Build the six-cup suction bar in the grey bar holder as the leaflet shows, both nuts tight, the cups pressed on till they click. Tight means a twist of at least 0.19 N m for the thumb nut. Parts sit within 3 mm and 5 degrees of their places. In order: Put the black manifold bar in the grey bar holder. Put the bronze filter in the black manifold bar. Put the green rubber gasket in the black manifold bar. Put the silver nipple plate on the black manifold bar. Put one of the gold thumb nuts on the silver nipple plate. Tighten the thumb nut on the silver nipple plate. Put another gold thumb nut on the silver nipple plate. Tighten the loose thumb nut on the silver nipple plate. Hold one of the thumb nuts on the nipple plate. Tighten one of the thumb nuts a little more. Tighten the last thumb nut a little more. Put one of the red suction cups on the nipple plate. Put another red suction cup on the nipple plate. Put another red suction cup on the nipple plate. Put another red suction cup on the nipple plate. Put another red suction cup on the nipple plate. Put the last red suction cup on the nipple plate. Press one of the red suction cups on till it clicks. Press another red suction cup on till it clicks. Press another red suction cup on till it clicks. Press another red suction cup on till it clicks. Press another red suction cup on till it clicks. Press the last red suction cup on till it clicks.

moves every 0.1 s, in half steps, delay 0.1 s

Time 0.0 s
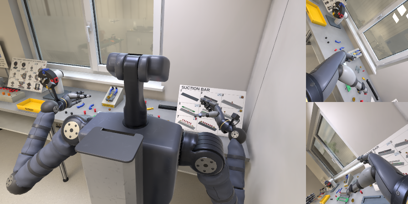C528 R563618450411501545542468585096t515488623i521606624m504606625r487607622l472604602e580681352 L408615478580508560560478423096t515512623i521394624m504394625r487393622l472396602e374659370

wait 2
Ri501500500r500489501l500498501
Ri502500500m501500500r500458494l502476507
Ri502500500m502500500r502437467l506446496
Rm502500500r503449447l507439468
Rr502476456l505461455
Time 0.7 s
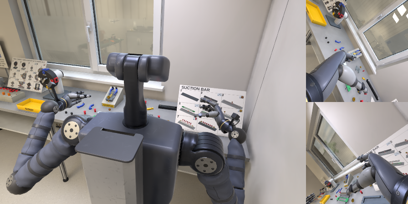C528 R563618450411501545542468585096t515488623i523605624m505606625r488550603l476563606e580681352 L408615478580508560560478423096t515512623i521394624m504394625r487393622l472396602e374659370

Rl501489465
Rr500500496l500501484
Rr500500498l500501494
Rr500501496l501500497 L500492502500502502500
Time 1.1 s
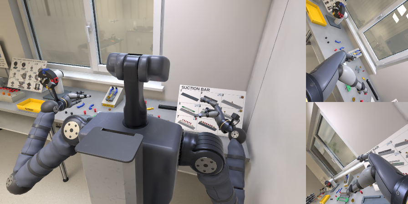C528 R563618450411501545542468585096t515488623i523606624m506606625r490539570l478539562e580681352 L408615478580508560560478423096t515512623i521394624m504394625r487393622l472396602e374659370

L503478505498506502500
Rr500500498 L510462518497514507500
Rr500500499 L520446537497522513500
L532442548497526515500
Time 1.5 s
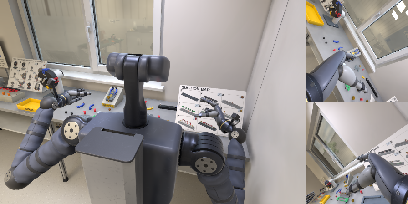C528 R563618450411501545542468585096t515488623i523606624m506606625r490540567l479539560e580681352 L410609481584512553555479419096t515512623i521394624m504394625r487393622l472396602e366651380

L541448553497530515500
L548460547497530517500
L553468538500530518500
L559476527501530516500
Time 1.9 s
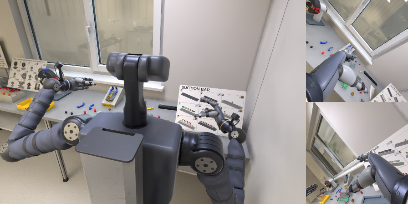C528 R563618450411501545542468585096t515488623i523606624m506606625r490540566l479539560e580681352 L420599491591524533537483409096t515512623i521394624m504394625r487393622l472396602e358632396

L563486518501530516500
L567496509502530518500
L571502498502530518500
L575510487503530516500
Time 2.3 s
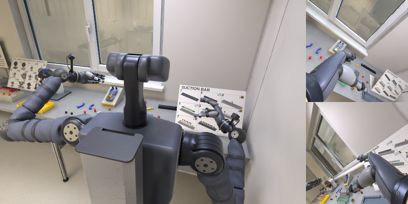C528 R563618450411501545542468585096t515488623i523606624m506606625r490540566l479539560e580681352 L434597493592537511516488402096t515512623i521394624m504394625r487393622l472396602e356616406

L577518478505530515500
L579526469507530515500
L582532461507530515500
L580538453507528515500
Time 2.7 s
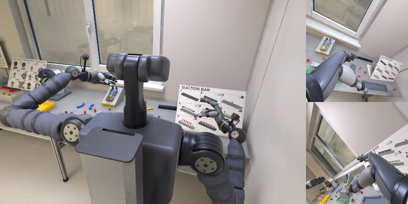C528 R563618450411501545542468585096t515488623i523606624m506606625r490540566l479539560e580681352 L452602487588548491494493400096t515512623i521394624m504394625r487393622l472396602e357604411

L579542449507526513500
L575542446506526511500e511466524
L570544445506524511500e513464526
L566544446508522511500e518462529
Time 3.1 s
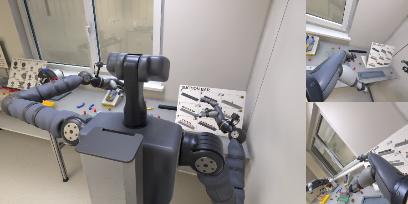C528 R563618450411501545542468585096t515488623i523606624m506606625r490540566l479539560e580681352 L469612475579557477474496403096t515512623i521394624m504394625r487393622l472396602e360595416

L561540447508522509500
L546532458506520507500
L528520476505514505500
L510508490505508503500
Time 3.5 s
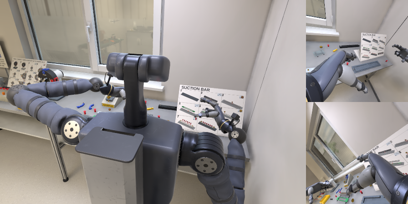C528 R563618450411501545542468585096t515488623i523606624m506606625r490540566l479539560e580681352 L480620464571563468460499409096t515512623i521394624m504394625r487393622l472396602e364588422

L501502496
hold
hold
hold
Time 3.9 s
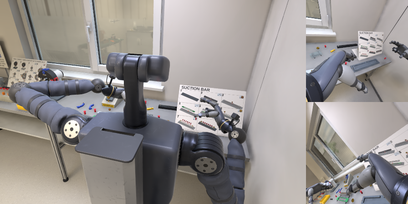C528 R563618450411501545542468585096t515488623i523606624m506606625r490540566l479539560e580681352 L481621463569564468458500409096t515512623i521394624m504394625r487393622l472396602e364588422

R500496500 L500496500
R500488500e500488500 L500488500e500488500
R500476500e498474498 L500476500e500474500
R500464500e498462498 L500464500e500462500
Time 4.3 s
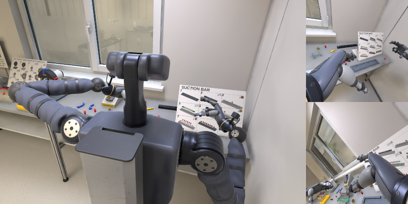C528 R563615450411501545542468585096t515488623i523606624m506606625r490540566l479539560e580678352 L481618464569564468458500409096t515512623i521394624m504394625r487393622l472396602e364585422

R500454498e502458502 L500454500e500456500
R500446498e509456504 L500446500e500456498
R500452500e507458505 L500452500e500458500
R500460500e500460502 L500460500e500460500
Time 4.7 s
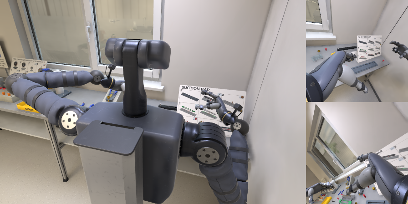C528 R563604450411501545542468585096t515488623i523606624m506606625r490540566l479539560e581668353 L481607463569564468458500409096t515512623i521394624m504394625r487393622l472396602e364576422

R500462500e500460500 L500462500e500462500
R500462500e498462498 L500462500e500462500
R500462500e498460500 L500462500e500460500
R500460500e500460500 L500460500e500460500
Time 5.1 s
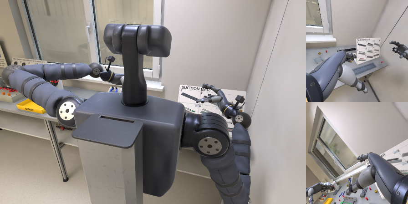C528 R563595450411501545542468585096t515488623i523606624m506606625r490540566l479539560e581660353 L481598464569564468458500409096t515512623i521394624m504394625r487393622l472396602e364567422

R500460500e500460500 L500460500e500460500
R500460500e500460500 L500460500e500460500
R500462500e498460498 L500462500e500460500
R500460500e500460500 L500460500e500460500
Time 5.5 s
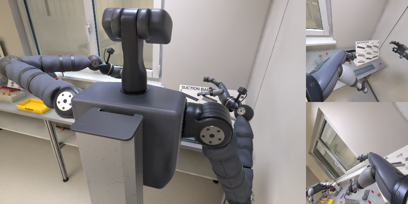C528 R563586450411501545542468585096t515488623i523606624m506606625r490540566l479539560e581651353 L481589464569564468458500409096t515512623i521394624m504394625r487393622l472396602e364558422

R500460500e500460500 L500460498e500462500
R500460500e500460500 L500460500e500460500
R500464500e498462498 L500464500e500460500
R500472500e491464494 L500472500e500464500
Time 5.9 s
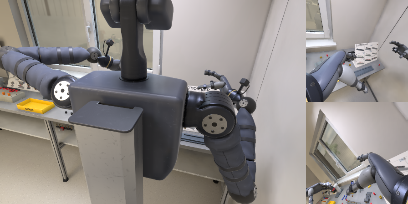C528 R563578450411501545542468585096t515488623i523606624m506606625r490540566l479539560e581642353 L481581464569564468458500409096t515512623i521394624m504394625r487393622l472396602e364549422

R500484500e491476494 L500484500e500476502
hold
hold
hold
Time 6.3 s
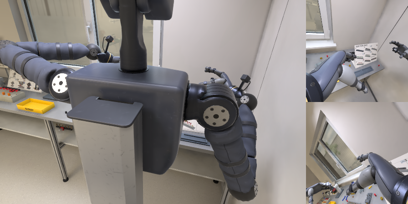C528 R563576450411501545542468585096t515488623i523606624m506606625r490540566l479539560e580639352 L481579464569564468458500409096t515512623i521394624m504394625r487393622l472396602e364546422

hold
hold
B501500502
B505500510
B512500522
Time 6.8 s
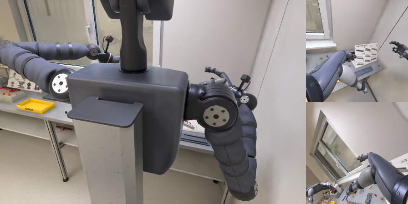C528 R563576451410501544542468585096t515488623i523606624m506606625r490540566l479539560e580639354 L480579464570564468458500409096t515512623i521394624m504394625r487393622l472396602e364546422

B519501534
L497502507 B525501544
R497502506 L497502505 B529501552
B534502560
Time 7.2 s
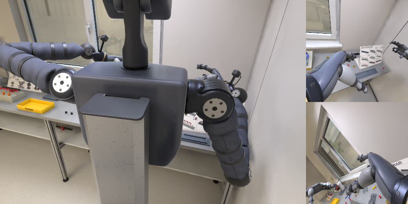C528 R553576468406501534532468589096t515488623i523606624m506606625r490540566l479539560e581639376 L470579471573564476469500405096t515512623i521394624m504394625r487393622l472396602e358546415

R498498500 B538502569
B540503573
B542503575
B543503575
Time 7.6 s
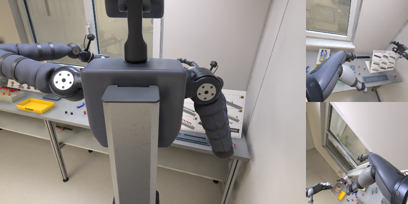C528 R530576497401501513512468594096t515488623i523606624m506606625r490540566l479539560e576639414 L448579482576564492490500401096t515512623i521394624m504394625r487393622l472396602e350546403

R498500500 B542503574
B540503573
B537503567
B534502560
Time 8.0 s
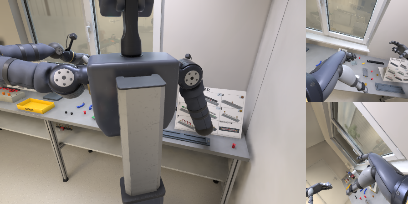C528 R498576521401501490490468594096t515488623i523606624m506606625r490540566l479539560e563639451 L422579488576564510513500401096t515512623i521394624m504394625r487393622l472396602e345546389

B530502552
B525502544
R504498497 B519501533
B512501521
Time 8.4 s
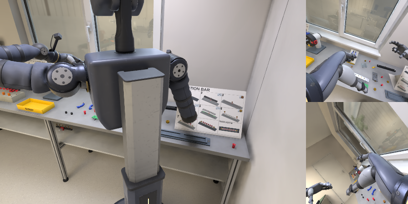C528 R474576534403501475476468592096t515488623i523606624m506606625r490540566l479539560e551639472 L404579489574564521528500404096t515512623i521394624m504394625r487393622l472396602e344546380

B506501511
R507498497 L505498499 B502501508
B500501516
L501500498 B499501531
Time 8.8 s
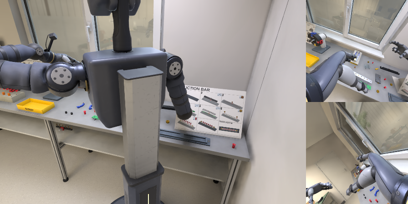C528 R469576535404501471473468591096t515488623i523606624m506606625r490540566l479539560e548639476 L400579489573564524531500405096t515512623i521394624m504394625r487393622l472396602e344546377

R497500498 B499501545
R493500496 L495500497 B500501556
B500501564
L498498499 B500501569
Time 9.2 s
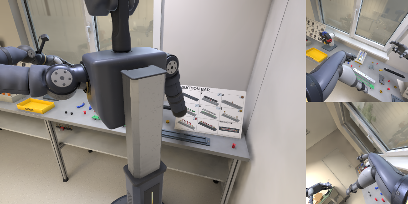C528 R451576532409501458460468586096t515488623i523606624m506606625r490540566l479539560e537639486 L390579476568564534545500411096t515512623i521394624m504394625r487393622l472396602e352546356

B500501572
R500498500 L501498499500498500500 B500501572
B499501569
R500500500 B499501563
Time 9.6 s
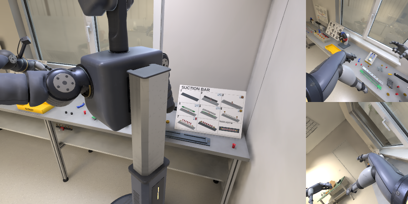C528 R425576523421501439442468575096t515488623i523606624m506606625r490540566l479539560e519639497 L378579455559564549564500423096t515512623i521394624m504394625r487393622l472396602e367546329

B499501555
B500501544
R504500502 L502500503 B500501531
B499501516
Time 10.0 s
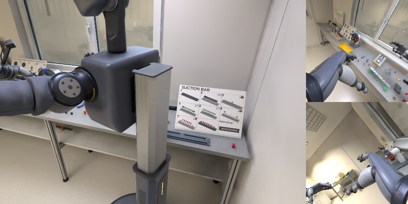C528 R408576513431501427431468565096t515488623i523606624m506606625r490540566l479539560e507639501 L372579438550564558575500434096t515512623i521394624m504394625r487393622l472396602e380546314

R502500504 L500500504500502500500
R504500503 L502500504
hold
L500500500
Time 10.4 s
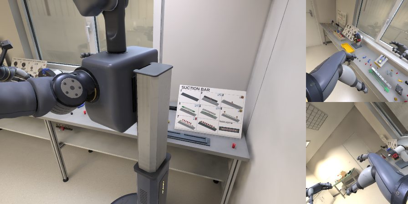C528 R407576512433501426430468564096t515488623i523606624m506606625r490540566l479539560e506639502 L372579437550564558576500435096t515512623i521394624m504394625r487393622l472396602e380546313

hold
hold
hold
hold
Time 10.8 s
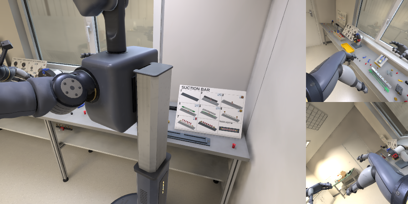C528 R407576512433501426430468564096t515488623i523606624m506606625r490540566l479539560e507639501 L372579437550564558576500435096t515512623i521394624m504394625r487393622l472396602e380546313

B500500500 E495501
E478503
E452507
E421511
E392515
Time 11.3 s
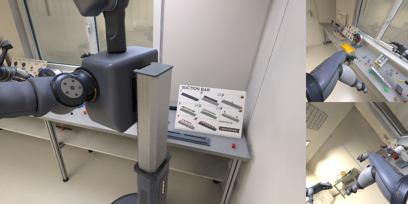C528 R407576512433501426430468564096t515488623i523606624m506606625r490540566l479539560e506639501 L372579437550564558576500435096t515512623i521394624m504394625r487393622l472396602e380546313

E368519
E352521
E343522
E343522
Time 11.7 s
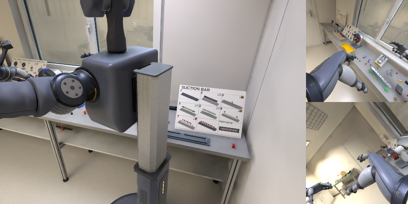C528 R407576512433501426430468564096t515488623i523606624m506606625r490540566l479539560e506639501 L372579437550564558576500435096t515512623i521394624m504394625r487393622l472396602e380546313

E352521
E368519
E392515
E422511
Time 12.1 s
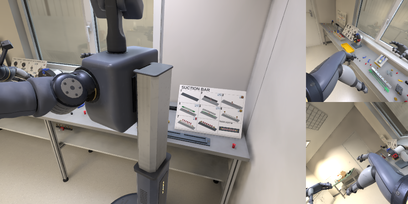C528 R407576512433501426430468564096t515488623i523606624m506606625r490540566l479539560e506639501 L372579437550564558576500435096t515512623i521394624m504394625r487393622l472396602e380546313

E454506
hold
hold
hold
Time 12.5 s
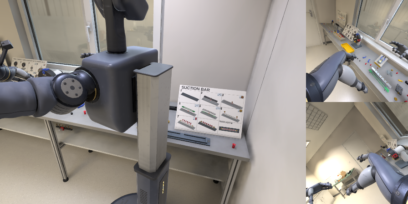C528 R407576512433501426430468564096t515488623i523606624m506606625r490540566l479539560e507639501 L372579437550564558576500435096t515512623i521394624m504394625r487393622l472396602e380546313

hold
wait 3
R499500498499498498500
R498502496496496496500
R496504491490492494500
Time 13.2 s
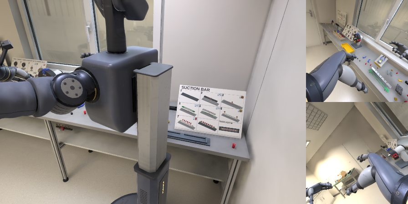C528 R407576512433501425429469563096t515488623i523606624m506606625r490540566l479539560e507638502 L372579437550564558576500435096t515512623i521394624m504394625r487393622l472396602e380546313

R494508487486488489500e507490519
R492510484481484485500e512484530
R490514480476480479500e512480534
R489520479473478473500e514474538
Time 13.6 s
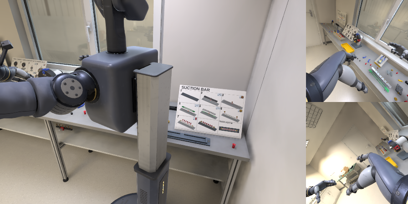C528 R406578509441498419420484558096t515488623i523606624m506606625r490540566l479539560e509636508 L372579437550564558576500435096t515512623i521394624m504394625r487393622l472396602e380546313

R489526479468478467500e516470541
R489532479464478460500e519466547
R492538479461478453500e519460551
R496546482457480445500e521452552
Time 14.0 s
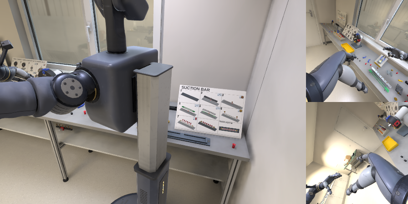C528 R404584503454490412412521543096t515488623i523606624m506606625r490540566l479539560e513628517 L372579437550564558576500435096t515512623i521394624m504394625r487393622l472396602e380546313

R498554487456484439500e522446554
R504560494457490432500e522440554
R509568500455496424500e523434551
R515574508454502418500e524428548
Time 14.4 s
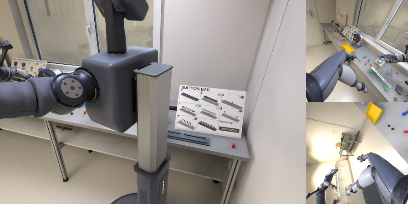C528 R404596501456480412432571518096t515488623i523606624m506606625r490540566l479539560e518615529 L372579437550564558576500435096t515512623i521394624m504394625r487393622l472396602e380546313

R525578519457508414500e523422547
R537582529457516410500e526418543
R548584539460526406500e526414538
R560580548463532404500e525412532
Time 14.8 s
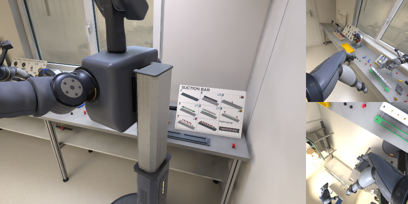C528 R410614506436488424493599490096t515488623i523606624m506606625r490540566l479539560e524597538 L372579437550564558576500435096t515512623i521394624m504394625r487393622l472396602e380546313

R572574556466538405500e523410524
R584568561471546405500e522408518
R594560567474552408500e521408512
R604548569478556411500e522410504
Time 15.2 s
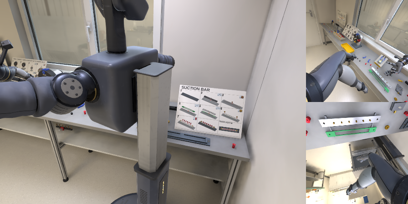C528 R426632520419525447551575458096t515488623i523606624m506606625r490540566l479539560e529577542 L372579437550564558576500435096t515512623i521394624m504394625r487393622l472396602e380546313

R608534569481560413500
R614520566484562419500
R614508564485562425500e519424488
R614498557488562430500e517432485
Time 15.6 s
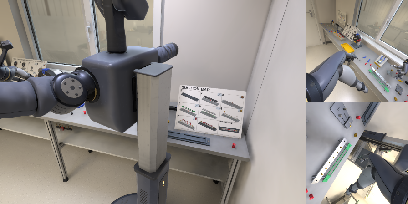C528 R452640536432570477557529423096t515488623i523606624m506606625r490540566l479539560e533558541 L372579437550564558576500435096t515512623i521394624m504394625r487393622l472396602e380546313

R607488549491560437500e513432482
R602480543494558443500e511436481
R594474536494556447500e510444479
R584472530496552455500e508452480
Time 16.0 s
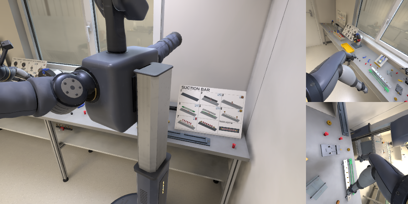C528 R476637548465593496522504403096t515488623i523606624m506606625r490540566l479539560e536543536 L372579437550564558576500435096t515512623i521394624m504394625r487393622l472396602e380546313

R573472522496546462500e504458482
R561472519497538468500e504462482
R551476513498532474500e504470485
R538480510499526480500e503476487
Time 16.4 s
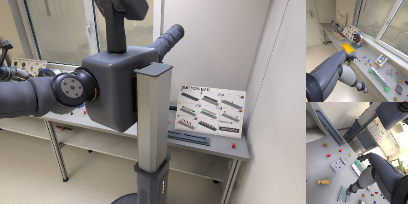C528 R493632553491600500489499401096t515488623i523606624m506606625r490540566l479539560e537535532 L372579437550564558576500435096t515512623i521394624m504394625r487393622l472396602e380546313

R528486506500518487500e500482491
R515492504498510492500e500492496
hold
R500500500
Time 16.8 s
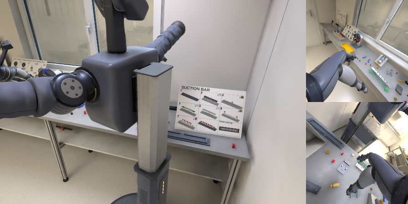C528 R499629554500600500477500403096t515488623i523606624m506606625r490540566l479539560e537533531 L372579437550564558576500435096t515512623i521394624m504394625r487393622l472396602e380546313

hold
hold
R506486499t500507501i500489501m500493500
R517478503t500512501i500485501m500488500
R547494505t500512501i501487500m500488500
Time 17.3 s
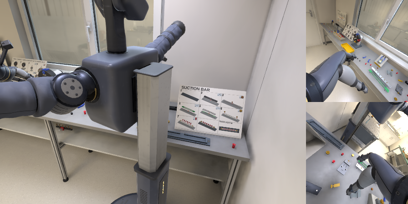C528 R499627554500600500477500403094t515492624i523599626m506602625r490540566l479539560e538531530 L372579437550564558576500435096t515512623i521394624m504394625r487393622l472396602e380546313

R576518509t500512500i501496500m500488500
R590538511t500505500i500496500m500495500
R593552512t500505500i500497500m500495500
R591560513502500499500t500504500m500499500l500500499
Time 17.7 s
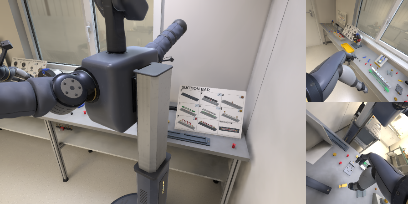C528 R516632556500600500477499403070t515504624i524589625m506590625r490540566l479539560e540532529 L372579437550564558576500435096t515512623i521394624m504394625r487393622l472396602e380546313

R587562513t500510500i500495500m500496500r500501498l500500498
R585562509t500501500i500499500m500499500r500501500l500501500
R582564508t500498500i500501500l500500501
R579570510r500500501
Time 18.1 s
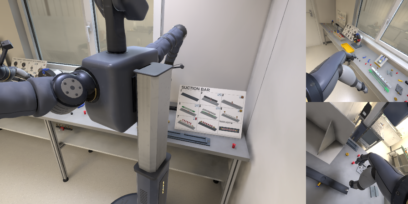C528 R535646558500600500477500403061t515510624i524585625m506587625r490540565l479539559e540541533 L372579437550564558576500435096t515512623i521394624m504394625r487393622l472396602e380546313

R574576510
R557582507
R540582505
R521560503
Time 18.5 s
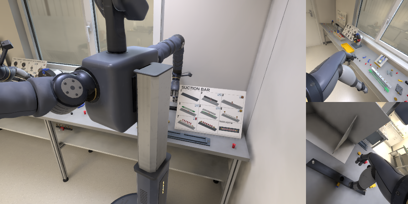C528 R550664560499600500477500403066t515507624i524587625m506587625r490540566l478539560e538558538 L372579437550564558576500435096t515512623i521394624m504394625r487393622l472396602e380546313

R507534501
R502516499
R499510498
R500506500
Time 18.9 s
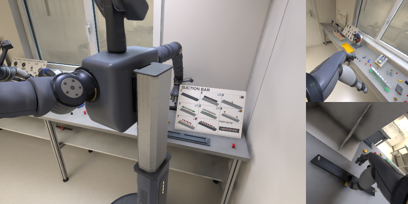C528 R552671560500600500477500403066t515507624i524587625m506587625r490540566l478539560e536563539 L372579437550564558576500435096t515512623i521394624m504394625r487393622l472396602e380546313

hold
hold
hold
hold
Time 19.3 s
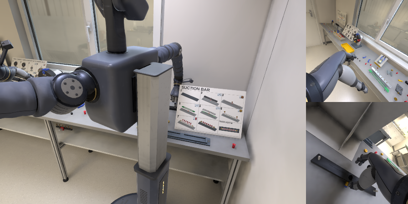C528 R552672560500600500477500403066t515507624i524587625m506587625r490540566l478539560e536564539 L372579437550564558576500435096t515512623i521394624m504394625r487393622l472396602e380546313

Rt498492501i497489500m498490500
Rt497485499i498491501m497492501
Rt497484498i499492501m498492501
Rt498483496i500492501m500492501
Rt498487496i500490500m500491500
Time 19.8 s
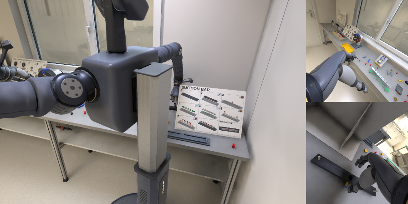C528 R552672560500600500477500403073t512489623i522577626m504577626r490540566l478539560e536564539 L372579437550564558576500435096t515512623i521394624m504394625r487393622l472396602e380546313

Ri499490500m500490500
Ri499491499m500490499
hold
hold
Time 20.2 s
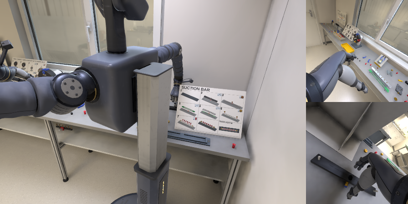C528 R552671560500600500477500403069t511481620i521565626m504565626r490540566l478539560e536564539 L372579437550564558576500435096t515512623i521394624m504394625r487393622l472396602e380546313

hold
R499512498t500499500
R499526498
R501536497
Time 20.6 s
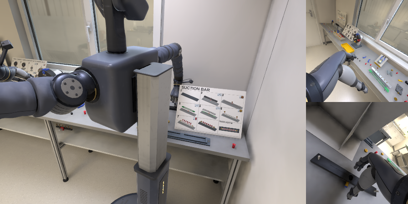C528 R552674560500600500477500403068t511480620i521564626m504564626r490540566l478539560e536566540 L372579437550564558576500435096t515512623i521394624m504394625r487393622l472396602e380546313

R502540499
R500534500
R500524500
R500514500
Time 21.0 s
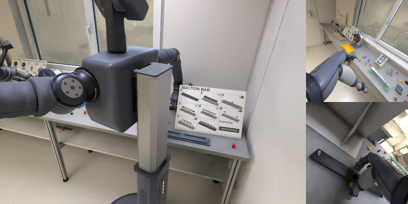C528 R552682560500600500477500403068t511480620i521564626m504564626r490540566l478539560e534574540 L372579437550564558576500435096t515512623i521394624m504394625r487393622l472396602e380546313

R499508498
R499504498
R500502500
hold
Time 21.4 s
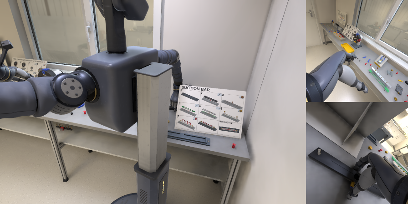C528 R552683560500600500477500403068t511480620i521563626m504564626r490540566l478539560e533575540 L372579437550564558576500435096t515512623i521394624m504394625r487393622l472396602e380546313

Ri500499500
hold
Ri501498500
Ri501499499
hold
Rt501507503i500494500m500493500
Rt503516504i499487495m500501500
Rt503518504i499487495m500495500
Rt503516503i499488495m501487494
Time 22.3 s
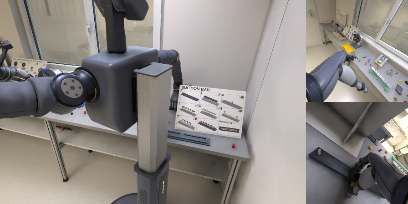C528 R552683560500600500477500403052t512490623i521553623m504561626r490540566l478539560e533575540 L372579437550564558576500435096t515512623i521394624m504394625r487393622l472396602e380546313

Rt503521501i499488494m501487494
Rt504527500m501488493
R500500500t503529500m500488492
Rt502527500i499486493
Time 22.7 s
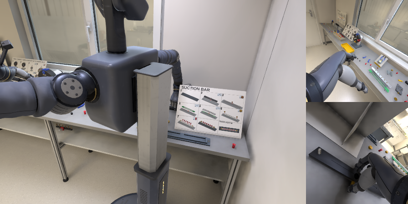C528 R552683560500600501477501403044t515496624i521554623m505555623r490540566l478539560e533575540 L372579437550564558576500435096t515512623i521394624m504394625r487393622l472396602e380546313

R499500498498500501500t501525500i499485492
Rm504486492
hold
hold
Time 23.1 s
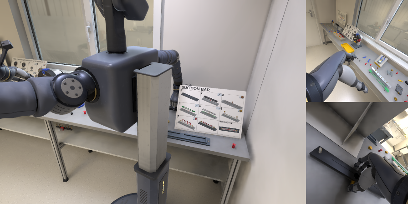C528 R551683560500600500477500403044t516495624i524554622m505554623r490540566l478539560e533575540 L372579437550564558576500435096t515512623i521394624m504394625r487393622l472396602e380546313

hold
hold
hold
hold
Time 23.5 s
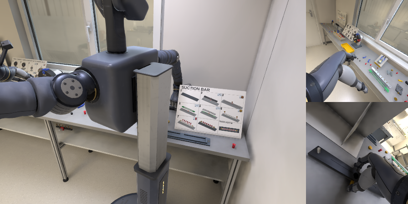C528 R552683560500600500477500403043t516495624i525554622m509554622r490540566l478539560e533575540 L372579437550564558576500435096t515512623i521394624m504394625r487393622l472396602e380546313

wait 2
R502492499
R502484499
R501480502
R498480501
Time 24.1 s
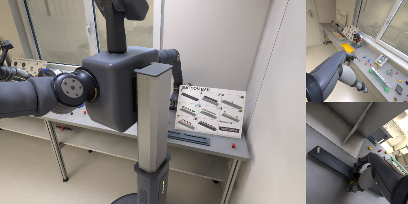C528 R552681560500600500477500403043t515495624i525553622m509554623r490540566l478539560e534573540 L372579437550564558576500435096t515512623i521394624m504394625r487393622l472396602e380546313

R497480499
R499486498
hold
hold
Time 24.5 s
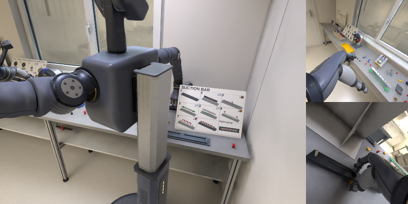C528 R552679560500600500477499403040t515497624i524550621m509554623r490540566l478539560e534571540 L372579437550564558576500435096t515512623i521394624m504394625r487393622l472396602e380546313

hold
R500494500
hold
hold
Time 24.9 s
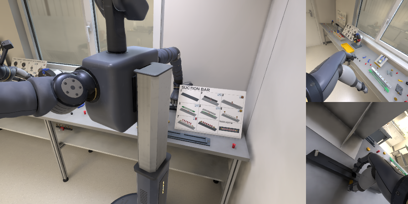C528 R552678560500600499477499403040t515497624i524550621m509554623r490540566l478539560e534571540 L372579437550564558576500435096t515512623i521394624m504394625r487393622l472396602e380546313

hold
R497498490
R493498481
R491498478502500499500
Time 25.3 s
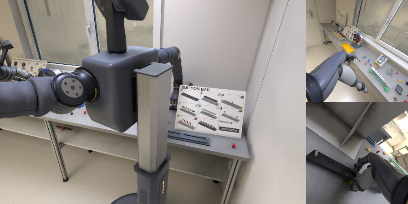C528 R551679558500600499477499403040t515497624i524550621m509554623r490540566l478539560e535569540 L372579437550564558576500435096t515512623i521394624m504394625r487393622l472396602e380546313

R490498476
R490500476
R491500478
R493502481
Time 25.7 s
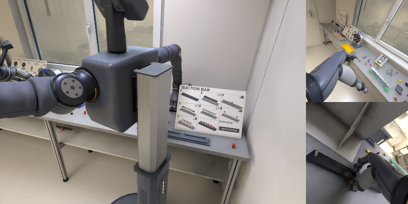C528 R549679553500600500477500403040t515497624i524550621m509554623r490540566l478539560e536565540 L372579437550564558576500435096t515512623i521394624m504394625r487393622l472396602e380546313

R496506488
R499506494
hold
R498506496
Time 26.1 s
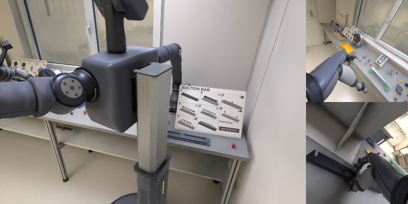C528 R549679552500600501477501403040t515496624i524550620m509553623r490540566l478539560e536565539 L372579437550564558576500435096t515512623i521394624m504394625r487393622l472396602e380546313

hold
hold
R498502496
R498498496
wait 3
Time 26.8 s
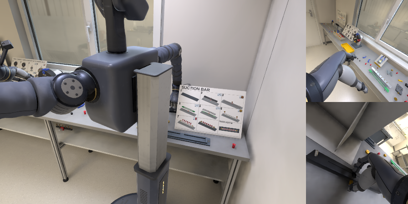C528 R549679551500600500477500403040t515497624i524550621m509554623r490540566l478539560e536565539 L372579437550564558576500435096t515512623i521394624m504394625r487393622l472396602e380546313

Rt496490498i501506500m502507499
Rt495491498i499507500m501507499
Rt495495499m500507499
R500502500t497490496i499512503m499509501
R500502500t498493498i499511504m498508503
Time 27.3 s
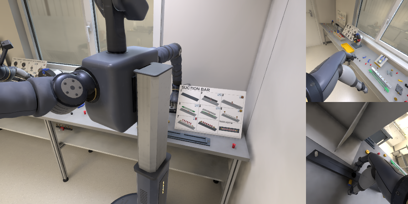C528 R548679551500600500477500403054t510489623i523557621m509561622r490540566l478539560e536565539 L372579437550564558576500435096t515512623i521394624m504394625r487393622l472396602e380546313

Rt499496499i499507503m498506503
Ri499503502m497502502
Ri499501501m497500501
hold
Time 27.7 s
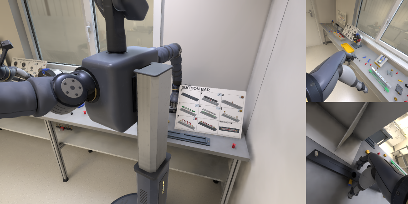C528 R549680551500600500477500403068t509484621i522566625m506568625r490540566l478539560e536565539 L372579437550564558576500435096t515512623i521394624m504394625r487393622l472396602e380546313

hold
Rt506512503i502518500m501518500
Rt506515503
Rt505517503
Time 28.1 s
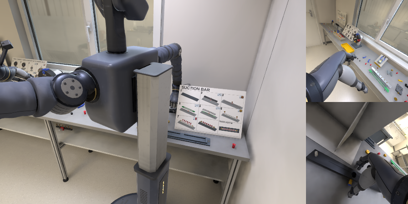C528 R548680551500600500477500403071t512490623i522576626m505576626r490540566l478539560e536565539 L372579437550564558576500435096t515512623i521394624m504394625r487393622l472396602e380546313

Rt502514501i501505500
Rt501503501i500499500m501499500l501500499
Rt500510501i500494500m500494499r500500498l501500498
Rt500503499i500501500m500501500r500499500l501500500
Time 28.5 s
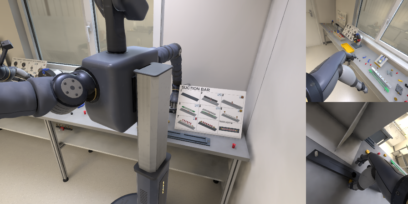C528 R548680551500600500477500403065t515504625i523584625m506584625r490540566l479539560e536565539 L372579437550564558576500435096t515512623i521394624m504394625r487393622l472396602e380546313

Rt500500499m500502500r500500501
R501500502500498500500t500500499i500504500r500500501l500500501
R501500506m500501500
R500500509500496500500
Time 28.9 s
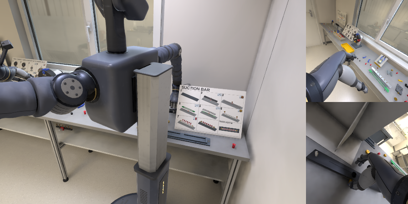C528 R549679552500600500478500402063t515507624i523585625m506585625r490540566l479539560e536565539 L372579437550564558576500435096t515512623i521394624m504394625r487393622l472396602e380546313

R501500511500494500500
R504500512500494500500
R504502512500494500500
R501504511500496500500
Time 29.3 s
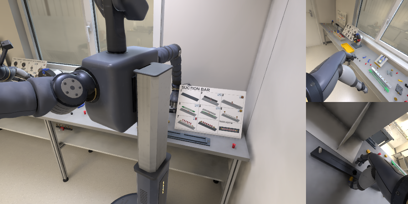C528 R549680554500600500482500402062t515508624i523585625m506585625r490540566l479539560e535567540 L372579437550564558576500435096t515512623i521394624m504394625r487393622l472396602e380546313

R501506511500496500500
R502510508
R502512504500498500500
R500512500
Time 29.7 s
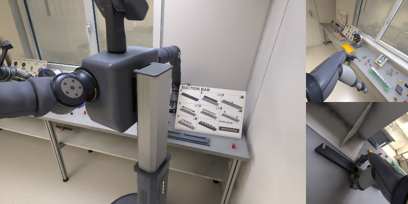C528 R549681556500600500485500401062t515508624i523585625m506585625r490540566l479539560e534570540 L372579437550564558576500435096t515512623i521394624m504394625r487393622l472396602e380546313

hold
R500502500
hold
hold
hold
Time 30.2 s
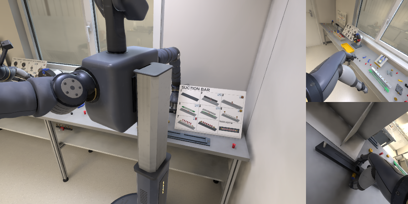C528 R549683556500600500485500401062t515508624i523585625m506585625r490540566l479539560e534571540 L372579437550564558576500435096t515512623i521394624m504394625r487393622l472396602e380546313

Rt500505500i500495500m500495500
hold
Rt500505500i500495500m500495500
Rt500505500i500495500m500495500
Ri500495500m500495500
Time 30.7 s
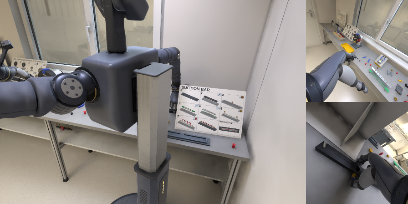C528 R549683556500600500485500401050t515514624i523580625m506579625r490540566l479539560e534571540 L372579437550564558576500435096t515512623i521394624m504394625r487393622l472396602e380546313

Rt500504500i500495500m501500500
Rt500499500i501500500m500499500
Rt500512498i500495499m500494498r500500498l500500499
Rt502525495i499488498m499487497r500500497l500500497
Rt503534490i498482496m499483495r500500497l501500497
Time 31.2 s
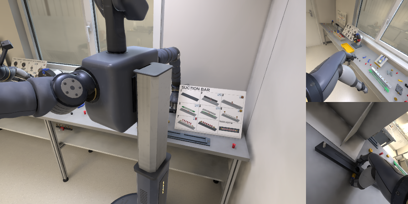C528 R549683556500600500485500401045t515517624i524577625m506577625r490540565l479539559e534571540 L372579437550564558576500435096t515512623i521394624m504394625r487393622l472396602e380546313

Rt503532491r500500497
Rt503533490i498481496m500482495r500500497l501501497
Rr500500497
Rr500500497l500500498
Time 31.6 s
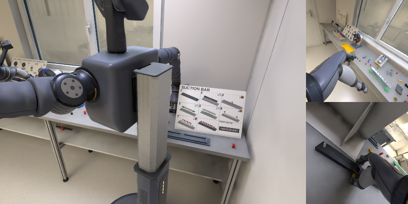C528 R549683556500600500485500401044t515518624i524577625m507577625r490540561l479540555e534571540 L372579437550564558576500435096t515512623i521394624m504394625r487393622l472396602e380546313

Rr500501497l500500498
R502494499
R502486499
R500480500r500501498l500501498
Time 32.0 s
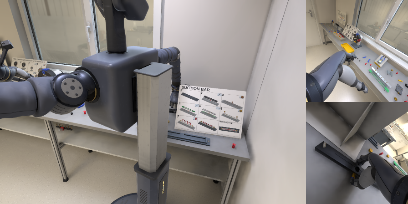C528 R550682556500600500485500401044t515518624i524577625m507577625r490541558l479540553e535570540 L372579437550564558576500435096t515512623i521394624m504394625r487393622l472396602e380546313

R499480498
R499480498
R499484498r499501499l500501499
R500490500
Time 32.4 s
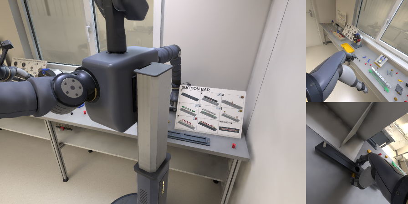C528 R549678556500600500485500401044t515518624i524577625m507577625r490542557l478541551e535566540 L372579437550564558576500435096t515512623i521394624m504394625r487393622l472396602e380546313

hold
hold
hold
hold
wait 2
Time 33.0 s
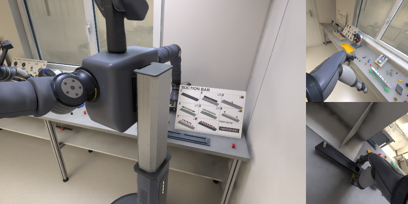C528 R549678556500600500485500401044t515518624i524577625m507577625r490542556l478542551e535566540 L372579437550564558576500435096t515512623i521394624m504394625r487393622l472396602e380546313

R499482498
R499464498
R492440497500496500500
R480424492498494501500
R458418487500490500500e521424476
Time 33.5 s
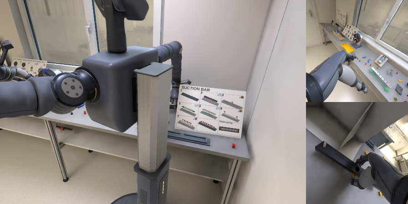C528 R548669556500600500487500401044t516518624i524577625m507577625r490542556l478542551e538555538 L372579437550564558576500435096t515512623i521394624m504394625r487393622l472396602e380546313

R436422483500486500500
R420432479498482501500
R412442477498482501500
R407450475498482501500
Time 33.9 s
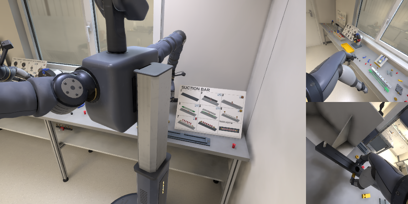C528 R534654552500600500499500400044t516518624i524577625m507577625r490542556l478542551e540542533 L372579437550564558576500435096t515512623i521394624m504394625r487393622l472396602e380546313

R407454475500482500500
R405456476500482500500
R404458474498482501500
R404462474498482501500
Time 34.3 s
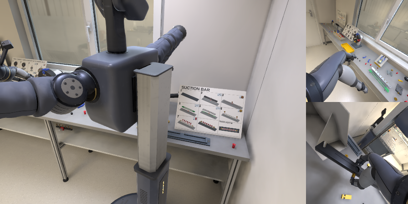C528 R513644547500600500513500401044t516518624i524577625m507577625r490542556l478542551e539538532 L372579437550564558576500435096t515512623i521394624m504394625r487393622l472396602e380546313

R403466475498482501500e496528513
R405470476498482501500e494544519
R412474477500482500500
R437482482500486500500
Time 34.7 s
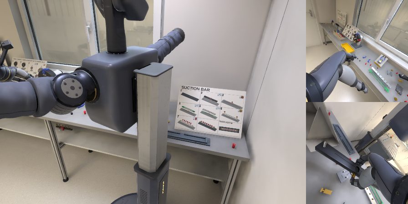C528 R492638542500600500527500404044t516518624i524577625m507577625r490542556l478542551e537547536 L372579437550564558576500435096t515512623i521394624m504394625r487393622l472396602e380546313

R463490489500490500500
R484494495499494503500
hold
hold
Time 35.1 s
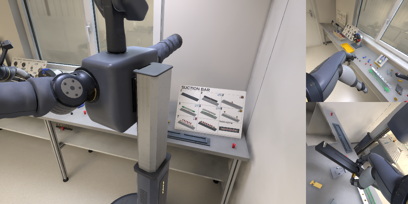C528 R484636540500600500533500406044t516518624i524577625m507577625r490542556l478542551e536551538 L372579437550564558576500435096t515512623i521394624m504394625r487393622l472396602e380546313

hold
hold
R499486498e500490500 L499490498e500488500
R499470498e500474500 L499474498e500472500
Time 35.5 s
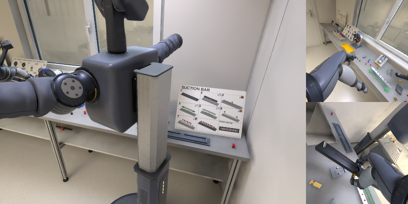C528 R484636540499600499533500406044t516518624i524577625m507577625r490542556l478542551e536550538 L372579437550564558576500435096t515512623i521394624m504394625r487393622l472396602e380545313

R500456500e500460500 L501458497e500460500
R502448499e502454499 L502450499e500456500
R501446497e501452497 L502450499e500456500
R499454498e500456500 L499458498e500458500
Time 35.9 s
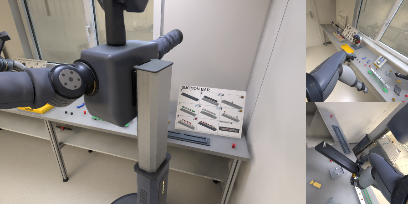C528 R484626540499600500533500406044t516518624i524577625m507577625r490542556l478542551e536540538 L372569437550564558576500435096t515512623i521394624m504394625r487393622l472396602e380536313

R500468500e497464504 L499470498e500460500
R500484500
L500498500
hold
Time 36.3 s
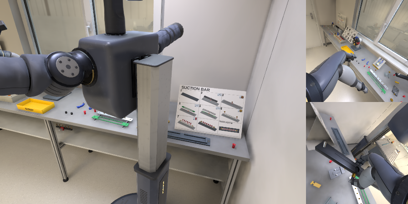C528 R484621540499600500533500406044t516518624i524577625m507577625r490542556l478542551e536536538 L372564437550564558576500435096t515512623i521394624m504394625r487393622l472396602e380531313

hold
hold
hold
Rt501534490r500501500 B506500506
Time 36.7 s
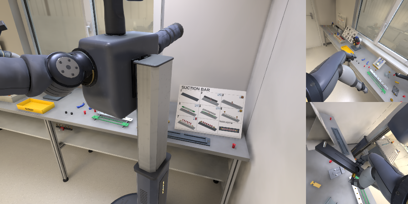C528 R484621540499600499533500406044t516518624i524577625m507577625r490542556l478542551e536536538 L372564437550564558576500435096t515512623i521394624m504394625r487393622l472396602e380531313

B518500518
B530501531
R486498502 L486506502 B540502541
L485506500 B549502549
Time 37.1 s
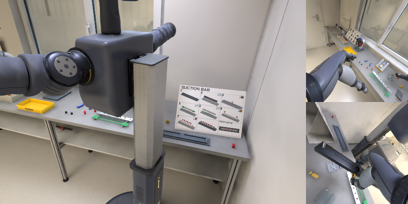C528 R463621545499600500541500409044t514518624i524577625m507577625r490543556l478542551e514536548 L361563433544564562581501442096t515512623i521394624m504394625r487393622l472396602e379531311

B557503555
R497496499 B561503561
B563504563
R499496496t504534490 B563504563
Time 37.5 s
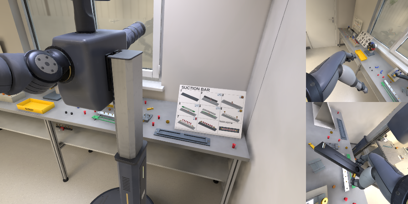C528 R414621552499600499557500418044t514518624i524576625m507577625r490543556l478542551e465536564 L334564422533564569590500457096t515512623i521394624m504394625r487393622l472396602e375531305

B560503559
B554503553
B547502547
B537502537
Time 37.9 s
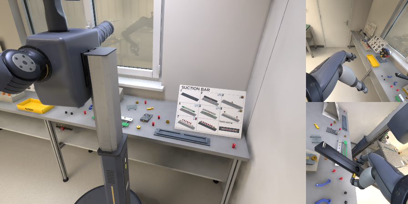C528 R369621549500600499570499429044t515518624i524576625m507577625r490543556l478542551e417536570 L311564408521564574596500473096t515512623i521394624m504394625r487393622l472396602e373531300

R510494500 B526501525
L510496500 B514501513
L510496502 B504501501
R510496500 B499501494
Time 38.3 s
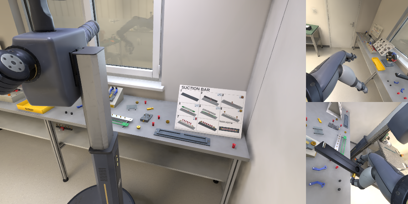C528 R356621547500600499574499432044t515518624i524576625m507577625r490543556l478542551e403536570 L305564403517564575597500478096t515512623i521394624m504394625r487393622l472396602e371531298

B499501488
R502496500 B500500481
B500500474
R498496500 L494502500 B500500468
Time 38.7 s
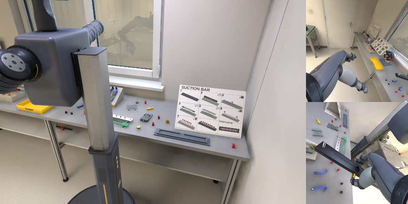C528 R364621550500600499570500428044t515518624i524576625m507577625r490543556l478542551e412536570 L305564410521564574596500472096t515512623i521394624m504394625r487393622l472396602e364531301

B500500462
B500500455
Rt505534490 B500500449
B500500445
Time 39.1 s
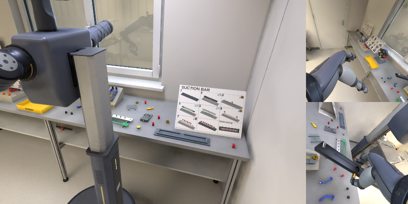C528 R381621555500600499559500419044t515518624i524576625m507577625r490543556l478542551e431535569 L303564425531564570591500460096t515512623i521394624m504394625r487393622l472396602e347531309

B500500440
B500500435
R502496499 L500500500 B500500431
B500500428
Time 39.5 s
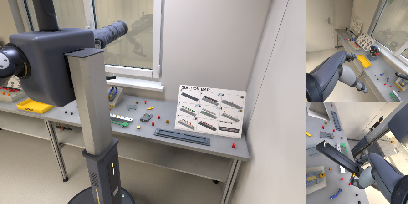C528 R406621559500600499542500409044t517518624i524577625m507576625r490543556l478542551e457535563 L304564447544564563582500442096t515512623i521394624m504394625r487393622l472396602e324531324

B500500425
Rt502534490 B500501422
B500501420
B501501418
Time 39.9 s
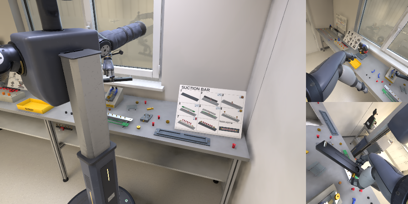C528 R437621558499600500519500402044t517518624i524577625m507576625r490543556l478542551e487535548 L311564472558564550566500425096t515512623i521394624m504394625r487393622l472396602e301530349

L502498499 B501501417
B500501417
R501498499 L501500499 B500501417
Rt501534490 B500501418
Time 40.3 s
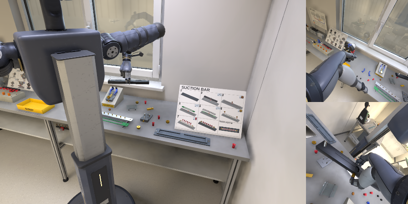C528 R468621548499600500494500400044t517518624i524577625m507576625r490543556l478542551e515535526 L325564497569564534544500410096t515512623i521394624m504394625r487393622l472396602e284530380

B500501419
B501501421
B501501423
B501501425
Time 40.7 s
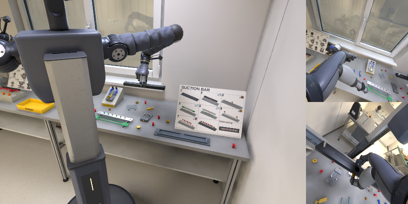C528 R495621531499600500470500405044t516518624i524576625m507576625r490543556l478542551e535535498 L343564516575564516521500402096t515512623i521394624m504394625r487393622l472396602e275530413

B500501429
B500501433
B501501438
R498494499 B501501442
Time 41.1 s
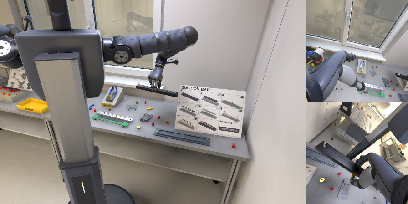C528 R514621511499600500451500413044t516518624i524576625m507576625r490543556l478542551e546535471 L363564529577564500500500400096t515512623i521394624m504394625r487393622l472396602e274530442

R496496501499500498500 L496500501 B501501446
R498496502 B501501452
B500501459
L498500498 B500501464
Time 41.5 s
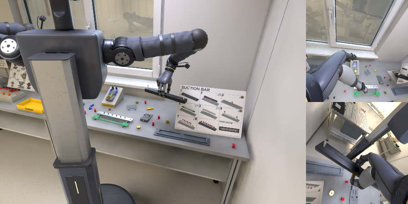C528 R525621496500600500438500421044t516518624i524576625m507576625r490543556l478542551e551536451 L378564536576564489485500401096t515512623i521394624m504394625r487393622l472396602e278530463

R498496498 B501501471
L496500498 B501501477
R496496502 B500501483
R496496502 L496500500 B500501490
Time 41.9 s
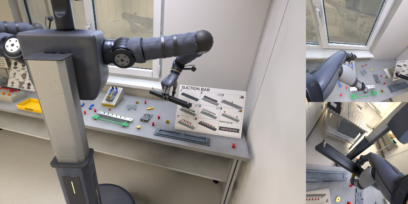C528 R529621487500600500432500426044t516518624i524576625m507576625r490543556l478542551e552536441 L386564538575564483478500402096t515512623i521394624m504394625r487393622l472396602e280531473

hold
hold
hold
hold
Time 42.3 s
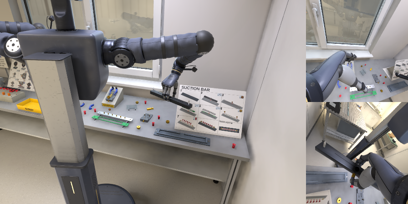C528 R529621486500600500432500427044t516518624i524576625m507576625r490543556l478542551e552536440 L386564538575564483477500403096t515512623i521394624m504394625r487393622l472396602e280531473

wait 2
B500500500
E511506
E536518
E567533
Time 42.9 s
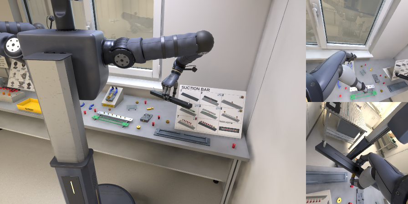C528 R529621486500600500432500427044t516518624i524576625m507576625r490543556l478542551e552536440 L386564538575564483477500403096t515512623i521394624m504394625r487393622l472396602e280531473

E591545
E596547
E579539
E548524
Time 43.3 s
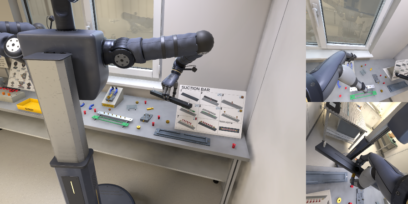C528 R529621486500600500432500427044t516518624i524576625m507576625r490543556l478542551e552536440 L386564538575564483477500403096t515512623i521394624m504394625r487393622l472396602e280531473

hold
Rt501534490i499482497
hold
hold
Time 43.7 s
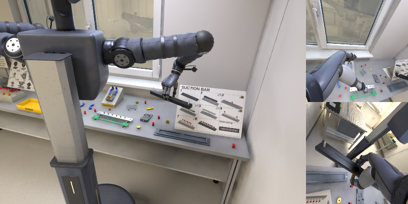C528 R529621486500600500432500427044t515518624i524576625m507577625r490543556l478542551e552536440 L386564538575564483477500403096t515512623i521394624m504394625r487393622l472396602e280531473

hold
hold
R503484499500496500500
R509480496500492500500
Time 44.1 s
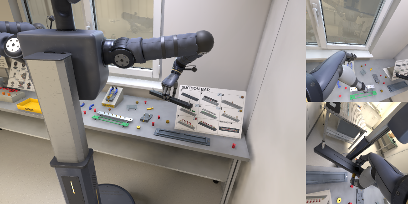C528 R529621486500600500432500426044t514518624i524576626m507577625r490543556l478542551e552535440 L386564538575564483477500403096t515512623i521394624m504394625r487393622l472396602e280531473

R524514491500484500500
R540556484500476500500
R545582483500472500500t504534490
R544592484500474500500
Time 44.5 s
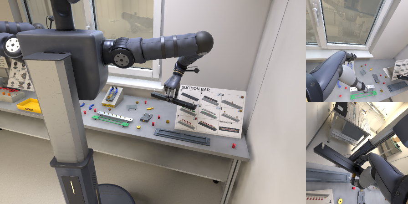C528 R536628484500600500443500418044t514518624i525576626m507577625r490543556l478542551e552540442 L386564538575564483477500403096t515512623i521394624m504394625r487393622l472396602e280531473

R542596483500476500500
R540596484500476500500
R537596485500478500500
R533596487501480498500
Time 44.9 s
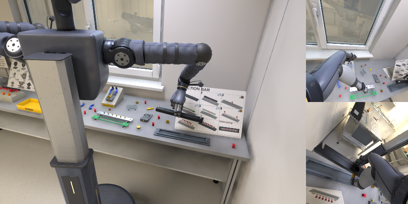C528 R545650481499600500460499408044t515518624i525576626m507577625r490543556l478542551e553555446 L386564538575564483477500403096t515512623i521394624m504394625r487393622l472396602e280531473

R524596491501484498500
R516590493499488497500t505534490i497482496
R508562498499492497500
R503532499
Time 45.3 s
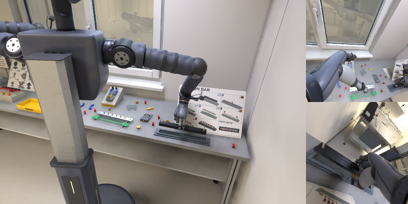C528 R550671479499600499470499405044t515518624i524576626m507577625r490543556l478542551e550569449 L386564538575564483477500403096t515512623i521394624m504394625r487393622l472396602e280531473

R500512500
R498506499
R498502499
hold
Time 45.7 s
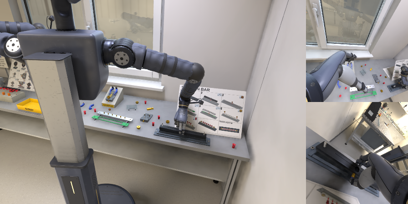C528 R550674479500600500471500404044t517517624i523576626m507576625r490543556l478542551e550572449 L386564538575564483477500403096t515512623i521394624m504394625r487393622l472396602e280531473

hold
R499496502
hold
Rt502534490
hold
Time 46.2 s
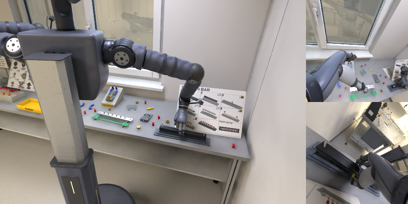C528 R550675479500600500471500404044t517517624i523576626m507576625r490543556l478542551e550572449 L386564538575564483477500403096t515512623i521394624m504394625r487393622l472396602e280531473

hold
R498506499500496500500
R497516501497492501500
R497516501
R498512499498498499500
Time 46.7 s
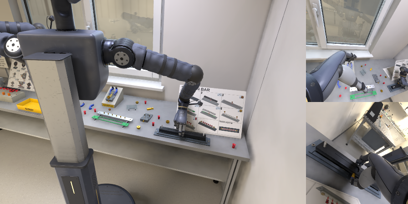C528 R550678479500600499474499403044t516517624i523576626m507576625r490543556l478542551e549575450 L386564538575564483477500403096t515512623i521394624m504394625r487393622l472396602e280531473

R498506499t501534490
R498502499
R500502500
hold
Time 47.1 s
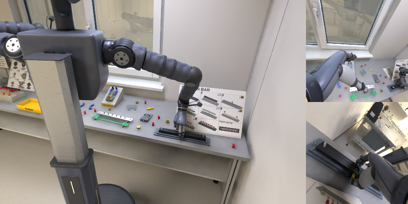C528 R550679479500600498474498403044t516517624i523576626m507576625r490543556l478542551e548576451 L386564538575564483477500403096t515512623i521394624m504394625r487393622l472396602e280531473

hold
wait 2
R500504500t500518497i499491499m500491498
Rt500501500i500499500m500499500
Rt500499500i500502500m500502500
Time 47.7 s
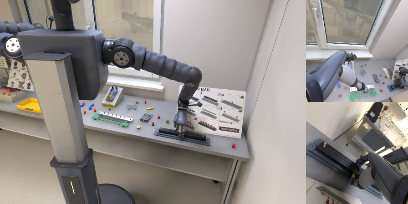C528 R550679479500600498474498403045t516516625i523576626m507576625r490543556l478542551e548576451 L386564538575564483477500403096t515512623i521394624m504394625r487393622l472396602e280531473

Rt500498500i500503500m500503500
Rt500498499i500504500m500504500
Rt500492499i500509500m500509500r500499502l500499501
R499504497t499492500i500512500m500512500r500498504l501498505
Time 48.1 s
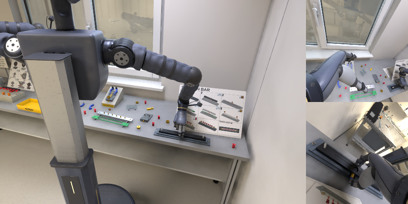C528 R550679479500600498474498403052t516512624i523579625m507580625r490543557l478541551e548576451 L386564538575564483477500403096t515512623i521394624m504394625r487393622l472396602e280531473

Rt499495500i500512499m500511500r500499503l500499504
Ri500505499m500509500r500499506l501498504
Rt500501500i500497500m500499500l501499504
Rm500495500r500499505l501499504
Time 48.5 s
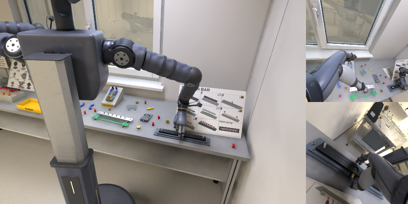C528 R550679479500600498474498403067t515508624i523589625m507591625r490541563l479539557e548576451 L386564538575564483477500403096t515512623i521394624m504394625r487393622l472396602e280531473

Rr500500502
Rr500500502
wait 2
R500490500
R500478500
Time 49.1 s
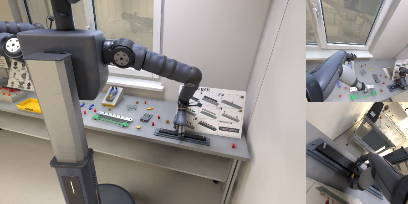C528 R550679479500600498475498403063t515508624i523586625m507586625r490540566l479539559e549576451 L386564538575564483477500403096t515512623i521394624m504394625r487393622l472396602e280531473

R500464500
R499456502
R499460502
R500472500
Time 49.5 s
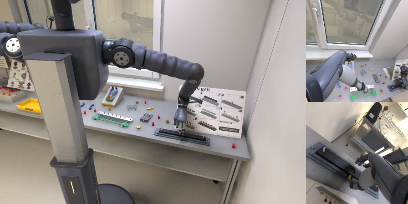C528 R550671479500600499475499403063t515508624i523586625m507586625r490540566l479539559e551569449 L386564538575564483477500403096t515512623i521394624m504394625r487393622l472396602e280531473

R500486500
hold
hold
hold
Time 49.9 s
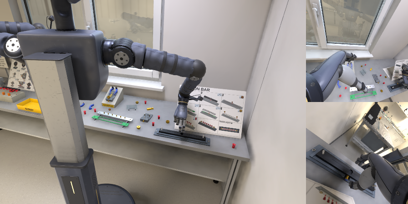C528 R550668479500600498474499403063t515508624i523586625m507586625r490540566l479539559e551568449 L386564538575564483477500403096t515512623i521394624m504394625r487393622l472396602e280531473

Rt500498501i500503501m499494499
Rt500492501i497509501m498479490
Rt500485500i494513500m499462469
Rt500483498i494515497m500466460
Rt500488498i495511498m502481463
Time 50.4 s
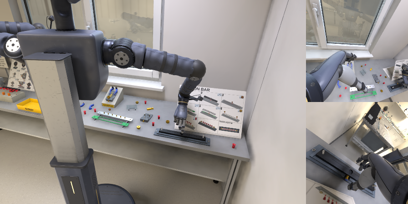C528 R550668479500600498474498403065t515494625i518600625m505549596r490540566l479539559e551568449 L386564538575564483477500403096t515512623i521394624m504394625r487393622l472396602e280531473

hold
hold
Rm500500497
hold
hold
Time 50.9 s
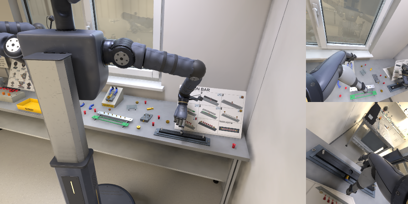C528 R550668479500600498474498403072t515488623i516606623m506544575r490540566l479539559e551568449 L386564538575564483477500403096t515512623i521394624m504394625r487393622l472396602e280531473

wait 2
R500498500i500498501
R497488501501494498500t500509501i500484502
R490478506499488497500t500511501i500482502
R471464513499480495500t500513501i500486501
R453454524499472490500t500512500i500489500
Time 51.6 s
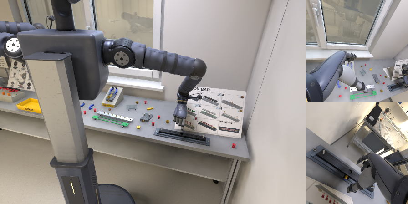C528 R548665480502600498481499402054t515497624i516590626m506544575r490540566l479539559e551565449 L386564538575564483477500403096t515512623i521394624m504394625r487393622l472396602e280531473

R439454532499468490500t500513500i500489500
R428458536499466490500t500512500i500489500
R424462539501464491500t500512500i500489500
R423466540502464489500t500511500i500495500
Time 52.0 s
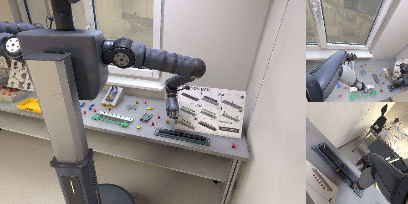C528 R534655487510600499506499400033t515512624i516577626m506544575r490540566l479539559e550569452 L386564538575564483477500403096t515512623i521394624m504394625r487393622l472396602e280531473

R420472541502466489500t500509500i500495500
R417476542502466489500t500501500i500494499m500500499e475552555
R417480542503466490500t501511497i501483496m500500497r500500498l500501499e471540569
R417484542502466492500t500501500i500498500m500500499r500499500l500500501e471518585
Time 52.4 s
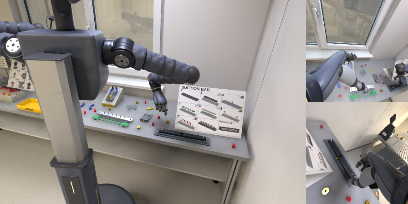C528 R517649496517598505532499405020t515521624i516569625m506544574r490540566l479539559e545580464 L386564538575564483477500403096t515512623i521394624m504394625r487393622l472396602e280531473

R417488539502466492500t501511498i501493498m500500499r500500499l500501499e465500602
R418488540505466491500t499497501i499509502m500500502r500500501l500500501e458488610
R417492542507464492500e448488608
R416496541507464492500e436490604
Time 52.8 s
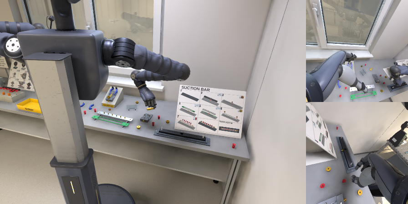C528 R499646506521597513556499417013t516527624i516566625m506543574r490540565l478539559e536579487 L386564538575564483477500403096t515512623i521394624m504394625r487393622l472396602e280531473

R416498541507466492500e427494596
R416502541507466492500e419492589
R416506541508464495500e411480587
R417508542508464495500e404470583
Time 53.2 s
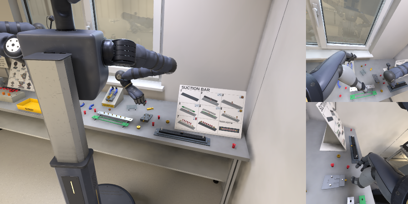C528 R480646516522594525577499436019t515523624i515570626m506544575r490540566l478539560e517576508 L386564538575564483477500403096t515512623i521394624m504394625r487393622l472396602e280531473

R418512540508466495500e406484565
R418516540509466496500e411502545
R418520540509464496500
R419522538509464496500
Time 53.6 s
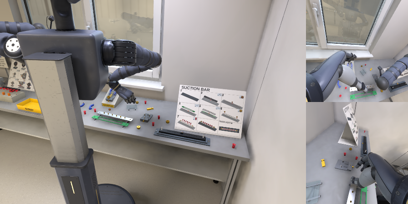C528 R462649525517592536591499458019t515523624i515570626m506544575r490540566l478539560e497575520 L386564538575564483477500403096t515512623i521394624m504394625r487393622l472396602e280531473

R421526539510464499500
R421530539510464499500
R423536540510464499500
R424540541511464502500
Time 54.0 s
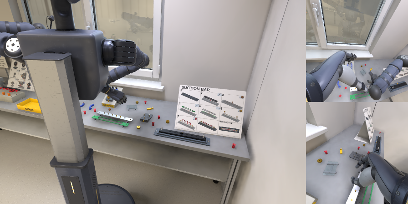C528 R444655535508588546599499485019t515523624i515570626m506544575r490540566l478539560e479578523 L386564538575564483477500403096t515512623i521394624m504394625r487393622l472396602e280531473

R428544543511466502500
R430550544511466502500e446528489
R439558545510466503500e469550477
R450560545508468502500e488562470
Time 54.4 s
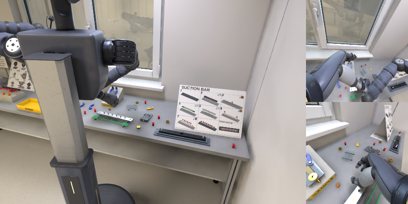C528 R427666545494584553599500511019t515523624i515570626m506544575r490540566l478539560e468585520 L386564538575564483477500403096t515512623i521394624m504394625r487393622l472396602e280531473

R469546533506478501500e497550473
R489528519503488502500e503530483
R498516511e506518490
R500510504502498501500e507514492
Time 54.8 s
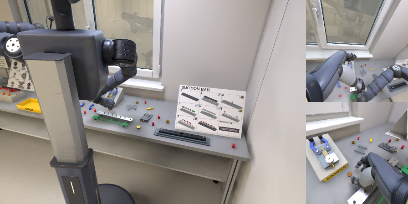C528 R421674552486582555597500525019t515523624i515570626m506544575r490540566l478539560e467593516 L386564538575564483477500403096t515512623i521394624m504394625r487393622l472396602e280531473

R499506502e503508495
Re504504498
hold
hold
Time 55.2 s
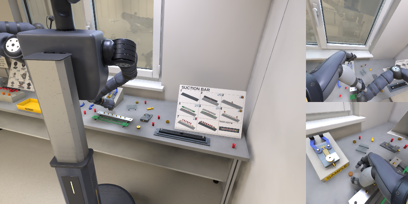C528 R420675552486582555597500525019t515523624i515570626m506544575r490540566l478539560e467594515 L386564538575564483477500403096t515512623i521394624m504394625r487393622l472396602e280531473

hold
R499508506500498500500
R497518512e497516489
R497526517e498528480
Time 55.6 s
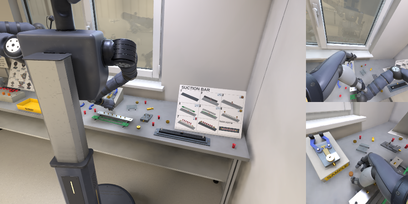C528 R420677554485582555596500526019t515523624i515570626m506544575r490540566l478539560e467596514 L386564538575564483477500403096t515512623i521394624m504394625r487393622l472396602e280531473

R497530517e495530476
R496524514e493524480
R497514510e496516486
R499508506e501512491
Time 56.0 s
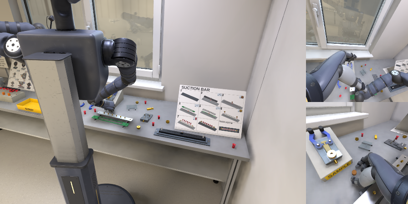C528 R419682557485582555596500526019t515523624i515570626m506544575r490540566l478539560e466601510 L386564538575564483477500403096t515512623i521394624m504394625r487393622l472396602e280531473

R501506503e502510492
R501504503e502508492
Re501506494
hold
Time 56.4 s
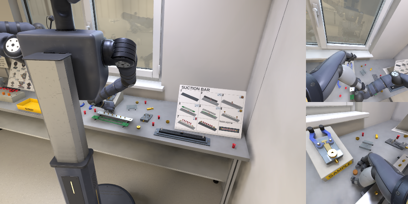C528 R419683557485582555596500526018t515523624i515570626m506544575r490540566l478539560e466603508 L386564538575564483477500403096t515512623i521394624m504394625r487393622l472396602e280531473

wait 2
Rt500505500i500494500
hold
R502502501500500500500i500494500
Rt499504500i500494499
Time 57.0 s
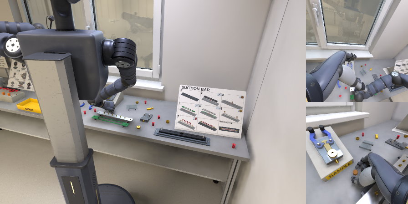C528 R419683558485582555596500526013t516527624i516566626m506544575r490540566l478539560e466603508 L386564538575564483477500403096t515512623i521394624m504394625r487393622l472396602e280531473

Rt499503500i500494499
Rt499503500i500494500
Rt499504500
Rt499504500i500501500
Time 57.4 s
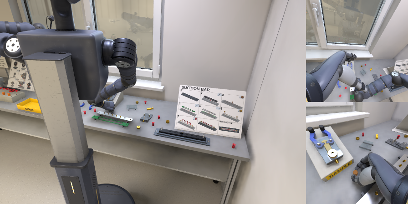C528 R419683558485582555596500527007t516529624i515560626m506544575r490540566l478539560e466603508 L386564538575564483477500403096t515512623i521394624m504394625r487393622l472396602e280531473

Rt500503499i501497499m500500499
Rt500507497i501492497m500500497r500500498l501500498
Rt500510497i502488496r500500497
Rt500507498i501493497m500500497l501501497
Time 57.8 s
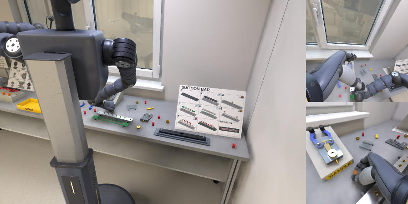C528 R419683558485582555596500526006t516531624i516559625m506544573r490540565l479539559e466603508 L386564538575564483477500403096t515512623i521394624m504394625r487393622l472396602e280531473

Rt499504499i500497499m500500497r500500497
Ri500497499m500500497r500500497l500500498
Rm500500497l500500498
Ri501495499m500500497r500501498l500500498
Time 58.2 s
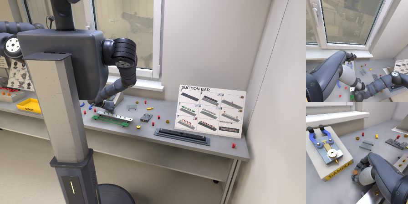C528 R419683558485582555596500526006t516531624i516560625m507544569r490540561l479540555e466603508 L386564538575564483477500403096t515512623i521394624m504394625r487393622l472396602e280531473

Ri501496499l500501498
R500494500
R500480500r500501499
R503460499500502500500e511470525
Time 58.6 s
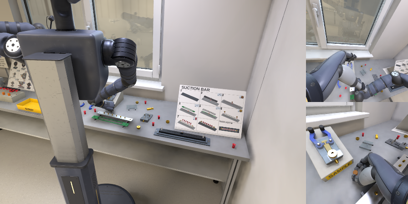C528 R419681558485582555596500526006t515531624i516560625m507544567r490541560l478541554e467602509 L386564538575564483477500403096t515512623i521394624m504394625r487393622l472396602e280531473

R508442495500506500500e510450538
R525436485500514500500t501504499i500495498e520446537
R552436468500522500500t501505499i500494498m500500499e535448532
R571446454500528500500t502507499i501493498m500500498r500500499l500500499e550460522
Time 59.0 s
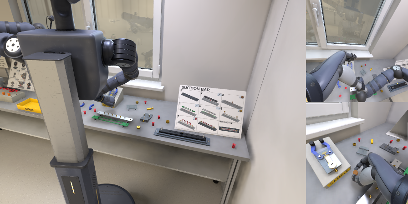C528 R425668554490582556599501517006t515530624i516559625m507544567r490542559l479541553e472591517 L386564538575564483477500403096t515512623i521394624m504394625r487393622l472396602e280531473

R584458448500530500500t501508498i501492498r500501498l500501498e554466515
R591470445498530499500t501510498i501491498m500501498e557478506
R592478443499528497500t501510497i502490497m500501498r499501498e563488495
R590484442501528498500e557480499
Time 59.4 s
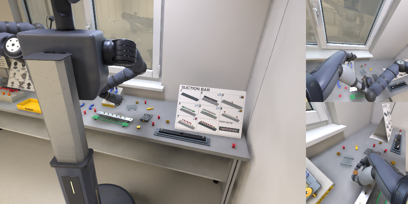C528 R445661542502582557600500496006t516531624i516559625m507545564r490543557l478542552e485586518 L386564538575564483477500403096t515512623i521394624m504394625r487393622l472396602e280531473

R590488442500528500500t501511497i502488496l500500499e545464506
R592488443500528500500m500500499e542456508
R594490444498530499500e551472496
R595492442498530499500
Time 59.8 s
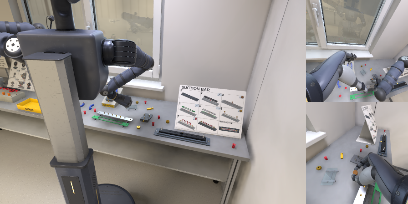C528 R465658529514582556597501475006t516531624i516559625m507545563r489543556l478542551e496578519 L386564538575564483477500403096t515512623i521394624m504394625r487393622l472396602e280531473

R593496441498528499500t501510498i501491497
R592496443500526500500t501509498i501492498
R592498443500526500500t501505499i501496499m500500501l501500501
R592498443500528500500i501495499m500499502r500500501l501500502
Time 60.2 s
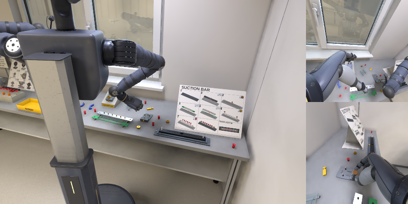C528 R486657516525582551590501456006t516531624i516559626m507545563r489543556l478542551e513577511 L386564538575564483477500403096t515512623i521394624m504394625r487393622l472396602e280531473

R590500442498528499500m500499503r500499502l501499502
R590502442498526499500
R591502445501526498500
R591504445501528498500
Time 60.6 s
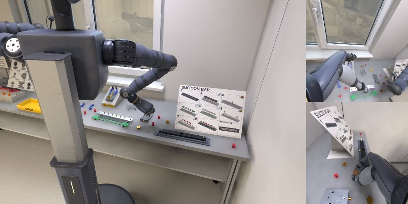C528 R506657503535582545579500438006t516531624i516560626m507544566r490542558l478541553e529573498 L386564538575564483477500403096t515512623i521394624m504394625r487393622l472396602e280531473

R592506443500528500500
R591508445500528500500
R589512444498528499500e555482414
R588518445498528499500e551490402
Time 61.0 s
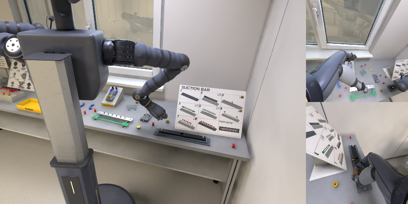C528 R527659490544582536563500423006t516531624i516560626m507544566r490542558l478541553e542569481 L386564538575564483477500403096t515512623i521394624m504394625r487393622l472396602e280531473

R590522446500528500500e540488410
R583534449500528500500e524492435
R572548457500526500500t500506499i501493498m500500501r500500501l500500501e510506459
R551548469500522500500t500507498i501491497m499500500r501500500e502512480
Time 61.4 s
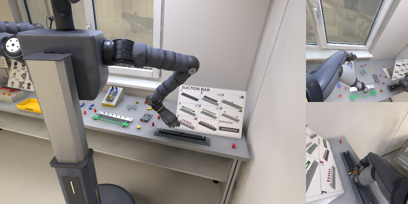C528 R545667478551582526546500411006t516531624i516560626m507544566r490542559l478541553e548568466 L386564538575564483477500403096t515512623i521394624m504394625r487393622l472396602e280531473

R524536486500512500500t500508498i501490497m500501499r500501499l500501499
R506522497500506500500t501510497i501490496m500501498r500501498
R501514498t501509498i501491497m500501498r500501498l500501498
R499508497t501505499i501495499m500500499r500500499
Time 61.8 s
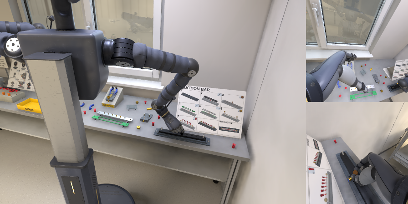C528 R549673476553582523540500408006t516531624i516559625m507545564r490543557l478541552e547571467 L386564538575564483477500403096t515512623i521394624m504394625r487393622l472396602e280531473

Ri501495499m500499501r500499501l501500501
R500502500m500499502l501499502
Rr500499502
R500500500
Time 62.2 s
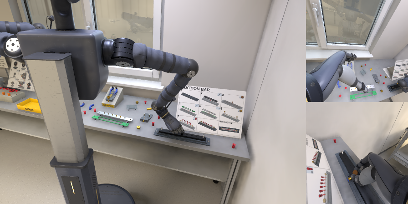C528 R549674476553582523540500408006t516531625i516559626m507544566r490542559l479541553e547571467 L386564538575564483477500403096t515512623i521394624m504394625r487393622l472396602e280531473

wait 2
R501504498
R504510498
R501508498
hold
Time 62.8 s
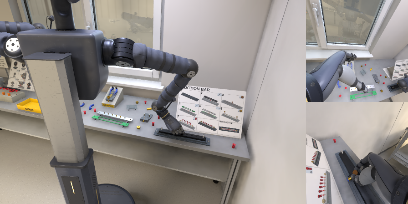C528 R549675476553582523540500408006t516531625i516559626m507544566r490542559l479541553e547572467 L386564538575564483477500403096t515512623i521394624m504394625r487393622l472396602e280531473

R500500500
hold
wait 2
R498504499
R498506499498500499500
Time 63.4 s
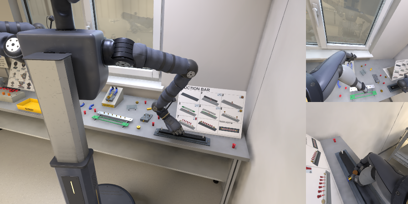C528 R549676476553582523540500408006t516531625i516559626m507544566r490542559l479541553e547572468 L386564538575564483477500403096t515512623i521394624m504394625r487393622l472396602e280531473

R500508500
R500506500
R500508500t500507498i500494498
Rt500508498i500493497r500501499
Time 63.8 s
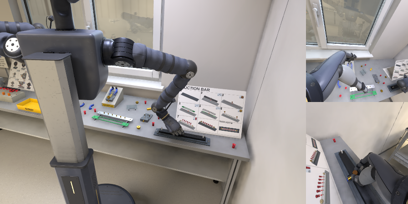C528 R549676475554582522540499408006t516530625i516558626m507544566r490542559l479541553e546573468 L386564538575564483477500403096t515512623i521394624m504394625r487393622l472396602e280531473

Rt501510497i501492497m500500499r500501498l500501499
Rt501511497i501491497m500501498l500501498
Rt501512497i501490497r500501498
Rt501513497m500501498
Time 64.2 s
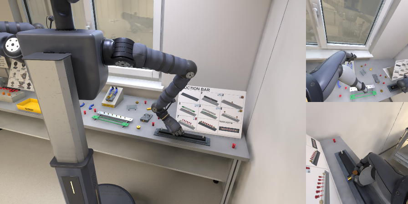C528 R549676475554581522540498408006t516530625i516558625m507545564r490543557l478542552e546573468 L386564538575564483477500403096t515512623i521394624m504394625r487393622l472396602e280531473

Rl500500499
Rt501513496
hold
R500506504
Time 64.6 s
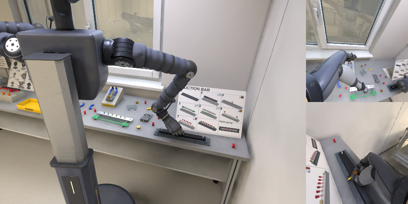C528 R549676475554581522540498408006t516530625i516558625m507545563r490543556l478542551e546573468 L386564538575564483477500403096t515512623i521394624m504394625r487393622l472396602e280531473

R499506506
hold
R498508503501500503500
R499508502
hold
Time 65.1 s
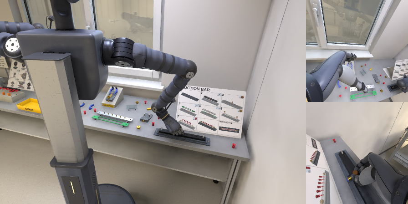C528 R549676476554582521540498408006t517531624i516558625m507545563r490543556l478542551e546573468 L386564538575564483477500403096t515512623i521394624m504394625r487393622l472396602e280531473

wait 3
Rt500506498i501495498
Rt500501500i500499500
Rt500499500i500502500
R501506503t500498500i499503500
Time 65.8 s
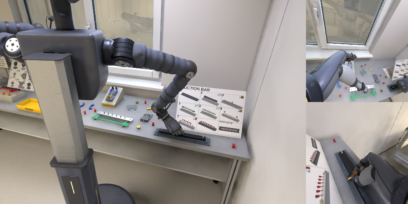C528 R549676476554582521540498408008t516529625i516559625m507545563r490543556l478542551e546573468 L386564538575564483477500403096t515512623i521394624m504394625r487393622l472396602e280531473

Rt500497500i499505500
R501506503t500495500i499509501m500500502r500499502l500499501
Rt499495500i498510501m500498506l501497503
Rt499499500i498511501m500499504r500497504l501498505
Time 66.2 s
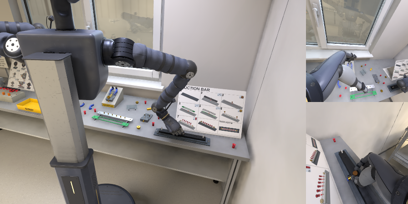C528 R549676476553582522540499408014t516524625i516561624m507545566r490542558l478540552e546573469 L386564538575564483477500403096t515512623i521394624m504394625r487393622l472396602e280531473

Ri497512501m500499507r500497504
Rt499502500i497512502r500499506
Ri498508502m500500505r500500505l500500502
Rt499502500
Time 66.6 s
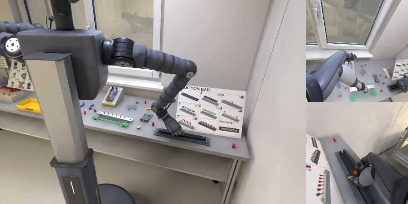C528 R549677476553582522540499408015t515525625i515566625m507544572r490540564l479539556e546573469 L386564538575564483477500403096t515512623i521394624m504394625r487393622l472396602e280531473

Rl500500502
Ri499508501
Rm499500501l500500502
R502502497t499501499i498509501
R497494494i498509501
R491484492
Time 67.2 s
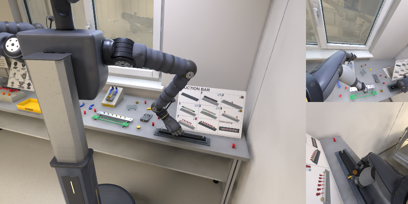C528 R548676476553582522540499408018t515525624i514573626m506544574r490540566l478539559e546573468 L386564538575564483477500403096t515512623i521394624m504394625r487393622l472396602e280531473

R483472493i500498500l501500500
R481470493t500500501i501494499
R482476494
R490486497t501499500
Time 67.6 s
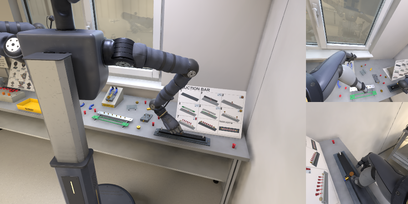C528 R545670474553582522540499408015t514526625i515570625m506544574r490540566l479539559e548570466 L386564538575564483477500403096t515512623i521394624m504394625r487393622l472396602e280531473

Ri500498500
hold
hold
hold
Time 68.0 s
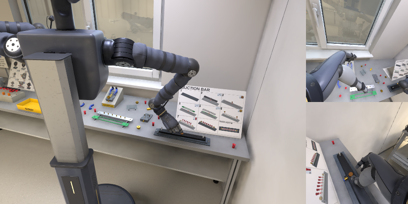C528 R544670474553582522540499408015t515526624i515569625m506544574r490540566l479539559e548570466 L386564538575564483477500403096t515512623i521394624m504394625r487393622l472396602e280531473

Rt500499501i500501501m500500501
Rt499491502i500510502m500501509
Rt499478502i503522502m499514535
Rt500469499i506530499m498537547
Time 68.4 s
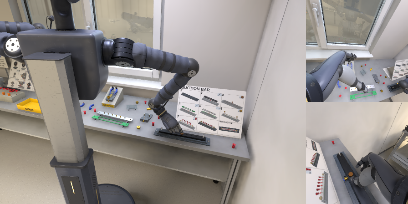C528 R544670474553582522540499408030t514516626i516580628m506544588r490540566l479539559e548570466 L386564538575564483477500403096t515512623i521394624m504394625r487393622l472396602e280531473

Rt501471497i506523498m499557539
Ri506515497m501543517
Rm502526502
Rm502512499
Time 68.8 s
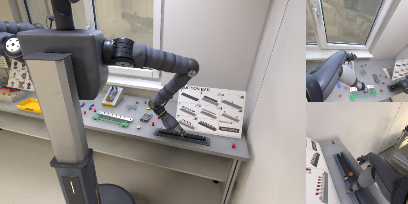C528 R544670474553582522540499408096t515488623i523604625m505599626r490540566l479539559e548570466 L386564538575564483477500403096t515512623i521394624m504394625r487393622l472396602e280531473

hold
hold
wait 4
R495488501499504502500t500513502i500489501m500492500
R484474507498506503500t500516502i500485501m500488500
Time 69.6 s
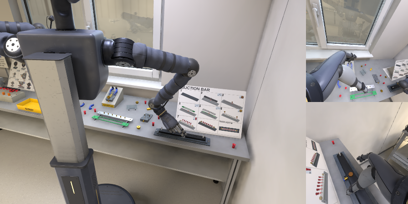C528 R544669474553582522539499408096t515488623i524605624m507606626r490540566l479539559e548570466 L386564538575564483477500403096t515512623i521394624m504394625r487393622l472396602e280531473

R458464517498512508500t500514501i500487501m500489500
R432462525496516511500t500510500i500489500m500489500
R415468533495518513500t499509500i500489500m500488500e487504541
R406478537496518514500t499511500i500490500m500488500e480512553
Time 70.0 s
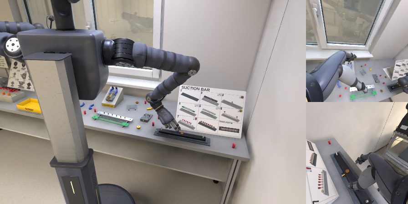C528 R533662478549586514530499405068t515506625i524587626m506591626r490540566l479539559e547569470 L386564538575564483477500403096t515512623i521394624m504394625r487393622l472396602e280531473

R405484539496518514500t500510500i500491500m500488500
R403486538496518514500t500508500i500495500m500495500
R403490538497518512500t500501500i500496500m500494500
R402492535499518513500m500499500
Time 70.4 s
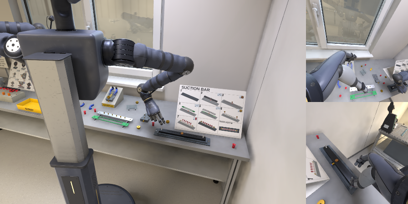C528 R511658486541591506517499401045t515517625i524577626m506579626r490540566l479539559e541573482 L386564538575564483477500403096t515512623i521394624m504394625r487393622l472396602e280531473

R402494535499518513500t500504499i500496499m500496499
R403496538499516513500t500502500i500500499m500499500
R404498536501516514500t500502500i500501500m500499500e457518549
R404500536501518514500
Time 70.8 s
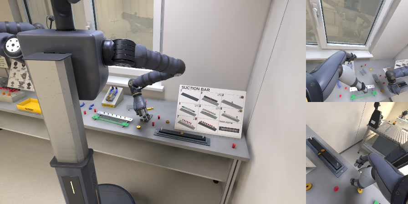C528 R489657494532595500504499400041t515519625i524574625m506576625r490540566l479539559e532579493 L386564538575564483477500403096t515512623i521394624m504394625r487393622l472396602e280531473

R404502536501518514500
R403504534501516514500
R404504536502516515500
R404506536502518515500
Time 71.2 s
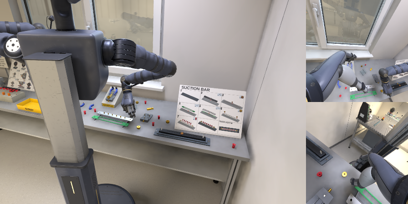C528 R467658502522598497491499400042t515518625i524576626m506576625r490540566l479539559e520584502 L386564538575564483477500403096t515512623i521394624m504394625r487393622l472396602e280531473

R403510534502518515500
R405514535504518514500
R407520536504518514500
R409528532505518515500
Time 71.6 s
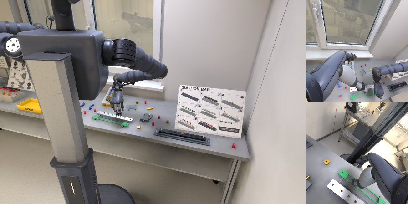C528 R445660510511599497477500403042t515518625i524576626m506576625r490540566l479539559e508590507 L386564538575564483477500403096t515512623i521394624m504394625r487393622l472396602e280531473

R421544528505516515500
R438554522506514513500
R465546512504510509500
R490530506
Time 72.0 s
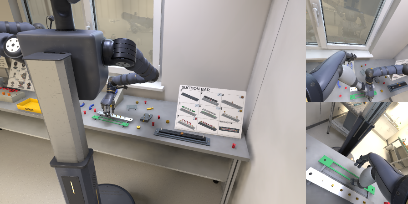C528 R429670516501600499465499406042t515519625i524576626m506576625r490540566l479539559e498597507 L386564538575564483477500403096t515512623i521394624m504394625r487393622l472396602e280531473

R499518502503502502500
R501510498
R501504498
R500502500
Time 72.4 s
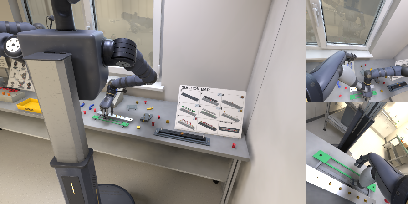C528 R428674516500600500464500407042t515519625i524576626m506576625r490540566l479539559e498598507 L386564538575564483477500403096t515512623i521394624m504394625r487393622l472396602e280531473

R500502500
hold
hold
R501508498
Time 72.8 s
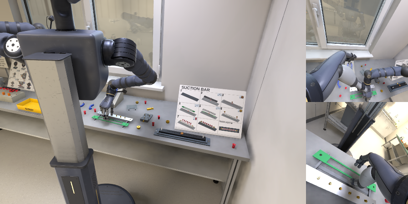C528 R428674516500600500464500407042t515519625i524576626m506576625r490540566l479539559e498598507 L386564538575564483477500403096t515512623i521394624m504394625r487393622l472396602e280531473

R501518498
R500528500
R502532501
R500526500
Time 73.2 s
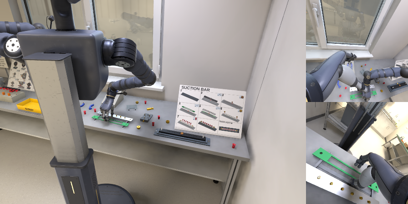C528 R428679516500600500464500407042t515519625i524576626m506576625r490540566l479539559e496600506 L386564538575564483477500403096t515512623i521394624m504394625r487393622l472396602e280531473

R500518500499500502500
R500510500
R500506500
hold
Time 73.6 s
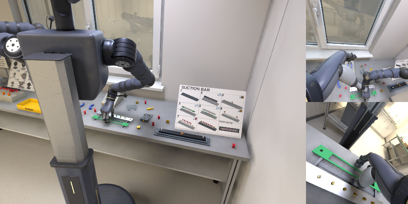C528 R428682516499600500464500407042t515518625i524576626m506576625r490540566l479539559e495601505 L386564538575564483477500403096t515512623i521394624m504394625r487393622l472396602e280531473

hold
Rt500500499
hold
hold
R501504498
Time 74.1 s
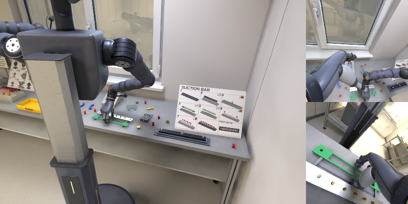C528 R428682516499600500464500407042t515518624i524576626m506576625r490540566l479539559e495601505 L386564538575564483477500403096t515512623i521394624m504394625r487393622l472396602e280531473

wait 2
Rt500503501i500495500m500495500
Rt500504501
Ri500494500m500495500
Rt500505500i500494500m500495500
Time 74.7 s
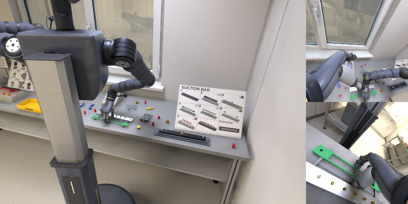C528 R428682516500600500464500407037t515519625i524571626m506571625r490540566l479539559e495601505 L386564538575564483477500403096t515512623i521394624m504394625r487393622l472396602e280531473

Rt500506500i500494500m500495500
Ri500494500m500495500
Rt500507500i500494500m500494500
Rt500508500i500496500m500494500
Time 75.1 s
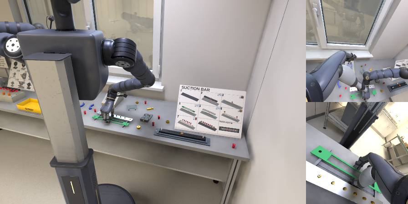C528 R428682517500600501464500407030t515520625i524565626m506566626r490540566l479539559e495601505 L386564538575564483477500403096t515512623i521394624m504394625r487393622l472396602e280531473

Rt500503499i500500499m500494499
Rt500506499i500498500m500499500
Rt500507498i500497499m500500499r500500499l500500499
Rr500500498l500500498
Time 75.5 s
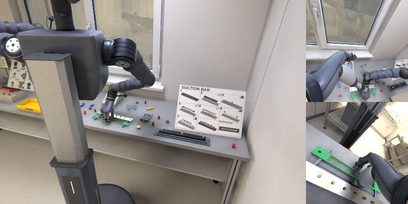C528 R428682517500600501464500407026t515521625i524562626m506561626r490540566l479539559e495601505 L386564538575564483477500403096t515512623i521394624m504394625r487393622l472396602e280531473

Rt500507499m500499499
Rr500501498
hold
R501502498l500501499
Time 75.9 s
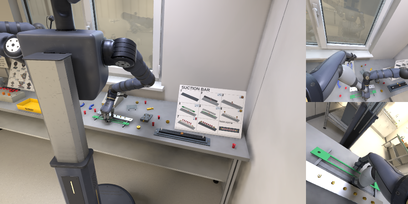C528 R428682517500600500464500407022t515524624i524560625m506561625r490541563l479539557e495601505 L386564538575564483477500403096t515512623i521394624m504394625r487393622l472396602e280531473

R501494498
R501480498
R500462500
R504448498i500498500
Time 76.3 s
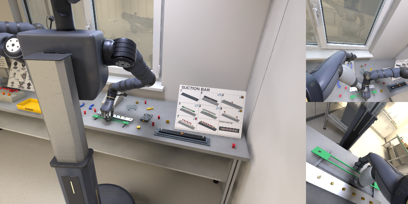C528 R428678516499600500464500407020t515526624i524560625m506561625r490541563l479540557e497599506 L386564538575564483477500403096t515512623i521394624m504394625r487393622l472396602e280531473

R517438494
R536434491500498500500
R554444483
R570458476
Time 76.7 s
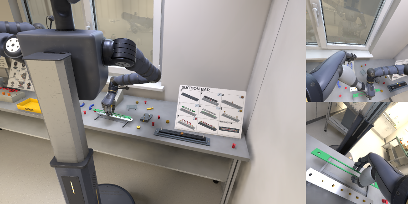C528 R436664514499600500465500406019t515526624i524560625m506561625r490541563l479540557e508593505 L386564538575564483477500403096t515512623i521394624m504394625r487393622l472396602e280531473

R576472473498498499500
R579478472m500498500
R581484473
R581486473500498500500
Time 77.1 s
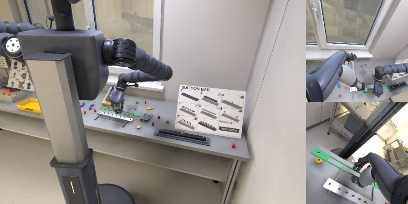C528 R453659508500600500465500406019t515526624i524560625m506560625r490541563l479540557e523587497 L386564538575564483477500403096t515512623i521394624m504394625r487393622l472396602e280531473

R581490473
R583492474
R583492474498498499500
R582494472e546462453
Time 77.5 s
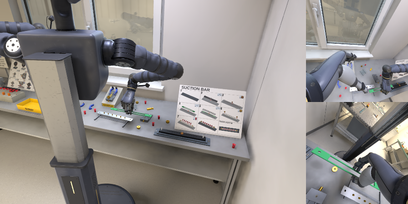C528 R471657502499600500467500406019t515526624i524559625m506560625r490541563l479540557e536580486 L386564538575564483477500403096t515512623i521394624m504394625r487393622l472396602e280531473

R582496472
R581496473500498500500
R581496473
R583498474
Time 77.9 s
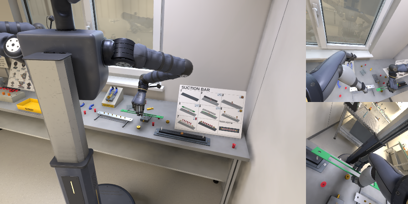C528 R489656496499600500468500405019t515526624i524559625m506560625r490541563l479540557e545572474 L386564538575564483477500403096t515512623i521394624m504394625r487393622l472396602e280531473

R584500473499498497500
R584502473
R581502473500498500500
R581504473
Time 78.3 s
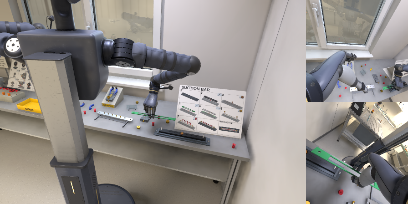C528 R508656490499600500469500405019t515526624i524559625m506560625r490541563l479540557e550565462 L386564538575564483477500403096t515512623i521394624m504394625r487393622l472396602e280531473

R581508473
R581512473499498497500
R581520473
R575528475500498500500
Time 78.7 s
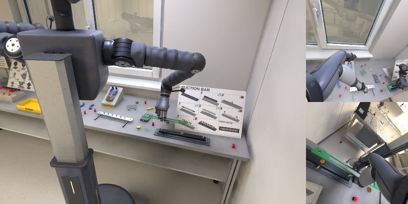C528 R526659484500600500470500405019t515526624i524559625m506560625r490541563l479540557e552560455 L386564538575564483477500403096t515512623i521394624m504394625r487393622l472396602e280531473

R561540480
R546548485
R526538492
R508524498
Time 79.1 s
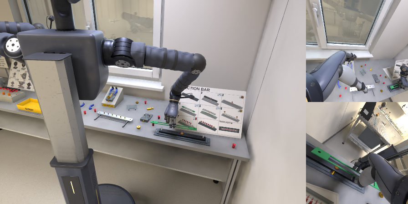C528 R536668481499600500471500404019t515526624i524559625m506560625r490541563l479540557e551563455 L386564538575564483477500403096t515512623i521394624m504394625r487393622l472396602e280531473

R500514500
R498506499
R500502500
R500502500
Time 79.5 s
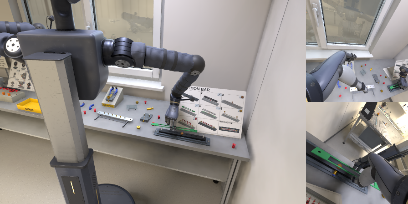C528 R536670481500600500471500404019t515526624i524559625m506560625r490541563l479540557e551564456 L386564538575564483477500403096t515512623i521394624m504394625r487393622l472396602e280531473

hold
hold
hold
R499500497503500499500
R499504495505500499500
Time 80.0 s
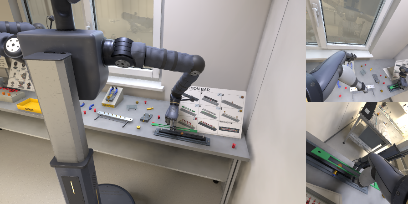C528 R536670481500600500471500404019t515526624i524559625m506560625r490541563l479540557e551564455 L386564538575564483477500403096t515512623i521394624m504394625r487393622l472396602e280531473

R498510492505502499500
R497514494504504500500
R498516496
R499514497502500501500
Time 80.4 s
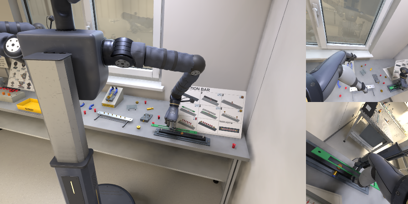C528 R536673479500600504469504405019t515526624i524559625m506560625r490541563l479540557e551564455 L386564538575564483477500403096t515512623i521394624m504394625r487393622l472396602e280531473

R500508500
hold
R500500500
hold
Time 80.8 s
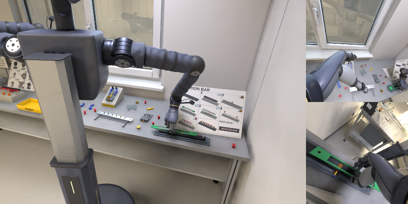C528 R536674479500600505469504405022t515524625i524560625m507561625r490541563l479540557e551564455 L386564538575564483477500403096t515512623i521394624m504394625r487393622l472396602e280531473

Rt501505499i499497499
hold
hold
hold
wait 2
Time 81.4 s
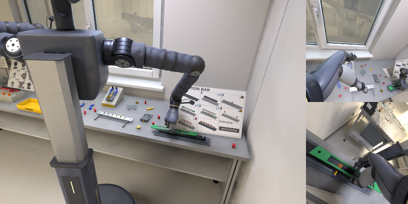C528 R536674479500600505469504405026t515521625i524562626m507562626r490541563l479540557e551564455 L386564538575564483477500403096t515512623i521394624m504394625r487393622l472396602e280531473

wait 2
R500492500
R500482500
R505476499
R512478495497500501500
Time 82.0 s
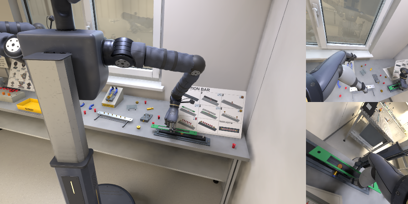C528 R536672479500600505469504405028t515520625i524562626m507563626r490541563l479540557e552562453 L386564538575564483477500403096t515512623i521394624m504394625r487393622l472396602e280531473

R523488493495500501500
R536498491495500501500
R541500489494500503500
R539500488494500503500
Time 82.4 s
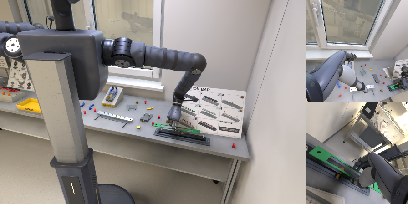C528 R542670477499600501469501405028t515520625i524562626m507563626r490541563l479540557e552562453 L386564538575564483477500403096t515512623i521394624m504394625r487393622l472396602e280531473

R531502491495500501500
R520502493
R514500496
R508500498
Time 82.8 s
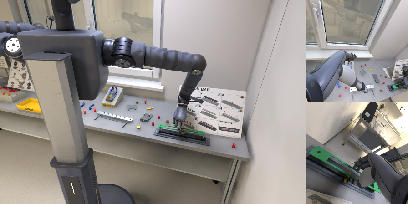C528 R548670475498600498469497405028t515520625i524562626m507563626r490541563l479540557e552562453 L386564538575564483477500403096t515512623i521394624m504394625r487393622l472396602e280531473

R503500499499500502500
hold
R502500501
hold
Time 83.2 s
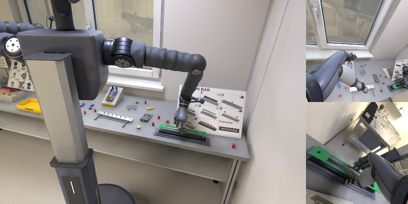C528 R549670475497600497469497405028t515520625i524562626m507563626r490541563l479540557e552562453 L386564538575564483477500403096t515512623i521394624m504394625r487393622l472396602e280531473

hold
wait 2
R499500497503500499500
hold
R501500498
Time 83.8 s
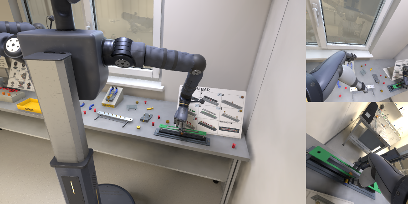C528 R549670475497600498469498405028t515520625i524562626m507563626r490541563l479540557e552562453 L386564538575564483477500403096t515512623i521394624m504394625r487393622l472396602e280531473

hold
hold
R500506500
R500510500499502502500
R500512500
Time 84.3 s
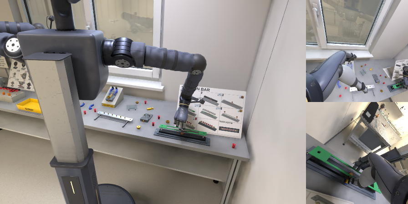C528 R549671475497600498469498405028t515520625i524562626m507563626r490541563l479540557e552563453 L386564538575564483477500403096t515512623i521394624m504394625r487393622l472396602e280531473

R500510500
R500506500
R500502500
hold
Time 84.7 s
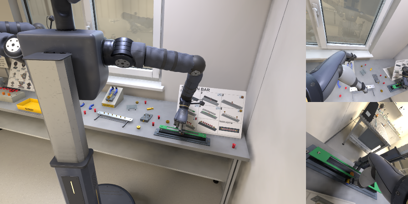C528 R549673475496600498468497405028t515520625i524562626m507563626r490541563l479540557e551564454 L386564538575564483477500403096t515512623i521394624m504394625r487393622l472396602e280531473

hold
R500500500
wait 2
R500494500
R500488500
R500486500
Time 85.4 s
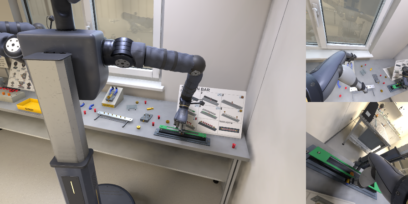C528 R549672475496600498468497405028t515520625i524562626m507563626r490541563l479540557e551563454 L386564538575564483477500403096t515512623i521394624m504394625r487393622l472396602e280531473

R500488500
R500492500
R500496500
hold
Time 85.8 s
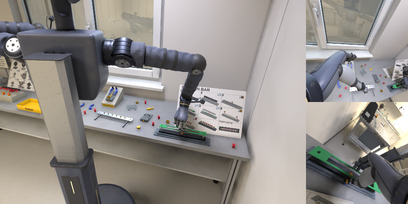C528 R549670475496600498468497405028t515520625i524562626m507563626r490541563l479540557e552562453 L386564538575564483477500403096t515512623i521394624m504394625r487393622l472396602e280531473

hold
hold
R498500499
R498502499
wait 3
R500504500502498501500
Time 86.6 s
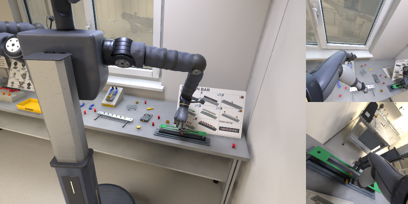C528 R549670475496600498468497405028t515520625i524562626m507563626r490541563l479540557e552562453 L386564538575564483477500403096t515512623i521394624m504394625r487393622l472396602e280531473

R500510500
R500512500
R500510500
R500506500
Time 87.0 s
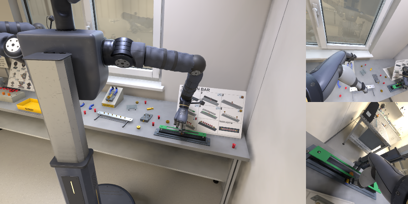C528 R549673475496600499469498405028t515520625i524562626m507563626r490541563l479540557e551563454 L386564538575564483477500403096t515512623i521394624m504394625r487393622l472396602e280531473

hold
R500500500
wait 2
R500508500
R500516500
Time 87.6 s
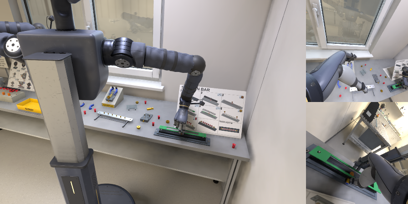C528 R549674475496600499469498405028t515520625i524562626m507563626r490541563l479540557e551564454 L386564538575564483477500403096t515512623i521394624m504394625r487393622l472396602e280531473

R500520500e496510514
R500518500e497510517
R500510500498500499500
hold
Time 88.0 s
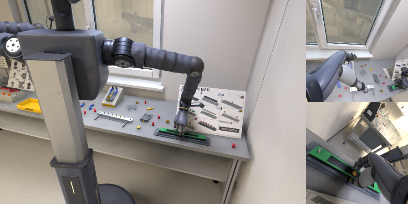C528 R549677475496600498469497405028t515520625i524562626m507563626r490541563l479540557e551566457 L386564538575564483477500403096t515512623i521394624m504394625r487393622l472396602e280531473

hold
hold
Rt501505500i500498500m500498500
Rt500501500i500500501m500499500
Rt500498500i500501500m500501500
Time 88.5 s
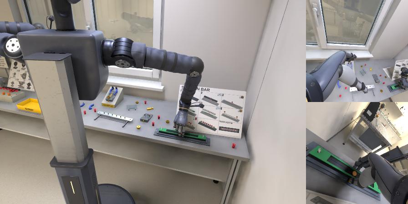C528 R549677475496600498469497405029t515519625i524563627m507563627r490541563l479540557e551566457 L386564538575564483477500403096t515512623i521394624m504394625r487393622l472396602e280531473

Rt500497499i500502499m500503499
Rt500496499i500504499m500504499
Rt500493499i500512499m500511499r500500501l500500501
Rt500496500i500512500m500511500r500500502
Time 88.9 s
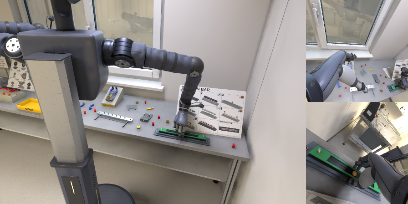C528 R549677475496600498469497405039t515515624i524568626m507569626r490541563l479540557e551566457 L386564538575564483477500403096t515512623i521394624m504394625r487393622l472396602e280531473

Rt500501500l500499502
Rt500504500r500500502l500500501
Rt500504500r500499501l500500501
Rr500499501l500500501
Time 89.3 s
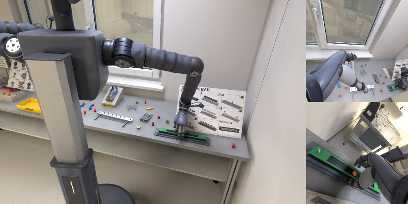C528 R549677475496600498469497405045t515517624i524577626m507577626r491540566l478540559e551566457 L386564538575564483477500403096t515512623i521394624m504394625r487393622l472396602e280531473

hold
Rt500501500
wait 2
R502486501t500503500i499498500m499498500
R502472501t500501500i499499500m499499500
R502458501
R499448502
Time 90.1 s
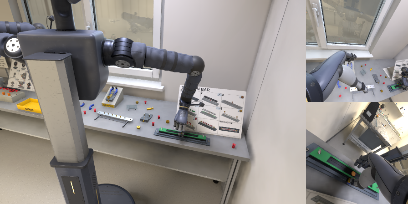C528 R549673475496600498469497405042t515518624i523575626m506575626r491540566l478539559e552563454 L386564538575564483477500403096t515512623i521394624m504394625r487393622l472396602e280531473

R484438507
R464432518
R438442531500502500500
R418458540
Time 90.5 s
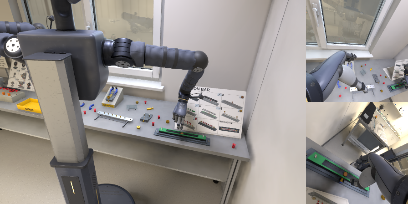C528 R544659478496600498469497405042t515518624i523575626m506575626r491540566l478539559e553557450 L386564538575564483477500403096t515512623i521394624m504394625r487393622l472396602e280531473

R407474543
R406486544500502500500
R405492546
R404494545
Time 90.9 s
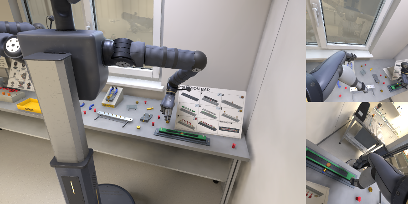C528 R524654488497600499468498405042t515518624i523575626m506575626r491540566l478539559e551561457 L386564538575564483477500403096t515512623i521394624m504394625r487393622l472396602e280531473

R405496543501502498500
R405498543e479530562
R405500543
R404502545
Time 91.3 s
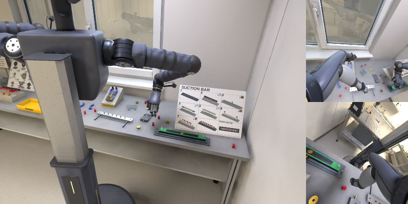C528 R502653498498600499467498406042t515518624i523575626m506575626r491540566l478539559e547569471 L386564538575564483477500403096t515512623i521394624m504394625r487393622l472396602e280531473

R405504543500502500500
R406506544
R406508544
R405508543503502499500
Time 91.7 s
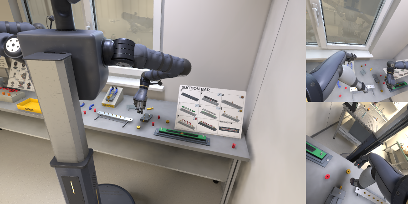C528 R481654508499600498466498406042t515518624i523575626m506575626r491540566l478539559e537578486 L386564538575564483477500403096t515512623i521394624m504394625r487393622l472396602e280531473

R405510543
R406512544
R406514544
R406518544
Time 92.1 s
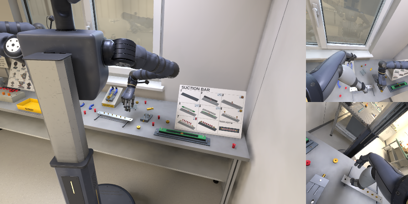C528 R460657518499600499465499406042t515518624i523575626m506575626r491540566l478540559e522585500 L386564538575564483477500403096t515512623i521394624m504394625r487393622l472396602e280531473

R407526543503502499500
R412534539
R422546533500502500500
R440556527
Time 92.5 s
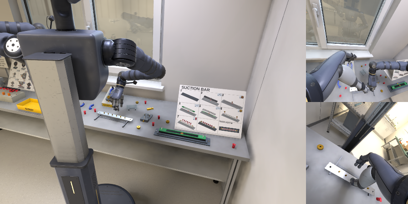C528 R440664527500600500464500407042t515518624i523575626m506575626r491540566l478540559e503591509 L386564538575564483477500403096t515512623i521394624m504394625r487393622l472396602e280531473

R466546515
R488530505
R499516502
R502508501
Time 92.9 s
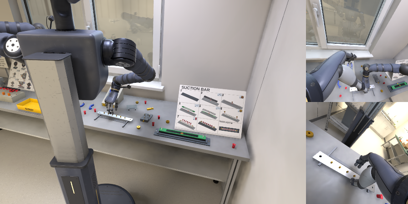C528 R434673530500600499464499407042t515518624i523575626m506575626r491540566l478540559e495595510 L386564538575564483477500403096t515512623i521394624m504394625r487393622l472396602e280531473

R500504500
hold
hold
R500500500
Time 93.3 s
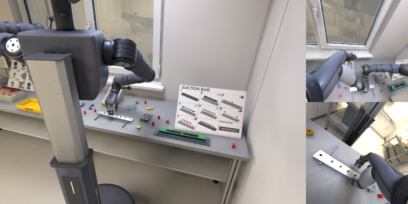C528 R434673530500600500464500407042t515518624i523575626m506575626r491540566l478540559e495595510 L386564538575564483477500403096t515512623i521394624m504394625r487393622l472396602e280531473

hold
hold
hold
hold
R500508500
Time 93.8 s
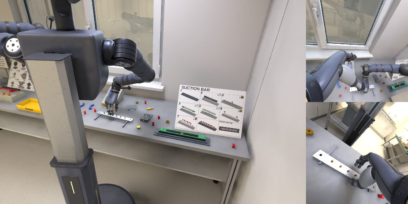C528 R434673530500600500464500407042t515518624i523575626m506575626r491540566l478540559e495595510 L386564538575564483477500403096t515512623i521394624m504394625r487393622l472396602e280531473

R500518500501500498500
R500528500
R500532500
R501526498
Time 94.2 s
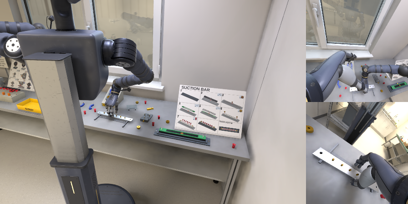C528 R434679530500600500464500407042t515518624i523575626m506575626r491540566l478540559e492597509 L386564538575564483477500403096t515512623i521394624m504394625r487393622l472396602e280531473

R500518500
R500510500
R500506500
hold
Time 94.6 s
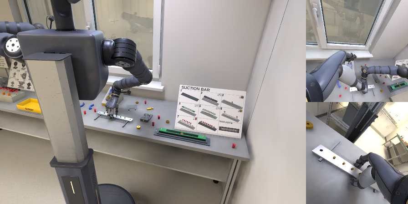C528 R434682530500600500464500407042t515518624i523575626m506575626r491540566l478540559e491598509 L386564538575564483477500403096t515512623i521394624m504394625r487393622l472396602e280531473

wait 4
Rt500504500i500494500m500494500
hold
Rt500504500i500494500m500494500
Rt500504500i500494500m500494500
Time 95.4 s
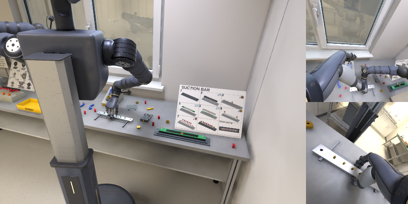C528 R434682530500600500464500407034t515521624i523570626m506570626r491540566l478540559e491598509 L386564538575564483477500403096t515512623i521394624m504394625r487393622l472396602e280531473

Ri500494500m500494500
Rt500504500i500496499m500500499
Rt500503499i500498499m500499499
Rt500508499i500497499m500497499r500500498l501500498
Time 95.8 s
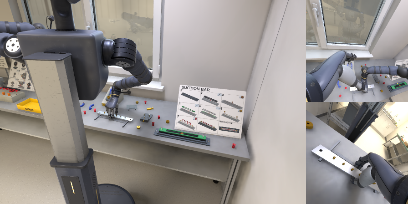C528 R434682530500600500464500407029t515523625i524567626m506568625r491540566l478540559e491598509 L386564538575564483477500403096t515512623i521394624m504394625r487393622l472396602e280531473

Rm500496499r500500497
R501500498i500496499m500496499l501500497
Ri499495499m500496499r500500497
Rr500500497l500500498
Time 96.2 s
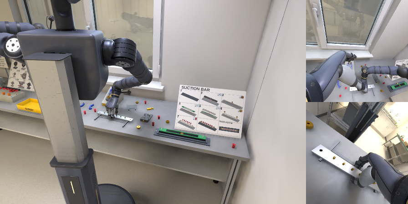C528 R434682530500600500464500407028t515523625i524567625m506567625r491540563l479540556e491598509 L386564538575564483477500403096t515512623i521394624m504394625r487393622l472396602e280531473

Rt501508498l500500498
R500494500i500496499r499500497l500500498
R500484500
R500466500t500507499r500501498l500501498
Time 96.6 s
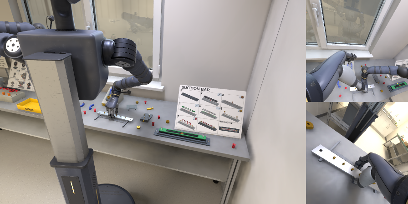C528 R434680530500600500464500407028t516523624i524566626m506567626r490540559l479540554e492598509 L386564538575564483477500403096t515512623i521394624m504394625r487393622l472396602e280531473

R500450500
R510438494
R529434487t501508498r499501499l500501499
R547438479500498500500
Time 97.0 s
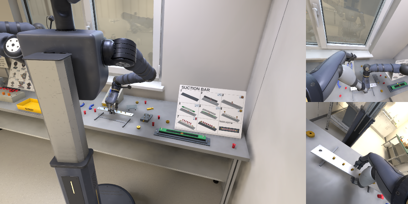C528 R437668529501600501464501407028t515523625i524566625m506567626r490541558l479541552e500593510 L386564538575564483477500403096t515512623i521394624m504394625r487393622l472396602e280531473

R564450470e574466481
R573464467e576468473
R577474464
R578480462499498502500
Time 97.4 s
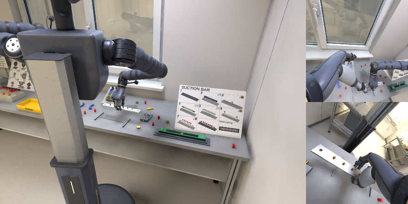C528 R452659522500600501465501406028t516523624i524566625m506567626r490541557l478541552e517586503 L386564538575564483477500403096t515512623i521394624m504394625r487393622l472396602e280531473

R580482463
R580486463498498499500
R580488463
R580490463498498499500
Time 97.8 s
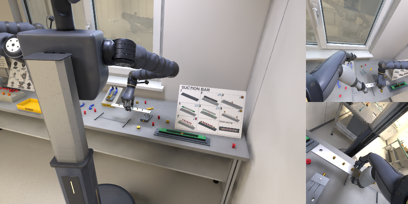C528 R470656514500600501466501406028t516523624i524566625m506567626r490541557l478541552e531580492 L386564538575564483477500403096t515512623i521394624m504394625r487393622l472396602e280531473

R581490462
R581492462
R580494463500498500500
R580494463
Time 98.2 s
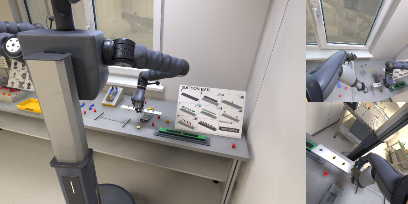C528 R488655505500600501467501406028t516523624i524566625m506567626r490541557l478541552e542574480 L386564538575564483477500403096t515512623i521394624m504394625r487393622l472396602e280531473

R580496463
R580496463498498499500
R581498462
R581500462
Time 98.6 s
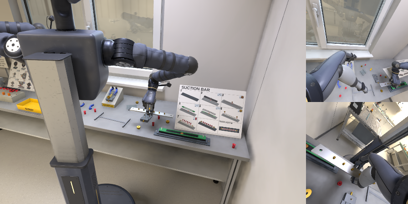C528 R506654497500600500468500405028t516523624i524566625m506567626r490541557l478541552e548567467 L386564538575564483477500403096t515512623i521394624m504394625r487393622l472396602e280531473

R580500463
R580500463500498500500
R580502463
R581506462
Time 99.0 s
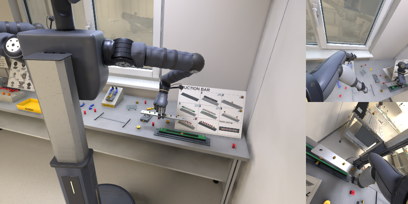C528 R523655489499600500469500405028t516523624i524566625m506567626r490541557l478541552e552561456 L386564538575564483477500403096t515512623i521394624m504394625r487393622l472396602e280531473

R580510463499498497500
R578516462
R575522463500498500500
R568532468i499496499m500495498r500501500
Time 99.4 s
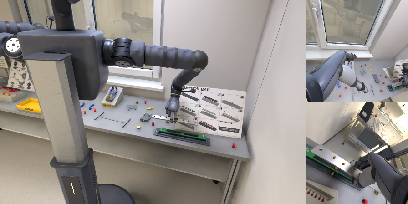C528 R541659480500600500470500405028t516523624i524566625m506567626r490541557l478541552e553557450 L386564538575564483477500403096t515512623i521394624m504394625r487393622l472396602e280531473

R556544475
R538544483
R516530493
R503516499
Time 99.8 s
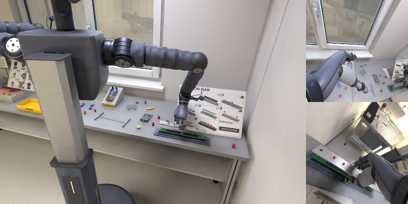C528 R550668477499600500470500404028t516523624i524566625m506566625r490542557l478541552e552560452 L386564538575564483477500403096t515512623i521394624m504394625r487393622l472396602e280531473

R498508499
R498504499500498500500
hold
hold
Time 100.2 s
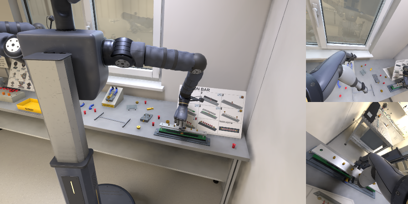C528 R550669477499600500471500404028t516523624i523566625m506566625r490542557l478541552e552561452 L386564538575564483477500403096t515512623i521394624m504394625r487393622l472396602e280531473

hold
hold
hold
R498504496499498497500
R496508495499496497500
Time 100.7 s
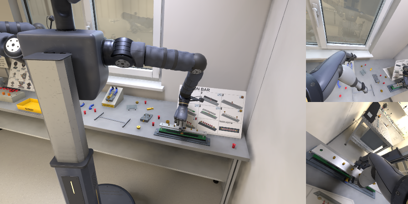C528 R550669476500600500472500404028t516523624i523566625m506566625r490542557l478541552e552561453 L386564538575564483477500403096t515512623i521394624m504394625r487393622l472396602e280531473

hold
hold
R501498498
hold
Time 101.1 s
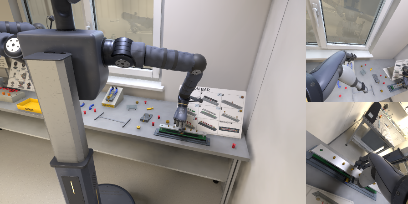C528 R549670476501600500473500404028t516523624i523566625m506566625r490542557l478541552e552562453 L386564538575564483477500403096t515512623i521394624m504394625r487393622l472396602e280531473

hold
hold
R500504500
R499508502
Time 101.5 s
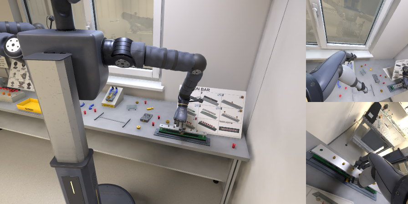C528 R549671476501600500473500404028t516523624i523566625m506566625r490542557l478541552e552562453 L386564538575564483477500403096t515512623i521394624m504394625r487393622l472396602e280531473

R497510501497500501500
R498508499
R500506500
hold
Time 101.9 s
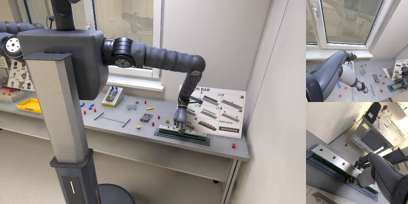C528 R549673476500600498473499404028t516523624i523566625m506566625r490542557l478541552e551564454 L386564538575564483477500403096t515512623i521394624m504394625r487393622l472396602e280531473

hold
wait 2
R498504499
R498510499e498502511
R500512500502500501500
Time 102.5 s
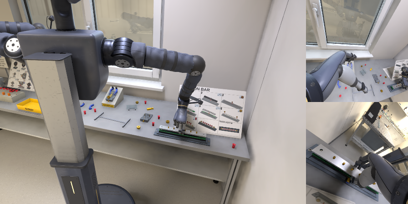C528 R549674476500600498473498404028t516523624i523566625m506566625r490542557l478541552e551564456 L386564538575564483477500403096t515512623i521394624m504394625r487393622l472396602e280531473

R500512500
hold
R500500500
hold
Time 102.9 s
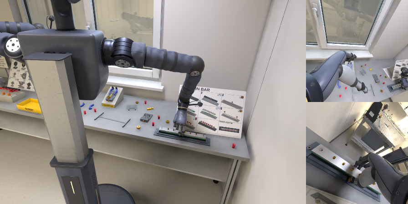C528 R549676476500600499473499404028t516523624i523566625m506566625r490542557l478541552e551565456 L386564538575564483477500403096t515512623i521394624m504394625r487393622l472396602e280531473

hold
R500500500t500506499i500498500m500497499
Rt500502500i500499500m500499500
Rt500499500i500501500m500501500
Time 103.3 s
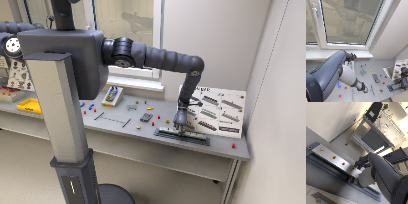C528 R549676476500600499473499404030t516522624i524567626m506567626r490542557l478541552e551565456 L386564538575564483477500403096t515512623i521394624m504394625r487393622l472396602e280531473

Rt500498500i500502500m500502500
Rt500497500i500504500m500503500
Rt500496500i500505500m500505500
Rt500495500i500508500m500508500r500498503l500500502
Rt500498500r500497504l501498505
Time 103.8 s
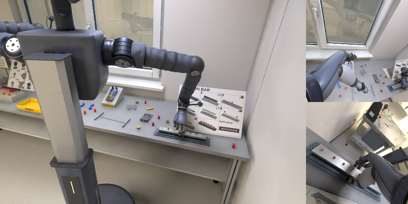C528 R549676476500600499473499404039t516518624i524573626m506572625r490542558l478541552e551565456 L386564538575564483477500403096t515512623i521394624m504394625r487393622l472396602e280531473

Rr500499506
Rt499500500l500500503
Rr500501503l500500502
Rr500500502l500500502
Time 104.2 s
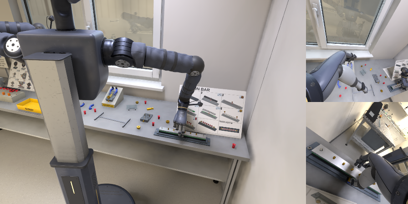C528 R549676476500600499473499404044t515517624i524577626m506576625r490540564l478540558e551565456 L386564538575564483477500403096t515512623i521394624m504394625r487393622l472396602e280531473

Rr500500502
hold
Rl500499501
R500498500t500504500i500497500m500497500
R499484502t501506499i500496499m500497499
R499470502t500503500i500497500m500498500
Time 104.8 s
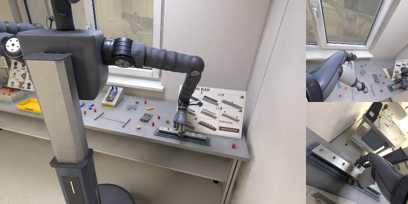C528 R549675476500600499473499404039t515520624i524574626m506574625r490540566l478539560e551564456 L386564538575564483477500403096t515512623i521394624m504394625r487393622l472396602e280531473

R498456499t500506499i500496499m500497499
R497446498500498500500t500499500i500501500m500501500l501500500
R480430498500494500500i500501500m500501500
R460420497500490500500t500497501m500501501
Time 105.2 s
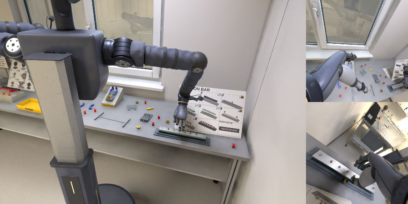C528 R547662476500600499475499403036t515522624i524573625m506573625r490540566l479539560e553557450 L386564538575564483477500403096t515512623i521394624m504394625r487393622l472396602e280531473

R437424497500486500500
R417434499500482500500
R405444504500478500500
R404456513497476501500
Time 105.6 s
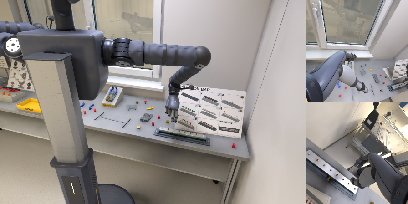C528 R530647476501600500488500401038t515520625i524574625m506573626r490540566l479539560e553552445 L386564538575564483477500403096t515512623i521394624m504394625r487393622l472396602e280531473

R411472533499470502500
R424488555499466502500
R458512575500466500500
R494532589500466500500e479546583
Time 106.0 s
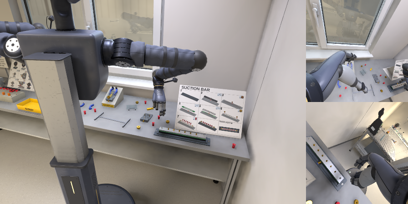C528 R515645487500600500513500401038t515520625i524574625m506573626r490540566l479539560e551561458 L386564538575564483477500403096t515512623i521394624m504394625r487393622l472396602e280531473

R520546591500470500500e478536573
R538554585500476500500
R548560575502480501500
R551566567502482501500
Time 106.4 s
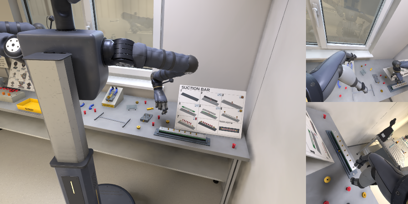C528 R522656506500600499532499405038t515520625i524574625m506573626r490540566l479539560e546569472 L386564538575564483477500403096t515512623i521394624m504394625r487393622l472396602e280531473

R546574555502484501500
R537574543501486498500
R523558523501492498500
R511536509
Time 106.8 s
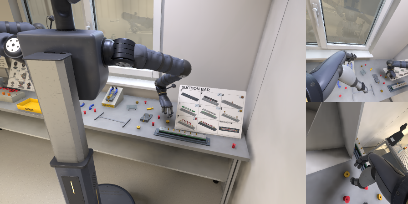C528 R530671516500600499541499409038t515520625i524574625m506573626r490540566l479539560e540577480 L386564538575564483478500403096t515512623i521394624m504394625r487393622l472396602e280531473

R504520500503498499500
R503510499
R501506498
R500504500500500500500
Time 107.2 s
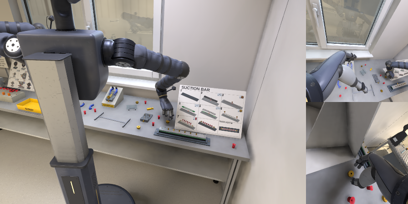C528 R531674516500600500542500409038t515520625i524574625m506573626r490540566l479539560e539578481 L386564538575564483477500403096t515512623i521394624m504394625r487393622l472396602e280531473

hold
hold
hold
R500508500
R500518500
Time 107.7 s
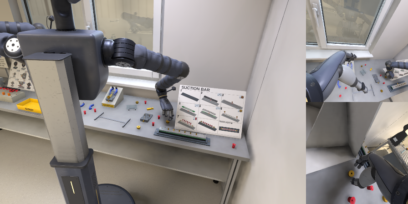C528 R531674516500600500542500409038t515520625i524574625m506573626r490540566l479539560e539579481 L386564538575564483477500403096t515512623i521394624m504394625r487393622l472396602e280531473

R500526500
R498530499
R498526499500498500500
R500518500
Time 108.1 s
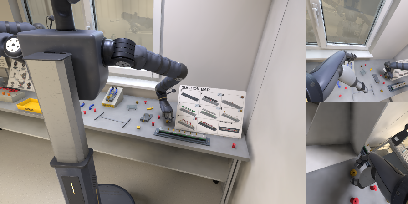C528 R530680516500600500542500409038t515520625i524574625m506573626r490540566l479539560e537582483 L386564538575564483477500403096t515512623i521394624m504394625r487393622l472396602e280531473

R501510498
R498506499
hold
hold
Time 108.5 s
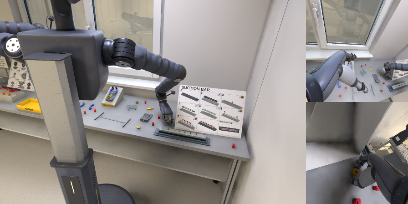C528 R530682516500600500543500410038t515520625i524574625m506573626r490540566l479539560e536583483 L386564538575564483477500403096t515512623i521394624m504394625r487393622l472396602e280531473

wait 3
Rt500506500i500495500m500494500
hold
Rt500506500i500495500m500494500
Rt500505500i500495500m500494500
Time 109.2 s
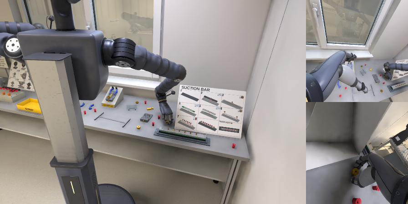C528 R530682516500600500543500410028t515525625i524569625m506568626r490540566l479539560e536583483 L386564538575564483477500403096t515512623i521394624m504394625r487393622l472396602e280531473

Rt500505500i500495500m500494500
Rt500505500i500495500m500494500
Rt500505500i500495500m500494500
Rt500500499i500497500m500499499
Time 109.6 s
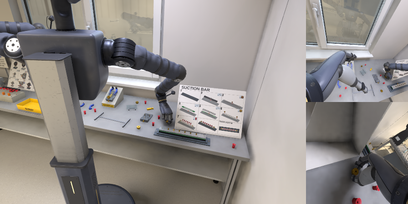C528 R530682516500600500543500410019t515529625i524564626m506563626r490540566l479539560e536583483 L386564538575564483477500403096t515512623i521394624m504394625r487393622l472396602e280531473

Rt500506498m500497498
Rt501511497i499497499m500496498r500500498l500500498
Rt501514496i499496498m500494497r500500497
Ri499495498l501500497
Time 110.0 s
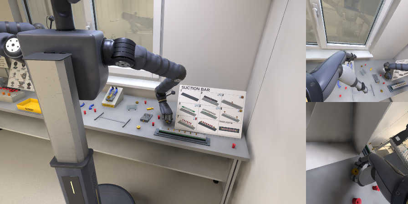C528 R530682516500600500543500410017t515530624i524563626m506562626r490540565l479539559e536583483 L386564538575564483477500403096t515512623i521394624m504394625r487393622l472396602e280531473

Ri499494498m500493498r500500497
R501500498t500511497r500500497l501501497
hold
Rr500500497l500500498
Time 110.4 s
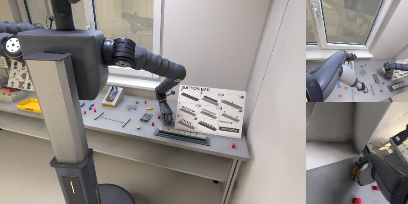C528 R530682516500600500543500410016t516531624i524564625m507561626r490540561l479540555e536583483 L386564538575564483477500403096t515512623i521394624m504394625r487393622l472396602e280531473

R500500500l500500498
R500494500
R500480500r500501498l500501498
R500464500
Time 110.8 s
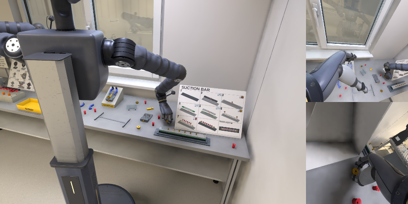C528 R530681516500600500543500410017t516531624i524563625m507561626r490540559l479540553e537582482 L386564538575564483477500403096t515512623i521394624m504394625r487393622l472396602e280531473

R499448497500498500500
R501434487500490500500m499493497r500501498l500501499
R502422466500480500500
R506426447500472500500
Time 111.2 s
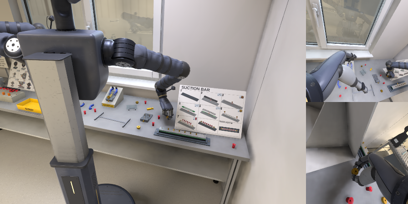C528 R530669514500600500548500412016t516531624i524563625m506561626r490541557l478541552e543573476 L386564538575564483477500403096t515512623i521394624m504394625r487393622l472396602e280531473

R513440431499468502500m500494497r499502499
R522454423499466502500
R533462420498466499500
R545470420498468499500
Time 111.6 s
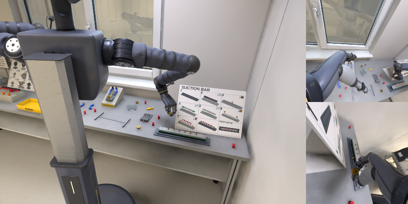C528 R534656499500600500568501427016t516531624i524563625m506561625r490543556l478541551e551562460 L386564538575564483477500403096t515512623i521394624m504394625r487393622l472396602e280531473

R557478422500470500500
R571486428500474500500
R578492435500480500500
R585498443500484500500
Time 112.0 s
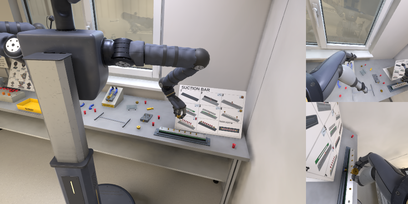C528 R548652482500600500582500443016t516531624i524563625m506561625r490543556l478541551e553550441 L386564538575564483477500403096t515512623i521394624m504394625r487393622l472396602e280531473

R589504452498486499500
R590512458498490499500
R591522463500492500500e497488477
R583536470500494500500
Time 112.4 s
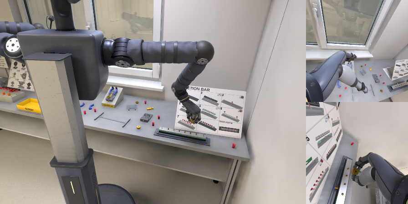C528 R567654471500600499587500451016t516531624i524563625m506561625r490543556l478541551e552544434 L386564538575564483477500403096t515512623i521394624m504394625r487393622l472396602e280531473

R569552478501496498500
R546552485501496498500
R521536496
R504520500
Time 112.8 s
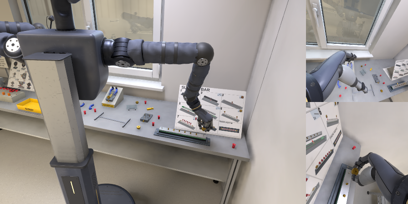C528 R581664467500600500589500455016t516531624i524563625m506561625r490543556l478541551e553548438 L386564538575564483477500403096t515512623i521394624m504394625r487393622l472396602e280531473

R500512500
R498506499
R501502498
R500502500500498500500
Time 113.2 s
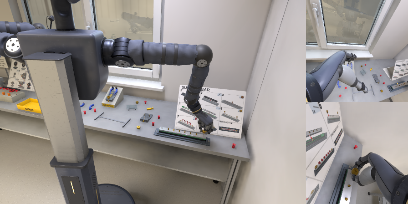C528 R581667467500600500589500454016t516531624i524563625m506561625r490543556l478541551e553549440 L386564538575564483477500403096t515512623i521394624m504394625r487393622l472396602e280531473

hold
hold
R500498500
hold
hold
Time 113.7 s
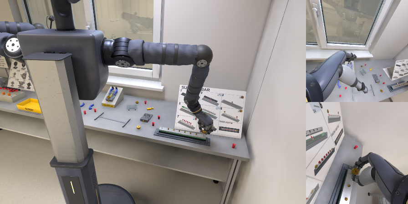C528 R581667467500600500589500455016t516531624i524563625m506561625r490543556l478541551e553549440 L386564538575564483477500403096t515512623i521394624m504394625r487393622l472396602e280531473

hold
R500504500
R498508499
R497510498
R497508501
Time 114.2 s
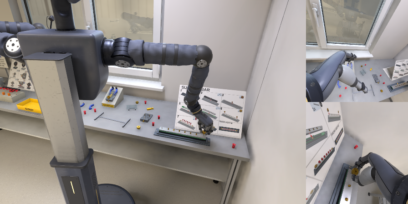C528 R581668467500600500589500455016t516531624i524563625m506561625r490543556l478541551e553550440 L386564538575564483477500403096t515512623i521394624m504394625r487393622l472396602e280531473

hold
R498502499
hold
hold
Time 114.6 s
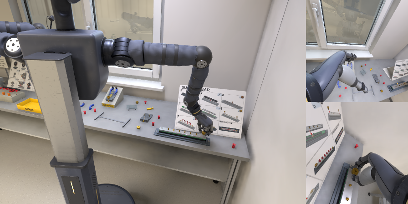C528 R580669467500600500589500455016t516531624i524563625m506561625r490543556l478541551e553551441 L386564538575564483477500403096t515512623i521394624m504394625r487393622l472396602e280531473

hold
R500504500
R500510500
R500512500
R500512500
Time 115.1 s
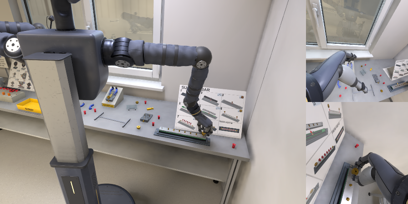C528 R580671467500600500589500455016t516531624i524563625m506561625r490543556l478541551e553552442 L386564538575564483477500403096t515512623i521394624m504394625r487393622l472396602e280531473

R500508500
hold
hold
hold
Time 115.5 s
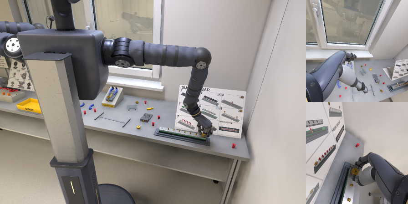C528 R580672467500600500589500455016t516531624i524563625m506561625r490543556l478541551e553553443 L386564538575564483477500403096t515512623i521394624m504394625r487393622l472396602e280531473

hold
R500486500
R500472500
R497456501500502500500
R494446503
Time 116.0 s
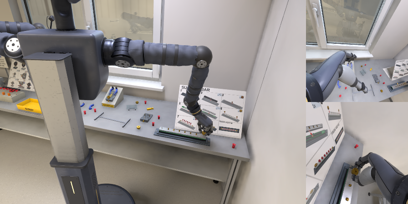C528 R580666467500600500589500455016t516531624i524563625m506561625r490543556l478541551e553549439 L386564538575564483477500403096t515512623i521394624m504394625r487393622l472396602e280531473

R474436508500502500500
R450432514500504500500
R426446523500506500500
R412464531500508500500
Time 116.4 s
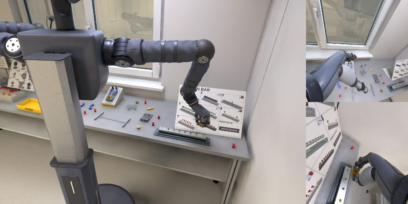C528 R570653470500600500588500452016t516531624i524563625m506561625r490543556l478541551e552543433 L386564538575564483477500403096t515512623i521394624m504394625r487393622l472396602e280531473

R407482540500510500500
R407494547499512502500
R410502554499514502500
R415508561500518500500
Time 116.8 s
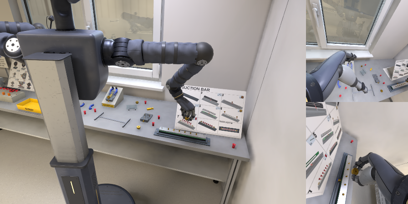C528 R550650480500600500583500444016t516531624i524563625m506561625r490543556l478541551e553550441 L386564538575564483477500403096t515512623i521394624m504394625r487393622l472396602e280531473

R423516568500524500500
R432524576500528500500e490556592
R445530581500532500500
R460536583500534500500
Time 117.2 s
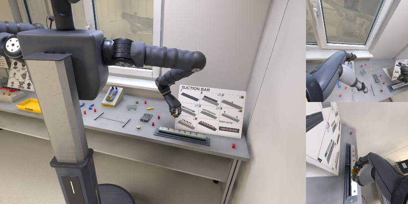C528 R535655497501600500570499428016t516531624i524563625m506561625r490543556l478541551e551562461 L386564538575564483477500403096t515512623i521394624m504394625r487393622l472396602e280531473

R472546579501534503500
R482554573501534503500
R490564559500530500500
R497570545500524500500
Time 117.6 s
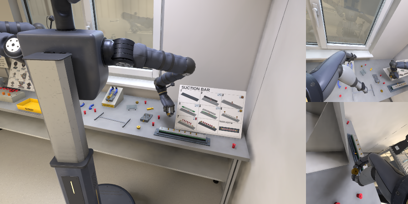C528 R530667513500600499549499413016t516531624i524563625m506561625r490543556l478541551e543574477 L386564538575564483478500403096t515512623i521394624m504394625r487393622l472396602e280531473

R499556525503516499500
R500532507t499511497i499493498
R502516501
R501508498500500500500
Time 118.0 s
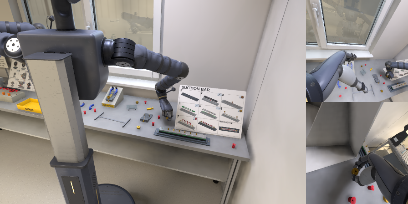C528 R530676516500600500543500410016t515530624i524563625m506561625r490543556l478541551e538579482 L386564538575564483477500403096t515512623i521394624m504394625r487393622l472396602e280531473

R501504498
R500502500
hold
hold
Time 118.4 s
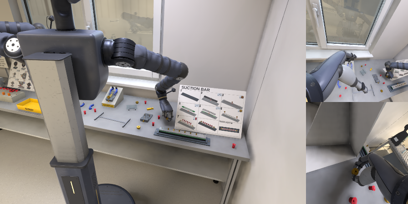C528 R530677516500600500543500410016t515530624i524563625m506561625r490543556l478541551e538580482 L386564538575564483477500403096t515512623i521394624m504394625r487393622l472396602e280531473

hold
R500508500
R500518500
R499524502
R499522502
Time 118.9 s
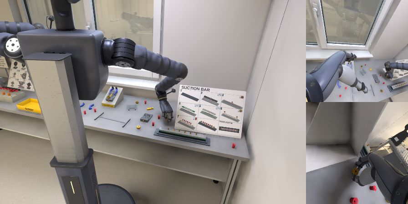C528 R530680516500600500543500410016t515530624i524563625m506561625r490543556l478541551e537582483 L386564538575564483477500403096t515512623i521394624m504394625r487393622l472396602e280531473

hold
R500502500
hold
hold
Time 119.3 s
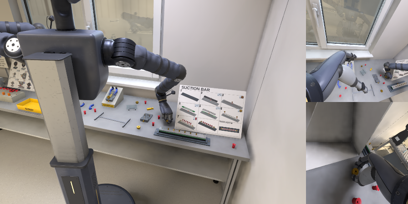C528 R530682516500600500543500410016t515530624i524563625m506561625r490543556l478541551e536583483 L386564538575564483477500403096t515512623i521394624m504394625r487393622l472396602e280531473

Rt501508498i500495498m499496498
Rt500503500i500498500m500499500
Rt500499500i500501500m500501500
Rt500498500i499503500m501502500
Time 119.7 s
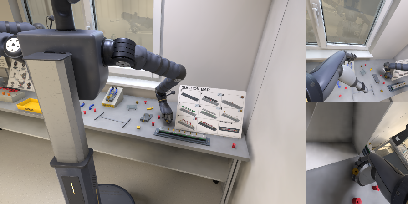C528 R530682516500600500543500410018t515529625i524563625m506562626r490543556l478541551e536583483 L386564538575564483477500403096t515512623i521394624m504394625r487393622l472396602e280531473

Rt500497500i500504500m500503500
Rt500496500i500504500m500504500
Ri500504500m500506500r500498504l500500503
Ri500502500l500499503
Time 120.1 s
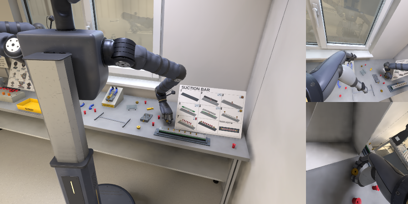C528 R530682516500600500543500410026t515526625i524567625m506566626r490543556l478541551e536583483 L386564538575564483477500403096t515512623i521394624m504394625r487393622l472396602e280531473

Rr500498507l501497504
Rr500500504l501498505
Rr500500504l500500503
Rl500501503
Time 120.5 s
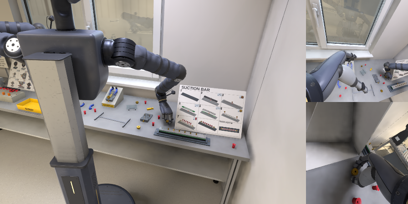C528 R530682516500600500543500410030t514524625i524569625m507569626r490541563l479539557e536583483 L386564538575564483477500403096t515512623i521394624m504394625r487393622l472396602e280531473

Rr500500502l501500502
Rr500500502l501500501
Rl501500501
R500498500t501497500i500504500m500503500r500499501
R500486500t501496500m500504500
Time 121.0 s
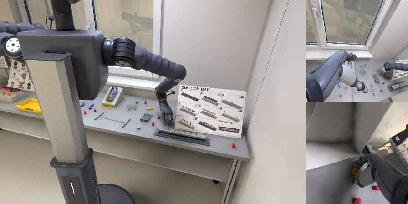C528 R530682516500600500543500410031t515524625i524570625m507570626r490541566l479539559e536583483 L386564538575564483477500403096t515512623i521394624m504394625r487393622l472396602e280531473

R500470500
R500456500t500498500
R499446502500498500500
R488438512500486500500
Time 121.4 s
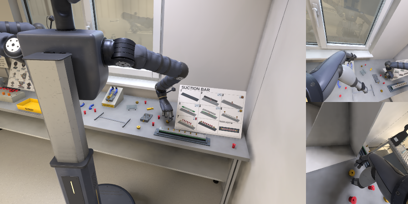C528 R530673517500600500543500410037t515520625i524573625m507573626r490540566l479539560e540578481 L386564538575564483477500403096t515512623i521394624m504394625r487393622l472396602e280531473

R478434526500474500500
R468446539500466500500
R460462548500464500500
R454476554498462499500
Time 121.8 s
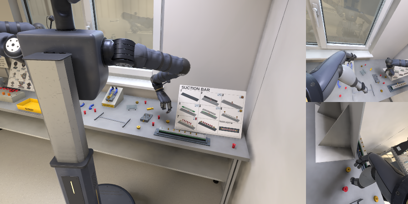C528 R524661525500600500563501422038t515520625i524573625m507573626r490540566l479539560e539574484 L386564538575564483477500403096t515512623i521394624m504394625r487393622l472396602e280531473

R453486556498462499500
R452492558500462500500
R452494558500462500500
R451494559500464500500e464498546
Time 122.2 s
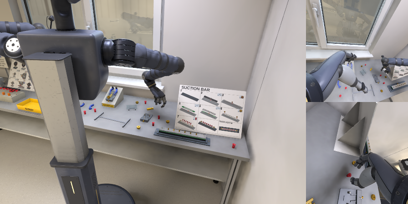C528 R513658537500600499583500444038t515520625i524573625m507573626r490540566l479539560e532575494 L386564538575564483477500403096t515512623i521394624m504394625r487393622l472396602e280531473

R451496559500464500500
R451496559502462501500
R451500559502462501500
R451500559500462500500
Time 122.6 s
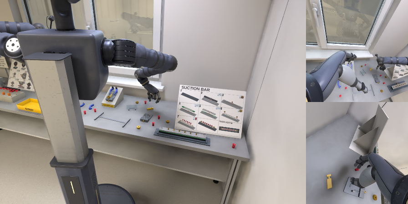C528 R502658551500600500595500470038t515520625i524573625m507573626r490540566l479539560e523575503 L386564538575564483477500403096t515512623i521394624m504394625r487393622l472396602e280531473

R449502558501462498500
R449502558503464499500
R451504559502464501500
R451504559500462500500
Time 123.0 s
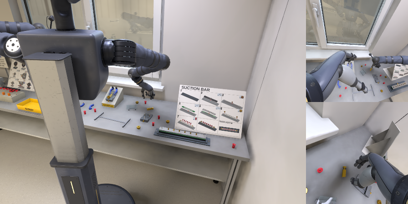C528 R491659564500600500600500498038t515520625i524573625m507573626r490540566l479539560e514575511 L386564538575564483477500403096t515512623i521394624m504394625r487393622l472396602e280531473

R452506558500462500500
R452508558502462501500
R453512556502462501500
R454518554502464501500
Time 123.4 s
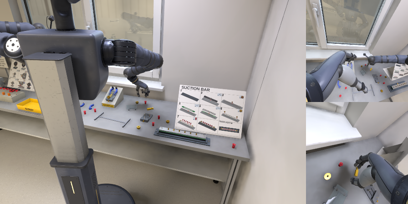C528 R481660577500600499596500528038t515520625i524573625m507573626r490540566l479539560e504576516 L386564538575564483477500403096t515512623i521394624m504394625r487393622l472396602e280531473

R456526551502464501500
R462540545500464500500
R469550537500466500500
R482544522502478501500
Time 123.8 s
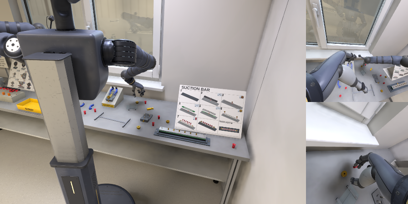C528 R472669587500600499585500552038t515520625i524573625m507573626r490540566l479539560e493580519 L386564538575564483477500403096t515512623i521394624m504394625r487393622l472396602e280531473

R494532506503490499500
R500520500502496501500
R501512498502498501500
R500506500
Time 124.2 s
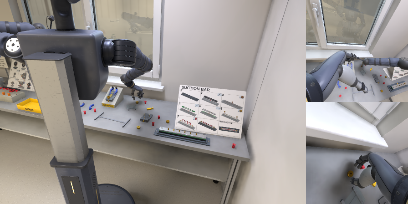C528 R471674588500600500582500557038t515520625i524573625m507573626r490540566l479539560e491583518 L386564538575564483477500403096t515512623i521394624m504394625r487393622l472396602e280531473

hold
hold
hold
hold
R501508498
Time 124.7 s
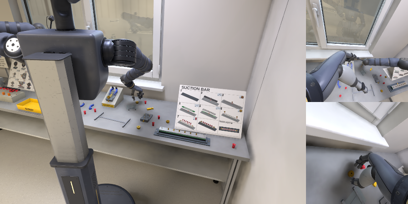C528 R471674588500600500582500557038t515520625i524573625m507573626r490540566l479539560e491583518 L386564538575564483477500403096t515512623i521394624m504394625r487393622l472396602e280531473

R500518500500498500500
R500528500
R500534500
R501528498
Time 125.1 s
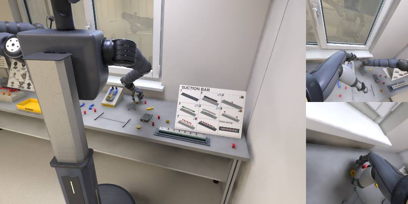C528 R471680588500600500582500558038t515520625i524573625m507573626r490540566l479539560e488587517 L386564538575564483477500403096t515512623i521394624m504394625r487393622l472396602e280531473

R500516500500500500500
R498510499
R500506500
R500504500
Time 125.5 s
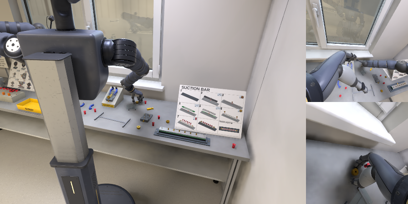C528 R471682588500600500582500558038t515520625i524573625m507573626r490540566l479539560e485588517 L386564538575564483477500403096t515512623i521394624m504394625r487393622l472396602e280531473

hold
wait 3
Rt500506500i500495500m500494500
hold
Rt500506500i500495500m500494500
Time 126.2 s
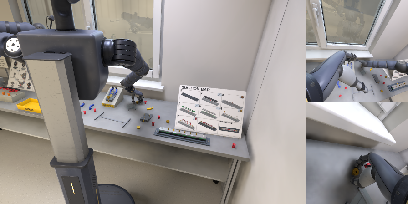C528 R471683588500600500582500558032t515523625i524571625m507570626r490540566l479539560e485589517 L386564538575564483477500403096t515512623i521394624m504394625r487393622l472396602e280531473

Rt500505500i500495500m500494500
Rt500505500i500495500m500494500
Rt500505500i500495500m500494500
Rt500500499i500495500m500499500
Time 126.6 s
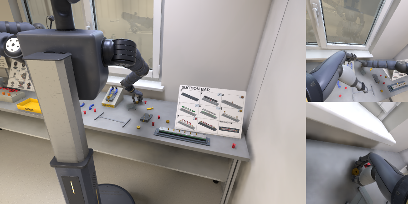C528 R471683588500600500582500558020t515529625i524564625m507564626r490540566l479539560e485589517 L386564538575564483477500403096t515512623i521394624m504394625r487393622l472396602e280531473

Ri500495500
Rt500505499i500499500m499496499
Rt500511498i499498499m499494498r500500498l500500499
Ri499499499m500495498r500500497l500500497
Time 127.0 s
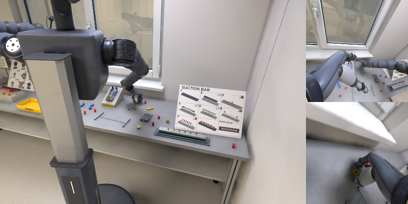C528 R471683588500600500582500558019t515528624i524562626m506562626r490540566l479539560e485588517 L386564538575564483477500403096t515512623i521394624m504394625r487393622l472396602e280531473

Rt501510498i499497499
Rt501510498m500495498r500500497l501500497
Rr500500497
Ri499496499m499494498l501501498
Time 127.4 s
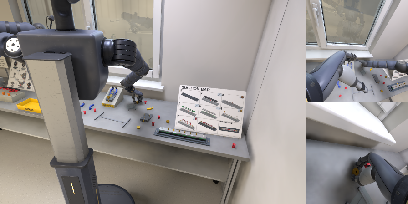C528 R471683588500600500582500558017t515530625i524562626m506563626r490540562l479540556e485589517 L386564538575564483477500403096t515512623i521394624m504394625r487393622l472396602e280531473

Rr500500497l500500498
Rt500510497l500500498
R500492500i500495498r500501497l500500498
R500478500t500511497m500494497l500501498
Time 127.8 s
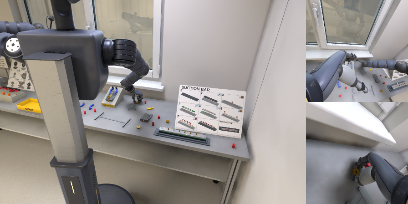C528 R471682588500600500582500558017t515530625i523562626m506562626r490540559l479540554e486588517 L386564538575564483477500403096t515512623i521394624m504394625r487393622l472396602e280531473

R503462499500502500500r500501498l500501498
R506446494500508500500m500493497r500501498
R515432483500516500500r500501499l500501499
R533426464500526500500t501512497
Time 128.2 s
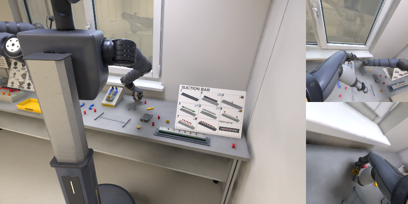C528 R472673587500600500584500554017t515530625i524562625m506562625r490541557l478541551e494581518 L386564538575564483477500403096t515512623i521394624m504394625r487393622l472396602e280531473

R549428448499532502500r500502499
R557436439497534501500i499495499
R563444433498536499500
R565452429498536499500
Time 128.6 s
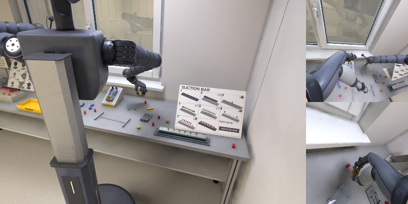C528 R482658576500600500595500533017t515530625i524562625m506562626r490543556l478542551e510573514 L386564538575564483477500403096t515512623i521394624m504394625r487393622l472396602e280531473

R567458426497536501500
R567462426499536502500
R568466424500536500500
R571472423498536499500
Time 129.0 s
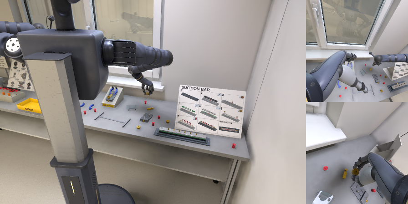C528 R497648560500600501600500506017t515530625i524562625m506562626r490543556l478542551e525568505 L386564538575564483477500403096t515512623i521394624m504394625r487393622l472396602e280531473

R572476422497536501500
R572480422497536501500
R572482422498536499500
R572484422498536499500
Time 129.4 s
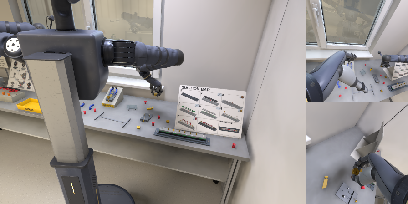C528 R513643543500600500598500479017t515530625i524562625m506562626r490543556l478542551e538564491 L386564538575564483477500403096t515512623i521394624m504394625r487393622l472396602e280531473

R573488420499536502500
R572492422500536500500
R572496422498536499500
R570498421498536499500
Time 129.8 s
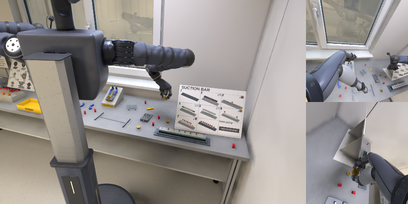C528 R529641525500600501588500453017t515530625i524562625m506562626r490543556l478542551e547561474 L386564538575564483477500403096t515512623i521394624m504394625r487393622l472396602e280531473

R572502422500536500500
R572504422500536500500
R572508422498536499500
R571512423500536500500
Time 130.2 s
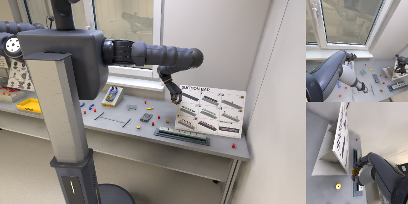C528 R544642507500600500572500430017t515530625i524562625m506562626r490543556l478542551e552556458 L386564538575564483477500403096t515512623i521394624m504394625r487393622l472396602e280531473

R569516422500536500500
R569520422500536500500
R569524422499536502500
R570528425499536502500
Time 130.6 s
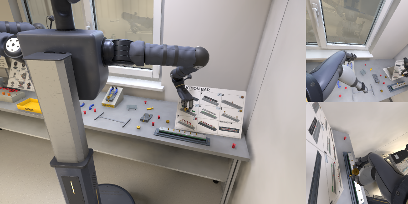C528 R560646490500600501550501413017t515530625i524562625m506562626r490543556l478542551e553552446 L386564538575564483477500403096t515512623i521394624m504394625r487393622l472396602e280531473

R566536428498536499500
R562544430498536499500
R558552437500536500500
R550560446501534498500
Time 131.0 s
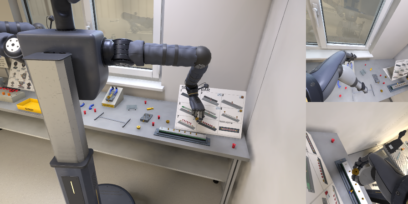C528 R575655474499600500524500403017t515530625i524562625m506562626r490543556l478542551e553552445 L386564538575564483477500403096t515512623i521394624m504394625r487393622l472396602e280531473

R534556462501526498500t500512497i498494498
R516538481500514500500
R505522496500506500500
R501512498500504500500
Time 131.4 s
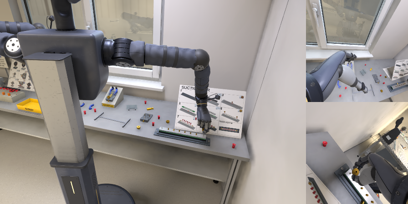C528 R581665467500600500507500400017t515530625i523562625m506562626r490543556l478542551e553557449 L386564538575564483477500403096t515512623i521394624m504394625r487393622l472396602e280531473

R500506500
hold
R500502500
hold
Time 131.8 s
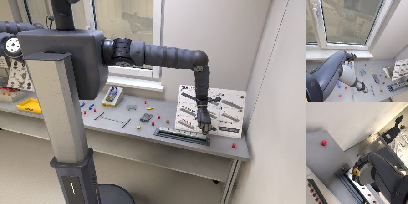C528 R581667467500600500506500400017t515530625i523562625m506562626r490543556l478542551e553558450 L386564538575564483477500403096t515512623i521394624m504394625r487393622l472396602e280531473

hold
R498498499
hold
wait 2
R500504500
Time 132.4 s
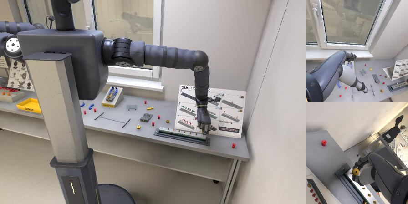C528 R581667467500600500506500400017t515530625i523562625m506562626r490543556l478542551e553557450 L386564538575564483477500403096t515512623i521394624m504394625r487393622l472396602e280531473

R500510500
R498510499
R498508499
R498506499
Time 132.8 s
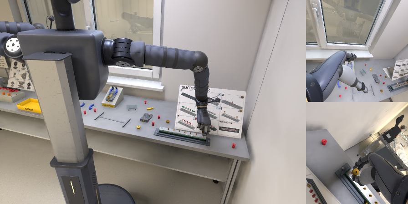C528 R581669467500600500506500400017t515530625i523562625m506562626r490543556l478542551e552559451 L386564538575564483477500403096t515512623i521394624m504394625r487393622l472396602e280531473

hold
R500500500
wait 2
R500504500
R500506500
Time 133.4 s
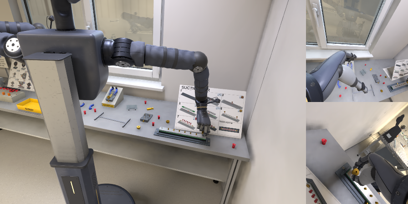C528 R581670467500600500506500400017t515530625i523562625m506562626r490543556l478542551e552559452 L386564538575564483477500403096t515512623i521394624m504394625r487393622l472396602e280531473

R500508500
R500510500
R498510499
R498508499
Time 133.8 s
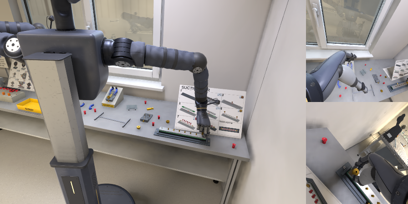C528 R581672467500600500506500400017t515530625i523561625m506562625r490543556l478542551e552561453 L386564538575564483477500403096t515512623i521394624m504394625r487393622l472396602e280531473

hold
hold
hold
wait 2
R498504499500522500500t501514496
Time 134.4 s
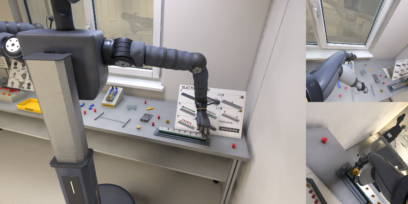C528 R581672467500600500506500400017t515530625i523561625m506562625r490543556l478542551e552561453 L386564538575564483477500403096t515512623i521394624m504394625r487393622l472396602e280531473

R498504499500548500500e496512526
R498506499499574502500
R498504499499592502500
R498504499500602500500
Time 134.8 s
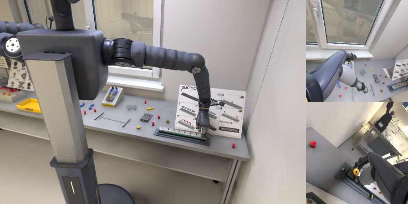C528 R581672467500600500464500407016t514530625i523561625m506561625r490543556l478542551e551565458 L386564538575564483477500403096t515512623i521394624m504394625r487393622l472396602e280531473

R498506499500604500500
R498504499502604501500
R498504499502602501500
R498506499500602500500
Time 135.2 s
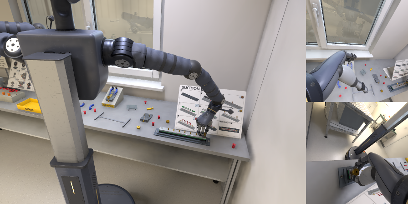C528 R581672467500600500409500459016t513530625i523561625m506562625r490543556l478542551e549573458 L386564538575564483477500403096t515512623i521394624m504394625r487393622l472396602e280531473

R498506499500604500500
R498504499502604501500
R498504499502604501500
R498506499502604501500t504514496
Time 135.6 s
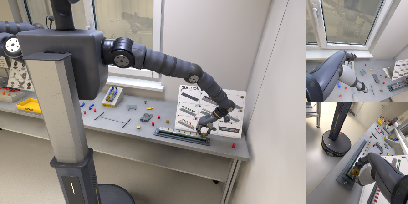C528 R581672467500600500406500535016t513530624i523561625m506562625r490543556l478542551e550570448 L386564538575564483477500403096t515512623i521394624m504394625r487393622l472396602e280531473

R498504499502604501500
R498504499500604500500
R498504499500600500500
R498504499500582500500
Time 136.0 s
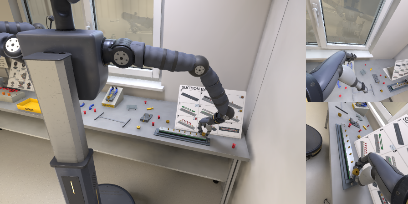C528 R581672467501600500458500591016t513530624i523561625m506562625r490543556l478542551e553557442 L386564538575564483477500403096t515512623i521394624m504394625r487393622l472396602e280531473

R498504499499560502500
R498504499499532502500
R497504498500510500500t505514496
hold
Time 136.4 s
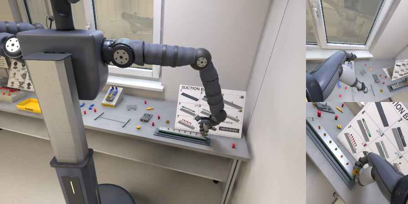C528 R581672467500600500494500600016t513530624i523561625m506562625r490543556l478542551e553553441 L386564538575564483477500403096t515512623i521394624m504394625r487393622l472396602e280531473

hold
R498504499499496502500t503510497i499496498m500494498
R497504498499490502500t501503499i500498499m500498499
R497504498500474500500t499499500i500501500m500501500
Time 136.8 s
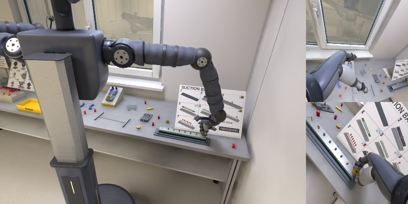C528 R581672467500600500492500600017t515530624i523562625m506562625r490543556l478542551e553554442 L386564538575564483477500403096t515512623i521394624m504394625r487393622l472396602e280531473

R498504499500452500500t499498500i500502500m500502500
R497502501500426500500t499497500i500503500m500503500
R500498500500406500500t499496500i500504500m500504500
R500498500500398500500
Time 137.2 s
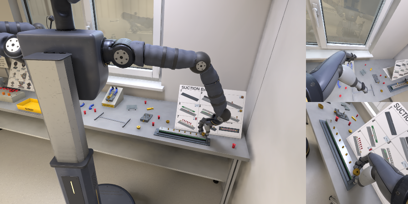C528 R580672467501600501450500587023t514527624i523564625m506565625r490543556l478542551e552561443 L386564538575564483477500403096t515512623i521394624m504394625r487393622l472396602e280531473

R500498500497396501500t500499500m500503500r500499502l500499501e489560535
R500498500497396501500t501500500i500501500m500501500r500498504l501498503
R501496503500396500500i500501500r500497505l501498505
R500498500500396500500r500499506l500499503
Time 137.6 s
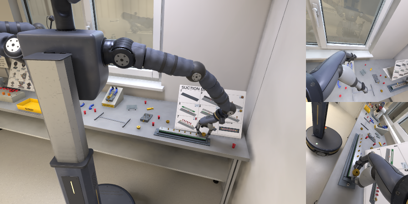C528 R580672467500600500403500525027t514525624i523567625m506568626r490541559l478540553e550573451 L386564538575564483477500403096t515512623i521394624m504394625r487393622l472396602e280531473

R500498500500396500500m501500500
R499496502499396502500r500500504l500500502
R499496502498396499500e508468521
R501498503498396499500
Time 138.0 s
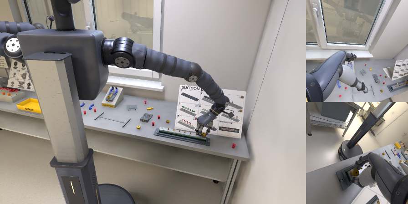C528 R580672467500600500414500449028t515525624i523568625m507568626r490540564l478539556e550570457 L386564538575564483477500403096t515512623i521394624m504394625r487393622l472396602e280531473

R500498500500396500500r500500501l500500502
R498500499500396500500
R500500500500396500500
R499500502500396500500l501500501
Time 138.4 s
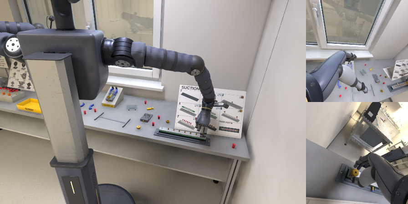C528 R581671467500600500476500403028t515525624i523568625m507568625r490540566l478539558e552562454 L386564538575564483477500403096t515512623i521394624m504394625r487393622l472396602e280531473

R500500500500396500500
R500500500500398500500
R500500500501398498500
R500500500501396498500
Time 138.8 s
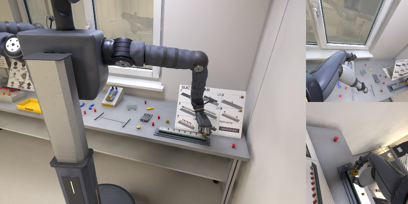C528 R580671467499600500553500415028t515525624i523568625m507568625r490540566l479539559e553556447 L386564538575564483477500403096t515512623i521394624m504394625r487393622l472396602e280531473

R500500500500400500500
R500498500500420500500
R499500497501442498500
R501500498501468498500
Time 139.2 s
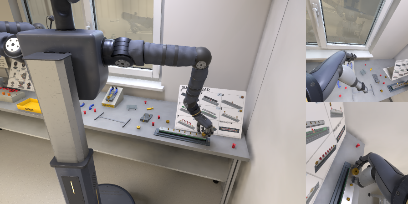C528 R580671467500600500594500467028t515525624i523568625m507568625r490540566l479539559e553551441 L386564538575564483477500403096t515512623i521394624m504394625r487393622l472396602e280531473

R500500500
hold
hold
hold
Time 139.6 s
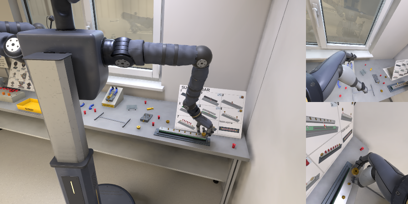C528 R580671467500600500597500476028t515525624i523568625m507568625r490540566l479539559e553551441 L386564538575564483477500403096t515512623i521394624m504394625r487393622l472396602e280531473

hold
R503500499
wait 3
R500498500t500505500i501497500m500494500
hold
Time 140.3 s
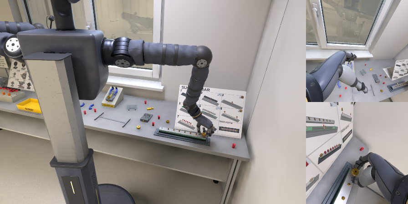C528 R581671467500600500597500475026t515526624i523567625m507567626r490540566l479539559e553551441 L386564538575564483477500403096t515512623i521394624m504394625r487393622l472396602e280531473

Rt500505500i500497501m500494500
Rt500504500i500496501m500494500
Rt500499500i500495500m500499500
hold
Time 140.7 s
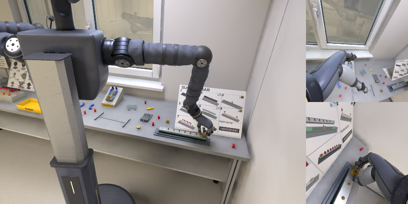C528 R581671467500600500597500475019t515528625i524563626m507562626r490540566l479539559e553551441 L386564538575564483477500403096t515512623i521394624m504394625r487393622l472396602e280531473

Rt501506498i499497499m499496498
Rt501512497i499496498m499494497r500500497l500500498
hold
Ri499495499l501500497
R500500500500512500500i499495499m500496499r500500497
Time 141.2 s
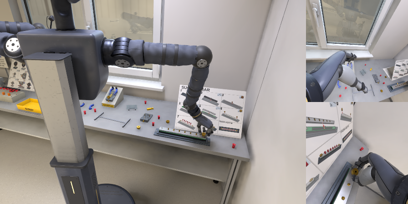C528 R581671467500600500597500475016t515530624i524563625m506561625r491540563l479539557e553551441 L386564538575564483477500403096t515512623i521394624m504394625r487393622l472396602e280531473

R500500500500534500500l501500498
R500500500500560500500r500500497l500500498
R502500501500584500500
R502500501499600502500t502511497i499495498m500495498r499500497l500500498
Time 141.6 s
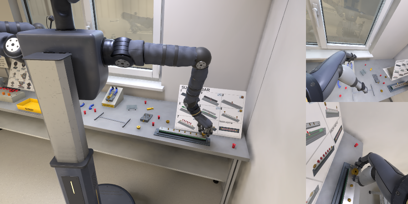C528 R581671467500600500578500437016t514530624i524562626m506561626r491540560l479539554e553554444 L386564538575564483477500403096t515512623i521394624m504394625r487393622l472396602e280531473

R501500503499604502500t503512497i499494498m500494498l500501498
R501500503500604500500t503514496m500493497r500501498l500501498e497530540
R502500501500606500500r500501498
R502500501500606500500t503514496l500501499
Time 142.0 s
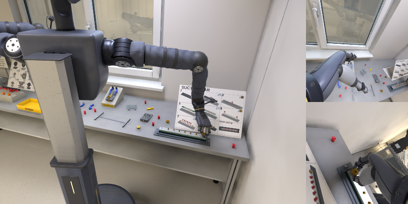C528 R581671467500600500509500400016t514530624i524562625m506560625r490541557l479540552e552560452 L386564538575564483477500403096t515512623i521394624m504394625r487393622l472396602e280531473

R503500499499604502500r500501499l500501499
R503500499499604502500
R503500499500606500500
R503500499500606500500r499502499
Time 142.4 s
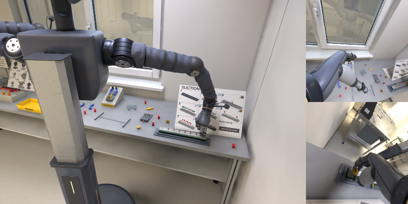C528 R581671468500600500435500424016t514530624i524562625m506560625r490541557l478541551e550568458 L386564538575564483477500403096t515512623i521394624m504394625r487393622l472396602e280531473

R504500498500604500500
R504500498501604498500
R502500497501604498500
R502500497500604500500
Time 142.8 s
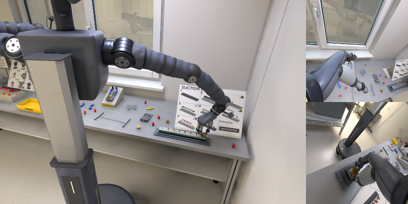C528 R581671468500600500400500494016t514530624i524562625m506560625r490543556l478542551e549574454 L386564538575564483477500403096t515512623i521394624m504394625r487393622l472396602e280531473

R502500497500604500500
R502500497500606500500
R502500497500606500500
R502500497500604500500
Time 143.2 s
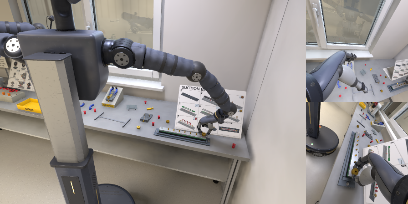C528 R581672468500600500426500568016t514530624i524562625m506560625r490543556l478541551e551566445 L386564538575564483477500403096t515512623i521394624m504394625r487393622l472396602e280531473

R500500496500604500500
R500500496500594500500
R499500497498572499500
R499500497498546499500
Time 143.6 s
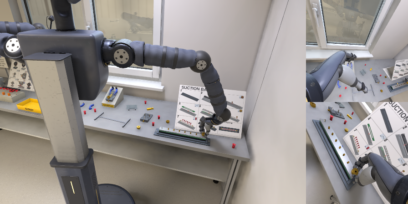C528 R581672467500600500486500599016t514531624i524563625m506560625r490543556l478541551e553554442 L386564538575564483477500403096t515512623i521394624m504394625r487393622l472396602e280531473

R499500497
R499500497500504500500
hold
hold
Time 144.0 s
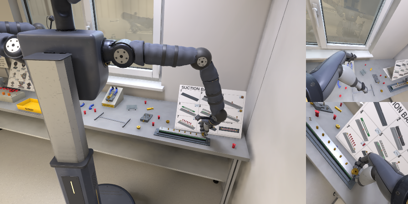C528 R581672467500600500495500600016t514531624i524563625m506560625r490543556l478541551e553553442 L386564538575564483477500403096t515512623i521394624m504394625r487393622l472396602e280531473

R499500497500496500500t502507499i499496499m500497499
R499500497500490500500t500499500i500499500m500499500
R500500500500472500500t500498500i500501500m500501500
R500500500500452500500t500497500i500502500m500502500
R497500501500426500500t500496500i500503500m500504500
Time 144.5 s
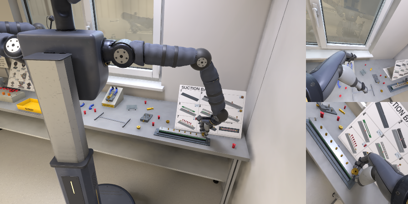C528 R581671467500600500479500598019t515529624i524565626m506562626r490543556l478541551e553556442 L386564538575564483477500403096t515512623i521394624m504394625r487393622l472396602e280531473

R497500501500406500500i500503500m500504500
R498502499500398500500t500498500m500503500
R501500498500396500500m500504500r500499502l500499502
R500500500498396499500r501497503l500499504
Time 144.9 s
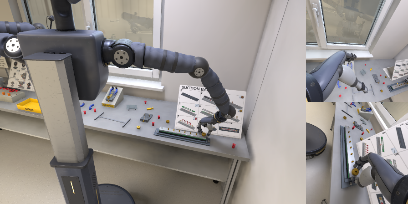C528 R581672467500600501420500560026t515526624i524568626m506566626r490543556l478541551e551569445 L386564538575564483477500403096t515512623i521394624m504394625r487393622l472396602e280531473

R500500500498396499500r500499505l500499503
R499500502497396501500r500499503l501499505
R499500502499396502500r500500502
R499498502500396500500r500501504l501499504
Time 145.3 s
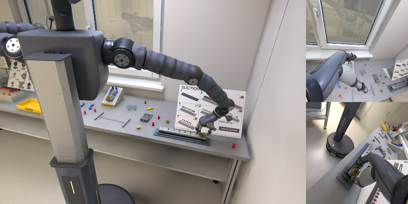C528 R581672467500600500401500486028t514525624i524568626m506569626r490541561l478540556e548575455 L386564538575564483477500403096t515512623i521394624m504394625r487393622l472396602e280531473

R499498502500396500500r500501504l500500502
R500500500500396500500
R500500500500396500500r500499501l500500501
R499500502500396500500r500499501
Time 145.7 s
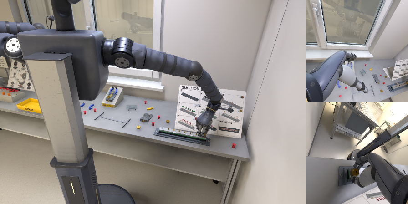C528 R581672467500600500441500419028t514525624i524568626m506569626r490542565l478539559e550568455 L386564538575564483477500403096t515512623i521394624m504394625r487393622l472396602e280531473

R499500502500396500500
R500498500501396498500r500499501
R501498498501396498500
R500500500498398499500
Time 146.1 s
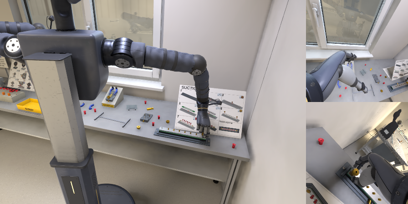C528 R581671467500600500518501402028t514525624i524568626m506569626r490540566l478539560e552560449 L386564538575564483477500403096t515512623i521394624m504394625r487393622l472396602e280531473

R500500500498398499500
R500500500501396498500
R500500500501400498500
R501500498500420500500
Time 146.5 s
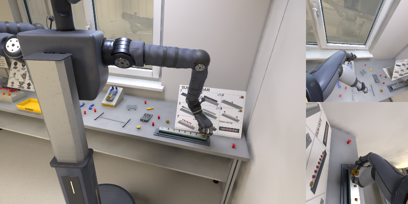C528 R581672467500600500583500444028t514525624i524568626m506569626r490540566l478539560e553553443 L386564538575564483477500403096t515512623i521394624m504394625r487393622l472396602e280531473

R501500498500442500500
R501500498501468498500
hold
hold
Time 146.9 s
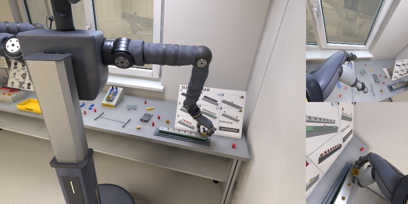C528 R581672467500600500597500478028t514525624i524568626m506569626r490540566l478539560e553551441 L386564538575564483477500403096t515512623i521394624m504394625r487393622l472396602e280531473

hold
Rt501504500i500494499m500495499
R500498500t501505500i500493499m500494499
Rm500494500
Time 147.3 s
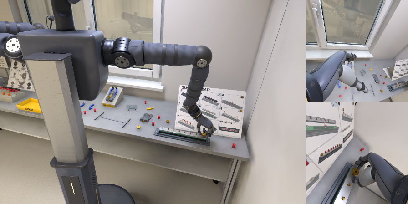C528 R581672467500600500597500477021t515528624i524564625m506565625r490540566l478539560e553551441 L386564538575564483477500403096t515512623i521394624m504394625r487393622l472396602e280531473

Rt500499500i500495500m500495500
Ri499501500m500498500
Rt500506499i499499500m500499499l501500499
Rt501511497i499497498m500497498r500500497l501500497
Rt501512497i499495498m499496498
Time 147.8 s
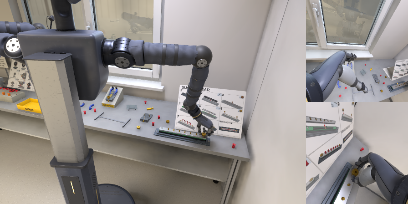C528 R581672467500600500597500477019t515529624i524562625m507563625r490540565l479539559e553551441 L386564538575564483477500403096t515512623i521394624m504394625r487393622l472396602e280531473

R500500500500504500500t501508498i499496499r500500497
R503500499500522500500t500508498i499495499m500495498r500500497l501500497
R503500499500546500500
R501500498500574500500t501509498r500500497
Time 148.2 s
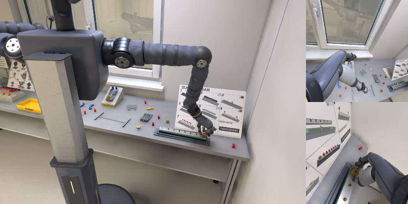C528 R581672467500600500592500460018t514529624i523561625m506562625r490540561l479539555e553552442 L386564538575564483477500403096t515512623i521394624m504394625r487393622l472396602e280531473

R500500500500594500500t502511498r500500497l500500498
R500500500499604502500t503512497m499495498l500500498
R500500500499606502500t503513497i499496499r500501498l500500498
R500500500500604500500t503514497i499495499m499494498r500501498l500501498
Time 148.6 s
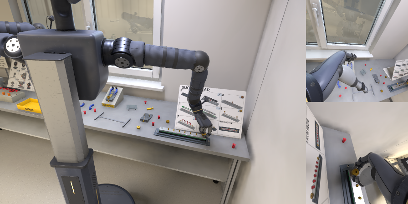C528 R581672467500600500539500408017t514529624i523561625m506562625r491540558l479539553e552559448 L386564538575564483477500403096t515512623i521394624m504394625r487393622l472396602e280531473

R500500500500604500500
R500500500500606500500
R500500500500606500500i499494498r499501499l500501499
R500500500500604500500
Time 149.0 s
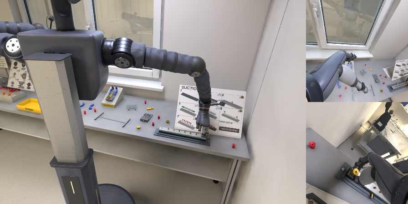C528 R581672467500600500460500408017t514530625i523561625m506562625r490541557l479541551e551567453 L386564538575564483477500403096t515512623i521394624m504394625r487393622l472396602e280531473

R500500500502604501500
R500502500502604501500t502512496r500502499l500501500
R500502500500604500500
R500500500500604500500
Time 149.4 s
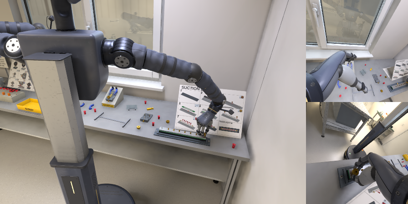C528 R581672467500600500406500465017t514530624i523562625m506562625r490543556l478542551e548575454 L386564538575564483477500403096t515512623i521394624m504394625r487393622l472396602e280531473

R500500500502604501500
R500500500503604499500
R500500500501604498500
R502500501500604500500
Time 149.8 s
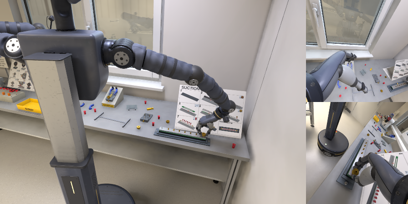C528 R581672467500600500410500543017t514530624i523561625m506562625r490543556l478542551e550571445 L386564538575564483477500403096t515512623i521394624m504394625r487393622l472396602e280531473

R502500501502604501500
R501500503503604499500
R502500501501600498500
R501500498500582500500
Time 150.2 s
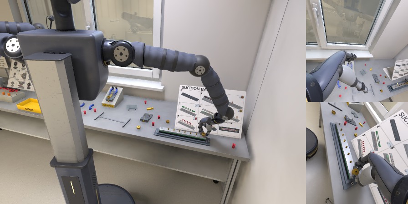C528 R581672467500600500467500594017t515530624i523561625m506562625r490543556l478542551e553557441 L386564538575564483477500403096t515512623i521394624m504394625r487393622l472396602e280531473

R501500498500560500500
R501500498498532499500
hold
hold
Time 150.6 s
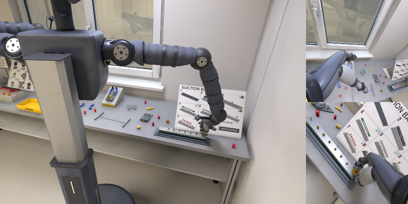C528 R581672467500600500495500600017t514530624i523562625m506562625r490543556l478542551e553553442 L386564538575564483477500403096t515512623i521394624m504394625r487393622l472396602e280531473

R500500500500496500500t501509498i499495499m500495499
R500500500500490500500t500503499i500498499m500498499
R500500500503472499500t500499500i500501500m500501500
R500500500503452499500t500498500i500502500m500502500
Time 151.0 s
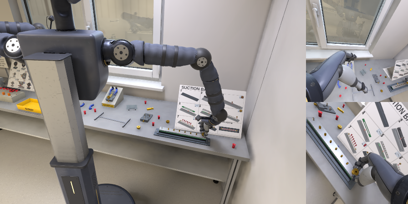C528 R581672467500600500484500599019t515529624i524563625m506563625r490543556l478542551e553554442 L386564538575564483477500403096t515512623i521394624m504394625r487393622l472396602e280531473

R499500502500430500500t499497500i500503500m500504500
R499500502500410500500t499497500i500503500m500504500
R500500500499400502500
R499500497497398501500t500499500i500503500m500502500r500498504l501498502
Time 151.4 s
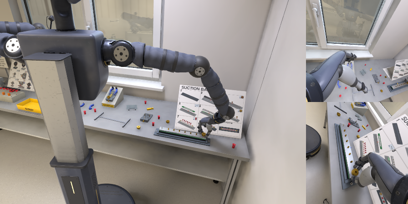C528 R581672467500600501428499569026t514526624i524566625m506567625r490543556l478542551e551565442 L386564538575564483477500403096t515512623i521394624m504394625r487393622l472396602e280531473

R499500497498398499500r500499504l500499503
R499500502500396500500t501500500m501501500r500498507l501498506
R499500502498396499500l500499503
R497500501498396499500r500500504l501498503
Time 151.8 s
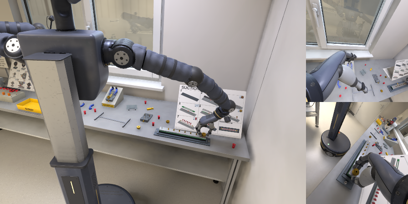C528 R581672467501600500400501498028t515525624i524568625m506568625r490540562l479540556e548576450 L386564538575564483477500403096t515512623i521394624m504394625r487393622l472396602e280531473

R497498501499396502500r500500502l500499503
R499498502499396502500r500500502
R499498502500394500500r500500502
R499500502500394500500
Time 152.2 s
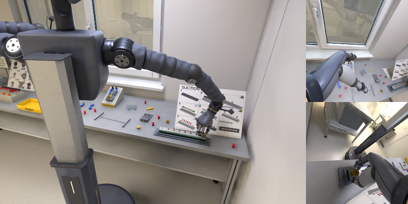C528 R581672467500600500432500427028t515525624i524568625m507568625r490540565l478539559e550571453 L386564538575564483477500403096t515512623i521394624m504394625r487393622l472396602e280531473

R499500502500396500500r500500501
R499500502500398500500
R500500500498398499500
R501500498498396499500
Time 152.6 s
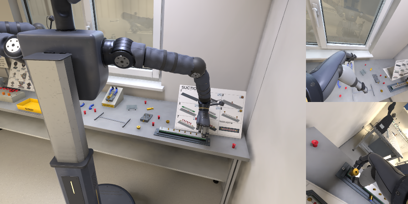C528 R581672467500600500505500400028t515525624i524568625m507568625r490540566l478539559e552563450 L386564538575564483477500403096t515512623i521394624m504394625r487393622l472396602e280531473

R500498500500396500500
R500498500500398500500
R500500500501398498500
R498500499501400498500
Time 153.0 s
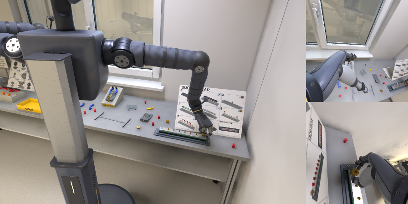C528 R581672467500600499575500434028t515525624i524568625m507568625r490540566l478539559e553555445 L386564538575564483477500403096t515512623i521394624m504394625r487393622l472396602e280531473

R498500499502418501500
R501500498500440500500
R503500499501466498500
hold
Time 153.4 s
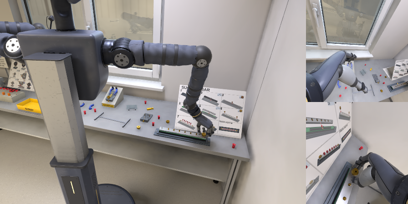C528 R581672467500600500597500476028t515525624i524568625m507568625r490540566l478539559e553551442 L386564538575564483477500403096t515512623i521394624m504394625r487393622l472396602e280531473

hold
Rt500503500i500496500m500496500
Rt500505500i500495500m500495500
Ri500495500m500495500
Rt500504500i500495500m500495500
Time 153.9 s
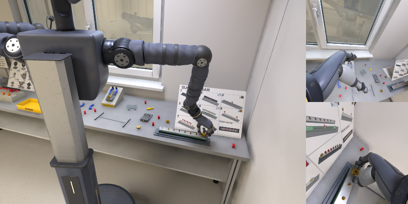C528 R581672467500600500597500476021t515528624i524564626m507564625r490540566l478539559e553551442 L386564538575564483477500403096t515512623i521394624m504394625r487393622l472396602e280531473

Rt500499500i500499500m500495500
Rm500497500
Rt500505499i499496499m500498499
Rt501511497i499494498m500497498r500500497l501501498
R499500502500502500500t501509498i499496499m500498498
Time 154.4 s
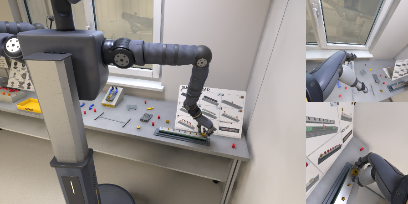C528 R581672467500600500597500476018t515529624i524562626m507561625r490540565l479539559e553551442 L386564538575564483477500403096t515512623i521394624m504394625r487393622l472396602e280531473

R499500502500520500500t501509498i499495499m499497499r500500497l501501497
R500498500500544500500t501509498m499496499r500500497
R500498500500570500500m500496498r500500497l500500498
R502500501500592500500t502510497i499494498m500496498r500500497l500500498
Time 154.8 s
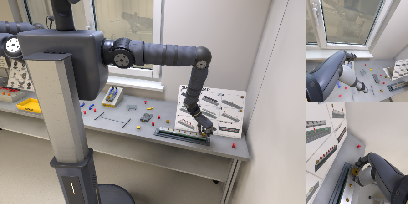C528 R581672467500600500585500447017t514530624i523562626m506561625r490541561l479540556e553553444 L386564538575564483477500403096t515512623i521394624m504394625r487393622l472396602e280531473

R500500500500602500500t503512497m500496498r500500497l500500498
R500500500499606502500t503513497i499494498m500495498l500501498
R500500500499606502500r500501497l500501498
R500500500500604500500l500501498e493532531
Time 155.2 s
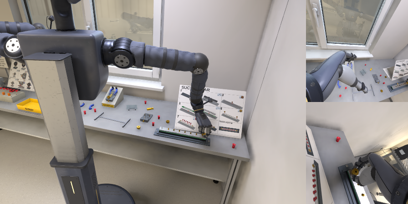C528 R581672467500600500521500402016t514530624i524562626m506561625r490541558l479541553e552562448 L386564538575564483477500403096t515512623i521394624m504394625r487393622l472396602e280531473

R502500501500604500500i499493498
R501500503500604500500r499501499l500501499
R500500500500606500500
R501500498500606500500
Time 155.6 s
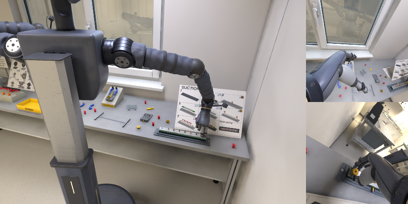C528 R581672468500600500444500417016t514530624i524562626m507561625r490542557l478542551e550570454 L386564538575564483477500403096t515512623i521394624m504394625r487393622l472396602e280531473

R501500498500604500500r500501499
R500500500500602500500
R501500498502604501500
R501500498502604501500
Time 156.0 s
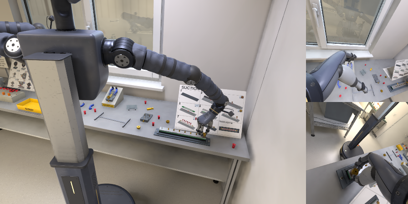C528 R581672468500600500402500483016t514530624i524562626m507561625r490543556l478542551e548577453 L386564538575564483477500403096t515512623i521394624m504394625r487393622l472396602e280531473

R501500498500604500500
R501500498501604498500t504512497
R500500500501604498500
R500500500500604500500
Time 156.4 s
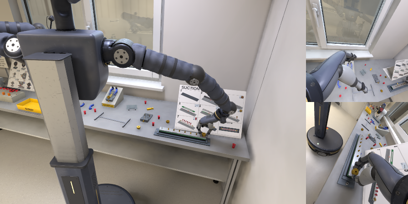C528 R581672468500600500419500558016t515530624i524562626m507561625r490543556l478542551e551569442 L386564538575564483477500403096t515512623i521394624m504394625r487393622l472396602e280531473

R500500500502602501500
R498500499501598498500
R498500499498584499500
R498500499500564500500
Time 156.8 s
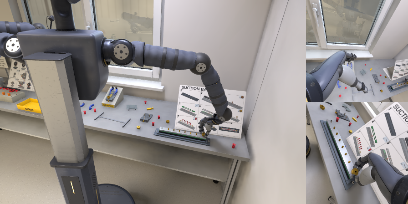C528 R581672467500600500478500598016t515530624i524562626m507561625r490543556l478542551e553556441 L386564538575564483477500403096t515512623i521394624m504394625r487393622l472396602e280531473

R498500499500536500500
R498500499500512500500
hold
hold
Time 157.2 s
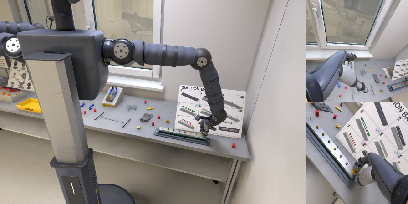C528 R581672467500600500494500600016t515530624i524562626m507561625r490543556l478542551e553553442 L386564538575564483477500403096t515512623i521394624m504394625r487393622l472396602e280531473

R498500499500500500500
hold
Rt501508498i499496499m500498499
R498500499500496500500t500501500i500499500m500499500
R498500499500484500500t500499500i500501500m500501500
R499500502500466500500t500497500i500502500m500502500
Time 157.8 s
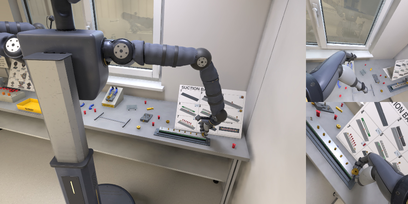C528 R581672467500600500489500599018t515529625i524564626m507562625r490543556l478542551e553554442 L386564538575564483477500403096t515512623i521394624m504394625r487393622l472396602e280531473

R499500502500446500500t500496500i500503500m500504500
R499500502501422498500t500496500i500505500m500506500r500499501l500499501
R500500500500406500500m500505500r500497503l500500503
R501500498499400502500t500499500r500498506l501498505
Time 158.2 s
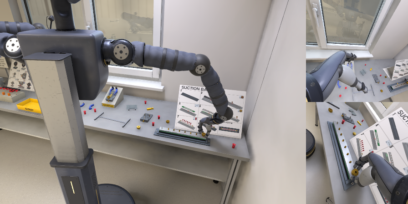C528 R581672468500600501438500578028t515525625i524568626m507567625r490541557l478541552e552563440 L386564538575564483477500403096t515512623i521394624m504394625r487393622l472396602e280531473

R500500496498396499500i500500499r500499504l500499503
R499500497498396499500t500501500r500500503l501498505
R500498500497396501500r500500502
R499498502499394502500r500500502
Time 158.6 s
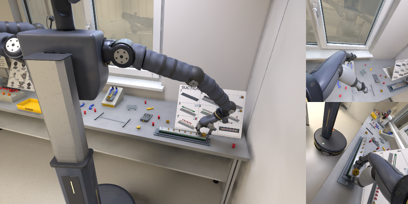C528 R581672467500600500401500511028t515525625i524568625m507569625r490540562l479539558e548577448 L386564538575564483477500403096t515512623i521394624m504394625r487393622l472396602e280531473

R499498502500394500500r500500502l500500502e500496544
R499498502500396500500r500500502l500500501
R500498500500396500500r500500502
R500500500500394500500r500500502
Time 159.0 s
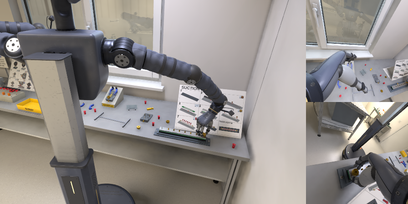C528 R581672467500600500423500436028t515525625i524568625m507569625r490540565l478539560e549573454 L386564538575564483477500403096t515512623i521394624m504394625r487393622l472396602e280531473

R500500500500394500500
R500498500498396499500
R500498500499398497500
R500500500500398500500
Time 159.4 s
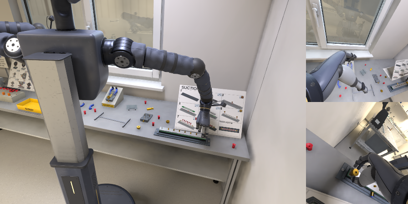C528 R581672467500600500493500400028t515525625i524568625m507569625r490540566l479539560e551564451 L386564538575564483477500403096t515512623i521394624m504394625r487393622l472396602e280531473

R501500498500396500500
R500500500500396500500
R500500500501396498500
R502498501501396498500
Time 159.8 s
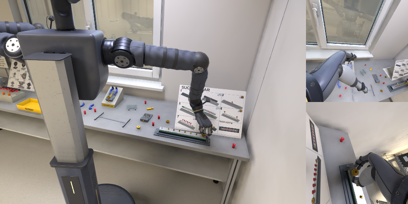C528 R581672467500600500567500426028t515525625i524568625m507569625r490540566l479539560e553556445 L386564538575564483477500403096t515512623i521394624m504394625r487393622l472396602e280531473

R500498500500404500500
R500500500500424500500
R501500498501448498500
R503500499501474498500
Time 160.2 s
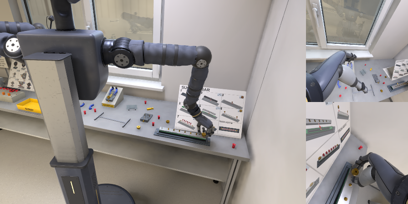C528 R581672467500600500597500476028t515525625i524568625m507569625r490540566l479539560e553551442 L386564538575564483477500403096t515512623i521394624m504394625r487393622l472396602e280531473

hold
hold
hold
Rt500506500i500496500m500495500
hold
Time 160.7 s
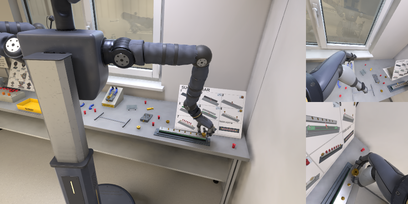C528 R581672467500600500598500479026t515526625i524568625m507568625r490540566l479539560e553550442 L386564538575564483477500403096t515512623i521394624m504394625r487393622l472396602e280531473

Rt500506500i500496500m500495500
R500500500t500500499i500496500m500495500
Ri500496500m500495500
Ri500496500m500500499
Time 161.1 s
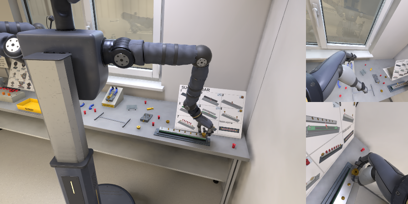C528 R581672467500600500598500479020t515527625i524562625m507562626r490540566l479539560e553550442 L386564538575564483477500403096t515512623i521394624m504394625r487393622l472396602e280531473

Ri500496500m500501499
Rt500503499i499500500m500498499
Rt501509498i499498499m499495499r500500498l500500499
Rt501511498i499497499m499494499r500500497l501500497
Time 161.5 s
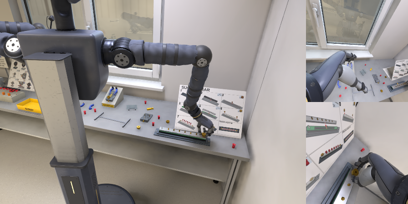C528 R581672467500600500598500479019t515528624i524562625m506562625r490540566l478539559e553550442 L386564538575564483477500403096t515512623i521394624m504394625r487393622l472396602e280531473

R500500500500506500500t501509498
R500500500500526500500t500508498m500494498r500500497l501501497
R500500500500552500500i499496498r500500497l501500497
R500500500500580500500l500500498
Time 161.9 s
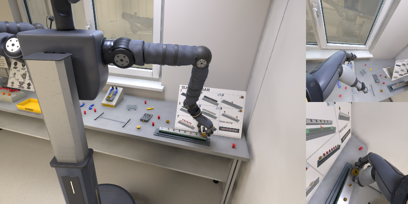C528 R581672467500600500591500459017t515529624i524561625m506561625r490540562l479540556e553552443 L386564538575564483477500403096t515512623i521394624m504394625r487393622l472396602e280531473

R500500500500598500500r500500497l500500498
R498500499500604500500t501510498l500500498
R497500501499604502500t501511497m500494497r500501497l500501498
R499500502499604502500t501513497i500496499m500493497l500501498
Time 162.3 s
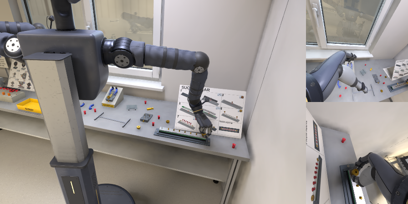C528 R581672467500600500537500407017t515529624i523561625m506561625r490540559l479540553e552560448 L386564538575564483477500403096t515512623i521394624m504394625r487393622l472396602e280531473

R499500502500606500500
R499500502500606500500i499495499r500501499l500501499
R499500502502604501500m499492497l500501499
R499500502502604501500t502511497r499501499e491534520
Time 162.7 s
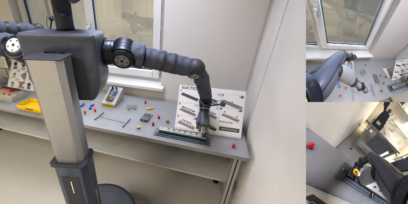C528 R581672467500600500458500409017t514529624i524561625m507562625r490541557l478541551e550569452 L386564538575564483477500403096t515512623i521394624m504394625r487393622l472396602e280531473

R499500502500604500500
R501500503500604500500
R499500502503604499500r500502499
R502500501501604498500
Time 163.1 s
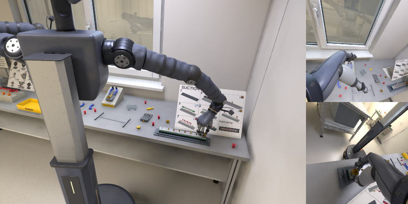C528 R581672467500600500405500468017t516529624i523561625m506561625r490542556l478542551e548576453 L386564538575564483477500403096t515512623i521394624m504394625r487393622l472396602e280531473

R502500501500606500500
R502500501502606501500
R502500501503604499500
R502500501501604498500
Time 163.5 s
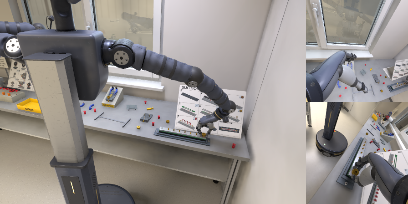C528 R581672467500600500411500546017t516529624i523561625m506561625r490543556l478542551e550572444 L386564538575564483477500403096t515512623i521394624m504394625r487393622l472396602e280531473

R502500504501604498500t499511497
R502500504503600499500
R502500501502594501500
R503500499500578500500
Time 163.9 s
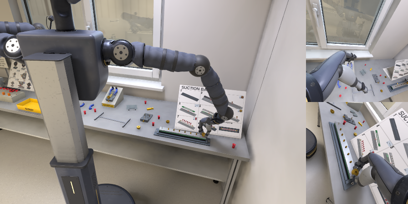C528 R581672468500600500468500595017t515529624i523561625m506561625r490543556l478542551e553558441 L386564538575564483477500403096t515512623i521394624m504394625r487393622l472396602e280531473

R503500499500558500500
R503500499501532498500
hold
hold
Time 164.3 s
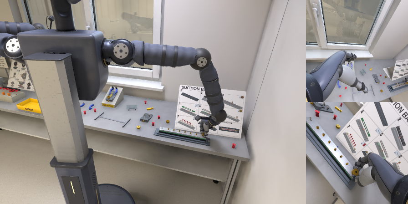C528 R581672467500600500495500600017t515529624i523561625m506561625r490543556l478542551e553553442 L386564538575564483477500403096t515512623i521394624m504394625r487393622l472396602e280531473

hold
R503500499500496500500t500509498i500496499m500494498
R503500499500490500500t500503499i500499499m500498499
R502500501500472500500t500499500i500501500m500501500
R502500501500452500500t500498500i499502500m500502500
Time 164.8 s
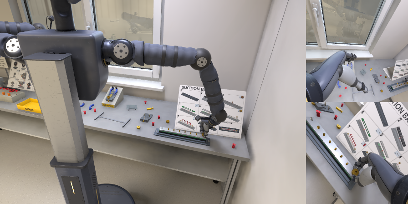C528 R581672467500600500489500599018t515528624i524562625m506562625r490543556l478542551e553555442 L386564538575564483477500403096t515512623i521394624m504394625r487393622l472396602e280531473

R501500503500428500500t499497500i500503500m500503500
R499500502500410500500t499496500i500503500m500504500
R498500499500400500500t499497500
R499500497499398502500t499500500i500503500m500504500r500499502l501498502
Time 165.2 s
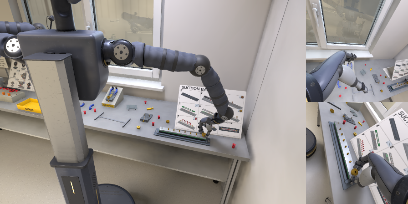C528 R581672468501600501436500577025t515525624i524565625m506565625r490543556l478542551e551566441 L386564538575564483477500403096t515512623i521394624m504394625r487393622l472396602e280531473

R499502497497398501500t500501500r500498506l501498505
R498502499498398499500i500502500r500498504l500499504
R497500501498396499500r500497504l500499503
R497498501497396501500r500498504l500500502
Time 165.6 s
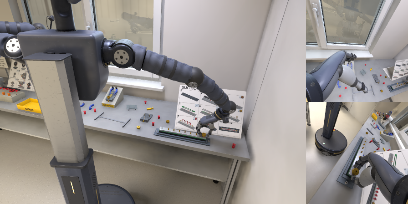C528 R581672467501600501400501509028t515525624i524568625m506569625r490541561l478540555e548577449 L386564538575564483477500403096t515512623i521394624m504394625r487393622l472396602e280531473

R499498502499396502500e500490539
R499500502499396502500l501500502
R500498500500396500500r500501502l500500502
R498498499500396500500l500500502
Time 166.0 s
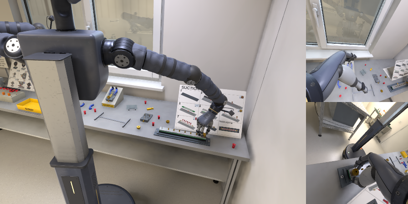C528 R581672467500600500424500435028t515525624i524568625m506569625r490539564l479539557e549572454 L386564538575564483477500403096t515512623i521394624m504394625r487393622l472396602e280531473

R498500499498398499500l500500502
R500500500498398499500
R499498502500398500500
R499500502500398500500
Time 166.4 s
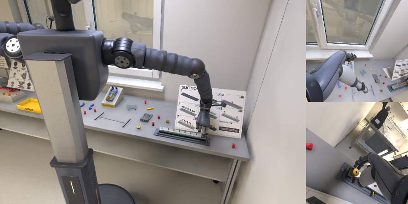C528 R581672467500600500493500400028t515525624i524568625m506569625r490540566l478539560e552564450 L386564538575564483477500403096t515512623i521394624m504394625r487393622l472396602e280531473

R501500498500398500500
R501500498500398500500
R500500500501398498500
R500500500501402498500
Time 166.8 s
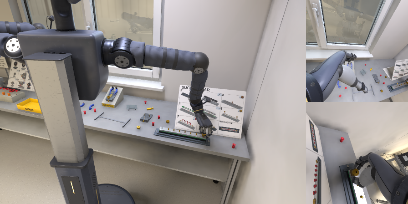C528 R581672467499600500566500425028t515525624i524568625m506569625r490540566l478539560e553556445 L386564538575564483477500403096t515512623i521394624m504394625r487393622l472396602e280531473

R498498499500418500500
R500498500500440500500
R502500501501468498500
R503500499501490498500
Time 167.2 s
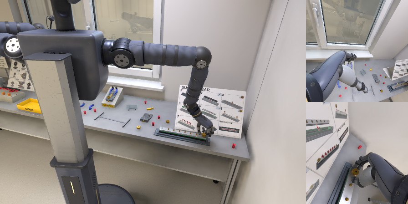C528 R581672467500600499596500471028t515525624i524568625m506569625r490540566l478539560e553551442 L386564538575564483477500403096t515512623i521394624m504394625r487393622l472396602e280531473

R501500498
hold
R500500500
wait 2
R499500502
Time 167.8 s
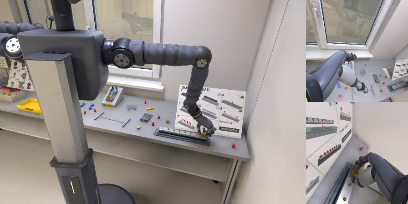C528 R581672468500600500596500473028t515525624i524568625m506569625r490540566l478539560e553551442 L386564538575564483477500403096t515512623i521394624m504394625r487393622l472396602e280531473

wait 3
Rt500505500i500496500m500495500
hold
Ri500495500m500495500
Rt500504500i500495500m500495500
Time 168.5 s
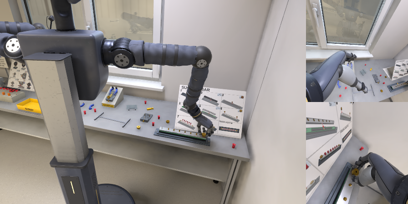C528 R581672468500600500596500472020t515529624i524564625m506564626r490540566l478539560e553551442 L386564538575564483477500403096t515512623i521394624m504394625r487393622l472396602e280531473

Rt500499500i500495500m500499500
Rt500502499i500499499m500498499
Rt501508498i499498499m500496498r500500499l501500498
Rt501510498i499498499r500500497
R500500500500510500500t501509498i499497499l501500497
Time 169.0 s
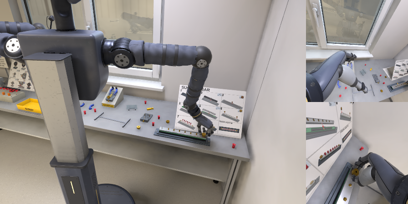C528 R581672468500600500596500472018t515530624i524563625m506563625r490540565l479539558e553551442 L386564538575564483477500403096t515512623i521394624m504394625r487393622l472396602e280531473

R500500500500530500500t501509498i499495499m500495498r500500497
R500500500500556500500r500500497l501500497
R500500500500582500500r500500497
R501500498500598500500t501509498m500494498r500500497l500500498
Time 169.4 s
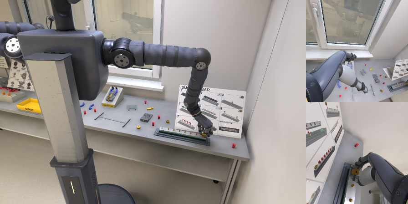C528 R581672468500600500577500436017t515530624i524562625m507563625r490540561l479539555e553555444 L386564538575564483477500403096t515512623i521394624m504394625r487393622l472396602e280531473

R500500500500604500500t501510497r500500497l500500498
R498500499499604502500t502512497l500500498
R498500499499604502500t502513496i499494498m499494497r500501498l500501498
R498500499500604500500
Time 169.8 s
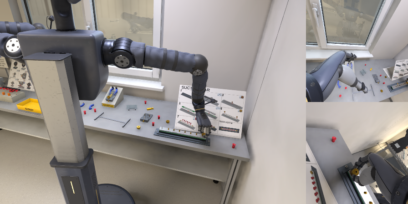C528 R581672467500600500508500400017t515530624i524562625m507563625r491540558l479540553e552564450 L386564538575564483477500403096t515512623i521394624m504394625r487393622l472396602e280531473

R497500501500602500500l500501499
R497500501502602501500m500494498r499501499l500501499
R497500501502602501500
R498500499500602500500
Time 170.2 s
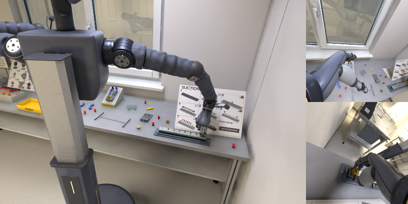C528 R581672467500600500435500424016t515531624i524562625m506562625r490541557l478541551e550572453 L386564538575564483477500403096t515512623i521394624m504394625r487393622l472396602e280531473

R497500501500604500500r500502499l500501499
R497500501502604501500
R497500501503602499500
R497500501501602498500
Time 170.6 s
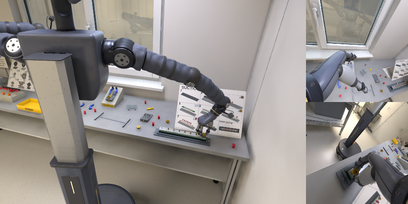C528 R581672467500600500400500494017t515530624i524562625m506562625r490543556l478542551e548577450 L386564538575564483477500403096t515512623i521394624m504394625r487393622l472396602e280531473

R499500502500602500500
R499500502502602501500e514448460
R499500502503604499500
R500500504503602499500
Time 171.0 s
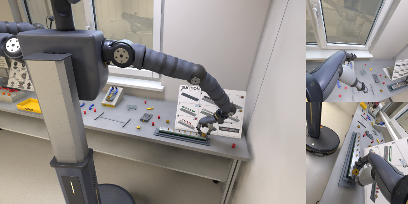C528 R581672467500600500426500567016t515530624i524562625m506562625r490543556l478542551e551567441 L386564538575564483477500403096t515512623i521394624m504394625r487393622l472396602e280531473

R500500504502598501500
R501500503500590500500
R501500503500574500500
R501500503501552498500
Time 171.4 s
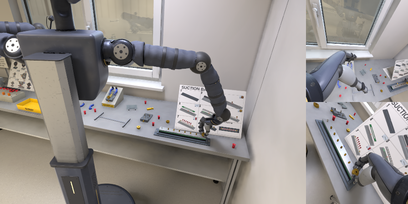C528 R581672467500600500483500599016t515530624i524562625m506561625r490543556l478542551e553555441 L386564538575564483477500403096t515512623i521394624m504394625r487393622l472396602e280531473

R501500503501526498500
hold
R502500501500500500500
hold
Rt500512497i499495499m500496499
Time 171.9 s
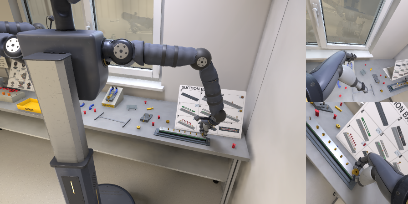C528 R581672467500600500495500600016t515530624i524562625m506562625r490543556l478542551e553553442 L386564538575564483477500403096t515512623i521394624m504394625r487393622l472396602e280531473

Rt500507498i500497499m500498499
R499500502500496500500t500502500i500499500m500499500
R501500503500486500500t500499500i500501500m500501500
R501500503500468500500t500498500i500503500m500502500
R499500502500446500500t500497500i500504500m500504500
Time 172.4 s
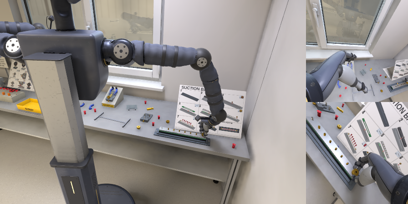C528 R581672468500600500487500599019t515528625i524562625m506562625r490543556l478542551e553555442 L386564538575564483477500403096t515512623i521394624m504394625r487393622l472396602e280531473

R499500502502424501500i500504500m500504500
R500500500500408500500
R501502498498400499500t499500499
R499502497498396499500
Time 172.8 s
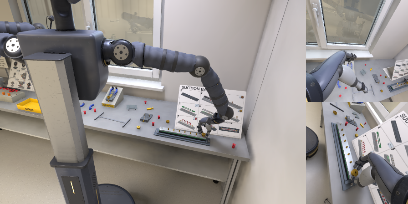C528 R581672468501600501432500574027t515525625i524567625m506566625r490543556l478542551e551567441 L386564538575564483477500403096t515512623i521394624m504394625r487393622l472396602e280531473

R499502497497394501500t500501500i500501500m500501500r500498504l500498504
R498500499497392501500r500499504l500499503
R497500501499392502500m500501500r500498507l501498506e488528560
R500500500499392502500m500501500
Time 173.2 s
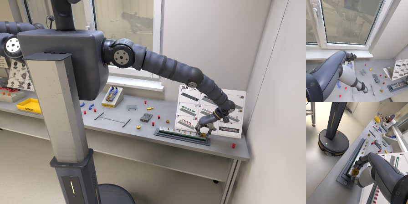C528 R581672468500600501400500502027t515526624i524568625m506567625r490541559l478541554e548578451 L386564538575564483477500403096t515512623i521394624m504394625r487393622l472396602e280531473

R502498501498392499500t500499500r500500504l500500503
R499500502498392499500r500500502l500500502
R500500500500392500500r500500502l500500502
R498500499500392500500l501499502
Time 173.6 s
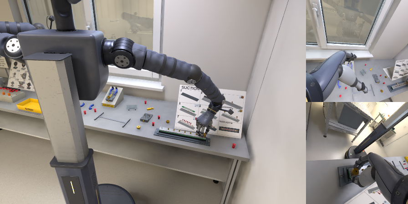C528 R581673468500600500431500428028t515525624i524568625m506568625r490541564l478540558e550571454 L386564538575564483477500403096t515512623i521394624m504394625r487393622l472396602e280531473

R498498499500394500500r500500501
R499498502500394500500
R500500500498394499500
R500500500498394499500
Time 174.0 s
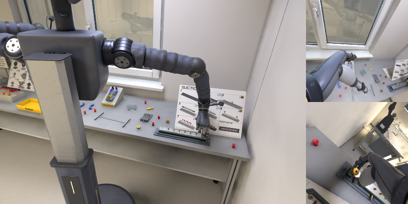C528 R581672468500600500506500400028t515525624i524568625m506568625r490541566l479539559e552563450 L386564538575564483477500403096t515512623i521394624m504394625r487393622l472396602e280531473

R501500498500394500500
R501500498500394500500
R500500500501394498500
R502498501501398498500
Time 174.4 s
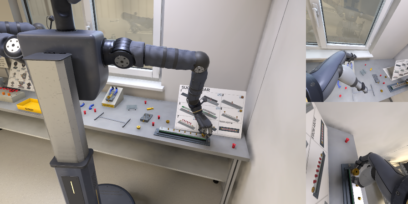C528 R581673468500600500577500436028t515525624i524568625m506568625r490541566l479539559e553555444 L386564538575564483477500403096t515512623i521394624m504394625r487393622l472396602e280531473

R500498500500416500500
R500500500500440500500
R501500498501468498500
hold
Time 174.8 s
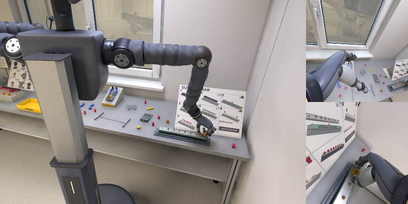C528 R581672468500600499599500488028t515525624i524568625m506568625r490541566l479539559e553550442 L386564538575564483477500403096t515512623i521394624m504394625r487393622l472396602e280531473

hold
hold
Rt500504500i500496500m500496500
Rt500505500i500495500m500495500
Rt500505500i500495500m500495500
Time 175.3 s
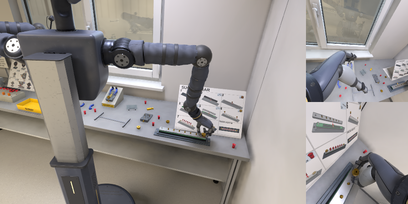C528 R581672468500600500599500489024t515527624i524566625m506566625r490541566l479539559e553550442 L386564538575564483477500403096t515512623i521394624m504394625r487393622l472396602e280531473

Rt500504500i500495500m500495500
Rt500499500i500495500m500497500
Rt500504499i499498499m500498499
Rt501510497i499497498m500496498r500500498l500500498
Rt501516496i499495498m500494497r500500497
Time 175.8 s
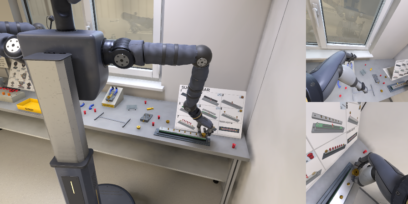C528 R581672468501600500599499489019t515528625i524562626m506563626r490541566l479539559e553550442 L386564538575564483477500403096t515512623i521394624m504394625r487393622l472396602e280531473

R500500500500504500500i499494498l501500497
R500500500500520500500i499493498m500493497r500500497
R502500501500540500500r500500497l501501497
R504500500500562500500t502514496
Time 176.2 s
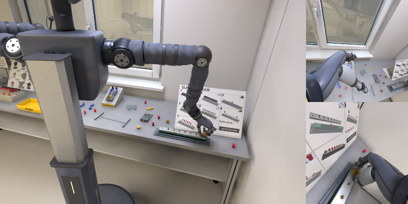C528 R581672468500600500598500479017t514530624i524562625m507563625r490540562l479539556e553552442 L386564538575564483477500403096t515512623i521394624m504394625r487393622l472396602e280531473

R503500499500580500500r500500497l500500498
R502500501500590500500t503515496l500500498
R502500501500592500500
R503500499500590500500r500501498l500501498
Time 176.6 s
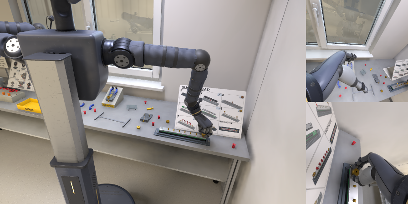C528 R581672468500600500568500426017t514530624i524561625m507563625r490540559l479540553e553558446 L386564538575564483477500403096t515512623i521394624m504394625r487393622l472396602e280531473

R501500498499588502500
R500500500499576502500
R500500500500560500500t505515496i499495499r499501499l500501499
R500500500500550500500t504509498i499497500m499494498r499501499
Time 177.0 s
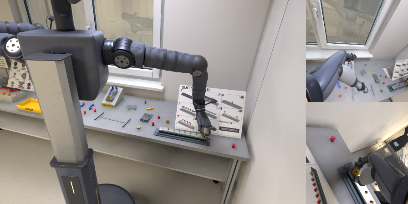C528 R582672468500600500513500401016t514531624i524560625m507563625r490541557l479541552e552564450 L386564538575564483477500403096t515512623i521394624m504394625r487393622l472396602e280531473

R498500499500546500500i499498499e495510516
R497500501500540500500m499493497r500501499
R499500502500532500500
R500500500500518500500t502510497i499496499m499492497
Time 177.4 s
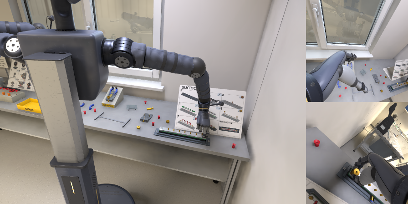C528 R582672468500600500481500402016t515531624i524561625m506564626r490542556l478541551e551567453 L386564538575564483477500403096t515512623i521394624m504394625r487393622l472396602e280531473

Rt502511497m499491497
Rt503513496i499495499m500490496
Rm500490496
hold
R497500501500504500500t502512496
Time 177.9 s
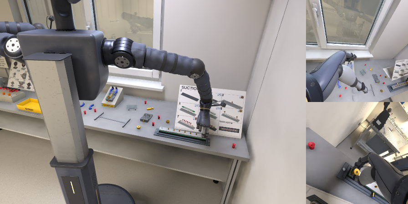C528 R582672467500600500476500403015t516532624i524560625m507564625r490543556l478541551e551567453 L386564538575564483477500403096t515512623i521394624m504394625r487393622l472396602e280531473

R497500501500514500500
R498500499500534500500
R498500499500550500500
R497498501502540501500
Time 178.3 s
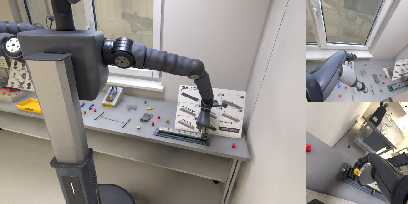C528 R582673467500600500459500409015t515531624i523559625m507564625r490543556l478541551e550570454 L386564538575564483477500403096t515512623i521394624m504394625r487393622l472396602e280531473

R499498502502522501500
hold
hold
Rt503510497i500498499m499492497
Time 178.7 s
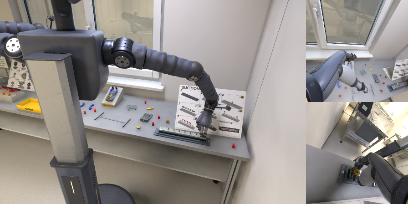C528 R582672467500600500446500416015t514531624i523559625m507564625r490543556l478541551e550571454 L386564538575564483477500403096t515512623i521394624m504394625r487393622l472396602e280531473

Rt501503499i500499500m500497499
Rt500499500i500501500m500501500
Rt500498500i500502500m500502500
R499500502t500497500i500503500m500503500
Rt500496500i500504500m500504500
Rt501496500i500507500m500504500r500500503l500500503
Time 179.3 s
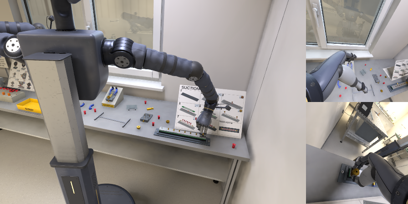C528 R581673467500600500446500416023t514527624i524563625m507568626r490543556l478541551e550571454 L386564538575564483477500403096t515512623i521394624m504394625r487393622l472396602e280531473

Ri499508500m500502500r500499504l500499503
Ri500505500r500498507l501498506
Ri500501500
Rr500501503l500500503
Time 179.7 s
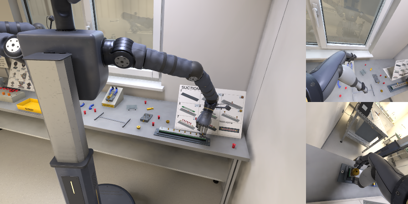C528 R581673468500600500446500416030t515525624i524570625m507570626r490541563l479539557e550571454 L386564538575564483477500403096t515512623i521394624m504394625r487393622l472396602e280531473

Rr500500502l500500502
Rr500500502l500500502
hold
Rr500499501
R500496500t500496500i500504500m500503499r500499501
R500486500
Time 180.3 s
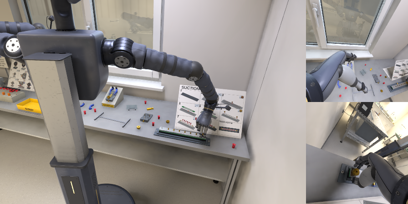C528 R582672467500600500446500416031t515524624i524570625m507570625r490540566l479539559e550570454 L386564538575564483477500403096t515512623i521394624m504394625r487393622l472396602e280531473

R500472500
R498458499
R496448500
R480436507500504500500
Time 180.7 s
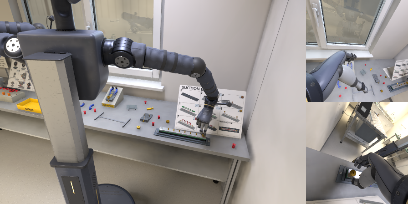C528 R581664467500600500446500416037t515521624i524573625m507573625r490540566l479539559e552563450 L386564538575564483477500403096t515512623i521394624m504394625r487393622l472396602e280531473

R458430512500508500500
R430444519500510500500
R410466526499510502500
R401484530499510502500
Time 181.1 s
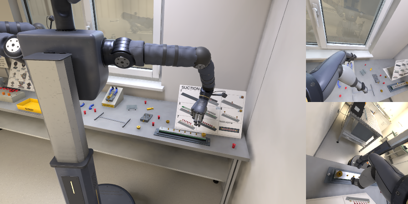C528 R567652471500600500440500420037t515521624i524573625m507573625r490540566l479539559e553551444 L386564538575564483477500403096t515512623i521394624m504394625r487393622l472396602e280531473

R399494533500512500500
R397502532500512500500
R398504530501510503500
R398506530501510503500
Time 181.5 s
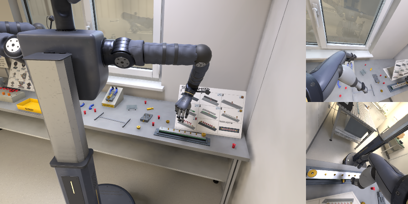C528 R545651479501600500434500425037t515521624i524573625m507573625r490540566l479539559e553550444 L386564538575564483477500403096t515512623i521394624m504394625r487393622l472396602e280531473

R397508529499510502500
R397512529499510502500
R400514531502510501500
R401514530502510501500
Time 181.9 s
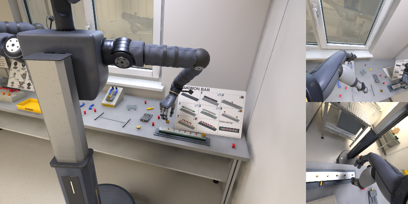C528 R522654485500600500429500430037t515521624i524573625m507573625r490540566l479539559e553557448 L386564538575564483477500403096t515512623i521394624m504394625r487393622l472396602e280531473

R399516529500512500500
R399518529500512500500
R401522530502510501500
R402530528501510503500e482552545
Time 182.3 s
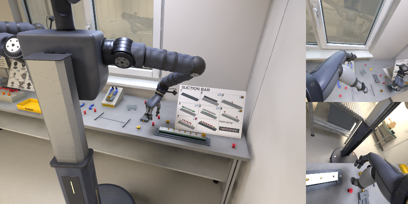C528 R500658492501600500423500436037t515521624i524573625m507573625r490540566l479539559e550568455 L386564538575564483477500403096t515512623i521394624m504394625r487393622l472396602e280531473

R408538527499510502500
R423550524500510500500
R439560517502508501500
R464550509502504501500
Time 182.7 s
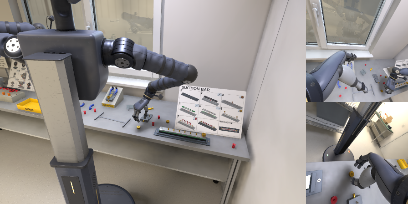C528 R482669497500600500419500442037t515521624i524573625m507573625r490540566l479539559e544581465 L386564538575564483477500403096t515512623i521394624m504394625r487393622l472396602e280531473

R487532502
R498518499500502500500
R500510500
hold
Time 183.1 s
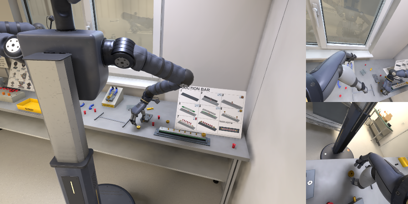C528 R480674498500600500418500443037t515521624i524573625m507573625r490540566l479539559e543584466 L386564538575564483477500403096t515512623i521394624m504394625r487393622l472396602e280531473

R498502499
hold
R500500500
hold
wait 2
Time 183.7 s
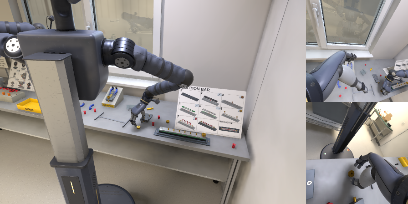C528 R480674498500600500418500443037t515521624i524573625m507573625r490540566l479539559e542584466 L386564538575564483477500403096t515512623i521394624m504394625r487393622l472396602e280531473

R500508500
R500516500
R500524500502500501500
R502530501
R500526500
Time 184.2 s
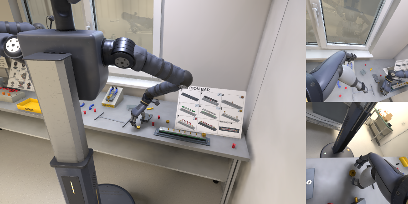C528 R480679498500600500418500443037t515521624i524573625m507573625r490540566l479539559e541587467 L386564538575564483477500403096t515512623i521394624m504394625r487393622l472396602e280531473

R500516500
R500508500
R500504500500498500500
R500502500
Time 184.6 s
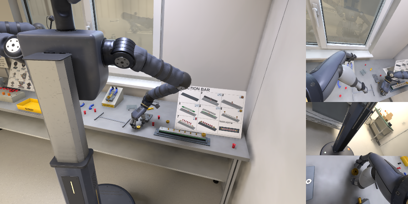C528 R480682498500600500418500443037t515521624i524573625m507573625r490540566l479539559e540588467 L386564538575564483477500403096t515512623i521394624m504394625r487393622l472396602e280531473

R500502500
hold
hold
hold
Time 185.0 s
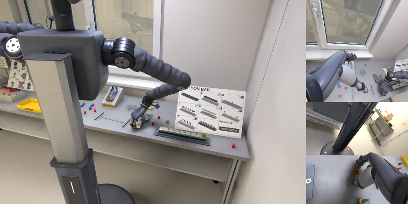C528 R480682498500600500418500442037t515521624i524573625m507573625r490540566l479539559e540588467 L386564538575564483477500403096t515512623i521394624m504394625r487393622l472396602e280531473

Rt500505500i500496500m500496500
hold
Ri500496500m500496500
Rt500503500i500496500m500496500
Rt500503500i500496500m500496500
Ri500496500m500496500
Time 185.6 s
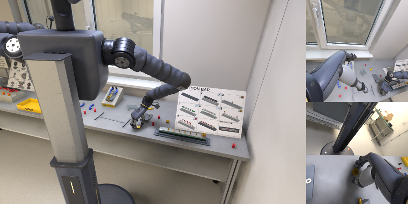C528 R480682498500600500418500442026t515526624i524568625m507567625r490540566l479539559e540588467 L386564538575564483477500403096t515512623i521394624m504394625r487393622l472396602e280531473

Rt500503500i500496500m500496500
Rt500503500i500496500m500496500
Rt500503500i500496500m500496500
Rt500499500i500495500m500501500
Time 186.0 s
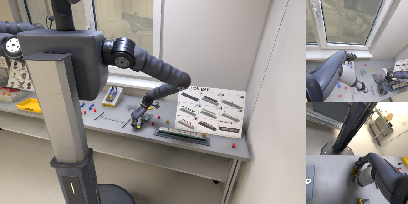C528 R480682498500600500418500442020t515529624i524563625m507563625r490540566l479539559e540588467 L386564538575564483477500403096t515512623i521394624m504394625r487393622l472396602e280531473

Rt500503499i499499499m499499499
Rt501508498i499498499m499497499r500501498l500500499
Rt501509498r500500497l501500497
Rt501506499
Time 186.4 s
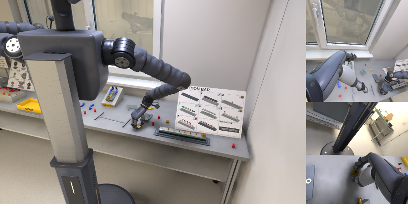C528 R480682498500600500418500442018t515529624i524563625m506563625r490540565l478540559e540588467 L386564538575564483477500403096t515512623i521394624m504394625r487393622l472396602e280531473

Rt501506499i500497499m500497499r500500497
Rr500500497l500500498
Rt500508498i499496499m500496498l500500498
Rr500500497l500500498
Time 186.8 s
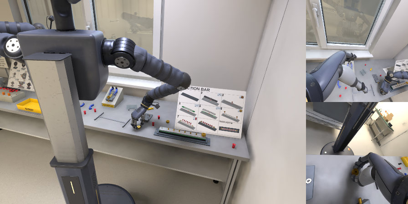C528 R480682498500600500418500442018t515530624i524562625m506563625r490540561l479540555e540588467 L386564538575564483477500403096t515512623i521394624m504394625r487393622l472396602e280531473

Rl500501498
R500492500t500509498m500496499r500501497l500501498
R500482500i500496499l500501498
R500474500r500501498l500501498
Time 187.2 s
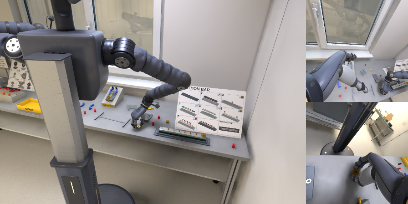C528 R480680498500600500418500442017t515530624i524562625m506563625r490541558l479541553e541587467 L386564538575564483477500403096t515512623i521394624m504394625r487393622l472396602e280531473

R500472500i499495499m500495498
R501476498r499501499l500501499
Rm500494498
R500498500t501510497r499501499
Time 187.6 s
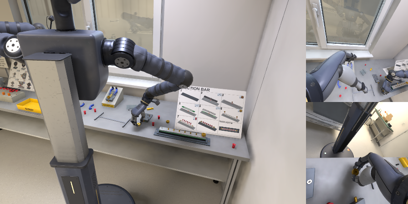C528 R480676498500600500418500442017t514530624i523562625m506563625r490542557l478542551e542585466 L386564538575564483477500403096t515512623i521394624m504394625r487393622l472396602e280531473

Rr500502499
hold
hold
Re497516482
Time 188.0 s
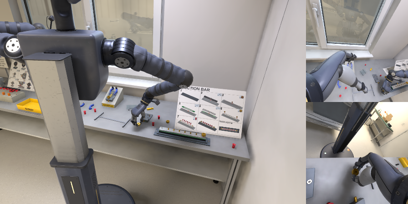C528 R480676498500600500418500442017t515530624i523562625m506563625r490543556l478542551e542585466 L386564538575564483477500403096t515512623i521394624m504394625r487393622l472396602e280531473

Re492530470
Re489534468
Re488532470
Re486532469
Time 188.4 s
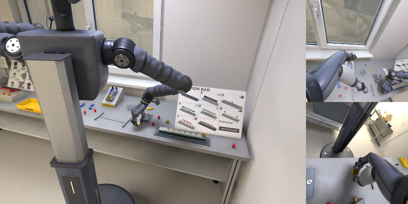C528 R481676498499600500418500442017t515530624i523562626m506563625r490543556l478542551e540592460 L386564538575564483477500403096t515512623i521394624m504394625r487393622l472396602e280531473

Re483534469
Re480536467
Re475540467
Re473540468
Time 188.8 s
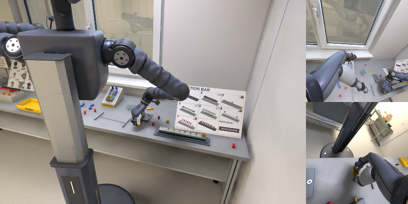C528 R481676498499600500418500442017t515530624i523562626m506563625r490543556l478542551e535600453 L386564538575564483477500403096t515512623i521394624m504394625r487393622l472396602e280531473

Re469540470
Re463542469
Re458544468
Re458540473
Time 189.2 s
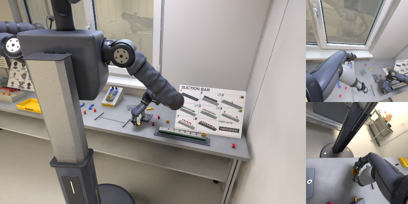C528 R480676498499600500418499442017t515530624i523562626m506563625r490543556l478542551e527609446 L386564538575564483477500403096t515512623i521394624m504394625r487393622l472396602e280531473

hold
hold
hold
R503484499
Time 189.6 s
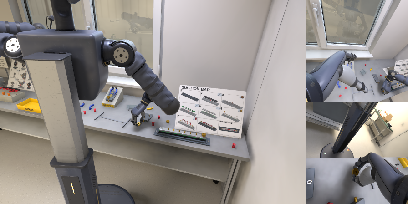C528 R480676498499600500418500442017t515530624i523562626m506563625r490543556l478542551e524612444 L386564538575564483477500403096t515512623i521394624m504394625r487393622l472396602e280531473

R511468497
R535452488501502498500e527474481
R561444480
R581448473500502500500
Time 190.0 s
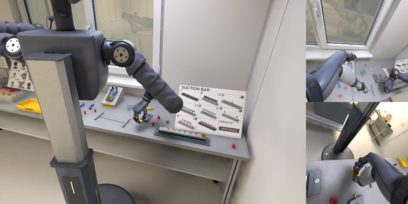C528 R488666496500600501418501443017t515530624i523562626m506563625r490543556l478542551e531606440 L386564538575564483477500403096t515512623i521394624m504394625r487393622l472396602e280531473

R593458472
R599464470498502499500e542434464
R599474470e532442465
R585506474498502499500e520462474
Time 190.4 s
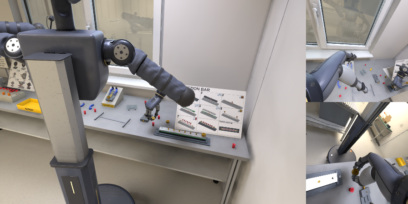C528 R509658489500600501417501444017t515530624i523562626m506563625r490543556l478542551e540591432 L386564538575564483477500403096t515512623i521394624m504394625r487393622l472396602e280531473

R566534479
R539538488
R514530496
R500520500
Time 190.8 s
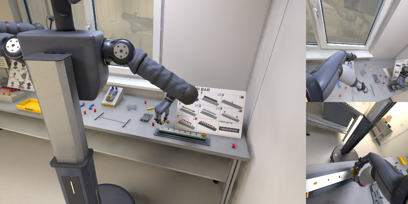C528 R519665486501600500417500445017t515530624i523562626m506563625r490543556l478542551e541590430 L386564538575564483477500403096t515512623i521394624m504394625r487393622l472396602e280531473

R498510499
R500504500
hold
hold
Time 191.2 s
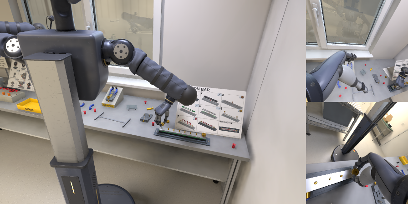C528 R519667486501600500417501445017t515530624i523562626m506563625r490543556l478542551e540591431 L386564538575564483477500403096t515512623i521394624m504394625r487393622l472396602e280531473

R500500500
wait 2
R498504499
R498508496
R498510496
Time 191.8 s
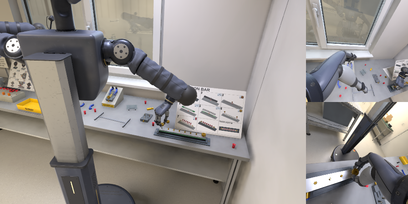C528 R518668486501600500417501445017t515530624i523562626m506563625r490543556l478542551e540592431 L386564538575564483477500403096t515512623i521394624m504394625r487393622l472396602e280531473

R498510499
hold
R498502499
Rm500493497
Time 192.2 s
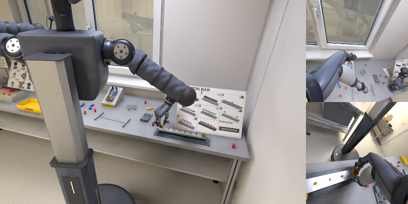C528 R518669486501600500417501445017t515530624i523562626m506563625r490543556l478542551e539592431 L386564538575564483477500403096t515512623i521394624m504394625r487393622l472396602e280531473

hold
hold
R500502500
R500506500
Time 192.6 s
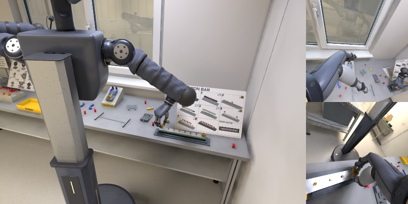C528 R518670485501600500417501445017t515530624i523562625m506562625r490543556l478542551e539592431 L386564538575564483477500403096t515512623i521394624m504394625r487393622l472396602e280531473

R500510500
R500510500
R500510500
R498508499
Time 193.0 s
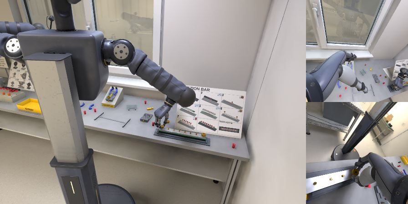C528 R518671486501600500417501445017t515529624i523561625m506561624r490543556l478542551e539593431 L386564538575564483477500403096t515512623i521394624m504394625r487393622l472396602e280531473

hold
R500506500i500496499m500496499
hold
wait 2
R500504500500508500500t500512497m500495498
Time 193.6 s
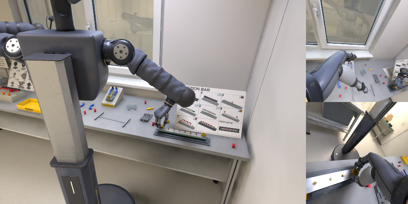C528 R518672486501600500417501445017t515529624i524561625m506561624r490543556l478542551e539594431 L386564538575564483477500403096t515512623i521394624m504394625r487393622l472396602e280531473

R500502500500518500500
R500502500500524500500
R498504499500532500500t501512497
R498504499500556500500e481508454
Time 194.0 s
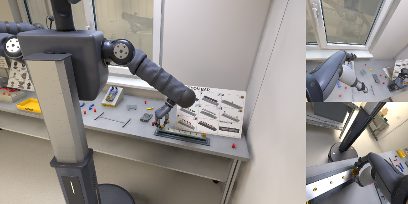C528 R518672486501600500408501460016t513530624i524561625m506561624r490543556l478542551e538593428 L386564538575564483477500403096t515512623i521394624m504394625r487393622l472396602e280531473

R497502501502580501500
R498502499502592501500
R500504500500596500500t503512497i499496498e448516418
R499504502500596500500
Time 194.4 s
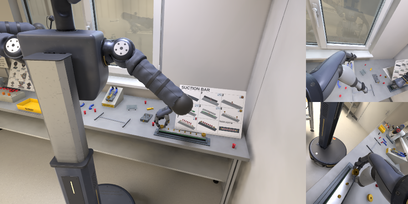C528 R518672486501600500403501525016t513530624i524561625m506561624r490543556l478542551e530596412 L386564538575564483477500403096t515512623i521394624m504394625r487393622l472396602e280531473

R500504500500594500500
R500504500500594500500
R500504500500596500500e411522434
R500502500500596500500
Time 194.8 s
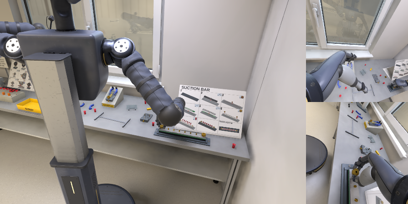C528 R518672486500600499443501582016t514530624i524561625m506561624r490543556l478542551e514599397 L386564538575564483477500403096t515512623i521394624m504394625r487393622l472396602e280531473

R500502500500596500500
R500504500501594498500
R500502500501592498500
R500502500500576500500
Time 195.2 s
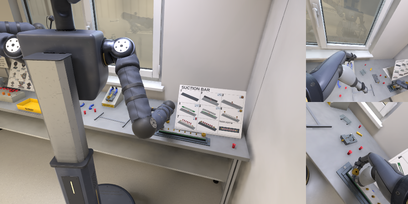C528 R518672486500600500510500599016t514530624i524561625m506562624r490543556l478542551e486610391 L386564538575564483477500403096t515512623i521394624m504394625r487393622l472396602e280531473

R500504500500556500500
R500504500500530500500t504512497
hold
hold
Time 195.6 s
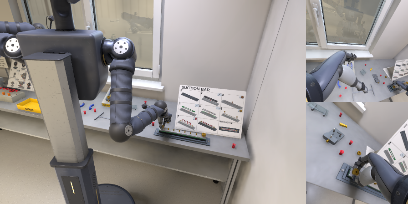C528 R518672486500600500535500594016t514530624i524561625m506562624r490543556l478542551e471615396 L386564538575564483477500403096t515512623i521394624m504394625r487393622l472396602e280531473

hold
R500504500500498500500t503509498i499496499m500496498
R500504500500490500500t501503500i500499500m500498500
R500502500500472500500t500499500i500501500m500501500e558480481
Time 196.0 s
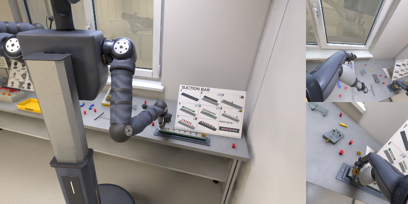C528 R519672486500600500532500595017t515530624i524562625m506562624r490543556l478542551e472614395 L386564538575564483477500403096t515512623i521394624m504394625r487393622l472396602e280531473

R500502500500452500500t499498500i500502500m500502500
R500502500500426500500t499497500i500503500m500504500
R500500500500404500500i500503500
R500498500499396502500
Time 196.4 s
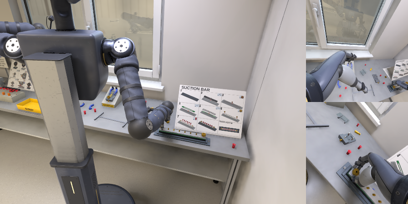C528 R518672486501600500479501598023t514526624i524565625m506565625r490543556l478542551e500604391 L386564538575564483477500403096t515512623i521394624m504394625r487393622l472396602e280531473

R502498501499394502500t500499500i500502500m500502500r500499502l500499501
R502498501500394500500t501499500i500502500r500498506l501498505
R500496500502394501500r500499504l500499503
R500496500501394503500i499502500m500501500r500497504l501499505
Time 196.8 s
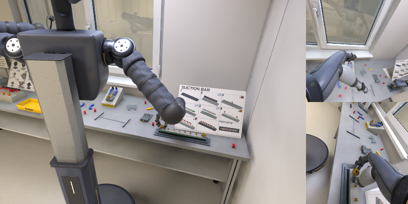C528 R518672486501600500415501553026t515526624i524567625m506567625r490542560l478540555e526595405 L386564538575564483477500403096t515512623i521394624m504394625r487393622l472396602e280531473

R502498501499394502500r500498504l500499504e565488594
R502498501500394500500
R502498501500392500500l500499502
R502498501498394499500r500500502e527498588
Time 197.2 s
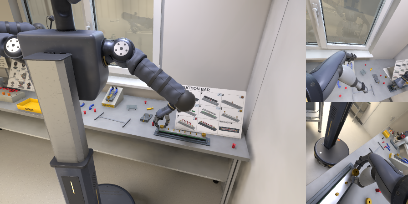C528 R518672486500600501403501474028t515525624i523568625m506568625r490539564l478539559e538591425 L386564538575564483478500403096t515512623i521394624m504394625r487393622l472396602e280531473

R500498500498394499500l501500501
R500498500500394500500r500501501
R502498501500396500500r500501501
R500498500498396499500e497512545
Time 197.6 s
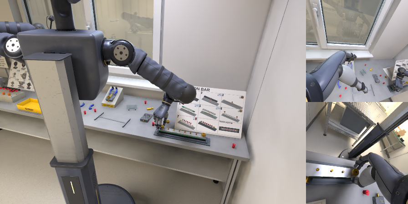C528 R519672486500600501452501412028t515525624i523568625m506568625r490540566l479539559e541592439 L386564538575564483477500403096t515512623i521394624m504394625r487393622l472396602e280531473

R499500502498394499500e501502542
R499500502500394500500
R500498500500400500500
R498500499500418500500
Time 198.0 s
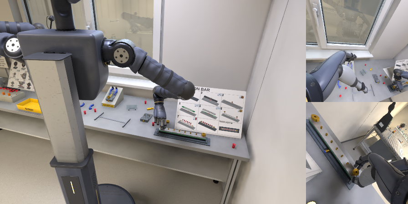C528 R519671486500600501530501405028t515525624i523568625m506568625r490540566l479539560e541591447 L386564538575564483477500403096t515512623i521394624m504394625r487393622l472396602e280531473

R498500499500442500500
R500500500500470500500
R500500500500490500500
hold
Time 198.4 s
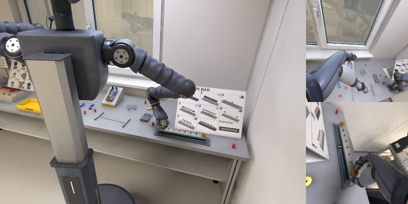C528 R518671486499600501555501417028t515525624i523568625m506568625r490540566l479539560e542590447 L386564538575564483477500403096t515512623i521394624m504394625r487393622l472396602e280531473

hold
Rt500504500i500498500m500497500
Rt500505500i500497500m500496500
hold
Rt500504500i500497500m500496500
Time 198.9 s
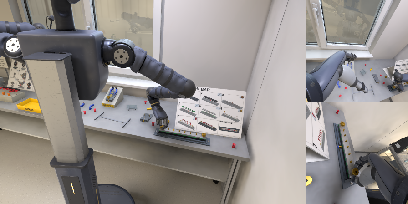C528 R518671486499600501555501417021t515529624i523566625m506564625r490540566l479539560e542590447 L386564538575564483477500403096t515512623i521394624m504394625r487393622l472396602e280531473

Rt500499500i500497501m500496501
Ri500497501m500501501
Ri500496500m500501500
Ri500496500
Rt500506499i500497499m500495499r500500499
Rt501509498i499496498m500494498r500500497l500500497
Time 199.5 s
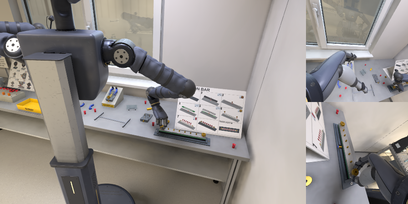C528 R519671486500600501555501417020t515528624i524562626m506564625r490540566l479539560e542590447 L386564538575564483477500403096t515512623i521394624m504394625r487393622l472396602e280531473

R500500500500504500500t500507499m500495499
R500500500500524500500t501507499r500500497
R500500500500546500500t501508498i499496499m500495498r500500497l501501498
R498500499500574500500t501509498l501501498
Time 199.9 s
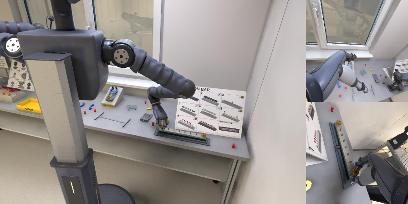C528 R519671486500600501539501408018t515529625i523562625m507563626r490540562l479539556e542591447 L386564538575564483477500403096t515512623i521394624m504394625r487393622l472396602e280531473

R497500501500596500500r500500497l501501498
R499500502500604500500t501510497i500495499m499495498r500500497l500500498
R500500500500606500500t501511497m499494498l500500498
R500500500500606500500t502511497i499493498r500501497l500500498
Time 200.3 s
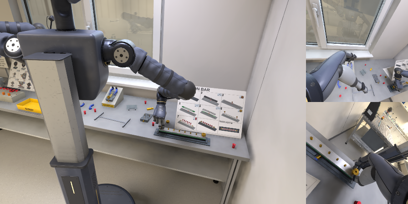C528 R518671486501600500464501407017t514530624i524562625m506562625r490540559l479540554e542590443 L386564538575564483477500403096t515512623i521394624m504394625r487393622l472396602e280531473

R500500500500606500500t502512497m500494498l500501498
R500500500502606501500e506478443
R500500500502606501500r499501499l500501499
R500500500502604501500l500501499e494482424
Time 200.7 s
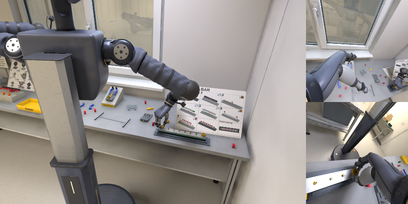C528 R518671486501600500407501463016t515530624i524562625m506561625r490541557l478541552e543585431 L386564538575564483477500403096t515512623i521394624m504394625r487393622l472396602e280531473

R499500502500604500500
R499500502500606500500r500502499
R500502500501606498500e458502406
R500502500501606498500
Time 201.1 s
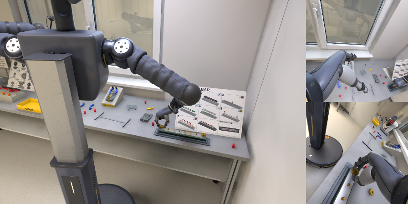C528 R519672486500600499409501542016t515530624i524562625m506561625r490543556l478542551e537584412 L386564538575564483477500403096t515512623i521394624m504394625r487393622l472396602e280531473

R500500500501604498500
R500500500500600500500e423526417
R500502500502598501500e390558419
R500502500501598498500t502511497i499494498
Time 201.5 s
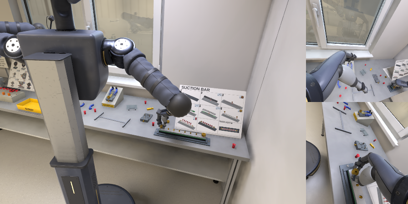C528 R519672486499600499465501594016t515530624i524562625m506561625r490543556l478542551e520590394 L386564538575564483477500403096t515512623i521394624m504394625r487393622l472396602e280531473

R500500500501596498500t502512496
R500500500500586500500i498493498e310602492
R499500502500568500500t502511497i498494498e318592525
R499502502498542499500t502509498m500495498
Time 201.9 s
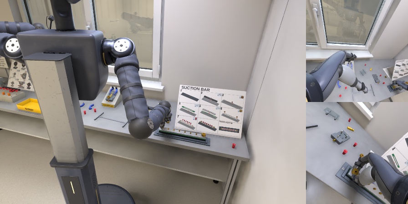C528 R519672486499600500528500596016t515530624i524562625m506561625r490543556l478542551e482610391 L386564538575564483477500403096t515512623i521394624m504394625r487393622l472396602e280531473

R498500499498516499500t502511497e445524519
Rt502512496m500494497
Rt502508498i499496499m500496498
R500500500
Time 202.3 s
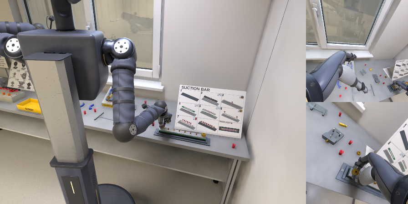C528 R519672486499600500535500594016t515530624i524562625m506562625r490543556l478542551e475613393 L386564538575564483477500403096t515512623i521394624m504394625r487393622l472396602e280531473

R500500500500498500500t501504499i499498499m500498499
R499500502500494500500t499500500i500499500m500500501e502500501
R500500500500480500500t500499500i500501500m500501500e517496499
R500500500500462500500t500498500i500503500m500503500
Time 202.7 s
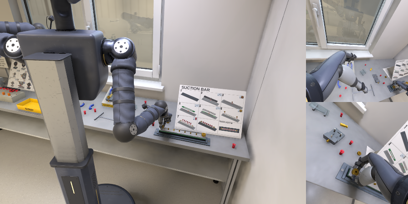C528 R519671486500600500528500596019t515528624i524563626m506563626r490543556l478542551e477613393 L386564538575564483477500403096t515512623i521394624m504394625r487393622l472396602e280531473

R500502500500436500500t500497500i500504500m500504500
R500500500500412500500t500497500i500504500m500503500
R500500500500400500500
R502500501499396502500i500502500m500502500r500499502l500499501
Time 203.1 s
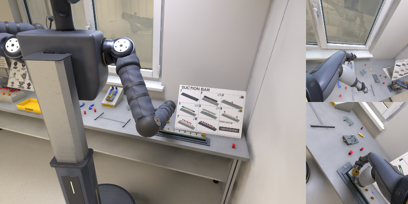C528 R518672486501600499468501595026t515525624i524567625m506566626r490543556l478542551e507600392 L386564538575564483477500403096t515512623i521394624m504394625r487393622l472396602e280531473

R502500501499394502500r500498506l501498505e615462565
R499498502501394503500r500498504l500498504
R499498502501396503500r500497504l501498506
R499498502500396500500r500498504e577476594
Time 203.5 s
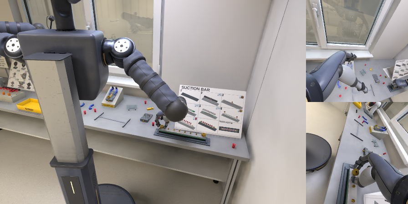C528 R518672486501600500410501543028t515525624i524568625m506568626r490541561l478539556e529593408 L386564538575564483477500403096t515512623i521394624m504394625r487393622l472396602e280531473

R500500500500394500500l501500504
R503500499499394502500l500500502
R502498501499396502500r500500502
R500498500498396499500r500501501e516506579
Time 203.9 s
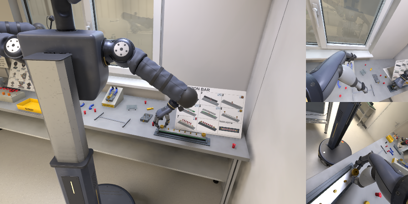C528 R518672486500600501406500465028t515525624i524568625m506568626r490539565l479539559e540590428 L386564538575564483478500403096t515512623i521394624m504394625r487393622l472396602e280531473

R500498500498396499500r500501501
R500498500500396500500r500501501
R500500500500396500500
R500500500500396500500
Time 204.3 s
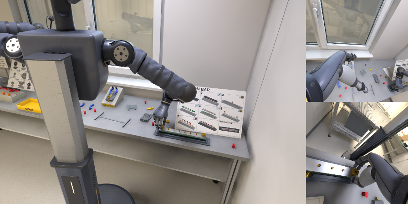C528 R519672486500600501460501408028t515525624i524568625m506568626r490540566l479539559e541592441 L386564538575564483477500403096t515512623i521394624m504394625r487393622l472396602e280531473

R499500502500396500500e494510529
R499500502498396499500
R498500499498410499500
R500500500500432500500
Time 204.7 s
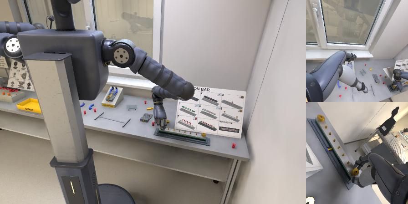C528 R519672486500600500535500406028t515525624i524568625m506568626r490540566l479539559e541592447 L386564538575564483477500403096t515512623i521394624m504394625r487393622l472396602e280531473

R500500500500458500500
hold
hold
R498500499
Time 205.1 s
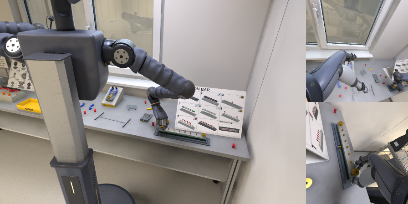C528 R519672486500600500552500414028t515525624i524568625m506568626r490540566l479539559e542591447 L386564538575564483477500403096t515512623i521394624m504394625r487393622l472396602e280531473

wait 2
Rt500505500i500495500m500494500
hold
Ri500494500m500494500
Rt500504500i500494500m500499499
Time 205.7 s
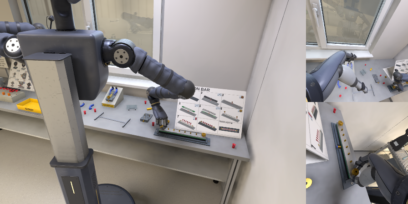C528 R518672486500600500551500414020t515529624i524564626m506564626r490540566l479539559e541591447 L386564538575564483477500403096t515512623i521394624m504394625r487393622l472396602e280531473

Rt500499500i500494500
Rt500503499i499498499m500496498
Rt500508498i499497498m500494498r500500498l500501498
Rr500500497l501500497
R499500502500504500500t501508498l501501497
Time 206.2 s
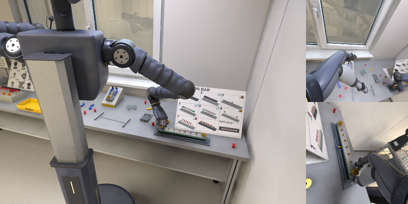C528 R519672486500600500551500414018t515529624i524562625m506563625r490540565l478539558e541591447 L386564538575564483477500403096t515512623i521394624m504394625r487393622l472396602e280531473

R500500500500524500500t501508498i499496499r500500497l501501497
R500500500502548501500t501508498m500494499r500500497
R500500500500576500500t501509498l500500498e505492499
R500500500500598500500m500494498r500500497l500500498
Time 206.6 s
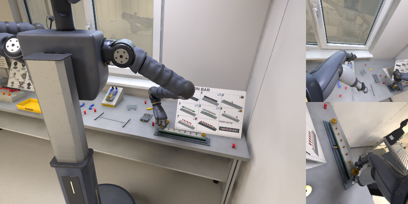C528 R518672486500600501527501404017t515530624i524562625m507562626r490540561l479540555e542591447 L386564538575564483477500403096t515512623i521394624m504394625r487393622l472396602e280531473

R500500500500604500500l500500498
R500500500500604500500t501511497i499495498m499494497r500501497l500501498
R500500500500604500500t501512496i499494498m499493497l500501498
R500500500500606500500
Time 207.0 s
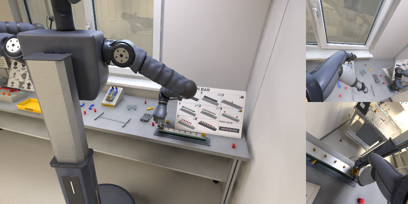C528 R518672486501600500450500413017t515530624i524562625m506562625r490541558l479541553e543588441 L386564538575564483477500403096t515512623i521394624m504394625r487393622l472396602e280531473

R500500500500606500500m500494498r499501499l500501499e510468443
R498500499502604501500
R498500499502604501500e500468430
R498500499500604500500r500501499e483488415
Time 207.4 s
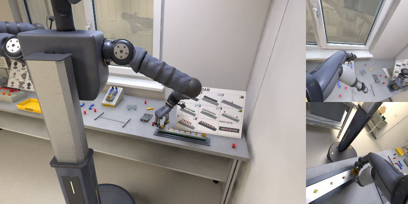C528 R518672486500600500403500477016t515530624i524561625m506562625r490542557l478542551e545581428 L386564538575564483477500403096t515512623i521394624m504394625r487393622l472396602e280531473

R498500499501604498500e470500406
R498500499501604498500
R498500499501604498500
R498500499500602500500e442512410
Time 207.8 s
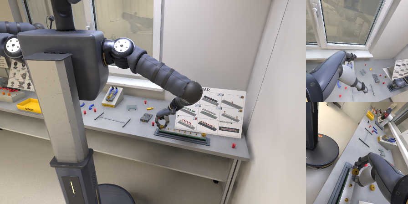C528 R519672486500600499416501554016t514530624i524561625m506562625r490542556l478542551e538580409 L386564538575564483477500403096t515512623i521394624m504394625r487393622l472396602e280531473

R498500499502598501500e404552404
R497500501501594498500e372580410
R497500501499592497500
R497500501501594498500
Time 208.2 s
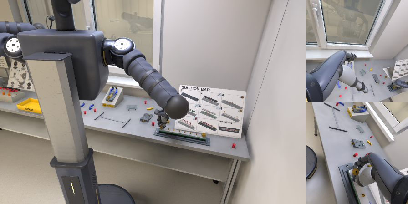C528 R519672486500600499475501597016t515530624i524561625m506562625r490542556l478542551e512594390 L386564538575564483477500403096t515512623i521394624m504394625r487393622l472396602e280531473

R497500501501584498500e306604490
R497500501498568499500e317592527
R497500501498542499500e373560534
R497500501500516500500
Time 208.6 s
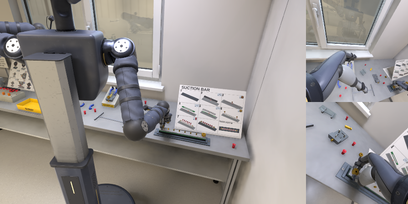C528 R518672486500600500532500595016t514531624i524562625m506562626r490542556l478542551e476612392 L386564538575564483477500403096t515512623i521394624m504394625r487393622l472396602e280531473

Rt503511497i498494498
hold
hold
hold
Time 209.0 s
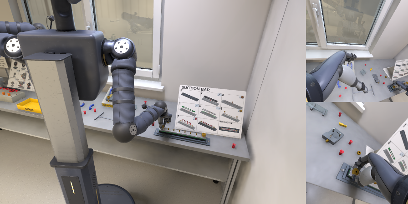C528 R519672486500600500536500593016t515531624i524562625m506562626r490542556l478542551e475613393 L386564538575564483477500403096t515512623i521394624m504394625r487393622l472396602e280531473

R497500501498496499500t502508498i499495498m500496498e498502503
R497500501500490500500t501502500i500499500m500499500e502502504
R497500501500472500500t500499500i500501500m500501500e534490494
R500500500500452500500t500498500i500503500m500502500
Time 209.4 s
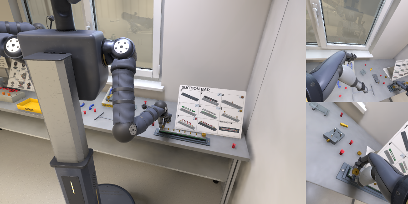C528 R518672486500600500530500596018t515529624i524562625m506563626r490542556l478542551e478612392 L386564538575564483477500403096t515512623i521394624m504394625r487393622l472396602e280531473

R500500500499426502500t500497500i500504500m500503500e614462488
R500500500499406502500t500497500i500504500m500503500
R502500501500398500500e644450524
R503500499500396500500t500499500i500502500m500503500r500499502l500499502
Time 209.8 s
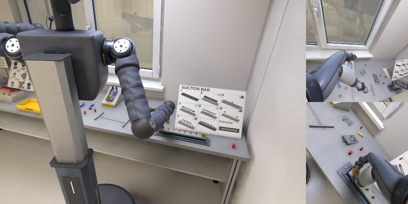C528 R518672486501600499470501596025t515526624i524566625m506566626r490542556l478542551e506602393 L386564538575564483477500403096t515512623i521394624m504394625r487393622l472396602e280531473

R502498501501394503500r500497503
R501498503501394503500r500498506l501498505
R501498503500396500500r500499504l500499504
R500498500500396500500r500500503l500500503
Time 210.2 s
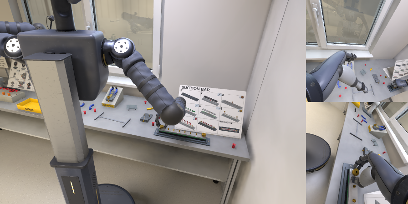C528 R518672486501600500411501545027t515526624i524568625m506569626r490540561l478540555e528596409 L386564538575564483477500403096t515512623i521394624m504394625r487393622l472396602e280531473

R500500500499394502500r500500502l500500503
R502500501499394502500r500500502l500500502
R502498501500396500500r500500502
R502498501498396499500r500500502l501500501e518500576
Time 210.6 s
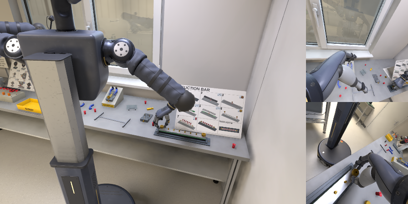C528 R518672486500600501406501467028t515526624i524568625m506569626r490540564l478540558e539592428 L386564538575564483478500403096t515512623i521394624m504394625r487393622l472396602e280531473

R500498500498396499500r500500502
R500498500500398500500l501499501
R500500500500398500500
R499500502500396500500
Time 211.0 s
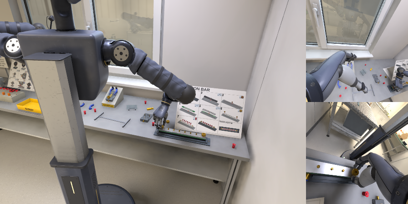C528 R518672486500600501457501410027t515526624i524568625m506569626r490540566l479540559e540593441 L386564538575564483477500403096t515512623i521394624m504394625r487393622l472396602e280531473

R500500500500396500500e505492538
R500500500498400499500
R500498500498420499500
R498500499500442500500
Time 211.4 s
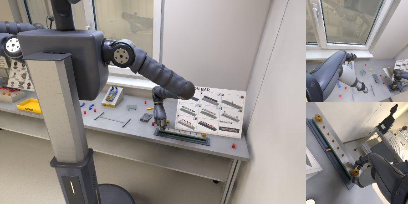C528 R518672486500600500532500405027t515526624i524568625m506569626r490540566l479539559e541592447 L386564538575564483477500403096t515512623i521394624m504394625r487393622l472396602e280531473

R500500500500470500500
R500500500500492500500
hold
hold
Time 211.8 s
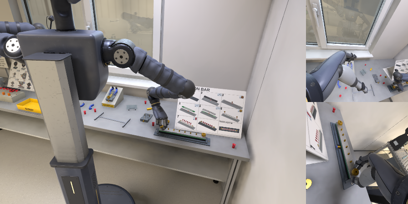C528 R518672486500600500550500414027t515526624i524568625m506569626r490540566l479539559e542591448 L386564538575564483477500403096t515512623i521394624m504394625r487393622l472396602e280531473

Rt500503500i500496500m501495499
Rt500504500m501494499
Ri500495500
Rt500503500i500495500m500495500
Rt500499500i500495500m499500500
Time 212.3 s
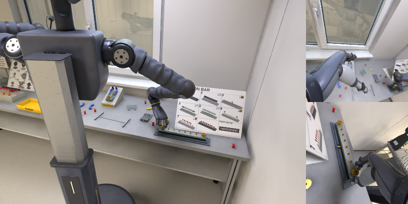C528 R518672486500600500550500413019t515528624i524562626m507563626r490540566l479539559e542591448 L386564538575564483477500403096t515512623i521394624m504394625r487393622l472396602e280531473

Rt500501500i500499500m499500500
Rt500506499i499498499m500498499r500501499l500500499
Rt501510497i499497498m500495498r500500497l500500497
R500500500500504500500t501505499i499498499m500497499
R500500500500522500500t501505499i499497499m500497499r500500497
R500500500500546500500t501506498r500500497l501501498
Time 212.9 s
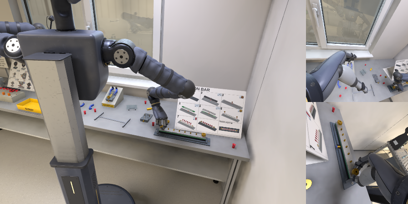C528 R518672486500600500547500412018t515530624i524562625m506563625r490540563l479539557e542591448 L386564538575564483477500403096t515512623i521394624m504394625r487393622l472396602e280531473

R500500500500572500500t501507498i499496499m500496498l501501498
R500500500500594500500r500500497l501501498
R499500502500604500500t501508498l500500498
R499500502500604500500t501509498i500495499m500495499r500501497l500500498e502494466
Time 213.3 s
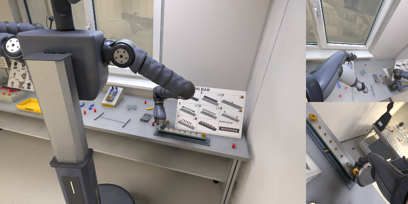C528 R518672486501600500489500401018t515530624i523562625m506563625r490540560l479540554e542591445 L386564538575564483477500403096t515512623i521394624m504394625r487393622l472396602e280531473

R499500502502604501500t501510497m500494498l500500498
R498500499502604501500t501510497i499494498r500501498l500501498
R500500500500604500500e505480440
R499500502500604500500t502511497r500501499l500501499
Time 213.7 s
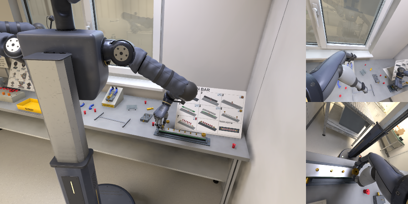C528 R518672486501600500421501439017t515530624i524561625m507562625r490541557l479541552e542588434 L386564538575564483477500403096t515512623i521394624m504394625r487393622l472396602e280531473

R499500502500604500500l500501499
R500500500502604501500e479490413
R500500500503604499500r499501499
R500500500501604498500e454504405
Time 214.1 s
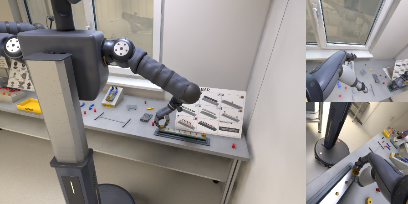C528 R518672486500600500401500516017t515530624i524562625m507562625r490542557l478542551e539585416 L386564538575564483477500403096t515512623i521394624m504394625r487393622l472396602e280531473

R500500500500604500500
R500500500500604500500
R500500500501598498500e429520423
R500500500501592498500e395554426
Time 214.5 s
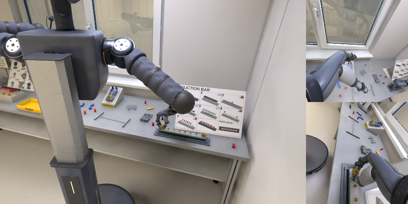C528 R519672486500600499442501581017t515530624i524562625m507562625r490542556l478542551e526587398 L386564538575564483477500403096t515512623i521394624m504394625r487393622l472396602e280531473

R500500500501594498500
R499500502500598500500
R500500500500588500500e309600496
R500500500499568497500e319588528
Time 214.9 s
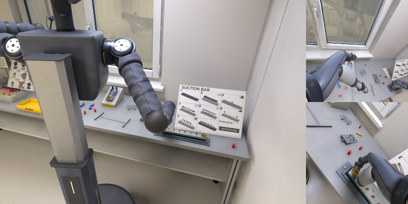C528 R519672486499600500510500600017t515530624i524562625m507562625r490542556l478542551e490607389 L386564538575564483477500403096t515512623i521394624m504394625r487393622l472396602e280531473

R499500502498542499500e376556536
hold
R499500502500502500500
R500500500
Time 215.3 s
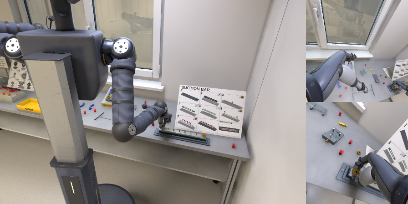C528 R519672486499600500536501593017t515530624i524562625m507562625r490542556l478542551e474614394 L386564538575564483477500403096t515512623i521394624m504394625r487393622l472396602e280531473

Rm499495498r500501500
R500500500500498500500t501505499i500498499m500498499
R500500500500494500500t500499500i500501500m501500500r500499500
R500500500500480500500t500498500i500502500m501502500r500499500
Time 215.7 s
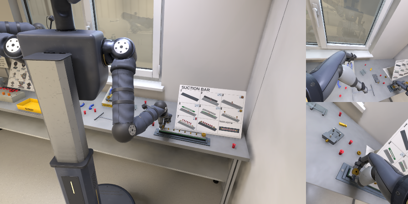C528 R519672486500600500535500594017t515530624i524562625m506563625r490543556l478542551e475613393 L386564538575564483477500403096t515512623i521394624m504394625r487393622l472396602e280531473

R500500500500460500500t500497500i500503500m500503500
R500500500500436500500t500498500i500503500m500503500e607460484
R500500500500412500500e637448500
R502500501499400502500i500502500m500502500r500499502l500499502
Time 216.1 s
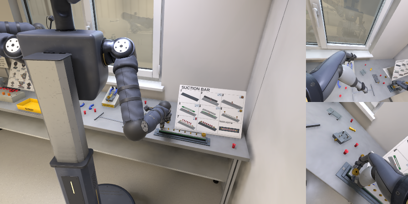C528 R518672486500600499497501600024t515527624i524565625m507566625r490542556l478542551e498605391 L386564538575564483477500403096t515512623i521394624m504394625r487393622l472396602e280531473

R502500501499396502500i500502500r500499504l500499503
R500498500499394502500t500499500l501498506e612464562
R499498502501394503500m499501500r500499506l500499504
R497498501501394503500l500500503
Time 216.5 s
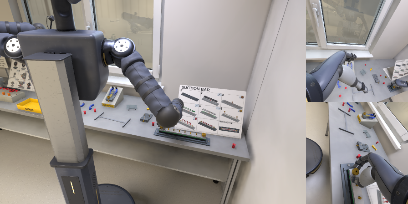C528 R519672486501600499427501568026t515526624i524568625m507568625r490541560l478540555e524596403 L386564538575564483477500403096t515512623i521394624m504394625r487393622l472396602e280531473

R500498500500394500500r500500504l500500502e578472592
R500500500500396500500r500500502
R500500500499396502500r500500502
R500498500499394502500l501500501
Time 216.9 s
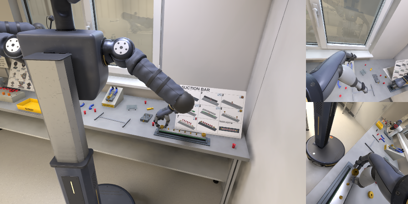C528 R518672486501600500400501495027t515526624i524568625m506568625r490540565l478540558e538591423 L386564538575564483477500403096t515512623i521394624m504394625r487393622l472396602e280531473

R503498499500394500500e518504580
R500498500498396499500
R500498500498396499500l500499501
R500500500500396500500
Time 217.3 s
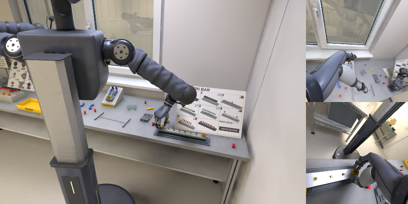C528 R519672486501600501435501424027t515526624i524568625m506568625r490540566l479540559e541592439 L386564538575564483477500403096t515512623i521394624m504394625r487393622l472396602e280531473

R500500500500396500500
R499500502500396500500e496510530
R499500502500398500500
R498500499498412499500
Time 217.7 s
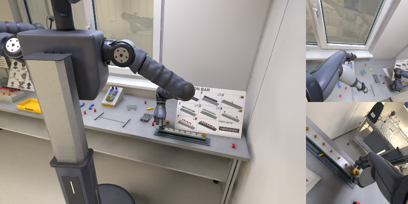C528 R519672486500600501510501400027t515526624i524568625m506568625r490540566l478539559e541593446 L386564538575564483477500403096t515512623i521394624m504394625r487393622l472396602e280531473

R500498500498432499500
R500500500500458500500
hold
R498500499500498500500
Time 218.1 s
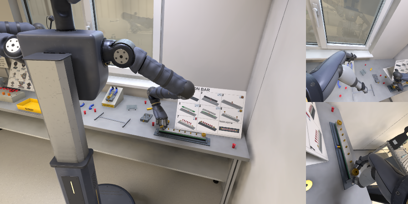C528 R519672486500600500551500414027t515526624i524568625m506568625r490540566l478539559e541592447 L386564538575564483477500403096t515512623i521394624m504394625r487393622l472396602e280531473

R498500499500500500500
Rt500499500
Rt500503500i500496500m500496500
hold
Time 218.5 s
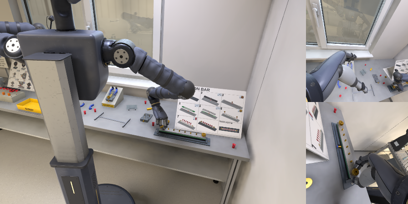C528 R519672486500600500552500414026t515526624i524567625m506568625r490540566l478539559e541592447 L386564538575564483477500403096t515512623i521394624m504394625r487393622l472396602e280531473

Rm500496500
Rt500503500i500496500m500495500
Ri500496500
Rt500498500i500496500m501500500
Rt500502500i499500500m500499499
Rt501508498i499498499m500496498r500500498l501500498
Rt501511498i499496499m500494498r500500497
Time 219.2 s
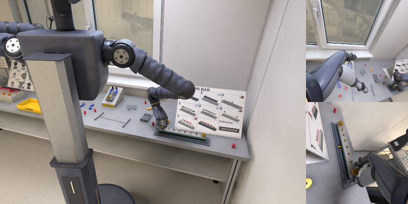C528 R519672486500600500552500414019t515529624i524562625m506563625r490540566l479539559e541592447 L386564538575564483477500403096t515512623i521394624m504394625r487393622l472396602e280531473

Rt500507498m500496498l501501497
R500500500500514500500t500507499i499495499m500495499r500500497
R500500500500536500500t500507498r500500497l501500498
R500500500500564500500r500500497l500500498e502498501
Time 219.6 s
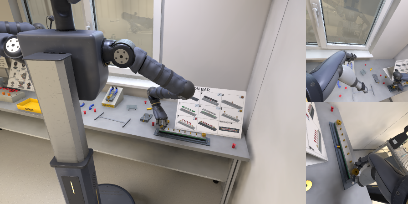C528 R519672486500600500540500408017t514529624i524561625m506563626r490540562l479540556e541592447 L386564538575564483477500403096t515512623i521394624m504394625r487393622l472396602e280531473

R500500500500588500500i499497499m500495498r500500497l500500498
R499500502500602500500
R500500500500604500500t502509498i499496499r500501497l500501498
R500500500502604501500t502510497i499495498m499494497l500501498
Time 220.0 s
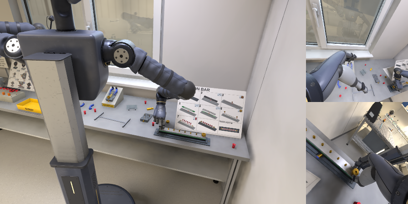C528 R519672486500600500468500405017t515530624i524562625m507562625r490540559l479540554e542591444 L386564538575564483477500403096t515512623i521394624m504394625r487393622l472396602e280531473

R500500500502604501500t502511497i499494498m499493497l500501498
R500500500500604500500r500501499
R500500500500606500500m500494498l500501499
R500500500500606500500t501511497r499501499e502470434
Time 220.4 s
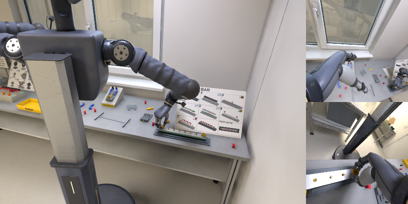C528 R519672486501600500409500458017t515530624i524561625m506562625r490541557l478541552e544584433 L386564538575564483477500403096t515512623i521394624m504394625r487393622l472396602e280531473

R500500500500604500500
R500500500503604499500e475496409
R500500500501604498500i499495498r500502499
R500500500500604500500e456504406
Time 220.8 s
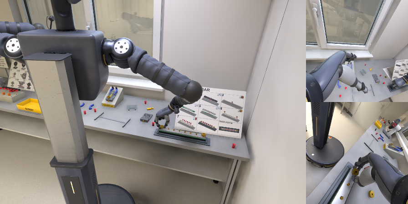C528 R518672486500600499407501536017t515530624i524561625m506562625r490542556l478542551e540582415 L386564538575564483477500403096t515512623i521394624m504394625r487393622l472396602e280531473

R500502500501604498500
R500500500501600498500e433520414
R500500500500594500500e404550415
R500500500500594500500e377572425
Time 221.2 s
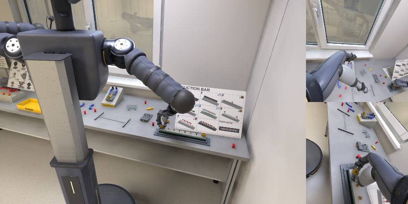C528 R519672486500600499458501591017t515530624i524561625m506562625r490543556l478542551e525587396 L386564538575564483477500403096t515512623i521394624m504394625r487393622l472396602e280531473

R500500500501594498500
R500500500501592498500
R500500500501576498500e313598506
R499500502498556499500e348574529
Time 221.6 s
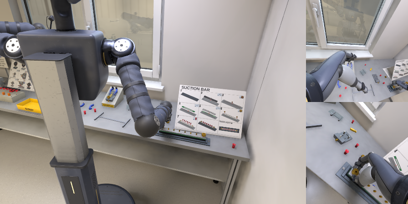C528 R519672486500600500523500597017t515530624i524561625m506562625r490543556l478542551e487608389 L386564538575564483477500403096t515512623i521394624m504394625r487393622l472396602e280531473

R499502502498530499500
hold
hold
R501500498
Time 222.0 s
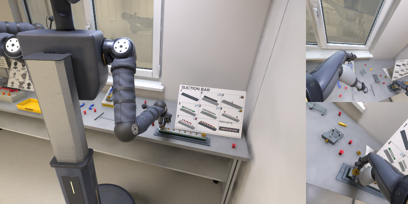C528 R519672486500600500536500593017t514530624i524561625m506562625r490543556l478542551e477612393 L386564538575564483477500403096t515512623i521394624m504394625r487393622l472396602e280531473

R500500500500498500500t501508498i499497499m500495498
R500500500500496500500t500502500i500499500m500499500e499502502
R498500499500488500500t500499500i500501500m500501500e503502502
R498500499500470500500t500498500i500502500m500502500e537488492
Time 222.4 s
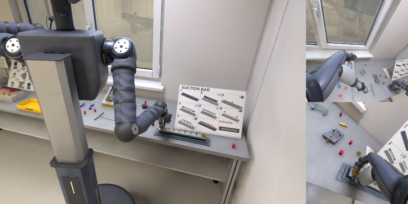C528 R519672486500600500532500595019t514529624i524562625m506563626r490543556l478542551e477612393 L386564538575564483477500403096t515512623i521394624m504394625r487393622l472396602e280531473

R501502498499450502500t500497500i500503500m500503500e580472487
R503502499499424502500i500503500m500503500e616458492
R502500501500406500500
R501498503502398501500t500500499
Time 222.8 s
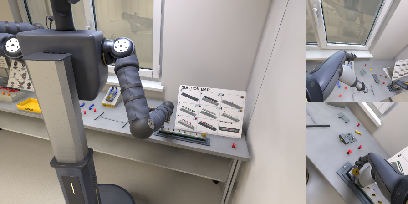C528 R519672486501600499478501598025t514526624i524565625m506566626r490543556l478542551e501604391 L386564538575564483477500403096t515512623i521394624m504394625r487393622l472396602e280531473

R500500500499396502500t501500500i500502500m500502500r500498503l501498502e628454550
R500500500499396502500r500499503l500499503
R499498502501394503500r500498507l501498506
R499498502501394503500i500501501r500500504
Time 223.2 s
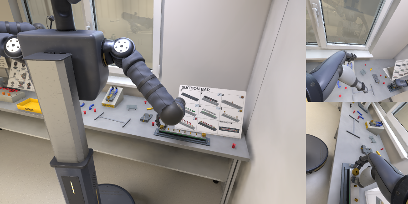C528 R518672486501600500415501553027t515526624i524567625m506568626r490542560l478540554e525596405 L386564538575564483477500403096t515512623i521394624m504394625r487393622l472396602e280531473

R500498500500396500500r500500502l500500503
R500498500500396500500t500499500i500501500r500500502l500500502
R500500500499396502500
R500500500497396501500r500500502
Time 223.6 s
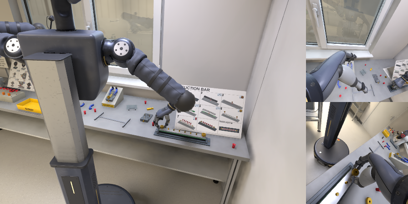C528 R518672486500600501403500476028t515525624i524568625m506568626r490541563l478539558e538592425 L386564538575564483478500403096t515512623i521394624m504394625r487393622l472396602e280531473

R502498501498396499500r500500502l500500501
R502498501500396500500e505510566
R500500500500396500500r500499501
R498500499500396500500r500499501
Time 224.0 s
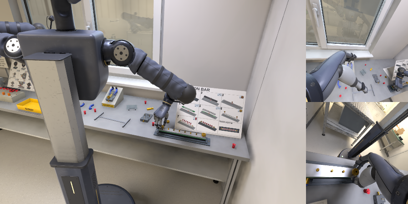C528 R519672486500600501450501414028t515525624i524568625m506568626r490541565l478539559e540593440 L386564538575564483477500403096t515512623i521394624m504394625r487393622l472396602e280531473

R500500500500398500500
R499500502500398500500
R499498502500402500500
R500498500498420499500
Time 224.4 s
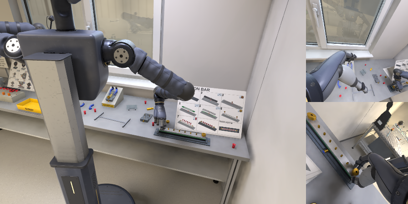C528 R519672486499600501525501403028t515525624i524568625m506568626r490540566l478539559e541592446 L386564538575564483477500403096t515512623i521394624m504394625r487393622l472396602e280531473

R498500499499444497500
R498500499500472500500
hold
hold
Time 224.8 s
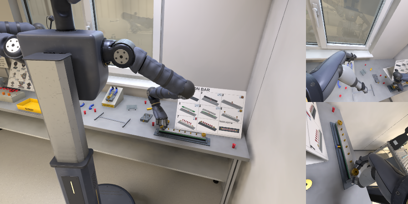C528 R519672486500600500550500413028t515525624i524568625m506568626r490540566l478539559e542591447 L386564538575564483477500403096t515512623i521394624m504394625r487393622l472396602e280531473

Rm500499499
Rt500504500i500496500m500494499
Rm500495500
Ri500496500
Rt500503500i500496500m500496500
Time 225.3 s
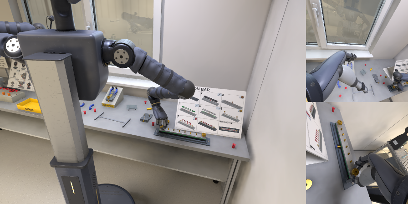C528 R519672486500600500549500413021t515528624i524564625m506564625r490540566l478539559e541592447 L386564538575564483477500403096t515512623i521394624m504394625r487393622l472396602e280531473

Rt500499500i500496500m500498500
Ri500495500m500500499
Rt500502500i499500500m500499500
Rt500507499i499498499m500496499r500500499l501500499
Rt501510498i499497499m500495499r500500497l501500497
Rt500507498
R500500500500514500500t500508498i499496499m500495498r500500497e494508494
R500502500500536500500r500500497l501500498
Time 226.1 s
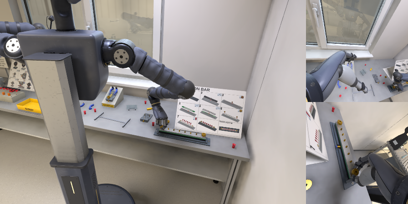C528 R519672486500600500548500412018t515529624i524562626m506563626r490540563l479540557e541592447 L386564538575564483477500403096t515512623i521394624m504394625r487393622l472396602e280531473

R500502500500562500500l501501498e503494502
R500500500500588500500t501507498r500500497l500501498
R499500502500602500500t501509498r500500497l500500498
R499500502502604501500t502510497i500495498m499494497l500500498
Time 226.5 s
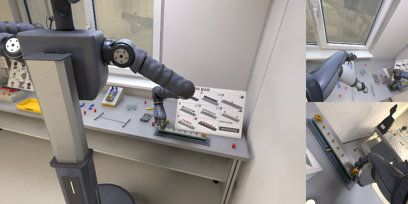C528 R519672486500600500496500400017t514529624i523562625m506562625r490540560l479540554e542591445 L386564538575564483477500403096t515512623i521394624m504394625r487393622l472396602e280531473

R500500500502604501500t502511497m499493497r500501498l500501498
R500500500500604500500r500501498l500501498
R500500500500604500500
R500500500500604500500r499501499l500501499e506472439
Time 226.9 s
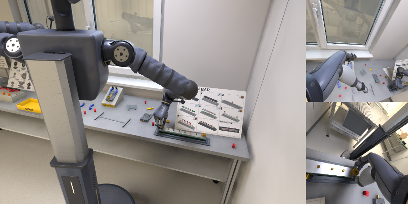C528 R518672486501600500425500434016t515530624i524561625m506561625r490541557l479541552e544586436 L386564538575564483477500403096t515512623i521394624m504394625r487393622l472396602e280531473

R501500498500604500500
R501500498502604501500e492478423
R500500500500602500500t502511497r500502499e472498409
R500500500501602498500
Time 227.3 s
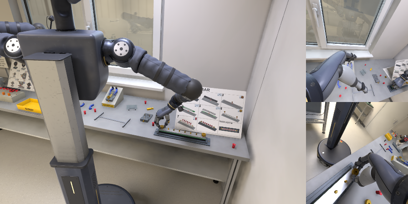C528 R519672486500600499400500508016t515530624i524561625m505561625r490542557l478542551e541583420 L386564538575564483477500403096t515512623i521394624m504394625r487393622l472396602e280531473

R498500499501604498500e454504405
R499502497500604500500
R498500499500602500500e432520415
R498500499501598498500e399550415
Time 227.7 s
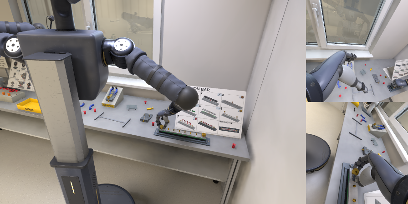C528 R519672486500600499436501577016t515530624i525562625m505561625r490543556l478542551e530584400 L386564538575564483477500403096t515512623i521394624m504394625r487393622l472396602e280531473

R498500499501594498500e370574425
R497500501501594498500
R497500501501590498500
R499500502500574500500e316596512
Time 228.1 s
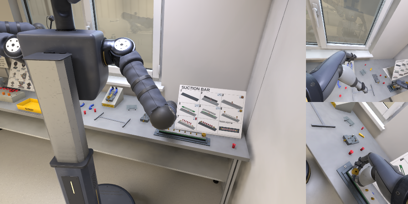C528 R519672486500600500504500600016t515530624i525562625m505561625r490543556l478542551e495603388 L386564538575564483477500403096t515512623i521394624m504394625r487393622l472396602e280531473

R498502503498552499500e350574534
R496500502498526499500
hold
R499502502
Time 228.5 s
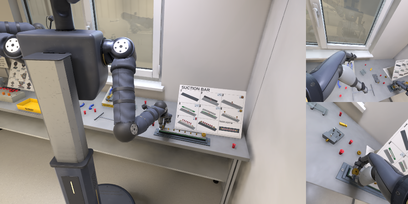C528 R519672486500600499536501593016t515530624i525562625m505561625r490543556l478542551e476613393 L385564538575564483477500403096t515512623i521394624m504394625r487393622l472396602e280531473

hold
R499500502t501507499i499496499m500496499
R499500502500496500500t500502500i500499500m500499500e498504503
R499500502500486500500t500499500i500501500m500501500e503502502
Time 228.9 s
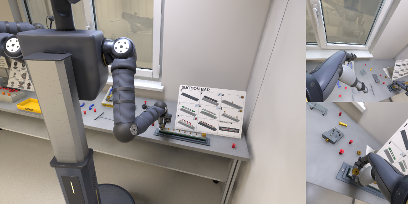C528 R519672486500600500535500594016t515530624i525562625m505561625r490543556l478542551e476613393 L386564538575564483477500403096t515512623i521394624m504394625r487393622l472396602e280531473

R499500502500468500500t500498500i500503500m500503500
R500502500500448500500t500497500i500504500m500504500e589468483
R501502498499422502500e616460492
R502500501499404502500t500499499
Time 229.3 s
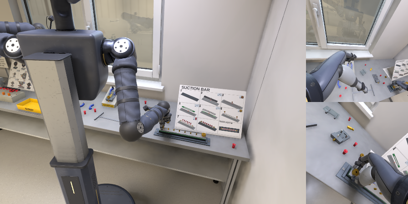C528 R518673486500600499504501600023t514527624i525565625m505565625r490543556l478542551e492608391 L386564538575564483477500403096t515512623i521394624m504394625r487393622l472396602e280531473

R502498504502398501500i500502500m500502500r500498504l501498502e642450531
R502500501502396501500t501500500i499502500m501502500r500499503l500499503
R500500500500394500500t500499501m501502500r500498507l501498506
R499498502499394502500l500499504
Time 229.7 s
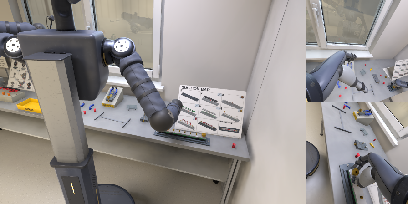C528 R519673486501600500433501574026t515526624i524567625m506567625r490542559l478541553e520598401 L386564538575564483477500403096t515512623i521394624m504394625r487393622l472396602e280531473

R501498503499396502500m500501500r500500504
R502498501500396500500r500500502l500500502
R500500500500396500500r500500502
R500500500499396502500l500500502
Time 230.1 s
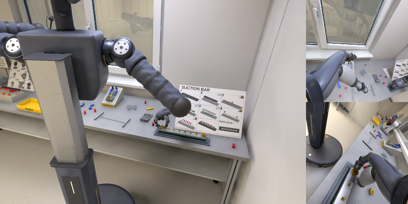C528 R518673486501600501400501504028t515525625i524568625m506568625r490541564l478540558e535594420 L386564538575564483478500403096t515512623i521394624m504394625r487393622l472396602e280531473

R503498499497396501500r500500502
R503498499498396499500e515504576
R500498500500396500500
R500498500500396500500
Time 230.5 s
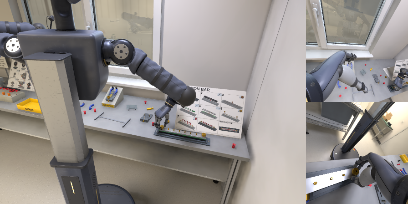C528 R519673486500600501428501431028t515525625i524568625m506568625r490541566l478540559e540593437 L386564538575564483478500403096t515512623i521394624m504394625r487393622l472396602e280531473

R500500500500396500500
R499500502498396499500e504496544
R499500502498398499500
R500500500500398500500
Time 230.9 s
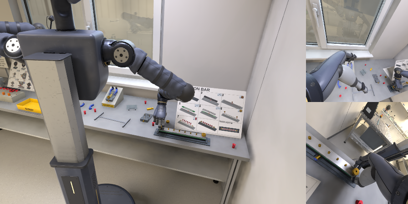C528 R519672486500600501500501400028t515525625i524568625m506568625r490541566l478540559e541593446 L386564538575564483477500403096t515512623i521394624m504394625r487393622l472396602e280531473

R498500499500398500500
R500498500500398500500
R500500500500398500500
R500500500500404500500
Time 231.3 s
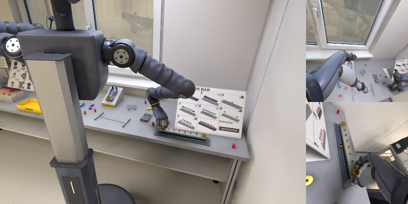C528 R519672486500600500571500429028t515525625i524568625m506568625r490541566l478540559e543589448 L386564538575564483477500403096t515512623i521394624m504394625r487393622l472396602e280531473

R498500499500422500500
R498500499500446500500
R500500500500474500500
hold
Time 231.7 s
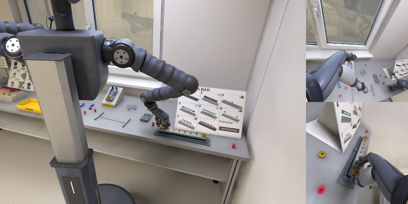C528 R519672486500600500597500474028t515525625i524568625m506568625r490541566l478540559e545585447 L386564538575564483477500403096t515512623i521394624m504394625r487393622l472396602e280531473

R500500500
hold
Rt500506500i500496500m500495500
hold
Rt500506500i500496500
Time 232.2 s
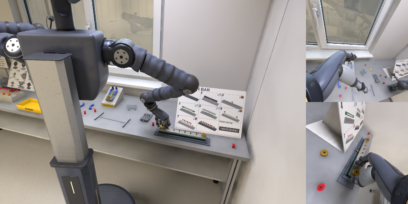C528 R519672486500600500597500475023t515528625i524566625m506566625r490541566l478540559e545585447 L386564538575564483477500403096t515512623i521394624m504394625r487393622l472396602e280531473

Rt500501500i500496500m500495500
Ri500496500m501500500
Rt500500499i500496500
Ri500495500m500501499
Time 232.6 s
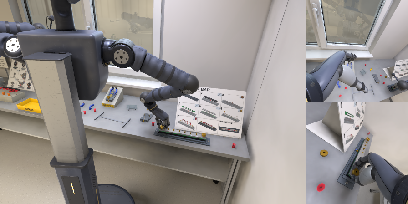C528 R519672486500600500597500475019t515529625i524561625m507564626r490541566l478540559e545585447 L386564538575564483477500403096t515512623i521394624m504394625r487393622l472396602e280531473

Rt501506499i500499500m499496499r500500499
Rt501512497i499497498m499494498r500500497l501500498
Rt501511498
R500500500500506500500t501511497i499496498r500500497l501501497
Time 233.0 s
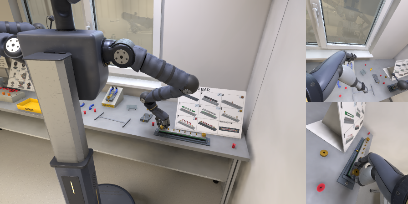C528 R519672486499600500597500475017t515530624i524561625m506564625r490541564l479540558e545585447 L386564538575564483477500403096t515512623i521394624m504394625r487393622l472396602e280531473

R501500498500526500500m500494498r500500497
R501500498500550500500t501511497l500500498
R501500498500574500500r500500497l500500498
R501500498500590500500i499495499l500500498
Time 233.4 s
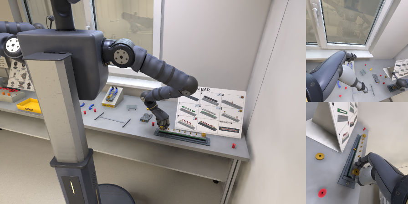C528 R519672486499600500586501449016t515531624i524561625m506563625r490541561l479540555e543588448 L386564538575564483477500403096t515512623i521394624m504394625r487393622l472396602e280531473

R500500500500598500500t501513497m500493498r500500497l500501498
R500500500500598500500t501514496i499494498l500501498
R499500497500598500500t501514496m500492497r500501497l500501498e494514487
R499500497500598500500l500501498
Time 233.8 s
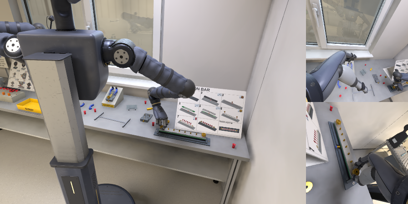C528 R519672486500600500529500404016t515531624i524561625m507564626r490541558l478541553e541592447 L386564538575564483477500403096t515512623i521394624m504394625r487393622l472396602e280531473

R498500499500598500500
R498500499500598500500m499492497r499501499
R498500499502598501500
R498500499502596501500e504484454
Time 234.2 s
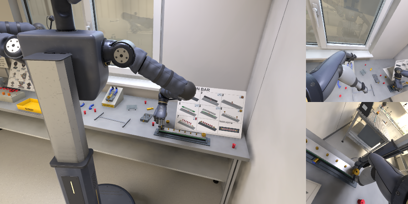C528 R519673486501600500455500411016t515531624i524560625m507563625r490542556l478542551e543590441 L386564538575564483477500403096t515512623i521394624m504394625r487393622l472396602e280531473

R498500499500596500500
R497500501500598500500
R497500501500598500500e498480433
R497500501502598501500
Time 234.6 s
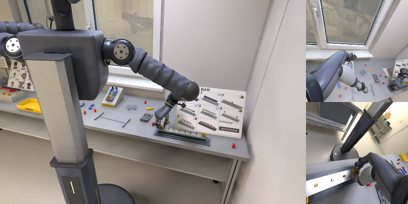C528 R519673485501600499406500466016t515531624i524560625m506563625r490542556l478542551e543586428 L386564538575564483477500403096t515512623i521394624m504394625r487393622l472396602e280531473

R497500501503598499500e477494417
R499500502501596498500
R499498502500596500500
R499500502500592500500
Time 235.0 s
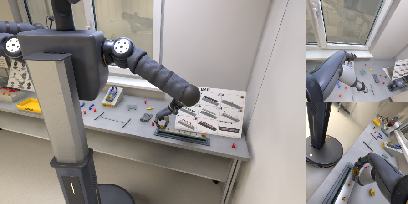C528 R518672485500600499408501539016t515531624i524560625m506563625r490542556l478542551e536584410 L386564538575564483477500403096t515512623i521394624m504394625r487393622l472396602e280531473

R499500502501578498500e459502436
R499498502501564498500
R501500503500554500500
R501500503502548501500
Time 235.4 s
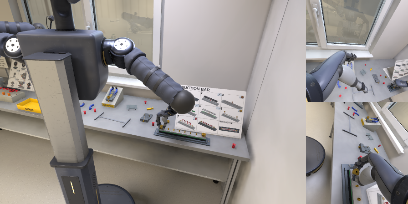C528 R518672486500600499443501582016t514531624i524560625m506564625r490542556l478542551e529585399 L386564538575564483477500403096t515512623i521394624m504394625r487393622l472396602e280531473

R502498501503542499500e450528463
R502498501500532500500e442538468
R502498501500516500500
hold
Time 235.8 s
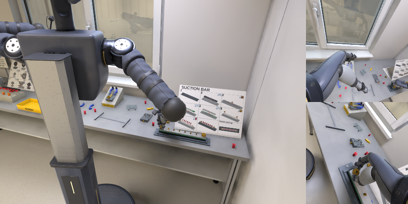C528 R518672486500600500468500595016t514531624i524560625m506564626r490542556l478542551e519590393 L386564538575564483477500403096t515512623i521394624m504394625r487393622l472396602e280531473

Rm499490496r500501500
hold
R500500500498502499500
R500500500498506499500e484514495
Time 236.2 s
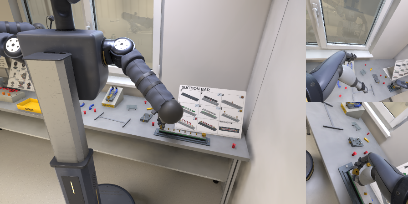C528 R518672486500600500469500595016t514531624i524560625m506564626r490543556l478542551e519590393 L386564538575564483477500403096t515512623i521394624m504394625r487393622l472396602e280531473

R501500503500514500500e456532488
R501498503500536500500e398566479
R500498500500550500500e362584486
R500500500500538500500t504514496m500491496e392562499
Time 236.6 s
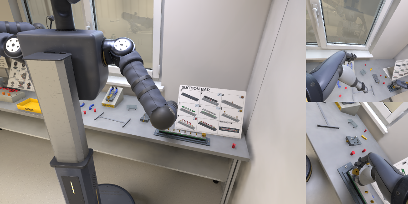C528 R518672486500600500488500599015t513531624i524560625m506563625r490543556l478542551e499603389 L386564538575564483477500403096t515512623i521394624m504394625r487393622l472396602e280531473

R500500500500518500500
hold
R502500501500502500500
Rt506514496
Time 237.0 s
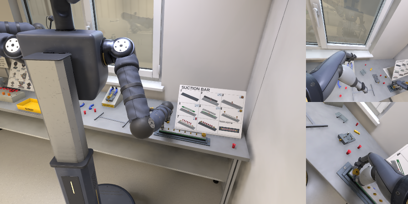C528 R518673486500600500501500600015t512531624i524560625m506563625r490543556l478542551e493606390 L386564538575564483477500403096t515512623i521394624m504394625r487393622l472396602e280531473

hold
Rt504509498i499497499m500494498
Rt501502500i500499500m500499500
Rt500499500i500501500m500501500
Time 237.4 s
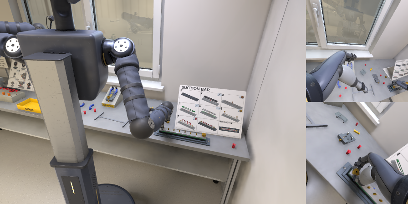C528 R518672486500600500501500600016t513530625i524560625m506563625r490543556l478542551e493606390 L386564538575564483477500403096t515512623i521394624m504394625r487393622l472396602e280531473

Rt500498500i500503500m500502500
Rt500497500i500504500m500503500
Rt500495500i500506500m500505500r500500501l500500501
Rt501496500i499506501m500504500r500499502l501498503
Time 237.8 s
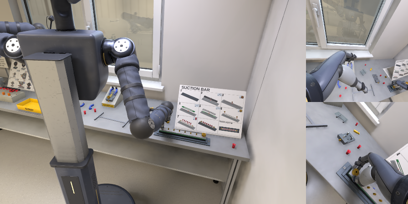C528 R518672486500600500501500600024t512527625i525564625m506567625r490543556l478542551e493606390 L386564538575564483477500403096t515512623i521394624m504394625r487393622l472396602e280531473

Rt502498500r500498506l501497504
Rr500499504l500499504
Ri500501500l500499502
Rt501500500r500500502l500500502
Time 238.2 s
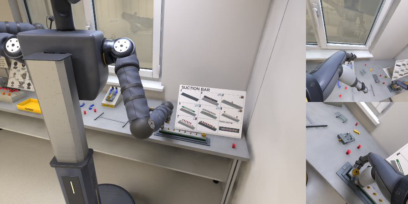C528 R518672486500600500501500600030t515524625i524569626m506569625r490541562l478539556e493606390 L386564538575564483477500403096t515512623i521394624m504394625r487393622l472396602e280531473

hold
Rr500500502l501500502
Rr500500502
Rr500500502l500500502
Rt500506500i500494500m500495500r500499502l500500502
Rr500499502
Rt500506500i500494500m500495500
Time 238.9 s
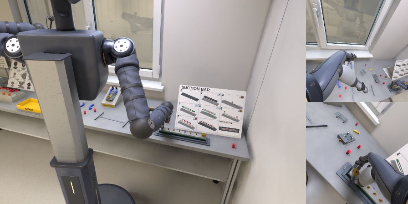C528 R518672486500600500501500600022t515528625i524565626m506566626r490540566l478539559e493606390 L386564538575564483477500403096t515512623i521394624m504394625r487393622l472396602e280531473

Rt500505500i500494500m500495500
Rt500500499i500494500m500494500
Rt500504499i499498499m500498499
Rt501511497i499496498m500496498r500500498l501500499
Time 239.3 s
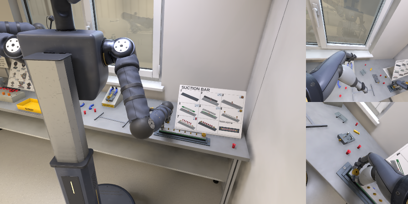C528 R518672486500600500501500600018t515529625i524561626m506563626r490540566l478539560e493606390 L386564538575564483477500403096t515512623i521394624m504394625r487393622l472396602e280531473

Rt502518495i498494498m500494497r500500497l501500497
Rt502520494i499493498m500493497e489506503
R500498500500504500500i499492497m500492496r500500497l501500497
R499498502500514500500i499491497m500491496r500500497l501500498e461520507
R501498503500532500500l500500498e417538518
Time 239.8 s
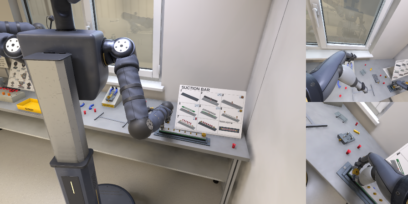C528 R518672486500600500504500600016t515531624i524561625m506563625r490540562l479539556e488609391 L386564538575564483477500403096t515512623i521394624m504394625r487393622l472396602e280531473

R499498502500542500500r500500497l500500498
R500498500498532499500
R502500501498516499500t506518494r500501497l500501498
hold
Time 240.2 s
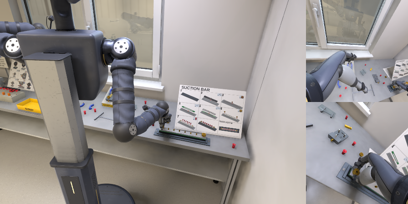C528 R518672486500600499527501596015t511531624i525560625m507564625r490540559l479540554e473615395 L385564538575564483477500403096t515512623i521394624m504394625r487393622l472396602e280531473

hold
Rt508518494r500501498l500501498
hold
Rt505512497i498495499m499494498r500501499l500500499
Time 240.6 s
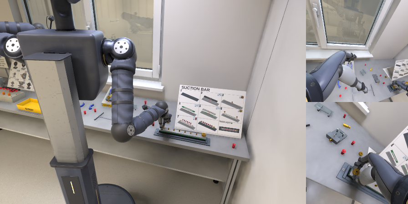C528 R518673486500600499528501596015t513531624i525560625m507564625r490541557l478541552e473615395 L386564538575564483477500403096t515512623i521394624m504394625r487393622l472396602e280531473

Rt501503500i500499500m500499500r500500501l500499501
Rt499499500i500501500m500501500r500499501
Rt500498500i500502500m500503500r500499501
R500500500t500497500i500504500m500504500
Rt501496500i500507500m500505500r500500501l501500501
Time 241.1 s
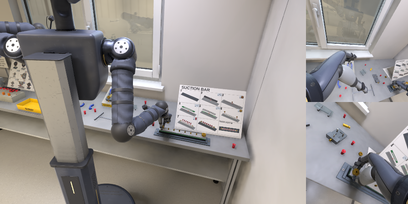C528 R518672486500600499528501596021t512528625i525562626m506566626r490540558l478540552e473615395 L386564538575564483477500403096t515512623i521394624m504394625r487393622l472396602e280531473

Rt502497500i499506500m500502500r500500503l501499504
Rr500499504l501499503
Rt502500500i499501500r500500506
Rl500500502
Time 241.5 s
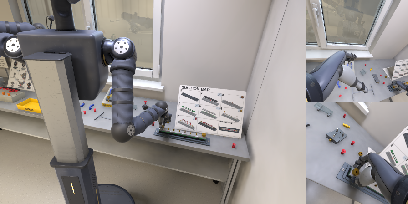C528 R518672486500600499528501596028t514525625i524569626m506569626r491540561l479539555e473615395 L386564538575564483477500403096t515512623i521394624m504394625r487393622l472396602e280531473

Rr499501503
R501500498500496500500r500500502l500500502
R501500498500488500500l500500502
R503500499500472500500r500500501
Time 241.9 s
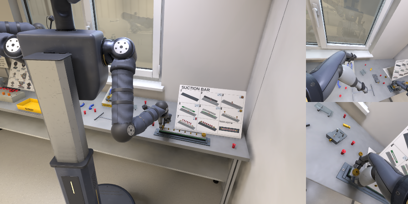C528 R518672486500600499526501597028t515525625i524569626m506568626r490540565l478539558e475614394 L386564538575564483477500403096t515512623i521394624m504394625r487393622l472396602e280531473

R503498499500460500500l500500502e582470479
R503500499502456501500
R503500499502460501500
R500500500500478500500
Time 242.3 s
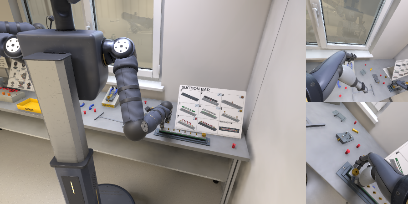C528 R519672486500600500497500600028t515525625i524569626m506568626r490540566l478539560e492607391 L386564538575564483477500403096t515512623i521394624m504394625r487393622l472396602e280531473

hold
hold
hold
R500500500
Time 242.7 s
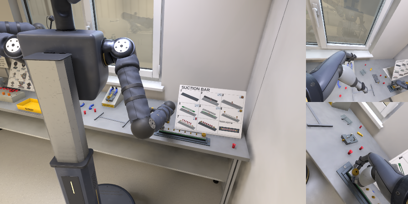C528 R519672486500600499491501600028t515525625i524569626m506568626r490540566l478539560e493607391 L386564538575564483477500403096t515512623i521394624m504394625r487393622l472396602e280531473

R497500501
hold
hold
hold
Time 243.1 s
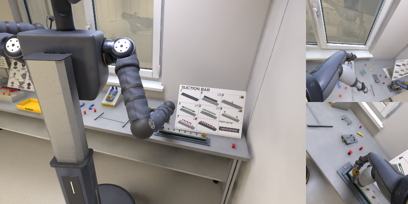C528 R518672486500600499491501600028t515525625i524569626m506568626r490540566l478539560e493607391 L386564538575564483477500403096t515512623i521394624m504394625r487393622l472396602e280531473

Rt500506500i500493500m500494500
hold
Rt500506500i500493500m500494500
Rt500500499i500493500m500499500
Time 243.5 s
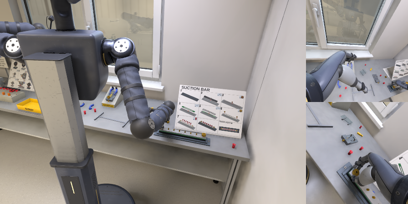C528 R518672486500600500491500600019t515529625i524563626m506564626r490540566l478539560e493607391 L386564538575564483477500403096t515512623i521394624m504394625r487393622l472396602e280531473

Ri500493499m500499499
Rt500502499i499497499m500498499
R500500500t501513497i498495498m500493497r500500499l501500499
Rt502521494i498493497m499490496r500500497l501500497
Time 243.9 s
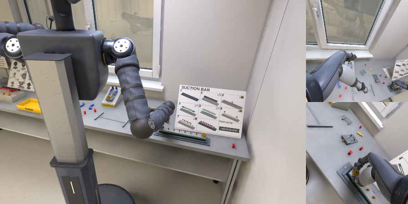C528 R518672486500600499491501600017t515529624i524559626m507563625r490540566l478539560e493607391 L386564538575564483477500403096t515512623i521394624m504394625r487393622l472396602e280531473

R500498500500502500500t502521494i498491497m499490496
R500498500500508500500r500500497l501500497
R502500501500526500500r500500497l501500498
R502500501500552500500t503522492i498489496m500488495l501500498
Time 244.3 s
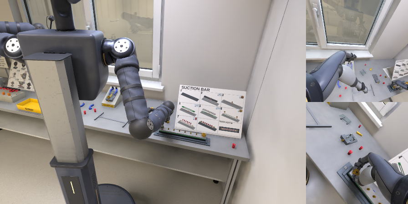C528 R518672486500600499501501600015t514531624i524559626m506563625r490540562l479539556e488609392 L386564538575564483477500403096t515512623i521394624m504394625r487393622l472396602e280531473

R502498501500554500500t504525491m499487494r500500497l500500498e403534519
R502498501500536500500t506526490i498488495m499485494l500500498
R503500499500516500500r500501497l500500498
Rt509526491l500501498
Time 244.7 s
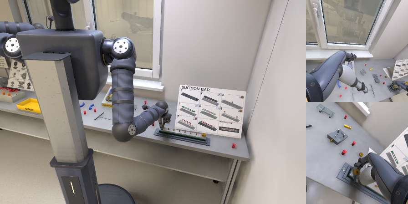C528 R518672486499600500528500596014t511531624i524557625m506564626r490540559l479539553e473614395 L385564538575564483477500403096t515512623i521394624m504394625r487393622l472396602e280531473

Ri497490496r500501498
hold
Rr499501499l500501499
Rt505513496i499494498m500492497
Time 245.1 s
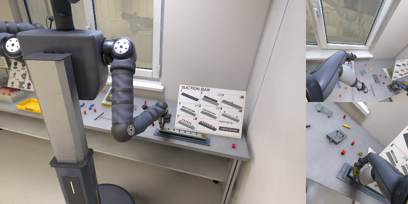C528 R518672486499600500528500596014t511531624i524557625m506564626r490541557l478541552e473614395 L386564538575564483477500403096t515512623i521394624m504394625r487393622l472396602e280531473

Rt501500500i501500500m500499500r500500501l500500501
Rt500499500i500501500m500501500r501499501l500499501
Rt500498500i500503500m500503500
Rt500497500i500504500m500504500
Rt502493500i500510500m500507500r500500502l501500501
R500500500t503494500i499511499m500504499l500500503
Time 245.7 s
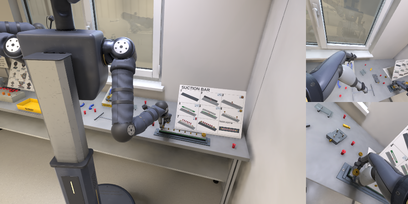C528 R518672486499600500528500596022t511528624i525562625m506568626r491541558l478540553e473614395 L386564538575564483477500403096t515512623i521394624m504394625r487393622l472396602e280531473

Rt503497500i499508500m500501499r499501504l500499503
Rt502500500i499502500r499500504
Rl500500502
R500494500r500500502l501500502
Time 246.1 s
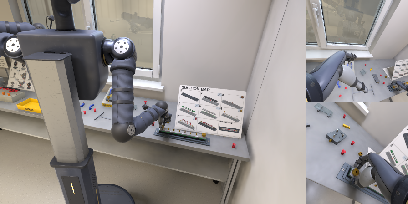C528 R518672486499600500528500596032t514523624i524571625m506570625r490541563l478539556e473614395 L386564538575564483477500403096t515512623i521394624m504394625r487393622l472396602e280531473

R500484500t501500500r500500502
R500480500500492500500r500500502l500500502
R500484500500480500500l500500502e543484482
R500486500500472500500r500500501e561476480
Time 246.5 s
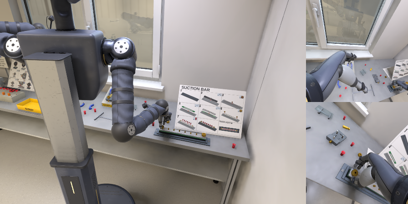C528 R518669486499600500524500597031t515524624i524570625m506570625r490541565l478539558e478613393 L386564538575564483477500403096t515512623i521394624m504394625r487393622l472396602e280531473

R500488500500468500500e563474484
R501490498500468500500e554478490
R500490500500468500500e540488498
R500488500500468500500e535492504
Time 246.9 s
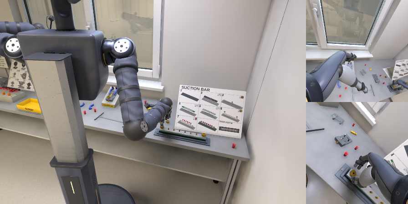C528 R518666486500600499500501600031t515524624i524570625m506570625r490541566l478539559e489608391 L386564538575564483477500403096t515512623i521394624m504394625r487393622l472396602e280531473

R500490500500470500500
R502492501500476500500
R500494500500484500500
R500498500500490500500
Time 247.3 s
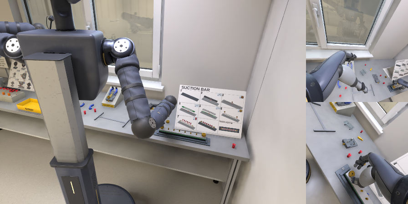C528 R518664486500600499480501598031t515524624i524570625m506570625r490541566l478539559e496606391 L386564538575564483477500403096t515512623i521394624m504394625r487393622l472396602e280531473

hold
R500500500
hold
hold
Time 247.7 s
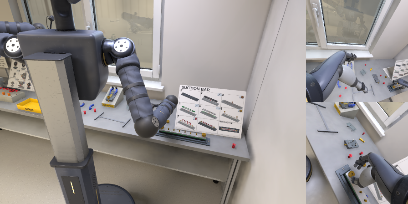C528 R518664486500600499477501597031t515524624i524570625m506570625r490541566l478539559e497606391 L386564538575564483477500403096t515512623i521394624m504394625r487393622l472396602e280531473

Rt500499501i500502501m500499500
Rt500492501i499511502m500492496
Rt500479502i497523502m499481479
Rt500470499i495529499m500475460
Rt501473497i495523496m500484458
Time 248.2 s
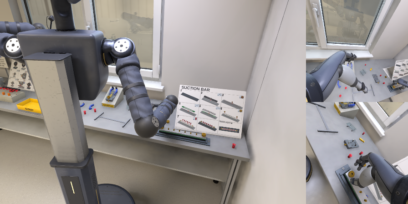C528 R518664486500600499477501597046t515510627i522588628m505555611r490541566l478539559e497605391 L386564538575564483477500403096t515512623i521394624m504394625r487393622l472396602e280531473

Rt500484497i494513496m501495475
Rm501498491
Rm500499495
Rt500499500m500500496
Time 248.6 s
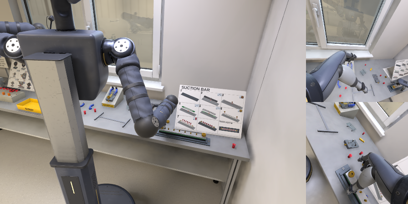C528 R518664486500600499477501597070t515488623i516603625m506543578r490541566l478539559e497606391 L386564538575564483477500403096t515512623i521394624m504394625r487393622l472396602e280531473

Rt500507501i499491501
Rt500511501i499488501
Rt500514501i500489500
hold
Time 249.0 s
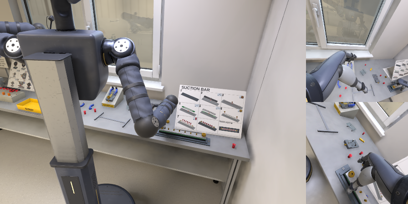C528 R518664486500600499477501597058t515495624i514593627m506544574r490541566l478539559e497606391 L386564538575564483477500403096t515512623i521394624m504394625r487393622l472396602e280531473

Rt500505499i500493499
Rt500504498i500488500
Rt500509499i500487500
Rt500511500i500488500
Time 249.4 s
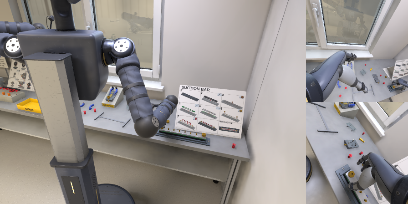C528 R518664486500600499477501597042t515505624i515582625m506544574r490541566l478539559e497606391 L386564538575564483477500403096t515512623i521394624m504394625r487393622l472396602e280531473

Rt500512500i500495500
Rt500511500i500495500
Rt500499500i500498500
Rt501505499i501489498m500500499r500500499l500500499
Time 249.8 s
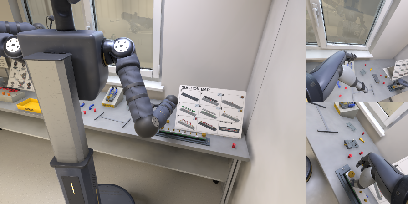C528 R518664486500600499477501597024t515519624i515573625m506544574r490541566l478539559e497606391 L386564538575564483477500403096t515512623i521394624m504394625r487393622l472396602e280531473

Rt500501500i500498500m500500501r500499500l501500500
Rt500504500m500500501
Rt500502500i500500501m500500501r500500501
Rt501513498i501487497m500500498r500501498l500500499
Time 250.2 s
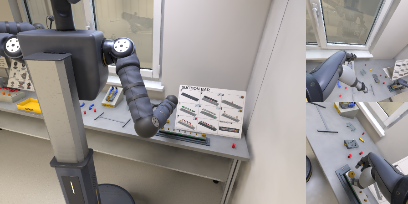C528 R518664486500600499477501597021t515521624i515570625m506544574r490540566l479539559e497606391 L386564538575564483477500403096t515512623i521394624m504394625r487393622l472396602e280531473

R501504498t500502500i500501500m500500499r500500501l500500501
R503514499m500500501r500500501
R503524499502500501500m500500501r500500501l500500501
R503526499
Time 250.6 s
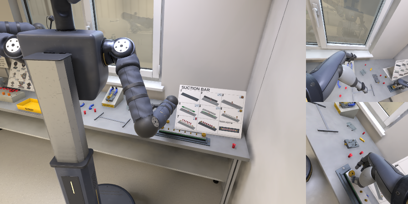C528 R518666486500600500477500597017t515524624i516570625m506544574r490540566l479539560e496606392 L386564538575564483477500403096t515512623i521394624m504394625r487393622l472396602e280531473

R501524498
R500520500
R500514500
R500508500
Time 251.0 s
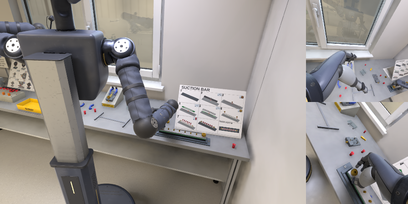C528 R519671486500600500477500597019t515523624i515571625m506544574r490540566l479539560e496607393 L386564538575564483477500403096t515512623i521394624m504394625r487393622l472396602e280531473

hold
R500502500
hold
hold
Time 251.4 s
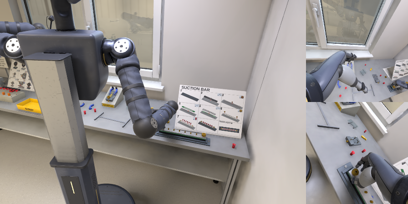C528 R519672486500600500477500597019t515523624i515571625m506544574r490540566l479539560e495608393 L386564538575564483477500403096t515512623i521394624m504394625r487393622l472396602e280531473

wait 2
Rt500505500i500495500
R500502500
hold
Rt500504500i500495500
Ri500495500
Rt500499500i500497500
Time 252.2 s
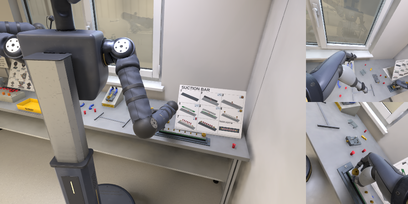C528 R519672486500600500477500597010t515529624i515564625m506543574r490540566l479539559e495608393 L386564538575564483477500403096t515512623i521394624m504394625r487393622l472396602e280531473

Rt501509498i501490497m500500499r500500499l500500499
Rt502520494i503481493m500500497r500500497l500500497
Rt503528490i505473489l501500497
Ri504474489m500500497r500500497
Rt502527490i505473489m500500497r500500497l501501498
Rm500500497l501500498
R500498500500500500500m500500497r500500497l500500498
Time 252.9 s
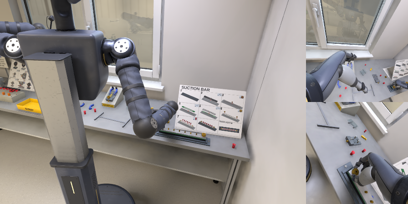C528 R518673486500600500477500597006t515531624i521561625m506544569r490540562l479540556e495608393 L386564538575564483477500403096t515512623i521394624m504394625r487393622l472396602e280531473

Rt504527489m500500497r500500497l500500498
hold
Rt506527489m500500497r500501497l500501498
R506498501500506500500
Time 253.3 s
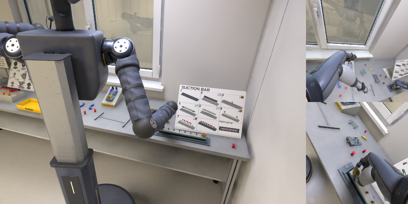C528 R518673486499600500477500597006t514531624i518562625m506544566r490540559l479540553e495608393 L386564538575564483477500403096t515512623i521394624m504394625r487393622l472396602e280531473

R506498501500518500500
R506498501501526498500t505526490m500501498r499501499l500501499
R506498501501528498500
R506498501501528498500
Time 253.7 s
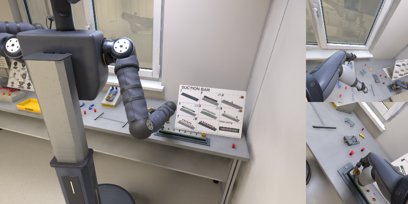C528 R518672486499600500490500600006t514532624i518562625m506544563r490541557l478541552e488610393 L385564538575564483477500403096t515512623i521394624m504394625r487393622l472396602e280531473

R509500501499530497500t507526490r500501499l500501499e459514503
R509500501499524497500e469510505
Re484506504
hold
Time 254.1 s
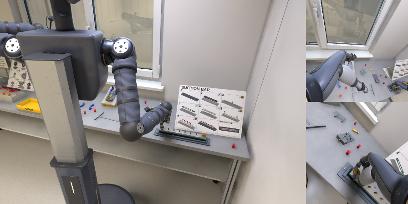C528 R517673486499600500507500600006t513532624i518561625m506545563r490542556l478542551e481612393 L385564538575564483477500403096t515512623i521394624m504394625r487393622l472396602e280531473

R510498499500502500500
Rt509526489r500501500
hold
Rt504514496i500487496
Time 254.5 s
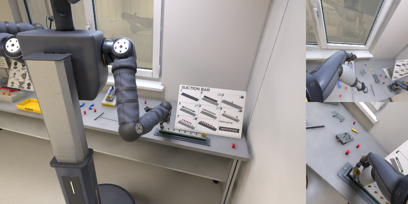C528 R518672486499600500508500600006t515532624i518561625m506545563r490543556l478542551e481612393 L386564538575564483477500403096t515512623i521394624m504394625r487393622l472396602e280531473

Rt498500500i500499500r500499500
Rt498498500i500501500
Rt498497500i500502500
R507500500t499497500i500503500
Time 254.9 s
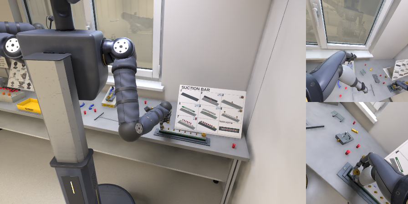C528 R518672486499600500508500600009t514530624i518564626m506545563r490542556l478542551e481612393 L385564538575564483477500403096t515512623i521394624m504394625r487393622l472396602e280531473

Rt500492500i500507500m500499503r500499502l500499501
Rt501493500i498507499m500499506r500499506l501497503
Rt501495500r500500505l501498506
Ri498501499m500500506r500499503l501498505
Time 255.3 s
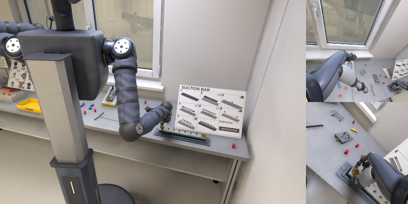C528 R519672486500600500508500600020t514522624i517571625m506544567r490541560l478540553e481612393 L386564538575564483477500403096t515512623i521394624m504394625r487393622l472396602e280531473

Ri499500500m500500506r500500502l500500502
Rr500500502l500500502
Rr500500502l500500502
Rm500500501r500500502
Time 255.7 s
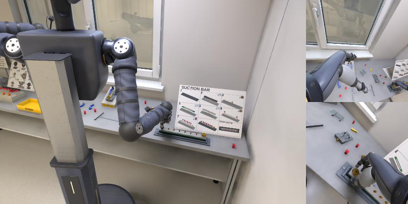C528 R519672486500600500508500600021t514522624i516572625m506543574r490541563l478539558e481612393 L386564538575564483477500403096t515512623i521394624m504394625r487393622l472396602e280531473

Rr500500502l500500502
Rr500500502
R500492500
R500480500r500499501
R500464500500498500500l501500500
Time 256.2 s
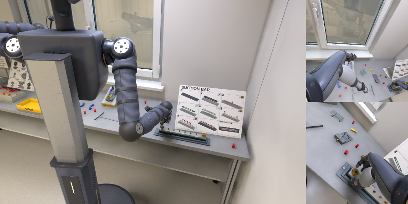C528 R519670486499600500508500600021t514521624i516572625m506543574r490541566l478539559e481612393 L386564538575564483477500403096t515512623i521394624m504394625r487393622l472396602e280531473

R500452500500494500500
R505448499500484500500
R512450495500474500500e565468485
R516458496500466500500i499500500e577462488
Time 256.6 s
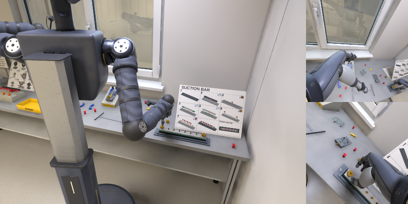C528 R520659485500600500497500600021t514521624i516572625m506543574r490540566l479539559e489608390 L386564538575564483477500403096t515512623i521394624m504394625r487393622l472396602e280531473

R521470496500462500500
R522480494500462500500
R523484493499464502500
R525488494499464502500
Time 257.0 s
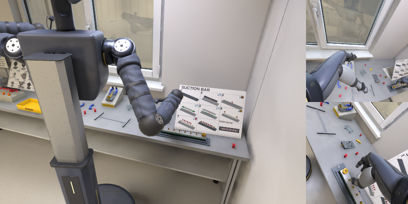C528 R524654484500600500469500595021t514521624i515572625m506543574r490540566l479539559e504600390 L386564538575564483477500403096t515512623i521394624m504394625r487393622l472396602e280531473

R525490494500462500500
R527494493500462500500
R528496491500464500500
R526496492500464500500
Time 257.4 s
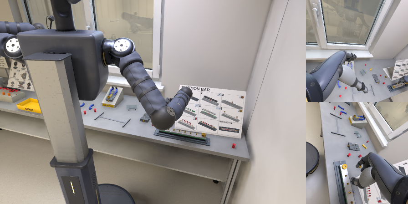C528 R530652482500600500443500582021t514521624i515572625m506543574r490540566l479539559e515596394 L386564538575564483477500403096t515512623i521394624m504394625r487393622l472396602e280531473

R526496492500464500500
R527498493500462500500
R527498493500462500500
R527498493500464500500
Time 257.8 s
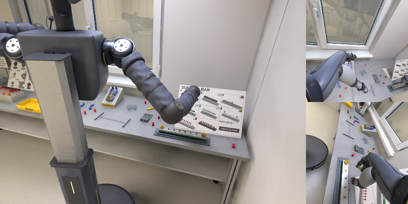C528 R536652481500600500422500562021t514521624i515572625m506543574r490540566l479539559e523593399 L386564538575564483477500403096t515512623i521394624m504394625r487393622l472396602e280531473

R528500491498464499500
R528500491498462499500
R527500493500462500500
R527500493500464500500
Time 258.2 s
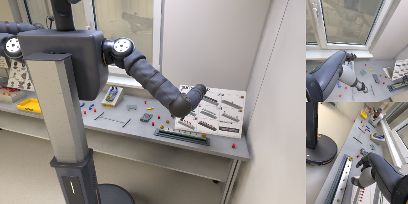C528 R543652479500600500407500537021t514521624i515572625m506543574r490540566l479539559e531589406 L386564538575564483477500403096t515512623i521394624m504394625r487393622l472396602e280531473

R527500493498464499500
R528500491498464499500
R528500491500464500500
R527500493500462500500
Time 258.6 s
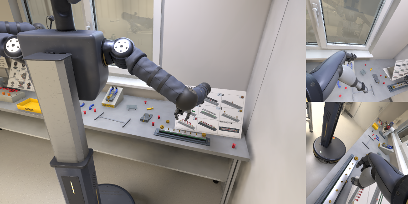C528 R549652477500600500401500510021t514521624i515572625m506543574r490540566l479539559e537585412 L386564538575564483477500403096t515512623i521394624m504394625r487393622l472396602e280531473

R526500492500462500500
R527502493498464499500
R528502491498464499500
R528502491500462500500
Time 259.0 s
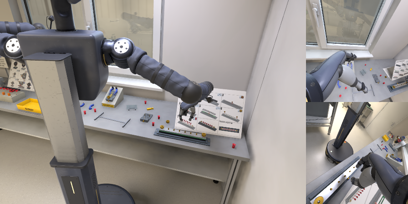C528 R555652475500600500402500482021t514521624i515572625m506543574r490540566l479539559e542581420 L386564538575564483477500403096t515512623i521394624m504394625r487393622l472396602e280531473

R527502493500462500500
R527502493500464500500
R528502491500464500500e518472529
R527502490498464499500e519464530
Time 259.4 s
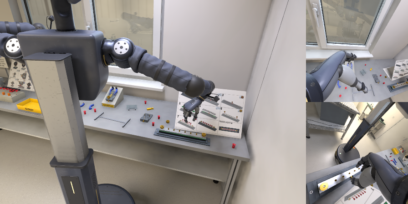C528 R561653473500600500411500454021t514521624i515572625m506543574r490540566l479539559e546576426 L386564538575564483477500403096t515512623i521394624m504394625r487393622l472396602e280531473

R526502492498462499500
R527502493500462500500
R527504493500464500500
R526504492501464498500
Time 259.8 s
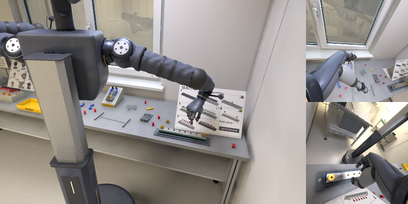C528 R567654472500600500428500431021t514521624i515572625m506543574r490540566l479539559e549571432 L386564538575564483477500403096t515512623i521394624m504394625r487393622l472396602e280531473

R526504492501464498500
R526506492500462500500
R527508493500462500500
R525510494500464500500
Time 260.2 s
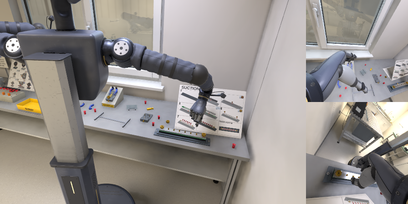C528 R573655470500600500450500413021t514521624i515572625m506543574r490540566l479539559e550568435 L386564538575564483477500403096t515512623i521394624m504394625r487393622l472396602e280531473

R523512493500464500500
R523516493500462500500
R522520494501462498500
R520526493501464498500
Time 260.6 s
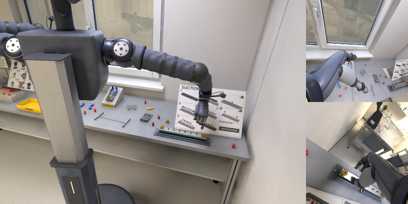C528 R578659468500600501477501403021t514521624i515572625m506543574r490540566l479539559e550567437 L386564538575564483477500403096t515512623i521394624m504394625r487393622l472396602e280531473

R516536496500466500500
R511536497500472500500
R507526500501484498500
R503518499501492498500
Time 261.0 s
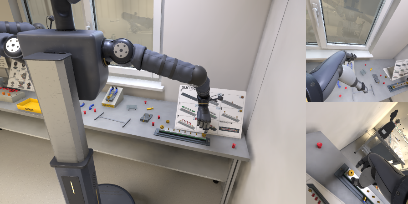C528 R581665468500600501497501400021t514521624i515572625m506543574r490540566l479539559e549572437 L386564538575564483477500403096t515512623i521394624m504394625r487393622l472396602e280531473

R501512498498494499500
R500506500
hold
hold
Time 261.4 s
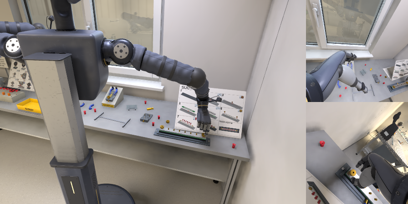C528 R581667468500600500500500400021t514521624i515572625m506543574r490540566l479539559e549573437 L386564538575564483477500403096t515512623i521394624m504394625r487393622l472396602e280531473

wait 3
R499510497
R499520497
R498522499
R497518501
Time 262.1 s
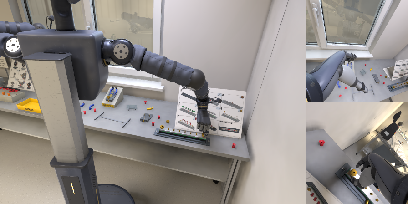C528 R581670467500600500500500400021t514521624i515572625m506543574r490540566l479539559e548577437 L386564538575564483477500403096t515512623i521394624m504394625r487393622l472396602e280531473

R498512499
R500506500
hold
R498502499
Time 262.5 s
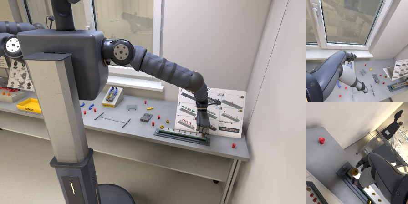C528 R581672467500600500500500400021t514521624i515572625m506543574r490540566l479539559e547578438 L386564538575564483477500403096t515512623i521394624m504394625r487393622l472396602e280531473

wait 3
Rt501504500i500496500
hold
Ri500495500
Rt500503500i500495500
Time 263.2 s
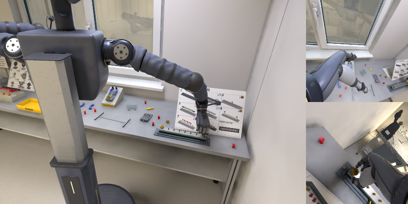C528 R581673467500600500500500400016t515525624i515569625m506543574r490540566l479539559e547578438 L386564538575564483477500403096t515512623i521394624m504394625r487393622l472396602e280531473

Rt500503500
Ri500495500
Rt500503500i500495500
Rt500503500i500499500
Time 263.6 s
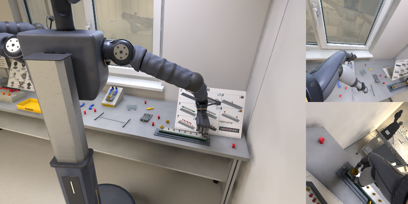C528 R581673467500600500500500400011t515528624i515565626m506543574r490540566l479539559e547578438 L386564538575564483477500403096t515512623i521394624m504394625r487393622l472396602e280531473

Rt500500501i500501500
Rt501507498i502490497m500500499r500500499l500500499
Rt501517495i503480493m500500497r500500497l500500497
Rt502524491i504473490
Ri504475490m500500497r500500497
Rt503524491m500500497r500500497l501501498
Rm500500497l501501498
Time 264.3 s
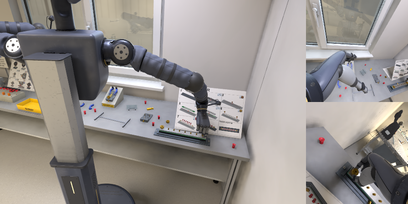C528 R581673467500600500500500400008t514530624i515562625m507544570r490540562l479540556e547578438 L386564538575564483477500403096t515512623i521394624m504394625r487393622l472396602e280531473

Rm500500497r500500497l501501498
Rm500500497r500500497l500500498
hold
R500498500502506501500i504475490m500500497r500501498l500500498
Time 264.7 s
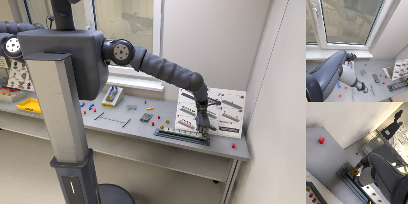C528 R581673467500600500500500400008t515530624i516563625m507544567r491540559l479540553e547578438 L386564538575564483477500403096t515512623i521394624m504394625r487393622l472396602e280531473

R500500500502518501500
R500500500500526500500
R502498501500526500500t504523492m500501498r499501499l500501499
R502500501500526500500
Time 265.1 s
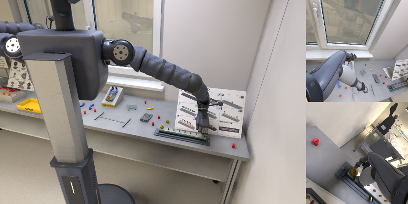C528 R580673467500600501483500401007t514530624i521562626m507544564r490541557l479541552e546581439 L386564538575564483477500403096t515512623i521394624m504394625r487393622l472396602e280531473

R502500501500526500500
R502498501500522500500t507523491r500501499l500501499
Rt509523491
hold
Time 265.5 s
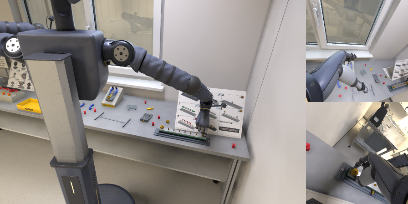C528 R581673467500600500469500405007t512531623i521562626m507545563r490542556l478542551e546583440 L386564538575564483477500403096t515512623i521394624m504394625r487393622l472396602e280531473

Rt511523491i499475489r500501499
hold
R500500500t508484501i501505500
Rt508483500i503505500
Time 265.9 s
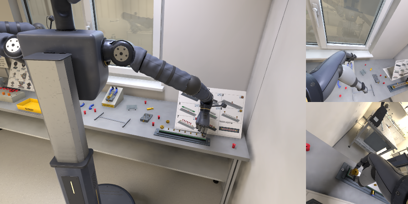C528 R581673467500600500469500405010t514528624i517562625m507545563r490543556l478542551e546583440 L386564538575564483477500403096t515512623i521394624m504394625r487393622l472396602e280531473

Rt508481500
Rt507488499i503505500
Rt507499500i502506500
Rt505504500i501507500
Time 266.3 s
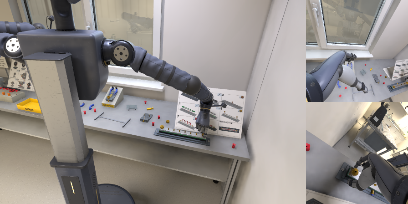C528 R581673467500600500469500405031t525510624i522569625m507545563r490543556l478542551e546583440 L386564538575564483477500403096t515512623i521394624m504394625r487393622l472396602e280531473

Rt502505501
hold
hold
Rt500501500
hold
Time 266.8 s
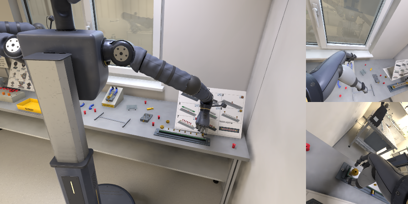C528 R581673467500600500469500405029t527516624i521574625m507545563r490543556l478542551e546583440 L386564538575564483477500403096t515512623i521394624m504394625r487393622l472396602e280531473

hold
R492498502
R484498504e499502490
R487500502
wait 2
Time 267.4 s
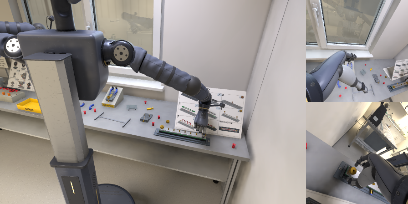C528 R578673468500600500469500405028t527516624i521574625m507545563r490543556l478542551e546583439 L386564538575564483477500403096t515512623i521394624m504394625r487393622l472396602e280531473

hold
Rt499515500i500494501
Rt499518500i501486497
Rt499518500i500486497
Rt500519498i500487496
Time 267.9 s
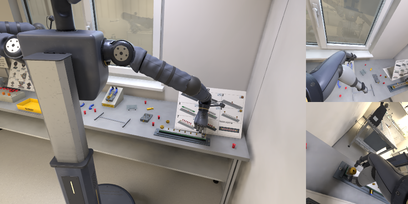C528 R578673468500600501469500405012t527528625i522565624m507545563r490543556l478542551e546583439 L386564538575564483477500403096t515512623i521394624m504394625r487393622l472396602e280531473

Rt499523495i499487495
Rt498527492
Rt500526492
Rt502526491
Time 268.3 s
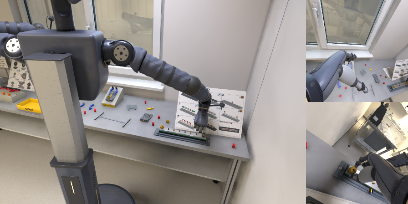C528 R578673469500600501469501405007t525532626i522565624m507545563r490543556l478542551e546583439 L386564538575564483477500403096t515512623i521394624m504394625r487393622l472396602e280531473

hold
Ri499486495
hold
hold
Rt512524490
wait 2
Rt509524490
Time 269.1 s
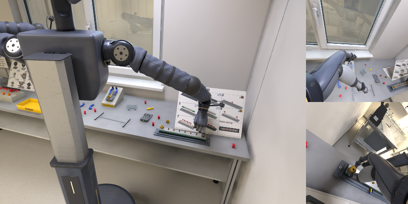C528 R578673469500600501470501405007t531532626i522564624m507545563r490543556l478542551e546583439 L386564538575564483477500403096t515512623i521394624m504394625r487393622l472396602e280531473

Rt507522492i499488496
Rt502519493
Rt501517495i500490497
hold
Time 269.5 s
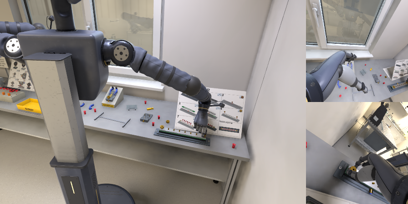C528 R578673468500600501470501405004t539535624i522563624m507545563r490543556l478542551e546583439 L386564538575564483477500403096t515512623i521394624m504394625r487393622l472396602e280531473

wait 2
Rt496516495i499494500
Rt495526489i498487495
Rt496526489
Rt498525489
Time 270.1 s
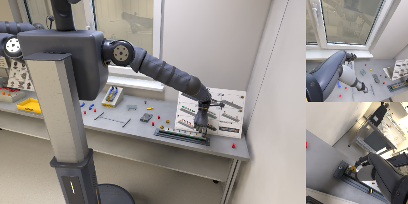C528 R578672468500600501470501405003t538537624i521564624m507545563r490543556l478542551e546583439 L386564538575564483477500403096t515512623i521394624m504394625r487393622l472396602e280531473

R500500496t501522490i500484494
Rt502522490
hold
hold
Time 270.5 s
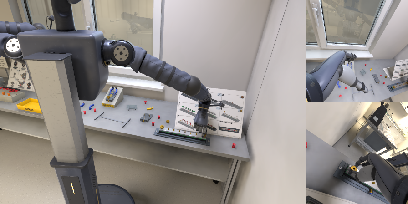C528 R578673468500600501470500405000t543540621i522564624m507545563r490543556l478542551e545583439 L386564538575564483477500403096t515512623i521394624m504394625r487393622l472396602e280531473

Rt495513495i499489496
Rt498507497i499492497
Rt499504498i499492497
Rt500503498i499492496
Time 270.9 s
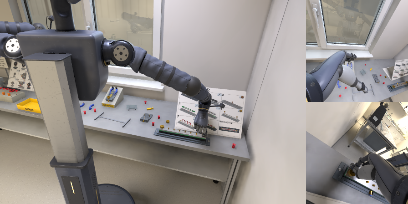C528 R578673467499600500469500405000t540560613i521555621m507545563r490543556l478542551e545583439 L386564538575564483477500403096t515512623i521394624m504394625r487393622l472396602e280531473

R504498505i499492496
R502498504501500498500i500510502
Ri500506500
Ri499506500
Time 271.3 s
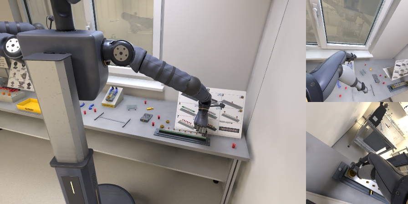C528 R578673467500600500469500405000t540562612i521558622m507545563r490543556l478542551e546583439 L386564538575564483477500403096t515512623i521394624m504394625r487393622l472396602e280531473

Ri499506499
Ri499506499
Ri501506499
Ri501511502
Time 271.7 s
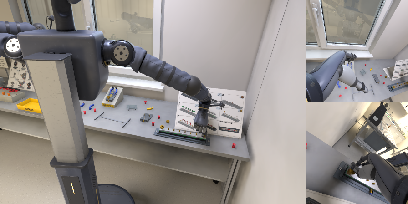C528 R578672468500600501469501405000t540562612i520566621m507545563r490543556l478542551e546583439 L386564538575564483477500403096t515512623i521394624m504394625r487393622l472396602e280531473

Ri501504503
Ri500499502
Ri500497502
Ri500500502
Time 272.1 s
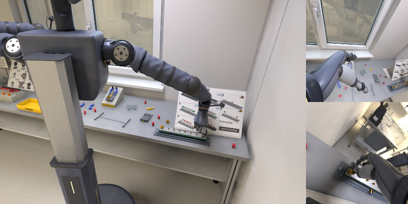C528 R578672468500600501469501405000t540562612i521570623m507545563r490543556l478542551e546583439 L386564538575564483477500403096t515512623i521394624m504394625r487393622l472396602e280531473

Ri500502502
Ri500502501
R500498500
R500488500
R500474500
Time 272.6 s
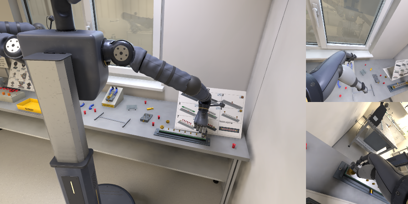C528 R578671468500600501469501405000t540562612i521572625m507545563r490543556l478542551e546582438 L386564538575564483477500403096t515512623i521394624m504394625r487393622l472396602e280531473

R500468500
R500470500
R500482500
hold
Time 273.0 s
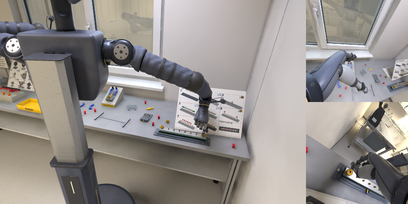C528 R578666468500600500469501405000t540562612i521572625m507545563r490543556l478542551e548577437 L386564538575564483477500403096t515512623i521394624m504394625r487393622l472396602e280531473

hold
Rt495489505i498501500m500499503r500499502l500499501
Rt488480509i497502500m500500506r500498506l501498505
R500498500t483468511i496507500m500500506r500499504l500499503
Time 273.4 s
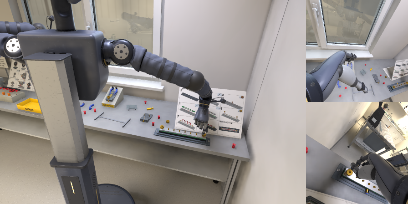C528 R578666468500600500469501405000t535553616i519573625m507544566r490541558l478541552e548577437 L386564538575564483477500403096t515512623i521394624m504394625r487393622l472396602e280531473

Rt485466508i497515500m500500506r500499503l501498505
Rt488465504i498521500m500499505r500499505l500500503
Rt492468502i498524499m500499504l500500503
Rt495472500i499517498r500500504l500500502
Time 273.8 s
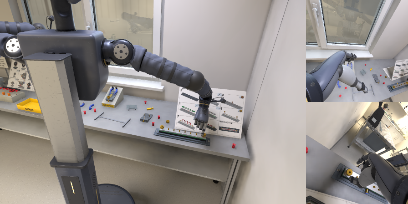C528 R578665468500600500469501405043t518511625i516597626m507543573r490540564l478540557e548577437 L386564538575564483477500403096t515512623i521394624m504394625r487393622l472396602e280531473

Rt498480499
Rt499489499i500502499m500500501
Rt499492499l500500501
hold
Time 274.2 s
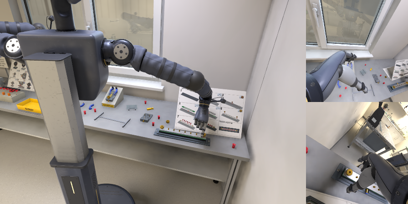C528 R578665468500600501469501405068t515489623i515601625m507543574r490540566l478540559e548577437 L386564538575564483477500403096t515512623i521394624m504394625r487393622l472396602e280531473

hold
Rl501499501
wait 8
R498498499499496497500t500505501i500499500
R498496499498492492500t500514501i500491500
R495494497495486485500t500515501i500490500
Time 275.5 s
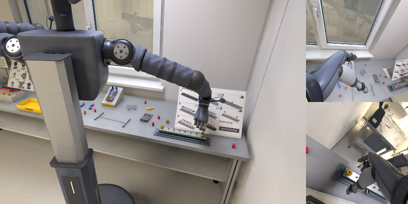C528 R578665468503600500472501404061t515494624i515597626m507543574r490540566l479539560e548575436 L386564538575564483477500403096t515512623i521394624m504394625r487393622l472396602e280531473

R490494497494482478500t500512500
R489496496495478476500t500512500i500491499
R487496495496476475500t500513500i500489500
R487498495497478473500t500512500i500488500e504478493
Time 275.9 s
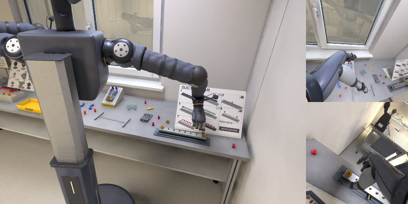C528 R577664467521598498488501401037t515511625i515584625m507543574r490540566l479539560e550569435 L386564538575564483477500403096t515512623i521394624m504394625r487393622l472396602e280531473

R487500495497478473500t500501500i500496500e501488494
R486500492499476474500t500507499i500491499m500500499r500500499l500500499e502488497
R486500492501476475500t499500500i500497500m499500500r500500501e502488497
R486500492502476473500t500503500i500496500
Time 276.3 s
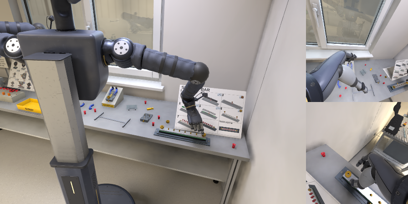C528 R574664465540591503506501400025t515518624i515574625m506543574r490540565l479539559e551566435 L386564538575564483477500403096t515512623i521394624m504394625r487393622l472396602e280531473

R488500493502476473500t500503500i500496500r500500501
R489502491504478474500t501516497i501484497m500500498r500500498l500501499
R489504491506478474500t500503500i500497500m501500500r500500499l500500501
R492504490508478475500t500498501i499504501l500500501
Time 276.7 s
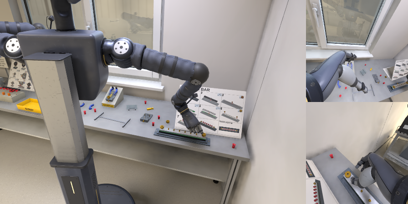C528 R573664464557581514524500403011t515527623i516565624m506543573r490540565l479539559e550568433 L386564538575564483477500403096t515512623i521394624m504394625r487393622l472396602e280531473

R494506494506478478500r500500501
R498506496505486484500
R500506500503492490500t500499500
hold
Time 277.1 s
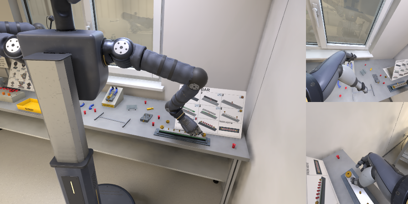C528 R572665464564573525535500406022t515521625i515573626m507543574r490540566l479539560e548572430 L386564538575564483477500403096t515512623i521394624m504394625r487393622l472396602e280531473

R502502501501498498500
R502502501
hold
hold
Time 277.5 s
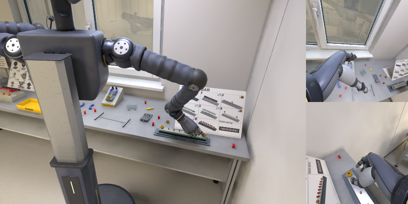C528 R573665464565572525536501407022t515521625i515573626m507543574r490540566l479539560e548573429 L386564538575564483477500403096t515512623i521394624m504394625r487393622l472396602e280531473

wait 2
R510506503
R517514507
R524522510498500499500
R526528511
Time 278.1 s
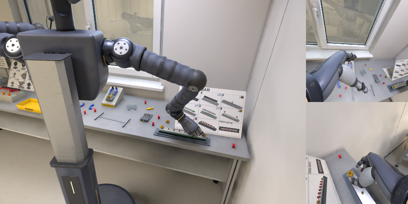C528 R575667465565572525536500407022t515521625i515573626m507543574r490540566l479539560e547576429 L386564538575564483477500403096t515512623i521394624m504394625r487393622l472396602e280531473

R523524509
R515516506
R508510502e501502510
R504506500e505494512
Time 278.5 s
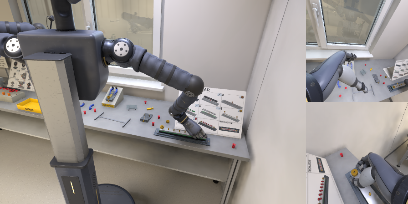C528 R580672467565572525536500407022t515521625i515573626m507543574r490540566l479539560e546580430 L386564538575564483477500403096t515512623i521394624m504394625r487393622l472396602e280531473

hold
hold
R500500500
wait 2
Rt500505500i500494500
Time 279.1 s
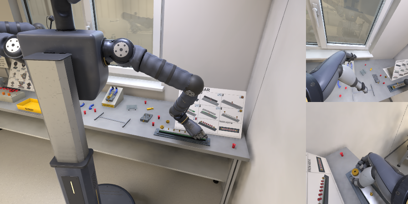C528 R580672467565572525536500407022t515521625i515573626m507543574r490540566l479539560e546579431 L386564538575564483477500403096t515512623i521394624m504394625r487393622l472396602e280531473

Rt500506500
Rt500506500i500493500
Rt500505500i500493500
Rt500505500i501493500
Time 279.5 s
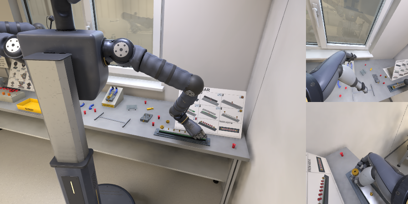C528 R580672467565572525536500407012t515527625i515566626m507543574r490540566l479539560e546579431 L386564538575564483477500403096t515512623i521394624m504394625r487393622l472396602e280531473

Rt500505500i500498500
Rt501510497i502488496m499500499r500500499l500500499
Rt502520493i504478492m500500497r500500497l501500497
Rt503528489i506470487
Rm500500497r500500497
Rt502525491i504474489m500500497r500500497l501500497
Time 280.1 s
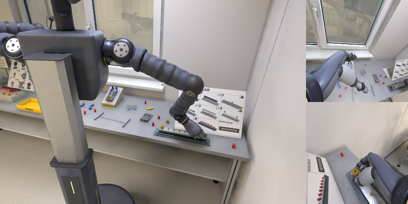C528 R580673467565572525536500407008t516530624i515563626m507543571r490540563l479539557e546579431 L386564538575564483477500403096t515512623i521394624m504394625r487393622l472396602e280531473

Rt502526490i505472489m500500497
Rt502528489i504471487m500500497r500500497
R498498499500502500500t503525490i500473488m500500497r499500497l500500498
R497498501500514500500t504526490i502472487m500500497l500500498
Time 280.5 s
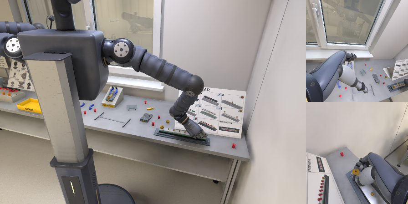C528 R580673467565572525536500407006t515531624i518562626m507543568r491540560l480539555e546579431 L386564538575564483477500403096t515512623i521394624m504394625r487393622l472396602e280531473

R496500502500530500500m500500497r500501498e494522515
R492500502500536500500r500501498l500501498
R492500502499534502500
R490500501499522502500t505526490i505473488m500501498r499501499e495516513
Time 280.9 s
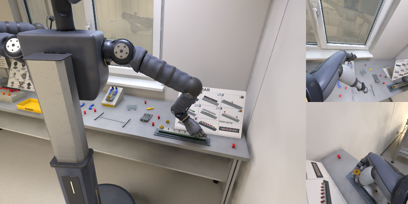C528 R581672467569571511516500401006t514532624i516561625m507543564r490541557l479540552e544585434 L386564538575564483477500403096t515512623i521394624m504394625r487393622l472396602e280531473

hold
Rm500501499r500502499l500501499
R489500498502502501500
hold
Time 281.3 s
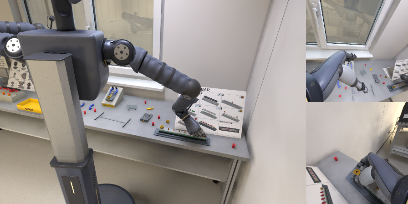C528 R581672467570571507510500401006t514532624i515561625m507545563r490542556l478541551e544585435 L386564538575564483477500403096t515512623i521394624m504394625r487393622l472396602e280531473

hold
Rt504520493i504479492
Rt501507498i501493498
R491500499t500499500i500501500
Rt500498500i499502500
Rt500497500i499502500
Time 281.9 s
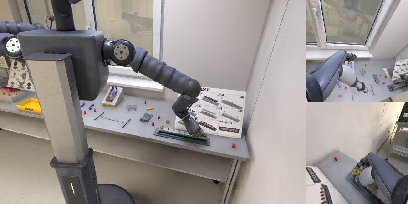C528 R581672467570572507510500400009t515530624i516564626m507545563r490543556l478541551e544585435 L386564538575564483477500403096t515512623i521394624m504394625r487393622l472396602e280531473

Rt500496500i499503500
Rt499491500i499508499m500499505r500500503l500499501
Rt500493500m500498507r500499504l500498505
Rt500496500i500505499m500498507r500498507
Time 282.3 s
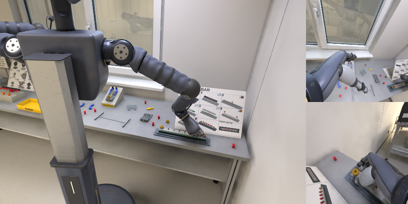C528 R580672467569572507509500400018t514523624i515570625m507544565r490542557l478541551e544585435 L386564538575564483477500403096t515512623i521394624m504394625r487393622l472396602e280531473

Ri500501500m500500506r500499504
Rm500501504r499501503l501500504
Rm500501503r500500502l501500504
Rr500500502
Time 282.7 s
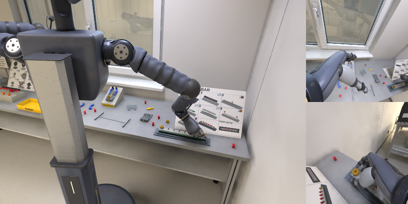C528 R580672467569572507509500400022t515521624i515573625m507543573r490542563l479539557e544585435 L386564538575564483477500403096t515512623i521394624m504394625r487393622l472396602e280531473

hold
Rr500499501
R500498500t500499500i500501500r500499501
R496486500
R494472499r500500501
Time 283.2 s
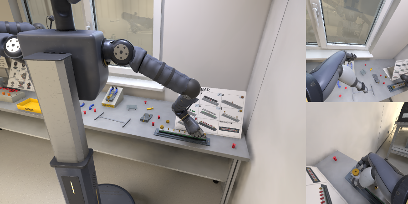C528 R580671467569572507509500400022t515521624i515573625m507543574r490540565l479539559e545584435 L386564538575564483477500403096t515512623i521394624m504394625r487393622l472396602e280531473

R491460499
R487448499
R469436501500494500500
R447432503500490500500
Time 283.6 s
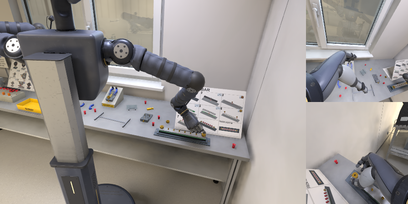C528 R576660467569572508511500401023t515520624i515574625m507543574r490540566l479539559e549572436 L386564538575564483477500403096t515512623i521394624m504394625r487393622l472396602e280531473

R423448508500486500500
R408470511498484499500
R400486513500484500500e489542496
R401496514500484500500e487550506
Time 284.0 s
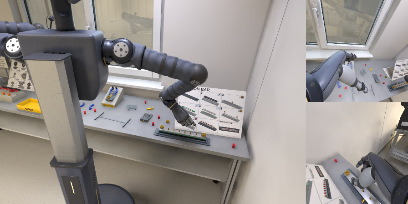C528 R556652470568572516523500403023t515520624i515574625m507543574r490540566l479539559e549571436 L386564538575564483477500403096t515512623i521394624m504394625r487393622l472396602e280531473

R424500511500488500500e487544511
R447502508500492500500e490532513
R455504506500492500500e496518526
R456504507500492500500e500506547
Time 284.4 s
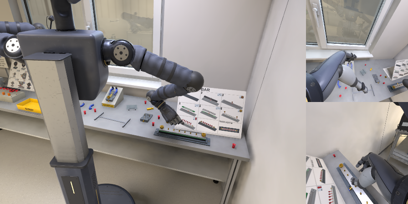C528 R542652472566572521531500405023t515520624i515574625m507543574r490540566l479539559e547579440 L386564538575564483477500403096t515512623i521394624m504394625r487393622l472396602e280531473

R459502506500494500500e502496559
R457504505500494500500e499498564
R456506504500494500500e495502567
R456504504499494502500e492500569
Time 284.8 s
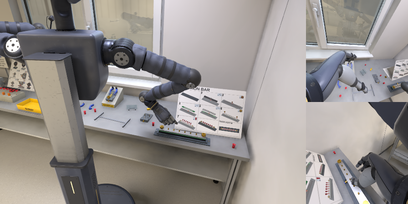C528 R532653473565572525535500406023t515520624i515574625m507543574r490540566l479539559e547579454 L386564538575564483477500403096t515512623i521394624m504394625r487393622l472396602e280531473

R457502505499492502500e488502567
R448506506500492500500e477512577
R425514509500488500500e456526606
R416524516500484500500e436536616
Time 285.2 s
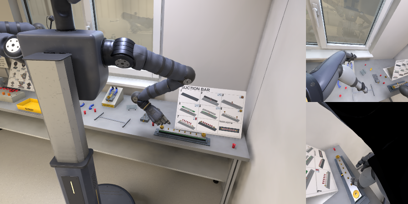C528 R520655475563572530542501409023t515520624i515574625m507543574r490540566l479539559e541582473 L386564538575564483477500403096t515512623i521394624m504394625r487393622l472396602e280531473

R432540525500482500500e430536598
R459548527498486499500e443528569
R489538519e471514534
R507522509499498502500
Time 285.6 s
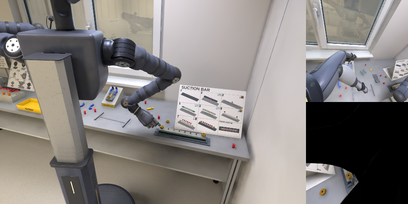C528 R510663481560571536551500414023t515520624i515574625m507543574r490540566l479539559e530588489 L385564538575564483477500403096t515512623i521394624m504394625r487393622l472396602e280531473

R509512505
R505508503
hold
R500500500500498500500
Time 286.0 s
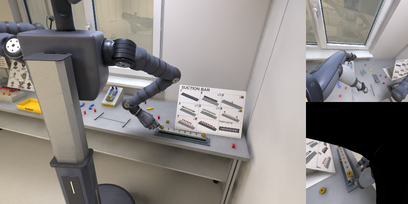C528 R511665481560572536551500414023t515520624i515574625m507543574r490540566l479539559e530588489 L386564538575564483477500403096t515512623i521394624m504394625r487393622l472396602e280531473

R500500500
hold
hold
R507508504
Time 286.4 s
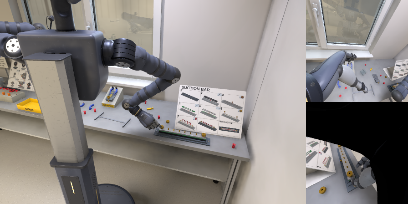C528 R511665481559572536552500415023t515520624i515574625m507543574r490540566l479539559e530588489 L386564538575564483477500403096t515512623i521394624m504394625r487393622l472396602e280531473

R514516508
R521522512
R524526514499502502500
R521522512
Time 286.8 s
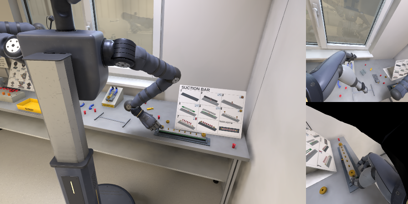C528 R515670484559572536552500414023t515520624i515574625m507543574r490540566l479539559e530588488 L386564538575564483477500403096t515512623i521394624m504394625r487393622l472396602e280531473

R514516508500500500500
R507510504
R503506502
R502502501
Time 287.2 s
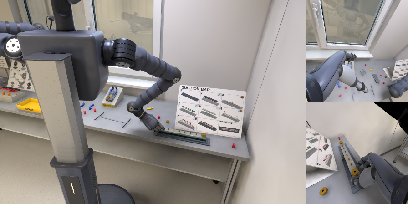C528 R517672485559572536552500414023t515520624i515574625m507543574r490540566l479539559e530588488 L386564538575564483477500403096t515512623i521394624m504394625r487393622l472396602e280531473

hold
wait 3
R500500500t500504500i500496500
hold
Ri500496500
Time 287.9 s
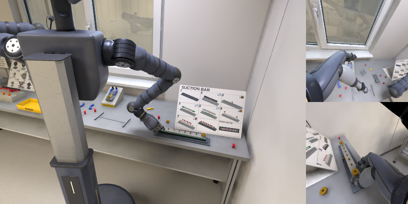C528 R518673485559572536552500414019t515523624i515571625m507543574r490540566l479539559e530588488 L386564538575564483477500403096t515512623i521394624m504394625r487393622l472396602e280531473

Rt500503500i500495500
Rt500503500
Ri500495500
Rt500503500i500495500
Rt500503500i500495500
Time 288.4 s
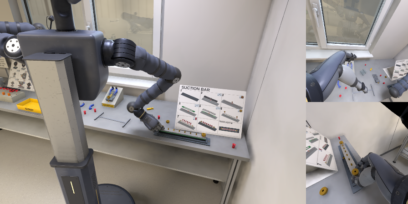C528 R518673485559572536552500414012t515527624i515565626m507543574r490540566l479539559e530588488 L386564538575564483477500403096t515512623i521394624m504394625r487393622l472396602e280531473

Rt500503501i500499500
Rt500503501i500501500
Rt501504499i501493498
Rt502514495i503482494m500500498r500500498l500500498
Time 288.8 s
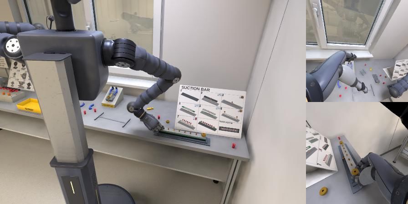C528 R517673485559572536552500414009t515529625i515564625m507543574r490540566l479539559e530588488 L386564538575564483477500403096t515512623i521394624m504394625r487393622l472396602e280531473

Rt503523491i505473490m500500497r500500497
Rt503526490i505471488m500500497l501500497
Rm500500497r500500497
Rt502527490m500500497r500500497l501501497
Rm500500497
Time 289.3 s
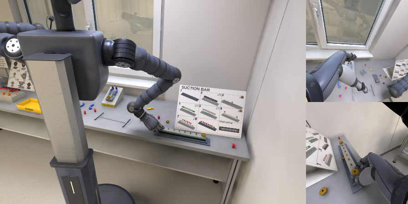C528 R518673485559572536551500414007t516530624i517562625m507544570r490540562l479539556e530588488 L386564538575564483477500403096t515512623i521394624m504394625r487393622l472396602e280531473

Rm500500497r500500497l500500498
Rm500500497l500500498
R499498502500508500500m500500497r500501497l500500498
R498498503500524500500
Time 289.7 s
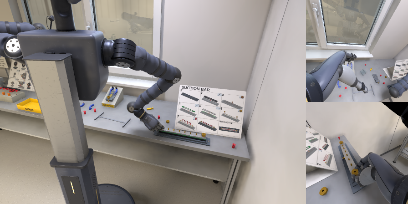C528 R518673485560572534549500413007t515530624i517562625m507544566r490540559l479540553e530588488 L386564538575564483477500403096t515512623i521394624m504394625r487393622l472396602e280531473

R497500505500534500500t504526490m500501498l500501498
R497500505500536500500m500501498r499501498
R496500502500528500500
hold
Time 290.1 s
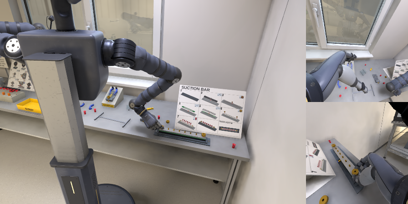C528 R517673486567572519527501404007t513531623i517563626m507545563r490542556l479541551e531587487 L386564538575564483477500403096t515512623i521394624m504394625r487393622l472396602e280531473

R498500499
Rt507525490r500501499l500501500
hold
R498500499500508500500t508528488i504467484
R499500502500522500500t509529488i505467484r500501500
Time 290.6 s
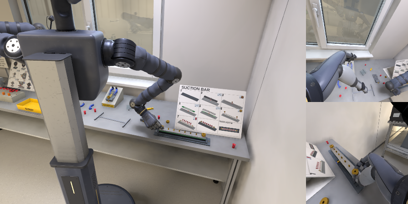C528 R517673486567572518524501403007t513531623i517563626m507545563r490543556l478542551e531587487 L386564538575564483477500403096t515512623i521394624m504394625r487393622l472396602e280531473

R498500503497532501500t509530487
R498500503497536501500
R498500503500528500500
hold
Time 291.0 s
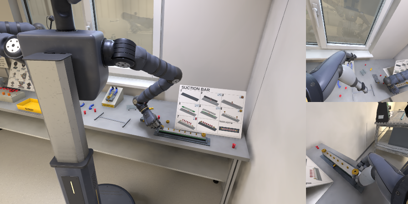C528 R518672486569572501502500400007t513531623i515563626m507545563r490543556l478542551e532587487 L386564538575564483477500403096t515512623i521394624m504394625r487393622l472396602e280531473

R498500499502504501500
hold
R498500499500502500500
R497500501500508500500
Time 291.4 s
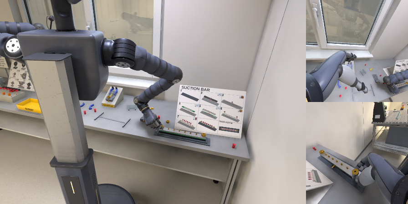C528 R518672486569572501501500400007t513531623i515563626m507545563r490543556l478542551e532587487 L386564538575564483477500403096t515512623i521394624m504394625r487393622l472396602e280531473

R499500502500522500500
R498500503500532500500
R498500503500536500500
R498500503500528500500t511530487
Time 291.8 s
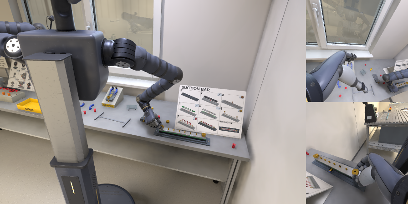C528 R518672486568572487481500402007t512531623i515563626m507545563r490543556l478542551e533586486 L386564538575564483477500403096t515512623i521394624m504394625r487393622l472396602e280531473

R499500502500514500500
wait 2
Rt506516495i503483494
Rt500501500i500499500
Rt500499500i500501500
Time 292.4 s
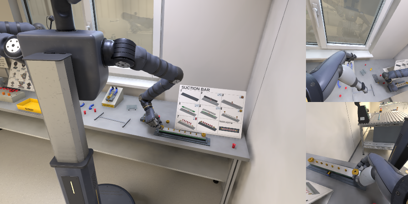C528 R518672486567572483475500403008t512531623i516563626m507545563r490543556l478542551e533586485 L386564538575564483477500403096t515512623i521394624m504394625r487393622l472396602e280531473

Rt500497500i499502500
R500500500500502500500t501497500i500503500
Rt501492500i499507499m500500502r500499502l500499501
Rt502493500i500507499m500497504r500500504l500500503
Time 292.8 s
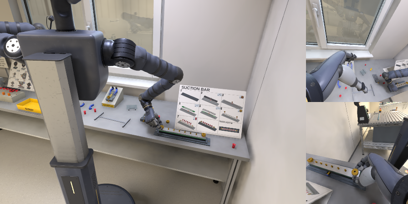C528 R517672486567572483474500403013t512527623i515567626m507545563r490543556l478542551e533586485 L386564538575564483477500403096t515512623i521394624m504394625r487393622l472396602e280531473

Rt502495501m500498507r500499505l500499504
Ri500501500m499499507r500497505l501497504
Rm499501506r500497504l501498505
Rm500501504r500498503
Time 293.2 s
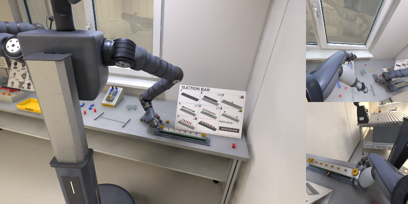C528 R517672486567572482474500403021t514521624i515573625m506542571r490541562l478539556e533586485 L386564538575564483477500403096t515512623i521394624m504394625r487393622l472396602e280531473

Rr500500502
Rt501500500m500501502r500500502l500500502
hold
hold
R497488501i500501500r500501501
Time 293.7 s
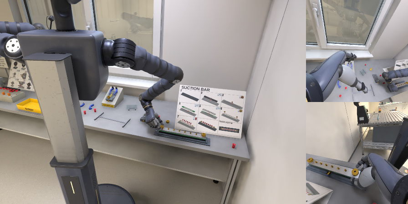C528 R517672486567572482474500403022t515521624i515572625m506544574r490540565l478539560e533586485 L386564538575564483477500403096t515512623i521394624m504394625r487393622l472396602e280531473

R495474501
R492462502
R493450500500498500500
R505436491500490500500i500499500
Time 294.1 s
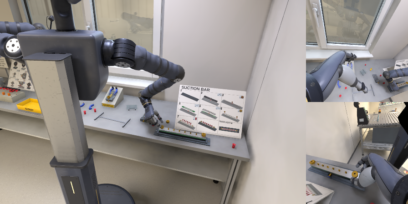C528 R516664487567572483475501403022t515521624i515573625m506544574r490540566l478539560e535583485 L386564538575564483477500403096t515512623i521394624m504394625r487393622l472396602e280531473

R522428483500480500500
R546446469500474500500e536452466
R568470459498468499500
R579486454498466499500
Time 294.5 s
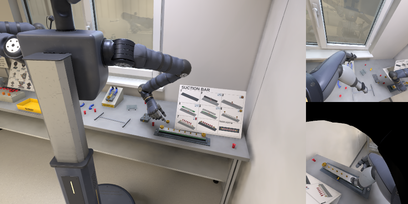C528 R525653481569572497494501400022t515521624i515573625m506544574r490540566l478539560e543573477 L386564538575564483477500403096t515512623i521394624m504394625r487393622l472396602e280531473

R582494451500466500500
R583500449500464500500
R582504451500464500500
R582508451500466500500
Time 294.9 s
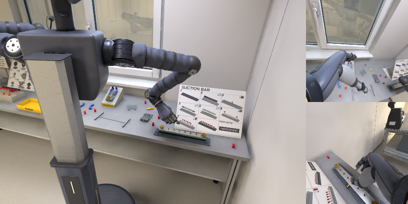C528 R544653471567573515521501402022t515521624i515573625m506544574r490540566l478539560e550565460 L386564538575564483477500403096t515512623i521394624m504394625r487393622l472396602e280531473

R584510452500466500500
R585516455500464500500
R583524461500466500500
R579536477499472502500
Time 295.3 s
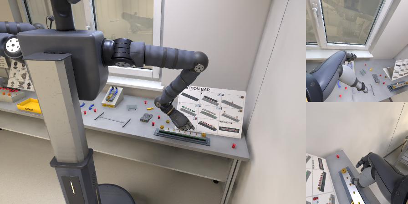C528 R562656462561573532546501411022t515521624i515573625m506544574r490540566l478539560e553557447 L386564538575564483477500403096t515512623i521394624m504394625r487393622l472396602e280531473

R569544494499478502500
R546534504500486500500
R524522507500494500500
R510512506
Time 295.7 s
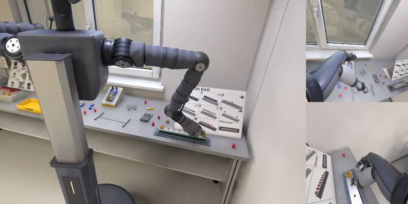C528 R573664462556573539556501417022t515521624i515573625m506544574r490540566l478539560e552559447 L386564538575564483477500403096t515512623i521394624m504394625r487393622l472396602e280531473

R506506501500500500500
hold
hold
hold
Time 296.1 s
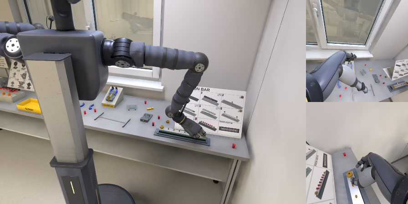C528 R574665462556573539556501417022t515521624i515573625m506544574r490540566l478539560e552559448 L386564538575564483477500403096t515512623i521394624m504394625r487393622l472396602e280531473

hold
R500500500
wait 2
R506508506
R513516513
R520524517
R522528518
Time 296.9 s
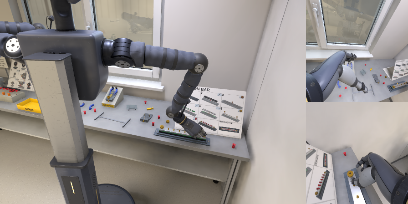C528 R576667464556573539556501417022t515521624i515573625m506544574r490540566l478539560e552561450 L386564538575564483477500403096t515512623i521394624m504394625r487393622l472396602e280531473

R518522513498500499500
R511514509
R506510506
R505506503
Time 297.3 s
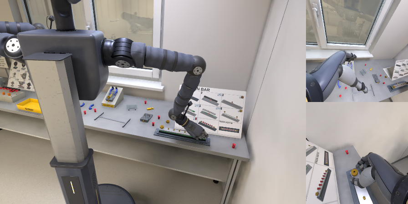C528 R579672467557573538556500417022t515521624i515573625m506544574r490540566l478539560e551565453 L386564538575564483477500403096t515512623i521394624m504394625r487393622l472396602e280531473

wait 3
R500500500
hold
hold
Rt500504500i500496500
Rt500505500i500495500
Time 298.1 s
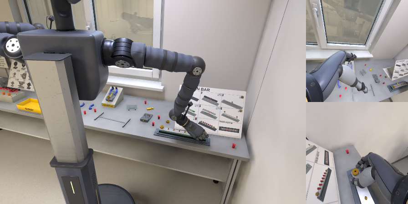C528 R580672467557573538556500417021t515522624i515572625m506544574r490540566l478539560e551565453 L386564538575564483477500403096t515512623i521394624m504394625r487393622l472396602e280531473

Rt500505500i500495500
Rt500505500i500495500
Rt500504500i500495500
Rt500504500i500495500
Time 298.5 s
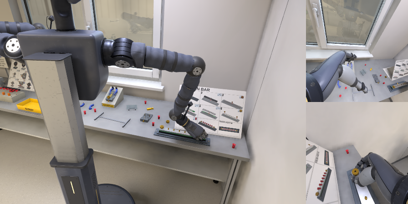C528 R580672467557573538556500417012t515528624i515566626m506544574r490540566l478539560e551565453 L386564538575564483477500403096t515512623i521394624m504394625r487393622l472396602e280531473

Rt500504500
Rt500502500i500499500
Rt501512497i502487496m500500499r500500499l501500499
Rt502523491i504475490m500500497r500500497l501500497
Rt503532486i506466484
Rm500500497r500500497l501500497
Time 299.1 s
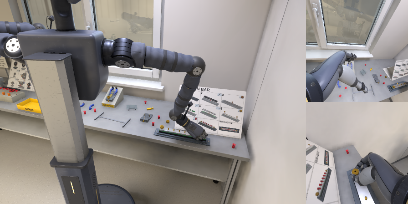C528 R580672467557573538556500417007t515531624i515563625m506544572r490540564l479539558e551565453 L386564538575564483477500403096t515512623i521394624m504394625r487393622l472396602e280531473

Rt504531486m500500497r500500497l501500497
Rm500500497
Rm500500497r500500497l500500498
R500500500500502500500m500500497r500500497l500500498
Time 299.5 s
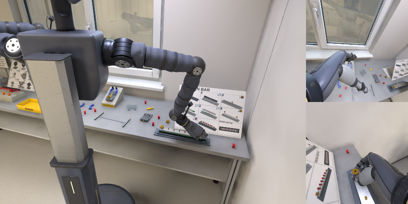C528 R580672467557573538556500417007t515532624i516563625m506544569r490540561l479539555e551565453 L386564538575564483477500403096t515512623i521394624m504394625r487393622l472396602e280531473

R497500501500512500500
R497500501500522500500m500500497r500501497l500501498
R498500503500528500500
R498500503500532500500m500500497
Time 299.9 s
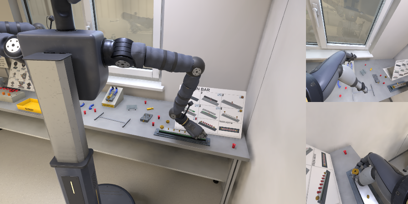C528 R580672467561573530544500410007t514532624i516564625m506544565r490541557l479540552e551566455 L386564538575564483477500403096t515512623i521394624m504394625r487393622l472396602e280531473

R498500503500532500500
R499500502499530502500t507530487m500501498r499501499l500501499
R497500501499520502500
R498500499
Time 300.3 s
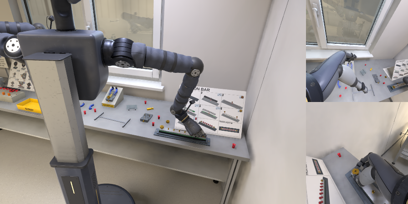C528 R580672467566573517525500403007t513532623i517564626m506545563r490542556l478541551e550567457 L386564538575564483477500403096t515512623i521394624m504394625r487393622l472396602e280531473

Rt508530487r500502499l500501500
hold
R499500497498502499500
R500500500498514499500
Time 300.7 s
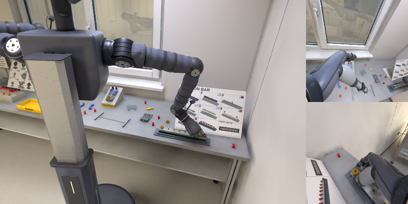C528 R580672467566573517525500403007t513532623i517564626m506545563r490543556l478542551e550567458 L386564538575564483477500403096t515512623i521394624m504394625r487393622l472396602e280531473

R499500502500528500500
R499500502500532500500
R499500502500530500500t509530487
R500500500500520500500
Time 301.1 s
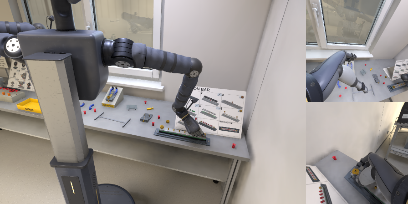C528 R580672468568573503504500400007t513532623i517564626m506545563r490543556l478542551e549569460 L386564538575564483477500403096t515512623i521394624m504394625r487393622l472396602e280531473

R498500499
hold
hold
R500500500500514504500t511530487
R500498500499524509500
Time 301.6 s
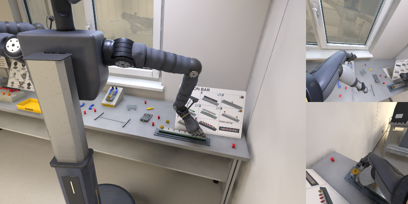C528 R580672468568574500500500400007t513532623i517564626m506545563r490543556l478542551e549569461 L386564538575564483477500403096t515512623i521394624m504394625r487393622l472396602e280531473

R502498501500528512500
R502498501500528512500
R500498500500518507500
hold
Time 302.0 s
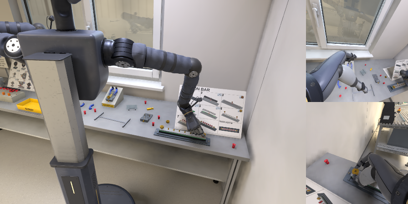C528 R580672468560579489481500402007t513532623i517564626m506545563r490543556l478542551e549568461 L386564538575564483477500403096t515512623i521394624m504394625r487393622l472396602e280531473

R498500499t512530487
hold
Rt510524491i503474489
Rt503508498i500491497
Rt500499500i499501500
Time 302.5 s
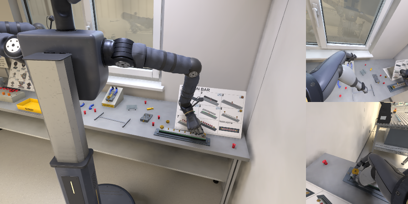C528 R580672468560579488481500402007t514532623i520564626m506545563r490543556l478542551e549569461 L386564538575564483477500403096t515512623i521394624m504394625r487393622l472396602e280531473

Rt499498500i498502500
Rt500497500i499503500
Rt500497500i500504500
Rt501492500i498506499m500499505r500498504l501498503
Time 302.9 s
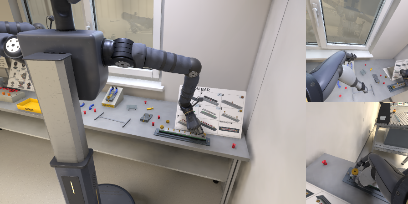C528 R580672468560579488480500402012t513529624i518567626m506545563r490543556l478542551e549569461 L386564538575564483477500403096t515512623i521394624m504394625r487393622l472396602e280531473

Rt502492500i498503499m500498507l500499503
Rt502495501m500499508r500498507l500499504
Rt501499501m500500506r500500504l500499502
Rm500500504r500500502l500500502
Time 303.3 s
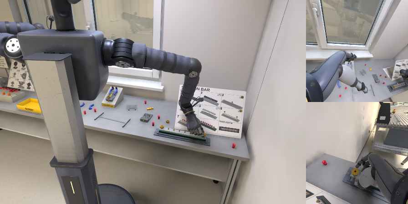C528 R580672467560579488480500402021t514521624i516571625m506543570r490541561l478541555e549569461 L386564538575564483477500403096t515512623i521394624m504394625r487393622l472396602e280531473

Rm500500503r500500502l501499504
hold
Rr500500502l501499503
Rr500500502
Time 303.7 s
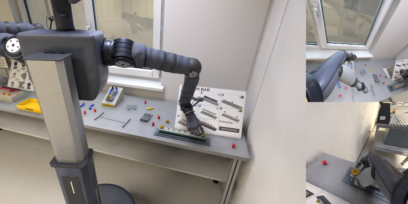C528 R580672468560579488480500402020t514522625i516571625m506543574r490541564l479539559e549569461 L386564538575564483477500403096t515512623i521394624m504394625r487393622l472396602e280531473

R500498500t501504500i500497500r500499502
R498488499t501505499r500499501
R496476500t501514497i501488498m500500498r500500498l500500498
R496462500t500503500i500498500m499500500r499500500l501500500
R496452500t501509498i501492498m500500499r500500499l500500499
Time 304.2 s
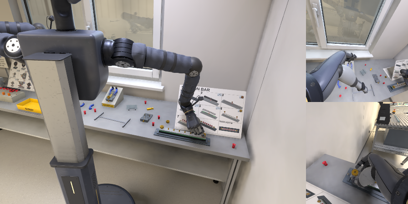C528 R579669468560579488480500402008t515531623i516564624m506543573r490540565l479539559e550565459 L386564538575564483477500403096t515512623i521394624m504394625r487393622l472396602e280531473

R503438495499498497500t500494501i499505501m500500502r500500501l500500501
R515434490499492497500i499504501m500500501r500500501
R543462474499486495500
R570500460500480493500
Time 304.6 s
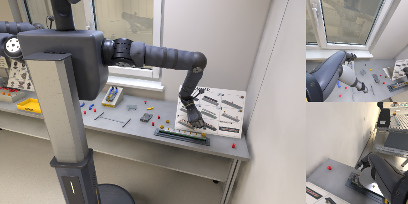C528 R582656466561578490484500401013t515527624i516567625m506543574r490540566l479539559e553557450 L386564538575564483477500403096t515512623i521394624m504394625r487393622l472396602e280531473

R581526457500478493500
R583536458500480493500
R578544462500482493500
R573550467501482494500
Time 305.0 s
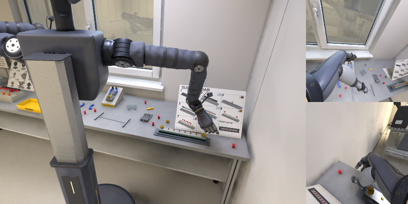C528 R600662457567574500499500400014t515526624i515568625m506543574r490540566l479539560e552560450 L386564538575564483477500403096t515512623i521394624m504394625r487393622l472396602e280531473

R566554479502486497500
R558552488501490498500e487552539
R540540496
R521522503
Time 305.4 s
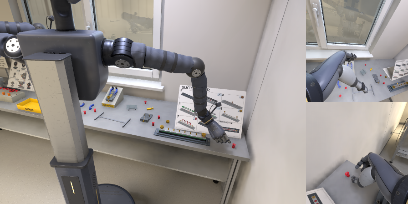C528 R614673453568573507509500400014t515526624i515568625m506543574r490540566l479539560e550570457 L386564538575564483477500403096t515512623i521394624m504394625r487393622l472396602e280531473

R509512501500500500500
R504506500
hold
R502502501
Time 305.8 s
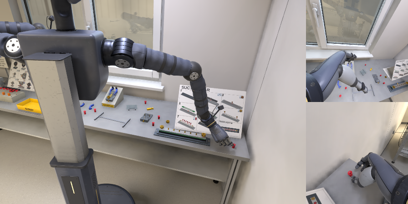C528 R616675453568573507509501400014t515526624i515568625m506543574r490540566l479539560e549572458 L386564538575564483477500403096t515512623i521394624m504394625r487393622l472396602e280531473

hold
hold
hold
hold
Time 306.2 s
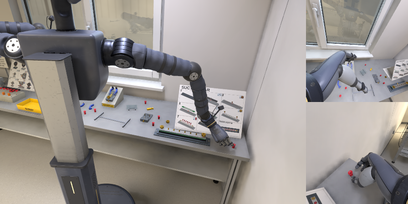C528 R616675453568573507509501400014t515526624i515568625m506543574r490540566l479539560e549573458 L386564538575564483477500403096t515512623i521394624m504394625r487393622l472396602e280531473

R504506500
R513512501
R520520502
R521524503498500499500
R518520501
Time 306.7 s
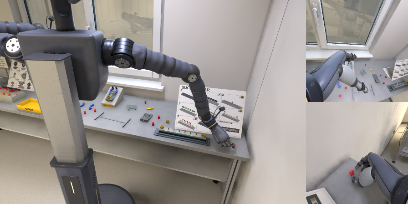C528 R619679453568573507509500400014t515526624i515568625m506543574r490540566l479539560e546579461 L386564538575564483477500403096t515512623i521394624m504394625r487393622l472396602e280531473

R513512501
R508506502
R504504500
hold
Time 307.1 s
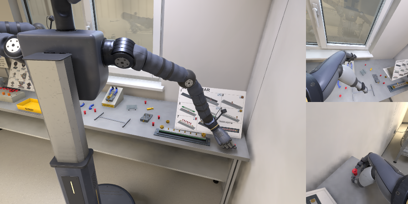C528 R622681454569572506509500400014t515526624i515568625m506543574r490540566l479539560e544584462 L386564538575564483477500403096t515512623i521394624m504394625r487393622l472396602e280531473

hold
hold
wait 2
R500500500t500504500i500495500
hold
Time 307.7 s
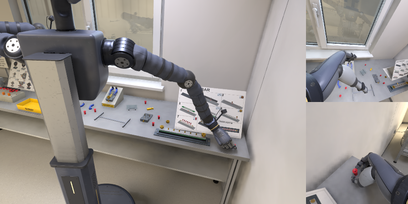C528 R622682454569572506509500400014t515526624i515567626m506543574r490540566l479539560e544584462 L386564538575564483477500403096t515512623i521394624m504394625r487393622l472396602e280531473

Rt500504500i500495500
Rt499504500i500494500
Ri500495500
Rt500503500i501494500
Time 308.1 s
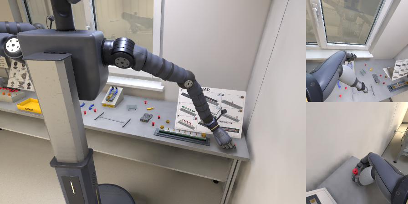C528 R622682454569572506509500400005t515531624i515560626m506543574r490540566l479539560e544584462 L386564538575564483477500403096t515512623i521394624m504394625r487393622l472396602e280531473

Rt500501501i500497500
Rt501503499i501495498m500500499r500500499
Rt501507498i501493497m500500497r500500497l501500497
hold
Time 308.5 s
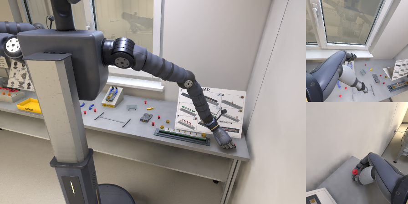C528 R622682454569572506509500400003t515532624i516557625m506544573r490540565l479539559e544584462 L386564538575564483477500403096t515512623i521394624m504394625r487393622l472396602e280531473

Rt501509498i501493498m500500497r500500497
Rm500500497r500500497l500500497
Rm500500497
Rt500507498m500500497r500500497
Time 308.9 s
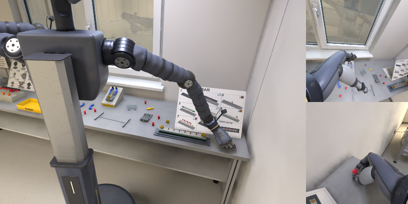C528 R622682454569572506509500400002t515533624i516557625m506544569r490540561l479539555e544584462 L386564538575564483477500403096t515512623i521394624m504394625r487393622l472396602e280531473

Rm500500497l501501498
R500494500
R500482500m500500497r500501498l500501499
R500466500
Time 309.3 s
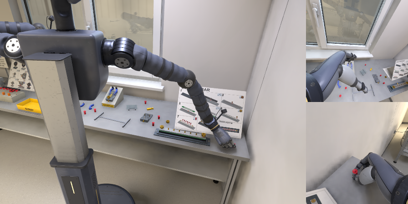C528 R622680454569572506509500400002t515534624i516557625m506544566r490540559l479540553e545582461 L386564538575564483477500403096t515512623i521394624m504394625r487393622l472396602e280531473

R498450499
R487438502500498500500t501506498i501493498m500501499r500502499l500501499
R469428509500496500500
R446434517500496500500
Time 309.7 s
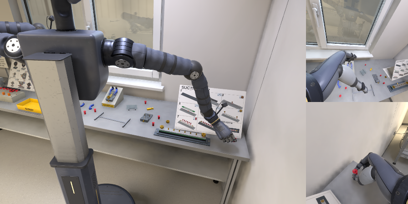C528 R619667455568573507511499401002t515534624i516557625m506545564r490542557l478541552e551566454 L386564538575564483477500403096t515512623i521394624m504394625r487393622l472396602e280531473

R427452522500494500500
R415468526500494500500
R408478529501494498500
R406484530501492498500
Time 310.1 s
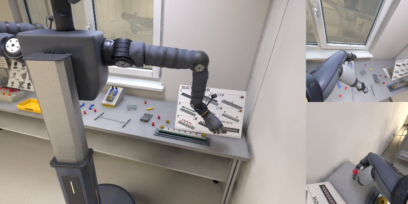C528 R601658460568572510515500401002t515534624i516557625m506545564r490542557l478541552e553556447 L386564538575564483477500403096t515512623i521394624m504394625r487393622l472396602e280531473

R406488530500492500500
R407494528500494500500
R407502528502494501500
R416520525500494500500
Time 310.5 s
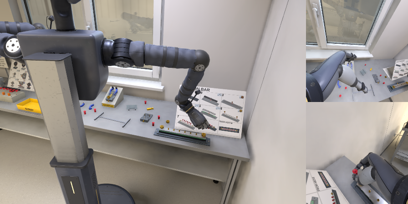C528 R580657467567573515520501402002t515534624i516557625m506545564r490542557l478541552e553557448 L386564538575564483477500403096t515512623i521394624m504394625r487393622l472396602e280531473

R436546518500494500500
R461552512e489540549
R483538506
R496522502
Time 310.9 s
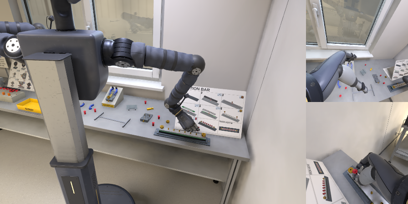C528 R570666470567572517523501403002t515534624i516557625m506545564r490542557l478541552e551565457 L386564538575564483477500403096t515512623i521394624m504394625r487393622l472396602e280531473

R499512497
hold
R500502500
Rt502506499
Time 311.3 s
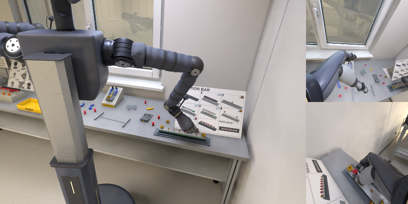C528 R570667470567572516523501403002t515534624i516557625m506545564r490542557l478541552e550566458 L386564538575564483477500403096t515512623i521394624m504394625r487393622l472396602e280531473

R499502502
hold
hold
hold
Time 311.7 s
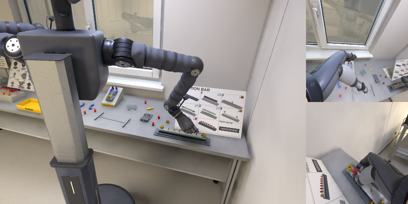C528 R570668470567573516523501403002t516533624i516557625m506545564r490542557l478541552e550566458 L386564538575564483477500403096t515512623i521394624m504394625r487393622l472396602e280531473

R499504497
R498508496
R498512499
R500512500
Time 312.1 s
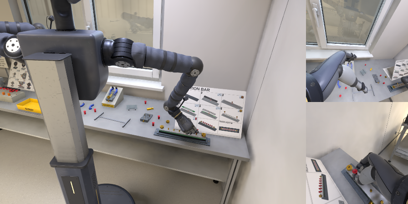C528 R570669470567572516523501403002t516533624i516557625m506545564r490542557l478541552e550567459 L386564538575564483477500403096t515512623i521394624m504394625r487393622l472396602e280531473

R500512500
R498510499
R500506500
hold
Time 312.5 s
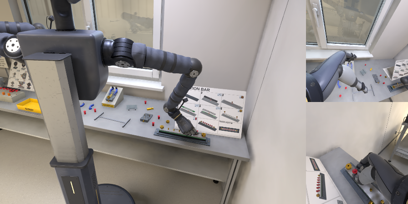C528 R570671470567572516523501403003t516533624i516557626m506545564r490542557l478541552e549569460 L386564538575564483477500403096t515512623i521394624m504394625r487393622l472396602e280531473

R500500500
hold
R500500500
hold
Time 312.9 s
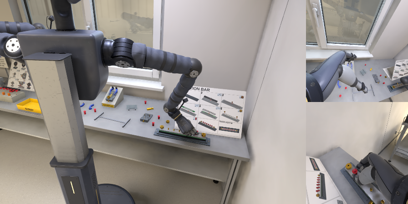C528 R570671470567573516523501403003t516533624i516557626m506545564r490542557l478541552e549569460 L386564538575564483477500403096t515512623i521394624m504394625r487393622l472396602e280531473

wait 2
Rt500504499i500496499
Rt500501500i500499500
Rt500498500i500501500
Rt500497500i500502500
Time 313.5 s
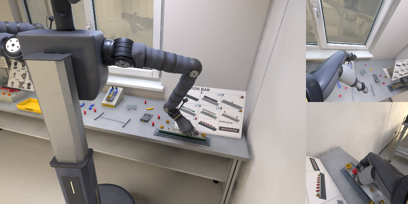C528 R570671470567573516523501403005t515532625i516559626m506545564r490542557l478541552e549569460 L386564538575564483477500403096t515512623i521394624m504394625r487393622l472396602e280531473

Rt500496500i499504500
Rt500493500i499510500m500500502r500500502l500500502
Rt500496500i499508500m500499505l500499504
Rm500500504r500497504
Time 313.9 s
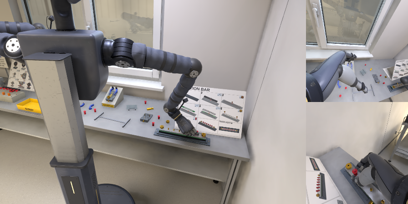C528 R570671470567573516523501403015t515525625i515567626m506545566r490542559l478541554e549569460 L386564538575564483477500403096t515512623i521394624m504394625r487393622l472396602e280531473

Rm500499506r500497504l501498505
Rm500499505r500498504l501499503
Rl501499503
Rm500500502r500500502
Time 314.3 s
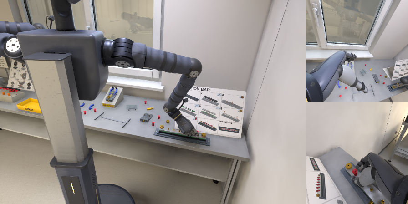C528 R570671470567573516523501403015t515525625i515568626m507543573r490539564l479539559e549569460 L386564538575564483477500403096t515512623i521394624m504394625r487393622l472396602e280531473

Rm500500502r500500502
hold
Rr500501501
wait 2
R490490497
R480478495
R472466493
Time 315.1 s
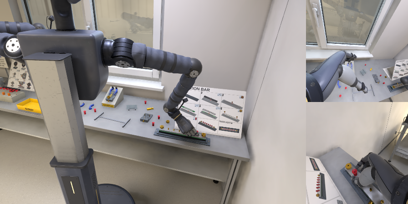C528 R568670469567573516523501403015t515525625i515568626m507543574r490540566l479539559e550567459 L386564538575564483477500403096t515512623i521394624m504394625r487393622l472396602e280531473

R464458495
R451448501500500504500
R436440513497502510500
R424452530496504514500
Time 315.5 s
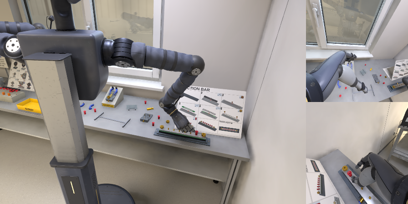C528 R559660469565574516523501403015t515525625i515568626m507543574r490540566l479539559e552562455 L386564538575564483477500403096t515512623i521394624m504394625r487393622l472396602e280531473

R416472548496506519500
R412488559496506519500
R411498564496506519500e483524564
R411504564495506520500
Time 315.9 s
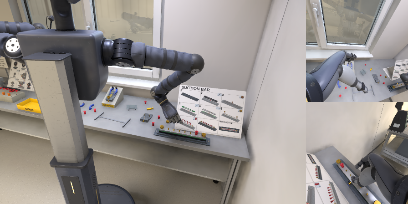C528 R539654480555583511519501402015t515525625i515568626m507543574r490540566l479539559e549565464 L386564538575564483477500403096t515512623i521394624m504394625r487393622l472396602e280531473

R412508562495506520500
R413512560496506519500
R415514561498506520500
R416520560498506520500
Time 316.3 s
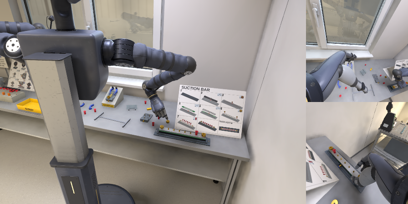C528 R520656493543590506514500401015t515525625i515568626m507543574r490540566l479539559e543572478 L386564538575564483477500403096t515512623i521394624m504394625r487393622l472396602e280531473

R420530557498506520500
R435548550499504518500
R458562540500504516500
R480552523500502512500
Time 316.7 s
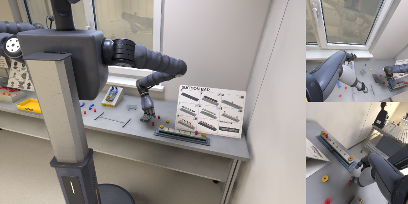C528 R503665505530595503510500400015t515525625i515568626m507543574r490540566l479539559e534580489 L386564538575564483477500403096t515512623i521394624m504394625r487393622l472396602e280531473

R498532508
R504518500501500503500
R503512499
R502506501
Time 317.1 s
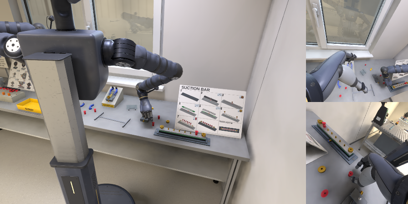C528 R502672507526597502509500400015t515525625i515568626m507543574r490540566l479539559e532583489 L386564538575564483477500403096t515512623i521394624m504394625r487393622l472396602e280531473

hold
hold
hold
hold
R503508499
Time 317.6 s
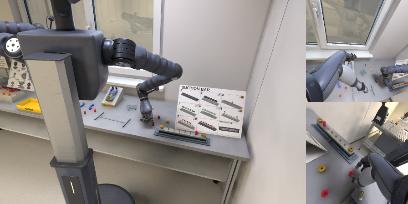C528 R502673507526597503509500400015t515525625i515568626m507543574r490540566l479539559e532583489 L386564538575564483477500403096t515512623i521394624m504394625r487393622l472396602e280531473

R504518500
R507528500e491506507
R509532501
R506526501
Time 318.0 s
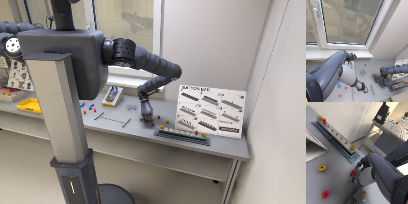C528 R504678507526597503509500400015t515525625i515568626m507543574r490540566l479539559e530584490 L386564538575564483477500403096t515512623i521394624m504394625r487393622l472396602e280531473

R504518500
R503510499
R501506498
R500504500
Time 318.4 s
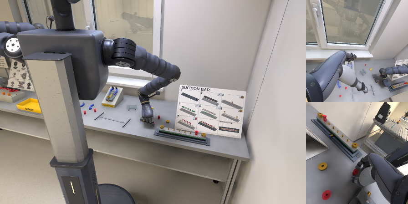C528 R505681507526597503509500400015t515525625i515568626m507543574r490540566l479539559e530586490 L386564538575564483477500403096t515512623i521394624m504394625r487393622l472396602e280531473

hold
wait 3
Rt500506500i501492500
hold
Rt500506500i501492500
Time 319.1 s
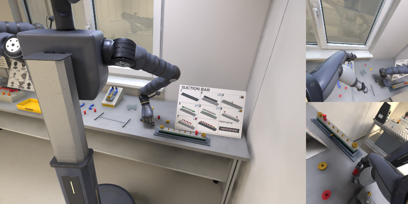C528 R505681507526597503509500400011t515528625i515565626m507543574r490540566l479539559e529586490 L386564538575564483477500403096t515512623i521394624m504394625r487393622l472396602e280531473

Rt500505500i501492500
Rt500505500i501492500
Rt500501500i501495499
Rt500505498i501492497m500500499r500500499l500500499
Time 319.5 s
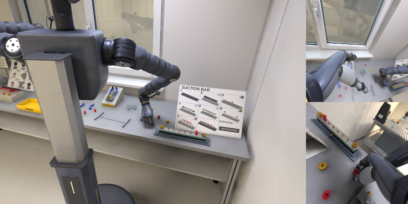C528 R505681507526597503509500400003t515532625i516558627m507543575r490540566l479539559e529586490 L386564538575564483477500403096t515512623i521394624m504394625r487393622l472396602e280531473

Rt500508497i501491496m500500497r500500497l500500497
Rt501511496i500495497
Rm500500497r500500497
Rt501508498m500500497r500500497l501501498
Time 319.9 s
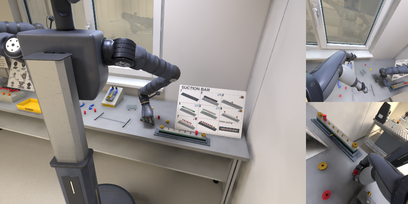C528 R505681507526597503509500400001t515533624i516556626m507543572r491540563l479539557e529586490 L386564538575564483477500403096t515512623i521394624m504394625r487393622l472396602e280531473

hold
Ri501492497m500500497r500500497l501501498
R500494500t501506499m500500497l500500498
R500482500
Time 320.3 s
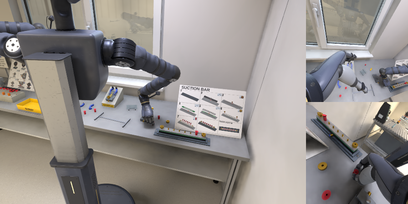C528 R505681507526597503509500400001t515534624i516557626m507543569r491540560l479540555e530586490 L386564538575564483477500403096t515512623i521394624m504394625r487393622l472396602e280531473

R503466499i501493498m500500497r499501499l500501498
R503450499
R512438491
R533430480500498500500m500501499r500501499
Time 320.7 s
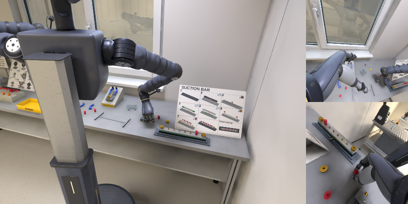C528 R505672507526597503509501400001t515533624i516556626m507544565r490541558l479541553e534580488 L386564538575564483477500403096t515512623i521394624m504394625r487393622l472396602e280531473

R553436469500496500500
R569452457500494500500
R580468452498494499500
R583478449498494499500
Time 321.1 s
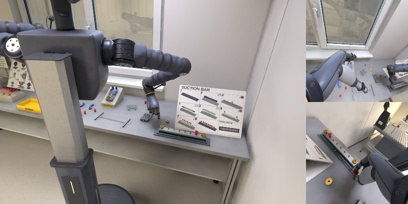C528 R518660500525597504513501401002t515533624i516556626m507544565r490542558l479541552e545570475 L386564538575564483477500403096t515512623i521394624m504394625r487393622l472396602e280531473

R586484449500494500500
R586488449500494500500
R584490448
R584492448500496500500
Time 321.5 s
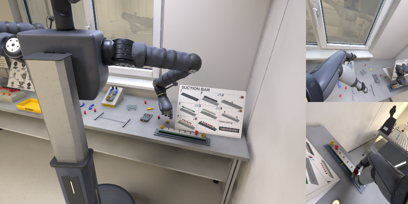C528 R537657488525597505517501401002t515533624i516556626m507545565r490542558l479541552e551561459 L386564538575564483477500403096t515512623i521394624m504394625r487393622l472396602e280531473

R586496449500494500500
R585504450498494499500
R575522456499494497500t502507498r500501500
R559544463501494498500
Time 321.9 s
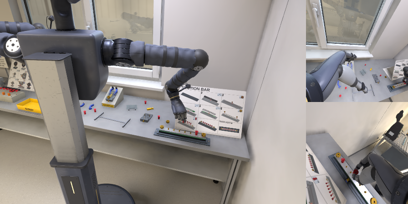C528 R555657477525597506521500402002t515533624i516556626m507545565r490542558l479541552e553555448 L386564538575564483477500403096t515512623i521394624m504394625r487393622l472396602e280531473

R539548477
R517536491
R503522499
R497512501
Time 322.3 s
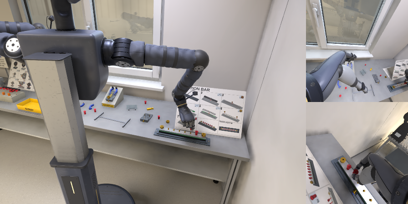C528 R562666473525597507523501403002t516534624i516557626m507545565r490542558l479541552e552558450 L386564538575564483477500403096t515512623i521394624m504394625r487393622l472396602e280531473

R498506499
hold
hold
R500500500
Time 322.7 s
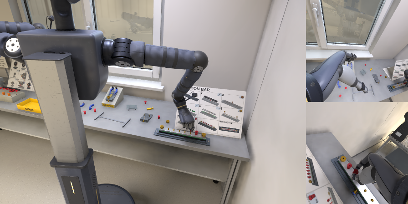C528 R562667473525597507523501403002t516534624i516557626m507545565r490542558l479541552e552558450 L386564538575564483477500403096t515512623i521394624m504394625r487393622l472396602e280531473

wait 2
R498502499502500501500
R499506497505500503500
R499510497
R499514497
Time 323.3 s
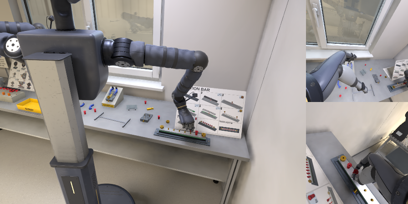C528 R562668472524597509523503403002t516534624i516557626m507545565r490542558l479541552e552558450 L386564538575564483477500403096t515512623i521394624m504394625r487393622l472396602e280531473

R500514500502500501500
R500512500
R500508500
hold
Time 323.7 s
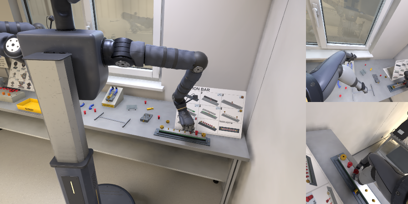C528 R562671472524597510523504403001t516534624i516556626m507545565r490542558l479541552e552559451 L386564538575564483477500403096t515512623i521394624m504394625r487393622l472396602e280531473

hold
hold
hold
R499502502
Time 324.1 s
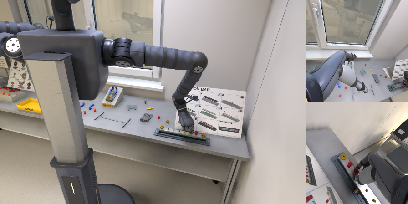C528 R562671472524597510523504403002t516534624i516557626m507545565r490542558l479541552e552559451 L386564538575564483477500403096t515512623i521394624m504394625r487393622l472396602e280531473

R500504500
R500504500
hold
Rt499506498
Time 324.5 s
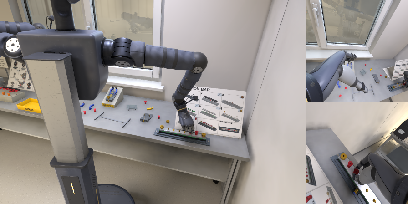C528 R562672472524597510523504403002t516534624i516557626m507545565r490542558l479541552e552560451 L386564538575564483477500403096t515512623i521394624m504394625r487393622l472396602e280531473

hold
Rt500505499i501494498
Rt500502500i500498500
Rt501500500i500501500
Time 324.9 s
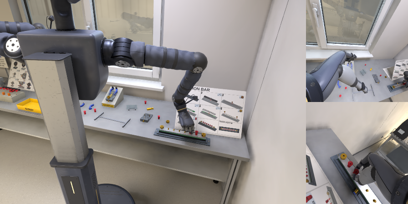C528 R562672472524597510523504403003t515533624i516557626m507545565r490542558l479541552e552560451 L386564538575564483477500403096t515512623i521394624m504394625r487393622l472396602e280531473

Rt501498500i500502500
Rt501497500i500503500
Rt500496500i499504500
Rt499494500i499510499m500499503r500498503l500499503
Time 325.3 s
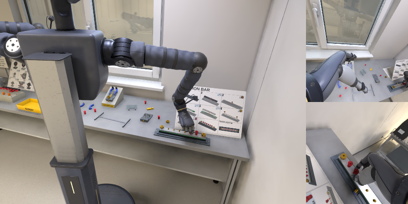C528 R562672473524597510523504403006t516531624i516560626m507545565r490542558l479541552e552560451 L386564538575564483477500403096t515512623i521394624m504394625r487393622l472396602e280531473

Rt499496500i499508499m500498504r500497504l500499504
Rm500498505r500497504l500499503
Ri500501500m500498504r500499503
Rm500500502l500500502
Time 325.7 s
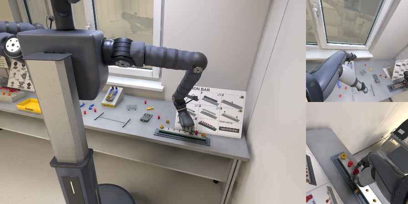C528 R562672472524597510523504403014t515526624i515568625m507542569r490539562l479540556e552560451 L386564538575564483477500403096t515512623i521394624m504394625r487393622l472396602e280531473

Rm500500502r500500502
Rr500500502
Rm499500502l500500502
Rr500501501
R498498499m500501502r500501501
R497486498r500501501l501499501
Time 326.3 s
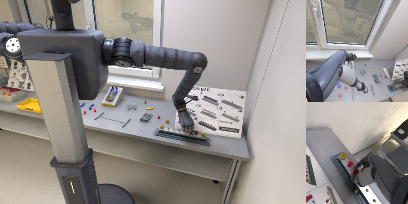C528 R562672472524597510523504403014t515526624i515568625m506542573r490540565l478540559e552560451 L386564538575564483477500403096t515512623i521394624m504394625r487393622l472396602e280531473

R494472499m500501501
R490458497m500501501
R485448498501496498500
R474436508500488496500
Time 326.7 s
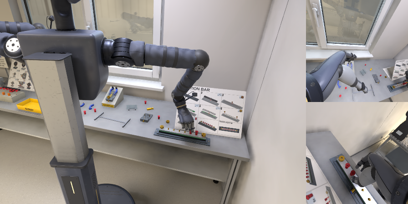C528 R560663472524597510524504403015t515526624i515568625m507543574r490540566l479539560e553555446 L386564538575564483477500403096t515512623i521394624m504394625r487393622l472396602e280531473

R459432522500480496500
R446452545501472494500
R436478562501468491500
R429500572501464491500
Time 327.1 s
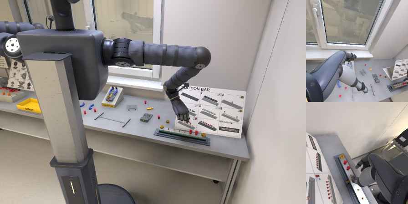C528 R549652481526595516543503410015t515526624i515568625m507543574r490540566l479539560e553554447 L386564537575564483477500403096t515512623i521394624m504394625r487393622l472396602e280531473

R426510577502464492500e491546574
R426514575505464491500e483546583
R426516575505464491500
R427520573504464493500
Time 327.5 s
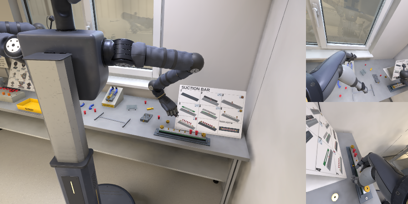C528 R532655498526593525566502425015t515526624i515568625m507543574r490540566l479539560e549565464 L386564538575564483477500403096t515512623i521394624m504394625r487393622l472396602e280531473

R428526574506464494500
R431532573508464495500
R437538572506464494500
R451552566506468494500
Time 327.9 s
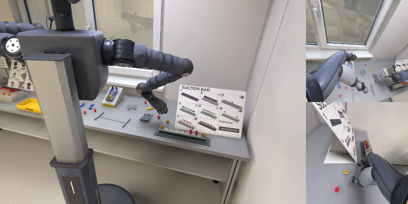C528 R517662515522591536584501446015t515526624i515568625m507543574r490540566l479539560e541576480 L386564538575564483477500403096t515512623i521394624m504394625r487393622l472396602e280531473

R471560557506476497500
R488548537504486498500
R499530518503492499500
R502516508502496501500
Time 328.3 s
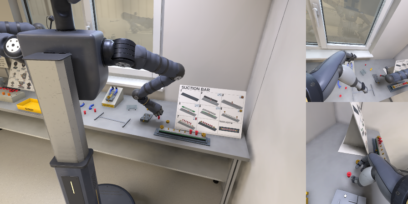C528 R513672524519589541591500457015t515526624i515568625m507543574r490540566l479539560e534582487 L386564538575564483477500403096t515512623i521394624m504394625r487393622l472396602e280531473

R503508502
R502504501
hold
hold
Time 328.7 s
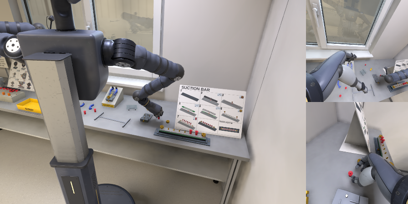C528 R513674525519589542591501458015t515526624i515568625m507543574r490540566l479539560e534583487 L386564538575564483477500403096t515512623i521394624m504394625r487393622l472396602e280531473

R500500500
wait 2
R502508504
R504518509
R505526512
R505528515498500499500
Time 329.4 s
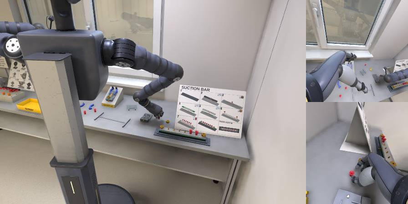C528 R514677527519589542591501458015t515526624i515568625m507543574r490540566l479539560e532585488 L386564538575564483477500403096t515512623i521394624m504394625r487393622l472396602e280531473

R505522512
R502516508
R501510505
R501504503
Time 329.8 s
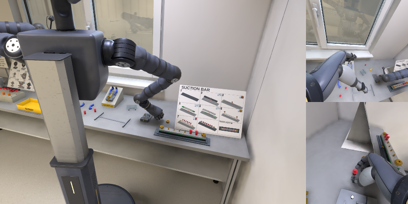C528 R515681529519589541591500458015t515526624i515568625m507543574r490540566l479539560e530587489 L386564538575564483477500403096t515512623i521394624m504394625r487393622l472396602e280531473

R500502500
hold
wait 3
Rt500505500i500495500
hold
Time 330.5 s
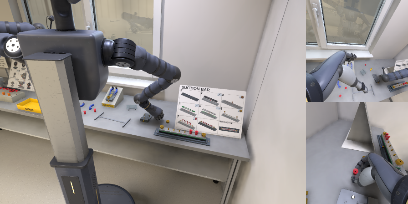C528 R515681529519589541591500458015t515526624i515568625m507543574r490540566l479539560e530587489 L386564538575564483477500403096t515512623i521394624m504394625r487393622l472396602e280531473

Rt500505500i500495500
Rt500504500i501495500
Rt500504500i501495500
Rt500504500i501495500
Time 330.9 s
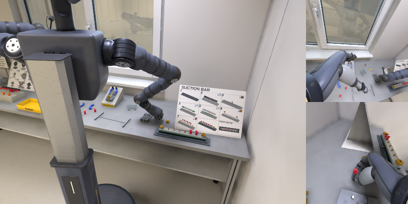C528 R515681529519589541591500458005t515532624i516562626m507543574r490540566l479539560e530587489 L386564538575564483477500403096t515512623i521394624m504394625r487393622l472396602e280531473

Ri500498500
Rt500504499i500496499m500500499l500500499
Rt500507497i501492497m500500497r500500497l500500497
hold
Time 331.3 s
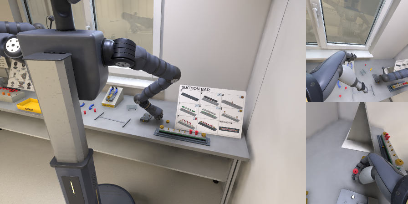C528 R515681529519589541591500458003t515534625i516560626m507543574r490540566l479539559e530587489 L386564538575564483477500403096t515512623i521394624m504394625r487393622l472396602e280531473

Rt500508498i501492498m500500497r500500497l501500497
Rt501508498m500500497r500500497l501501497
Rm500500497
Rm500500497r500500497l500500498
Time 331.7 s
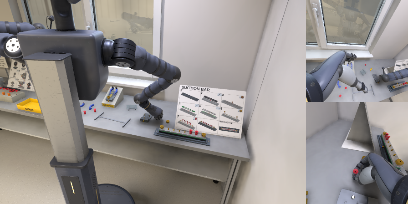C528 R515681529519589541591500458001t515535624i516558626m507544570r491540561l479540555e530587489 L386564538575564483477500403096t515512623i521394624m504394625r487393622l472396602e280531473

Rm500500497l500500498
R500494500
R500482500m500500497r499501498l500501499
R500466500
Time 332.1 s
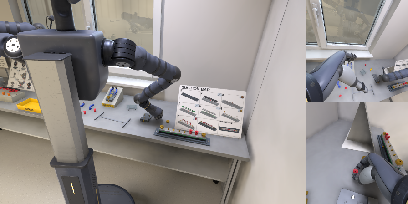C528 R515680529519589541591500458001t515535624i516558626m507544567r491540559l479540553e531586489 L386564538575564483477500403096t515512623i521394624m504394625r487393622l472396602e280531473

R501452498
R509440489500506500500e527462490
R521430473500514500500m500501500r500502499l500501499
R533434452500518500500
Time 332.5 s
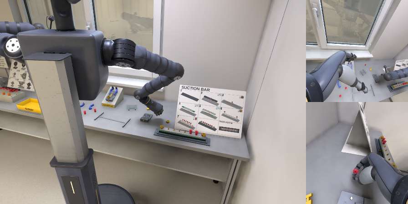C528 R516669527520589540589500455001t515535624i516558626m507544565r490541558l479541553e537578486 L386564538575564483477500403096t515512623i521394624m504394625r487393622l472396602e280531473

R545452436500522500500
R554468428500524500500
R557478422500526500500
R556484421500526500500
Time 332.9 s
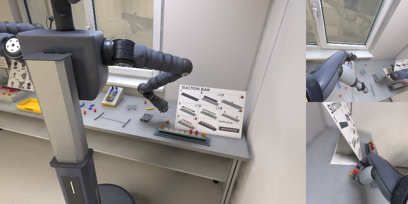C528 R527659512527589536580500441001t515535624i516558626m507545565r490543557l478541552e545571473 L386564538575564483477500403096t515512623i521394624m504394625r487393622l472396602e280531473

R556488421500524500500
R556490421500524500500
R557492420500526500500
R557498420500526500500
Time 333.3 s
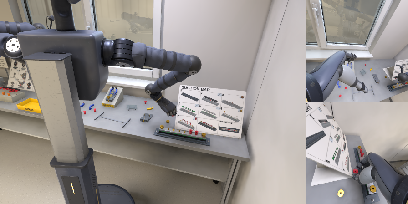C528 R539656495533589531568501426001t515535624i516558626m507545565r490543557l478541552e551563458 L386564538575564483477500403096t515512623i521394624m504394625r487393622l472396602e280531473

R557504422500526500500
R550522432498524499500
R539544446498520499500
R525550466500514500500
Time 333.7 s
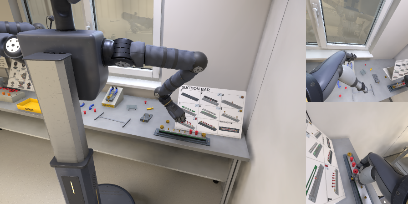C528 R551660478539589524552500415001t515535624i516558626m507545565r490543557l478541552e552560451 L386564538575564483477500403096t515512623i521394624m504394625r487393622l472396602e280531473

R511536486500508500500
R502520497
R500510500
R498506499
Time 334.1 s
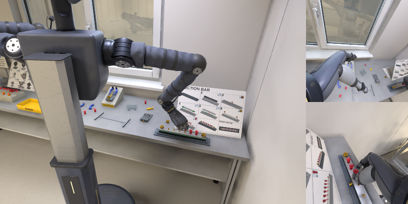C528 R554667475540589522548500412001t515535624i516558626m507545565r490543557l478541552e552562453 L386564538575564483477500403096t515512623i521394624m504394625r487393622l472396602e280531473

R500504500
hold
hold
hold
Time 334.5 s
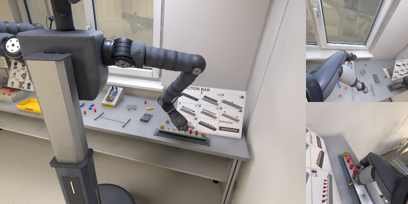C528 R554667475540589522548500412001t515535624i516558626m507545565r490543557l478541552e552563454 L386564538575564483477500403096t515512623i521394624m504394625r487393622l472396602e280531473

hold
R497500501497502498500t502507499
R496502502493502496500
R498508503493500496500
R499512502495500497500
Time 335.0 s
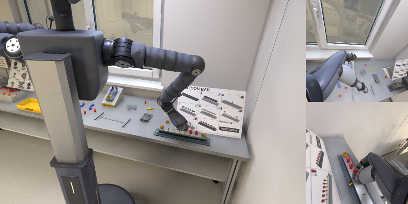C528 R553668475542589518547496412001t516535625i516558626m507545565r490543557l478541552e551565456 L386564538575564483477500403096t515512623i521394624m504394625r487393622l472396602e280531473

R498514499497500498500
R499512497e495508516
R498510499
hold
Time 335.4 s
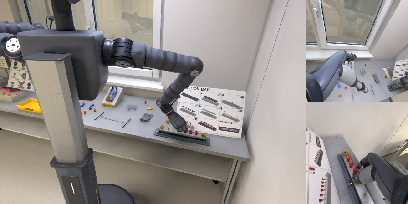C528 R553671475543589517547494412002t516535625i516558626m507545565r490543557l478541552e550567459 L386564538575564483477500403096t515512623i521394624m504394625r487393622l472396602e280531473

R500502500
hold
hold
Rt500505498i501494498
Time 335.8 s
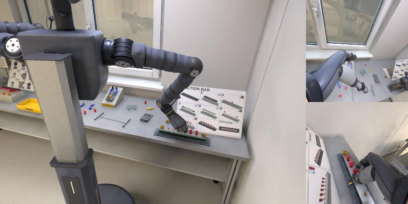C528 R553671475543589517547494412002t516534625i516559626m507545565r490543557l478541552e550567459 L386564538575564483477500403096t515512623i521394624m504394625r487393622l472396602e280531473

Rt500502499i500498499
Rt500499500i500501500
Rt501498500i500502500
Rt501497500i500503500
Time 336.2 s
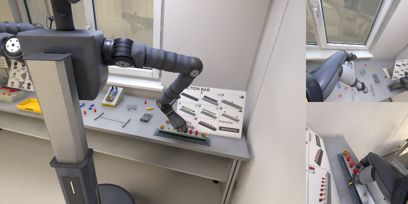C528 R553671475543589517547494412005t516533625i516561626m507545565r490543557l478541552e550567459 L386564538575564483477500403096t515512623i521394624m504394625r487393622l472396602e280531473

Rt500496500i499504500
Rt499493500i499507500m500498503r500500503l500500502
Rm500499505r500500504l500500503
Rt499497500m499501504r500499504l500499504
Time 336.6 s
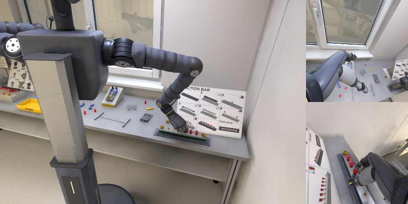C528 R553671475543589517547494412014t516526625i515567626m507543568r490542559l478541553e550567459 L386564538575564483477500403096t515512623i521394624m504394625r487393622l472396602e280531473

Rm499501504r500500503l501498505
Rm499501503r500498504l501498503
Rm500500502l501499503
Rm500500502r500499503
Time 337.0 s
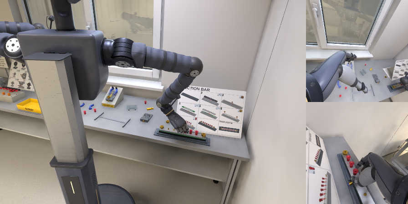C528 R553671475543589517547494412016t515526625i515569626m506544571r490540564l479539558e550567459 L386564538575564483477500403096t515512623i521394624m504394625r487393622l472396602e280531473

Rm500500502
Rl500500501
Rm500500502
hold
R498498499
R495486497
R489474496
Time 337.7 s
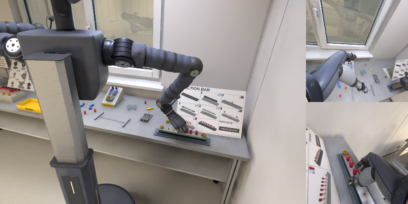C528 R553670475543589517547494412016t515526625i515569626m506544574r490541566l479539560e550566458 L386564538575564483477500403096t515512623i521394624m504394625r487393622l472396602e280531473

R481462493
R475452495501498498500
R465442512502494497500
R455438534502488497500
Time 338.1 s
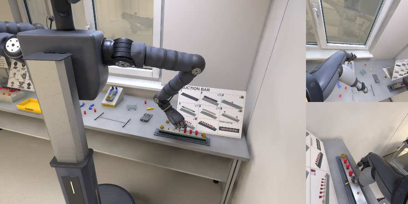C528 R547659475543588519549494413015t515526625i515569626m506544574r490541566l479539560e551562455 L386564538575564483477500403096t515512623i521394624m504394625r487393622l472396602e280531473

R447452559505486496500
R440470578506484494500
R438486589506484494500
R441498593505484496500
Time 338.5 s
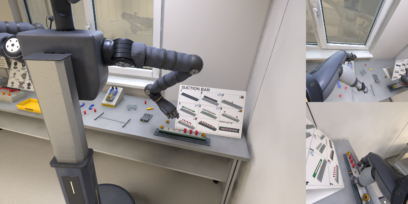C528 R534652491543586527559496419015t515526625i515569626m506544574r490541566l479539560e549567464 L386564538575564483477500403096t515512623i521394624m504394625r487393622l472396602e280531473

R441502593505484496500e465536584
R442504591505484496500e459530585
R442508591506484497500e453518588
R441510588506484497500e444506595
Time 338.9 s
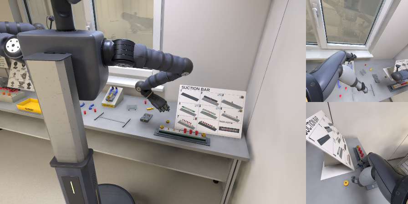C528 R521653512542584535568497427015t515526625i515569626m506544574r490541566l479539560e540573483 L386564538575564483477500403096t515512623i521394624m504394625r487393622l472396602e280531473

R443512589506484497500e442504586
R443514589506484497500e438506577
R443514589506486497500e434504572
R443516589506486497500e433508563
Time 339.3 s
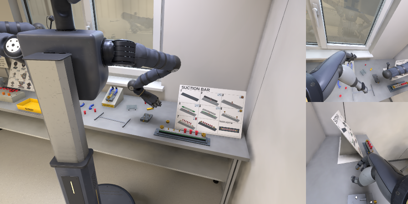C528 R509655532540580544576498435015t515526625i515569626m506544574r490541566l479539560e526574501 L386564538575564483477500403096t515512623i521394624m504394625r487393622l472396602e280531473

R444518587506484497500
R444522587505484499500
R445524588505484499500
R446526587507484500500
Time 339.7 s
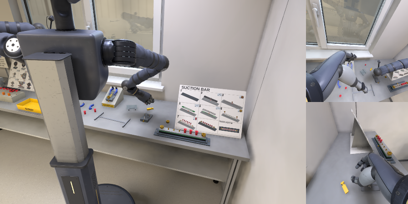C528 R496660552536578552583498444015t515526625i515569626m506544574r490541566l479539560e511578512 L386564538575564483477500403096t515512623i521394624m504394625r487393622l472396602e280531473

R451532587507484500500
R455538587506484497500
R467546583506484497500
R480550574504486500500
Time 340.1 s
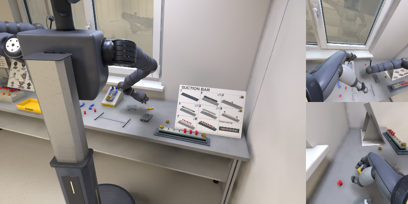C528 R486669572531574559589499454015t515526625i515569626m506544574r490541566l479539560e493585517 L386564538575564483477500403096t515512623i521394624m504394625r487393622l472396602e280531473

R494538550504492500500
R504524525
R507514511502496501500
R506508506
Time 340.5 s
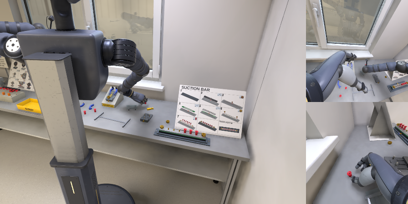C528 R486675580529573562591500458015t515526625i515569626m506544574r490541566l479539560e486589516 L386564538575564483477500403096t515512623i521394624m504394625r487393622l472396602e280531473

R502504504
R499502502
R500502500
hold
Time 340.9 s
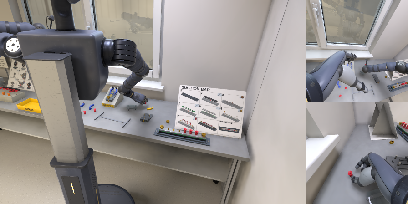C528 R486675581528573562591501458015t515526625i515569626m506544574r490541566l479539560e486590516 L386564538575564483477500403096t515512623i521394624m504394625r487393622l472396602e280531473

hold
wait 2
R501506505
R505512512
R508520518
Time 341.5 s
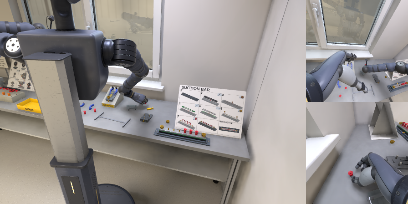C528 R486677582528573562591501458015t515526625i515569626m506544574r490541566l479539560e484591516 L386564538575564483477500403096t515512623i521394624m504394625r487393622l472396602e280531473

R508524521498500499500
R506518517
R506512510
R503506506
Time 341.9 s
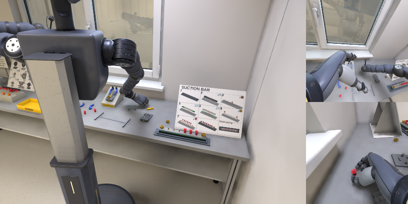C528 R488681586529573562591500458015t515526625i515569626m506544574r490541566l479539560e477595514 L386564538575564483477500403096t515512623i521394624m504394625r487393622l472396602e280531473

R501504503
hold
R502502501
hold
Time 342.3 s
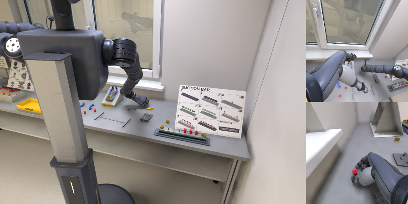C528 R488682586528573562591500458015t515526625i515569626m506544574r490541566l479539560e476596514 L386564538575564483477500403096t515512623i521394624m504394625r487393622l472396602e280531473

hold
hold
Rt500507500i501493500
hold
Ri501493500
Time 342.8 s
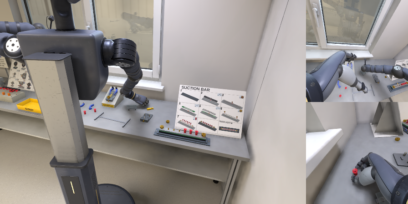C528 R488682586528573562591500458008t515530625i516564626m506544574r490541566l479539560e475596514 L386564538575564483477500403096t515512623i521394624m504394625r487393622l472396602e280531473

Rt500506499i501493499
Rt499505500i500493500
Rt500501500i500497500
Rt501505498i501495498m500499499l500500499
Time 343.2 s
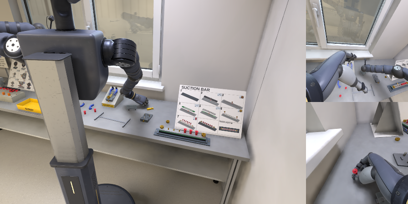C528 R488682586528573562591500458003t515533625i516559627m506544574r490541566l479539560e476596514 L386564538575564483477500403096t515512623i521394624m504394625r487393622l472396602e280531473

Rt501508497i501492497m500500497r500500497l500500497
Ri501493497l501500497
Rt501509498i501491498m500500497r500500497
Rm500500497r500500497l501501498
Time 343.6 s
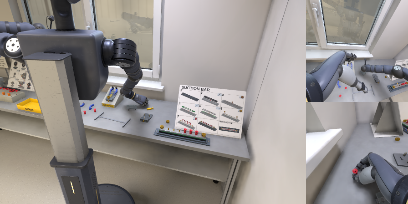C528 R488682586528573562591500458002t515534624i516558626m506544571r490541563l479539557e475596514 L386564538575564483477500403096t515512623i521394624m504394625r487393622l472396602e280531473

Rm500500497l500500498
Ri501492497m500500497r500500497l500500498
R500492500m500500497r500500497l500500498
R500478500
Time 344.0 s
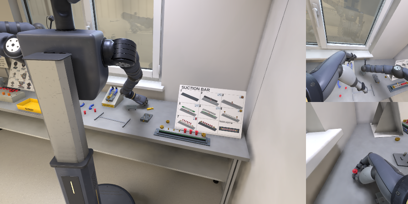C528 R488681586528573562591500458001t515535624i516558626m506544568r490540560l479540554e476595514 L386564538575564483477500403096t515512623i521394624m504394625r487393622l472396602e280531473

R503462499500502500500m500500497r500501498l500501498
R503446495500504500500
R512436479500506500500
R525434454500510500500r499501499l500501500
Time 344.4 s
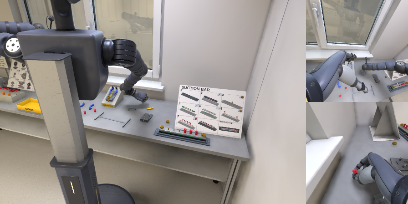C528 R489670584530573561590500456001t515535624i516558626m506544565r490541558l479540552e487586518 L386564538575564483477500403096t515512623i521394624m504394625r487393622l472396602e280531473

R536442431500514500500
R544456417500516500500
R547468412500516500500
R547476409500516500500
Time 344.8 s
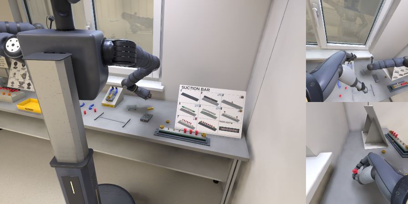C528 R498659567536573558585500447001t515535624i516558626m506544565r490542557l478541552e506578514 L386564538575564483477500403096t515512623i521394624m504394625r487393622l472396602e280531473

R548482407500516500500
R548486407500516500500
R551488407500516500500
R551490407498514499500
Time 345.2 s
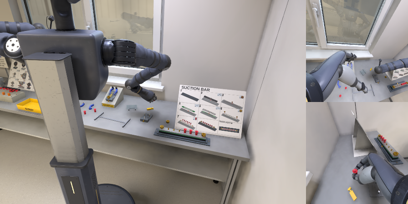C528 R509656546542573553578501437001t515535624i516558626m506544565r490542557l478541552e521575506 L386564538575564483477500403096t515512623i521394624m504394625r487393622l472396602e280531473

R549492406498514499500
R549494406500516500500
R548496407500516500500
R548496407500514500500
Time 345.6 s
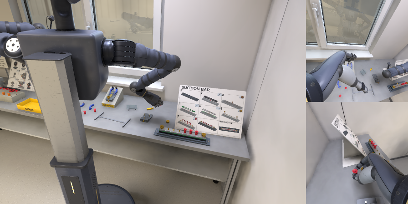C528 R520654525548573548571501429001t515535624i516558626m506544565r490542557l478541552e533573494 L386564538575564483477500403096t515512623i521394624m504394625r487393622l472396602e280531473

R550498408500514500500
R551500407498516499500
R548502407498516499500
R547506409501514498500e533486445
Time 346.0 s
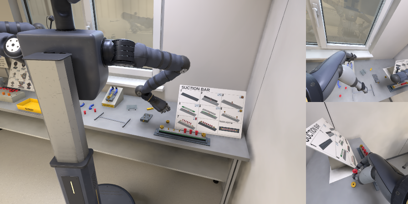C528 R531654504553574542562500422001t515535624i516558626m506544565r490542557l478541552e542571481 L386564538575564483477500403096t515512623i521394624m504394625r487393622l472396602e280531473

R548512407501516498500e529484447
R547516409500516500500
R543530416500516500500
R537546429500514500500
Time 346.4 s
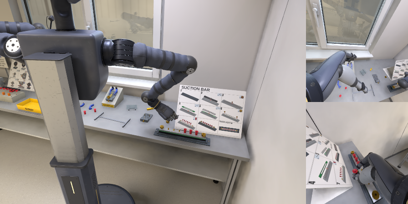C528 R541658484558573537553501415001t515535624i516558626m506544565r490542557l478541552e547569470 L386564538575564483477500403096t515512623i521394624m504394625r487393622l472396602e280531473

R527548451500510500500
R513536478499506502500
R503522495
R498512499500502500500
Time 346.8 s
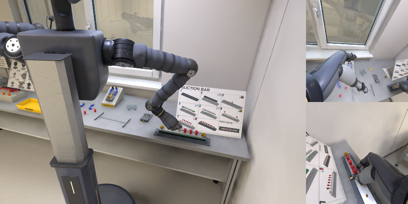C528 R545667478559573533548501413001t515535624i516558626m506544565r490542557l478541552e546572469 L386564538575564483477500403096t515512623i521394624m504394625r487393622l472396602e280531473

R499506497
R501504498
hold
hold
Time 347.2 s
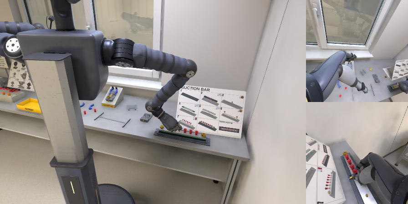C528 R545668477560573533548501412001t515535624i516558626m506544565r490542557l478541552e546573469 L386564538575564483477500403096t515512623i521394624m504394625r487393622l472396602e280531473

hold
hold
R497506501
R497512501498500499500
R498516499
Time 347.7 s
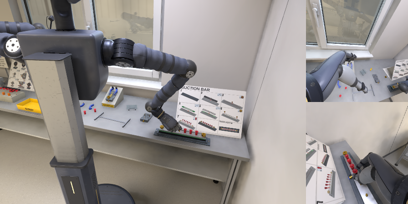C528 R545669477560573533548500412001t515535624i516558626m506544565r490542557l478541552e545574470 L386564538575564483477500403096t515512623i521394624m504394625r487393622l472396602e280531473

R500514500
R500508500
R500504500
R500502500
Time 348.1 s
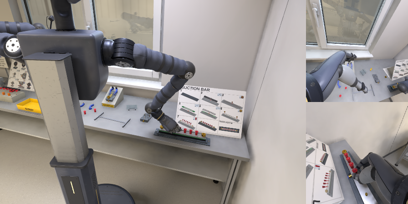C528 R545671477560573533548500412000t516537624i516555625m506544565r490542557l478541552e545575471 L386564538575564483477500403096t515512623i521394624m504394625r487393622l472396602e280531473

hold
hold
R500504500
R500508500
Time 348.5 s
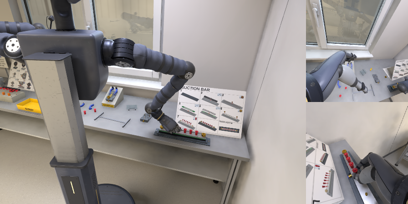C528 R545671477560573533548500412000t516536624i516556625m506544565r490542557l478541552e544576471 L386564538575564483477500403096t515512623i521394624m504394625r487393622l472396602e280531473

hold
hold
hold
Rt500504499i501496499
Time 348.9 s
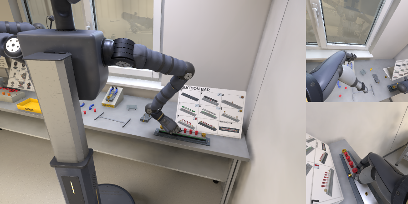C528 R545672477560573533548500412001t515535624i516557625m506544565r490542557l478541552e544576472 L386564538575564483477500403096t515512623i521394624m504394625r487393622l472396602e280531473

Rt500501500i500499500
Rt500499500i500501500
Rt500498500i499502500
Rt500497499i499503499
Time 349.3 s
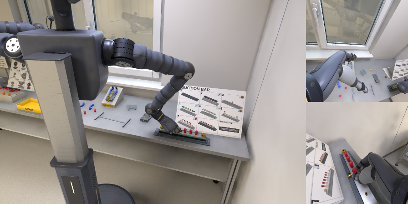C528 R545672477560573533548500412004t515533625i516560626m506544565r490542557l478541552e544576472 L386564538575564483477500403096t515512623i521394624m504394625r487393622l472396602e280531473

Rt500493499i499508499m500500502r500500502l500500502
Rt500493500m500501504
Rm500500504r500498506l501497503
Rm500500504r500499505l501498503
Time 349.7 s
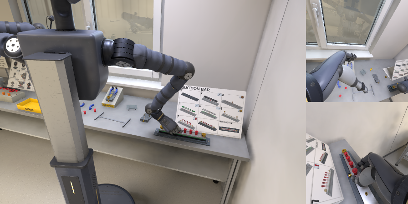C528 R545672477560573533548500412014t515526624i515567625m506545568r490541560l478541555e544576472 L386564538575564483477500403096t515512623i521394624m504394625r487393622l472396602e280531473

Rr500500504l500500503
Rm500500502r500500502l500501503
Rm500500502r500500502l500500502
Rm500500502l501499502
Rm500500502
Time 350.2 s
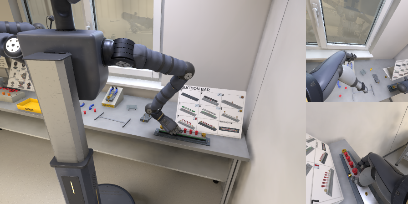C528 R545672477560573533548500412015t515525625i515568625m507544572r490541565l479539559e544576472 L386564538575564483477500403096t515512623i521394624m504394625r487393622l472396602e280531473

Rm500500502r500500501
R497494498
R488484493m500500502
R479472488
R471464485500498500500
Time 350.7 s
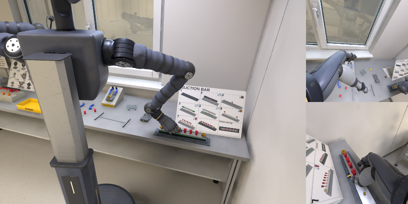C528 R542669476560573533548500412015t515525625i515568625m507544574r490541566l479539560e545575471 L386564538575564483477500403096t515512623i521394624m504394625r487393622l472396602e280531473

R464450495499492502500
R457434514499480502500e506478501
R451430536498470503500e503478511
R446436556498466503500
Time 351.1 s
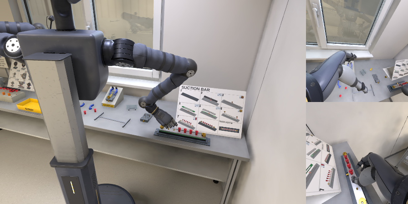C528 R532656479553575540560500420015t515525625i515568625m507544574r490541566l479539560e546570471 L386564538575564483477500403096t515512623i521394624m504394625r487393622l472396602e280531473

R444444571498464503500
R442452579496464502500
R439460580497464501500
R436466581497464501500
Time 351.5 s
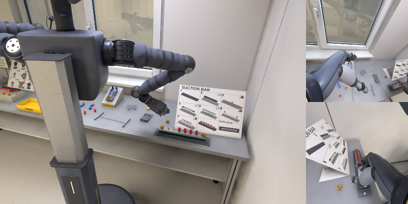C528 R519645495539577550579500438015t515525625i515568625m507544574r490541566l479539560e543569479 L386564538575564483477500403096t515512623i521394624m504394625r487393622l472396602e280531473

R433470579496462502500
R427476576496462502500e464494565
R425480572496462502500e459492566
R423484568496462502500e456492562
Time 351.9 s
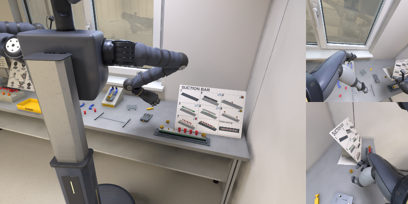C528 R503639513522580556593500463015t515525625i515568625m507544574r490541566l479539560e536568493 L386564538575564483477500403096t515512623i521394624m504394625r487393622l472396602e280531473

R418490563496462502500e451496559
R413496560495462501500e444494562
R411500556495462501500e430480570
R408504553496462500500e428480567
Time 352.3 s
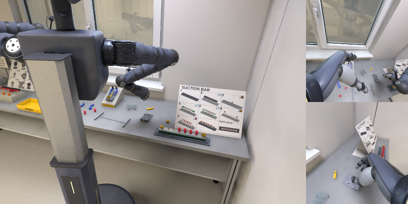C528 R483638526505582557600500492015t515525625i515568625m507544574r490541566l479539560e523565507 L386564538575564483477500403096t515512623i521394624m504394625r487393622l472396602e280531473

R406508549496464500500e431490554
R405512543495464501500e435498543
R404516541495464501500
R404520536496464500500
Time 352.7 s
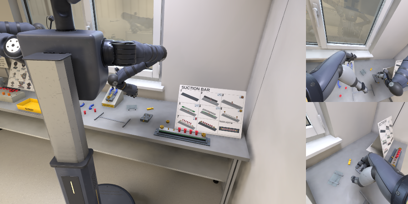C528 R461641537489584553598500520015t515525625i515568625m507544574r490541566l479539560e508565518 L386564538575564483477500403096t515512623i521394624m504394625r487393622l472396602e280531473

R403524531496464500500
R400528527496464500500
R401532523497464498500
R401536518497466498500e437524512
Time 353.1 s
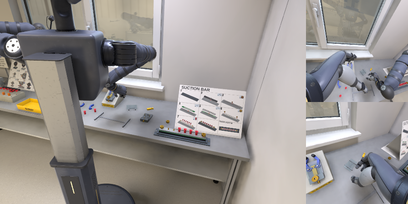C528 R439647543477586545589500545015t515525625i515568625m507544574r490541566l479539560e492567524 L386564538575564483477500403096t515512623i521394624m504394625r487393622l472396602e280531473

R401540514496468500500e439530506
R403542510496468500500
R406548510497468498500
R408554511498468499500
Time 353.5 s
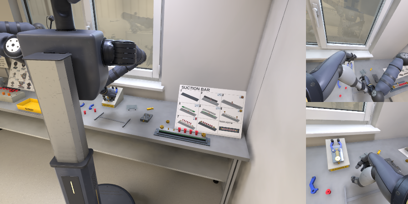C528 R416657545468588536575500566015t515525625i515568625m507544574r490541566l479539560e477573525 L386564538575564483477500403096t515512623i521394624m504394625r487393622l472396602e280531473

R413558509498470499500
R422562510497472498500e458556480
R441554509497478498500e483564474
R471536506498486499500e496546479
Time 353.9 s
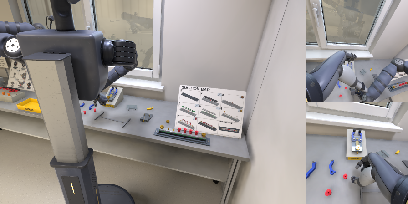C528 R399670547463589527560501580015t515525625i515568625m507544574r490541566l479539560e467584521 L385564538575564483477500403096t515512623i521394624m504394625r487393622l472396602e280531473

R491520504e501526487
R498512503502498501500e506520490
R499508502e504514493
R499504502500498500500e502506497
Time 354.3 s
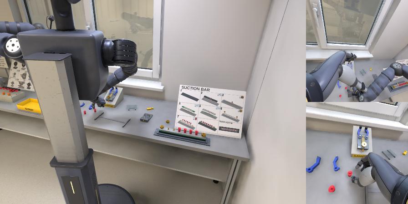C528 R397673548463589526558500582015t515525625i515568625m507544574r490541566l479539560e467589518 L386564538575564483477500403096t515512623i521394624m504394625r487393622l472396602e280531473

hold
hold
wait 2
R495508501
R491518504e490518489
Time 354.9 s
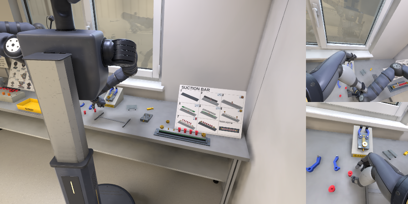C528 R397674548462589526557500582015t515525625i515568625m507544574r490541566l479539560e467589518 L386564538575564483477500403096t515512623i521394624m504394625r487393622l472396602e280531473

R487526506
R486528508
R489524507
R492516505
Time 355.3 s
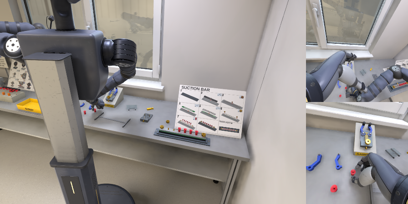C528 R394679550462589525557500582015t515525625i515568625m507544574r490541566l479539560e463593515 L386564538575564483477500403096t515512623i521394624m504394625r487393622l472396602e280531473

R496510502
R499506502
hold
hold
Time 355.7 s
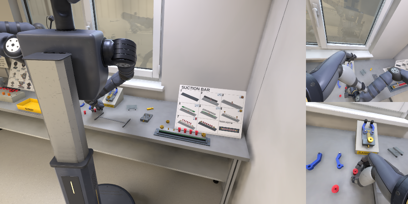C528 R393682551462589525557500582015t515525625i515568625m507544574r490541566l479539560e462594515 L386564538575564483477500403096t515512623i521394624m504394625r487393622l472396602e280531473

hold
hold
R500500500
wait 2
Rt500505500i500497501
Rt500506500
Rt500506500i501495500
Rt500505500i501493500
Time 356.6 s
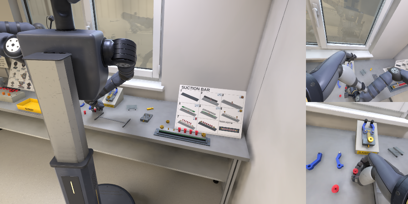C528 R393682551462589525557500582009t515531625i515565626m507544574r490541566l479539560e462594515 L386564538575564483477500403096t515512623i521394624m504394625r487393622l472396602e280531473

Rt500505500i501493500
Rt500505500i500494500
Rt500501499i500497499
Rt500505498i501494498m500500499r500500499l500500499
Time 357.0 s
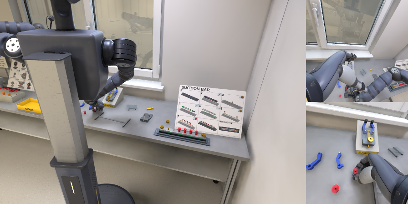C528 R393682550462589525557501582003t515534625i515560626m507544574r490541566l479539560e462594515 L386564538575564483477500403096t515512623i521394624m504394625r487393622l472396602e280531473

R500500500501502498500t500508497i501492497m500500497r500500497l500500497
Rl501500497
R500500500500500500500m500500497r500500497
Rt501507498m500500497r500500497l501501498
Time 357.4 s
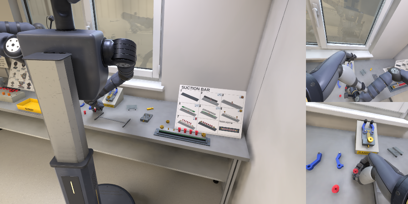C528 R393682551463589526557500582001t515535624i516558625m507544571r490540563l479539557e462594514 L386564538575564483477500403096t515512623i521394624m504394625r487393622l472396602e280531473

Rm500500497l500500498
R500498500m500500497r500500497l500500498
R500486500m500500497l500500498
R501470498
R505452496500506500500m500500497r500501498l500501498e523490509
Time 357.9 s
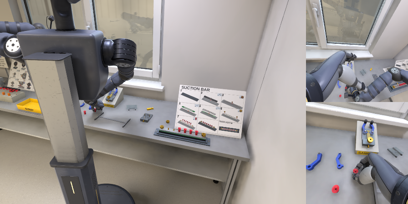C528 R393679551463589526557500582001t515535624i516558625m507544567r490540560l479540554e463593516 L386564538575564483477500403096t515512623i521394624m504394625r487393622l472396602e280531473

R514440492500512500500e532498505
R539436481500524500500e541494506
R562440469500534500500r500501499l500501500
R577450460500536500500e542486508
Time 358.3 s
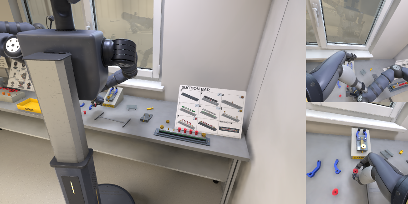C528 R399666548467589531568500573001t515535624i516558625m507544565r490541558l478540552e471591517 L386564538575564483477500403096t515512623i521394624m504394625r487393622l472396602e280531473

R587462456500538500500e540478512
R592472454500538500500e537474512
R593478453500538500500e537476508
R594482451500538500500e538476506
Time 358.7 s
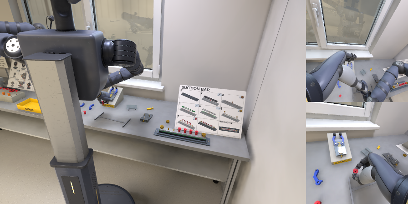C528 R418658538476589539586501552001t515535624i516558625m507544565r490542557l478541552e480586519 L386564538575564483477500403096t515512623i521394624m504394625r487393622l472396602e280531473

R597484450499536497500e541482501
R598486451499536497500e545484499
R596490452500538500500e540474503
R596492452500538500500e533462508
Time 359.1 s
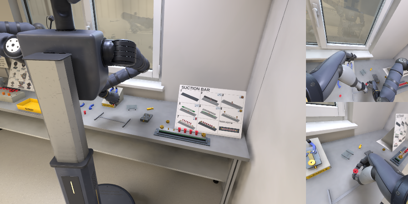C528 R440655527487589544596500527001t515535624i516558625m507544565r490542557l478541552e490581520 L386564538575564483477500403096t515512623i521394624m504394625r487393622l472396602e280531473

R597492453498536499500e533456508
R597492453498536499500e542466499
R598494451498538499500e559484484
R598496451498538499500
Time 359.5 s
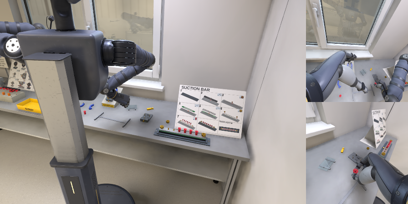C528 R461653517499589546600501500001t515535624i516558625m507544565r490542557l478541552e500574519 L386564538575564483477500403096t515512623i521394624m504394625r487393622l472396602e280531473

R598498451498536499500
R596498452501536498500
R596498452501536498500
R595500454500536500500
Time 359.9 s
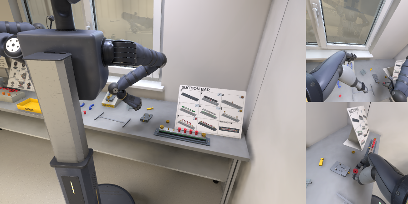C528 R483652506512589544596500472001t515535624i516558625m507544565r490542557l478541552e518573509 L386564538575564483477500403096t515512623i521394624m504394625r487393622l472396602e280531473

R595502454500536500500e587486428
R595504454500538500500
R595506454500538500500
R594510456498536499500
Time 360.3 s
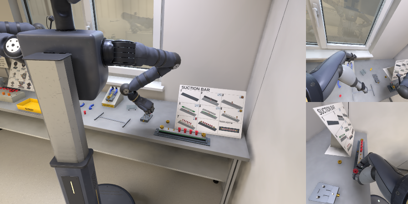C528 R504653496524589539584501446001t515535624i516558625m507544565r490542557l478541552e536568492 L386564538575564483477500403096t515512623i521394624m504394625r487393622l472396602e280531473

R591514456498536499500e563482402
R588518457500538500500e557488392
R587524459500536500500e540494401
R578538462500534500500e522500432
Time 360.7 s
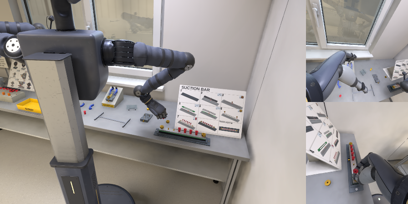C528 R525656486534589530566501425001t515535624i516558625m507544565r490542557l478541552e548565470 L386564538575564483477500403096t515512623i521394624m504394625r487393622l472396602e280531473

R564548470500532500500
R537540485500522500500
R512526495500512500500
R501516498500506500500
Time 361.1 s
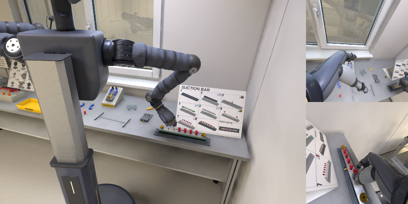C528 R537665480539589523550501413001t515535624i516558625m507544565r490542557l478541552e548566467 L386564538575564483477500403096t515512623i521394624m504394625r487393622l472396602e280531473

R501510498
R501506498500502500500
hold
hold
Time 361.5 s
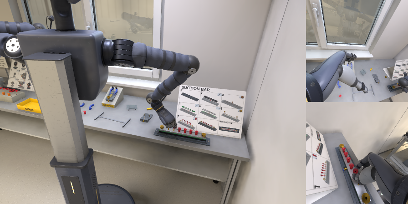C528 R537667480540589522547500412002t515535624i516559625m507544565r490542557l478541552e548567468 L386564538575564483477500403096t515512623i521394624m504394625r487393622l472396602e280531473

hold
hold
R500500500
hold
hold
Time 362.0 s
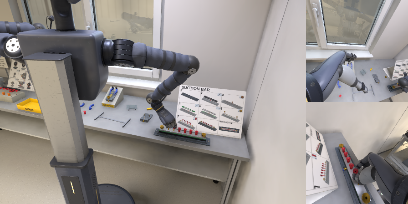C528 R537667480540589522547500412002t515534624i516559625m507544565r490542557l478541552e548567468 L386564538575564483477500403096t515512623i521394624m504394625r487393622l472396602e280531473

R499506502
R497510501
R497512501
R500512500
R501512498
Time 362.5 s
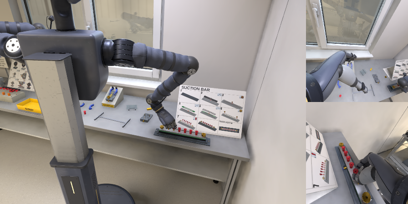C528 R537670480540589522548500412002t515534624i516559625m507544565r490542557l478541552e547569469 L386564538575564483477500403096t515512623i521394624m504394625r487393622l472396602e280531473

R500510500
R500506500
hold
R500502500
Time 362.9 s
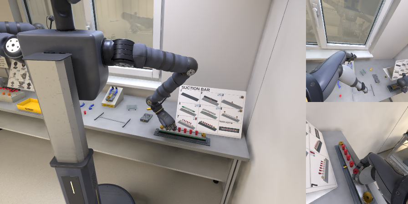C528 R537671480540589522547500412002t515534624i516559625m507544565r490542557l478541552e547570470 L386564538575564483477500403096t515512623i521394624m504394625r487393622l472396602e280531473

hold
R500500500
hold
hold
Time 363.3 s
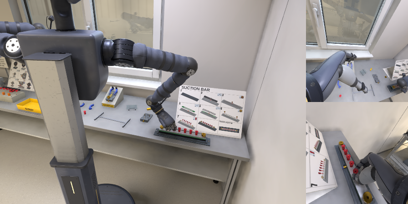C528 R537672480540589522547500412002t515534624i516559625m507544565r490542557l478541552e547570470 L386564538575564483477500403096t515512623i521394624m504394625r487393622l472396602e280531473

Rt500503499i501496499
Rt501500500i500500501
Rt500499500i500502500
Rt500497500i499503500
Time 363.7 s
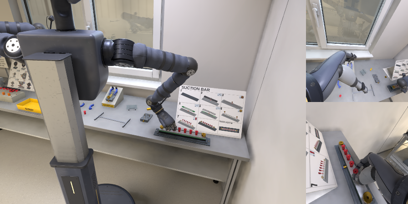C528 R537671480540589522547500412003t516533624i516560626m507544565r490542557l478541552e547570470 L386564538575564483477500403096t515512623i521394624m504394625r487393622l472396602e280531473

Rt500496500i500504499
Rt500494500i500507500m500500502r500500502l500500502
Ri500506500m500501504r500498503
Rm499500504r500499506l501498503
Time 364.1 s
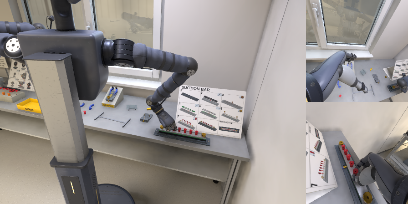C528 R537672480540589522547500412011t516528624i516566626m507544566r490542559l478541553e547570470 L386564538575564483477500403096t515512623i521394624m504394625r487393622l472396602e280531473

Rt499498500m499500504l501498503
Rr500500504l500500503
Rm500500502l500500503
Rm500500502r500500502
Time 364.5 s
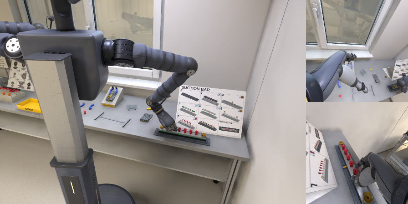C528 R537672480540589522547500412015t515526624i515568626m506544570r490540564l478540557e547570470 L386564538575564483477500403096t515512623i521394624m504394625r487393622l472396602e280531473

Rm500500502
Rm500500502l500500501
Rm500500502
R497492498l501499501
R491480495
R485468494m500500501
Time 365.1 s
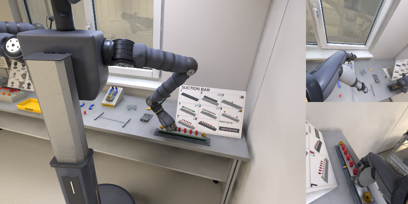C528 R536670480540589522547500412015t515526624i515568626m506544573r490540566l479539560e547569469 L386564538575564483477500403096t515512623i521394624m504394625r487393622l472396602e280531473

R480456491
R469448493500510500500
R453442505499524502500
R440448518498532503500
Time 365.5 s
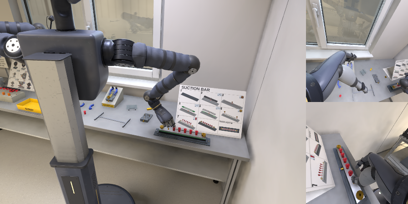C528 R530660478541589520543501409015t515526624i515568626m506544574r490540566l479539560e549566467 L386564538575564483477500403096t515512623i521394624m504394625r487393622l472396602e280531473

R430460528498536503500e482502550
R421472535499538502500e476512560
R418480537499540502500e472518560
R418484537498540503500
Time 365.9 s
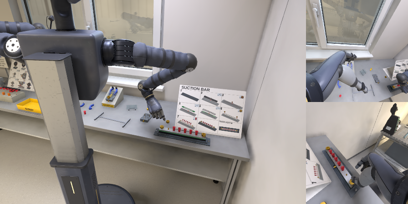C528 R514652484542590508516501401015t515526624i515568626m506544574r490540566l479539560e544568479 L386564538575564483477500403096t515512623i521394624m504394625r487393622l472396602e280531473

R417488542500538504500
R415492542501538503500
R415494542501538503500
R415496542500538504500
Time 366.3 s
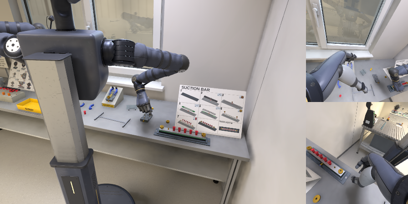C528 R496649493541591495487500401015t515526624i515568626m506544574r490540566l479539560e536572490 L386564538575564483477500403096t515512623i521394624m504394625r487393622l472396602e280531473

R415498542501538505500
R415500542502536504500
R415500542502536504500e460514539
R415500542502538504500e461512535
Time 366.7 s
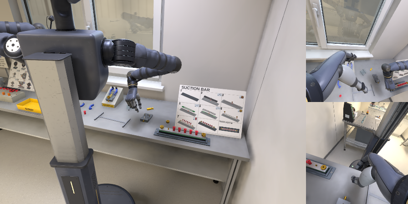C528 R476649502536592484459500409015t515526624i515568626m506544574r490540566l479539560e527576499 L386564538575564483477500403096t515512623i521394624m504394625r487393622l472396602e280531473

R415502542502538504500e461516530
R413504541502538504500
R413506541502538504500
R415506542503538502500
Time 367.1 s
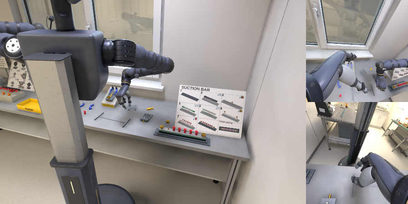C528 R457649511528593476434500424015t515526624i515568626m506544574r490540566l479539560e518580506 L386564538575564483477500403096t515512623i521394624m504394625r487393622l472396602e280531473

R415506542503538502500
R416508541505538503500
R416510541505538503500
R416512541505536503500
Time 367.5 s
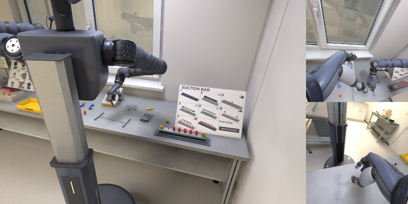C528 R437650520519594471415500447015t515526624i515568626m506544574r490540566l479539560e509584510 L386564538575564483477500403096t515512623i521394624m504394625r487393622l472396602e280531473

R415512542505536503500
R416514541504538500500
R416516541504538500500
R418516540506538501500
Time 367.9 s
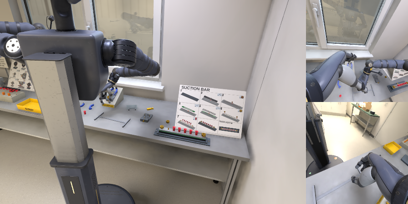C528 R418653529509594468404500473015t515526624i515568626m506544574r490540566l479539560e498588514 L386564538575564483477500403096t515512623i521394624m504394625r487393622l472396602e280531473

R419518538506538501500
R419522538506538501500
R420524537505538499500
R423528536505538499500
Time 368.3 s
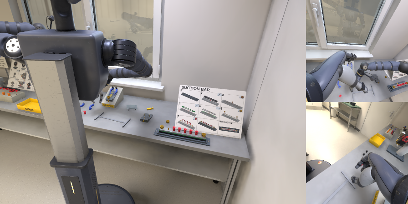C528 R399657538500595470400500501015t515526624i515568626m506544574r490540566l479539560e486590516 L386564538575564483477500403096t515512623i521394624m504394625r487393622l472396602e280531473

R425532532507538500500
R432540525507538500500
R440550518505536499500
R456548511504528500500
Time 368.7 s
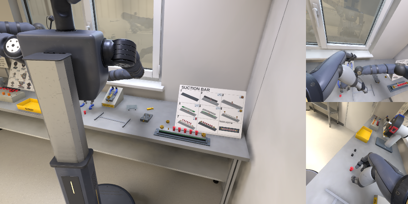C528 R382665545493596473405501530015t515526624i515568626m506544574r490540566l479539560e473594516 L386564538575564483477500403096t515512623i521394624m504394625r487393622l472396602e280531473

R477536503504518500500
R492526498
R498516499503504499500
R501510498
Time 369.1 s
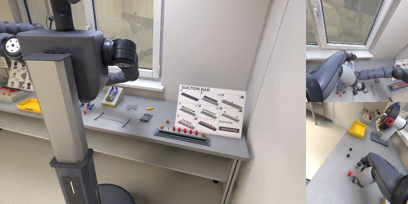C528 R377672545490596476409501541015t515526624i515568626m506544574r490540566l479539560e470596514 L386564538575564483477500403096t515512623i521394624m504394625r487393622l472396602e280531473

R501504498500502500500
hold
R500500500
hold
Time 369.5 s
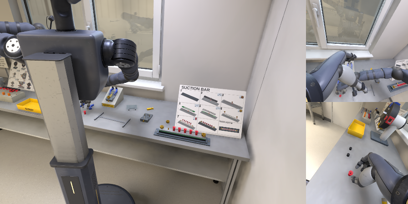C528 R377673545489596476409501542015t515526624i515568626m506544574r490540566l479539560e470596514 L386564538575564483477500403096t515512623i521394624m504394625r487393622l472396602e280531473

hold
R499510497
R497520494
R496528491502500501500
R496530491
R496526491
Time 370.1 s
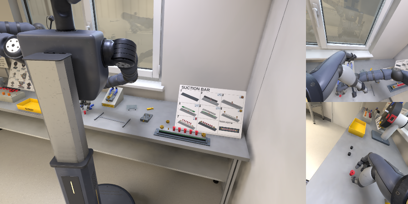C528 R376677544489597476409500542015t515526624i515568626m506544574r490540566l479539560e467599512 L386564538575564483477500403096t515512623i521394624m504394625r487393622l472396602e280531473

R498518496
R499512497e494514487
R499506497e495514488
R498502499e497508494
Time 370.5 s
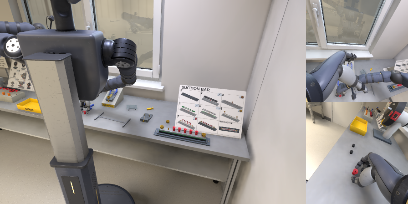C528 R376681543489597476409500542015t515526624i515568626m506544574r490540566l479539560e466602509 L386564538575564483477500403096t515512623i521394624m504394625r487393622l472396602e280531473

hold
R500500500
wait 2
Rt500504500i500494500
hold
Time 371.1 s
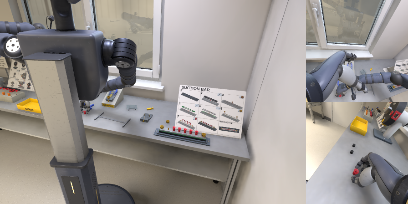C528 R376681543489597477409500542015t515526624i515568626m506544574r490540566l479539560e466603509 L386564538575564483477500403096t515512623i521394624m504394625r487393622l472396602e280531473

Rt500504500i500494500
Rt500504500i500494500
Rt500504500i500494500
Rt500504500i501494500
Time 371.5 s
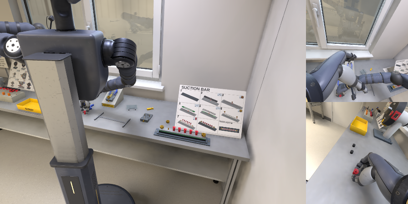C528 R376681543489597477409500542006t515531624i516560626m506544574r490540566l479539560e466603509 L386564538575564483477500403096t515512623i521394624m504394625r487393622l472396602e280531473

Rt500499500
Rt500504499i501494498m500500499l500500499
Rt501507498i501492497m500500497r500500497l500500497
Ri501494497
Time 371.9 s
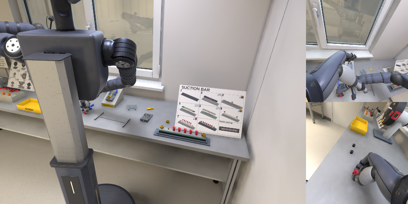C528 R376681543489597477409500542004t515531624i516557626m506544574r490540566l479539559e466603509 L386564538575564483477500403096t515512623i521394624m504394625r487393622l472396602e280531473

Rt501510498i501493498m500500497r500500497l501500497
Rt501509498m500500497r500500497l501501497
Rm500500497
Rt500507498i501491497m500500497r500500497l500500498
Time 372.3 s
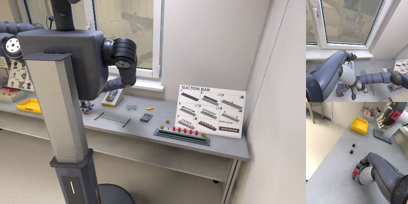C528 R376681543489597477409500542002t515534624i516557626m506544570r490540561l479539555e466603509 L386564538575564483477500403096t515512623i521394624m504394625r487393622l472396602e280531473

Rm500500497r500500497l500501498
R500492500
R500478500m500500497r499501498l500501499
R503462499500496500500
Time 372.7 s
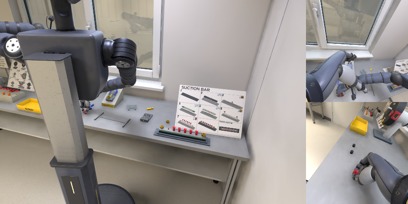C528 R376680543489597477409500542002t515533624i516556626m506544567r491540558l479540553e467602510 L386564538575564483477500403096t515512623i521394624m504394625r487393622l472396602e280531473

R509446496500490500500
R526438492500482500500
R548438482500472500500t501507498i501493498r500502499l500501499
R567446472500464500500
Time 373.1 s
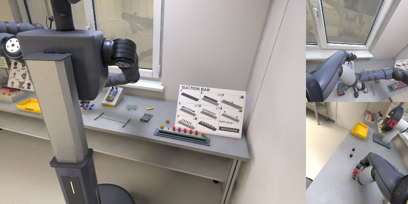C528 R380668541492597476405500532002t515534624i516556626m506544565r490541558l479541553e477596514 L386564538575564483477500403096t515512623i521394624m504394625r487393622l472396602e280531473

R581458469498462499500
R588468466498462499500
R590474465497462501500
R591478463497462501500
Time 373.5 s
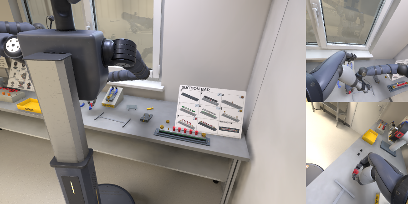C528 R398659534499597476400500505001t515534624i516557626m506544565r490543557l478542552e493592513 L386564538575564483477500403096t515512623i521394624m504394625r487393622l472396602e280531473

R592482462498462499500
R595484461498462499500
R597486462498462499500
R597488462498462499500
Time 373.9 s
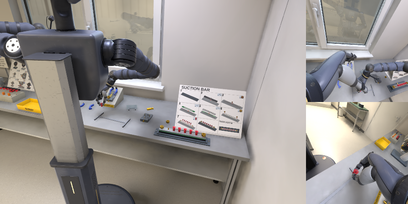C528 R419655526506597476403500477001t515534624i516557626m506544565r490543557l478542552e507588509 L386564538575564483477500403096t515512623i521394624m504394625r487393622l472396602e280531473

R598490460498460499500
R600492461498460499500
R600494461497462498500
R598494460498462499500
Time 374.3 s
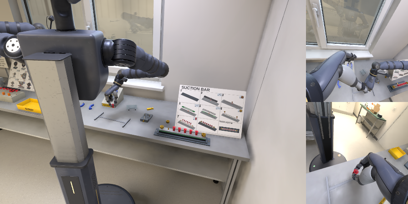C528 R440653518513597479414500450001t515534624i516557626m506544565r490543557l478542552e519584503 L386564538575564483477500403096t515512623i521394624m504394625r487393622l472396602e280531473

R599494459498462499500
R601496460498462499500
R601498460498462499500
R599500459498462499500
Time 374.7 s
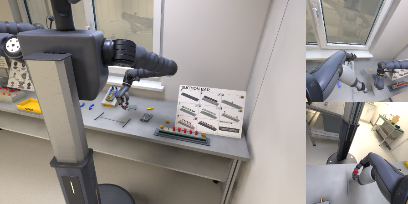C528 R462652509518597483431501427001t515534624i516557626m506544565r490543557l478542552e530579495 L386564538575564483477500403096t515512623i521394624m504394625r487393622l472396602e280531473

R598502460498462499500
R598502460498462499500
R598504460498462499500e537470461
R597506462499462497500
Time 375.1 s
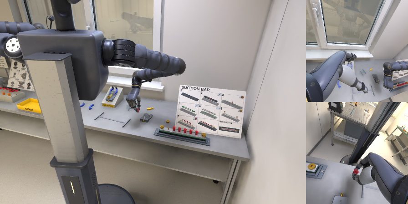C528 R484652500522597489455500411001t515534624i516557626m506544565r490543557l478542552e539573486 L386564538575564483477500403096t515512623i521394624m504394625r487393622l472396602e280531473

R597506462499462497500
R595508461498462499500
R592512462500462500500
R590518462500462500500
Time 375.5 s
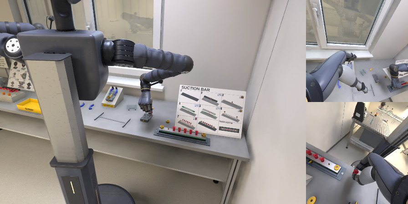C528 R505654492525597496483500402001t515534624i516557626m506544565r490543557l478542552e546568474 L386564538575564483477500403096t515512623i521394624m504394625r487393622l472396602e280531473

R586522465499464497500
R578532467499464497500
R567544472500464500500
R549544480500472500500
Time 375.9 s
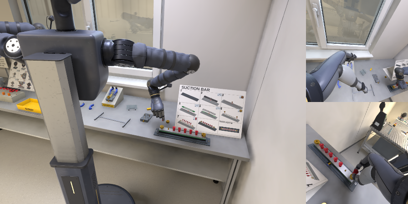C528 R524660485525597503511500401001t515534624i516557626m506544565r490543557l478542552e549566466 L386564538575564483477500403096t515512623i521394624m504394625r487393622l472396602e280531473

R524532491501484498500
R506522497501492498500
R503514499500496500500
R501508498500498500500
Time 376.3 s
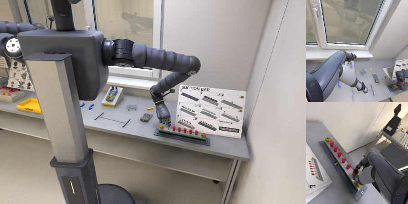C528 R529666483525597506523500403002t515533624i516557626m506544565r490543557l478542552e549568466 L386564538575564483477500403096t515512623i521394624m504394625r487393622l472396602e280531473

hold
R500502500
hold
hold
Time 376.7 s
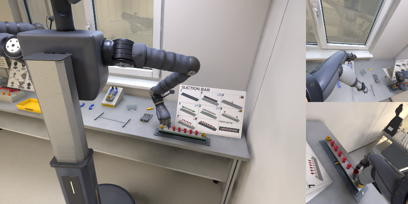C528 R529667483525597506523501403002t515533624i516557626m506544565r490543557l478542552e548568466 L386564538575564483477500403096t515512623i521394624m504394625r487393622l472396602e280531473

hold
R500500500496500500500
R499502502492500498500
R499508502494500499500
R500514500
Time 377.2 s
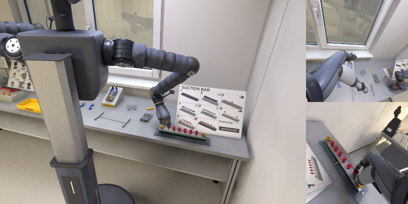C528 R529668483526597503523497403003t515533624i516557626m506544565r490543557l478542552e548569468 L386564538575564483477500403096t515512623i521394624m504394625r487393622l472396602e280531473

R500514500498500499500
R500512500
R500508500
R500504500
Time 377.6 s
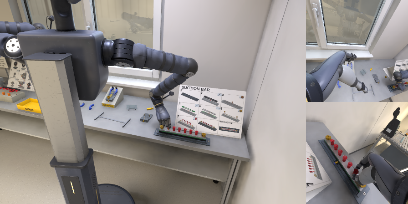C528 R529671483526596502523496403003t515533624i516557626m506544565r490543557l478542552e547571469 L386564538575564483477500403096t515512623i521394624m504394625r487393622l472396602e280531473

hold
hold
hold
Rt501504499i501496499
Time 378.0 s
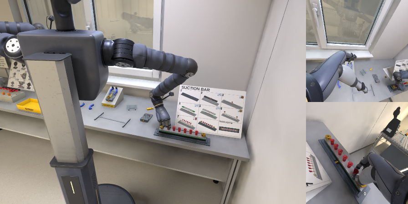C528 R529671483526596502523496403003t515533624i516557626m506544565r490543557l478542552e547571469 L386564538575564483477500403096t515512623i521394624m504394625r487393622l472396602e280531473

Rt500501500i500499500
Rt500498500i500501500
Rt500497500i500502500
Rt500496500i499504500
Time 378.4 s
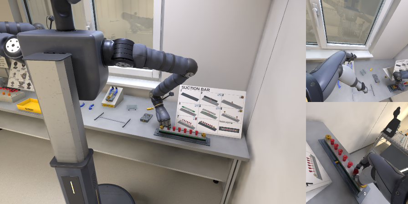C528 R529671483526596502523496403005t515531624i516559626m506544565r490543557l478542552e547571469 L386564538575564483477500403096t515512623i521394624m504394625r487393622l472396602e280531473

Rt500493500i499511499m500500502r500500502l500499501
Rt500495500i499509499m500501504r500498503l501498503
Rt500498500i500505499m500500504r500499503l500499502
Rr500497504l501499505
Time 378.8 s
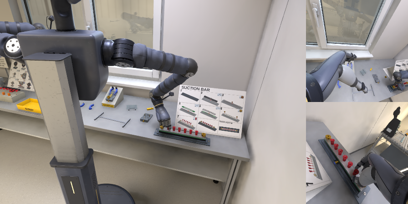C528 R529671483526596502523496403016t515525624i515568625m506545567r490542559l478540554e547571469 L386564538575564483477500403096t515512623i521394624m504394625r487393622l472396602e280531473

Rm500500502r500498504
Rm500501503l501499504
Rm500500502r500500502l500500502
Rm500500502r500500502l500500502
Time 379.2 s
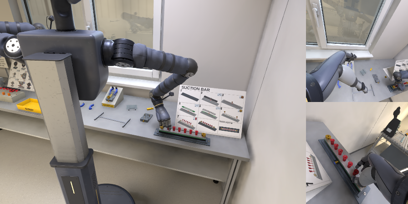C528 R529671483526596502523496403016t515526624i515568625m507545571r490539564l479539558e547571469 L386564538575564483477500403096t515512623i521394624m504394625r487393622l472396602e280531473

Rm500500502
Rr500501501
R498496499m500500502r500501501
R496488500
R493478500
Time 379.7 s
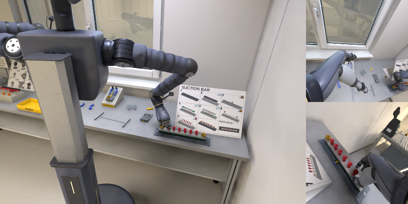C528 R528670483526596502523496403015t515526624i515568625m507544573r490540566l479539560e547571469 L386564538575564483477500403096t515512623i521394624m504394625r487393622l472396602e280531473

R491466499m500499501
R492464498e506480494
R494474499
R497486501
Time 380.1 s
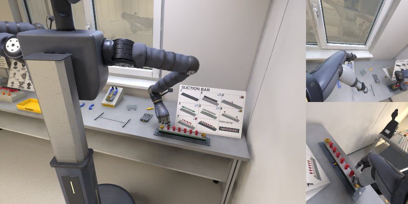C528 R527663483526596502523496403015t515526624i515568625m507543574r490540566l479539560e548567467 L386564538575564483477500403096t515512623i521394624m504394625r487393622l472396602e280531473

hold
R500498500
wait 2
Rt504502500i500504501m499500501
Rt527513498i500521500m499501514r500499505l500500501
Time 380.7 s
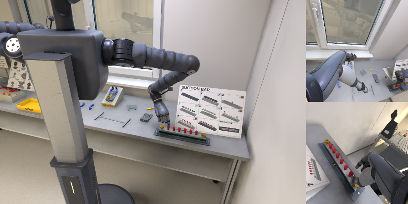C528 R526662483526596502523496403015t515526624i515568625m507543574r490540566l479539560e548567467 L386564538575564483477500403096t515512623i521394624m504394625r487393622l472396602e280531473

Rt547533485i503549491m497529546r498509534l499500516
Rt547551469i507562478m497582544r494551554l492521540
Rt522559457i509552473m499601514r493595531l483564536
Rt496549462i509527481m501576485r494589501l481579509
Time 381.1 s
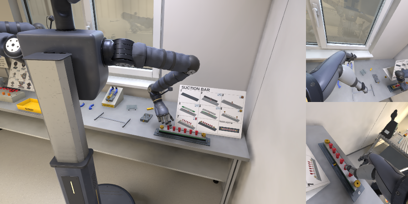C528 R526662483526596502523496403030t568565604i520625613m503595627r486566616l477548591e548567467 L386564538575564483477500403096t515512623i521394624m504394625r487393622l472396602e280531473

Rt485529478i505509491r499551482l487561486
Rt489510494i501499501m500507495r500513491l497522488
Rt496494506i494479518m499484510r501494504l500505495
Rt495479512i491447527m499430515r502452516l502481511
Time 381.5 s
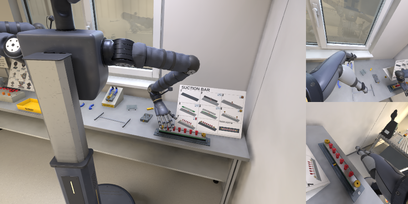C528 R526662483526596502523496403025t558602576i525638603m504647608r483637605l460619590e548567467 L386564538575564483477500403096t515512623i521394624m504394625r487393622l472396602e280531473

Rt486466512i492422520m501402482r505413493l511440509
Rt473457503i497431506m503422454r506418461l517423482
Rt471461496i501460497r506454447l514443463
Rt479474493i501485497l509479463
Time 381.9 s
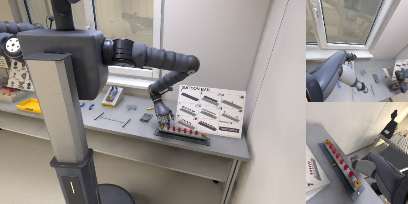C528 R526662483526596502523496403000t537564587i516557627m505546586r489545588l471546588e548567467 L386564538575564483477500403096t515512623i521394624m504394625r487393622l472396602e280531473

Rt491490496m500499494
Rt496497497i500496499l501500493
R500494500t498498499i500498499
R503482499501498498500
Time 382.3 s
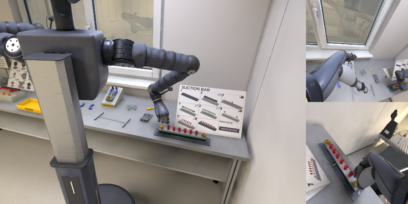C528 R526662483526596502523496403000t522546582i517549625m506544575r490541566l477538561e548567467 L386564538575564483477500403096t515512623i521394624m504394625r487393622l472396602e280531473

R519470495501496494500t499499499
R543462486504494489500
R564464478506492485500i500502501
R579476472508490482500i500502501
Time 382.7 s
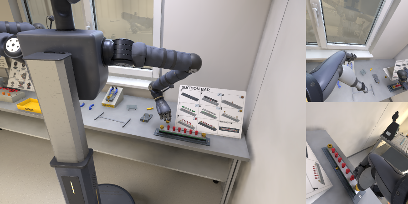C528 R533655481532595505526497404000t521544581i518546624m506544575r490541566l478538560e551561459 L386564538575564483477500403096t515512623i521394624m504394625r487393622l472396602e280531473

R589486471508490482500
R592492471508490482500
R592498471509490480500
R589506471509490480500
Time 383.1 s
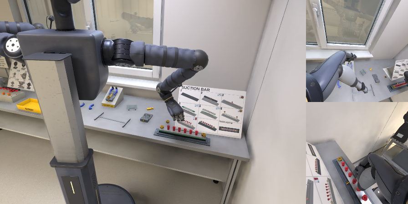C528 R553652475544589514533499406000t521544580i518548625m506544575r490541566l478538560e553555447 L386564538575564483477500403096t515512623i521394624m504394625r487393622l472396602e280531473

R576524473508490482500
R556548480508492486500
R532554489505496491500
R513538498502498497500
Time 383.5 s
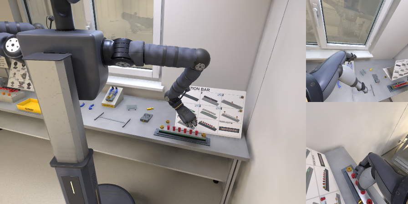C528 R569659470553582523539500408000t521544580i518548625m506544575r490541566l478538560e553557448 L386564538575564483477500403096t515512623i521394624m504394625r487393622l472396602e280531473

R502520501501498498500
R498510499
R498506499
R500504500
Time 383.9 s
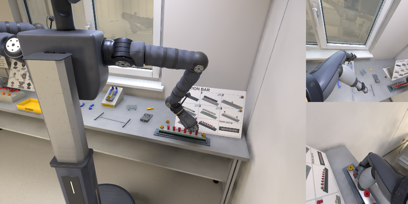C528 R570664470554581524540500408000t521544580i518548625m506544575r490541566l478538560e552559450 L386564538575564483477500403096t515512623i521394624m504394625r487393622l472396602e280531473

R500502500
hold
hold
hold
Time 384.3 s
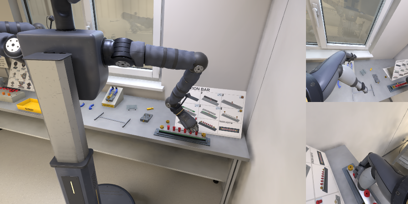C528 R570664470554581524540500408000t521544580i518548625m506544575r490541566l478538560e552559450 L386564538575564483477500403096t515512623i521394624m504394625r487393622l472396602e280531473

R498510499
R498520499
R498522499
R498520499
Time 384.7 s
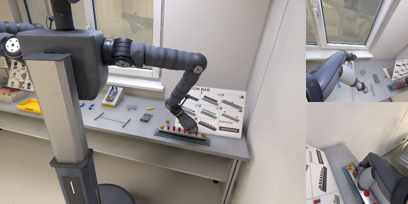C528 R569667470554581524540500408000t521544580i518547624m506544575r490541566l478538560e552561452 L386564538575564483477500403096t515512623i521394624m504394625r487393622l472396602e280531473

R498518499
R499522502
Ri499504501
hold
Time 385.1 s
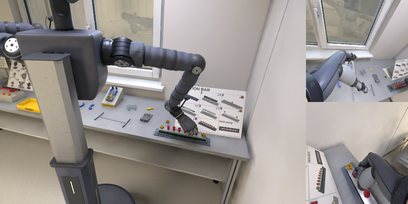C528 R569668469555580523540499408000t521544580i518544623m506544575r490541566l478538560e552563453 L385564537575564483477500403096t515512623i521394624m504394625r487393622l472396602e280531473

R497520505i499504501
R495518504i498508503
R496518507
Ri497509503
Ri498506502
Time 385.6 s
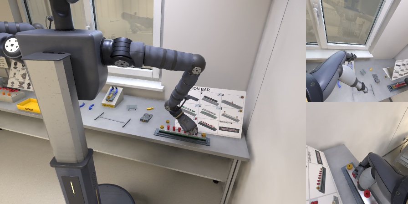C528 R570668469556580523540499408000t521544580i518545624m506544575r490541566l478538560e552563453 L385564537575564483477500403096t515512623i521394624m504394625r487393622l472396602e280531473

R497520505i497507502
Ri497508502
Ri497509503
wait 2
R497510505
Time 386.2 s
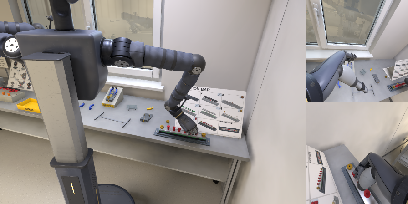C528 R570668469556580523540499408000t521544580i518545624m506544575r490541566l478538560e552563453 L385564537575564483477500403096t515512623i521394624m504394625r487393622l472396602e280531473

R494498506i497508502
R482490508
R469486509i497507502
R463494511i499500500e498504520
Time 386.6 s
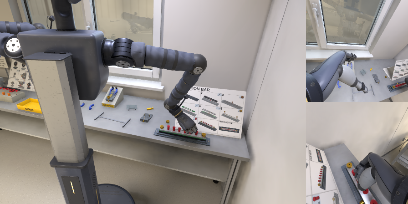C528 R566666471554581524540500408000t521544580i516554626m506544575r490541566l478538560e552562452 L386564538575564483477500403096t515512623i521394624m504394625r487393622l472396602e280531473

R463506511i501496499
R479514508i501494498
R495518501i501496499
R499520502i500497499
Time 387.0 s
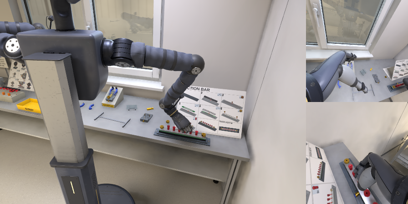C528 R561667472555580523540499408000t521544580i517549625m506544574r490541566l478538560e551564457 L385564538575564483477500403096t515512623i521394624m504394625r487393622l472396602e280531473

R498524503i499502501
R498522503i499500500
R499520506
R496520507i499501500
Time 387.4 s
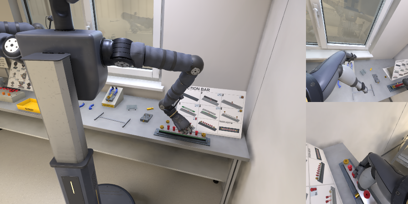C528 R561668471556580523539499408000t521544580i518545624m506544574r490541566l478538560e551565457 L385564537575564483477500403096t515512623i521394624m504394625r487393622l472396602e280531473

R493520508i499502501
R494520510i499503501
R496520511i499504501
hold
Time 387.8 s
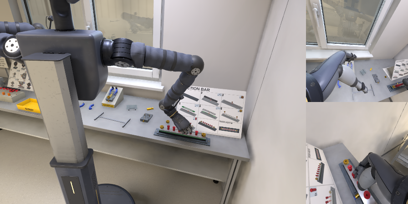C528 R561668471556580523539499408000t521544580i518545623m506544574r490541566l478538560e551565457 L385564537575564483477500403096t515512623i521394624m504394625r487393622l472396602e280531473

R495520509i499504501
Ri498506502
Ri498507502
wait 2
R496510507i498507502
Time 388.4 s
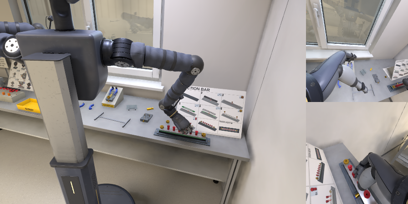C528 R561668471556580523539499408000t521544580i518547624m506544574r490541566l478538560e551565457 L385564537575564483477500403096t515512623i521394624m504394625r487393622l472396602e280531473

R493498508i499501501
R483490509i500498500
R472486511i500495498
R463494511i500497499
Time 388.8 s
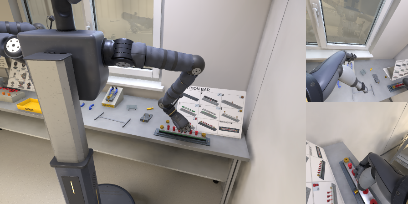C528 R558666474554581524540500408000t521544580i517547624m506544574r490541566l478538560e551564457 L386564538575564483477500403096t515512623i521394624m504394625r487393622l472396602e280531473

R463506511i500500501
R477514507
R494518503
R500520500
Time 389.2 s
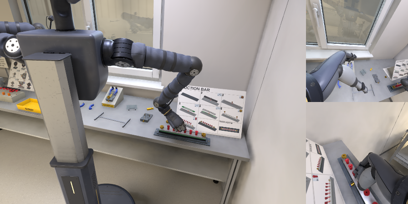C528 R552668475554581523540500408000t521544580i518545624m506544574r490541566l478538560e550567461 L386564538575564483477500403096t515512623i521394624m504394625r487393622l472396602e280531473

R500520500
R502520501i499502501
hold
R498518503
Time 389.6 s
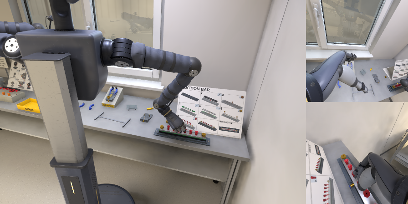C528 R553668474555580523540499408000t521544580i518542623m506544574r490541566l478538560e549568461 L385564537575564483477500403096t515512623i521394624m504394625r487393622l472396602e280531473

R494518506i498506502
R495518509i498507503
R497518510i498508503
Ri498509503
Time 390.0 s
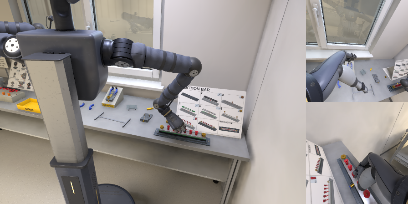C528 R553668474555580523539500408000t521544580i518543623m506544574r490541566l478538560e549568461 L385564537575564483477500403096t515512623i521394624m504394625r487393622l472396602e280531473

R497518505i498509503
Ri498510503
hold
Ri497511503
hold
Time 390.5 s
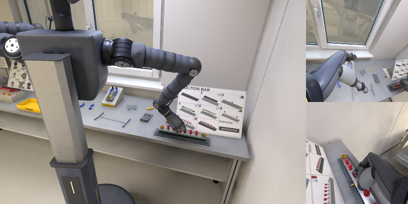C528 R552668474555580524540500408000t521544580i518545624m506544574r490541566l478538560e549568461 L385564537575564483477500403096t515512623i521394624m504394625r487393622l472396602e280531473

R501518503
R499508502i497511503
R496498502
R485490505i497511503
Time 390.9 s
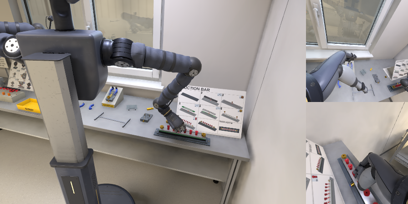C528 R552667475554580524540500408000t521544580i517548625m506544574r490541566l478538560e550567460 L385564538575564483477500403096t515512623i521394624m504394625r487393622l472396602e280531473

R472486509i498508502
R463494511i500497499
R464506509i501492498
R477516507i501492498
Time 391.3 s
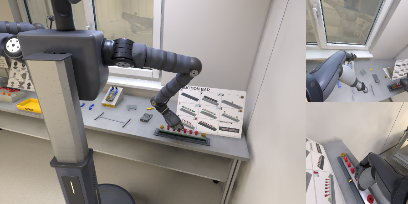C528 R546666477554581524540500408000t521544580i516554626m506544574r490541566l478538560e549569463 L386564538575564483477500403096t515512623i521394624m504394625r487393622l472396602e280531473

R494518503
R499520502
R499524502i500498499
R500522504
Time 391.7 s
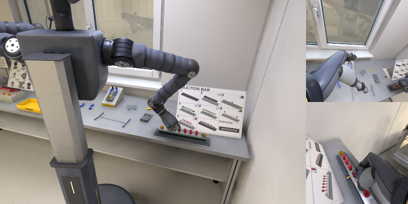C528 R544668476555580523540499408000t521544580i517547624m506544574r490541566l478538560e548571465 L385563537575564483477500403096t515512623i521394624m504394625r487393622l472396602e280531473

R499520506
Ri500499500
R495520509i499500500
R496520511i500499500
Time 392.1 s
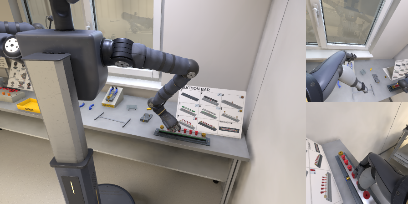C528 R544668476556580523539499408000t521544580i518545624m506544574r490541566l478538560e548571465 L385564537575564483477500403096t515512623i521394624m504394625r487393622l472396602e280531473

R497520512i499503501
Ri499502501
R498520508i499502501
Ri499502501
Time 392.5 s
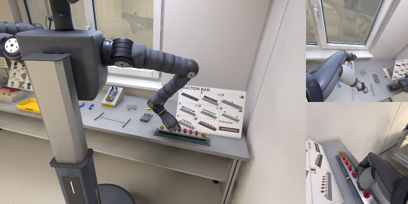C528 R544668476556580523539499408000t521544580i518547624m506544574r490541566l478538560e548572465 L385564537575564483477500403096t515512623i521394624m504394625r487393622l472396602e280531473

hold
Ri499503501
Ri498503501
R497518510
R498510508i498504501
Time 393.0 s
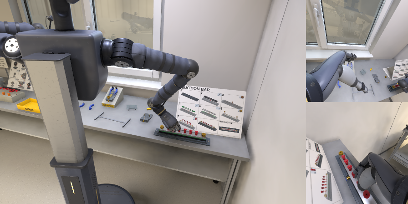C528 R544668476556580523540499408000t521544580i517547624m506544574r490541566l478538560e548571465 L385564537575564483477500403096t515512623i521394624m504394625r487393622l472396602e280531473

R495498509
R482490510
R471486510
R463494511i500501500e489510526
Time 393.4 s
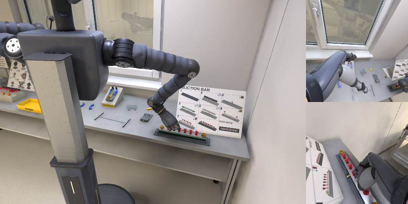C528 R542666478554581524540500408000t521544580i517548625m506544574r490541566l478538560e548571466 L386564538575564483477500403096t515512623i521394624m504394625r487393622l472396602e280531473

R463506511i500501500
R480514507
R495518501i500502501
R500518500i500502501
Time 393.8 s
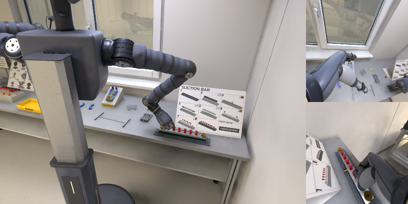C528 R536667480554581524540500408000t521544580i518545624m506544574r490541566l478538560e545574470 L385564538575564483478500403096t515512623i521394624m504394625r487393622l472396602e280531473

R500520500i499502501
R502518501
R501518503i499505502
R498518503
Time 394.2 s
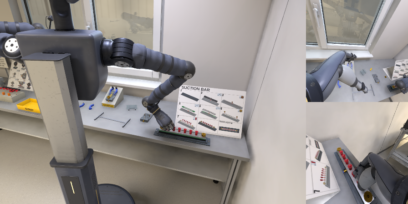C528 R536668479555580524540500408000t521544580i518542622m506544574r490541566l478538560e545575470 L385564537575564483477500403096t515512623i521394624m504394625r487393622l472396602e280531473

R495518504i498507503
R496516507i498508503
R498518508i498509503
R499518506i498509503
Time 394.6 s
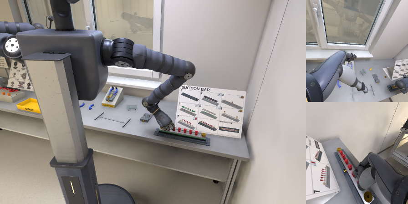C528 R536668479555580524540500408000t521544580i518543623m506544574r490541566l478538560e545575470 L385564537575564483477500403096t515512623i521394624m504394625r487393622l472396602e280531473

R500518504i497511503
Ri497510503
hold
hold
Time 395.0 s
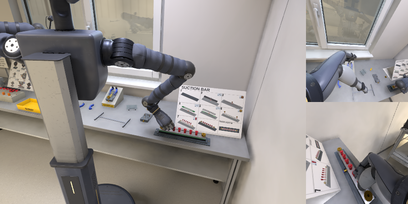C528 R536668480555580524540500408000t521544580i518544623m506544574r490541566l478538560e545575470 L385564538575564483477500403096t515512623i521394624m504394625r487393622l472396602e280531473

R499508502i497511503
R496496502i497512503
R485490505i497512503
R472486509i497510502
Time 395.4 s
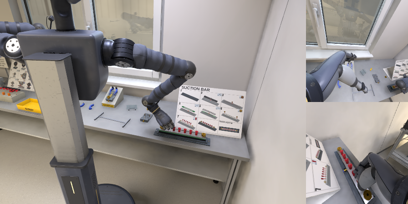C528 R534667480554581524540500408000t521544580i517551626m506544574r490541566l478538560e545575470 L386564538575564483477500403096t515512623i521394624m504394625r487393622l472396602e280531473

R462492513i500499500
R465506512i501496499
R478516506i501495499
R492518502
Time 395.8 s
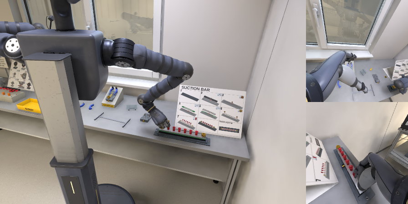C528 R527667482554581524540500408000t521544580i517549625m506544574r490541566l478538560e542578474 L385564538575564483477500403096t515512623i521394624m504394625r487393622l472396602e280531473

R500518500
R501522503
R500522504i499500500
R500520504i499501500
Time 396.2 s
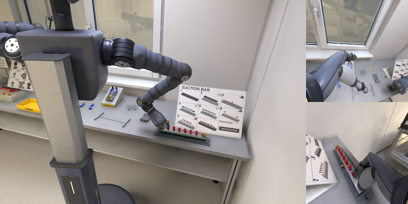C528 R527668481556580523540499408000t521544580i518545624m506544574r490541566l478538560e542579475 L385563537575564483477501403096t515512623i521394624m504394625r487393622l472396602e280531473

R499520506i499502501
R496520507i499503501
R494520510i499502501
R497520510i499503501
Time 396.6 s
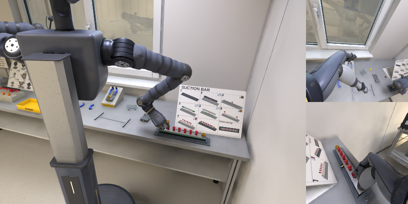C528 R527668481556580523539499408000t521544580i518545624m506544574r490541566l478538560e542579475 L385564537575564483477500403096t515512623i521394624m504394625r487393622l472396602e280531473

Ri498505501
hold
hold
hold
R497508505
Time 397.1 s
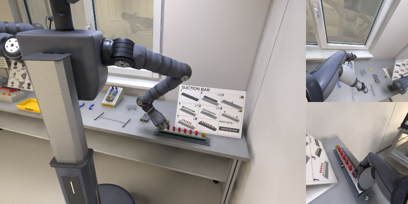C528 R527668482556580523540499408000t521544580i518545624m506544574r490541566l478538560e542579475 L385564537575564483477500403096t515512623i521394624m504394625r487393622l472396602e280531473

R497496505i498505502
R500478504i498506502
R501458503i499504501
R504440500i500499500
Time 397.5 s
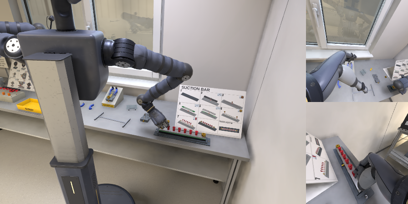C528 R527665483554581524540500408000t521544580i517551625m506544574r490541566l478538560e544576473 L386564538575564483478500403096t515512623i521394624m504394625r487393622l472396602e280531473

R511430504i500497499
R529428517
R545432529
R552442533i500499500
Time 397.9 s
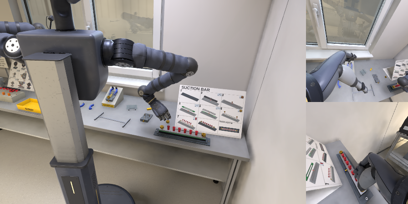C528 R531649485553581524540500408000t521544580i517548625m506544574r490541566l478538560e549566466 L386564538575564483477500403096t515512623i521394624m504394625r487393622l472396602e280531473

R550454534
R537470524
R524482514
hold
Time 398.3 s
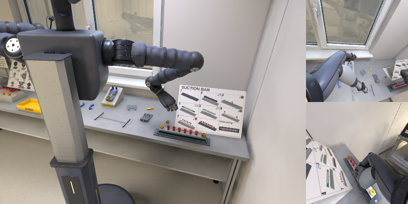C528 R541640491553581523540500408000t521544580i517547624m506544574r490541566l478538560e551560460 L386564538575564483477500403096t515512623i521394624m504394625r487393622l472396602e280531473

R503498502
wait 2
Rt500500502i499504501
Rt499499515i499516504m500501511r500499505l500500501
Rt497483537i500538504m499512532r499501524l501497514
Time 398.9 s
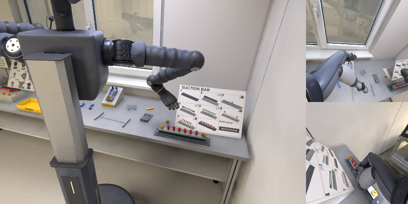C528 R542640492554581524540500408000t521544581i517548625m506544575r490540567l478538560e551560460 L386564538575564483477500403096t515512623i521394624m504394625r487393622l472396602e280531473

Rt495455541i502546502m498541547r498527550l499511539
Rt496449527i503539498m498554539r497554549l494543546
Rt497461507i504523496m499544517r498563528l493565527
Rt499482498i503515496m500526502r500536507l496554504
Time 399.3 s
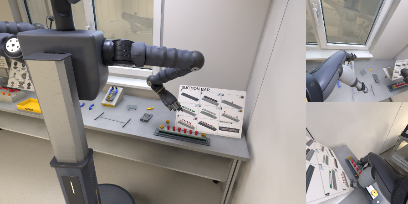C528 R542640492554581524540500408077t516499625i519596627m504588626r488576622l475563607e551560460 L386564538575564483477500403096t515512623i521394624m504394625r487393622l472396602e280531473

Rt499493498i502508498m500513499r500516498l500523495
Rt500497499r500507498l500509496
hold
hold
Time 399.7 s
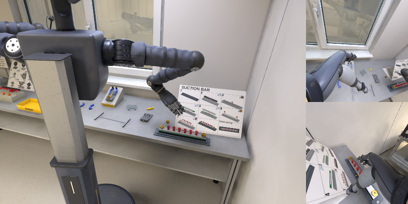C528 R542640492554581524540500408096t515488623i521606624m504606625r487605622l472602604e551560460 L386564538575564483477500403096t515512623i521394624m504394625r487393622l472396602e280531473

hold
hold
hold
hold
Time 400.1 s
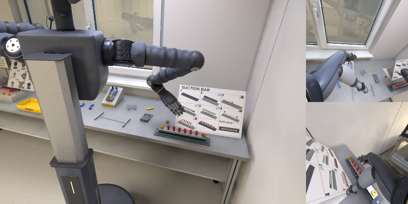C528 R542640492554581524540500408096t515488623i521605624m504606625r487606621l472604602e551560460 L386564538575564483477500403096t515512623i521394624m504394625r487393622l472396602e280531473

hold
hold
hold
hold
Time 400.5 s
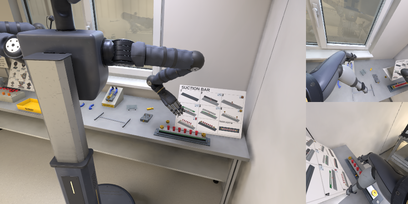C528 R542640492554581524540500408096t515488623i521605624m504606625r487606621l472604602e551560460 L386564538575564483477500403096t515512623i521394624m504394625r487393622l472396602e280531473

hold
hold
hold
hold
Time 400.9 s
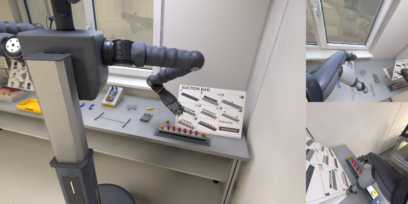C528 R542640492554581524540500408096t515488623i521605624m504606625r487606621l472604602e551560460 L386564538575564483477500403096t515512623i521394624m504394625r487393622l472396602e280531473

done
